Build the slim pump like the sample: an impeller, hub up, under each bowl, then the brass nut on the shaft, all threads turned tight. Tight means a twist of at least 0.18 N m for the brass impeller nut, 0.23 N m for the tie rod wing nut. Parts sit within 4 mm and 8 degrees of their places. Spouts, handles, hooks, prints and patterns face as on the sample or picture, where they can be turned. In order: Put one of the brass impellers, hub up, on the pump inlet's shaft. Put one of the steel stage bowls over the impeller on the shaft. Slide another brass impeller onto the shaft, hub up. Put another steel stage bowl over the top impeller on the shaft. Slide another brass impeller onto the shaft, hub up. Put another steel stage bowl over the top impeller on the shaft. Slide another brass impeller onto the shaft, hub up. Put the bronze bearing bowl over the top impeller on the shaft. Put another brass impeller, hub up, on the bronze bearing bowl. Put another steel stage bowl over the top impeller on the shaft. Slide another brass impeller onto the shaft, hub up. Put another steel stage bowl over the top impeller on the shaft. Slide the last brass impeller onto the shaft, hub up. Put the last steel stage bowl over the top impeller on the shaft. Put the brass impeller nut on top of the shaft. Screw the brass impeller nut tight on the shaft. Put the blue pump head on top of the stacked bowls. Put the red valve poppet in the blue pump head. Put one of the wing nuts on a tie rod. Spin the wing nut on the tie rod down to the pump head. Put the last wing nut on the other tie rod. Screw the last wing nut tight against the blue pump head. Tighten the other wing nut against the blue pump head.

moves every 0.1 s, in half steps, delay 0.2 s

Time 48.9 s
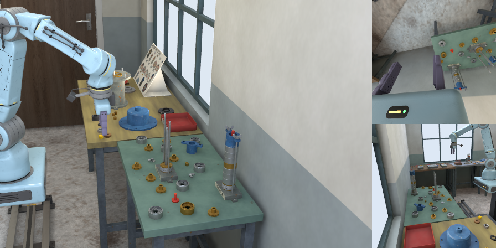C524 R434641567501600499473501596072e361567596

hold
B500504500
B500514500
B500527500
B500540500
B500550500
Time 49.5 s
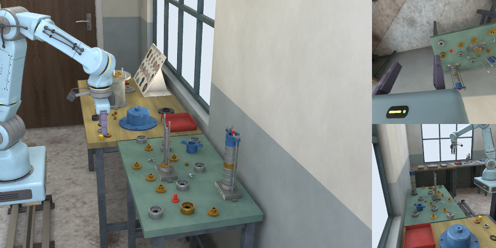C524 R433641571500600500473500596072e361567598

B500557500
B500560500
B500559500
B500555500
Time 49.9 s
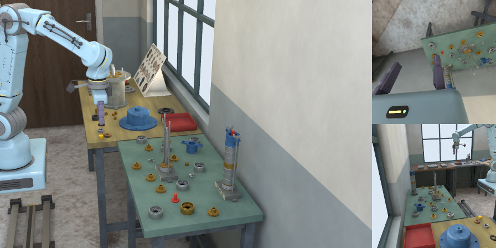C524 R427641593500600499473501596072e355567618

B500550500
B500540500
B500528499
B500515499
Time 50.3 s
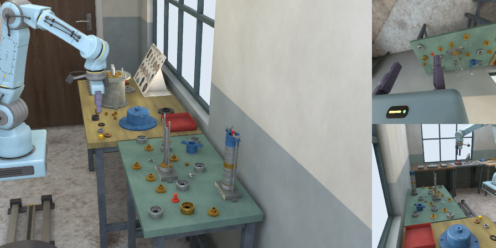C524 R421641613501600499473501596072e349567642

hold
hold
hold
hold
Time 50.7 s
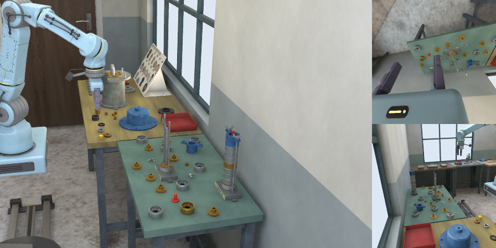C524 R419641620501600499474501596072e346567649

hold
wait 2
R500508500e500508500
R500520500e500520500
R500534500e500534500
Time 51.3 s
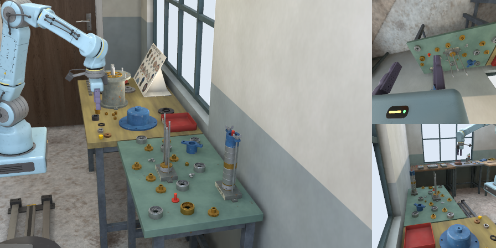C524 R419641620501600499473501596072e346567649

R500544500e500542500
R500554500e502544499
R500548500e502542499
R500544500e500540500
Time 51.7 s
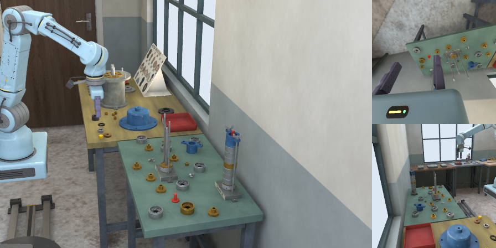C524 R419650620500600499474501596072e347574649

R500542500e500542500
R500540500e500542500
R500538500e500542500
R500540500e500542500
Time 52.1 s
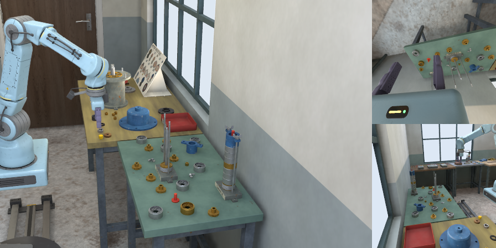C524 R419660620500600499473501596072e347583649

R500542500e500542500
R500540500e500542500
R500540500e500542500
R500534500e498540501
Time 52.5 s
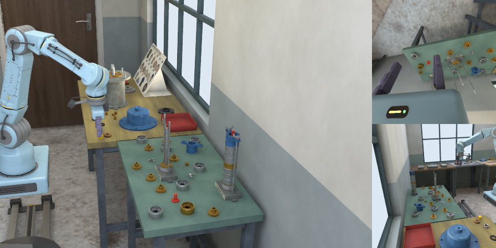C524 R419667620500600499473501596072e347592649

R500522500e496534502
R500510500
hold
hold
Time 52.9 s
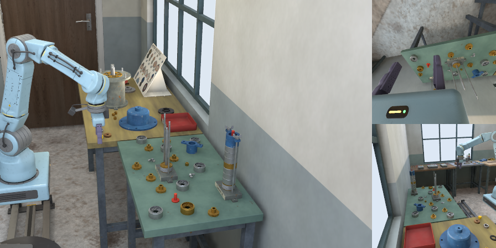C524 R419674620501600499473501596072e346600649

hold
hold
R514498512503524492470
R528496525506550484500
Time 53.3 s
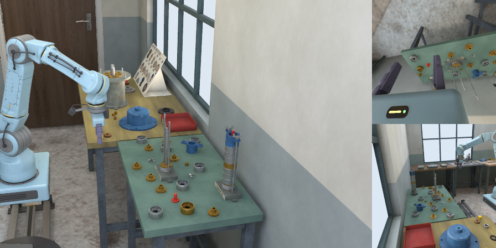C524 R419674620501600499473501596072e346601649

R539492536511568480500
R545490540515578479500
R548490541521586478500
R549488540530590479500
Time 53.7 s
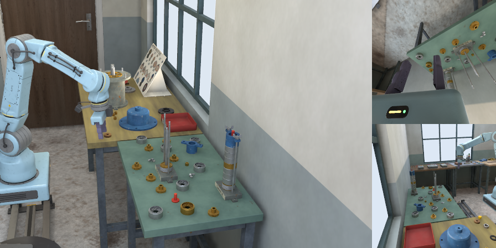C524 R425673626513599503512495599043e346600650

R548486536539592479500
R547488534546594481500
R544490533556594483500
R544492532561592485500
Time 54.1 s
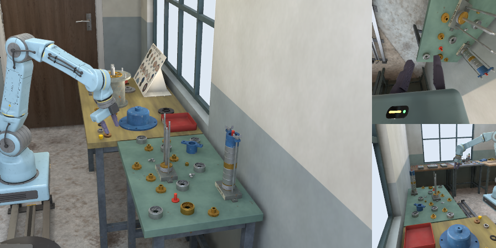C524 R436671635533594512568468566042e345600652

R538494529566586487500
R535496533572582491500
R535496533576578494500
R534500534579572497500
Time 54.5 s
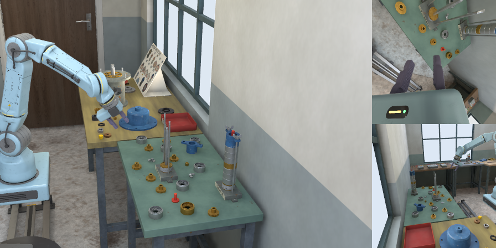C524 R444669641552582523585447500042e344600652

R529502533578564500500
R527504532574554501500e510504492
R521504530565542501500
R515502520548528500500
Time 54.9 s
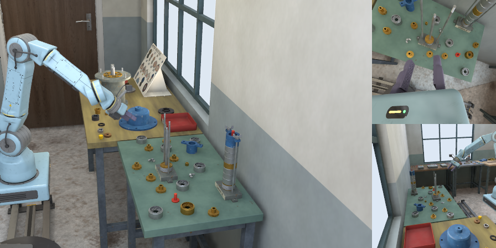C524 R452669649570563533560472425042e346600652

R509500516530516500500
R505500507513508501500
hold
hold
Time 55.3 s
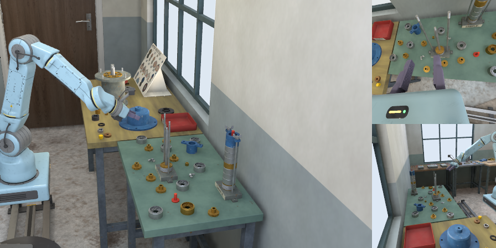C524 R455669653577552537544500410042e348601651

R498526512499496498500
R499556522500492500500
R499588533500488500500
R499604539500486500500
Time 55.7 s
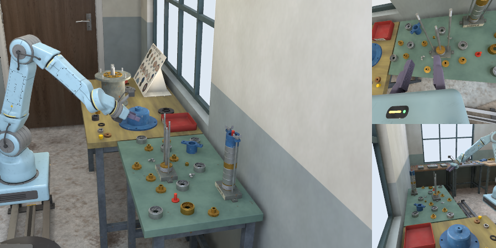C524 R455673655576552538545500411042e349601651

R499614544500486500500
R499614544500486500500
R497618545500484500500
R496614543500484500500
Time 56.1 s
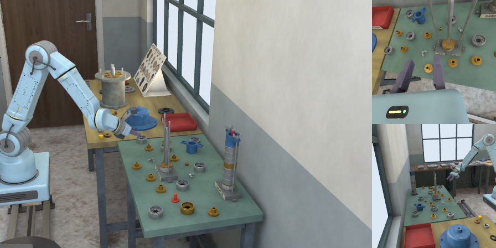C524 R455696664572552546554500416042e363606650

R497602538500486500500
R496586532500488500500
R499560524500492500500
R498542516500494500500
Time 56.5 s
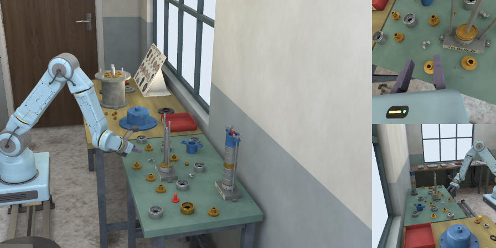C524 R454719672567552554563500422042e383618651

R499520507
hold
R500500500
hold
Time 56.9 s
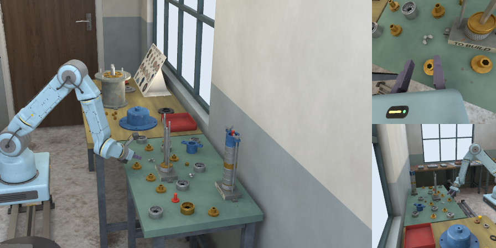C524 R454726675565552556565500424042e391625651

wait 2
R497516503500500500490
R495534509
R495542509
R495536504
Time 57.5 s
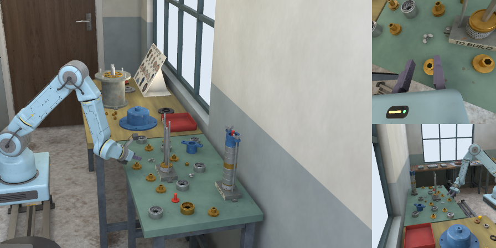C524 R453729676565552556565500424036e392625651

R498526501
R500518500500500500478
hold
hold
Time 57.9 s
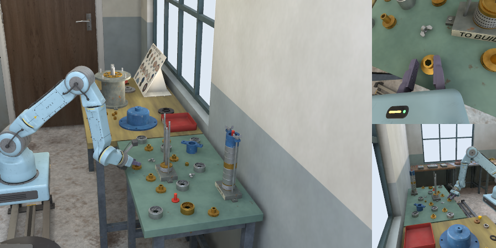C524 R453736677565552556565500424030e398631652

R500500500
hold
hold
R500496500
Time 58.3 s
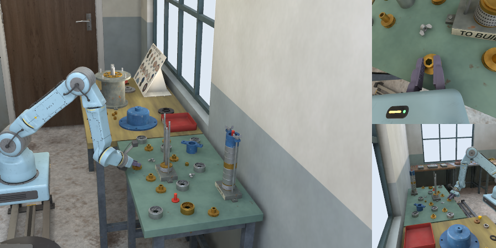C524 R453736677565552556565500424018e399632652

R500480500e484484494
R501456502
R502424499500506500500
R504400500500512500500
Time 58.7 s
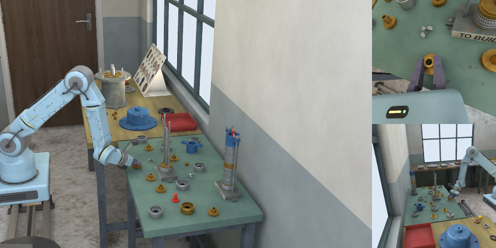C524 R453734677565552556565500424018e397630651

R509384496500518500500
R514380492500522500500
R518380486500524500500
R523388482500524500500
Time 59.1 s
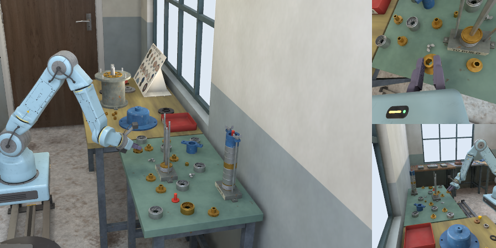C524 R454712676570552549557500418018e381617654

R528400473499524498500
R534408466499522498500
R544418460502522499500
R553430456502524499500
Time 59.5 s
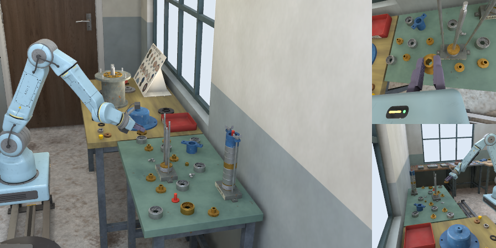C524 R459688671578552536542500409018e363606656

R558454463500524500500
R561478474500522500500
R564498488500516500500
R566504498500510500500
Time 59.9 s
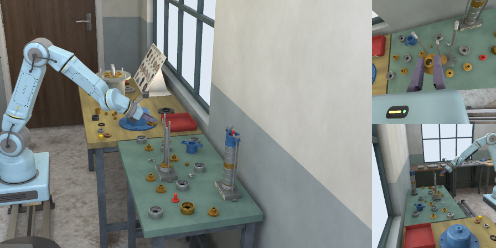C524 R471676663583552522526500403018e360605655

R556506505
R539504505e533516491
R521500504e518508490
Re506502498
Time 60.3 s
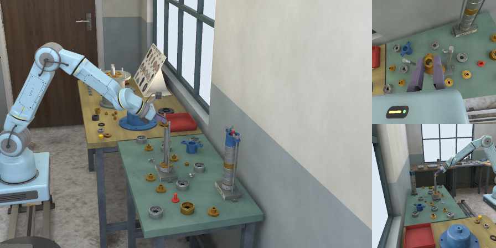C524 R484676663584552517520500402018e369609656

hold
hold
R500512500
R499524503
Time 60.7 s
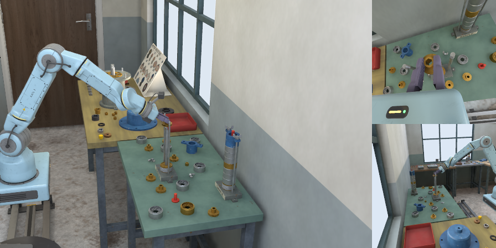C524 R485676663584552517520500402018e372610655

R499530503
R500528500
R500534500
R500542500
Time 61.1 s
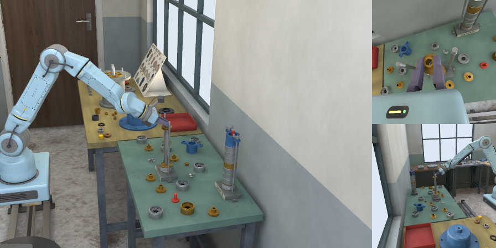C524 R485680664584551517520500402018e374611658

R500558500
R500576500
R500584500
R498586501
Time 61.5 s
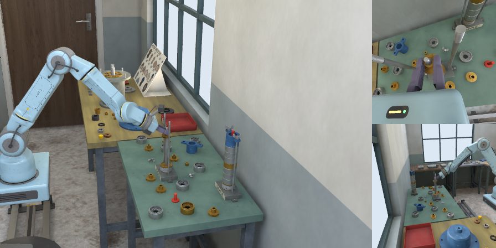C524 R486692664584552517520500402018e379615662

R498588501
R497586499e549546518
R497578499e544544512
R497566499e537540511
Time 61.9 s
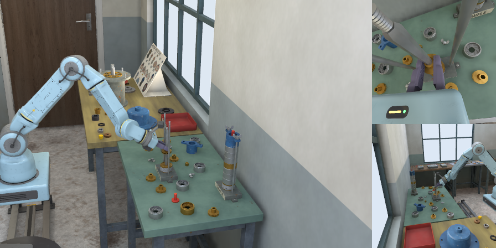C524 R486709664584551517520500402018e389623669

R497548499e526530511
R497530499e516518506
R497514499e507508501
Re502500499
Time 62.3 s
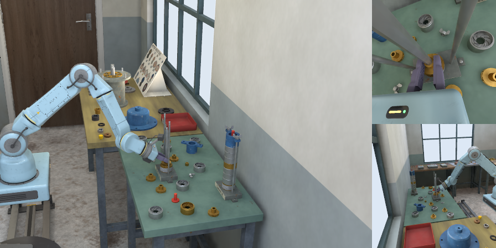C524 R486724664584551517520500402018e397632672

hold
hold
R498504496498500501510
R495504493
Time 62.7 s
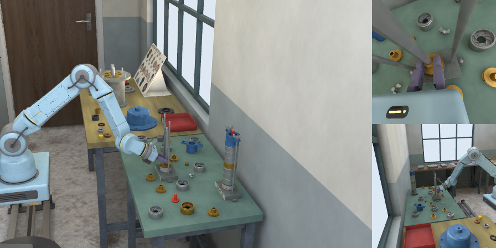C524 R486724664584551517520500402018e398633672

R478500490
R462488492
R446478505
R439476521500496500540
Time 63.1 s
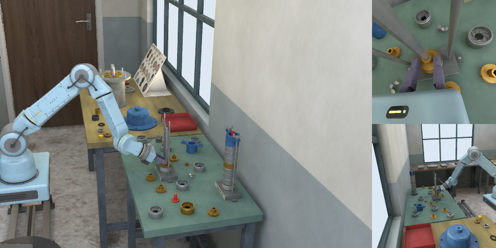C524 R482725662584552517520500402029e398632672

R438478548500492500540
R443488572500488500537
R453500600500484500500
R463508613500480500500
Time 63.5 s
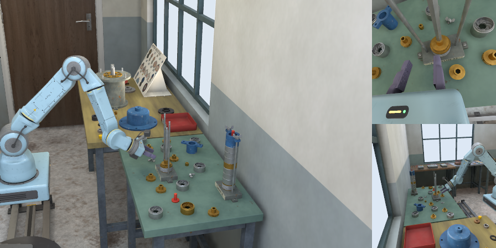C524 R470720669583551520524500403054e390625674

R473514622500478500500e487504540
R478516622501476502500e493510540
R482518623501476502500e497514545
R483520624500474500500
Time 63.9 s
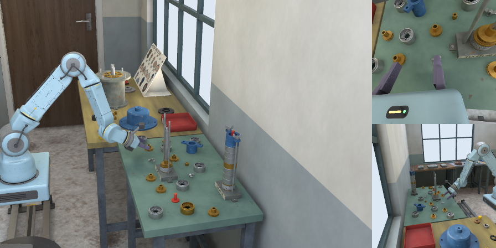C524 R462722694579551532538500408072e385623683

R485520624500476500500
R484518622500476500500
R486516606500478500500
R489512587500482500500
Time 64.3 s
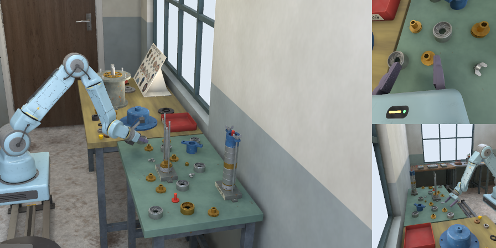C524 R458726721572552546554500416072e384627694

R491510567500486500500
R493506546502490499500
R499504522
hold
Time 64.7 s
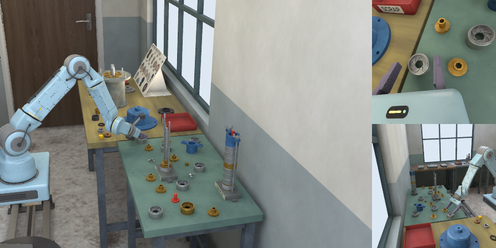C524 R455729738566552555564500423072e383631701

hold
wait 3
R501498497
hold
hold
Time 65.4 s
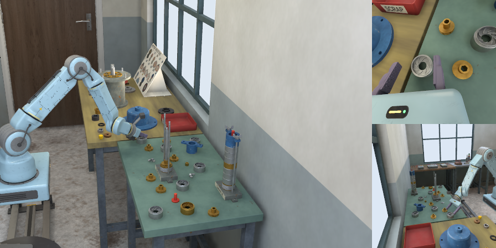C524 R455729740565551556565500424072e384632702

hold
R498514505500500500495
R498528510
R499534509
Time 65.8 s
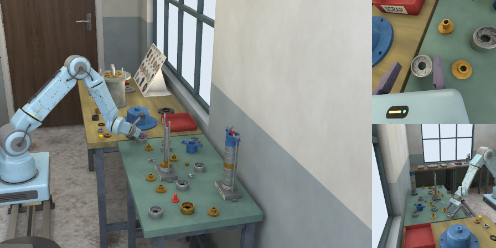C524 R455729740565551556565500424072e384632702

R500530504
R501522502
R500516500500500500478
hold
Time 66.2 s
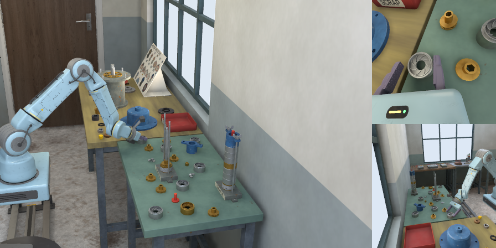C524 R455735741565551556565500424067e386636705

hold
hold
hold
hold
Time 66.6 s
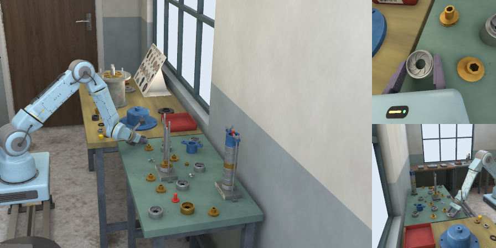C524 R455737741565551556565500424054e387638706

R500496500
R499478498
R500454496
R504432474500504500500
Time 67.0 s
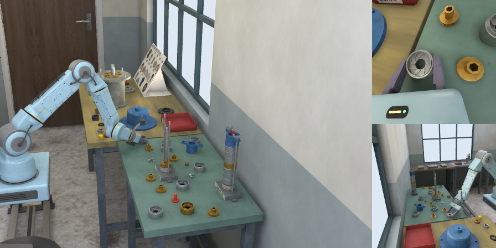C524 R455737741565551556565500424054e387638706

R508420451500510500500
R511418424500514500500
R513422408501518502500
R515424396501520502500
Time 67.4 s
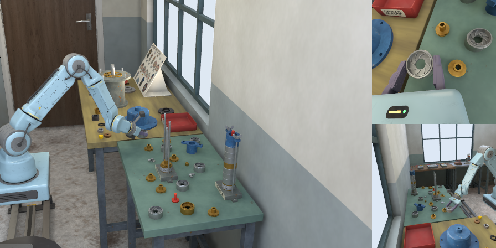C524 R456724736567551553563499422054e381628699

R513426397500518500500
R516430398500518500500
R516428393500518500500
R514434394500518500500e464466430
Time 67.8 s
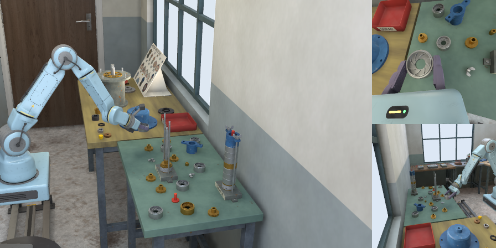C524 R459708715573552544552500414054e373616685

R514436390500516500500e465472432
R517442391502514499500e471478441
R523444390502514499500
R531448394500512500500
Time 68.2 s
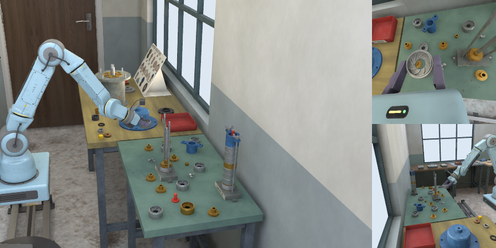C524 R462693691578552534540500408054e366608670

R538450395500512500500
R546456409500510500500
R551466431500508500500
R562480461
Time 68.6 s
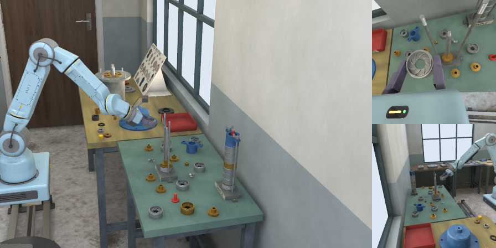C524 R469682668581552527531500405054e363606659

R564492488502502499500
R556500505
R539500510
R521498509
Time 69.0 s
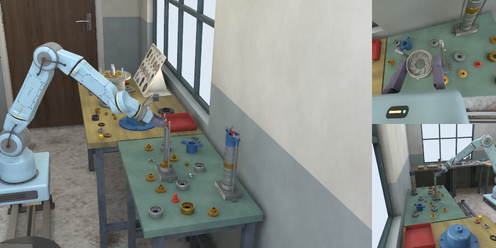C524 R482677658582552524527500404054e370609655

hold
hold
R498500501
hold
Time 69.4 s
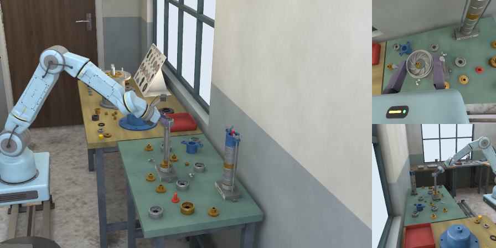C524 R487677659582552523527500404054e374612656

R500502500
R500510500
R498522501
R498534501
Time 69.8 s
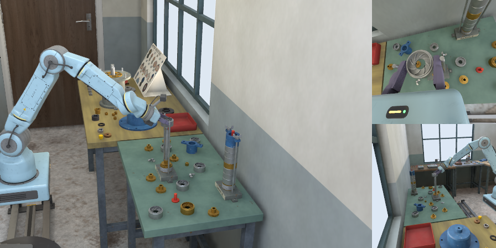C524 R487677659582551524527500404054e374612656

R500546500
R500564500
R499578498
R500582500
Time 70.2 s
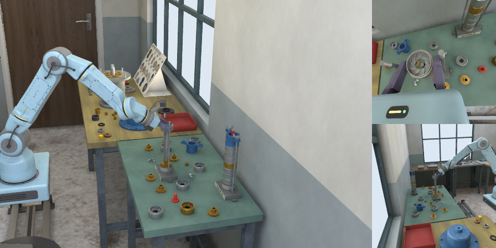C524 R487684660582552524528500404054e378614657

R500584500
R498584501
R499582498
R500570500
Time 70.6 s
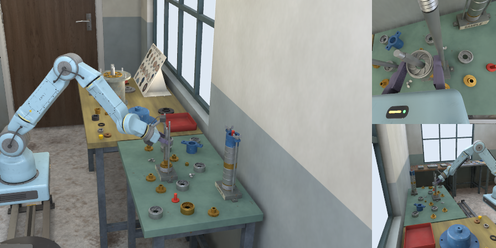C524 R487702660582551524528500404054e387621660

R497560499
R498546501
R500530500
R500514500
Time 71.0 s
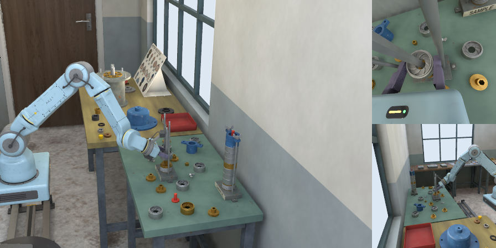C524 R487718659582551524528500404054e396629664

R498504501500502500500
R498498501
R500498500500500500500
hold
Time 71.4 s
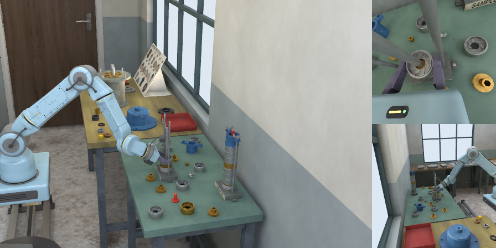C524 R487722659582552523527500404054e398632665

hold
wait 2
R500500500
R501504502
R501508502
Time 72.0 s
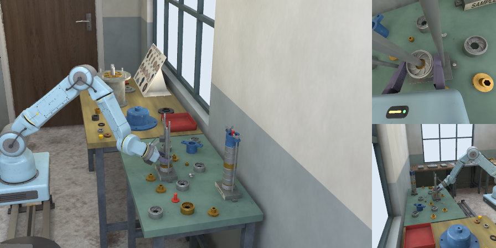C524 R487722659582552523527500404054e398632665

R500508500
R499508498
R499508498
R500508500
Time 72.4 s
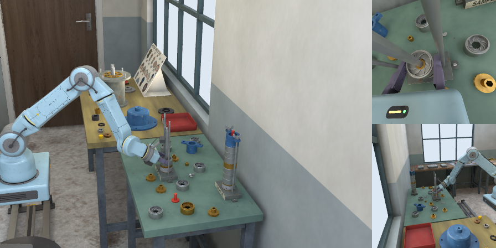C524 R487724660582552523527500404054e399633665

R498506501
R498502501
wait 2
R500502500500500500510
R497502497500500500503
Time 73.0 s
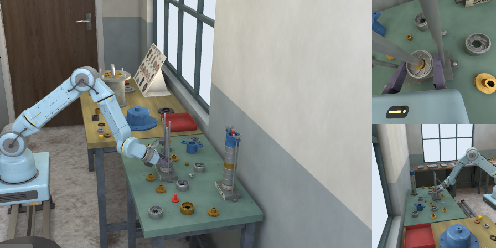C524 R487725660583551523527500404054e400634665

R477498492
R454492489
R443486483500502500500
R441488479500504500485
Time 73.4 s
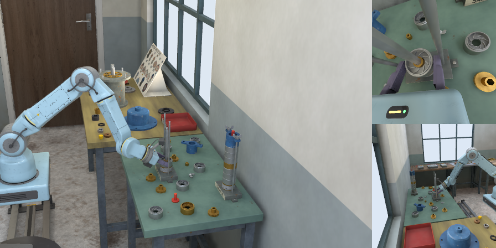C524 R485725659583551523527500404057e399633665

R451500475500512500500
R465514473500518500500
R478520473498520501500
R487520475498518501500
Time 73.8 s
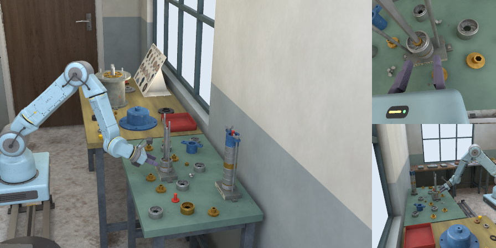C524 R474723655583551521524500403045e394628665

R493514483500512500500
hold
hold
hold
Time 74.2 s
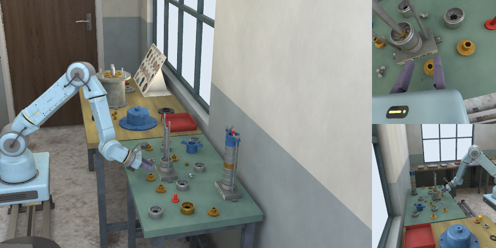C524 R470727649585551509511500401042e396629667

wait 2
R500516504500500500490e510510498
R499532507
R500538506
R500534504
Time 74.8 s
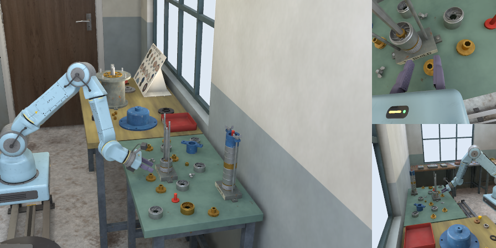C524 R470728650585551509510500401041e396630667

R498524501
R500514500500500500477
hold
hold
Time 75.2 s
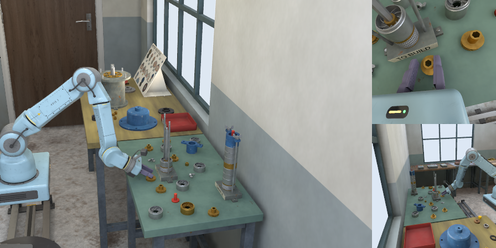C524 R470735651585551509510500401032e401635669

hold
hold
hold
R500496500
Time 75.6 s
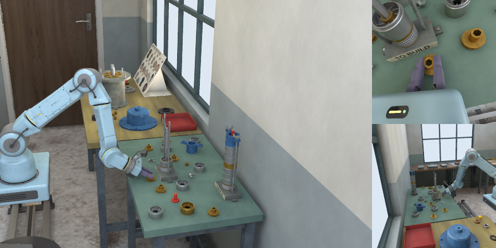C524 R470736651585551509510500401019e401636669

R500478500
R498454501
R494426507500496500500
R491402515500492500500
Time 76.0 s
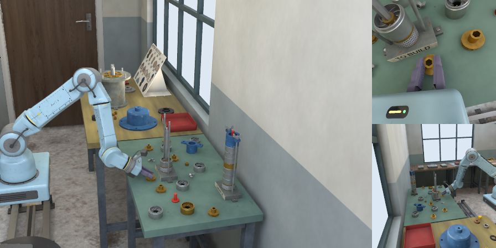C524 R470734650585551509510500401018e400635669

R489388520500488500500
R489380524500486500500
R490380524500486500500
R497386523500486500500
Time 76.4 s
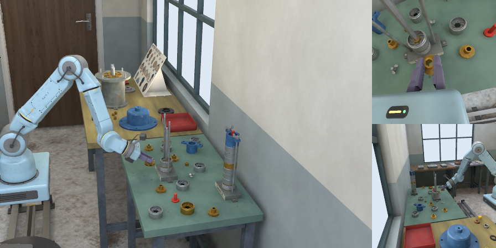C524 R468718653585551512514500401018e386620666

R508396518502488499500
R517408515502490499500
R526422511500492500500
R532432510500492500500
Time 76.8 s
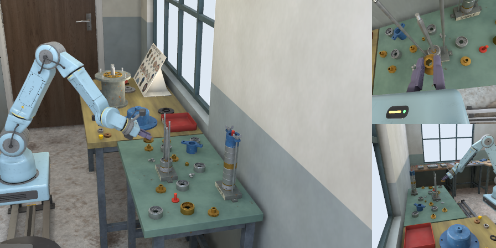C524 R467690658583551522525500403018e367608660

R534452508501494502500
R533474506500494500500
R541494511
R553506517502496499500
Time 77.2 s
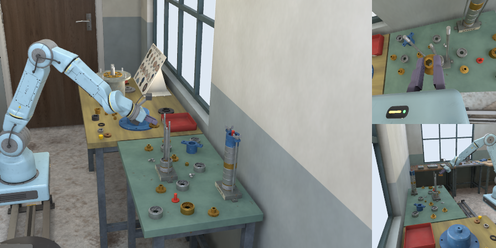C524 R473676660581552526531500405018e364606656

R551508518
R538506512
R520502507
hold
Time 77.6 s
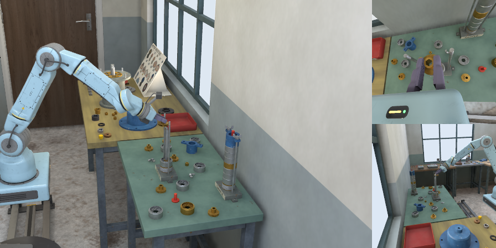C524 R483676663581551529533500406018e371610657

hold
hold
R498512501500502500500
R499524503500504500500
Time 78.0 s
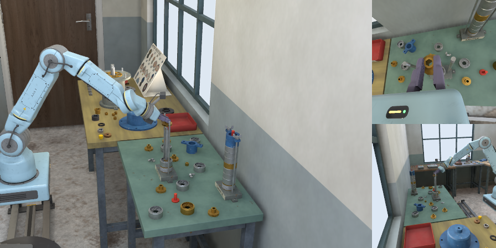C524 R486676664581551529533500406018e374611657

R501532502
R500532500
R499540498
R499550498
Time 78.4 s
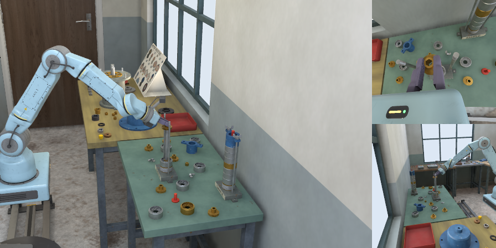C524 R486681664581551527532500405018e375612658

R500568500498500501500
R498584501
R499594498
R499592498
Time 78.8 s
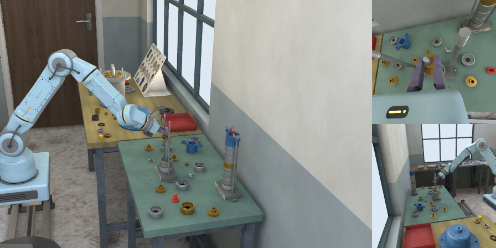C524 R486694664581552527532499405018e381616660

R497582499e545540509
R497568499
R499548498
R499532498
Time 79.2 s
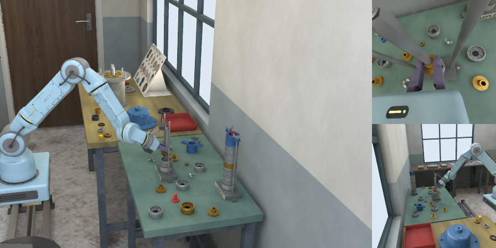C524 R486712664581551527532499405018e391625663

R497516499
hold
R497500499498500501500
hold
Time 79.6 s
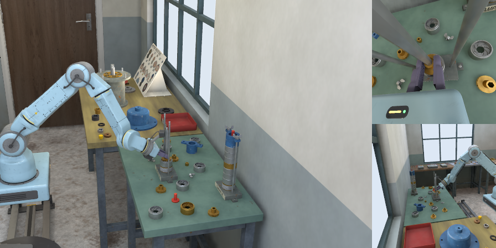C524 R486718664581551527532499405018e396629665

hold
R500502496500500500510
R497500493
R482498488
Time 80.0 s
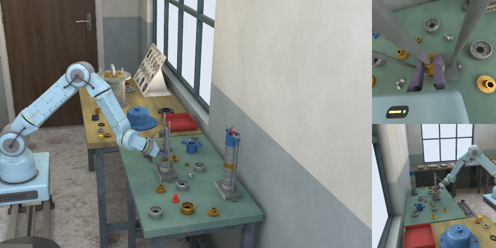C524 R486718664581551527532499405018e396629665

R463490485
R454484474
R453480455500502500540
R460486426501502502540
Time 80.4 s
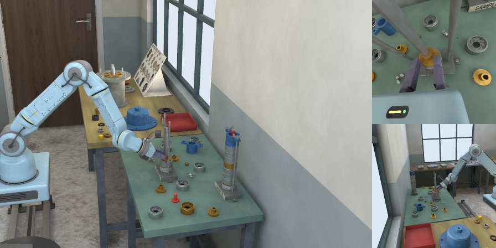C524 R481717661581552527532499405028e394627664

R472498401501502502537
R484510383
R492516382502502499500
R502520382
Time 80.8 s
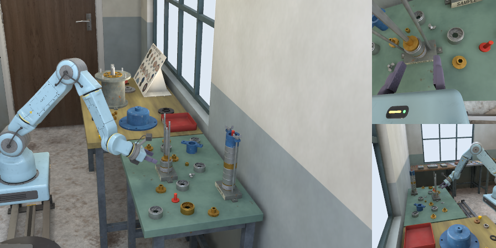C524 R473715643582552525530499405068e390623655

R511522381500502500500
R515526381500504500500
R516528378
R518528382500502500500
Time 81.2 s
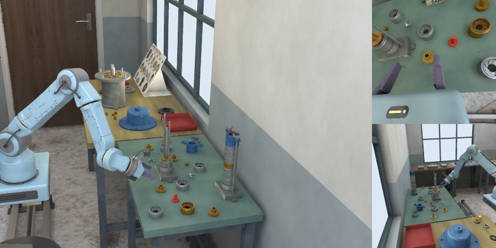C524 R474720618582552524529500404072e394629640

R517526386500502500500
R517522402500502500500
R513518418
R511514439499502498500
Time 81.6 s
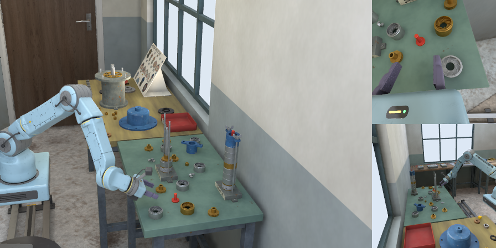C524 R478726592582552523527500404072e399640625

R506510458
R504506479500502500500
hold
hold
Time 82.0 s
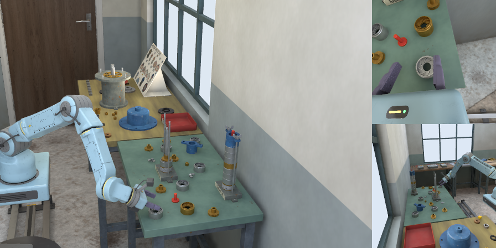C524 R480729581583552522526500404072e401647617

hold
R500516500500500500496
R500532500
R499536498
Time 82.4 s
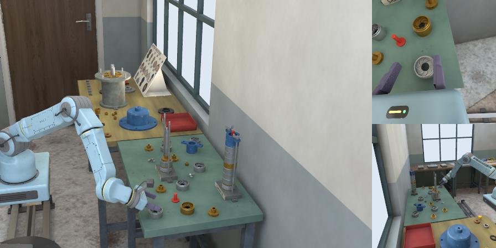C524 R481729580583552522526500403072e401648616

R499530498
R500524500
R500516500500500500477
R500506500
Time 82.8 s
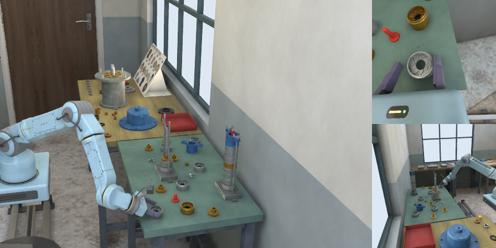C524 R481736580583552522526500403068e403652615

hold
hold
hold
hold
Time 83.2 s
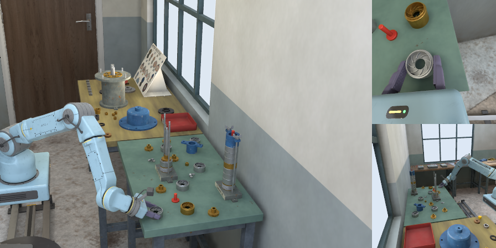C524 R481737580583552522526500403054e403653614

R500496500
R501476502
R499450507
R493428529
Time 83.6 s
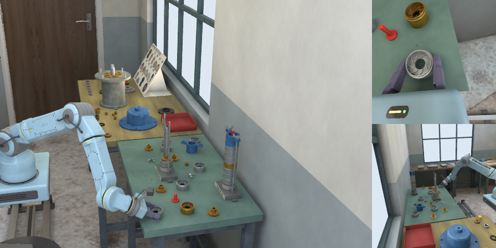C524 R481737580583552522526500403054e403653614

R488418555
R485414582
R480416597
R477422601500498500500
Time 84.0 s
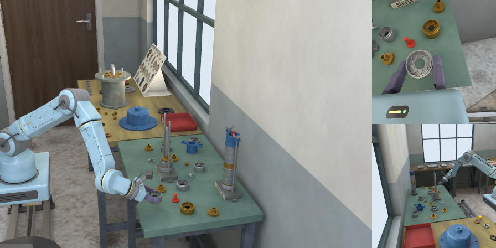C524 R479721588583552522526500403054e399642621

R477420605
R479422604
R481426605
R482428607
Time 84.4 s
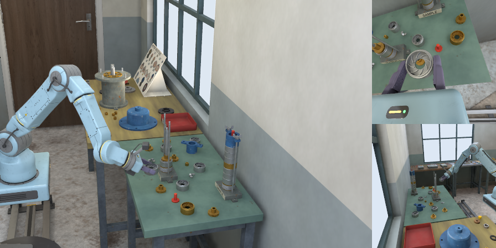C524 R473704611583552522527499404054e388624636

R486428612
R497432612
R509438609
R526442602
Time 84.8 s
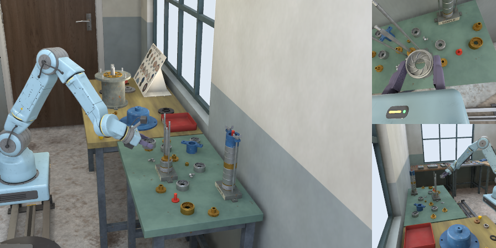C524 R470688634583552522526499404054e373612650

R538450586502502499500
R552470561
R558486541500500500500
R556498524
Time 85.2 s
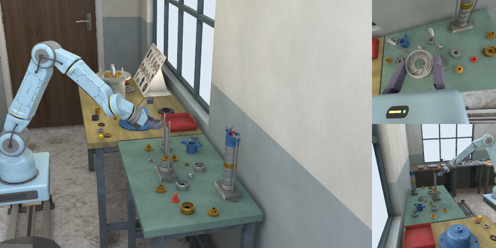C524 R476677655583551522525500403054e366608658

R542502513
R523500503
R507500501
R500498500
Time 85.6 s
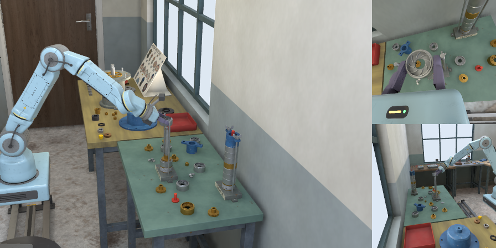C524 R487677659583552522526500403054e373611661

hold
R500502500
R500512500
R500524500500498500500
R500538500
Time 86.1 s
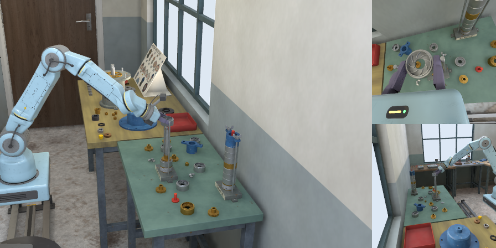C524 R487677660583552522526500403054e374612661

R499550498
R500570500
R499586498
R500592500
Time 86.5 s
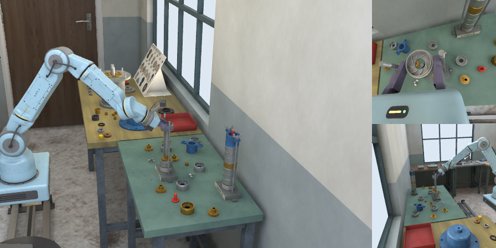C524 R487684660583552523527500404054e378614662

R498588501
R498582501
R500570500
R499554498
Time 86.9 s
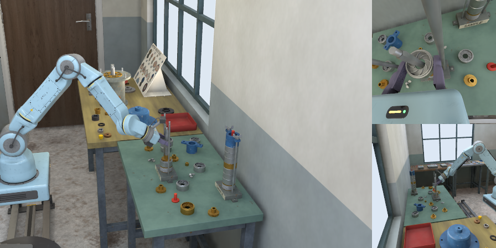C524 R487704660583552523527500404054e388622666

R499536498
R498516501
hold
hold
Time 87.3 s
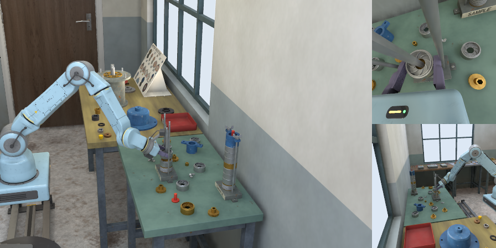C524 R487716659583552523527500404054e395629668

hold
R500500500
hold
R500504500
R500506500
R500508500
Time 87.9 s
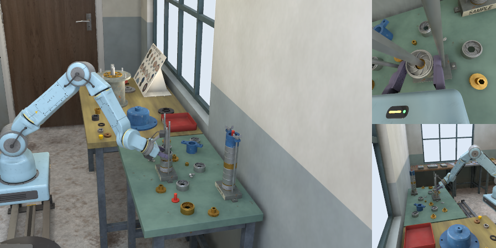C524 R487717660583552523527500404054e395629669

R500508500
R500510500
R500510500
R500508500
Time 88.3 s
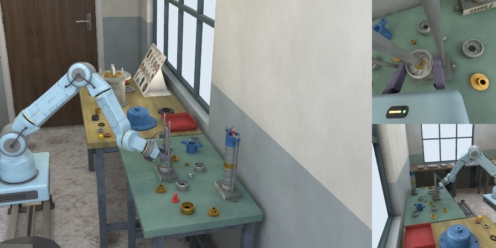C524 R487718660583552523527500404054e396630669

hold
hold
R500504500500500500510
R497502497500500500503
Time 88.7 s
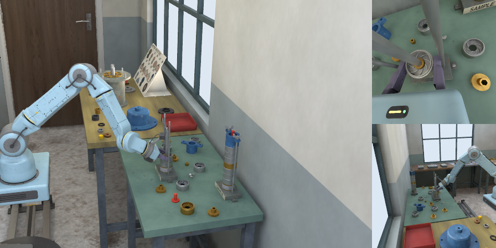C524 R487719660583551523527500404054e397631669

R480498493
R457492490
R442486496
R437482511500500500485
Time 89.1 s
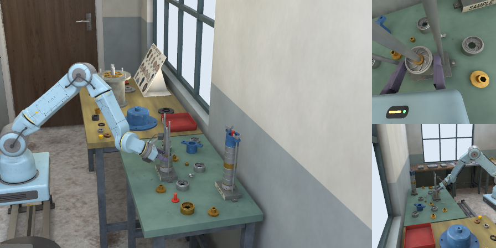C524 R484719659583551523527500404057e396631669

R441484544
R447488574
R458494600499498498500
R468502615501496497500
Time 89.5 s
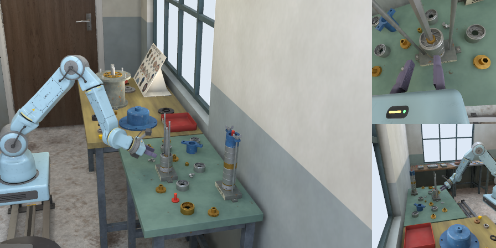C524 R471716664583551523527500404042e389624671

R482512627501494497500
R493520627500492496500e491518571
R496528625500490496500
R495534623502486495500
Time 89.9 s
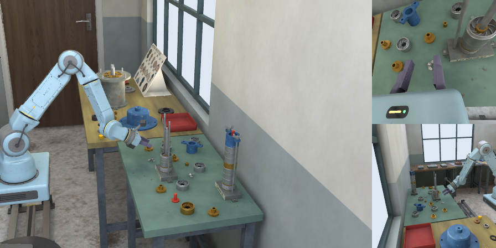C524 R465716686583550525529500404042e382622686

R496536610502486495500
R497534590501488497500
R496526567501490497500
R496518543502492499500
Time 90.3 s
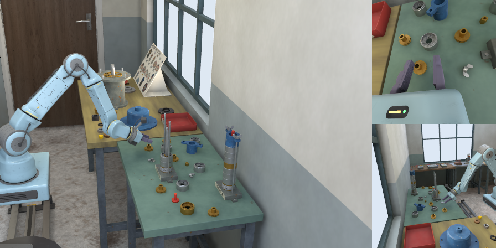C524 R464724714582546534539500408042e382629700

R498510520
R499504507
hold
hold
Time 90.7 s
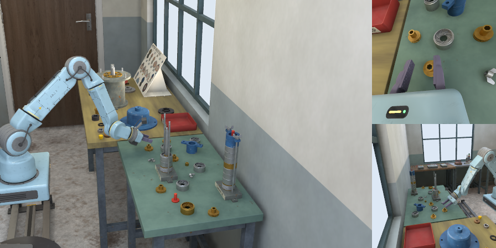C524 R463728722580546538543500410042e382634706

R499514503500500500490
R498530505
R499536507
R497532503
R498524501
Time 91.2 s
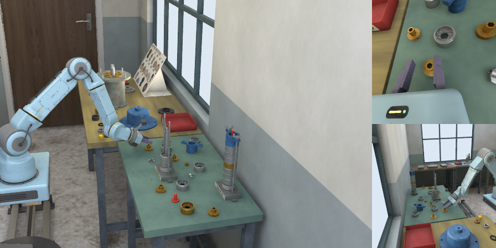C524 R463730723580546538543500410040e384636707

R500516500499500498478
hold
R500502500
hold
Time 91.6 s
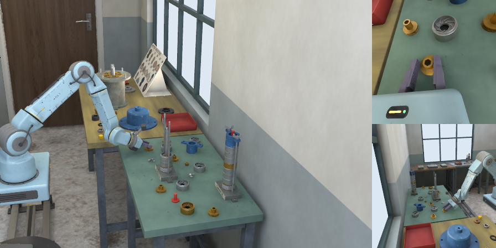C524 R463736724581545538543500410026e386640710

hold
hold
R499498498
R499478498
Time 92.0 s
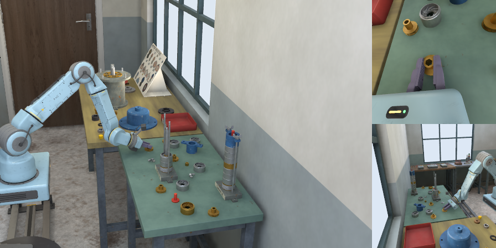C524 R463736724581545538543500410018e386641710

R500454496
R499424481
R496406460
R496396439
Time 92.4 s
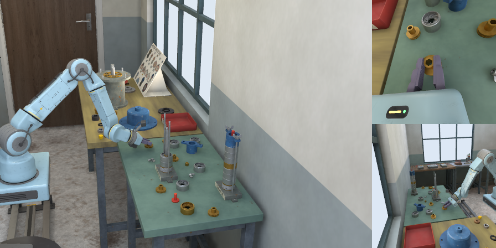C524 R463730723581545538543500410018e384637708

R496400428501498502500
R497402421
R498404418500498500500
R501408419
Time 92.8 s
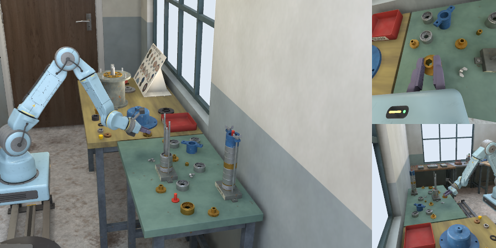C524 R462708709580546539543500410018e375620693

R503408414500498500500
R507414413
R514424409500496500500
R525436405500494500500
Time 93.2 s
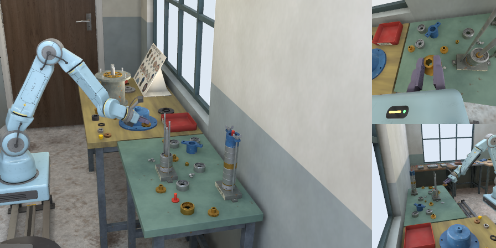C524 R462688691580546540545500410018e365609674

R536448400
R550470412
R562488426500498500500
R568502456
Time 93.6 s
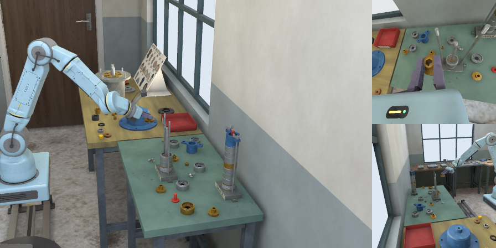C524 R468675670579546542547500412018e361606661

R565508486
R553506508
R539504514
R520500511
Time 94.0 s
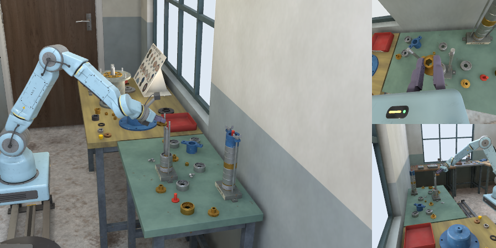C524 R482675662578546542548500412018e373611659

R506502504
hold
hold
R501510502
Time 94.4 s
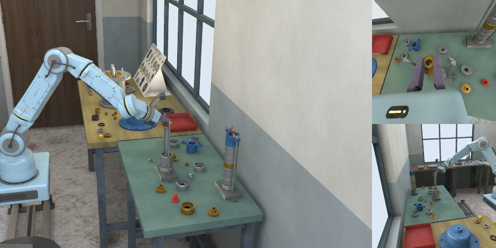C524 R486676664578546542548500412018e377614660

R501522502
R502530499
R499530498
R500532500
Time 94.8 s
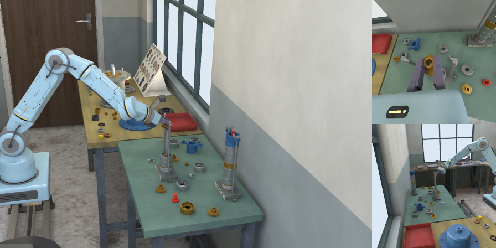C524 R486679665578546542548500412018e378614660

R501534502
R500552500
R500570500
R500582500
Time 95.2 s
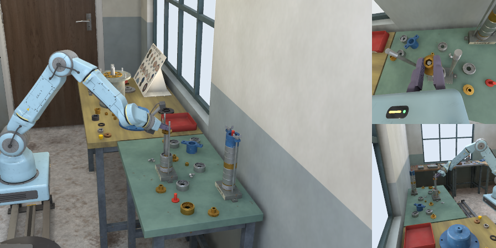C524 R486686665578546542548500412018e381616660

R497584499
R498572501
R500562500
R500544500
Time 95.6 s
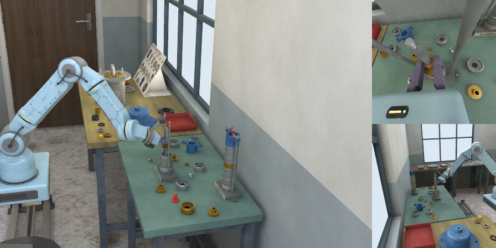C524 R486704665578546542548500412018e390623661

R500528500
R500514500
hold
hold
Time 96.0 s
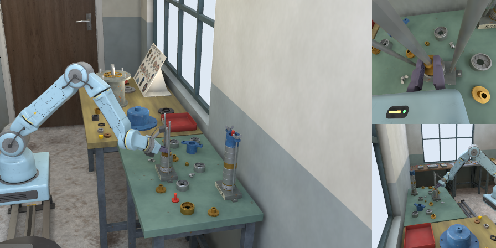C524 R486712664578546542548500412018e395628661

R501500497500500500510
R498500494
R484498487
R467492483
R455484486500502500500
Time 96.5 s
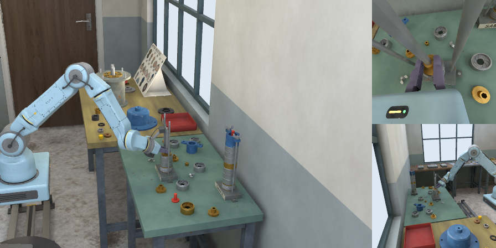C524 R486712664578546542548500412025e396628661

R451482497501502502540
R449490524499504503540
R453500548497506503537
R463508567497506503500
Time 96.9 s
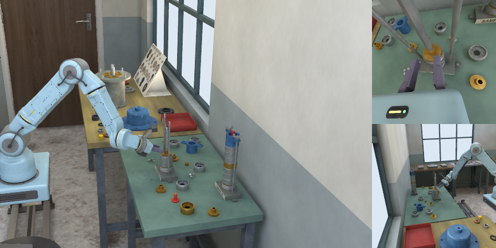C524 R477710662579546542547500412035e390623660

R482516571500504504500
R503524584500504504500
R519528592499504503500
R531534600498504501500
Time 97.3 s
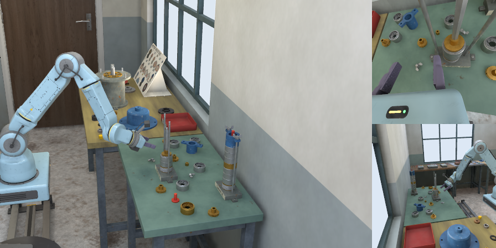C524 R470711674579548538543500410072e385620668

R538538597499504503500
R541540598499506503500
R542542595499506503500
R537538582498506501500
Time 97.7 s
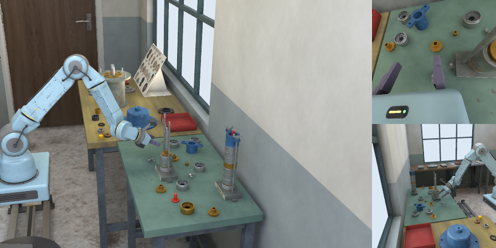C524 R476718695579550535541500409072e389626683

R532532565500506500500
R524524546500504500500
R517516530e500528537
R508508514500502500500e496516528
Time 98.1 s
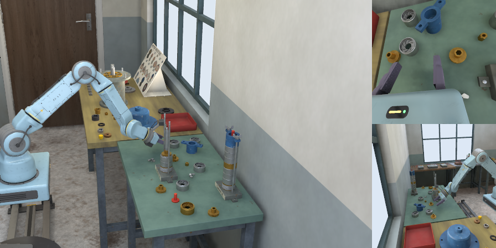C524 R484726713580551531536500407072e392637697

Re496506512
hold
R500500500
R498498496
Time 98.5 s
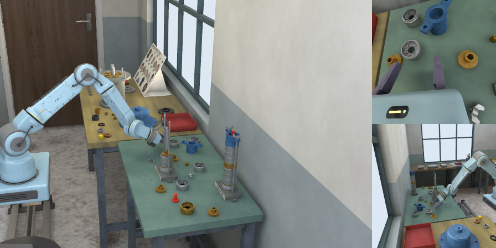C524 R486729717580551530535500406072e392641703

R490496476
R476494449500502500500
R464492420500504500500
R457490399500504500500
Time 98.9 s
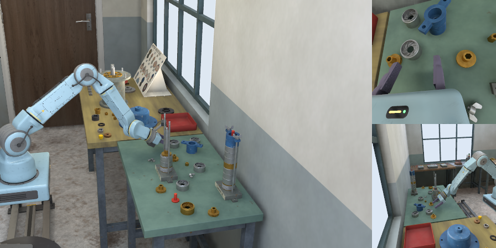C524 R485728715580551530535500406072e392640702

R455490389500504500500
R455490389500504500500
R456488386500504500500
R459490381500504500500
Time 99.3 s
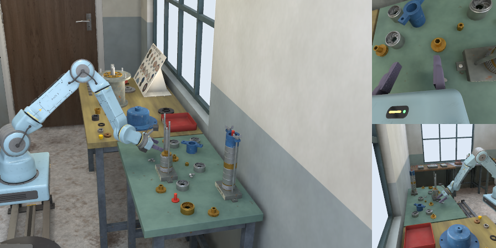C524 R476726695581551528532500405072e391633693

R462492379
R467492379
R475494383
R486496393501498502500
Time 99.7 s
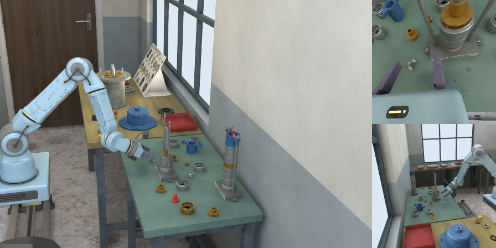C524 R468724670582551526530500405072e391628678

R499500405501494502500
R511502413500492500500
R531506429500490500500
R550508438500490500500
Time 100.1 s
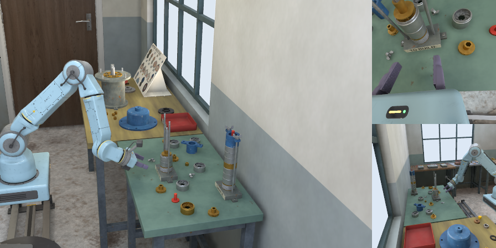C524 R464723646581552527532501405072e394627662

R570512451500490500500
R585512464500490500500
R599512478500494500500
R606512490500496500500
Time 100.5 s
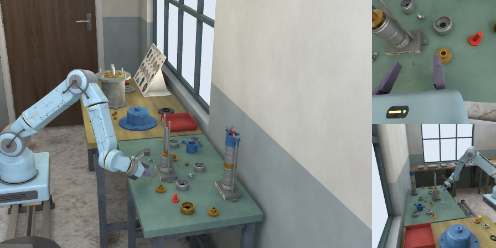C524 R475725632579552534539500408072e401634651

R603512502
R586510507499498498500
R565506510
R544504507
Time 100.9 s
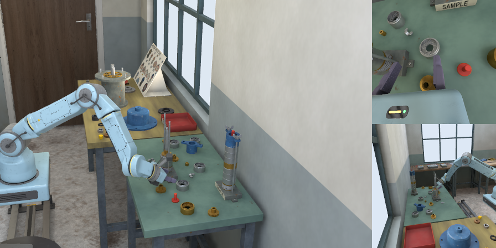C524 R496728629577552537543501410072e410647648

R524500505
hold
hold
hold
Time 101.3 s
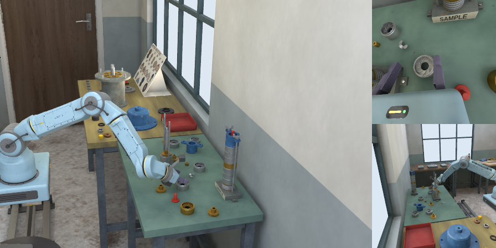C524 R507729631577552537543500410072e414654648

R500518500500500500496
R501532502
R501538502
R500528500
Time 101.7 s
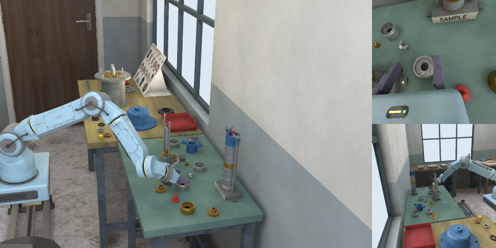C524 R507730631577551537543500410070e414655648

R499522498
R500516500500500500477
R499506503
hold
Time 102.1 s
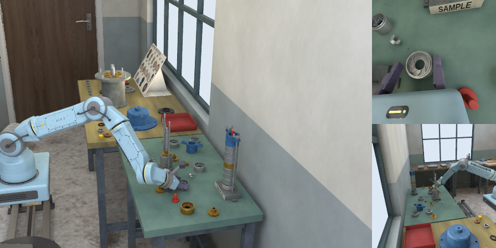C524 R507737631577552537543500410068e416659648

hold
hold
hold
R500498500
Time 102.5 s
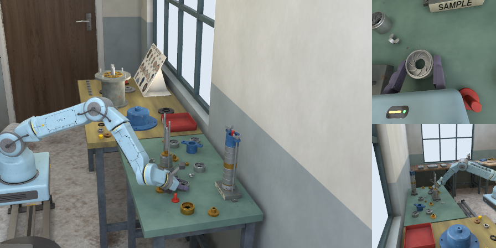C524 R507737631577551537543500410054e416659648

R500478500
R496454500
R478428500500502500500
R460414502500506500500
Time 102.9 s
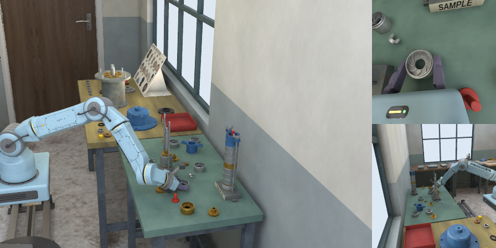C524 R507736631577552537543500410054e416658648

R437406505500510500500e445406530
R423408508501512502500
R420410521503512501500
R424412532502512499500
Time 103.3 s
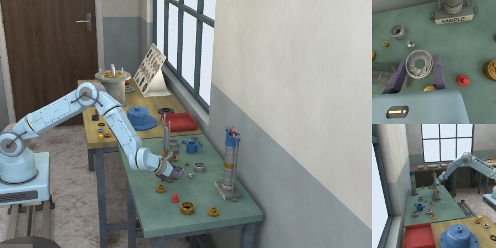C524 R499719631579552533539499408054e407642652

R434418545500510500500
R444418558500510500500
R459416567500508500500
R475412569500506500500
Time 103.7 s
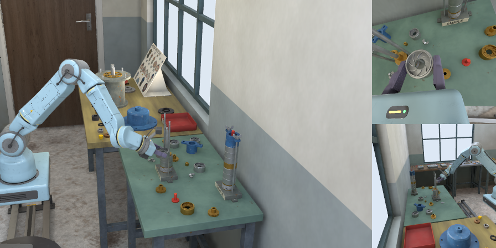C524 R482700638581551527531500405054e389622659

R491420562
R505434554
R531460543
R549480534
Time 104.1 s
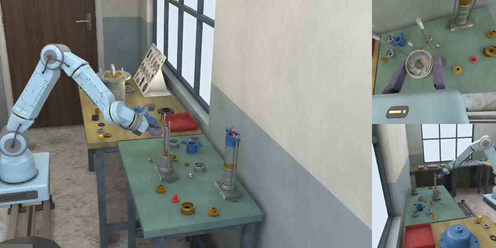C524 R476682651583551523527500404054e372611665

R552498520
R540500512500500500500
R521500504
hold
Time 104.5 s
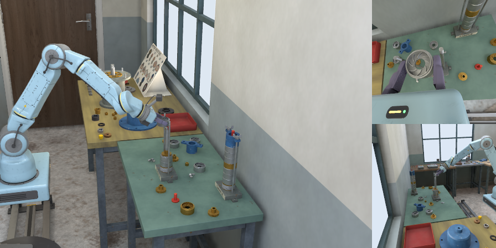C524 R484677659583551523527500404054e374612668

hold
hold
R500510500
R500522500
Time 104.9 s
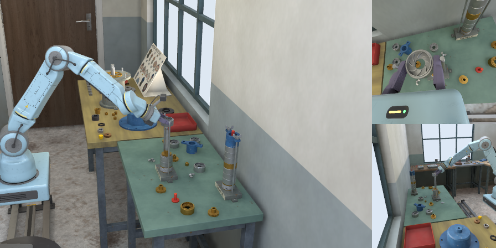C524 R487677659583551523527500404054e376614668

R500532500
R500540500
R500556500
R498574501
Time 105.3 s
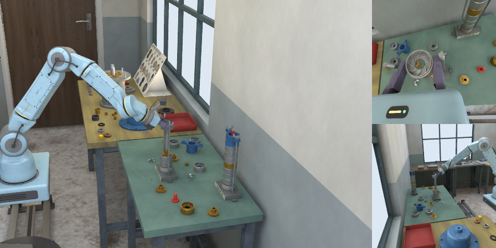C524 R487682660583551523527500404054e378615669

R498578501
R499578498
R499570498
R498560501
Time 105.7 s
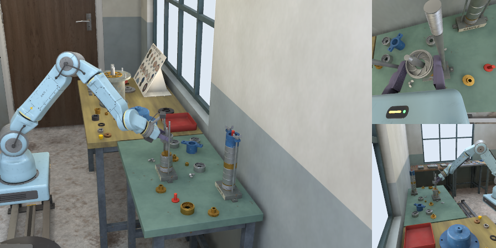C524 R487698660583551523527500404054e385620672

R499538503
R500526500
R500514500
hold
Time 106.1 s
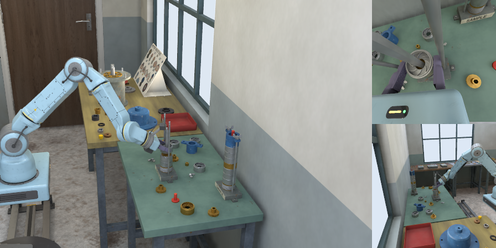C524 R487709660583551523527500404054e392627674

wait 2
R500500500
hold
R498504501
R498506501
R500508500
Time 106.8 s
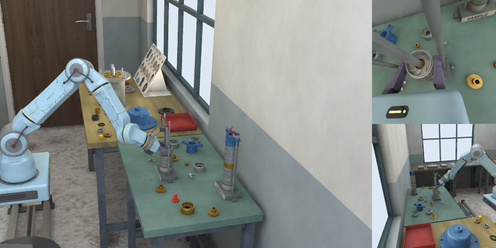C524 R487711660583552523527500404054e393628675

R500510500
R500508500
R500508500
R500506500
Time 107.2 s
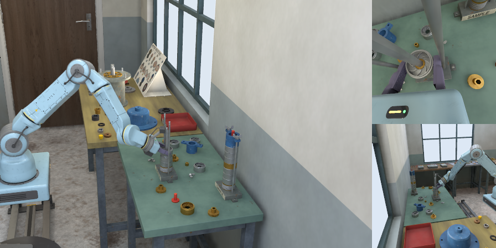C524 R487713660583552523527500404054e394629675

hold
hold
R499504498500500500510
R497504497500500500503
R482502493498500501500
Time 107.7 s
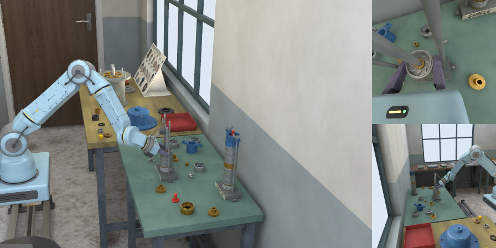C524 R487713660583551523527500404054e395630675

R466494491
R454490484
R451492477
R460500467500496500500
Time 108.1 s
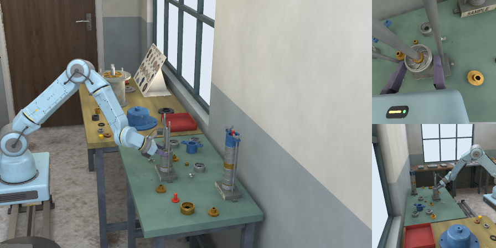C524 R483713658583552523527500404057e393628675

R470508459500494500485
R483522444500492500500
R494532435500488500500
R512540430501484502500
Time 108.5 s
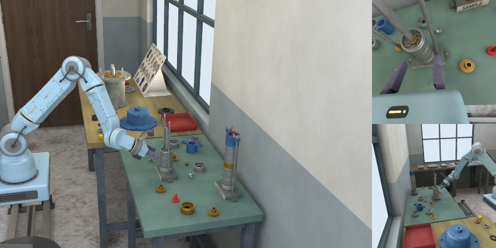C524 R475713652582551525529500404055e391625670

R523540432500480500500
R532540441500480500500
R535536449502482499500
R530528463502484499500
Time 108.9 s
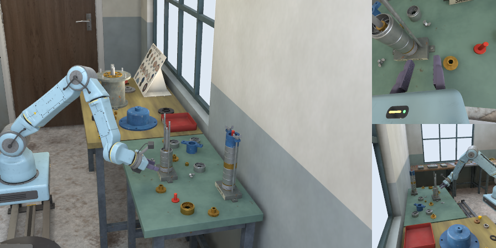C524 R477721637578552534540500408042e400633657

R523520473500488500500
R512510486
hold
hold
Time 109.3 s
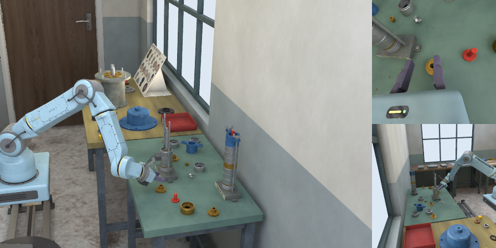C524 R483727629574552543551500414042e407642647

hold
R497516503500500500490
R496532506
R498536505
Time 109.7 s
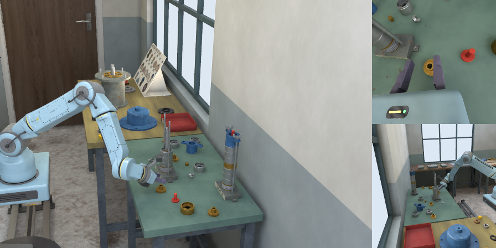C524 R483728628574551544551500414042e407643647

R497530503e513520505
R498524501
R500514500500500500478
R500506500
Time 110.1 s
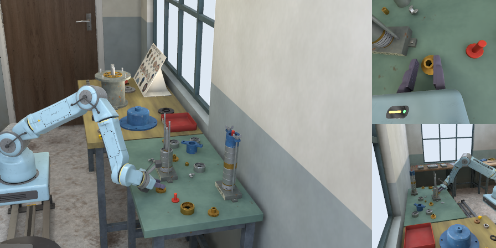C524 R483735629574552544551500414032e410647647

hold
hold
hold
hold
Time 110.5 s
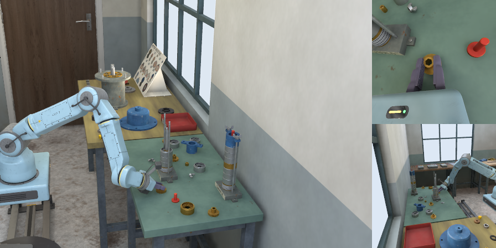C524 R483736629574551544551500414019e410649647

R500498500
R500480500
R497456503500502500500
R488430512500506500500
R478412525500510500500
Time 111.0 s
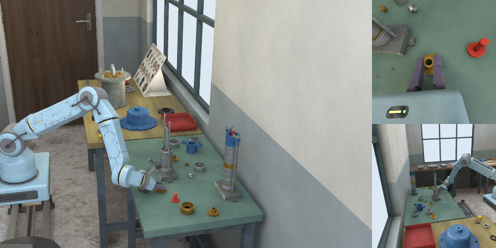C524 R483735629574552544551500414018e410648647

R464402539500516500500
R456404549500520500500
R454402556500522500500
R459400556500522500500
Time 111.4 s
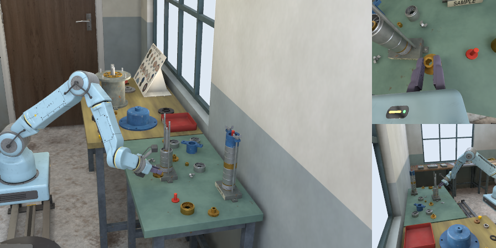C524 R478718634577552538544500410018e399632654

R469402554500520500500
R478412551498516501500
R493424546498512501500
R504432542500510500500
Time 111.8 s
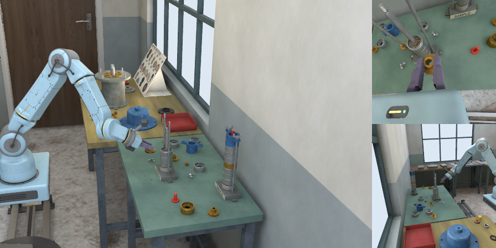C524 R469696646582551525529500404018e378614665

R520436542502508499500
R530438541500506500500
R534458534
R532478525
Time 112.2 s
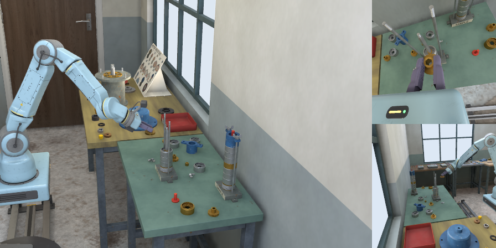C524 R469681655584551519521500402018e364607668

R543496521
R555506516
R553510512
R538506508
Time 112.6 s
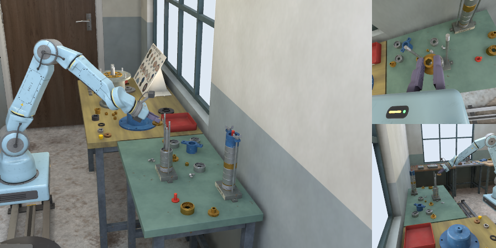C524 R477675662584552517520500402018e366608670

R519500503
R507498501
R500500500
hold
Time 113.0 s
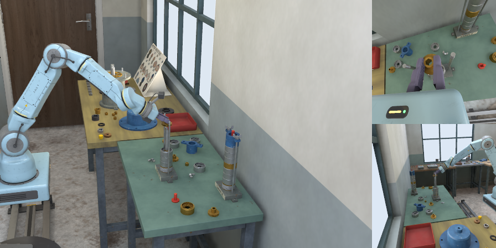C524 R486676664584552517520500402018e373612672

R500502500
R500510500500498500500
R500522500
R499530498
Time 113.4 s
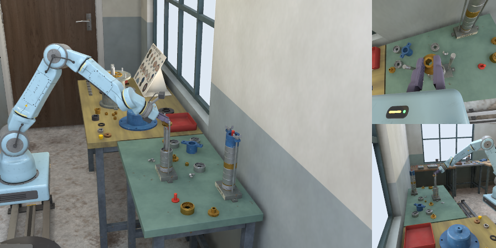C524 R486676664584552517520500402018e373613672

R500532500
R500534500
R500540500502500499500
R500560500
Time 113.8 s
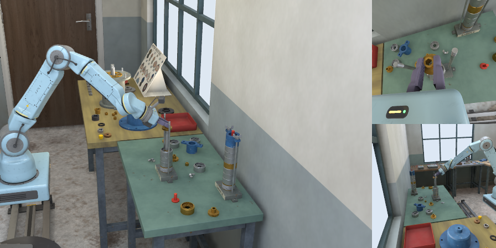C524 R486682664584552518521500402018e376614673

R500576500503500501500
R500578500
R498568501
R498550501
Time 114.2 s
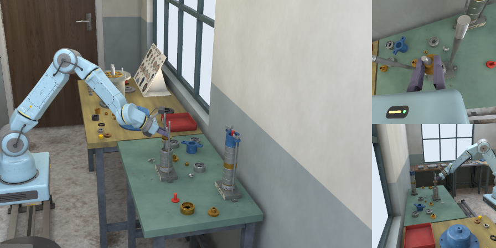C524 R486694664584552519521501402018e382620677

R499532498
R499514498
hold
R500502500
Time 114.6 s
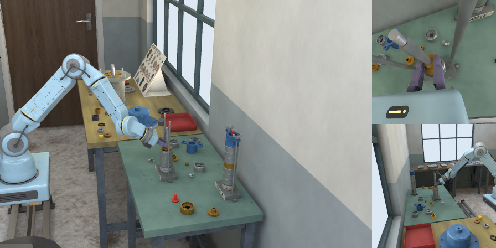C524 R486706664584552519521502402018e388626680

hold
R500502500501500502510
R501502497
R498502494
R478498490
R458492483
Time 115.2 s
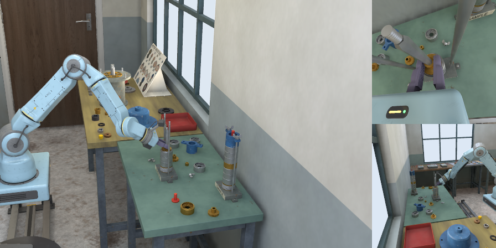C524 R486706664583552519521502402018e389626680

R441482464500500500500
R456478451500498500540
R477490425500496500540e500490459
R496502404500496500537
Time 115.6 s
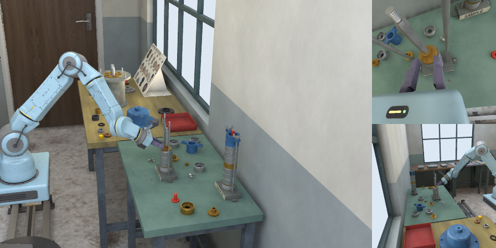C524 R480705661583552519521502402029e385622678

R522520391500496500500
R537530387
R552540387498498501500
R559544393498498501500
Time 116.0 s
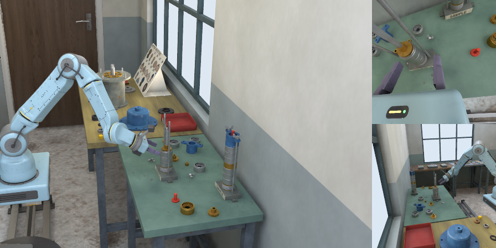C524 R478705641583551521524502403072e389623667

R563546398499498498500
R566548399499498498500
R567550402
R566548405
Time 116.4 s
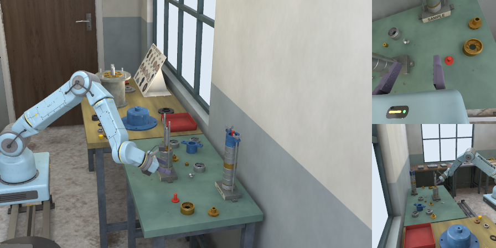C524 R490714617583552522526501403072e404638652

R560544416499498498500
R554538427
R541528448
R527518467
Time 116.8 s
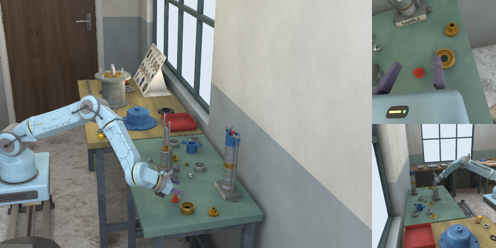C524 R504724597582552523527501404072e414658636

R515508485
R507502495
hold
hold
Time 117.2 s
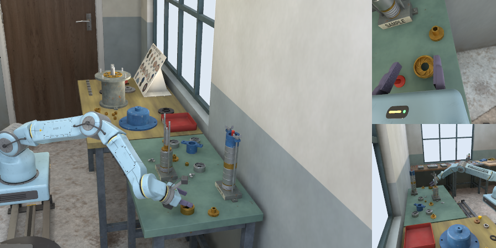C524 R511729588582552523527500404072e416669628

hold
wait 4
R501516502500500500496e507514506
R498530501
R498536501
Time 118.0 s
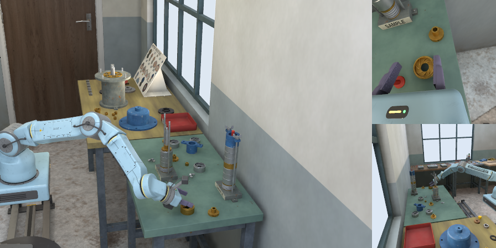C524 R511729588583551523527500404072e416669628

R497528499
R500522500
R500514500500500500477
hold
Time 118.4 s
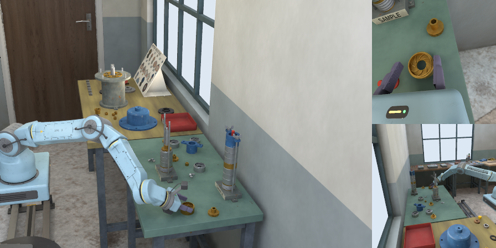C524 R511735589583551523527500404068e417673628

R500502500
hold
hold
hold
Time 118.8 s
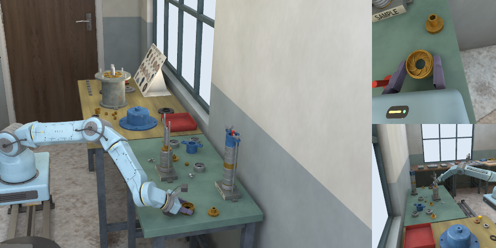C524 R511737589583551523527500404054e417674628

R500496500
R500476500
R496452506
R482430525
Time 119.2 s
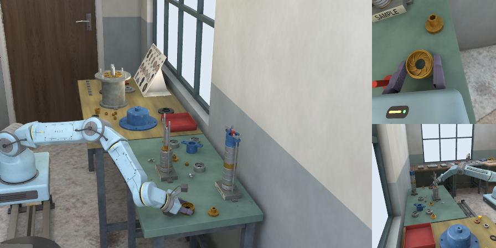C524 R511737589583551523527500404054e417674628

R466420547
R451418568
R439422582e458390576
R432428587
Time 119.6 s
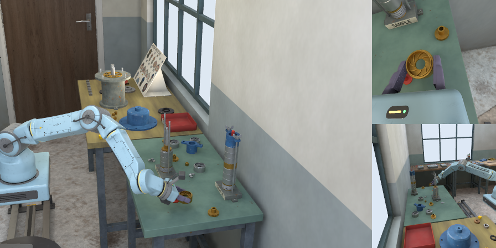C524 R507724593583551523527500404054e414661633

R431428588
R431430588
R432432591
R438432595
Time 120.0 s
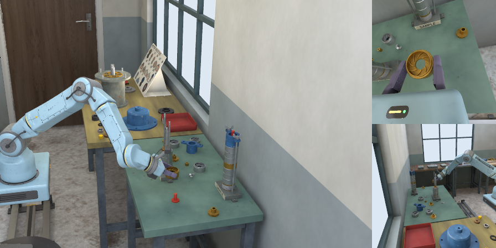C524 R493708611583551523527500404054e403638649

R450430599
R465428603499500503500
R476428603
R488434596
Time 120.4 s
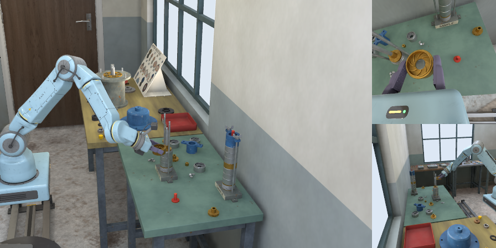C524 R479693632583551523527500404054e386620661

R502442588
R527464565
R550482546
R552498526e535524522
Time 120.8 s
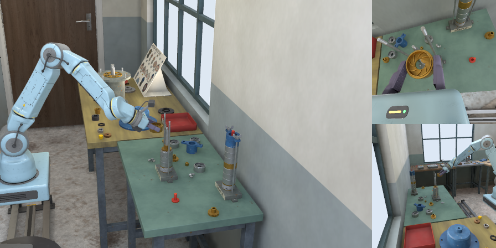C524 R476679652582552523527500404054e371611669

R543500514
R523500508
R507500501
hold
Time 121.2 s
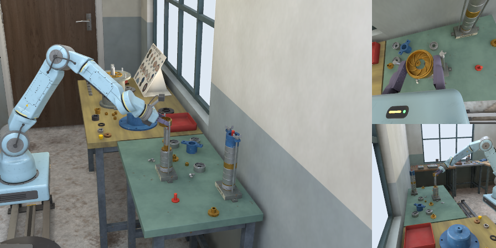C524 R486677659582552523527500404054e376615673

hold
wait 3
R497500499
hold
hold
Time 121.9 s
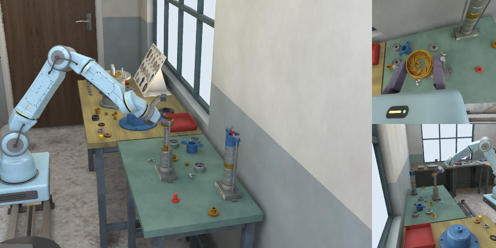C524 R487677660582552523527500404054e377615674

hold
R500510500
R502524499
R502538499
R500548500
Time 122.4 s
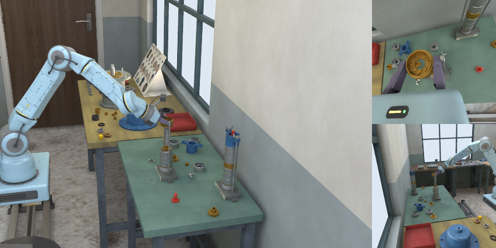C524 R487678660582552523527500404054e377615674

R498562501
R500576500
R500574500
R499564498
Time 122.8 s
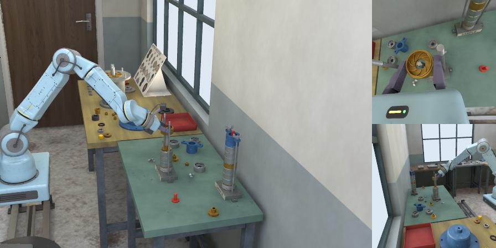C524 R487689660582552523527500404054e382619675

R499544498
R499530498
R498516501
hold
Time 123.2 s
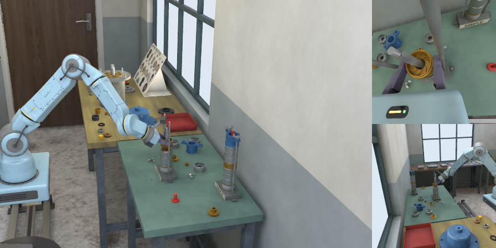C524 R487702660582552523527500404054e389625678

hold
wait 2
R500500500
R500502500
R500504500
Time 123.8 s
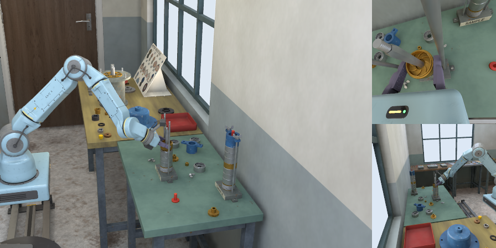C524 R487704660582552523527500404054e390627678

R500508500
R500510500
R500508500
R500508500
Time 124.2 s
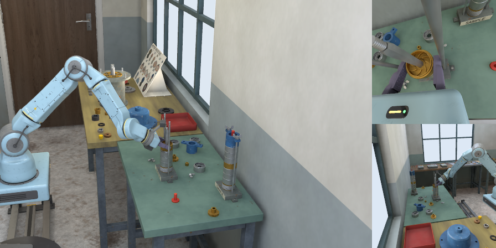C524 R487706660582552523527500404054e391627679

R500508500
hold
R498504501500500500500
hold
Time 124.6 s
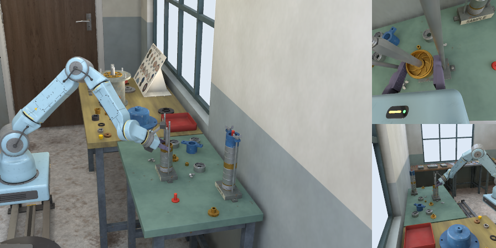C524 R487707660582551523527501404054e392628679

hold
R500498500
hold
hold
hold
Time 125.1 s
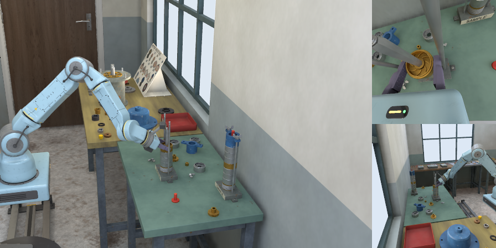C524 R487707660582552523527500404054e392628679

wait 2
R501500497500500500510
R498500496500500500503
R479496491
R457494490
R440490497500498500500
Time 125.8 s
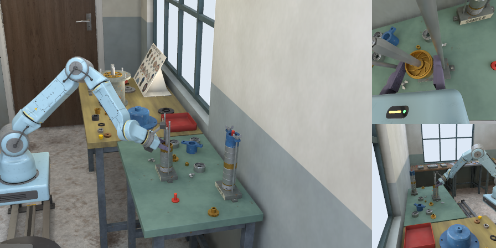C524 R487707659582552523527500404058e392628679

R435492514500496500485
R439500545500494500500
R451512575500492500500
R467524596500490500500
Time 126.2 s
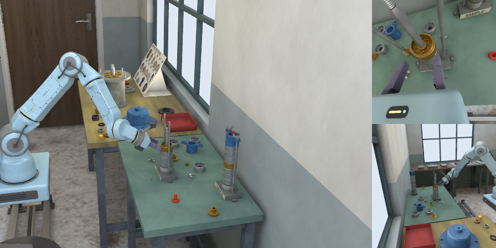C524 R475705659582552524528500404050e385622678

R478528609500490500500
R498532618498490501500
R512534621498490501500
R525536617500490500500
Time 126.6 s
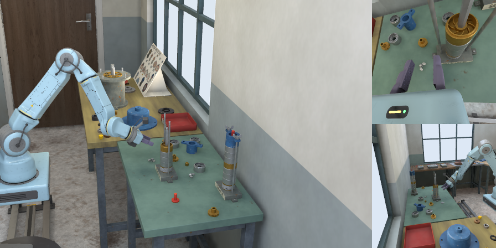C524 R467710678581551530534500406042e380621687

R535536620502490499500
R540536620500488500500
R541534619500484500500
R541532617500480500500
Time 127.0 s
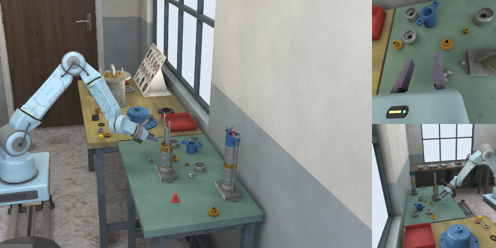C524 R471716701578552535541500409042e381630701

R538530616502478499500
R533524605502478499500
R529518590500478500500
R522512567500480500500
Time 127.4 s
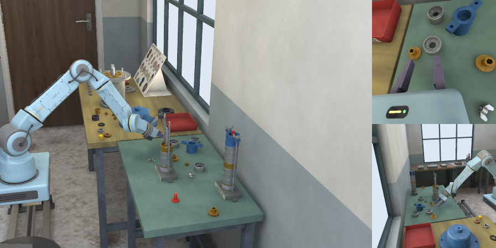C524 R480724730572552546553500415042e386641710

R514508544500486500500
R507504523
hold
hold
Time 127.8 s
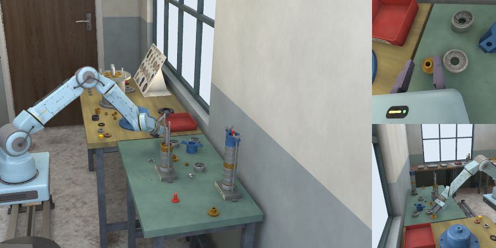C524 R485728746566552555564500423042e391647711

hold
R496516502500498500490
R495532504
R495536504
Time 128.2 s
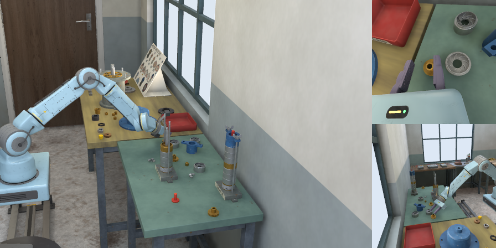C524 R485728747565552555565500424042e391648711

R497530503
R498522501
R500516500500500500478
hold
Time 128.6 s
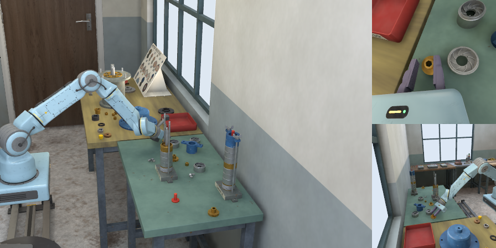C524 R484734748565552556566500424032e393652713

R500502500
hold
hold
hold
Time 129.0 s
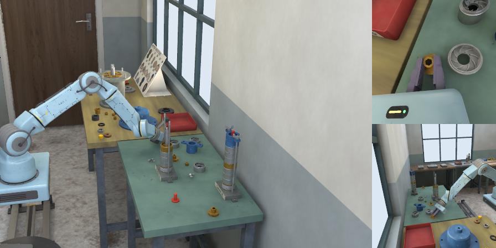C524 R484736748565552556566500424019e393654714

R500496500
R499476498
R500450494502502499500
R494424474502510499500
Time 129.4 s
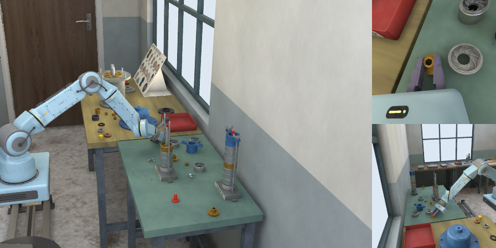C524 R484736748565552556566500424018e393653714

R486412452500518500500
R477404429500526500500
R473406414500530500500
R472410408500530500500
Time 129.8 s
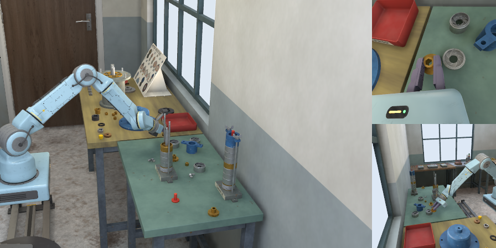C524 R483722742569551552560500420018e387642710

R474412407498528501500
R472412403498526501500
R470416404500524500500
R471416399500524500500
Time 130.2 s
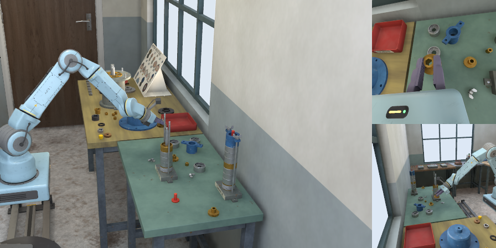C524 R477702722578551536541500409018e374624702

R472420397500520500500
R477428395500516500500
R484440394500512500500
R499458399
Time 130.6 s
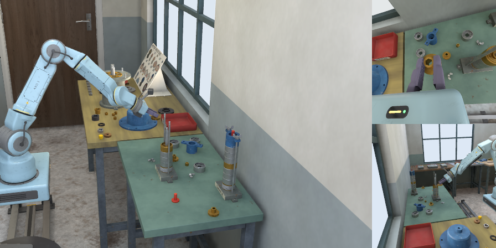C524 R471684701583551522526500403018e362611689

R510470394
R525488399500498500500
R537500407500496500500
R551510431500494500500
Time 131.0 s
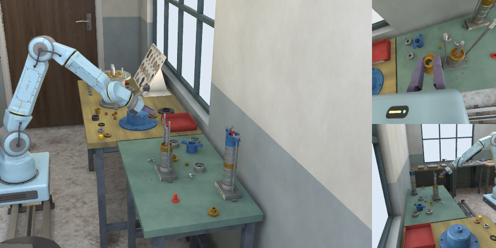C524 R470674678584551518521500402018e358605672

R558512463
R556510488500498500500
R542506502
R522500506
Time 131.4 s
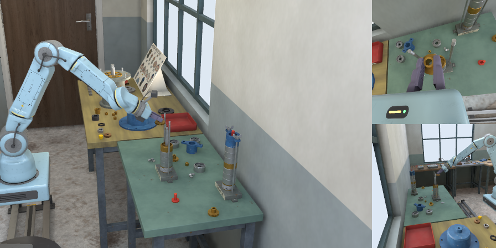C524 R480675663583551520524500403018e368609665

hold
hold
hold
R500500500
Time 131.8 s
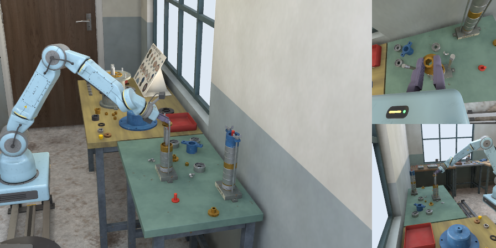C524 R486676663583551521524500403018e373612666

hold
R500504500
R500514500500498500500
R500524500
R500528500
R499528503
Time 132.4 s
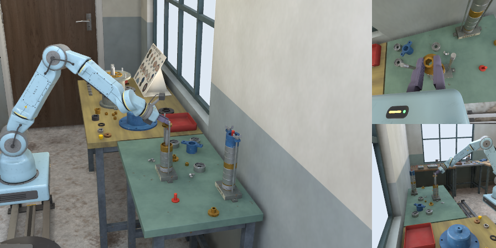C524 R486678664583551521525500403018e374612666

R500528500
R499536498
R500552500
R500562500
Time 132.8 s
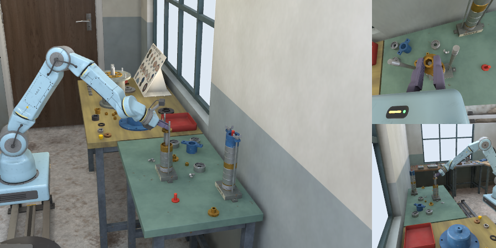C524 R486684664583551521525500403018e376614668

R500556500
R499546498
R499534498
R499518498
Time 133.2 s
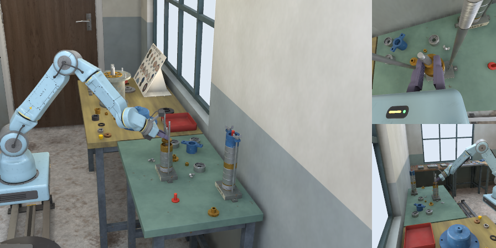C524 R486697664583552521525500403018e383619671

R500508500
hold
hold
R500502496500500500510
R497500493
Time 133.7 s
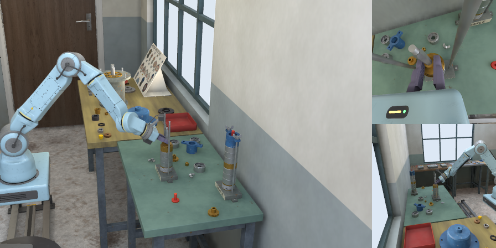C524 R486700664583551521525500403018e385621673

R480496489
R460490493
R445488504
R441490520500500500540
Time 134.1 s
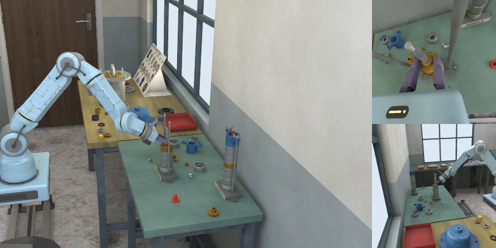C524 R484700662583551521525500403029e384620672

R449504543500498500540
R460520565501498502537
R483536583501498502500
R506544593500498500500
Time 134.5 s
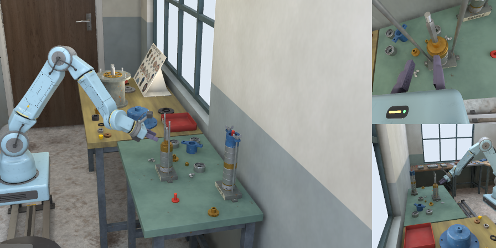C524 R472699666583551522526500403047e376615674

R526554604500496500500
R539556607500496500500
R549554607500496500500
R555554609500494500500
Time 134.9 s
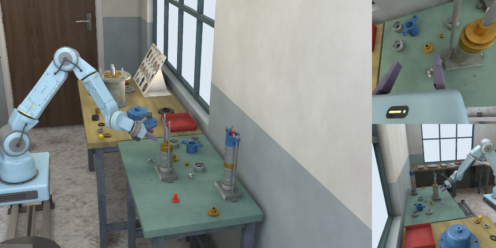C524 R472708686582551524528501404072e379620687

R558552608500494500500
R561550604500494500500
R554542592499494498500
R549536579500494500500e521566545
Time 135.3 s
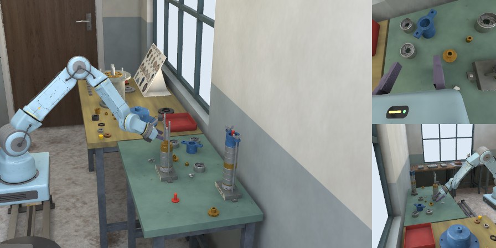C524 R484720710581552527531500405072e386635702

R535524557500496500500
R525516539
R513508521502498499500
hold
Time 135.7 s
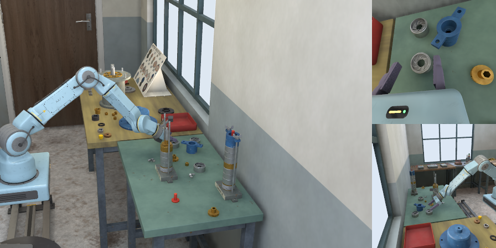C524 R494728727580552529535500406072e391648711

hold
hold
R499514498500504500496e495516519
R497528497497506499500e491530536
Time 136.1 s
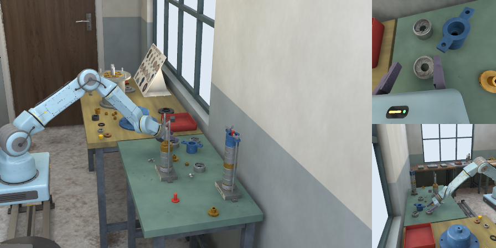C524 R495729730580551531535501406072e392650712

R496534502498506501500e493534535
R499528498500504500500e495532530
R499524498e497528523
R500516500500500500477e496520517
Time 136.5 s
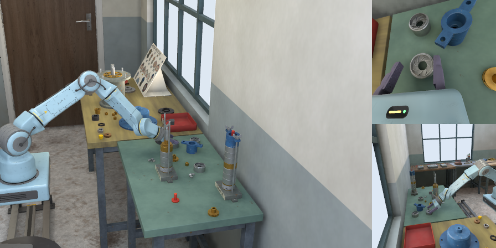C524 R495733730581552527532500405068e391655717

R502506499e499512509
Re499504503
hold
R500502500
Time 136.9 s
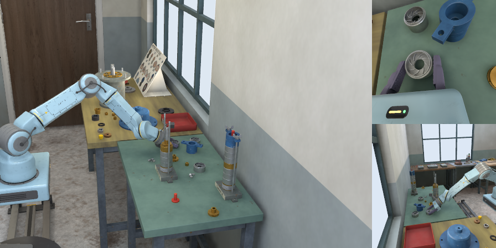C524 R495737730581552527532500405054e390660721

hold
R500498500
R499480498
R498456494
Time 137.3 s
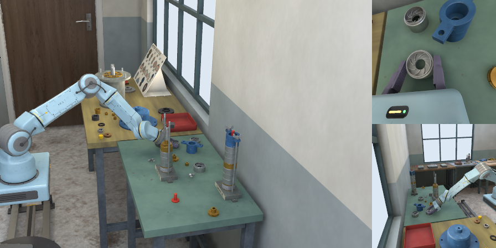C524 R495737730581552527532500405054e390660721

R490430480
R480416463
R471410441
R465414426
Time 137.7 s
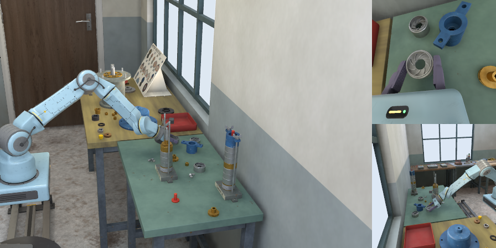C524 R494728728581552527532500405054e388652718

R462420420
R461420419
R460420415
R460422415
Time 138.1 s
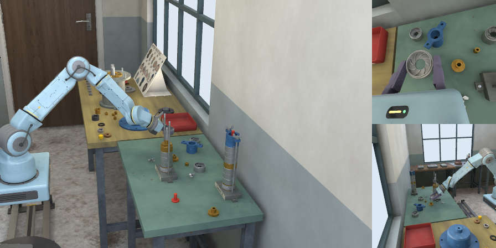C524 R487710713581552527532500405054e382633706

R460424410500502500500
R462430410
R463442407500504500500
R467450401
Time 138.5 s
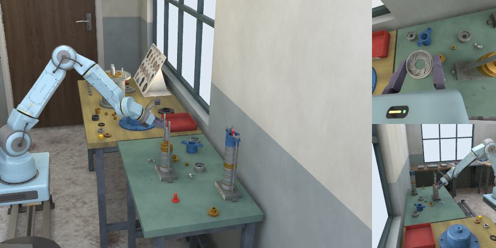C524 R478693694581552527531500405054e373618689

R481458397502504499500
R496460393502504499500
R516468409
R534474431500502500500
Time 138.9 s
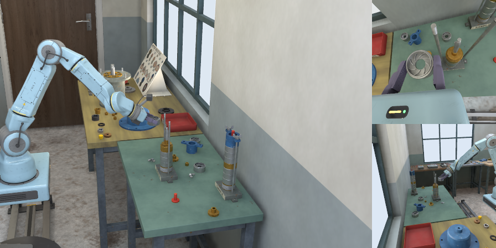C524 R472683676582552525529500404054e365609674

R551486461
R561494490
R554502505
R539502510
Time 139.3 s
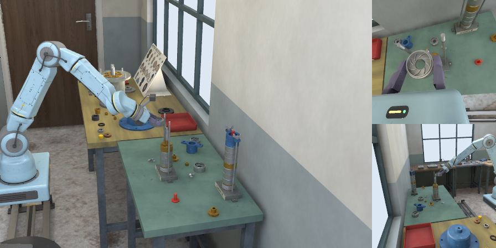C524 R478677658582551523527500404054e369610668

R519498505
hold
hold
hold
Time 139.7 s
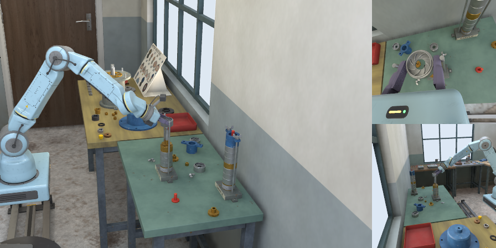C524 R487677659583551523527500404054e376614670

R501512502
R501526502
R501544502
R498556501
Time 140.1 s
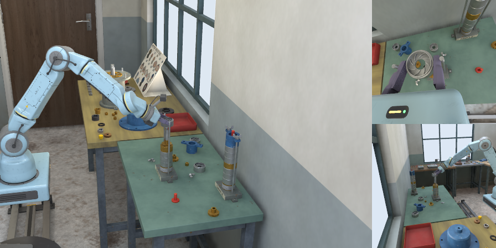C524 R487677659583551523527500404054e376614670

R500564500
R499566498
R499554498
R498534501
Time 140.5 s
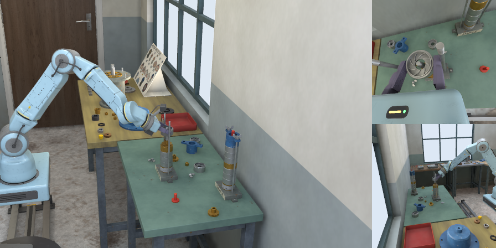C524 R487689660583551523527500404054e382618672

R498516501
hold
hold
hold
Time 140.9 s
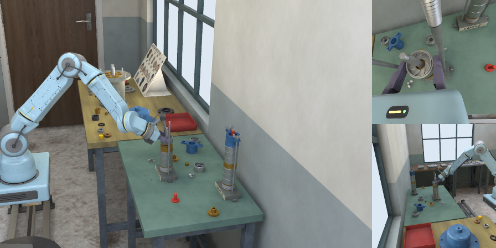C524 R487698660583551523527500404054e386622673

hold
hold
R501498502
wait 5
R497504499
R497508499
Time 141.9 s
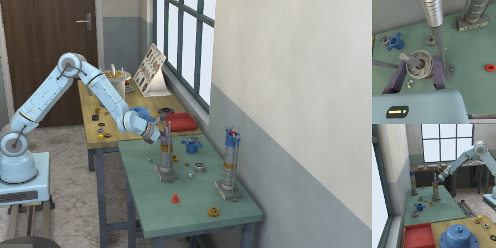C524 R487698660583551523527500404054e386622673

R500510500
R500508500
R500508500
R500508500
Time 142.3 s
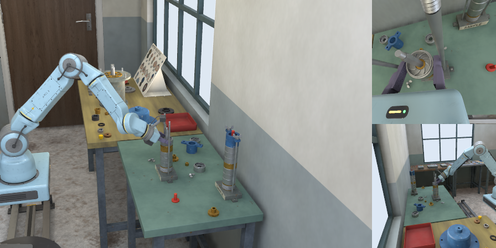C524 R487700660583551523527500404054e387623674

R500506500
hold
R500504500
hold
hold
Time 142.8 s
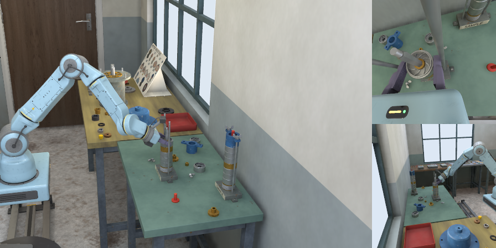C524 R487701660583551524527500404054e388623674

R500504500500500500510
R497504497500500500503
R479500491
R457494490
R439490495498502501500
R430492510499504503485
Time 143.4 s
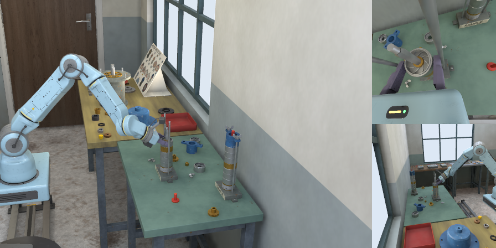C524 R485701659583551523527500404057e387623674

R429500537500508504500
R435512558500510504500
R452520572498510505500
R471524575498510505500
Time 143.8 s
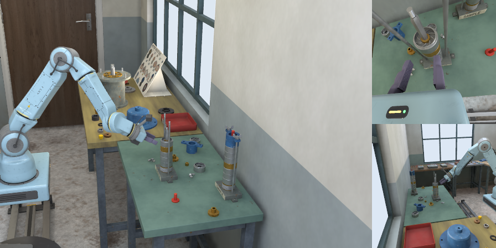C524 R471700661583552521524500403042e377616675

R499526574498506505500
R521528571498504505500
R542534565500500504500
R558542560500496504500
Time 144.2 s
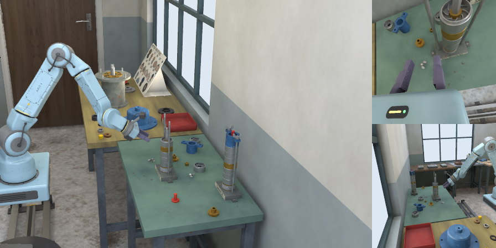C524 R465705677582556515518500402042e372616687

R575554549500494506500
R583562543500492506500
R586566533500490504500
R573558524499490503500
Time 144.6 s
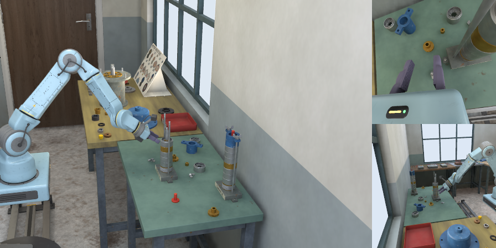C524 R476714690579559516520500402042e381626695

R556544515499492503500
R538530508
R519514505500496500500
R505504502
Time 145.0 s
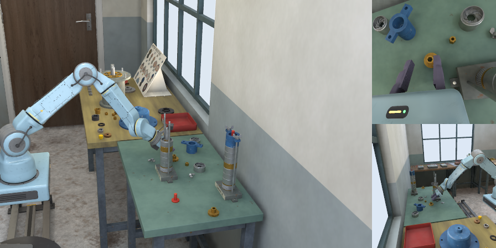C524 R492726696576562520526500403042e395639694

hold
hold
R499516503500500500490
R498530505
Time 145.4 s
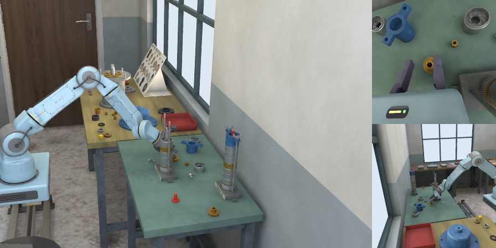C524 R495728697576562521527500404042e397641693

R499536507
R497530503
R499522503
R500516500500500500477
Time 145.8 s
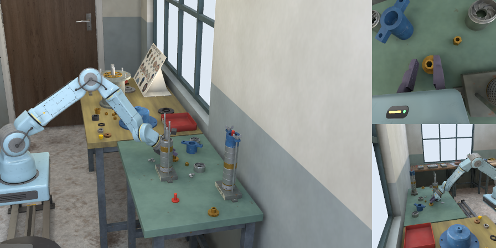C524 R495733698576562521527500404032e399645696

R500508500
hold
hold
hold
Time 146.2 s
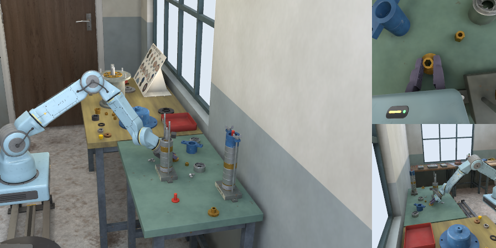C524 R494737698576562521527500404019e400648698

hold
R500496500
R500478500
R497458499500502500500
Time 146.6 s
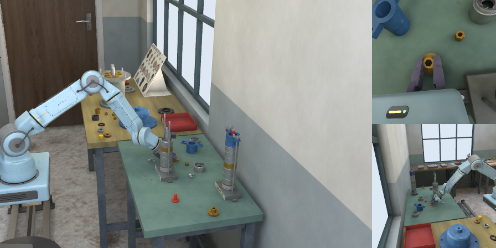C524 R494737698576562521527500404019e400648698

R482436494500504500500
R464422487500508500500
R444414476500514500500
R430414469500516500500
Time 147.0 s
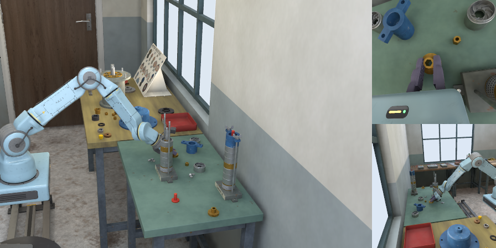C524 R493729697576562520526500403018e396641696

R425414462500516500500
R428414457500518500500
R436414451500516500500
R447416446500514500500
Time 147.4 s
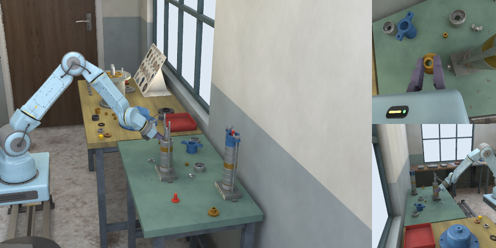C524 R479710691578561513516500401018e380624694

R463418437500512500500
R476420437499510503500
R492430440499508503500
R509440449500508500500
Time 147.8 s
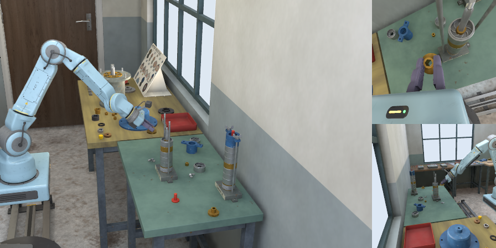C524 R468692679579561504505500400018e364611684

R527458461500508500500
R541468468500508500500
R551478472502508499500
R559488480
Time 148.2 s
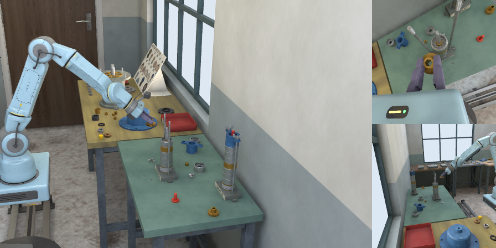C524 R469679668578562499499500400018e359605667

R558496489499502498500
R549500492
R532502499500500500500
R516500497
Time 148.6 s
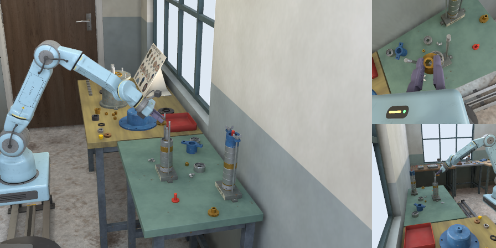C524 R481676663579562496495500400018e368609660

hold
hold
hold
R501510502
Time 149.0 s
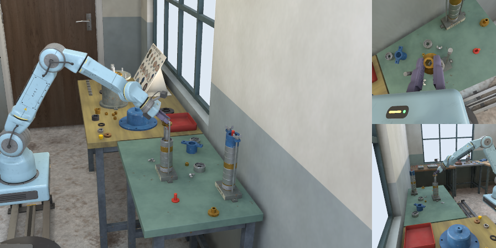C524 R485677663579562496495500400018e372611659

R501522502
R500530500
R500530500
R500530500
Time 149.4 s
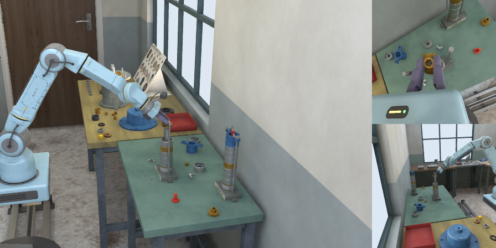C524 R485679663579562496495500400018e373611660

R500536500
R498544501502500499500
R501548502
R500542500
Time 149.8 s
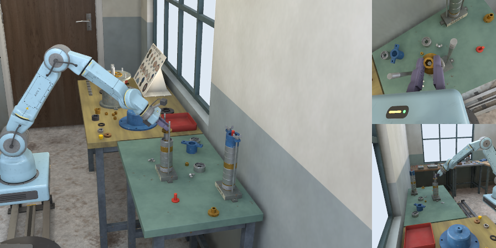C524 R485686663579562496495500400018e375613666

R500530500
hold
R500504500
hold
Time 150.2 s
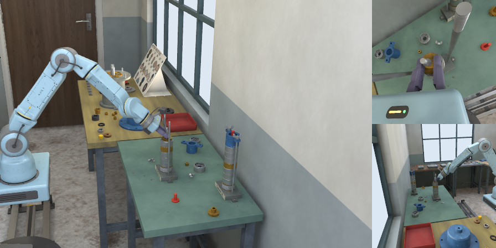C524 R485694663579562497495501400018e379617673

hold
R499504498500500500510
R496502495
R479498496
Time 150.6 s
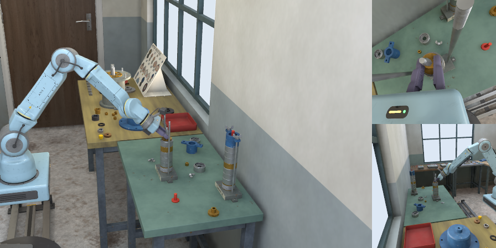C524 R485695663579561497495501400018e379617674

R460490502
R453474518500496500500
R457458533501494502540
R471448555501490502540
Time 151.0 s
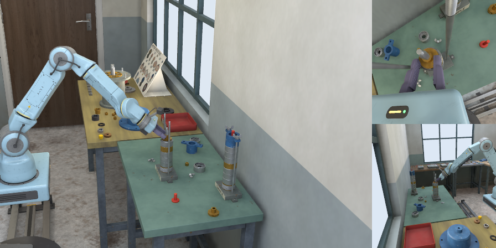C524 R481694663579561497495501400029e376615676

R487444577499486503537
R500452587499486503500
R505460589500490500500
R513478592500492500500
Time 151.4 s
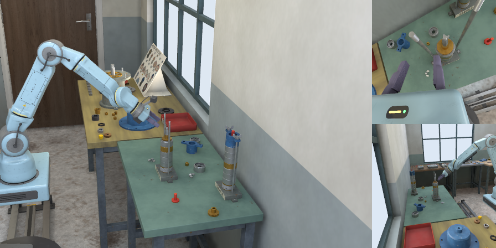C524 R474684675578562503503501400061e366609671

R520494589
R529516583501502497500
R536536580500506496500
R547556580500508496500
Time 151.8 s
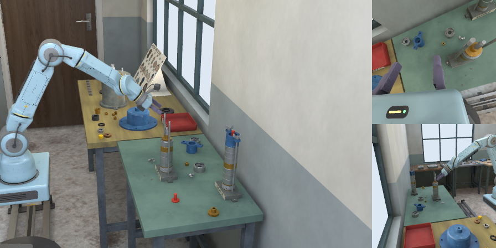C524 R476678691578562507508501400072e367610673

R557570574500512494500
R563578571500512494500
R565582568500512494500e552600602
R570584559500512494500
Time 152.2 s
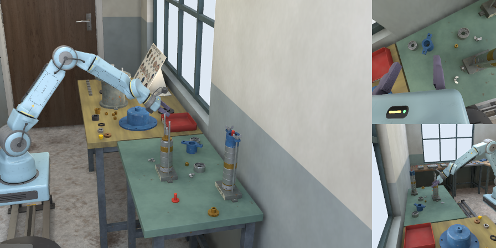C524 R486689710580560502502501400072e375621694

R570584559499510492500
R571586555499510492500
R570588553498510494500e565620525
R565582546498510494500e568616502
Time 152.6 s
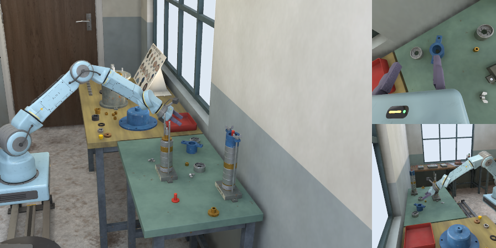C524 R501707725583556495493501400072e387644712

R559570536500508496500
R544552527500506496500
R534538518500504496500
R519518509
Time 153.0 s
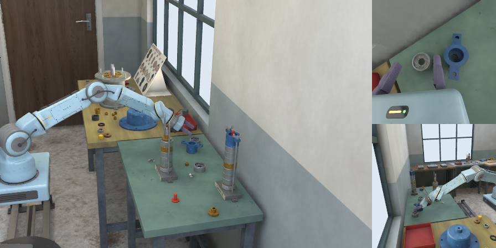C524 R514723736584553488486500401072e400668714

R509508501500502500500
hold
hold
R497514499500498500496
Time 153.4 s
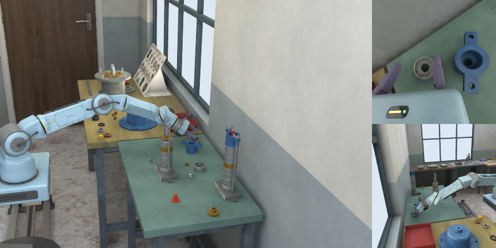C524 R519729738584552486484500401072e405679713

R496530500
R497534499500500500500
R499528498
R500520500
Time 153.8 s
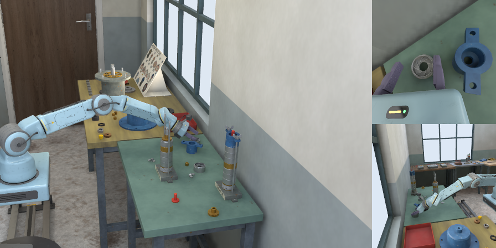C524 R518732738584552487484500401068e404680714

R500514500500500500477
R500506500
hold
hold
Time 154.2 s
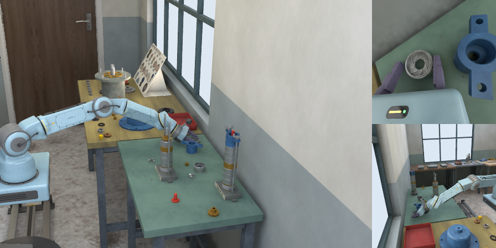C524 R518737738585552486484500401062e405683715

hold
hold
R500498500
R500478500
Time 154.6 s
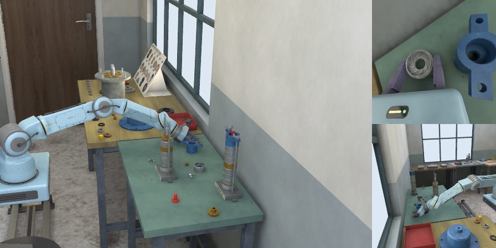C524 R518737738585552486484500401054e405683715

R498454496
R495422478
R488406457500498500500
R481398439
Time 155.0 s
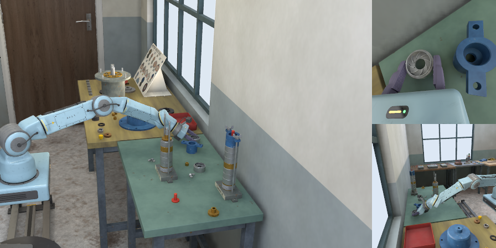C524 R518732738584552486484500401054e404680714

R478404427502496499500
R476408423
R476408421500498500500
R473406420500498500500
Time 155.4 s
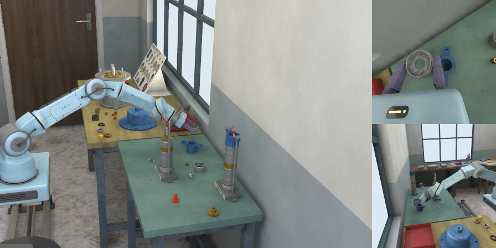C524 R515712726585551488486500401054e399657709

R471408417500498500500
R470412417500498500500
R467414416500498500500
R463416416500498500500
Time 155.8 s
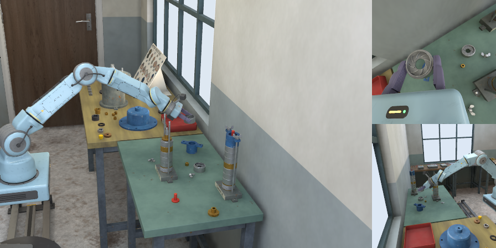C524 R509692708585551490488500401054e391637698

R458422416
R453430414
R447442416
R441458416
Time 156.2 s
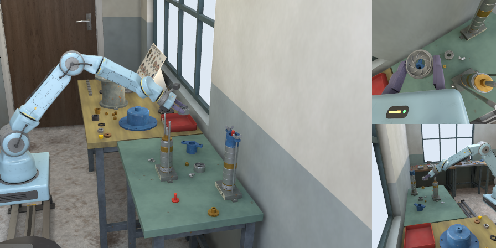C524 R501674689585551491490500401054e381621682

R434474419500498500500
R436494425500492500500
R443508431501484502500
R455526445501474502500
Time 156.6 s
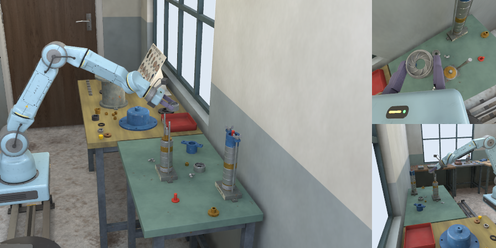C524 R488665671586551492490500400054e368610670

R464536456502466499500e491492452
R481542475502466499500e509502470
R495544487500468500500
R520536496500476500500
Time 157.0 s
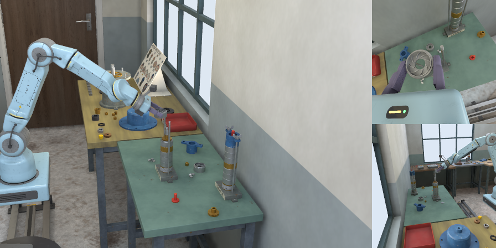C524 R478669658586551507508500400054e362606659

R542522508502486499500
R551514513501494502500
R544506512
R525500507
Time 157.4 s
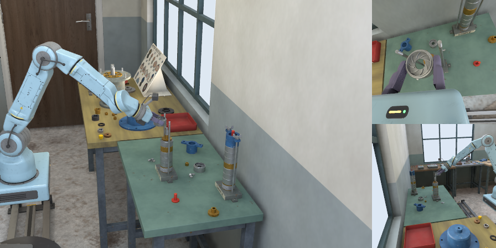C524 R481676658583551522526500403054e369609655

hold
hold
hold
R500510500
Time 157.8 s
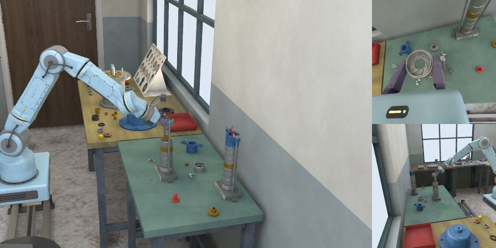C524 R487677660582552523527500404054e374612655

R500520500
R503530501
R500536500
R500544500
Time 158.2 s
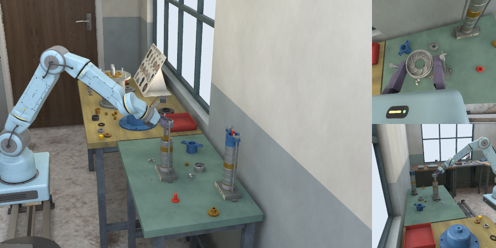C524 R487679660582552523527500404054e375612656

R500546500
R500538500
R498526501
R498512501
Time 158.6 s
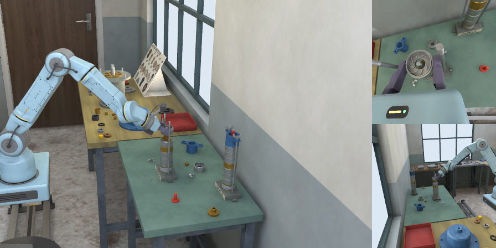C524 R487688659582552523527500404054e380615657

hold
R500500500
hold
hold
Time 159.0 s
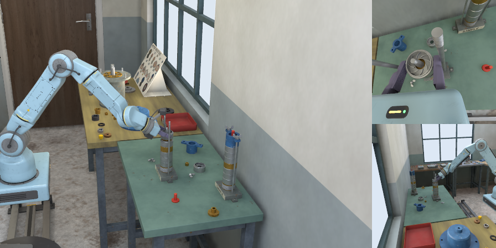C524 R487692660582552523527500404054e381616658

R500500500
R500502500
R500506500
R498508501
R498510501
R500500500500500500500
hold
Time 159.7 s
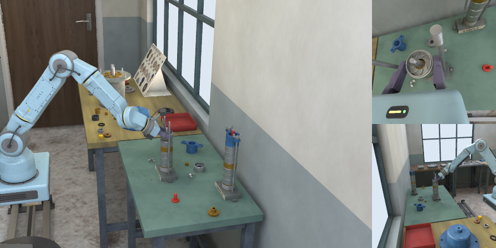C524 R487693660583552523527500404054e382617658

hold
hold
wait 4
R498498501
R498502501
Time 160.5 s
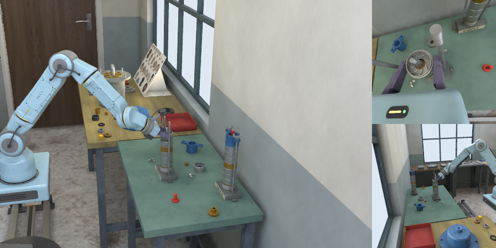C524 R487693660582552523527500404054e382617658

R500506500
R500510500
R500508500
R500506500
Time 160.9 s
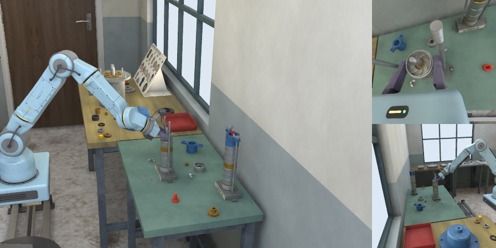C524 R487693660582552523527500404054e382617659

R500506500
R500506500
hold
hold
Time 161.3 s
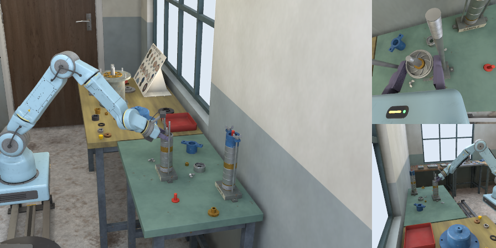C524 R487695660583551523527500404054e383618659

R500500500
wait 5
R499500498500498500510
R497500497500498500503
R480498493
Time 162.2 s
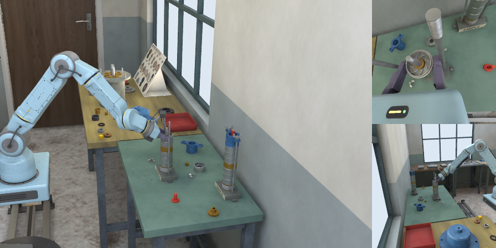C524 R487695660582552523527500404054e383618659

R460494488
R451486475
R453484461498500501485
R473486440500502500500
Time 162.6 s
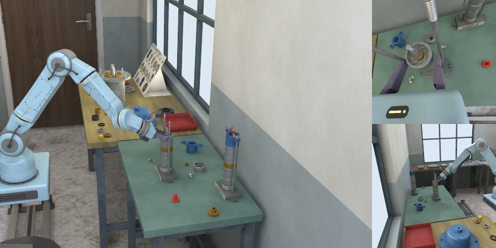C524 R482694657582552524528500404057e380616658

R500494422500502500500
R527506410
R548514408
R566522409
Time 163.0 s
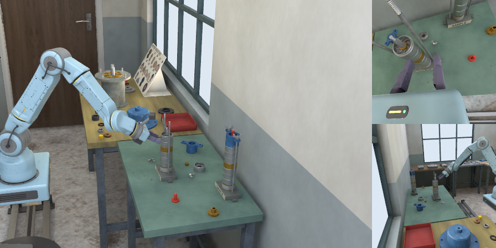C524 R478692643583552523527500404042e376613653

R577528409
R580532417
R584536417
R585540419
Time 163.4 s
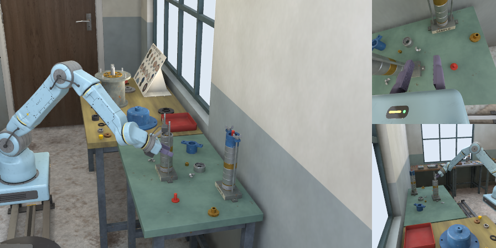C524 R493697624582552523527500404042e388623643

R583542424501502497500
R584550426501508497500
R583556428500512500500
R579560434500516500500
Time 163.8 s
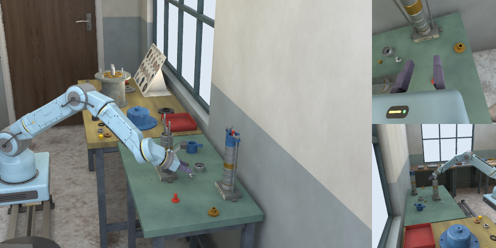C524 R511706607583552522526500403042e403641633

R571560442499518498500
R562558452499520498500
R553556460499522498500
R540544472499518498500
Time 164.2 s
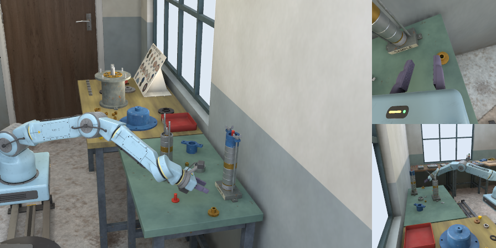C524 R527718593584552512514500401042e415667626

R527532482499514498500
R515516494
hold
hold
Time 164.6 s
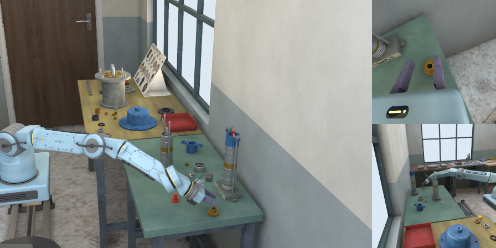C524 R535727588585552502502500400042e419688623

R500500500
hold
hold
R500514506500498500490
R500528511500494500500
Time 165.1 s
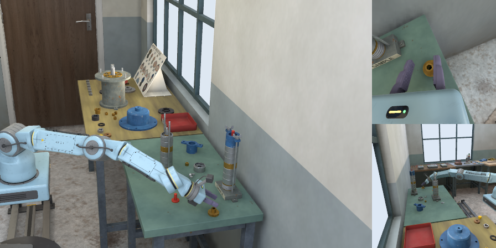C524 R535727588586551502502500400042e419690622

R499534509500494500500
R498530505500496500500
R499524503
R500516500500500500478
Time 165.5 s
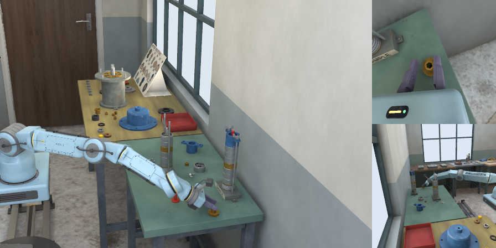C524 R535732589586552504505500400032e419693622

R500508500
hold
hold
hold
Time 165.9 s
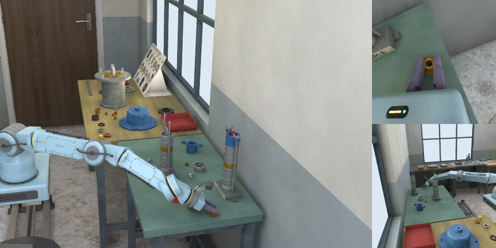C524 R535736590586551505506500400019e419695622

hold
R498498501
R498478501
R497454503500498500500
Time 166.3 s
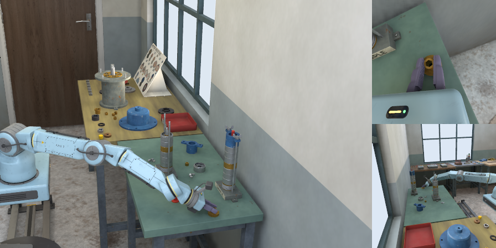C524 R535736590586551505506500400018e419695622

R485440511
R474442520500498500500
R466440527
R457444531500498500500
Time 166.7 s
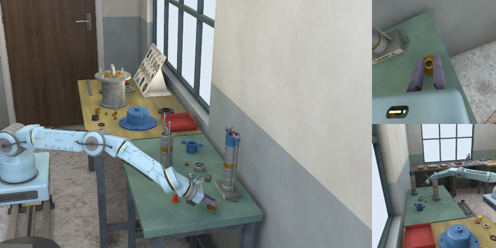C524 R533727591586551506507500400018e418685624

R444442543500496500500e468384533
R437438550501494502500
R431434557501494502500
R422426561500494500500
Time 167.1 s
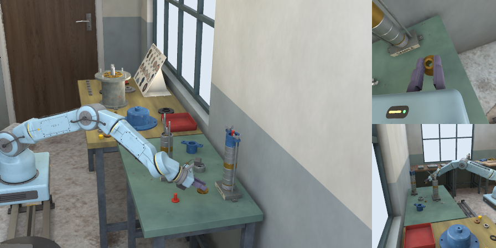C524 R522714599586551508509499400018e413660630

R420424568500494500500
R419422571501494502500
R420426573501494502500
R421430576500494500500
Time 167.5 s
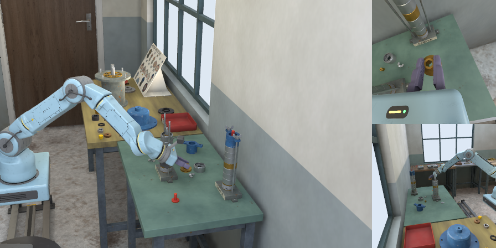C524 R505698613585551511513500401018e400636637

R425432584500494500500
R431438588500494500500
R436444594500494500500
R442452605501494502500
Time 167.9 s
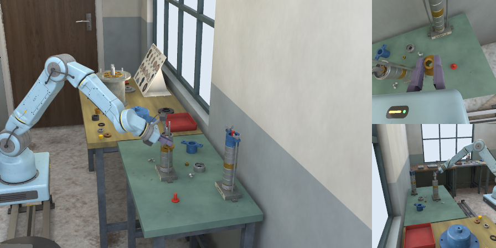C524 R488684630585551515518500402018e382617647

R461468608501496502500
R482484603
R513498583500498500500
R536504561
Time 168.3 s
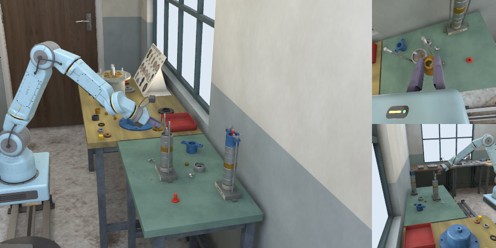C524 R477675652584552518521500402018e366608655

R546508533
R539504516
R524502505
hold
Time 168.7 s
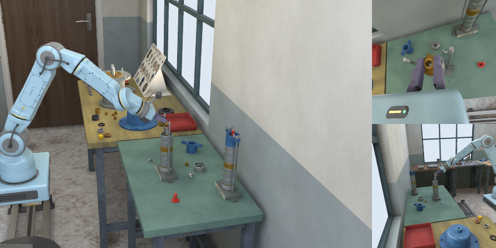C524 R483676663583552519522500402018e370609660

hold
hold
R502510499
R503520501
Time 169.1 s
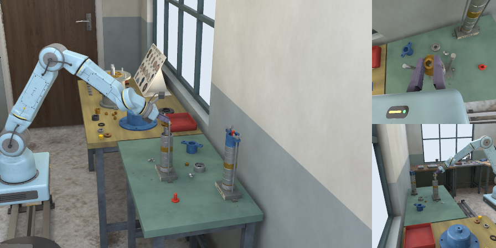C524 R486676664584552519522500402018e372611660

R503528501
R500528500
R500528500
R501528502501500497500
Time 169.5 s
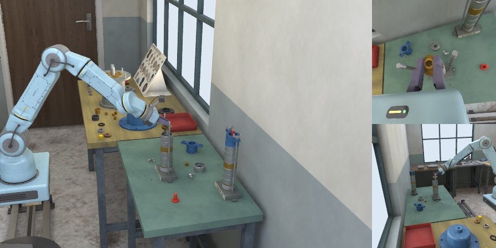C524 R486681664584552519522500402018e374612661

R500528500
R500524500
R499512498
hold
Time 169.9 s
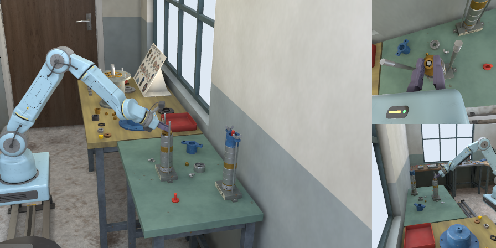C524 R486686664584551519522500402018e377614664

R500500500
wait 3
R500502500
hold
hold
R501502497500500500510
R498502494
R481498491
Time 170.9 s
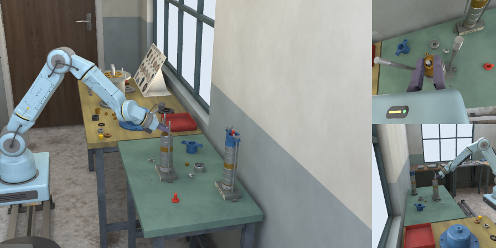C524 R486688664584550519522500402018e378615665

R459488491
R444468495499506503500
R441452503499516507540
R444438512498526512540
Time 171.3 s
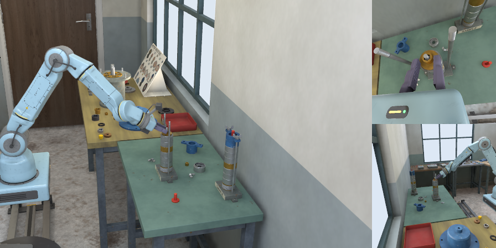C524 R482687662584550519522500402029e375613664

R457434522499534513537
R479438526499540513500
R500440530500542511500
R525444529500546506500
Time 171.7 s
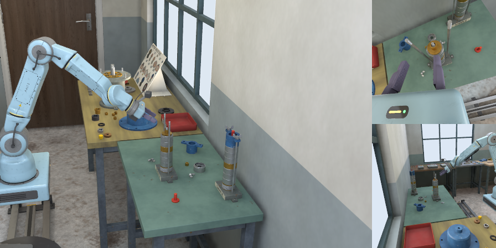C524 R471675664583556504505500400061e359605665

R547448530499548503500
R562460528498544501500
R569472525497540499500
R568490517497534497500
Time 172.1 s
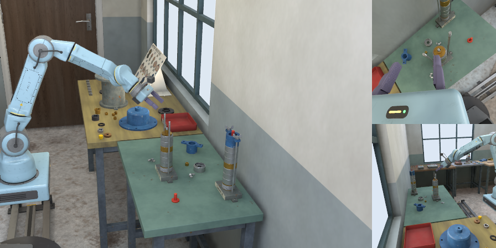C524 R475662671576561478471501404072e359606671

R562510513497528497500
R557530506497524499500e572554526
R556550505497520499500e574556512
R556570498499518498500e574560506
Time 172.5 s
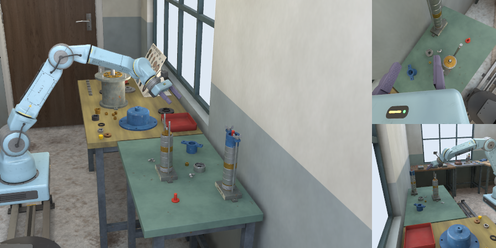C524 R489660675568559458447500415072e375616682

R553586497500516500500e571566505
R550602494500512500500
R546612491500508500500
R541618489501506502500
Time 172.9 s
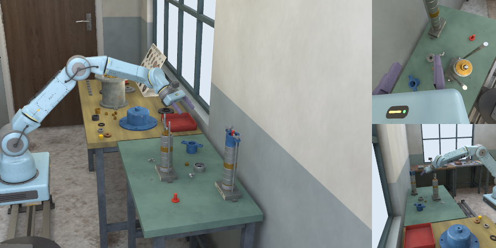C524 R501673676562559448436500424072e391629684

R536618487501506502500
R533622486
R532620489503502501500
R525608487
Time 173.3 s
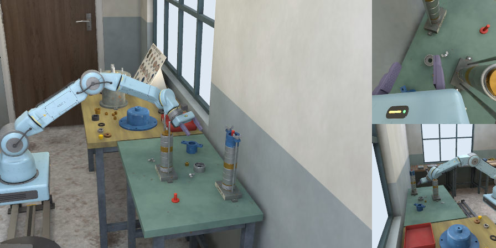C524 R510699673558560445431500428072e404646687

R521590489
R515566494e525546487
R511548495501500502500e517534484
R505524496
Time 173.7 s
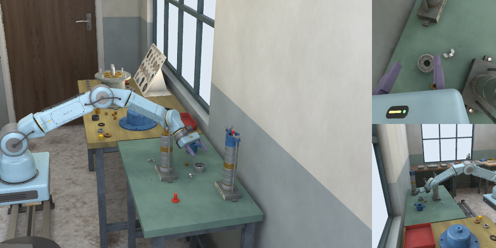C524 R516722671557561445430500428072e412661687

hold
hold
R500500500
R500502500500500500496
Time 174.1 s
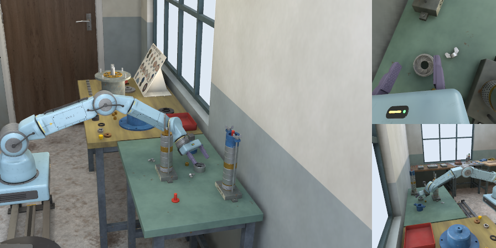C524 R518728670556561445430500428072e415666685

R502514499
R502528499
R502534499
R500528500
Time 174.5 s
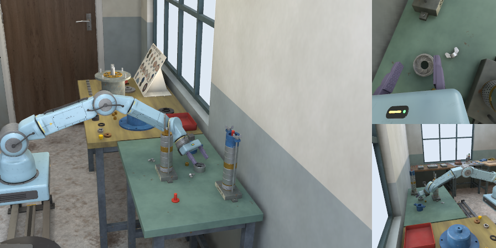C524 R518729670556561445430500428068e415667685

R500520500
R500514500500500500477
R500506500
hold
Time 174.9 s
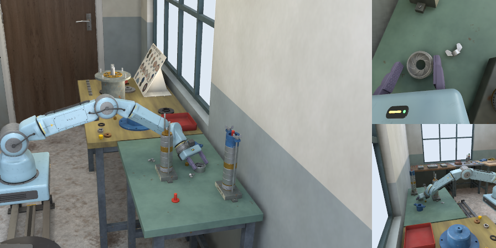C524 R518736670556561445430500428068e416671686

hold
hold
hold
hold
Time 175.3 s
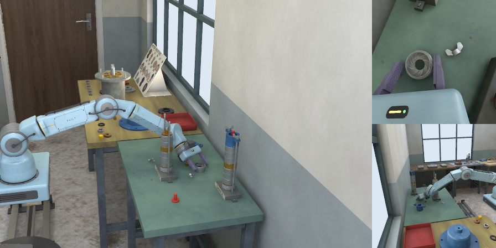C524 R518736670556561445430500428067e416671686

hold
hold
hold
R500498500
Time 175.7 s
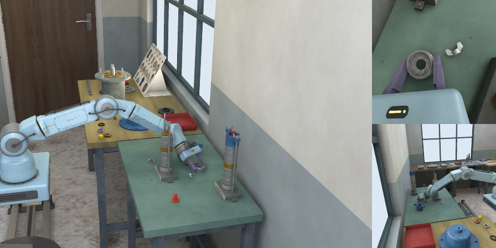C524 R518736670556561445430500428053e416671686

R500480500
R498456501
R492424508502498499500
R484402513
R476384521502496499500
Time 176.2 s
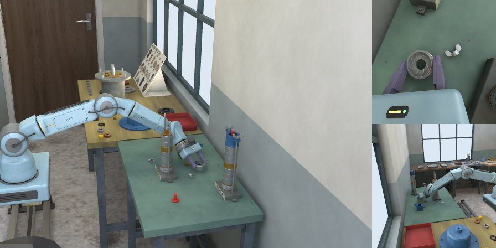C524 R518734670556561445430499428053e415668686

R469382524501494502500
R466380523501492502500
R465380519500490500500
R462384514500488500500
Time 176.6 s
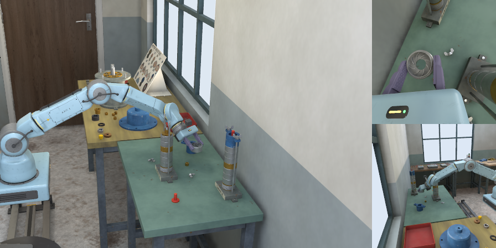C524 R513709674558562447433500426053e408651684

R461384510503486501500
R461392501503486501500
R464406496500484500500
R464420487500480500500
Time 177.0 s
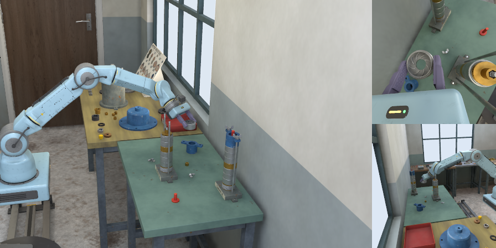C524 R504684677562563453440500420053e396633680

R467432477500478500500
R468448466499476498500
R468460459501474497500
R467476447502468499500
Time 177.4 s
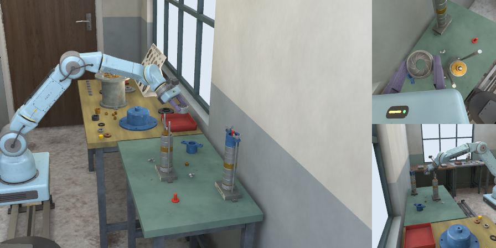C524 R496666674568563463452500412053e384620672

R463486437500462500500
R464498441499462498500
R470506459501468497500
R475514471502472499500e472488455
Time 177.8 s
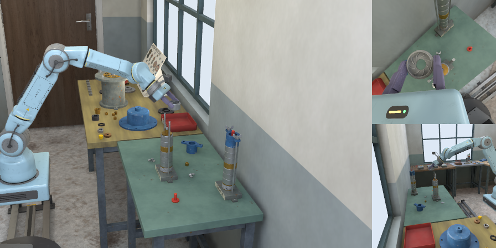C524 R489660663576562479474500403053e372611659

R477516475502472499500
R475522482502474499500
R476530489500474500500
R476536495500472500500
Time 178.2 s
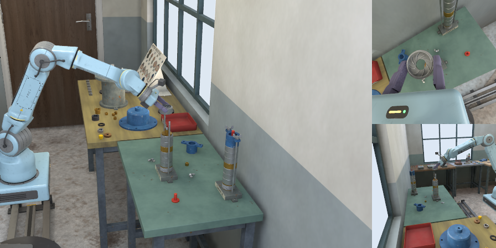C524 R484662657579561495494500400053e366608648

R481544501500472500500
R489548511500472500500e516526424
R515540520500480500500e535534438
R540526518503488501500
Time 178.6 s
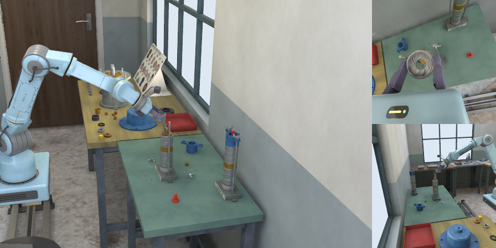C524 R478670655578561513517499401053e364609635

R546512517
R537506511
R520502507
hold
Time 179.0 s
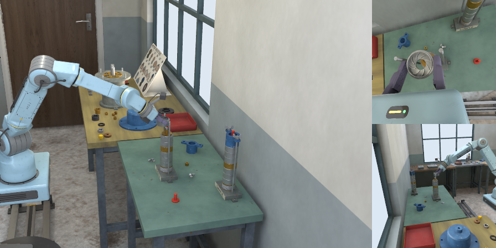C524 R484677659576562522527500404053e373616625

hold
hold
R501508502
R502520504
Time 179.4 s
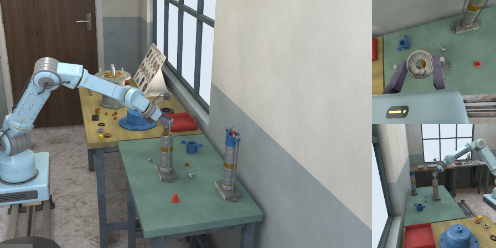C524 R487677659576562522527500404053e375618626

R501528502
R500532500
R500530500
R500526500
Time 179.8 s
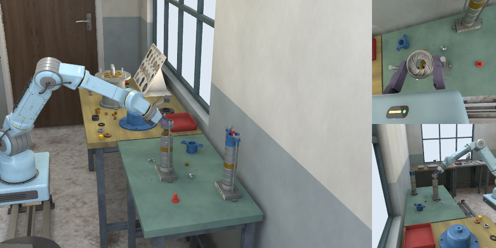C524 R487681660576562522527500404053e376618627

R498512501
R498504501
hold
hold
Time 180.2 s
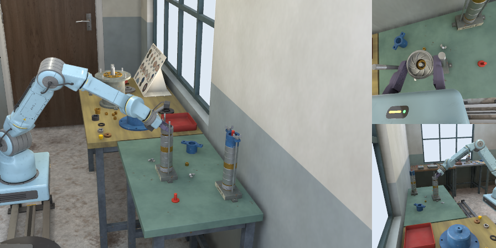C524 R487686660576561522527500404053e378618629

hold
R499500498
R499502498
R500506500
R500508500
R500508500
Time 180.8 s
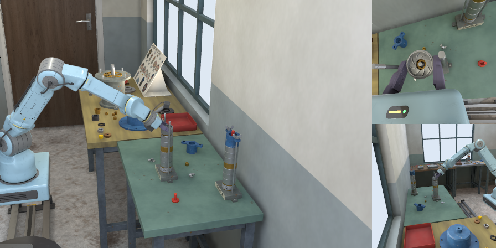C524 R487686660576562522527500404053e378618629

R500508500
R500510500
R500510500
hold
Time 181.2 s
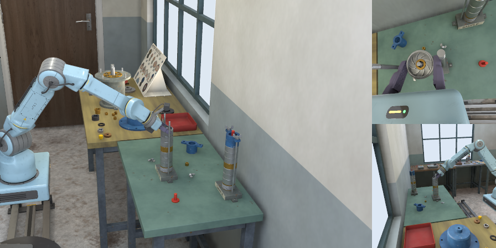C524 R487688660576562522527500404053e379619630

hold
R500500500
hold
hold
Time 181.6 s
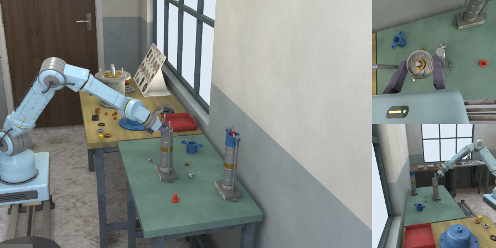C524 R487689660576561522527500404053e379619631

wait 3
R500500500500500500510
R497500497500500500504
R482498493
R461492490
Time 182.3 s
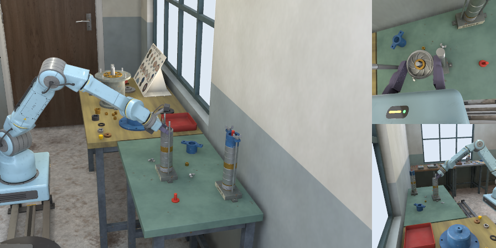C524 R487689660576562522527500404056e379619630

R446486496498502501500
R443484509498502505500
R451482544496504512500
R465484571496508517477
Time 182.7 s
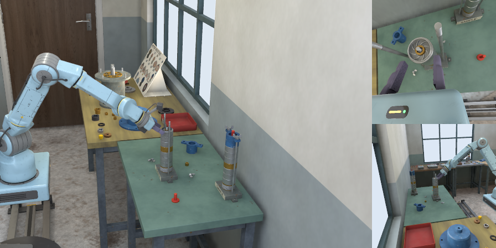C524 R478687659576562521527500404057e373615631

R476490599497512519500
R485496599497516519500e507492578
R497506597497520514500e522504567
R505516589498524510500e532512560
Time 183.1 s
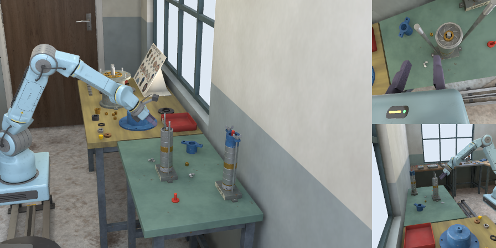C524 R471684675569571514520500402043e368609643

R515526578498528505500e540520564
R522534562500530500500e541526567
R530544546500532496500
R536550528500534494500
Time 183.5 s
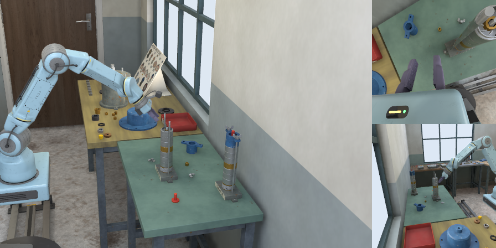C524 R473688692566575500501499400034e374612657

R545558509499536492500
R552568495498538490500
R559578482495540489500
R565584468495540487500
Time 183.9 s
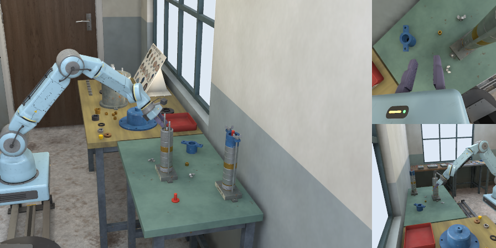C524 R482699698567572483475500403034e384620672

R566586461495540487500
R566586455493540488500
R558576456494534490500
R548564460494526492500
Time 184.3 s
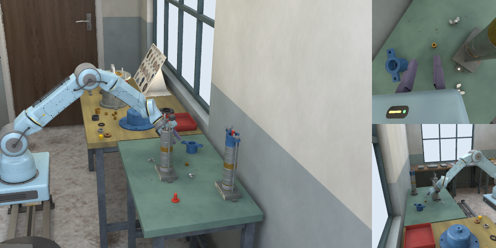C524 R496717691565565460448500415034e398637685

R536548467495520493500
R524532479496514495500
R511516489
hold
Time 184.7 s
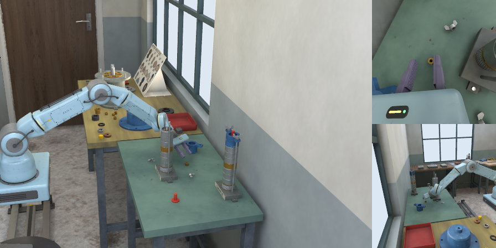C524 R505729684560559446433500426034e408655690

hold
R502500499
hold
R500502500500500500494
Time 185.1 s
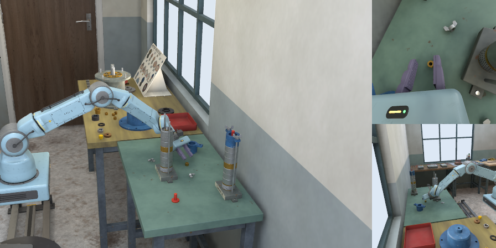C524 R506730684559558444432500427034e410659690

R501510502
R502520504
R503526503
R503526503
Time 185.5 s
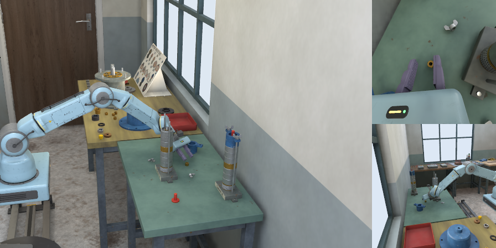C524 R506732684559558444432500427034e410659690

R501522502
R500516500
R500512500
R500510500
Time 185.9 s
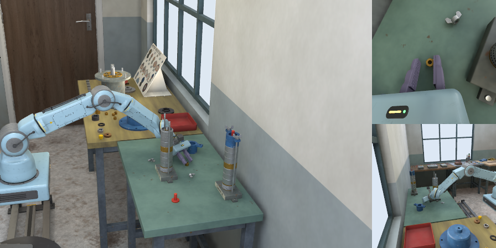C524 R507737684559558444432500427028e411663691

hold
hold
R500500500500500500480
hold
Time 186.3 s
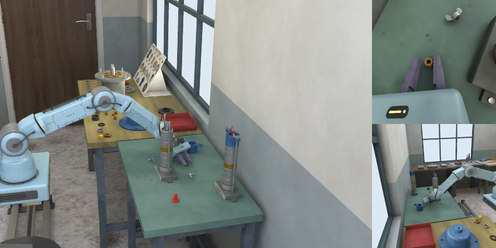C524 R507738684559558444432500427028e412664692

hold
hold
hold
hold
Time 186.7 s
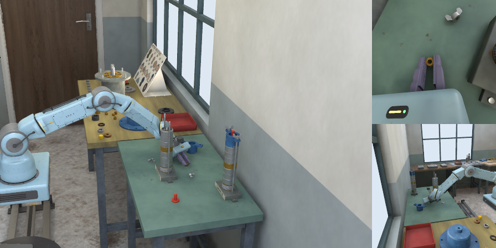C524 R507738684559558444432500427015e412664692

R500498500
R500494500
R500490500
R500492500
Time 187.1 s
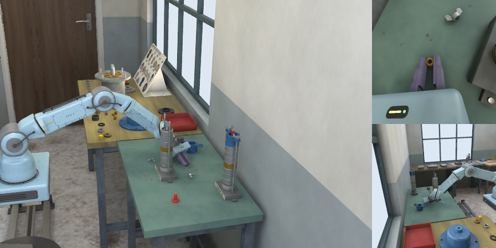C524 R507738684559558444432500427015e412664692

hold
hold
hold
R500494500e503492492
R500482500e503480492
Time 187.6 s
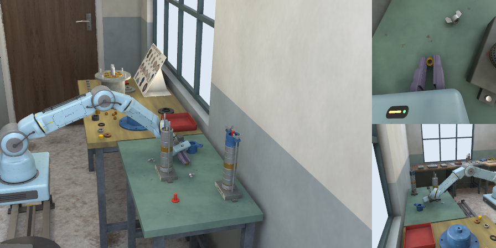C524 R507737684559558444432500427015e411663691

R500468500e500468496
R501458502e499458498
R500448500e497452499
R499448498e497450499
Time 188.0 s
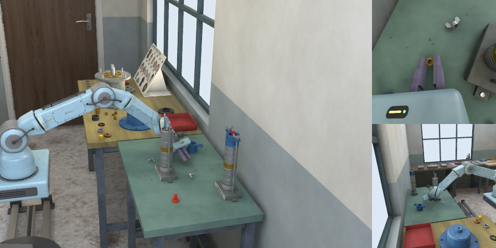C524 R507732684559558444432500427015e412659690

R500454500e499454498
R500456500e500456500
R500456500e498456501
R500460500e500460500
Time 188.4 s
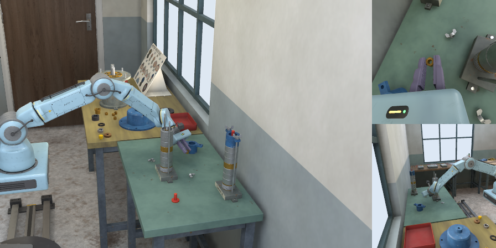C524 R507721684559558444432500427015e411649690

R500464500e500462500
R500460500e500460500
R500458500e500458500
R500460500e500458500
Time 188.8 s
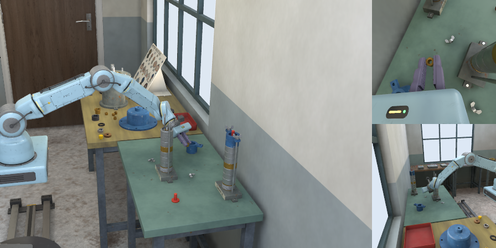C524 R507712684559558444432500427015e411640690

R500458500e500456500
R500458500e500456500
R500464500e501460502
R500474500e501470502
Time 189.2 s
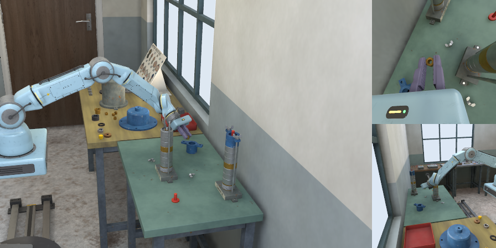C524 R507703684559558444432500427015e411631690

Re501486502
hold
hold
hold
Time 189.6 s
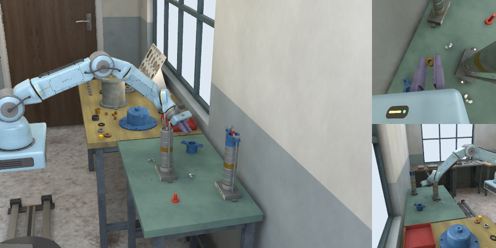C524 R507698684559558444432500427015e412625690

hold
R494470496499490498500
R487438490496480495500
R479406485494472492500
R475392482494464492500
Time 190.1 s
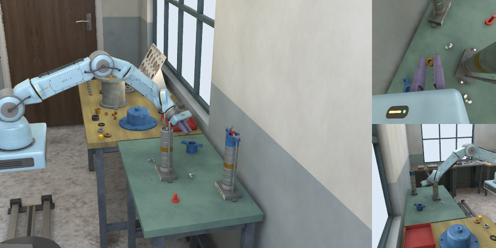C524 R506696684561558446434500425015e411622690

R471390482497462493500
R470398480498462494500
R471426482499466498500
R470450480501470502500
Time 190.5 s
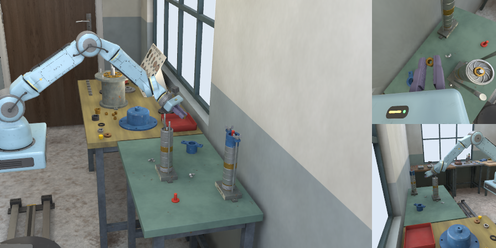C524 R501674680576552461455500411015e399599686

R463474468503470507500
R456494458503472512500
R456518447502476510500
R462538446501482508500
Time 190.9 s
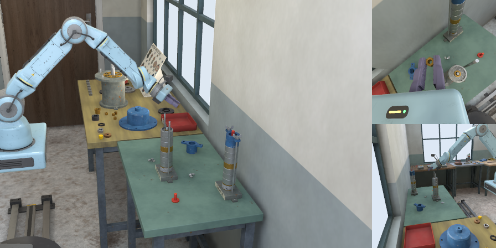C524 R494663675583553481477500403015e389585675

R474554459502488506500
R483564475502492504500
R494558490e530530453
R499546498e526528463
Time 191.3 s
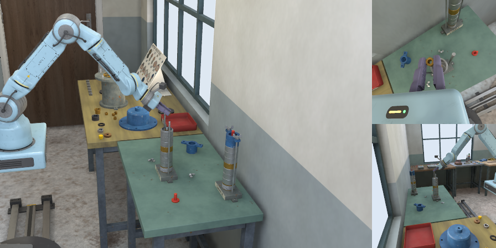C524 R485670665581558493491500400015e388583657

R500524500
hold
hold
hold
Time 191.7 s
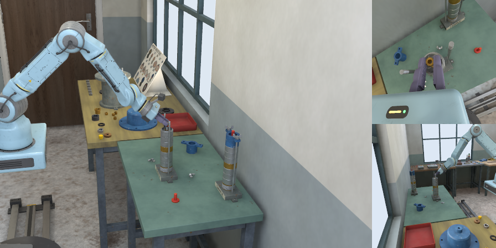C524 R485680663581559494492500400015e393588649

R500502500
R502504499
R504508498
R504510500
R501508502
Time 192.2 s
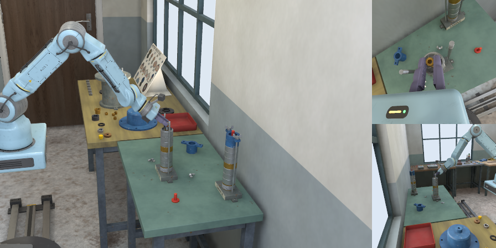C524 R485680664581559494492500400015e394588649

R500508500
R499508498
R500508500
R500508500
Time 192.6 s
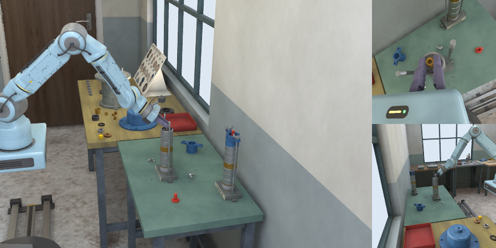C524 R485682664581559494492501400015e395590649

hold
R500502500
R500500500
hold
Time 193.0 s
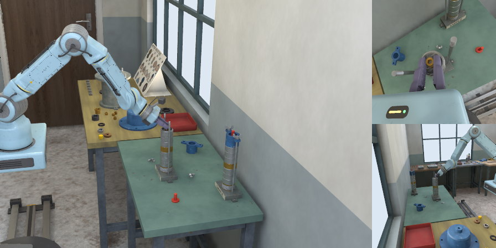C524 R485683664581559494493500400015e396590649

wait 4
R500500496500500500512
R500496494
R492476492496498502500
R484452498490494502500
R480438500470480506500
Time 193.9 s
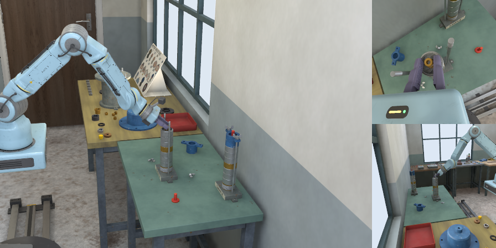C524 R485683663581559494493500400027e396590648

R482440499450468510500
R487446501443460513500
R489452500442458516500
R493454499440456517500
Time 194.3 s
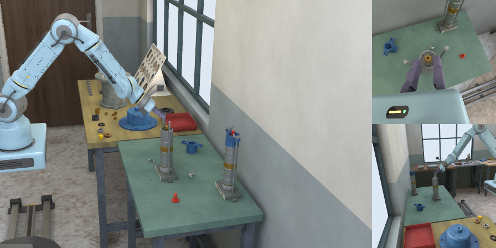C524 R481670662579561492511473404027e387582656

R492458501438450517500
R493460503435446521500
R494464502434442523500
R495466509431434527500
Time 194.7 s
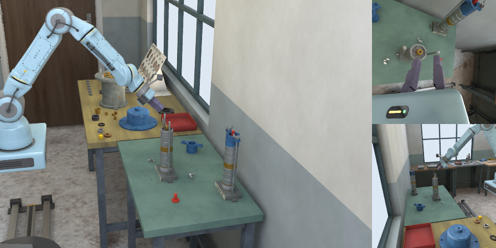C524 R479661663574566490546439435027e378577670

R496472506434428528500
R498482505438426528500e497494484
R500490506440420532500e507496469
R500498511444420532500
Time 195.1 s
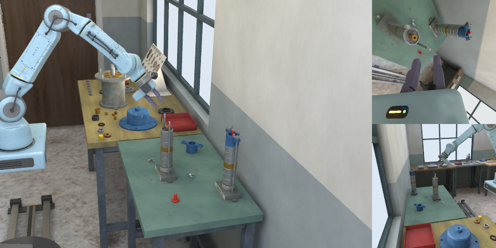C524 R478654664566575490575434501027e374576680

R500508511450416530500
R502514510454414530500
R502518506456412529500
R501522508460410528500
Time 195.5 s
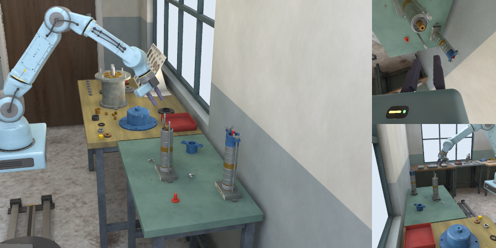C524 R478654666552585493564466568027e377576672

R499524507463408524500
R499526503464404524500
R498528501469406524500
R500528500474408522500
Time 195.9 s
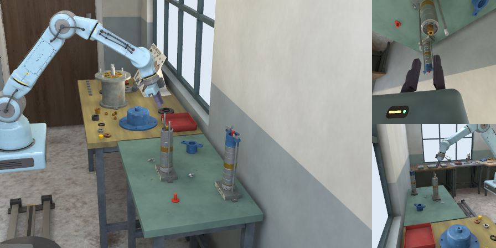C524 R478659667538593496507501600027e383579665

R501528497476406521500
R502528495480406519500
R502528495484406518500
R504528494485404517500
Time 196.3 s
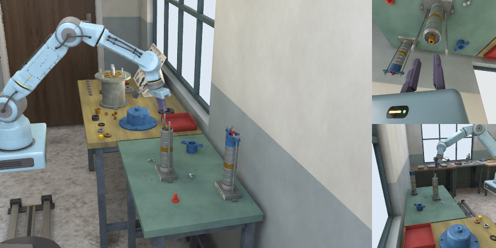C524 R478665667523597498441516579027e390585658

R506530493487404516500
R508530492489404515500
R508528492494410516500
R508526492497420514500
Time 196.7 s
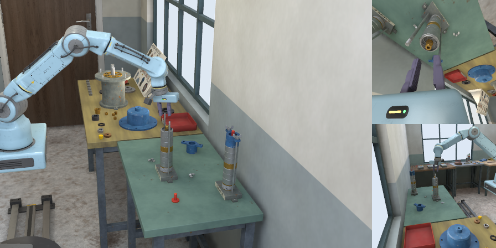C524 R479670666512599500405512528027e398592651

R508522492500436511500
R507516495500452506500
R504508498500472504500
R502502499501488502500
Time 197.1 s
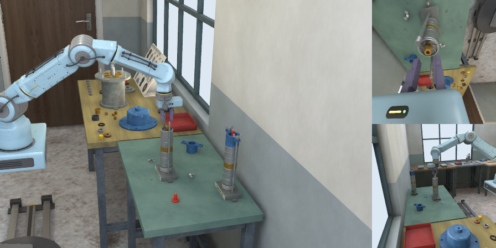C524 R481676664501600500406501465027e404600647

hold
hold
hold
R500518500
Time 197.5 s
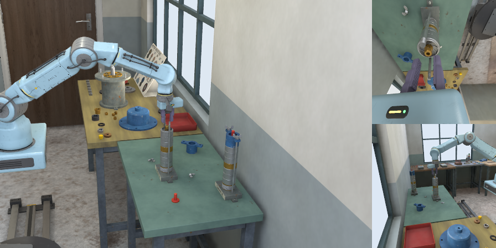C524 R481677664500600501410500456027e405602646

R502534499
R502536499
R503528501500502500482
R503516503
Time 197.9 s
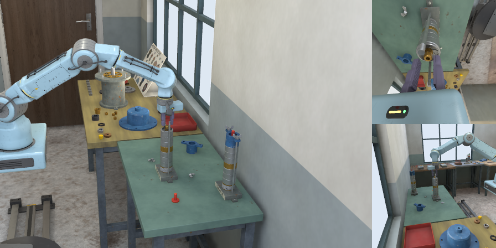C524 R481682664500600501410500457027e406604646

R506506504
R503500501
hold
hold
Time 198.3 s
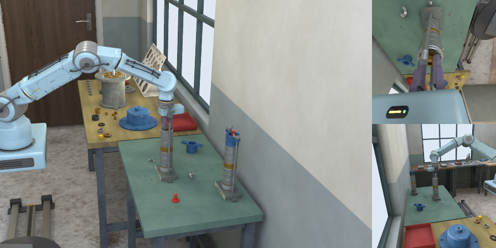C524 R482685664500600501409500458015e408606646

R499500503498544501493
R500500504498588501500
R500500506498606501500
R502500506498608501500
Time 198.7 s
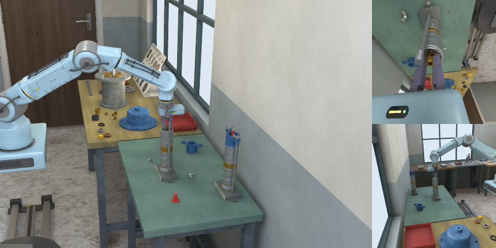C524 R482685665500600501402500479015e408606647

R504500505499610503500
R505500507497612503500
R508502503497612503500
R510502502499614503500
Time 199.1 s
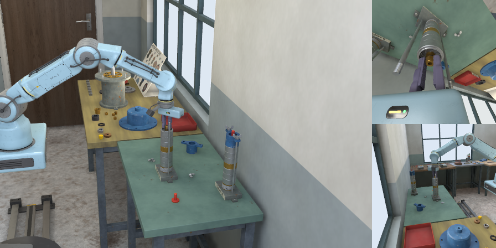C524 R482685666500600501417500555015e407604653

R511502500498612501500
R511502500498610501500
R512502497498612501500
R511502495499614503500
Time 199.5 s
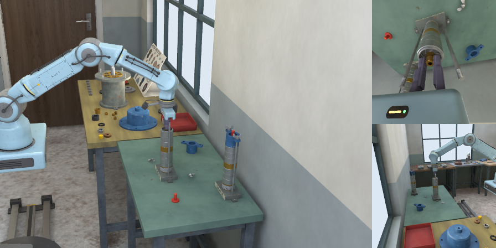C524 R483685667500600501486500599015e408605661

R512502493499616503500
R510502492498614501500
R509502490498618501500
R508502488498618501500
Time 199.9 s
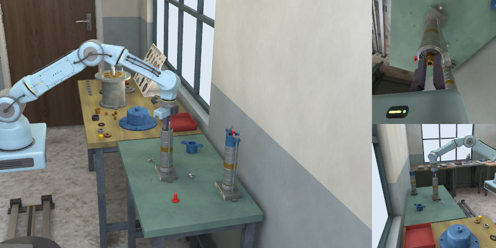C524 R485685667500600501565500576015e408607667

R505502487498616501500
R503502486498618501500
R501502487497618503500
R498502486497618503500
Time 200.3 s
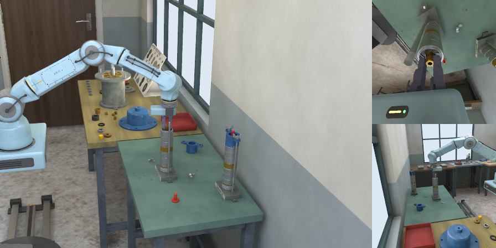C524 R486685666501600501600499497015e409609673

R496502486498618501500
R495502489498618501500
R494502490499618503500
R492502492499618503500
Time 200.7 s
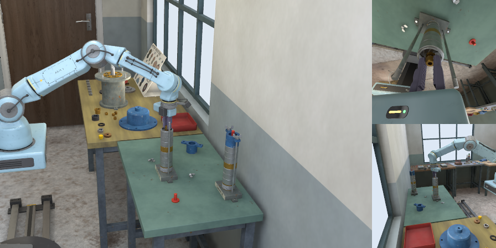C524 R485685664500600501561500421015e409612680

R493502494497618503500
R492502497496616502500e500520530
R493502499498604501500
R497502497498560501500
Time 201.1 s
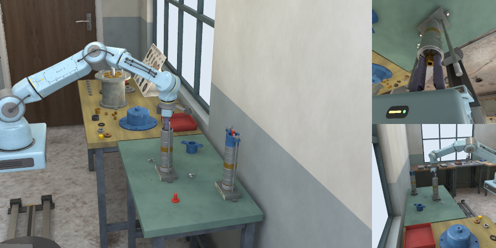C524 R484685664500600501478501403015e409615687

hold
hold
R498500494498502501512
R496498491498498501500
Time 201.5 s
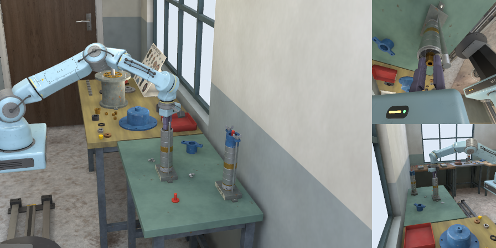C524 R483685664500600501443501418015e408618691

R500498489500456500500
R507500495500408500500
R512500497500386500500
R513498499500382500500
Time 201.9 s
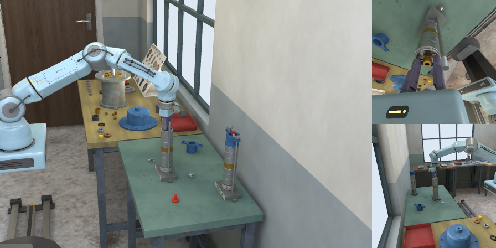C524 R483685662500600500462500408027e408616689

R513498501502384499500
R513500505502382499500
R510500509502382499500
R508500510500384500500
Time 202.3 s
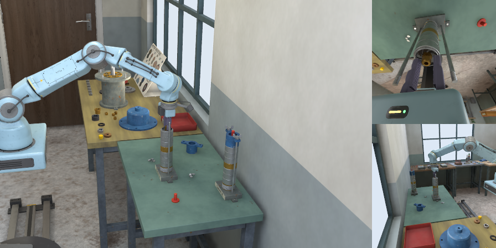C524 R486684662500600500547500412027e409613681

R506500510500382500500
R503500512502384499500
R499500513502384499500
R498500512500386500500
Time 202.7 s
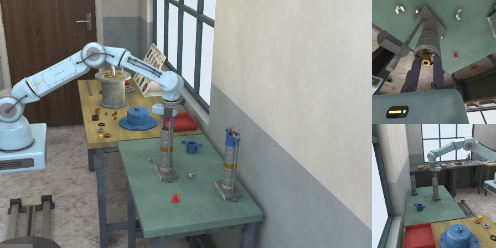C524 R487685664500600500595500469027e410611675

R495500513500382500500
R491500510500382500500
R490500508500384500500
R490500508502384499500
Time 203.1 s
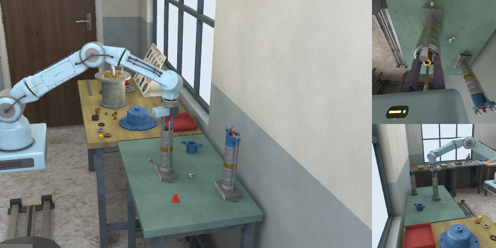C524 R486684667500600500578500563027e409609669

R488500503502386499500
R487498499502384499500
R487500499500384500500
R488500496500390500500
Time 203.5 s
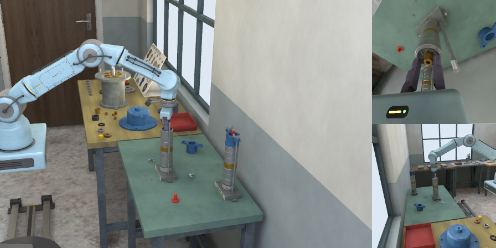C524 R484684668500600500502500600027e408606664

R489500494502388499500
R492500490502390499500
R496500491502390499500
R501500491502394499482
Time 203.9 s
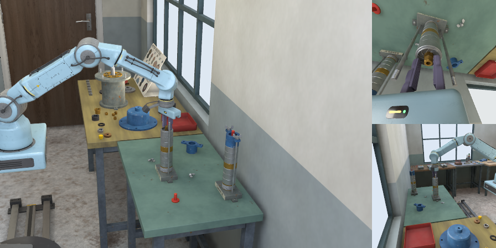C524 R482684667500600500426500568027e407604657

R502500490502420499500
R504500494499464498500
R503500501500522500500
R504500505500574500500
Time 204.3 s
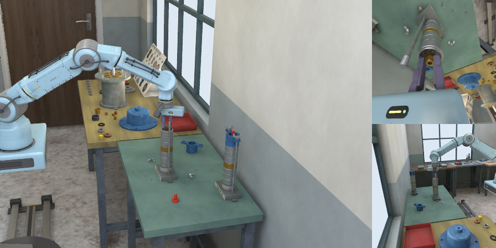C524 R482684665500600500400500509016e407605650

R505500507498602501493
R507500506498610501500
R509500505498612501500
R510500502498612501500
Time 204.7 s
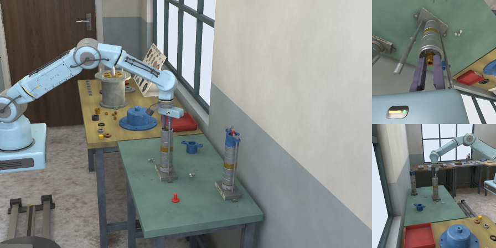C524 R482684666500600500420500560015e407604654

R512500502498614501500
R513502499498614501500
R514502496498618501500
R513502495498618501500
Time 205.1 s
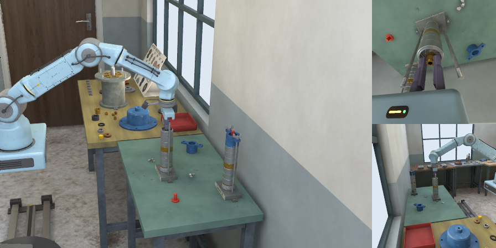C524 R483684667500600500490500599015e408605661

R512502493498620501500
R511502491498620501500
R511502489498620501500
R507502486498618501500
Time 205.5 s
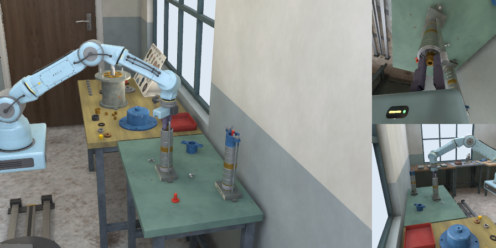C524 R485684667500600501570500572015e408607667

R505502487496618502500
R503502486496616502500
R501502487496618502500
R498502486498618501500
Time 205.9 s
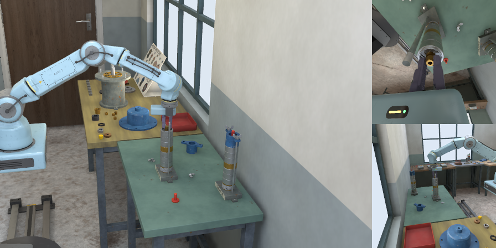C524 R486684666500600501600500492015e409609673

R496502486498618501500
R495502489496616502500
R494502490496620502500
R492502492498620501500
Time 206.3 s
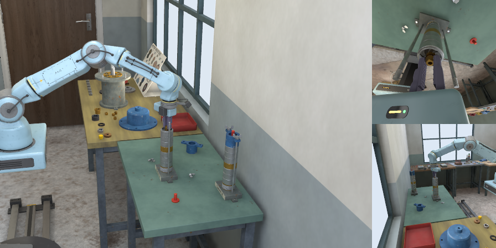C524 R485685664500600501559501419015e409612680

R491502495498620501500
R490502498498620501500
R493502499498600501500
R496500500498556501500
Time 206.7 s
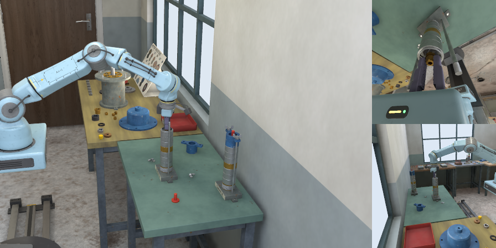C524 R484685664500600501475501403015e408615687

hold
hold
R498502494498504501512
R494500492498498501500
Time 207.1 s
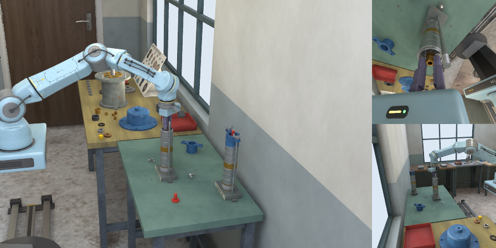C524 R483685664501600501443501418015e408618691

R499500492498458501500
R507500495500414500500
R511500495500394500500
R513500499501388502500
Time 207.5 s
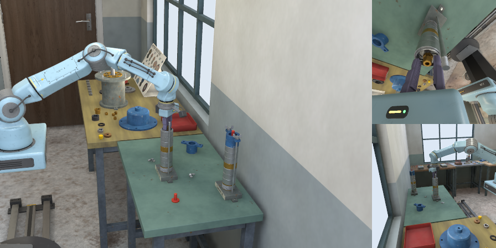C524 R483685663500600500462500407027e408617690

R512498504503388501500
R512500504502390499500
R510500504502388499500
R510500509500386500500
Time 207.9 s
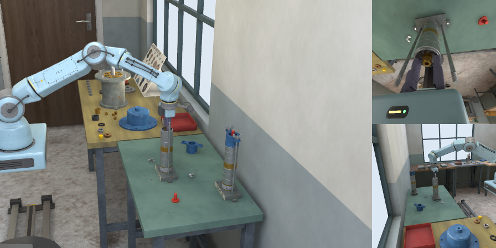C524 R485685662500600500542500409027e409614682

R506500510500390500500
R504500514502388499500
R500500511502388499500
R498500512500388500500
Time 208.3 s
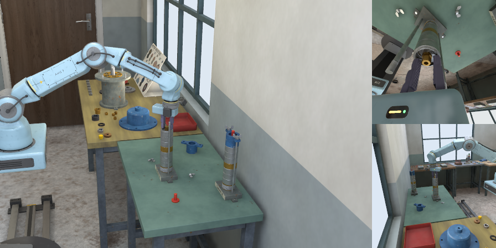C524 R487685664500600500596500472027e410612676

R496500512500386500500
R496500510500390500500
R492500508502388499500
R490498508502386499500
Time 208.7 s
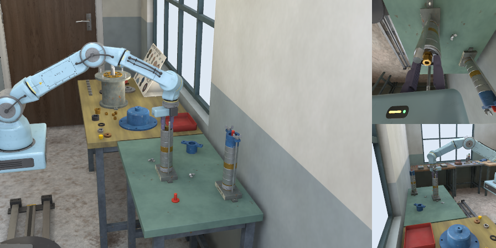C524 R487685667500600500585500553027e409610671

R488500507500388500500
R486500504500388500500
R490498496500390500500
R492498492502396499482
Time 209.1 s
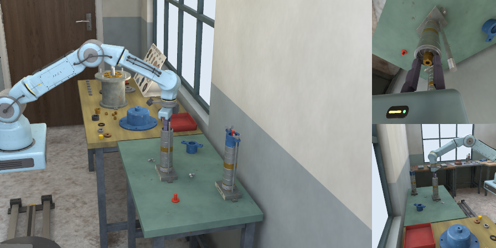C524 R485685668500600500516500599027e408607665

R495502493502436499500
R498502494500484500500
R503502497498544501500
R506502498498590501500
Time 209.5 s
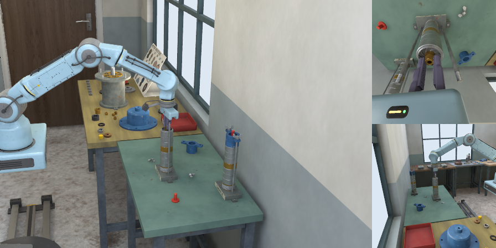C524 R483685667500600500457500590016e408605659

R507502497499612503493
R507502495499616503500
R507502495498614501500
R506502493498612501500
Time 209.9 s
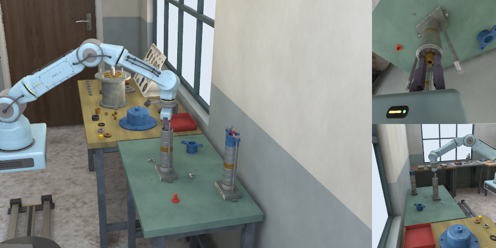C524 R484685667500600500520500598015e408606663

R506502493499614503500
R505502491499616503500
R503502492498614501500
R502502490498614501500
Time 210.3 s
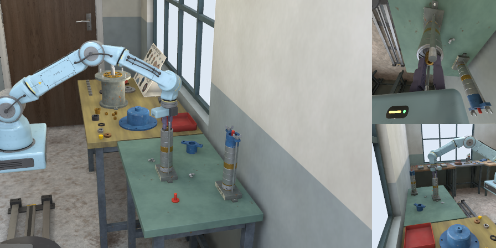C524 R486685666500600500580500560015e409608669

R501502491498612501500
R501502491498612501500
R499502492498612501500
R499502492498614501500
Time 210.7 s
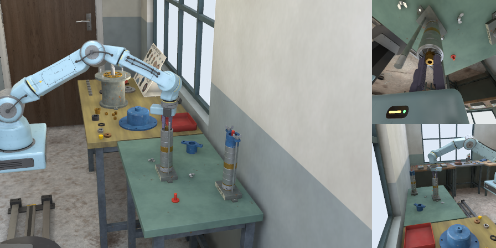C524 R486685665500600500595500470015e409610675

R498502494498614501500
R498502494498614501500
R496502495498614501500
R497502497498608501500
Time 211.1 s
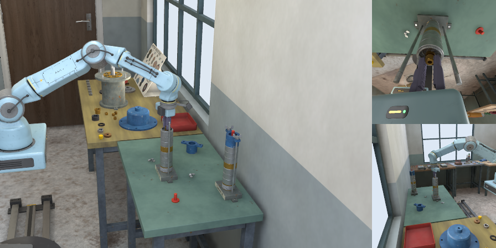C524 R484685664500600500542500409015e409613682

R499502498498584501500
R501502497497554499500
R501502497497542499500
R501502497497538499500
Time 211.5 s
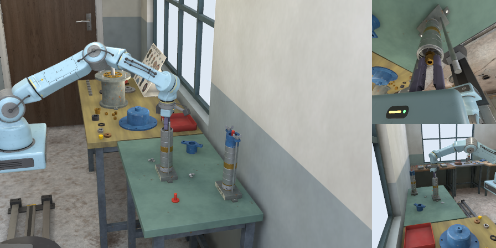C524 R483685664499600501475501403015e408616688

R501502497497538499500
R503502497497536499500
R503502497497522499500
hold
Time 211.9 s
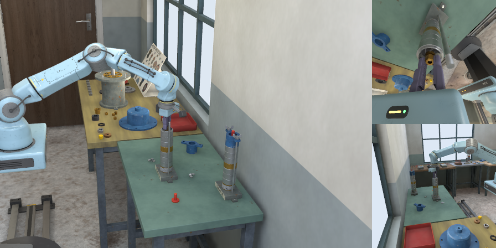C524 R483685664500600501449500414015e408618691

hold
R501502493498504501512
R500502489498500501500
R504502490499458498500
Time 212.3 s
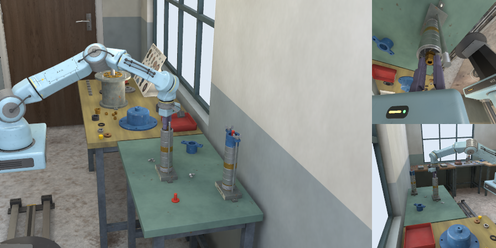C524 R483685664500600501443500418015e408618692

R507498495499412498500
R511498495500390500500
R513500499500388500500
R512500502502390499500
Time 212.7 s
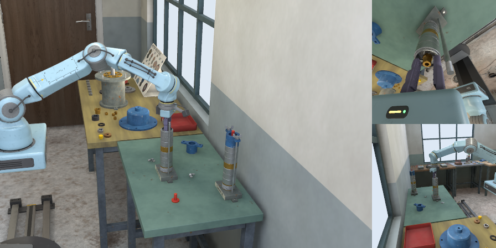C524 R483685662500600500472500404027e408616688

R510498504502390499500
R510500504500388500500
R510500509500386500500
R507500512501388502500
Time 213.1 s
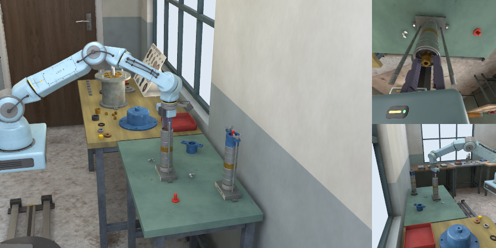C524 R486685662500600500552500415027e409613681

R503500512501386502500
R501500513502390499500
R498500512502388499500
R496500510500388500500
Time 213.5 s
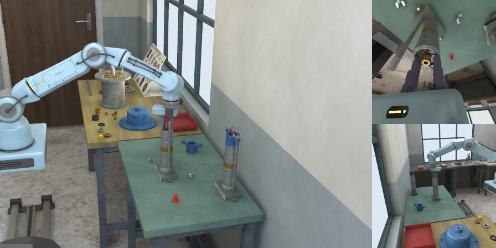C524 R487685665500600499600500493027e410612675

R494500511500386500500
R491498510502386499500
R490498508502388499500
R490500506500386500500
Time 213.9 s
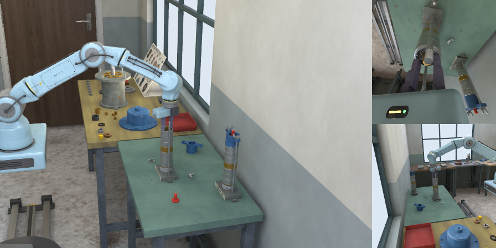C524 R486685667500600500572500569027e409609670

R488502503500388500500
R490500496500390500500
R491498493500398500482
R495500493500434500500
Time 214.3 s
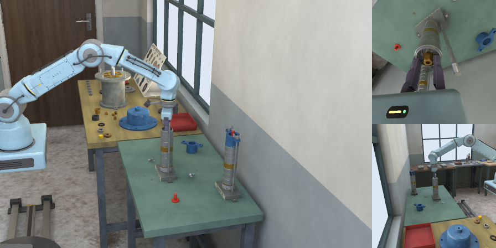C524 R484685668500600500495500600027e408606664

R500500494500484500500
R505500496500544500500
R507502497500590500500
R507502497498612501500
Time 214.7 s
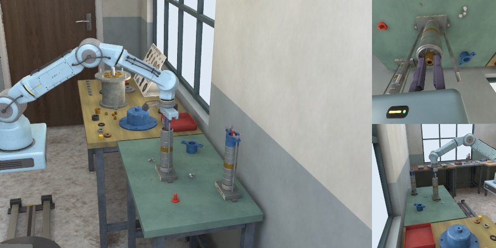C524 R483685667500600500462500592016e408605660

R508502494498616501493
R508502494498614501500
R508502492498614501500
R507502491498616501500
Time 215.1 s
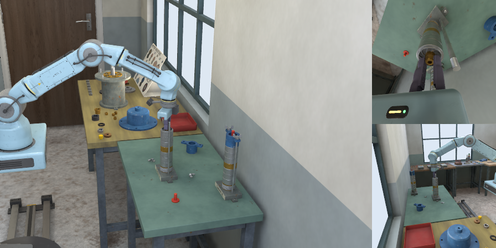C524 R485685667500600500529500596015e408606665

R505502491498614501500
R504502490498614501500
R504502490498614501500
R502502490498614501500
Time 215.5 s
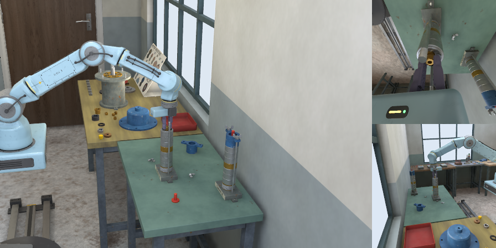C524 R486685666500600500595500532015e409609671

R501502491498614501500
R501502491498614501500
R499502492498614501500
R499502492498616501500
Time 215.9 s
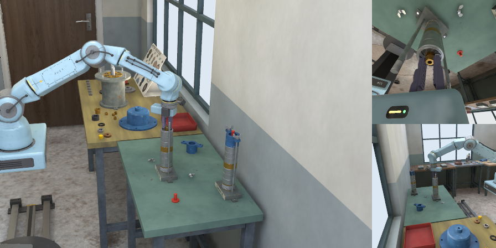C524 R485685665500600500588500452015e409611677

R498502494498616501500
R498502494497616499500
R497502497497616499500
R497502497497614499500
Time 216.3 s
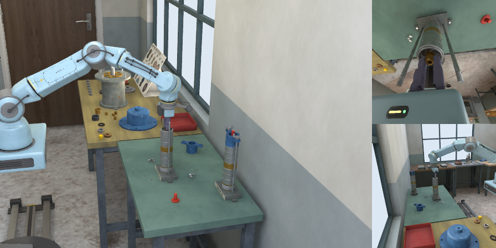C524 R484685664499600501522501402015e409614683

R497502499496608502500
R501502497498566501500
R503502497497526499500
hold
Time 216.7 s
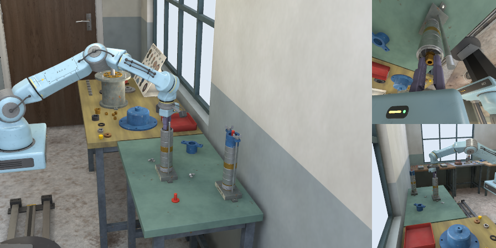C524 R483685664499600501453500412015e408618691

hold
R501502493497506499512
R500502489497500499500
R504500490499458498500
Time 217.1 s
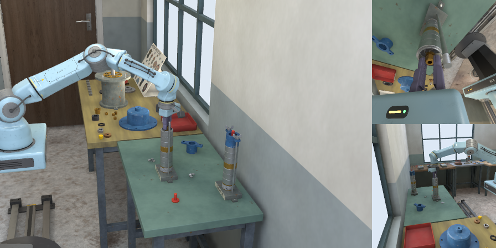C524 R483685664499600501444500417015e408619692

R508498494499414498500
R511498495500394500500
R513500499502388499500
R512500502502390499500
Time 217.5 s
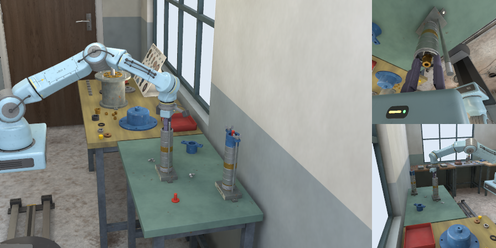C524 R484685662500600499482499402027e409617688

R511498506500388500500
R509500507500386500500
R510500509501388502500
R506500510501390502500
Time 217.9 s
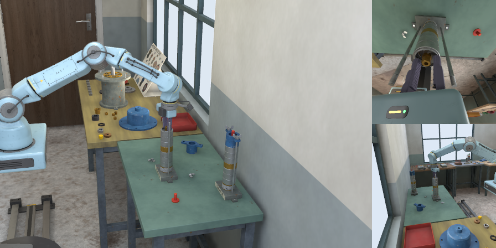C524 R486685663500600499562499421027e409613681

R505500511502386499500
R500500511502388499500
R498500512500388500500
R496500512500390500500
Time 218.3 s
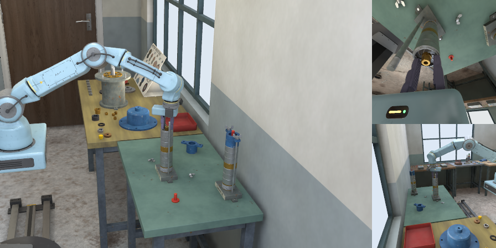C524 R487685665500600500600500494027e410612675

R494500511500390500500
R493500509500388500500
R490500508501388502500
R489500505503388501500
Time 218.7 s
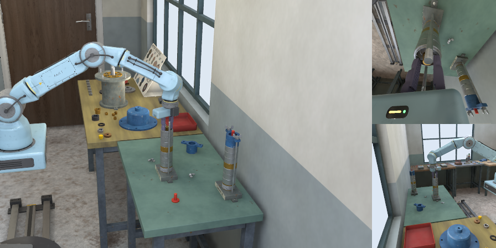C524 R486685667500600499572500570027e409609670

R487500501502388499500
R488498498502388499500
R490498496500394500482
R497500493500436500500
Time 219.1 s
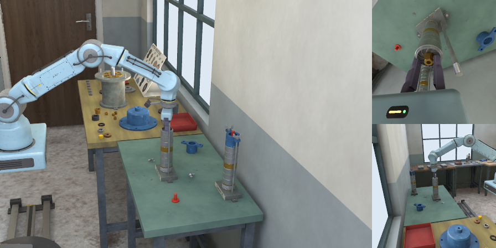C524 R484685668500600500495500600027e408606664

R500502494500484500500
R504502494500544500500
R507502495498590501500
R507502495498610501500
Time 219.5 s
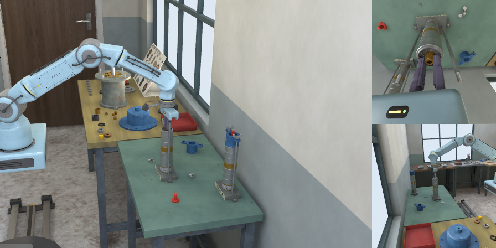C524 R483685667500600500462500593015e408605660

R507502495498614501493
R508502492498614501500
R508502492498614501500
R507502491498616501500
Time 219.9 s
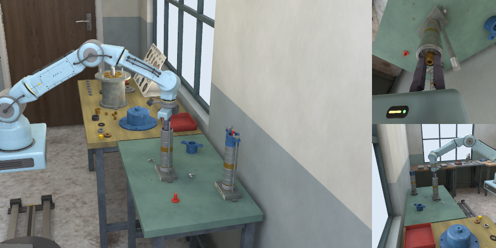C524 R485685667500600500539500592015e408607665

R505502491498618501500
R504502490498618501500
R502502490498612501500
R497500503500458500500
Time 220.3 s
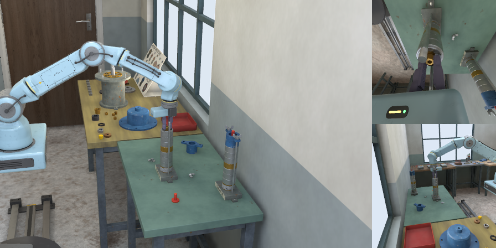C524 R486685666500600500594500533016e409609671

hold
hold
hold
hold
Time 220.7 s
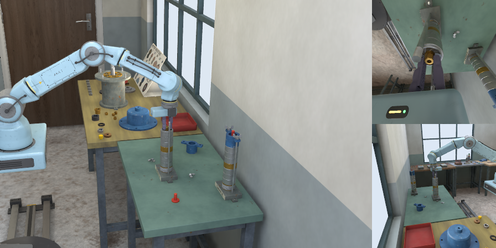C524 R486685666500600500592500540015e409609672

R499500503501516502500
R499500503501532502500
R501500502500540500500
R501500502500538500500
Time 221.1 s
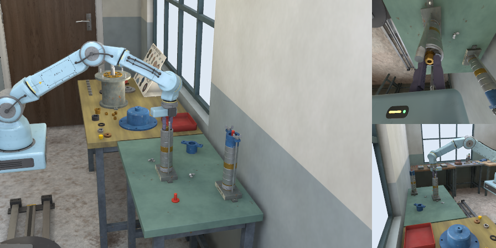C524 R486685666500600500594500535015e409609671

R501500502502526499500
hold
hold
R503500503500502500512
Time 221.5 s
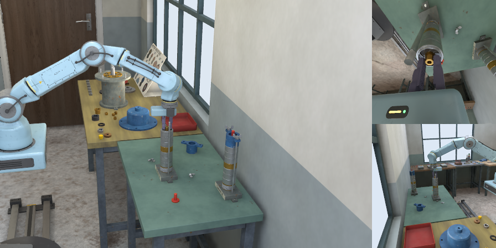C524 R486685666500600500599500516016e409609673

R508496503
R509472505500500500500
R504450505499494498500
R506440519500472494500
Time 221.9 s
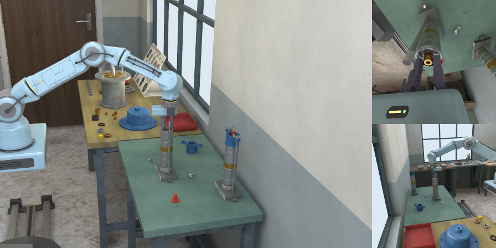C524 R487685666500600501599500515023e409610673

R514448539498448490540
R518454559495422487540
R518460568492406486537
R518470575489396485500
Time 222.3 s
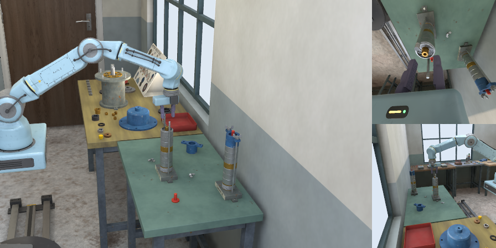C524 R489674671504600500593496535035e407606673

R516484574486394488500
R515496572484396492500
R516508569484396492500
R517522567483396496500
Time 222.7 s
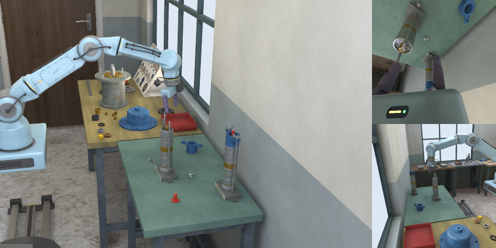C524 R492667688515599499535496593072e405605677

R517534560481398497500
R517550551479398496500
R514562544476398495500
R512574534474398496500
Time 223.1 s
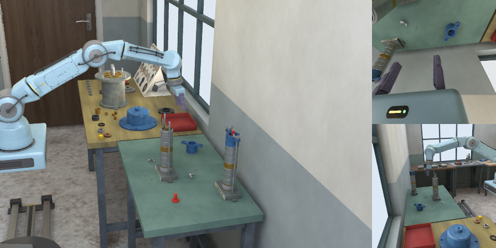C524 R496672702519598498460509591072e408611681

R513580525474400494500
R516584517471402493500
R520590516466400492500
R522592512462404492500
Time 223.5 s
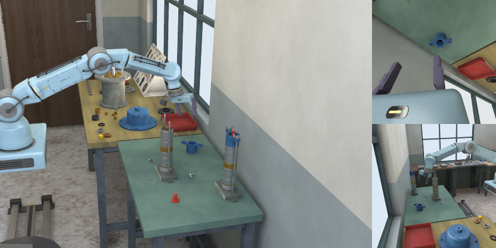C524 R499688709526597495410526534072e411619683

R525590509458406494500
R529592512455404495500
R531588513454408498500
R531578511456420499500
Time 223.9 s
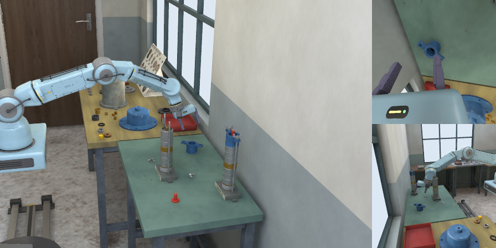C524 R504708712536593489413528459072e415631686

R528562510461434499500
R519548509468450501500
R514530507478468500500
R508514503489484500500
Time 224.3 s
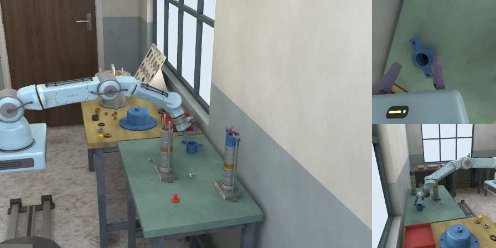C524 R510723714544588482451507413072e418649691

hold
hold
hold
R501516502
R504530505
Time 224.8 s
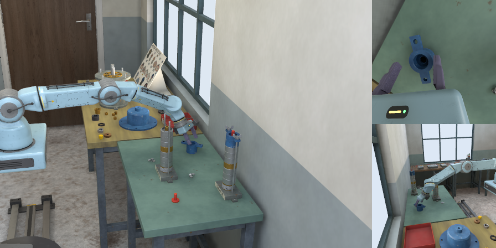C524 R512726715546587480461500408072e418656693

R504536505500498500500
R502530504
R500522500
R500514500500500500473
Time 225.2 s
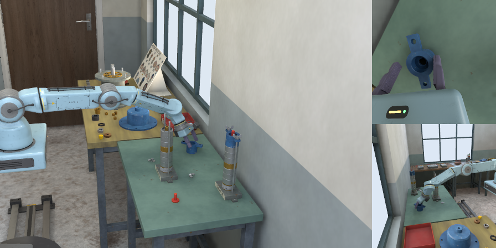C524 R512730716546587481461500408072e418663694

R502506499
hold
hold
hold
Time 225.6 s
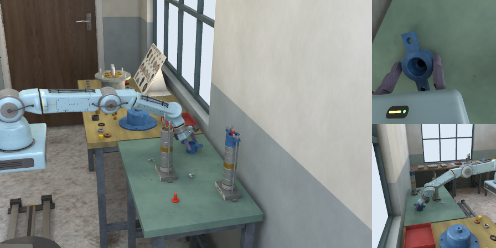C524 R512734716546587481461500408068e417667694

hold
R500494500
R499474498
R498450496
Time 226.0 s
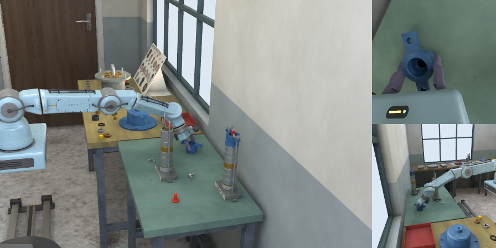C524 R512735716546587481461500408054e417667694

R492426482500504500500
R487408469500510500500
R480398452500514500500
R474396439500518500500
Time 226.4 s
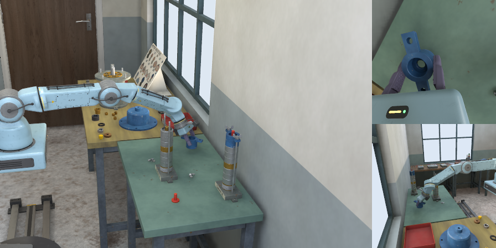C524 R512725714546586480460500408054e418654693

R471392432500520500500
R469392433498522501500
R469390431498524501500
R465396432500526500500
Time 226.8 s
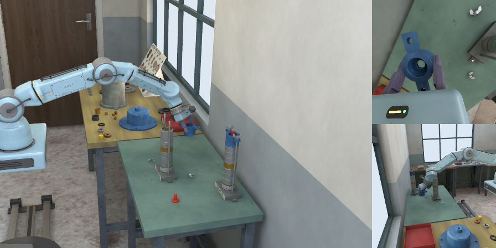C524 R507703702544586475450501414054e414628687

R462392431501528502500
R459394433502530504500
R455406434502534504500
R449416435502536504500
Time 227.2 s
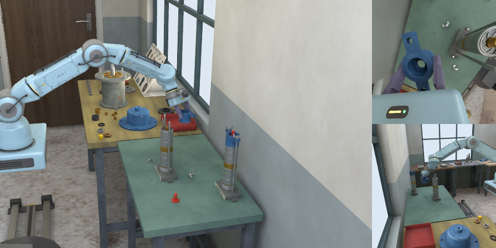C524 R499679687538586467434501425054e406608680

R440438439501538502500
R435462443501540502500
R430490447500540500500
R428516452498538501500
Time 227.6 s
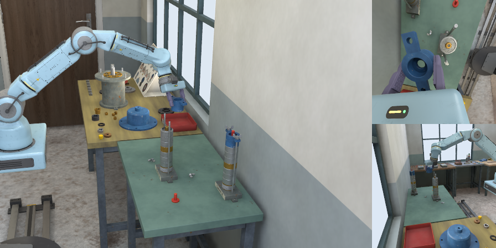C524 R488662673527587460417500444054e398595675

R440542465496530502500
R459558476498522501500e500500496
R478560490497512499500
R491548495
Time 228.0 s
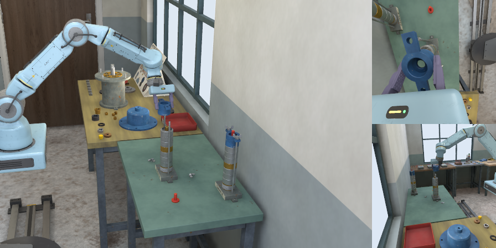C524 R473664662516587453405500468054e392588674

R498530501500500500500
hold
hold
hold
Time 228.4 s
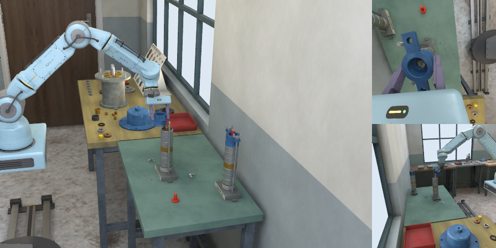C524 R471674661513587452404500473054e394591674

hold
R503500501
R505500502
R510502502
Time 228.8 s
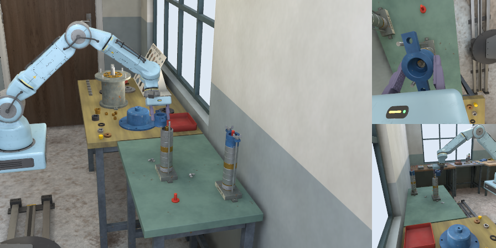C524 R471675661513587452404500473054e394591674

R510502502
R510500502
R510498502
R510500502
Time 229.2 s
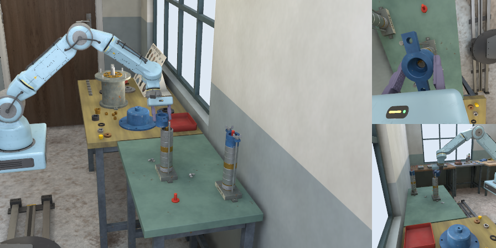C524 R473675661513587452404500473054e395592674

R509502501
R510502502
R510500502
R508500503
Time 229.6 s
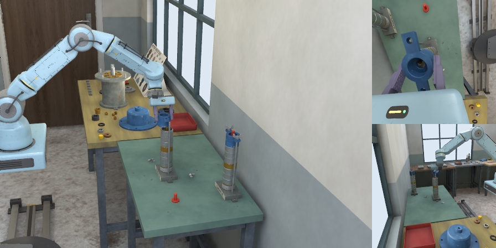C524 R475675662513587452404500473054e397593674

R510500502
R510500502
R509502501
R506504500
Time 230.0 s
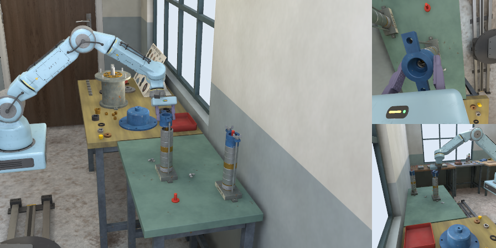C524 R477675662513587452404500473054e398595675

R503508501
R501508502
R500510500
R500510500
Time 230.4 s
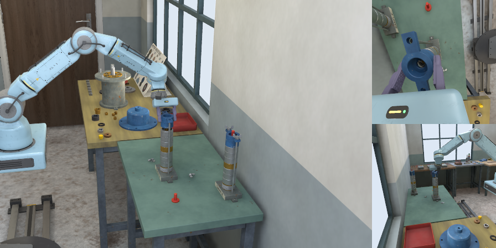C524 R478676662513587452404500473054e399596675

R500510500
R500510500
R500510500
R500510500
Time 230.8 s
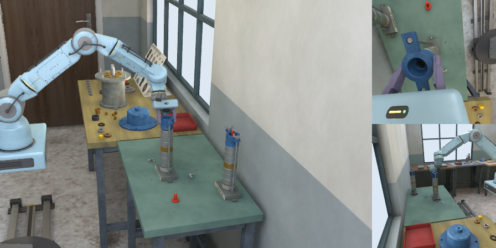C524 R478679662513587452404500473054e400597675

R498510501
R498508501
hold
hold
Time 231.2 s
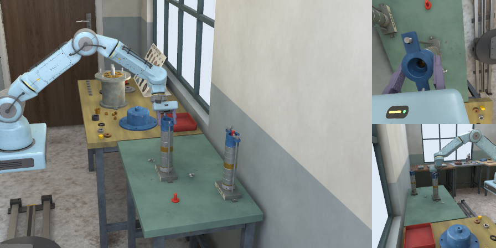C524 R478680662514587452404501473054e400598675

R497506499501500502510
R495502498501500502508
R495478498
R498448496
R504438479
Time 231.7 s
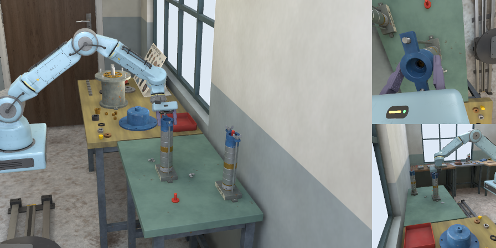C524 R477681662514587453404500473062e400598675

R511442459503500501484
R518462434
R523484416503500501500
R527508404503500503500
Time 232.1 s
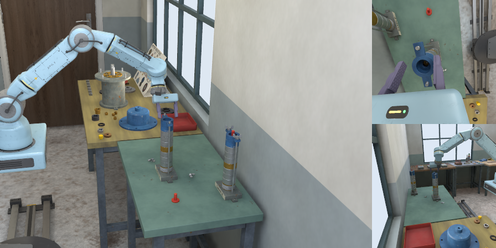C524 R478669658513587453404500473056e397593671

R525520400504500500500
R522528413
R519534427502500499500
R517546443
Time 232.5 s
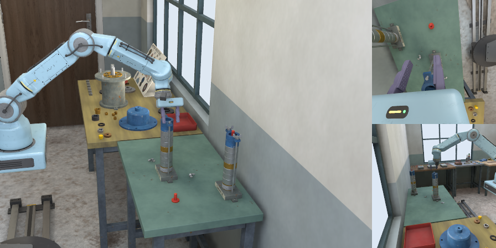C524 R484669638512589455404500473046e401596661

R514558446503500501500
R512574452
R512586456
R510600461502500499500
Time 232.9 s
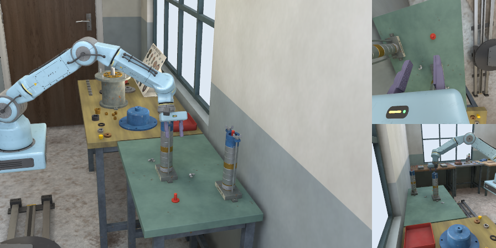C524 R488679624512589457404500473046e406603652

R507608465
R505614472503500501500
R505614476503500501500
R505600481
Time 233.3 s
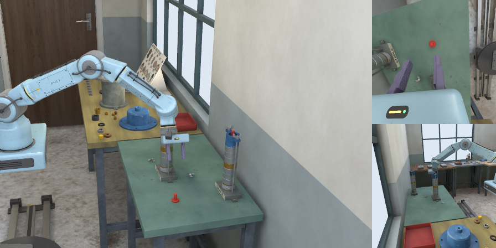C524 R490700615512590458404500473046e413615647

R501584487502500499500
R501560491
R500540494
R501520497
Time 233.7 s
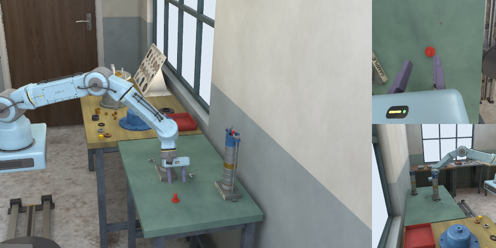C524 R491722611511591459404500473046e419630643

R502506499
hold
hold
R508512503500500500478
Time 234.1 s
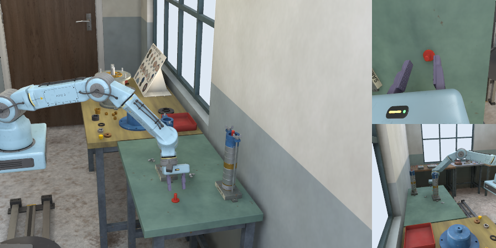C524 R491727610511591459404500473046e420634642

R513524505
R513532505
R510528502
R504522500
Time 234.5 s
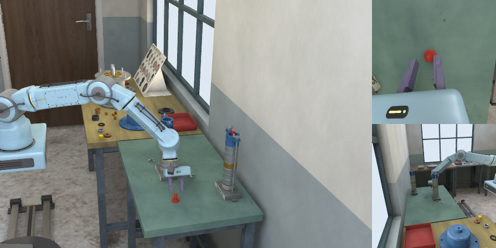C524 R493731611511591460404500473026e421637643

R502514499500500500484
R500506500
hold
hold
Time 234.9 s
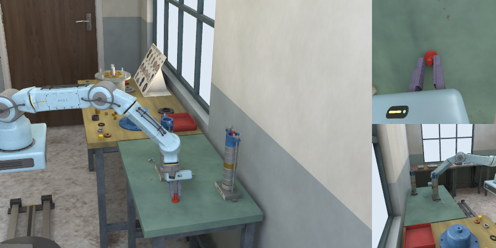C524 R494735611511591459404500473012e422642643

R500498500
R500478500500500500497
R498452501
R499420509
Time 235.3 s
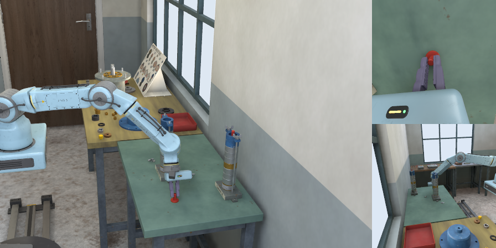C524 R494735611511591459404500473011e422643643

R500398520
R497382529
R493382535
R494380544
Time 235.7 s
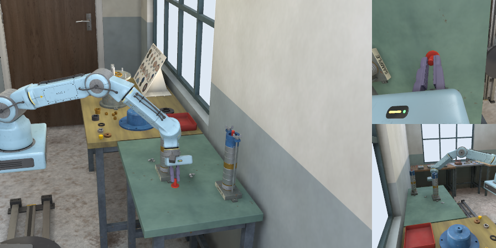C524 R494716614512591459404500473011e419630644

R493380546
R490384550
R488388555
R487396562
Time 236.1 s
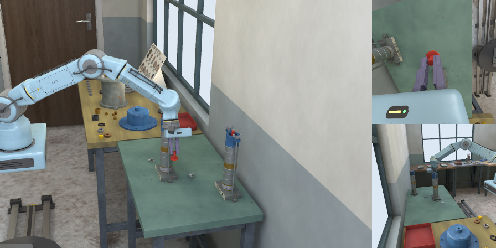C524 R492690623512591459404500473011e412613650

R486402569
R483418579
R480434587
R480456593
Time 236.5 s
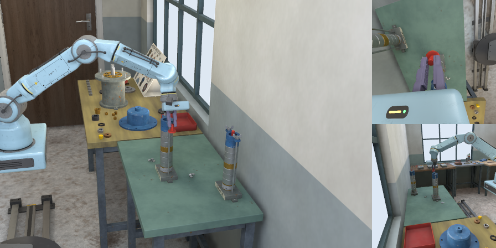C524 R488667637512591460404500474011e405601657

R481474595
R485500584
R488522566
R494536537
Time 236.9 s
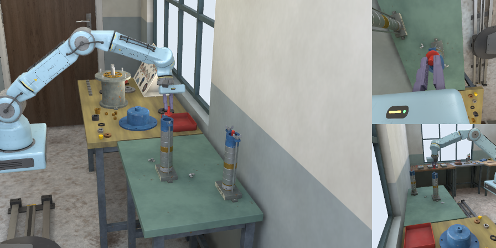C524 R484659657512591460404501474011e400595667

R495538515
R497524503
hold
hold
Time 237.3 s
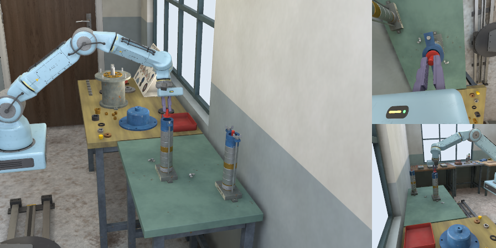C524 R482665664511591459404500474011e400597672

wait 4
R502498499
hold
hold
hold
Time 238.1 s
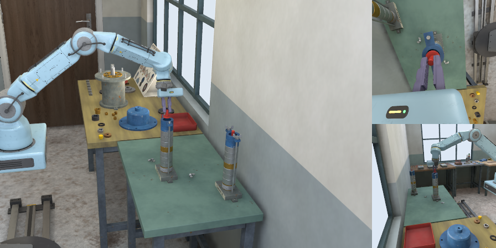C524 R483666664511591460404500474011e400597672

R500504500
R500508500
R501510502
R501510502
R498512501
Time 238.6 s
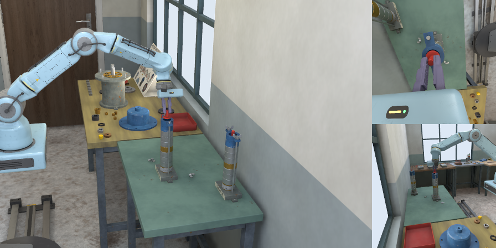C524 R483667664511591460404500474011e400597672

R498512501
R500510500
R500508500
R500508500
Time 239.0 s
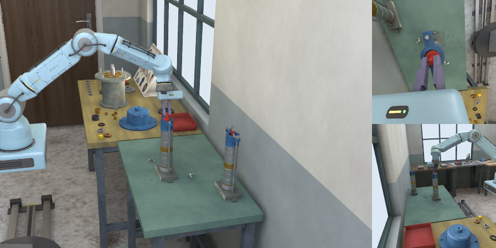C524 R483669665511591460404500474011e401598672

R500510500
R500510500
R500510500
R500508500
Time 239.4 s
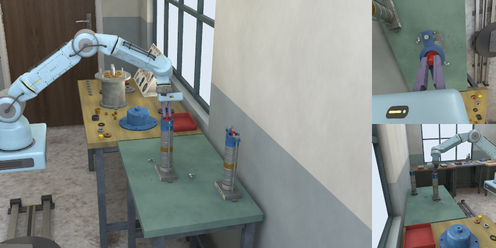C524 R483671665511591460404500474011e401598672

R500510500
R500510500
R500506500
hold
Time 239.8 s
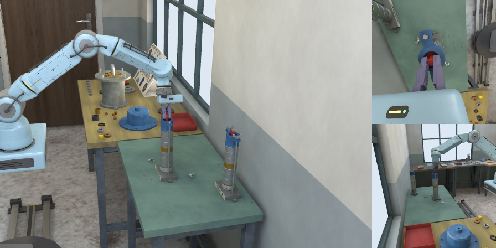C524 R483673665511591460404500474011e402599672

R500500500
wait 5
R499500498500500500506
R497496499
R497474503
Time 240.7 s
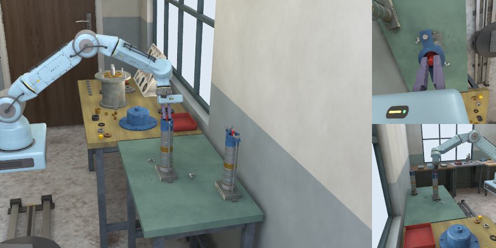C524 R483673665511591460404500474011e402599672

R498448510
R491442521504498498500
R483454537507498495537
R470470558512500493500
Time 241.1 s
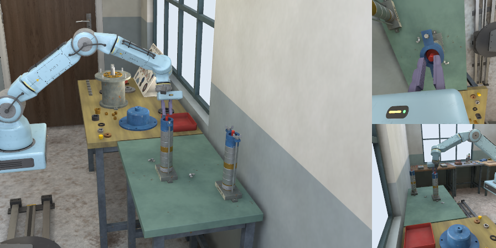C524 R482668665511591460404500474017e400597672

R461488573518502490500
R457506574520502490500
R456518566520502491500
R458536559521504493500
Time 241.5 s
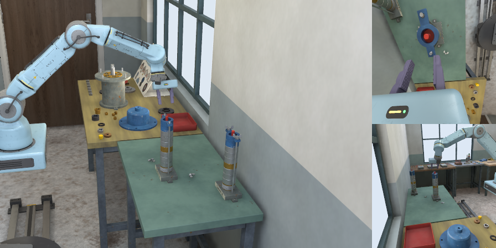C524 R476661677516593468404508474049e393589674

R461550547520506496500
R463564535519508499500
R466576523517508499500
R467592514518510501500
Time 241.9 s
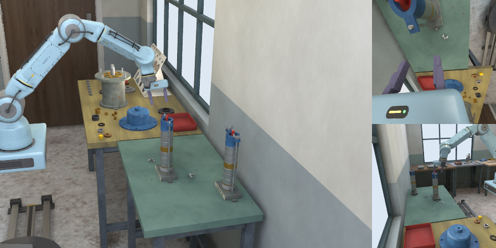C524 R467668690521596482404517478054e387585674

R473604507519514503500
R477616503518518507500
R484624504518520512500
R494626502514524513500
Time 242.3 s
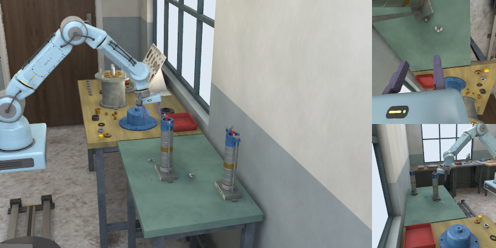C524 R460688693519598493402518488054e391588673

R501622497509526516500
R506608498504524516500
R507594497502522514500
R507568497498516512500
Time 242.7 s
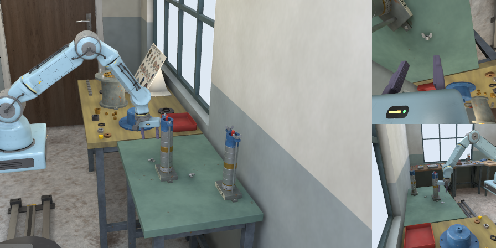C524 R458715693508600501401508507054e405603673

R506548498497512508500
R504524500
hold
R500498500
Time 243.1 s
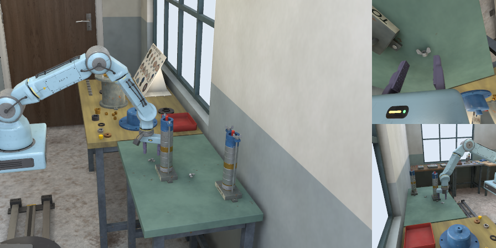C524 R460730693500600500402500519054e413617674

hold
R500502500500500500492
R504512498
R506522498
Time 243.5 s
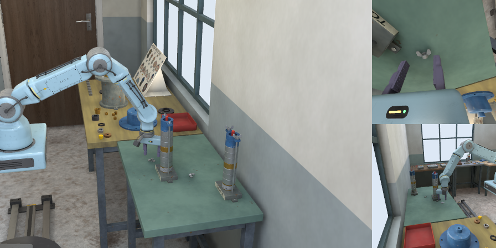C524 R460732693499600500402499521054e413617675

R506526498
R503528497
R502524499
R502518499
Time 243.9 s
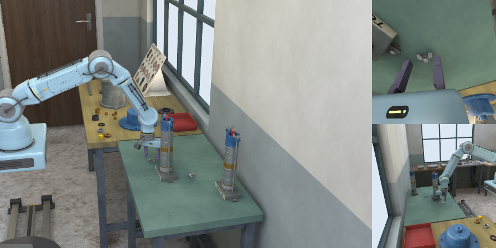C524 R461735693499600500402499521046e415621675

R500512500
R500510500499500498478
hold
hold
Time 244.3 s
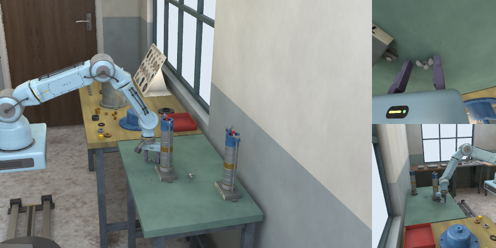C524 R461740692499600500402499521046e416624675

hold
hold
hold
R500496500
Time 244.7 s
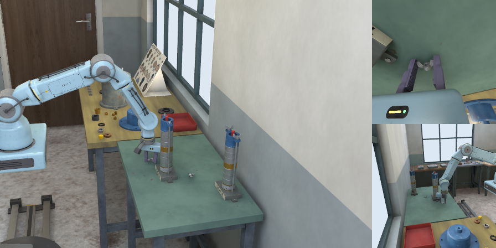C524 R461741692500600499402500521033e416624675

R500478500502498499500
R502456499502496499500
R501426493505482491500
R501408487508466484500
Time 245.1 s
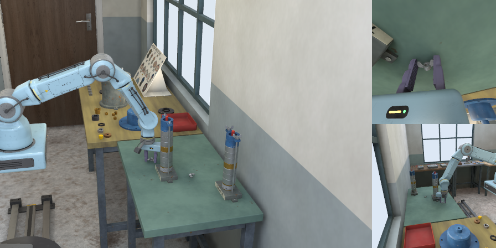C524 R461739693500600500402500520032e415623675

R503394481513448473500
R506396478511436465500
R509394475508432458500
R511396474505434455500
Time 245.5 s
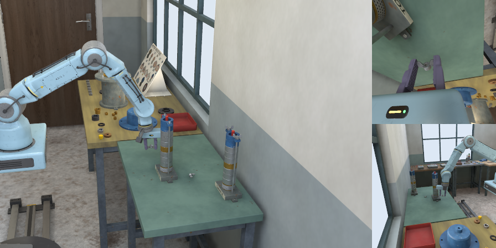C524 R462720690511599507401511497032e409607666

R513400473500436452500
R514400472495438448500
R517402473489444444500
R520408470486450441500
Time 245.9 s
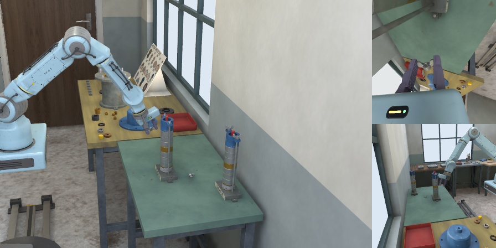C524 R464698684536591522424542451032e397591648

R521418472482458441500
R522428469478466442500e460464534
R524436475474474439500e474474548
R528446473473482440500
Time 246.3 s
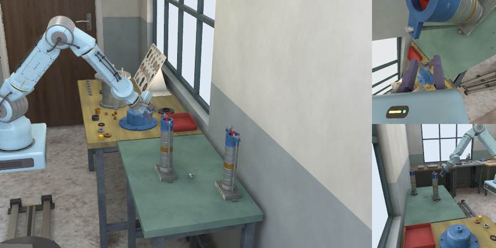C524 R467678678561572532471559425032e385581643

R531456481472488443500
R531464485470494443500
R532472489468502444500
R532478493465506447500
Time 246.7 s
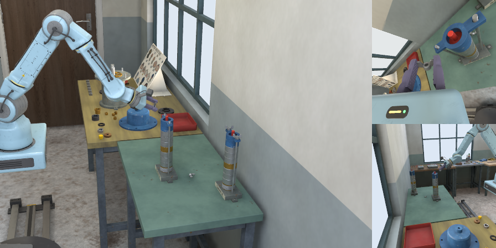C524 R473665673583546532508547412032e381578652

R529484497465510452500
R526492500469512457500
R520508502475510467500
R516522502481510475500e542542513
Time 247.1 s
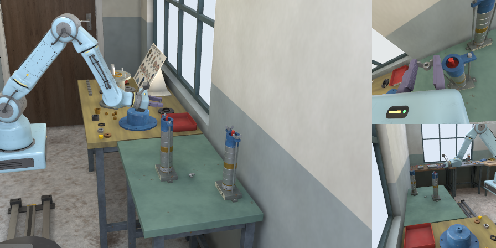C524 R479660672596518521518518403032e387582661

R509530501489506485500e537538506
R504534500495502493500e529532503
R500522500
hold
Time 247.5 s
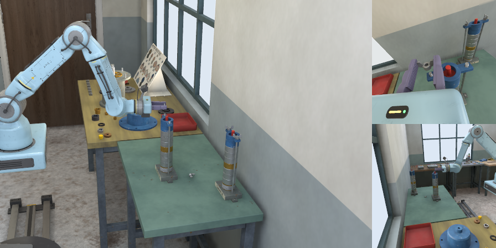C524 R483663672599502513513501401032e396591665

R500500500
hold
hold
R499504503
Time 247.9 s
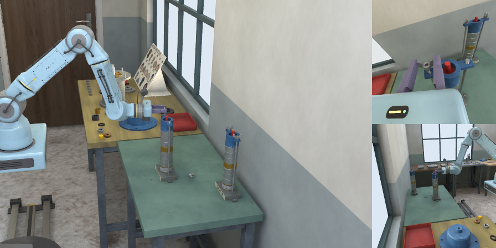C524 R483667672599500513513500401032e398593665

R499508503
R499510503
R500508500
R500508500
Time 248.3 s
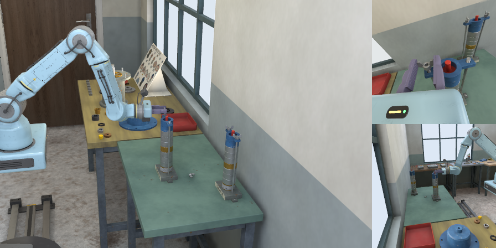C524 R483668672599501513513500401032e398594666

R500510500
hold
hold
hold
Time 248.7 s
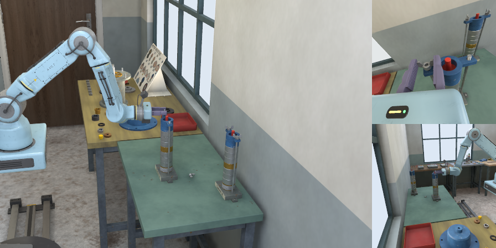C524 R483670672599500513513500401033e399595666

R500500496500500500514
R500496494
R500474494
R500454500502500504500
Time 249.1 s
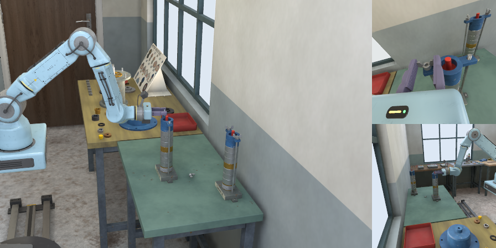C524 R483670672599500513513500401036e400595666

R500450504504498516500
R498460505507498527500
R497470508510498535500e442450507
R497480508513500542500e445458514
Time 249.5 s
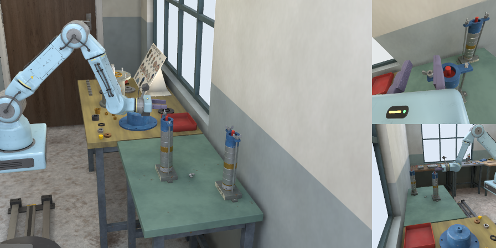C524 R483661672599508514514503401047e393588666

R499488509516504548500e453466518
R500494506516506549500e465474510
R504504505516510548500
R506510504515514546500
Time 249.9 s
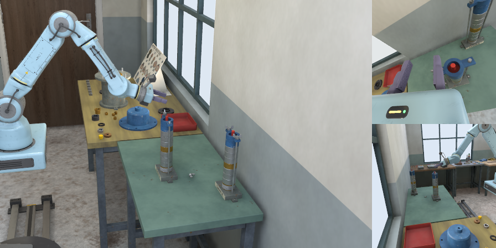C524 R483657674592537515510517402047e382579668

R504512505514516544500
R503510503513516542500
R503508503512518543500
R505510502510520544500
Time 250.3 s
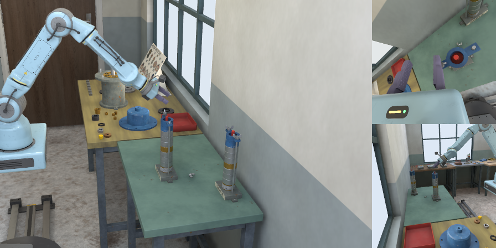C524 R484659675576564512492527404047e380577663

R505512507511522547500e538530462
R503512507510524550500
R502512506508524551500
R503512507506526550500
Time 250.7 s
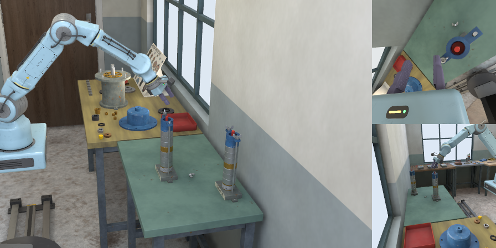C524 R485661676553584507468528409047e386581653

R504514505501526549500
R502512506499524544500
R500510506498522538500
R501508502498518531500
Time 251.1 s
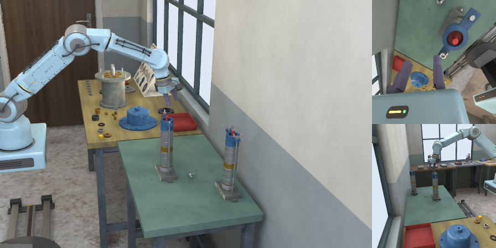C524 R486663676521598503444514418047e397592655

R501506502499514522500
R501504502499508513500
hold
hold
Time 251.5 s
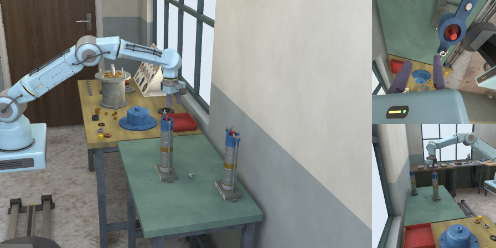C524 R486665677501600500433501426047e407603660

R499502498
R499508498
R498518496
R499526492
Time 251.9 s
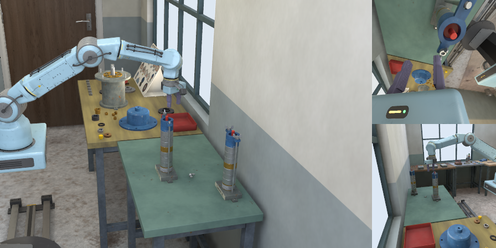C524 R486665677500600500433500426047e407604661

R500528485
R492518475
R477508471
R461500486
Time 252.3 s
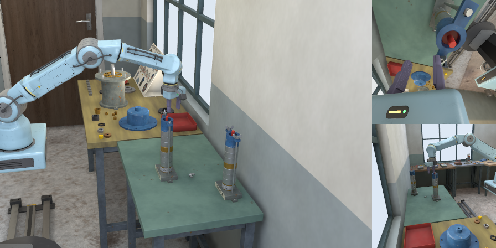C524 R486670675500600500433500426047e408605659

R454498509
R464500533
R480500545
R507502547
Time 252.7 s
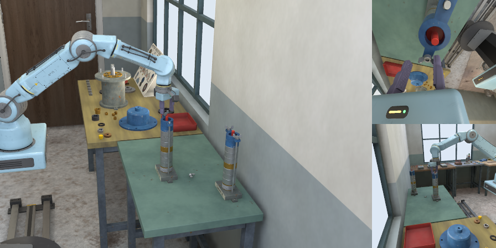C524 R478671673500600500433500426047e403598656

R527500534
R543500510500502500500
R547502489
R537502465
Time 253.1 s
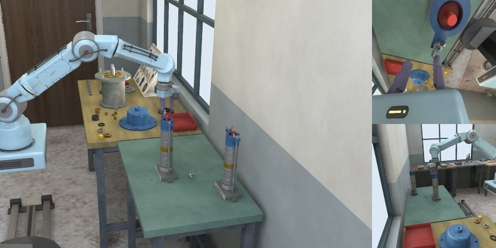C524 R480671682500600500433500426047e404599661

R519502453
R491500454
R469500467
R453498492
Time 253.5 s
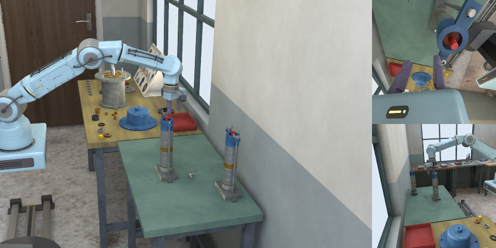C524 R486671674500600500432500427047e408606659

R451498518
R466500538
R485500547
R512500545
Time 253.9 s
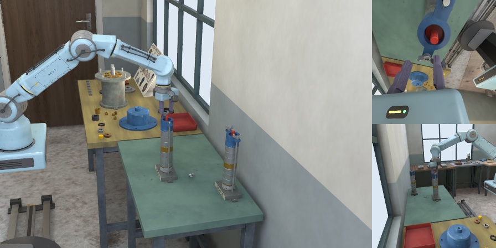C524 R477671674500600500432500427047e402597656

R535500531
R545502505
R546502481
R533502460
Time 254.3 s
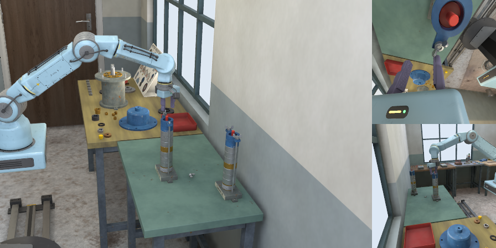C524 R481671682500600500432500427047e404600661

R511502450
R484500457
R463498474
R454498500
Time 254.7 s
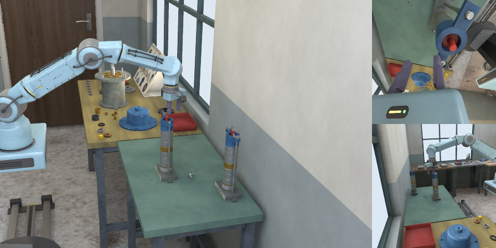C524 R486671674500600500432500427047e408606659

R455500523
R470500541
R492500547
R519502540
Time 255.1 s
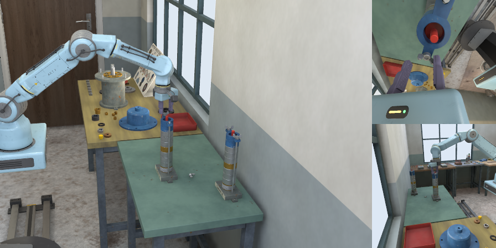C524 R477671675500600500432500427047e402597656

R539502525
R548502500
R544502475
R523500458
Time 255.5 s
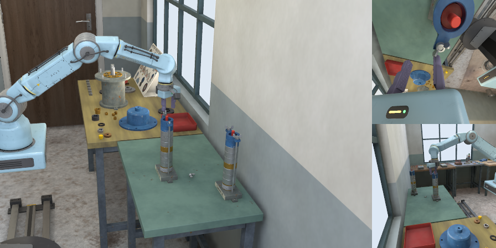C524 R482671682500600500432500427047e405601661

R503500455
R493498473
R496500491
hold
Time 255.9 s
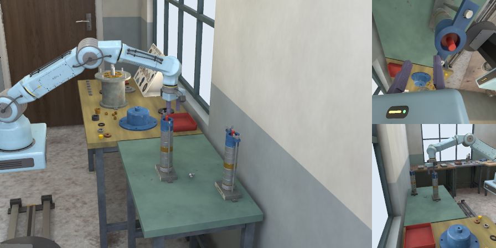C524 R486671674500600500432500427047e408605659

hold
hold
R500496500
R501482502
R501468502
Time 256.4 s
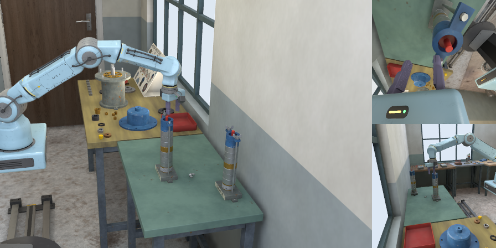C524 R485672674500600500432500427047e407604658

R501464502
R501472502
R501484502
R500496500
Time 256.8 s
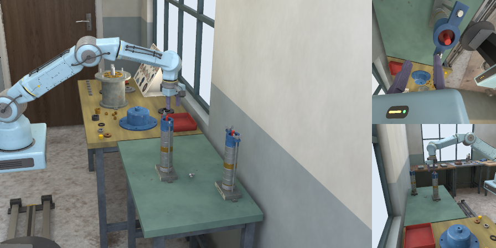C524 R486665674500600500432500427047e407603658

hold
hold
B500499500
B500493500
B500482500
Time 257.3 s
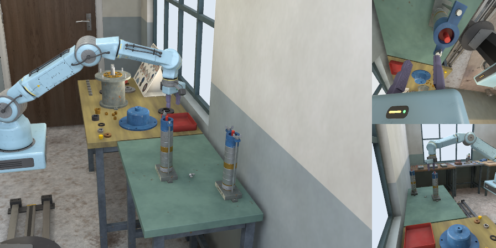C524 R486664674500600500432500427047e407603659

B500468500
B500456500
R501500497 B500447500
B500442500
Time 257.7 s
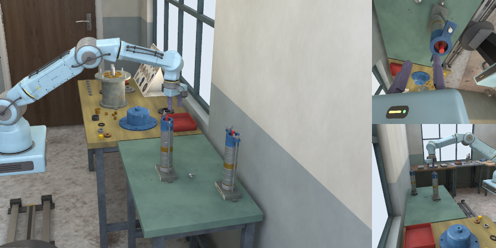C524 R488664665500600500432500427047e408603652

B500439501
B500441501
B500445500
B500453500
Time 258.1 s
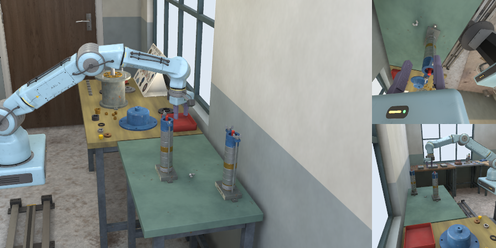C524 R495664640500600500432500427047e415603628

B500463500
B500474500
B500488500
hold
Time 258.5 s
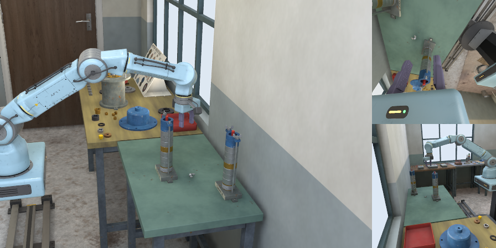C524 R500664622500600500432500427047e421603608

hold
hold
hold
hold
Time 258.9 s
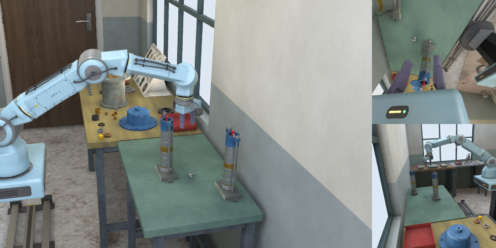C524 R501664621500600500432500427047e422603605

R505510496500522500460
R510522492499550498460
R515534489501574497460
R518540490503590497465
R521544489506600498500
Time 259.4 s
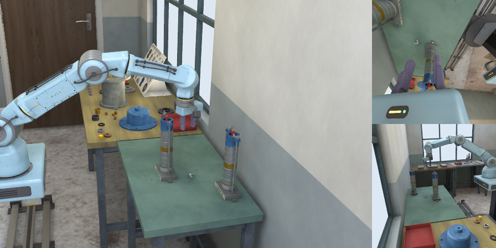C524 R502666620500600500420500440035e422604605

R523546493507604497500
R522546495512604497500
R522550501516604497500
R526550504522604500500
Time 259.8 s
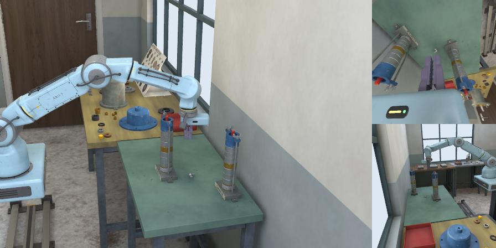C524 R506675618504600503400504507003e425609607

R526550511525602503500
R525552518531600507500
R522554527536596509500
R518558538539594516500
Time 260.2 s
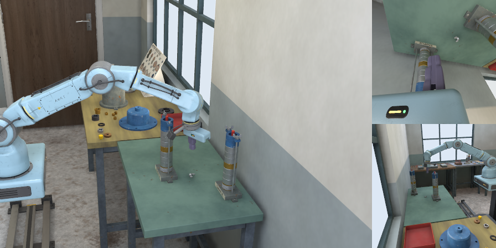C524 R511686619510599513434496575000e428614607

R509560548541592524500
R504562557542590532500
R500562563542588539500
R498566568540586548500
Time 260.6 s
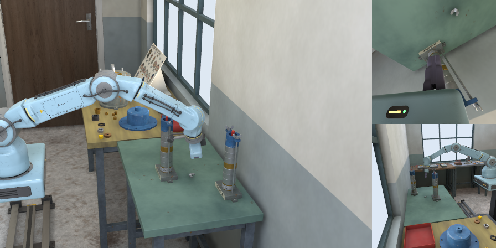C524 R515699627515593532500467594000e432622607

R493564572538582554500
R491566576536578559500
R490564574533572562500
R487560568526562561500
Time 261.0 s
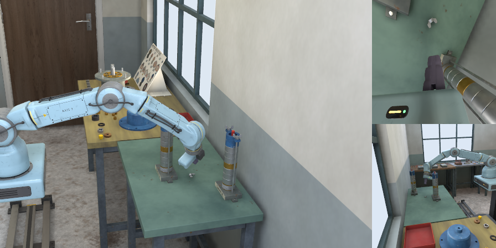C524 R515713641511585551567456559000e436634611

R490550558521550554500
R493534544515538541500
R495524528510524528500
R495512513504512516500
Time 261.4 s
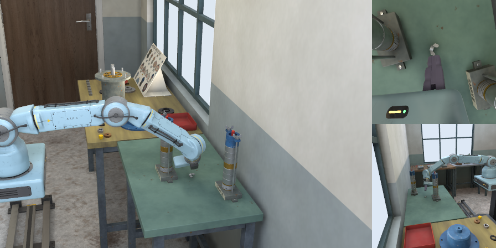C524 R512725656502577564598487513000e438651617

hold
R500498500
hold
R501502502
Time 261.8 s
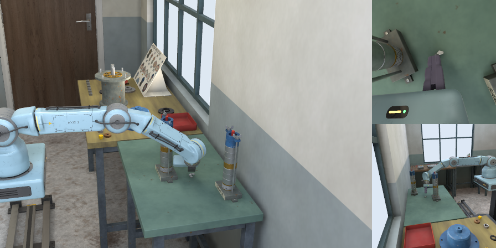C524 R511729660499574567600500501000e438656618

R500516515
R502532530
R501534532
R499528524
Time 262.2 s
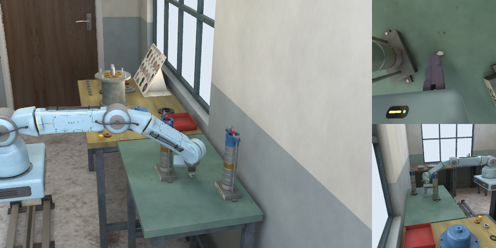C524 R511730661499574567600500501000e438657619

R501520519
R501520517
R500514504
R499508492
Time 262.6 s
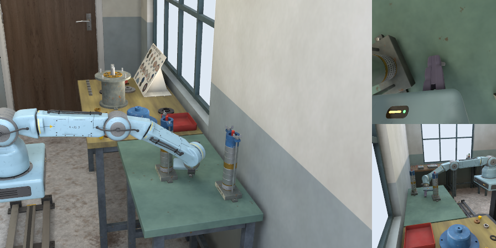C524 R511736667499574567600500501000e438666622

R500502480
R500500474
R499500468
R498500464
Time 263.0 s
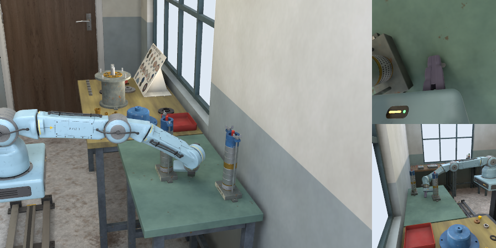C524 R511738666499574567600500501000e438668621

R495500463
R495500463
R496500458
R494502459
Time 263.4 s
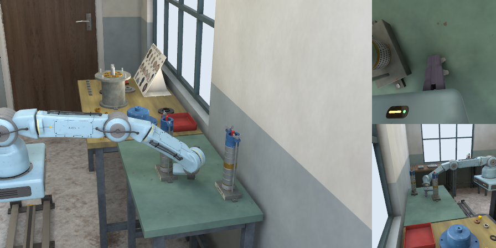C524 R511738659499574567600500501000e439664617

R492500460
R495500461
R495500463
R494498466
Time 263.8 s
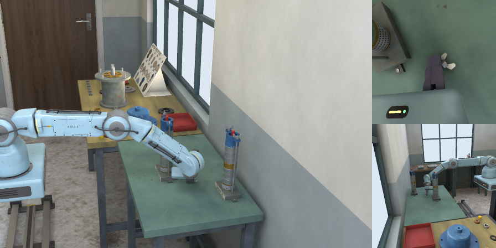C524 R510738650499574567600500501000e439660612

R496486469
R500476474
R501466471
R499462466500500500540
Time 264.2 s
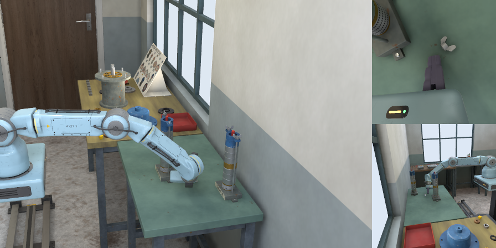C524 R509737642499574567600500501000e439657608

R500462470500500500540
R501472476500500500540
R501484487500500500540
R500494494500500500535
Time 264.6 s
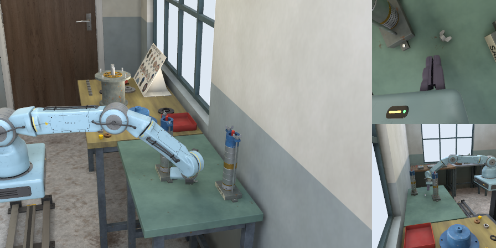C524 R509729636500574567600500501006e439650604

hold
hold
hold
hold
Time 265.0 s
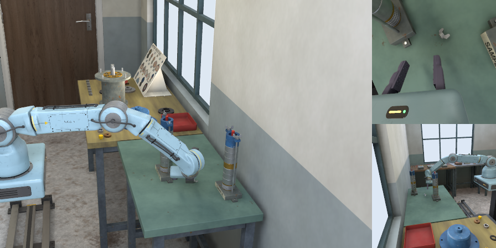C524 R509728634500574567600500501054e439648603

hold
hold
R499500503
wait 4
R499500503
R498500505 B500498500
R498500510 B500496500
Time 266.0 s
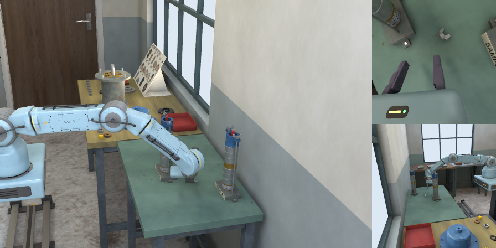C524 R509728634500574567600500501054e439648604

R498500512 B500494500
R497500514 B500492500
R496500517 B500491500
R495500519 B500489500
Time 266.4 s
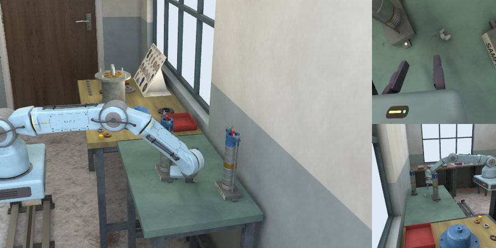C524 R508728635500574567600500501054e439647603

R492500523 B500488500
R493500525 B500487500
R494500526 B500486500
R493500529 B500486500
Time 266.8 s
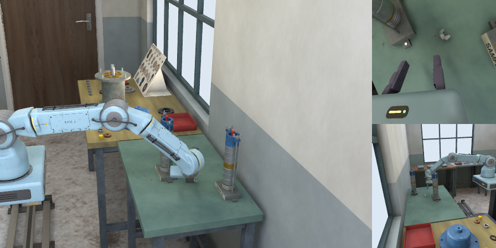C524 R508728635500574567600500501054e440646601

R491500530 B500485500
R491500530 B500484500
R491500530 B500483500
R493500529e497494523 B500484500
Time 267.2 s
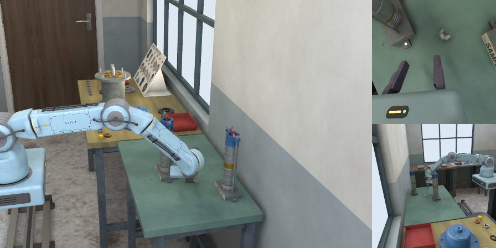C524 R508728635500574567600500501054e441644599

R492500532e496496528 B500484500
R492500532e496494521 B500484500
R491500530 B500484500
R493498529 B500485500
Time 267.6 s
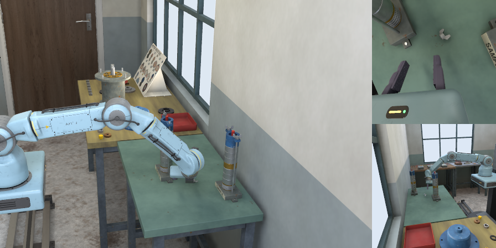C524 R509728635500574567600500501054e442643597

R494500526 B500486500
R493500525 B500487500
R492500523 B500488500
R496500521 B500489499
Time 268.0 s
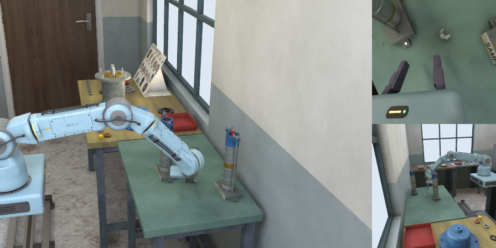C524 R509727634500574567600500501054e443642594

R496500517 B500491499
R497500514 B500492500
R496500512 B500494501
R497500508 B500496500
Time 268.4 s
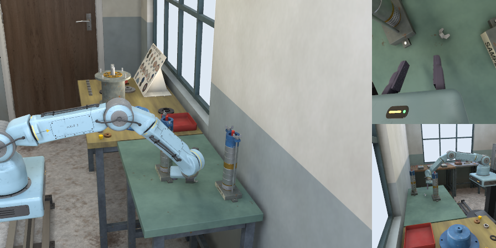C524 R509728634500574567600500501054e444641592

R498500505 B500497500
R499500503
hold
hold
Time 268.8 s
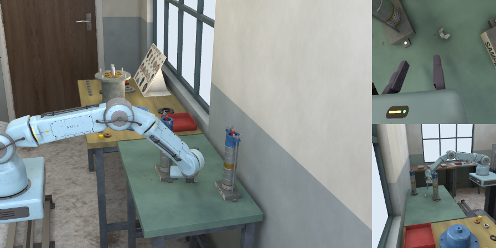C524 R509727634500574567600500501054e444641591

hold
hold
R517502510492510501500
R536506519481524501500
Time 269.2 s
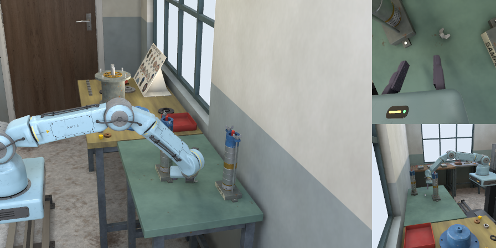C524 R509728634500574567600500501054e444641591

R547510530473534503500
R552510530470544506500
R546510526469548509500
R532510519472548510500
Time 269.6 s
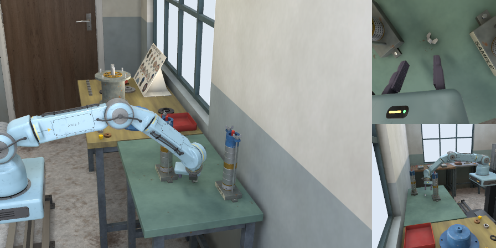C524 R516729639510584554598501481054e443643599

R517508515474554511500
R505508513475558513500
R496504510477564516500
R489504509482564519500
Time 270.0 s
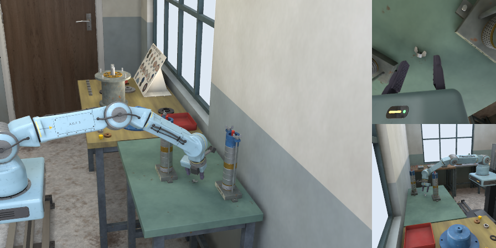C524 R522731643519593530584501446054e439652613

R486502508487554514500
R489502505489540511500
R494500500496522506500
hold
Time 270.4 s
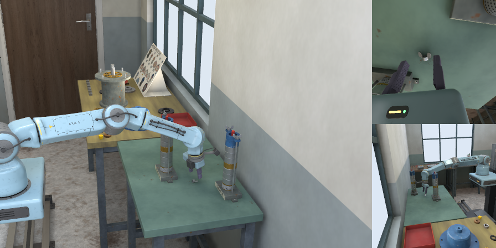C524 R520731645516598511554500416054e435659621

R498500501500500500500
hold
hold
hold
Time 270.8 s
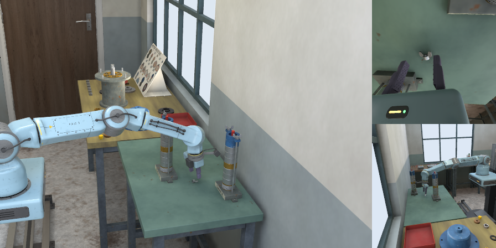C524 R519731645515598508549500413054e435660621

R502500499
R501500497
hold
hold
hold
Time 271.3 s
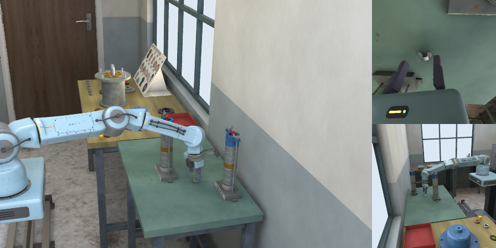C524 R519731644515598508549500413054e435661621

hold
R499510503497500499489
R498520505492498497500
R498526505491498495500
R499524503491500495500
R500522500
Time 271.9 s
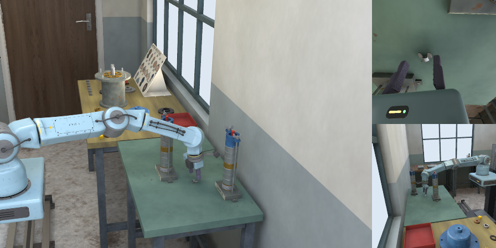C524 R519734645516599506549497413054e435662622

R501518502
R500512500
R500510500500500500481
hold
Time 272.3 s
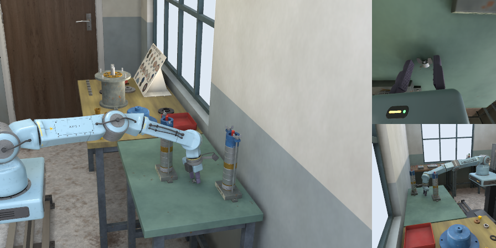C524 R519738645518598502549493413043e434666622

hold
hold
hold
hold
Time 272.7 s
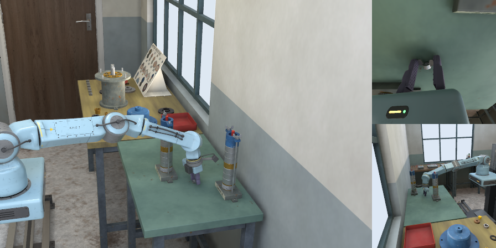C524 R519739645518598502549493413032e434667622

R500496500500500500490
R500476500
R500454500502498499500
R502432504505492496500
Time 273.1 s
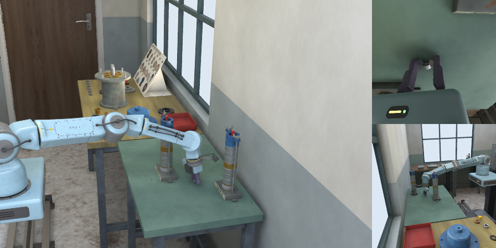C524 R519739645518598502549493413032e434667622

R503426507508486494500
R504434509511482495500
R506442510513480495500
R508426514517474489500
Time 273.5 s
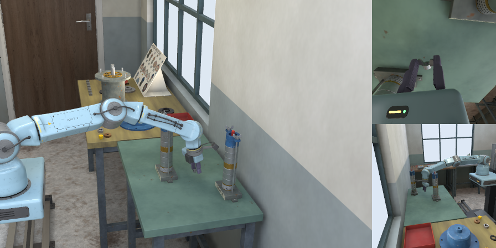C524 R519724646521597508556495417032e433654625

R510402518523466482500
R506386519528460479500
R502384521530458479500
R496382521532458478500e489412453
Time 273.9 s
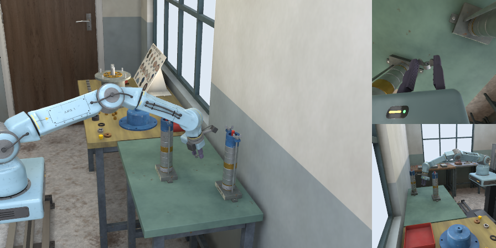C524 R521707650526593527572500431032e431638622

R490392517534462477500
R485402517537464480500
R479410511539468484500
R472422510539472486500
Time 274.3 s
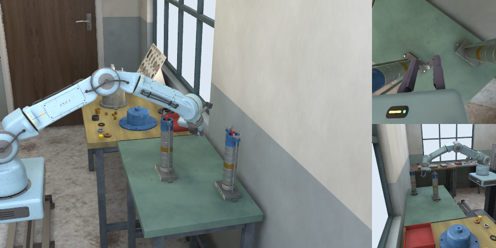C524 R520683654528578556589500455032e430619612

R464436507538478486500
R458448504540482487500
R451454503543482488500
R451462501546482490500
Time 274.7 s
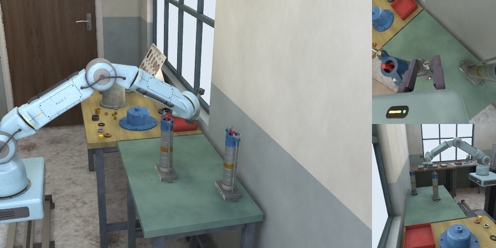C524 R513667656522555580596500473032e429608599

R453470502544482492500
R455478502545482494500
R454486500546482496500
R461496499544484497500
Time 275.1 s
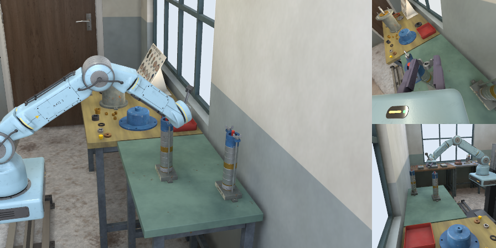C524 R502659656513524596599500486032e429604586

R466504501540486498500
R472518501534488499500
R476530499526490500500
R487538499515492500500
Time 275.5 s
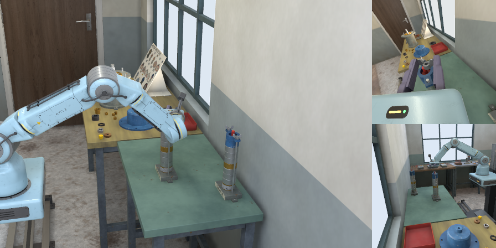C524 R494658656503493600600500497032e434610578

R494538500506496500500
R498526501
hold
hold
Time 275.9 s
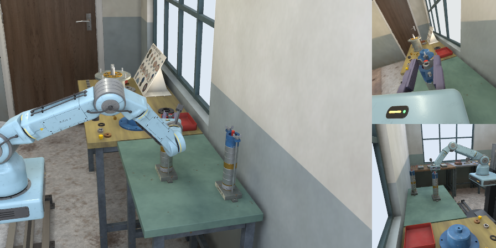C524 R491666656498483598600500502032e440620575

hold
hold
R498504501
R498510501
R500512500
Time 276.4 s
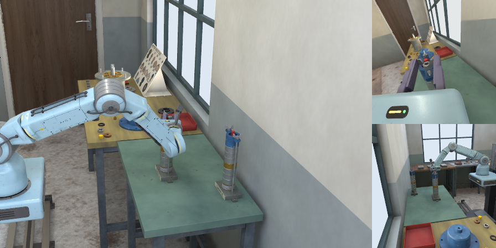C524 R491666656498483599600500502032e440620575

R499510498
R499508498
R500508500
R500508500
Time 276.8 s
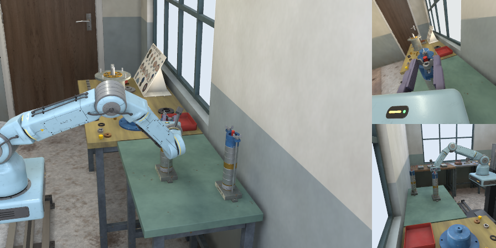C524 R491668656498483599600500502032e440622575

R500508500
hold
R500504500
hold
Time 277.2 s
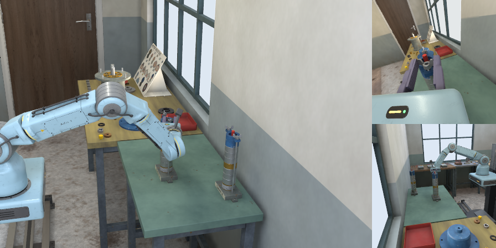C524 R491669656498483598600500502032e441623575

hold
R500502500
R499500503
hold
R498502501
R500508500
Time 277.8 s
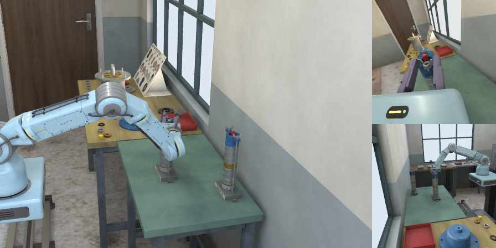C524 R491670656498483599600501502032e441623575

R500510500
R500508500
R500500500
hold
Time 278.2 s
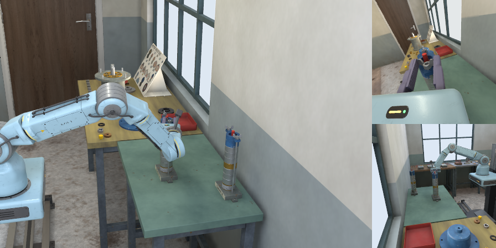C524 R490670656498483598600500502032e441623575

hold
hold
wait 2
R503500501500500500515
R506496500
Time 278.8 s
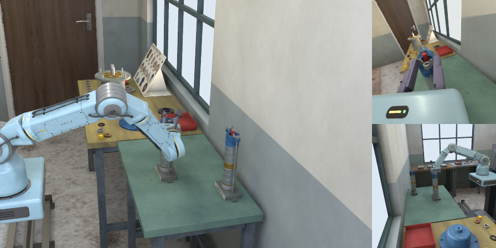C524 R490670656498483599600500502031e441623575

R504476500499500498500
R500456500496500495500
R497458497487498486500
R498472494478496473500
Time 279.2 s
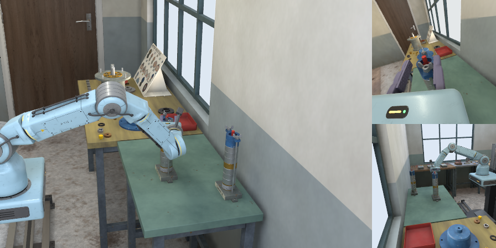C524 R491667656498483599600499502047e441622575

R496480491470492459500
R494482490460488447500
R495484487458484442500
R495488489459480439500
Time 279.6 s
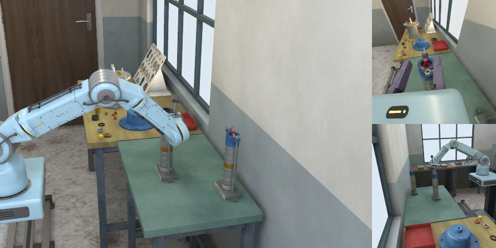C524 R490661655492503600597475509047e436613576

R495490489458476437500
R494492490459472439500
R494496490461468438500
R496502491462464440500
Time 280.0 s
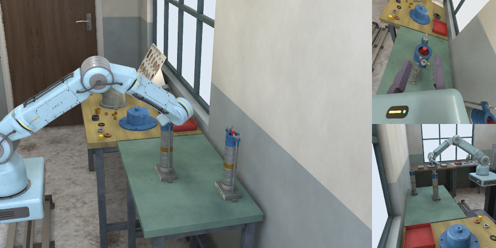C524 R489658652486538591573442535047e429603580

R495510493461462443500
R496514495459458444500
R497516497459454448500
R497516497458450451500
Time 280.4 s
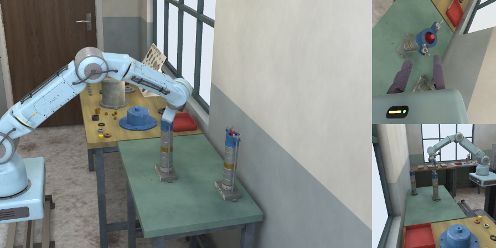C524 R488659650488568572529433568047e424597585

R495516498459446454500
R496514500457442460500
R496512502456438467500
R494512502454436474500
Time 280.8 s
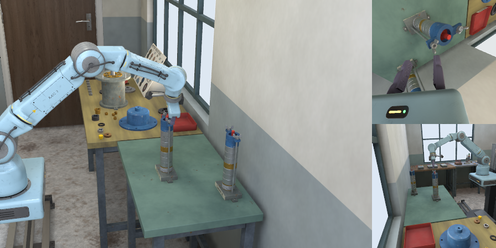C524 R488662649494590544476456587047e420594594

R496510500460442482500
R496508502465450489500
R498506501474462494500
R497504503480474498500
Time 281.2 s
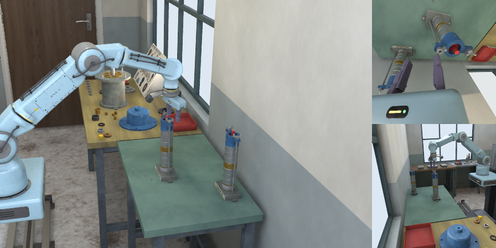C524 R487664650499599515437487577047e418596604

R498502501489488500500
hold
hold
hold
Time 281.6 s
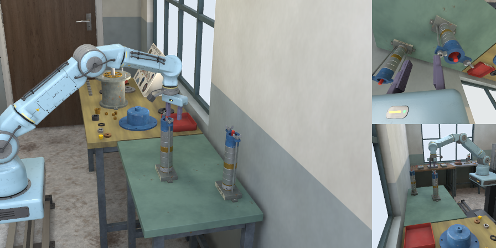C524 R487665650500600500422500563047e418599609

R500512500
R498522501
R493530503
R488528507
R483518520
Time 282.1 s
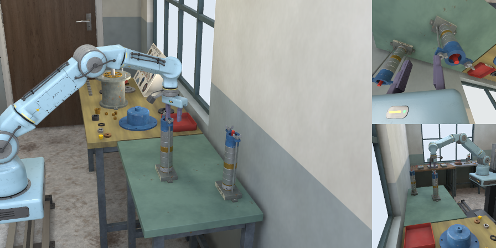C524 R486667650500600500422500563047e418600609

R484508535
R503502544
R529502542
R545502520
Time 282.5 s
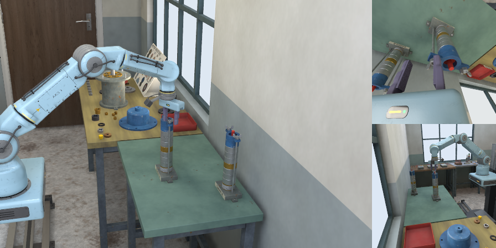C524 R484671653500600500422500563047e417600612

R546502496
R534500468
R516500454
R487498453
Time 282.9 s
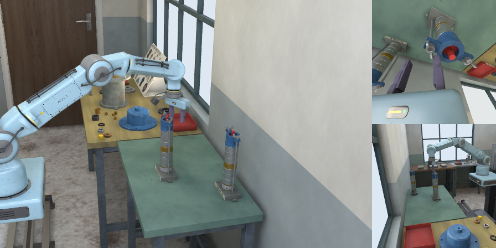C524 R491671659500600500422500563047e423611616

R465500463
R454500484
R454498510
R469500535
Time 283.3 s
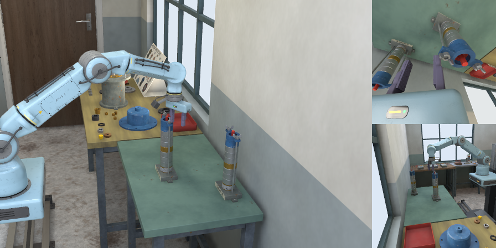C524 R489671650500600500422500563047e421603610

R490500550
R519502546
R540502533
R548502506
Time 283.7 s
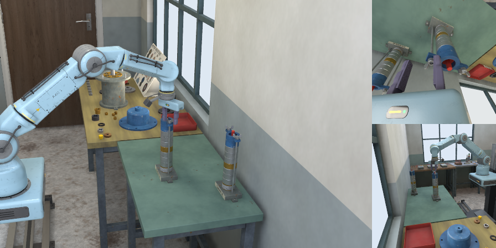C524 R483671655500600500423500563047e417601612

R544502481
R525500461
R501500452
R473498457
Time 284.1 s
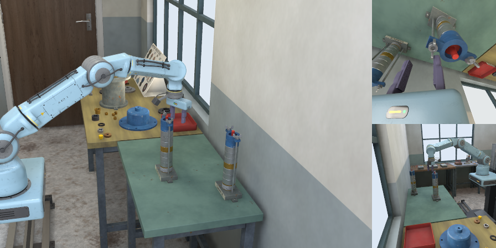C524 R492671658500600500422500563047e423611615

R457500470
R452500499
R458500524
R479500543
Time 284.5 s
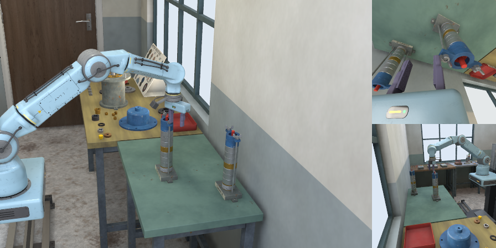C524 R488672649500600500422500563047e420602609

R508500549
R532502541
R547502524
R547502493
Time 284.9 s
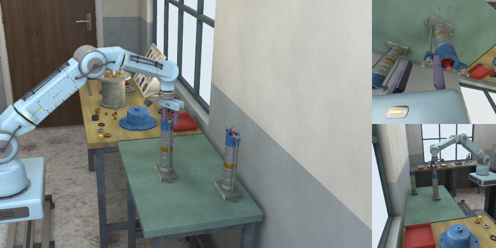C524 R484672657500600500422500563047e418602613

R537502469
R511500454
R486500452
R466498465
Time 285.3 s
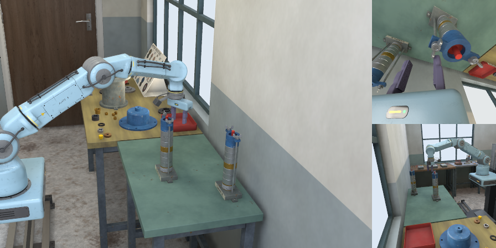C524 R493672657500600500422500563047e424612615

R454498483
R455500512
R467500535
R497502545
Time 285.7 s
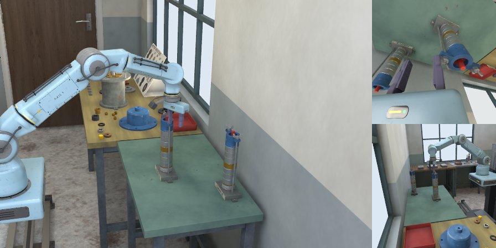C524 R487672649500600500422500563047e419601609

R521502539
R521502524
hold
hold
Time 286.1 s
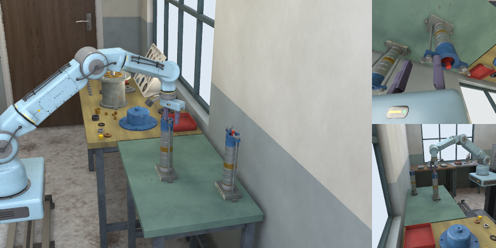C524 R485672657500600500422500563047e419604614

R502500499500500500476
hold
hold
hold
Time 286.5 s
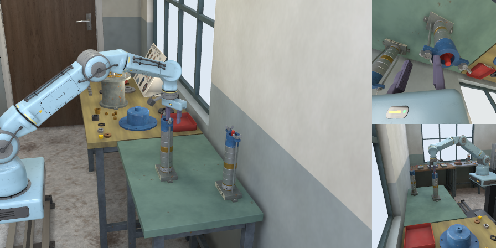C524 R486672658500600500422500563044e420605615

hold
hold
R497500497500534500500
R495502493500568500500
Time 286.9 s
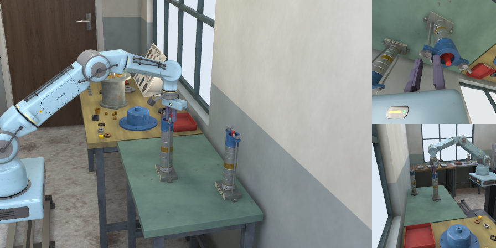C524 R486672658500600500422500563023e420605615

R498500496500582500500
R506500498500582500500
R508500499498582501500
R508500499498580501500
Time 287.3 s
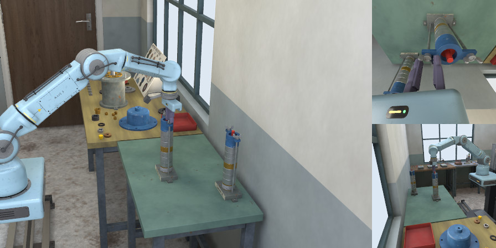C524 R486672658500600501453500588023e418604616

R506500498498558501500
R503500497500538500500
R501500497500526500500
R501500497498524501500
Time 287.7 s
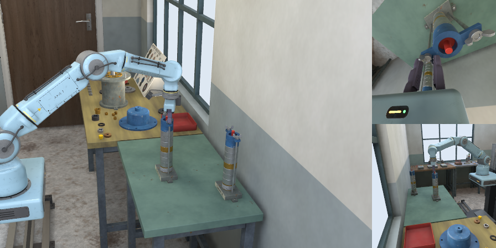C524 R487672658500600500507500600023e417606619

R501500497498524501500
R500500500500496500500
hold
hold
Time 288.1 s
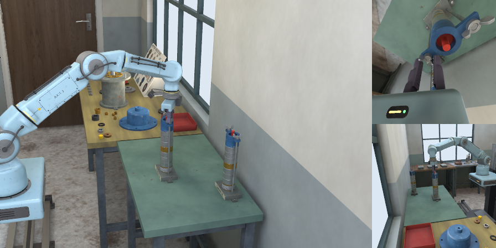C524 R488672658501600500522500598023e417607620

hold
hold
R499500498500518500500
R501500497501538502500
R502500495499546503500
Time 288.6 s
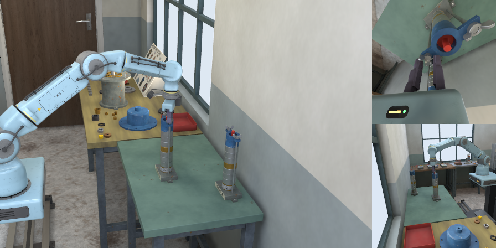C524 R488672658501600500516500599023e417607620

R502500495498546501500
R500500496500540500500
R500500496500532500500
R498500496498524501500
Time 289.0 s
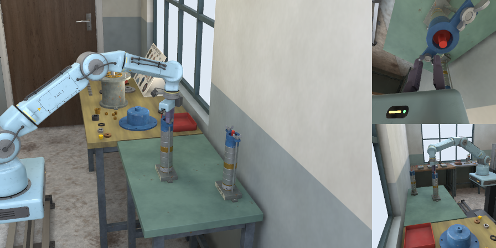C524 R488672658500600500544500590023e417607621

R498500496498516501500
R498500496501514502500
R498500496501514502500
R498500496498512501500
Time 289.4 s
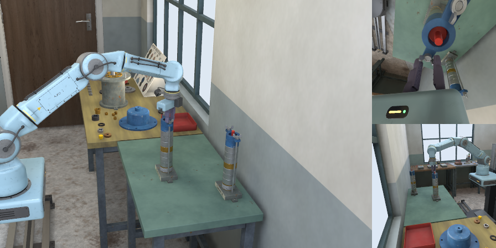C524 R489672658501600500557500582024e416608622

R498500496498512501500
R498500496500514500500
R498500496501514502500
R498500496499512503500
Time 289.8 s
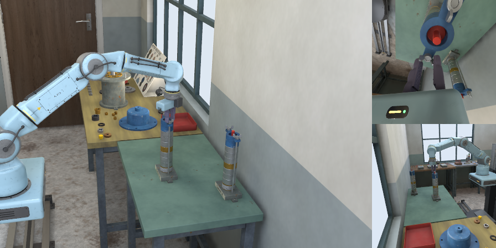C524 R489672658501600500563499578024e416608622

R498500496498512501500
R498500496498514501500
R498500496500516500500
R498500496500522500500
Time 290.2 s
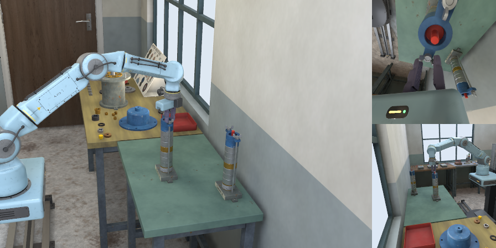C524 R489672657500600500568499573024e416608623

R498500496499528503500
R500500496499530503500
R498500496500532500500
R498500496500526500500
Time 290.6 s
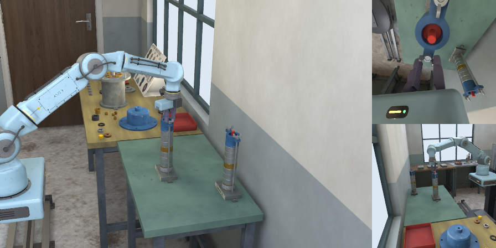C524 R489672657500600500577500564024e416609623

R498500496498518501500
R498500496498514501500
R498500496501514502500
R498500496501516502500
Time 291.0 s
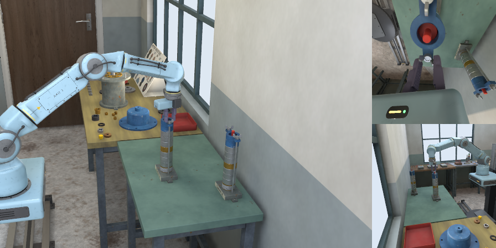C524 R490672657501600500585499552024e416609624

R498500496500516500500
R498500496498516501500
R497500497498514501500
R497500497500514500500
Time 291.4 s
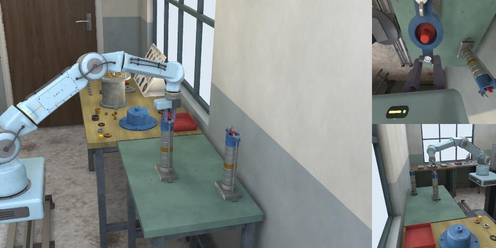C524 R490672657501600501589499546025e416609624

R497500497501516502500
R498500496499516503500
R498500496498516501500
R497500497500516500500
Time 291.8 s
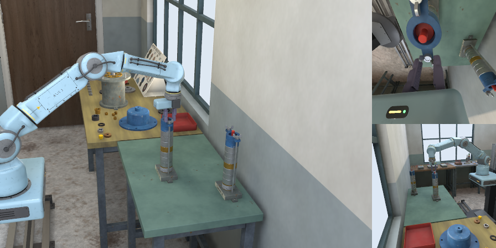C524 R490672656500600501592499540025e416609624

R497500497500514500500
R497500497500514500500
R497500497498516501500
R497500497498516501500
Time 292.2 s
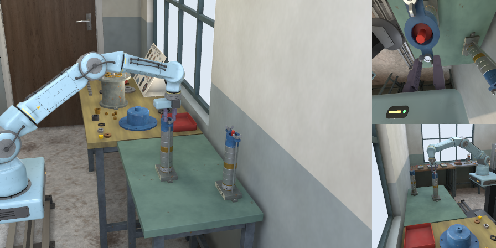C524 R490672656500600501594499534025e415609625

R497500497500516500500
R500500500500500500500
hold
hold
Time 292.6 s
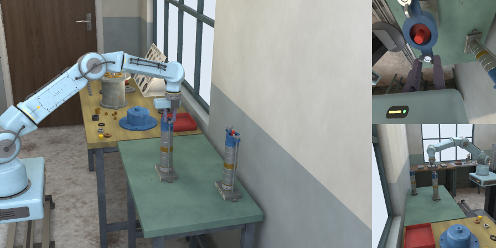C524 R490672656500600501596499527025e415609625

hold
hold
R499500498500510500500
R498500496500518500500
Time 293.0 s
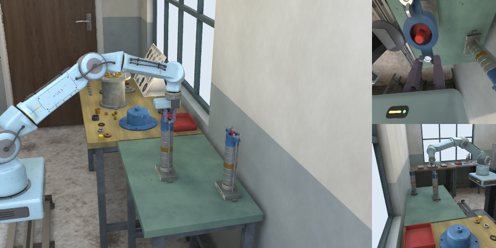C524 R490672656500600500595500530024e416609625

R497500497498516501500
R497500499498510501500
hold
hold
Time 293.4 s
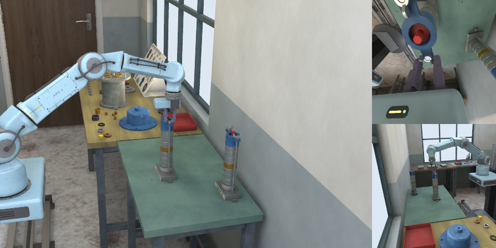C524 R490672656500600500597500524024e415609625

R502500499500506500508
R504494500
R504474500500502500500
R502452504500494500500
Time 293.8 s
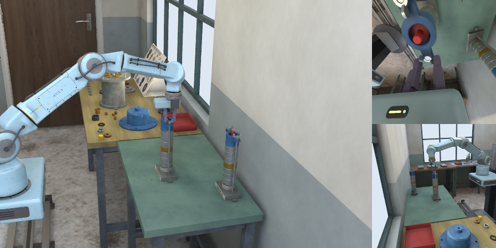C524 R490672656500600500597500523027e415610625

R499444513500472500500
R498452527500446500491
R493460535500422500500
R490466539500406500500
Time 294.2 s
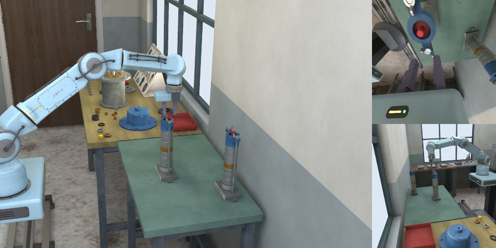C524 R490663657500600500595500531032e416609624

R487476536500400500500
R484490535500396500500
R480502530503398501500
R480512526503396501500
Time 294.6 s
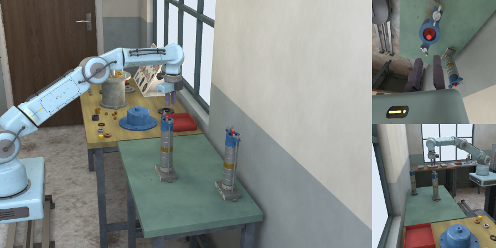C524 R488656665500600500556500583023e418612624

R481516521500396500500
R480516519500398500500
R481518517502398499500
R484520513502398499500
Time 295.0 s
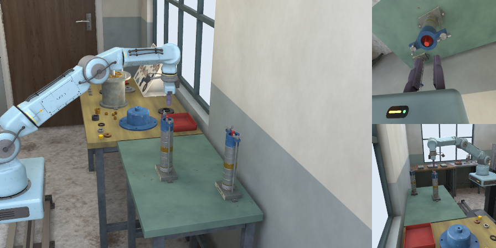C524 R484658670500600500482500598023e417612625

R484518513502400499500
R486520513500398500500
R489518509500410500500
R490514508502426499500
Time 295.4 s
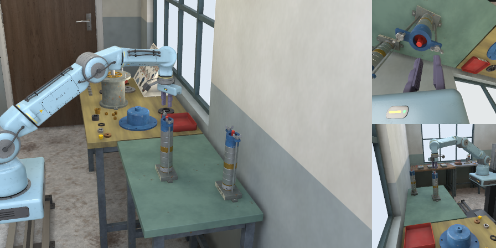C524 R480662674500600500419500558023e416609624

R494510507502444499500
R497506503500462500500
R500506500500480500500
R500502500
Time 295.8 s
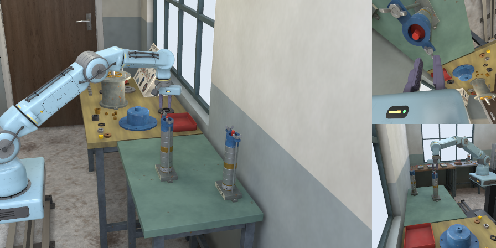C524 R478665676500600500400500504023e417609623

hold
hold
R500510500500508500500
R502520499500516500500
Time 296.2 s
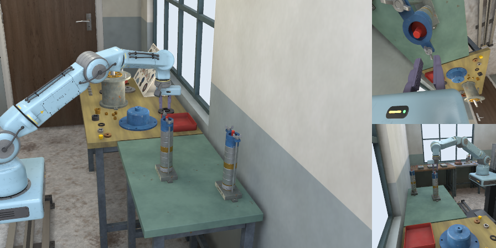C524 R478666676500600500400500495023e417609623

R500526500
R500524500500510500500
R501516502500540500500
R502506506498572501500
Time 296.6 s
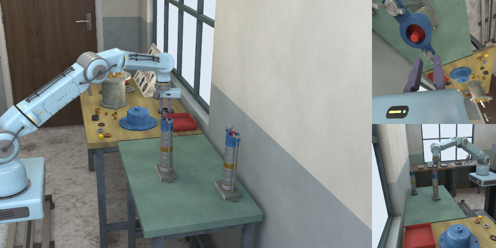C524 R478669676500600500400500502023e417610623

R504502509498588501500
R504500509500594500500
R505502507500594500500
R507500506498592501500
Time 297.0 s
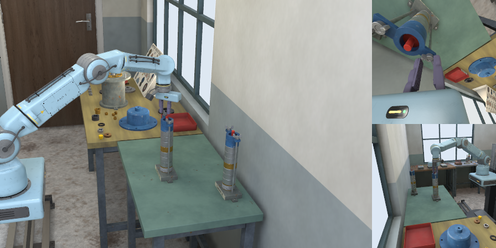C524 R479671677500600500411500545023e416611626

R509500505498592501500
R510500502497590499500
R509500501499568498497
R506500500500546500508
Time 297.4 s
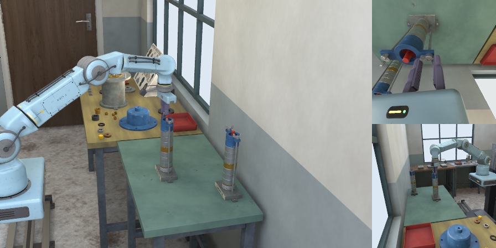C524 R480672678500600500461500592024e416614629

R500500500500496500500
hold
R500500500500492500510
R500500500
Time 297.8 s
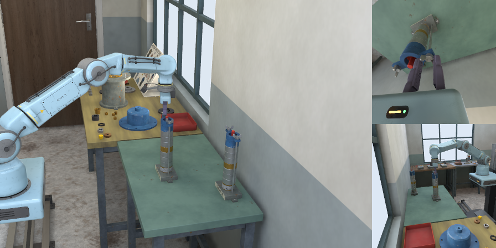C524 R481672679500600500488500599023e415616630

R500500500500500500493
R500500500500500500490
R500500500500500500508
R499494503
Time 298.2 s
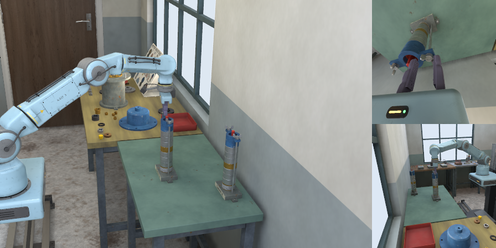C524 R480672679500600500485500599032e415615630

R498484505
R498474505
R499472503500490500483
R497482497500454500500
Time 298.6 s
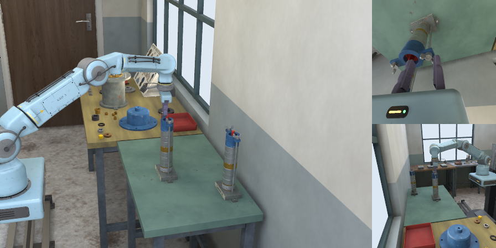C524 R480670679500600500485500599040e415616630

R494494492500420500500
R492498490500404500500
R492498490502400499500
R494500492502400499500
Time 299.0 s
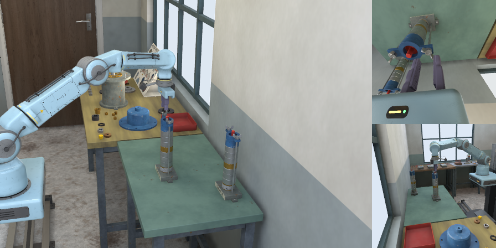C524 R479666679500600500455500589023e415614629

R497500493500410500500
R498500496500446500500
hold
R499500498500498500500
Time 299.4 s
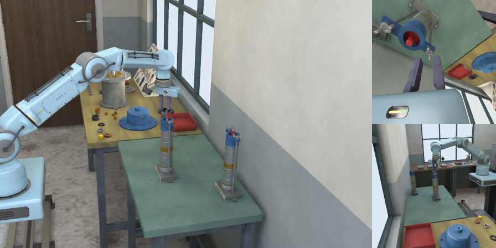C524 R478666677500600500407500538023e416610625

hold
R500500500500508500500
R503498503500538500500
R504498505500568500500
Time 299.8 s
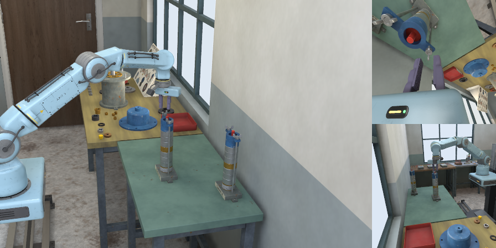C524 R478666677500600500405500530023e416610625

R505500507500582500500
R504502505500574500500
R503514503498544501500
R501522502500514500500
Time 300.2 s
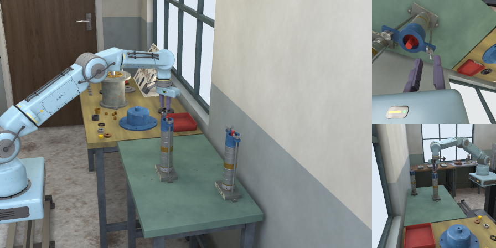C524 R479666677500600500426500567023e415611627

R498526501500502500500
R500522500500502500500
R503516501500512500500
R503506501500522500500
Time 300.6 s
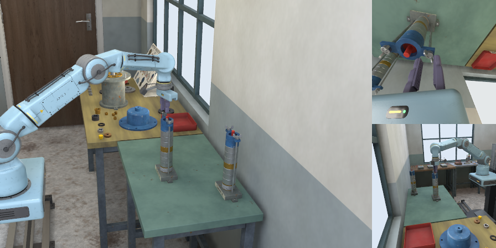C524 R479669678500600500440500580023e415612628

R501500502500526500500
R503500501500528500500
R503500501500528500500
R503500501500528500500
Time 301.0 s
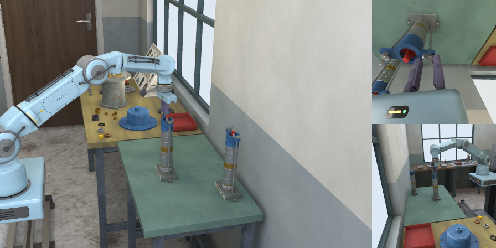C524 R480672678500600500452500588023e415613629

R503500501500528500500
R503500501500528500500
R503500501500528500500
R504500500500526500500
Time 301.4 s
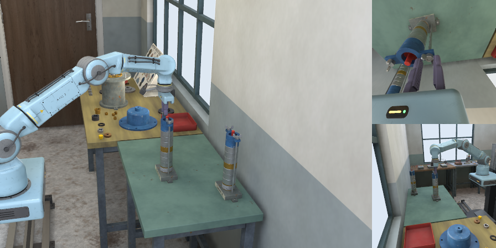C524 R480672678500600500469500595023e415614629

R504500498500526500500
R504500498498528501500
R504500498498528501500
R504500498500528500497
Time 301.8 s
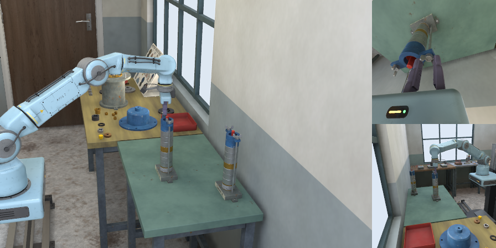C524 R481672679500600500492500600024e415615630

R504500498500530500508
R506500498500530500500
R505500496500530500500
R505500496500530500500
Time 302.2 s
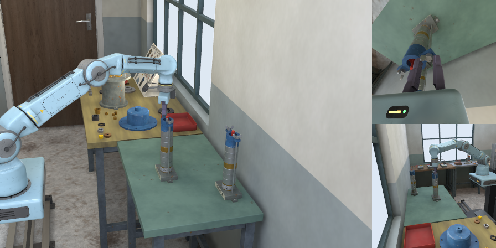C524 R481672679500600500512500599024e415617631

R505500496500532500500
R505500496499532498500
R505500496499530498500
R505500496500528500500
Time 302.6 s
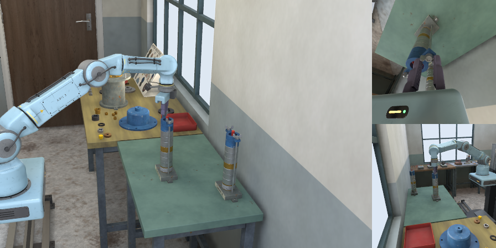C524 R482672679500600500532500595024e415617632

R505500496500524500500
R503500497500516500500
R503500497498512501500
R503500497498512501500
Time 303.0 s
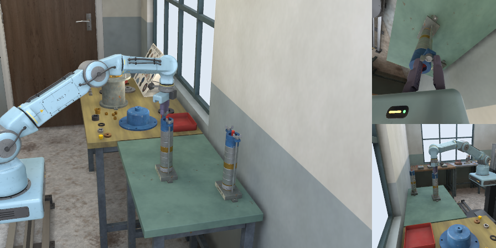C524 R482672679500600500549500587024e415618632

R503500497500514500500
R503500497500514500500
R504500494500520500500
R504500494500528500500
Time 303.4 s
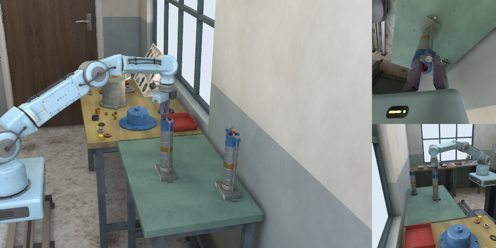C524 R482672679500600500555500584024e415618632

R504500494497530499500
R504500494497530499500
R504500494500532500500
R504500494500532500500
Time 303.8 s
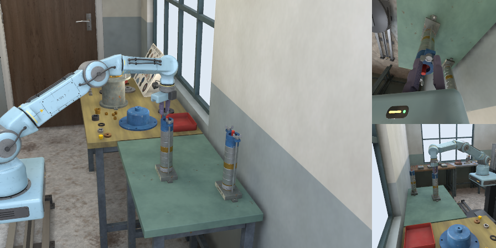C524 R483672678500600500567500574024e415619633

R504500494498532501500
R503500492498532501500
R503500492500532500500
R503500492500532500500
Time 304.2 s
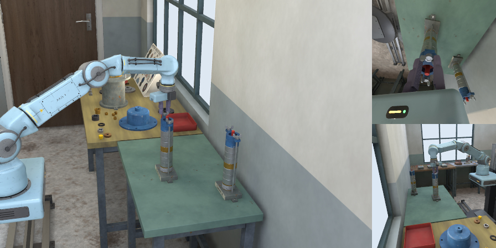C524 R483672678500600500581500558024e415619633

R503500492498524501500
R501500493498518501500
R501500493498514501500
R501500493500514500500
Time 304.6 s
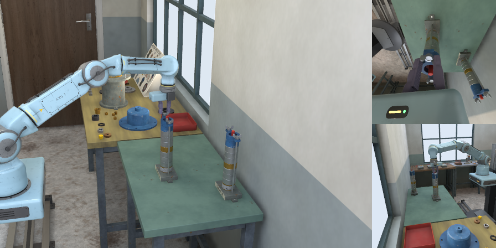C524 R483672678500600500590500543024e415619633

R501500493500514500500
R501500493498514501500
R501500493498514501500
R501500493498514501500
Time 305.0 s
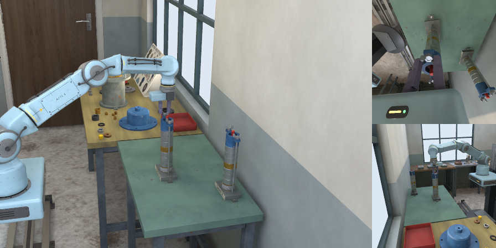C524 R483672677500600501593500536024e415619633

R501500493498514501500
R501500493500514500500
R501500493500514500500
R501500493498516501500
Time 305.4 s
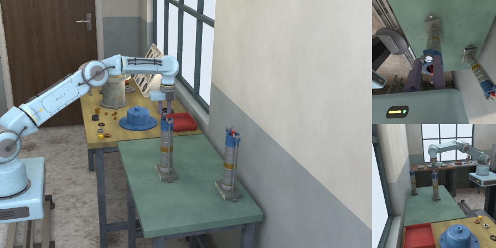C524 R483672677500600500595500530024e415619634

R501500493498522501500
R503500492498530501500
R502500490498534501500
R501500491500532500500
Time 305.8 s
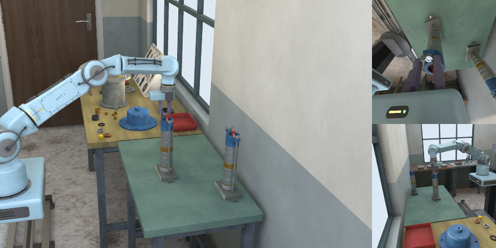C524 R484672677500600500598500521024e414619634

R501500491500524500500
R501500493498518501500
R501500493498516501500
R501500493498516501500
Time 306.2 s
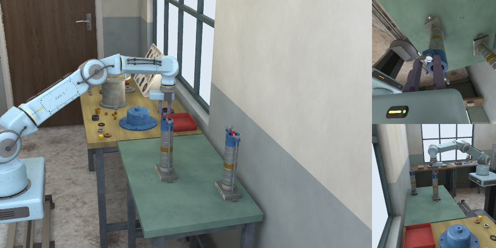C524 R484672676500600501600500503024e414618634

R501500493498516501500
R501500493498516501500
R501500493500516500500
R501500493499516498500
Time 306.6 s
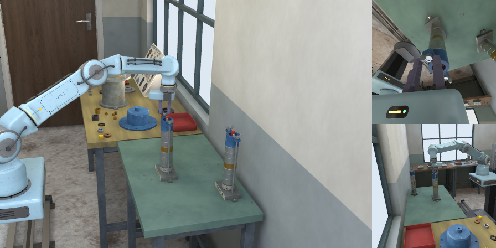C524 R484672676500600500600500496024e414619634

R501500493498516501500
R501500493498516501500
R501500493498516501500
R500500494500514500500
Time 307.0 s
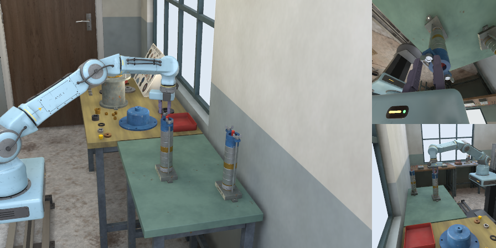C524 R484672676500600500599500489025e414619635

hold
R500500494
R500500494498508501500
hold
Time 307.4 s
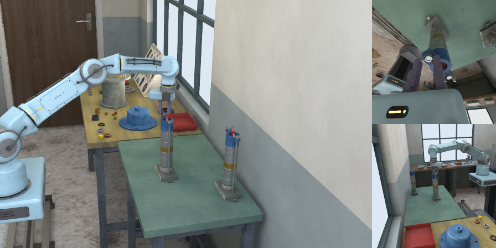C524 R484672676500600501599500484025e413618635

hold
R499500492498516501500
R499500492498528501500
R499500492498534501500
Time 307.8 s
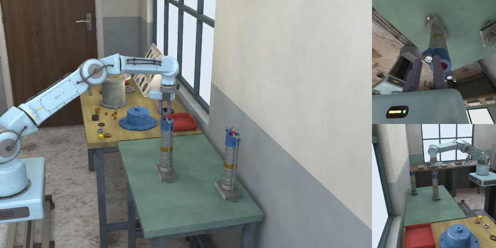C524 R484672676500600501599500483025e413618635

R499500492498534501500
R499500492498534501500
R499500492498532501500
R499500492498526501500
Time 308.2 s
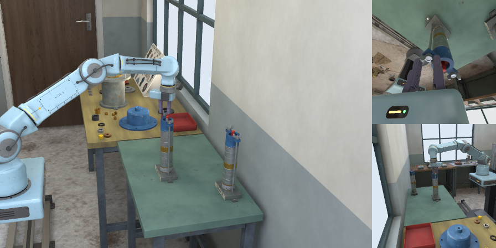C524 R484672675500600501595500469025e413618635

R500500500500496500500
hold
hold
hold
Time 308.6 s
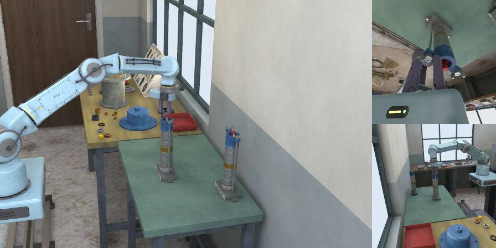C524 R484672675500600501591500458024e412618636

hold
R500500496500512500500
R500498494498520501500
R500498494498516501500
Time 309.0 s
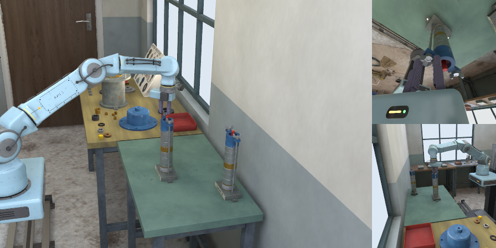C524 R484672675500600501591500460024e412619635

hold
hold
R501498493498510501510
R505494491498508501508
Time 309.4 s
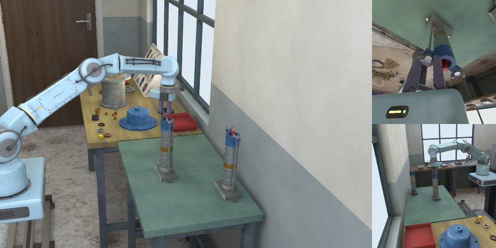C524 R484672675500600500589500455025e412618636

R502474490
R497450493500502500500
R481436491500496500500
R465436480500490500527
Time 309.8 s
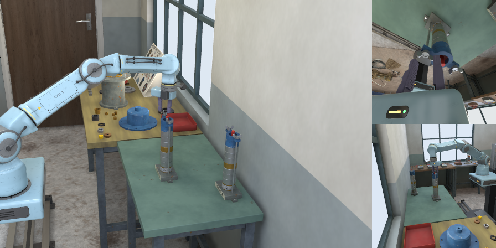C524 R484668673500600500588500452033e413618635

R450434469500484500500
R446442464500480500500
R455458471500480500500
R465472480500484500500
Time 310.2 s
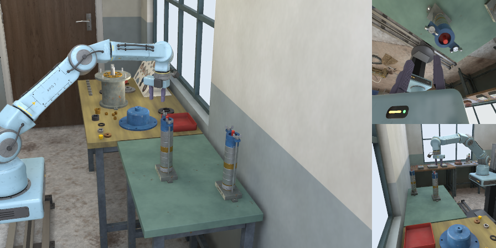C524 R476654668500600500592500461049e405605632

R483488490498490501500
hold
R500500500500500500500
hold
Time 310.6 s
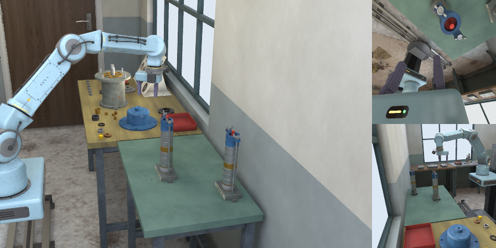C524 R470649664500600500596500470060e397595629

R500500500
hold
hold
hold
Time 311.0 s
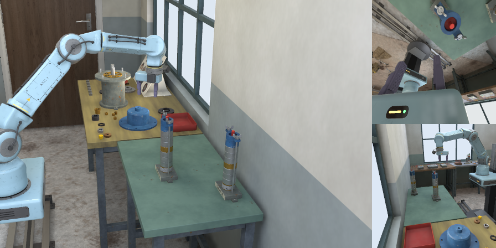C524 R470649664500600500595500470060e397595629

hold
hold
hold
hold
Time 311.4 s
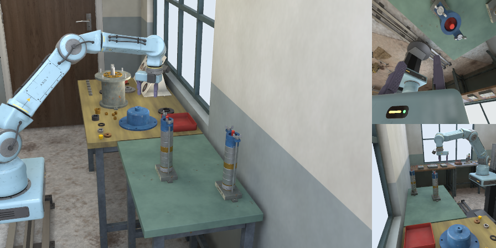C524 R470649664500600500595500470060e397595629

hold
hold
hold
hold
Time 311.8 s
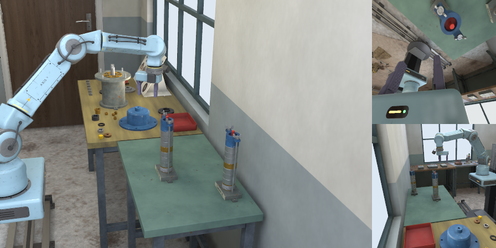C524 R470649664500600500595500470060e397595629

done
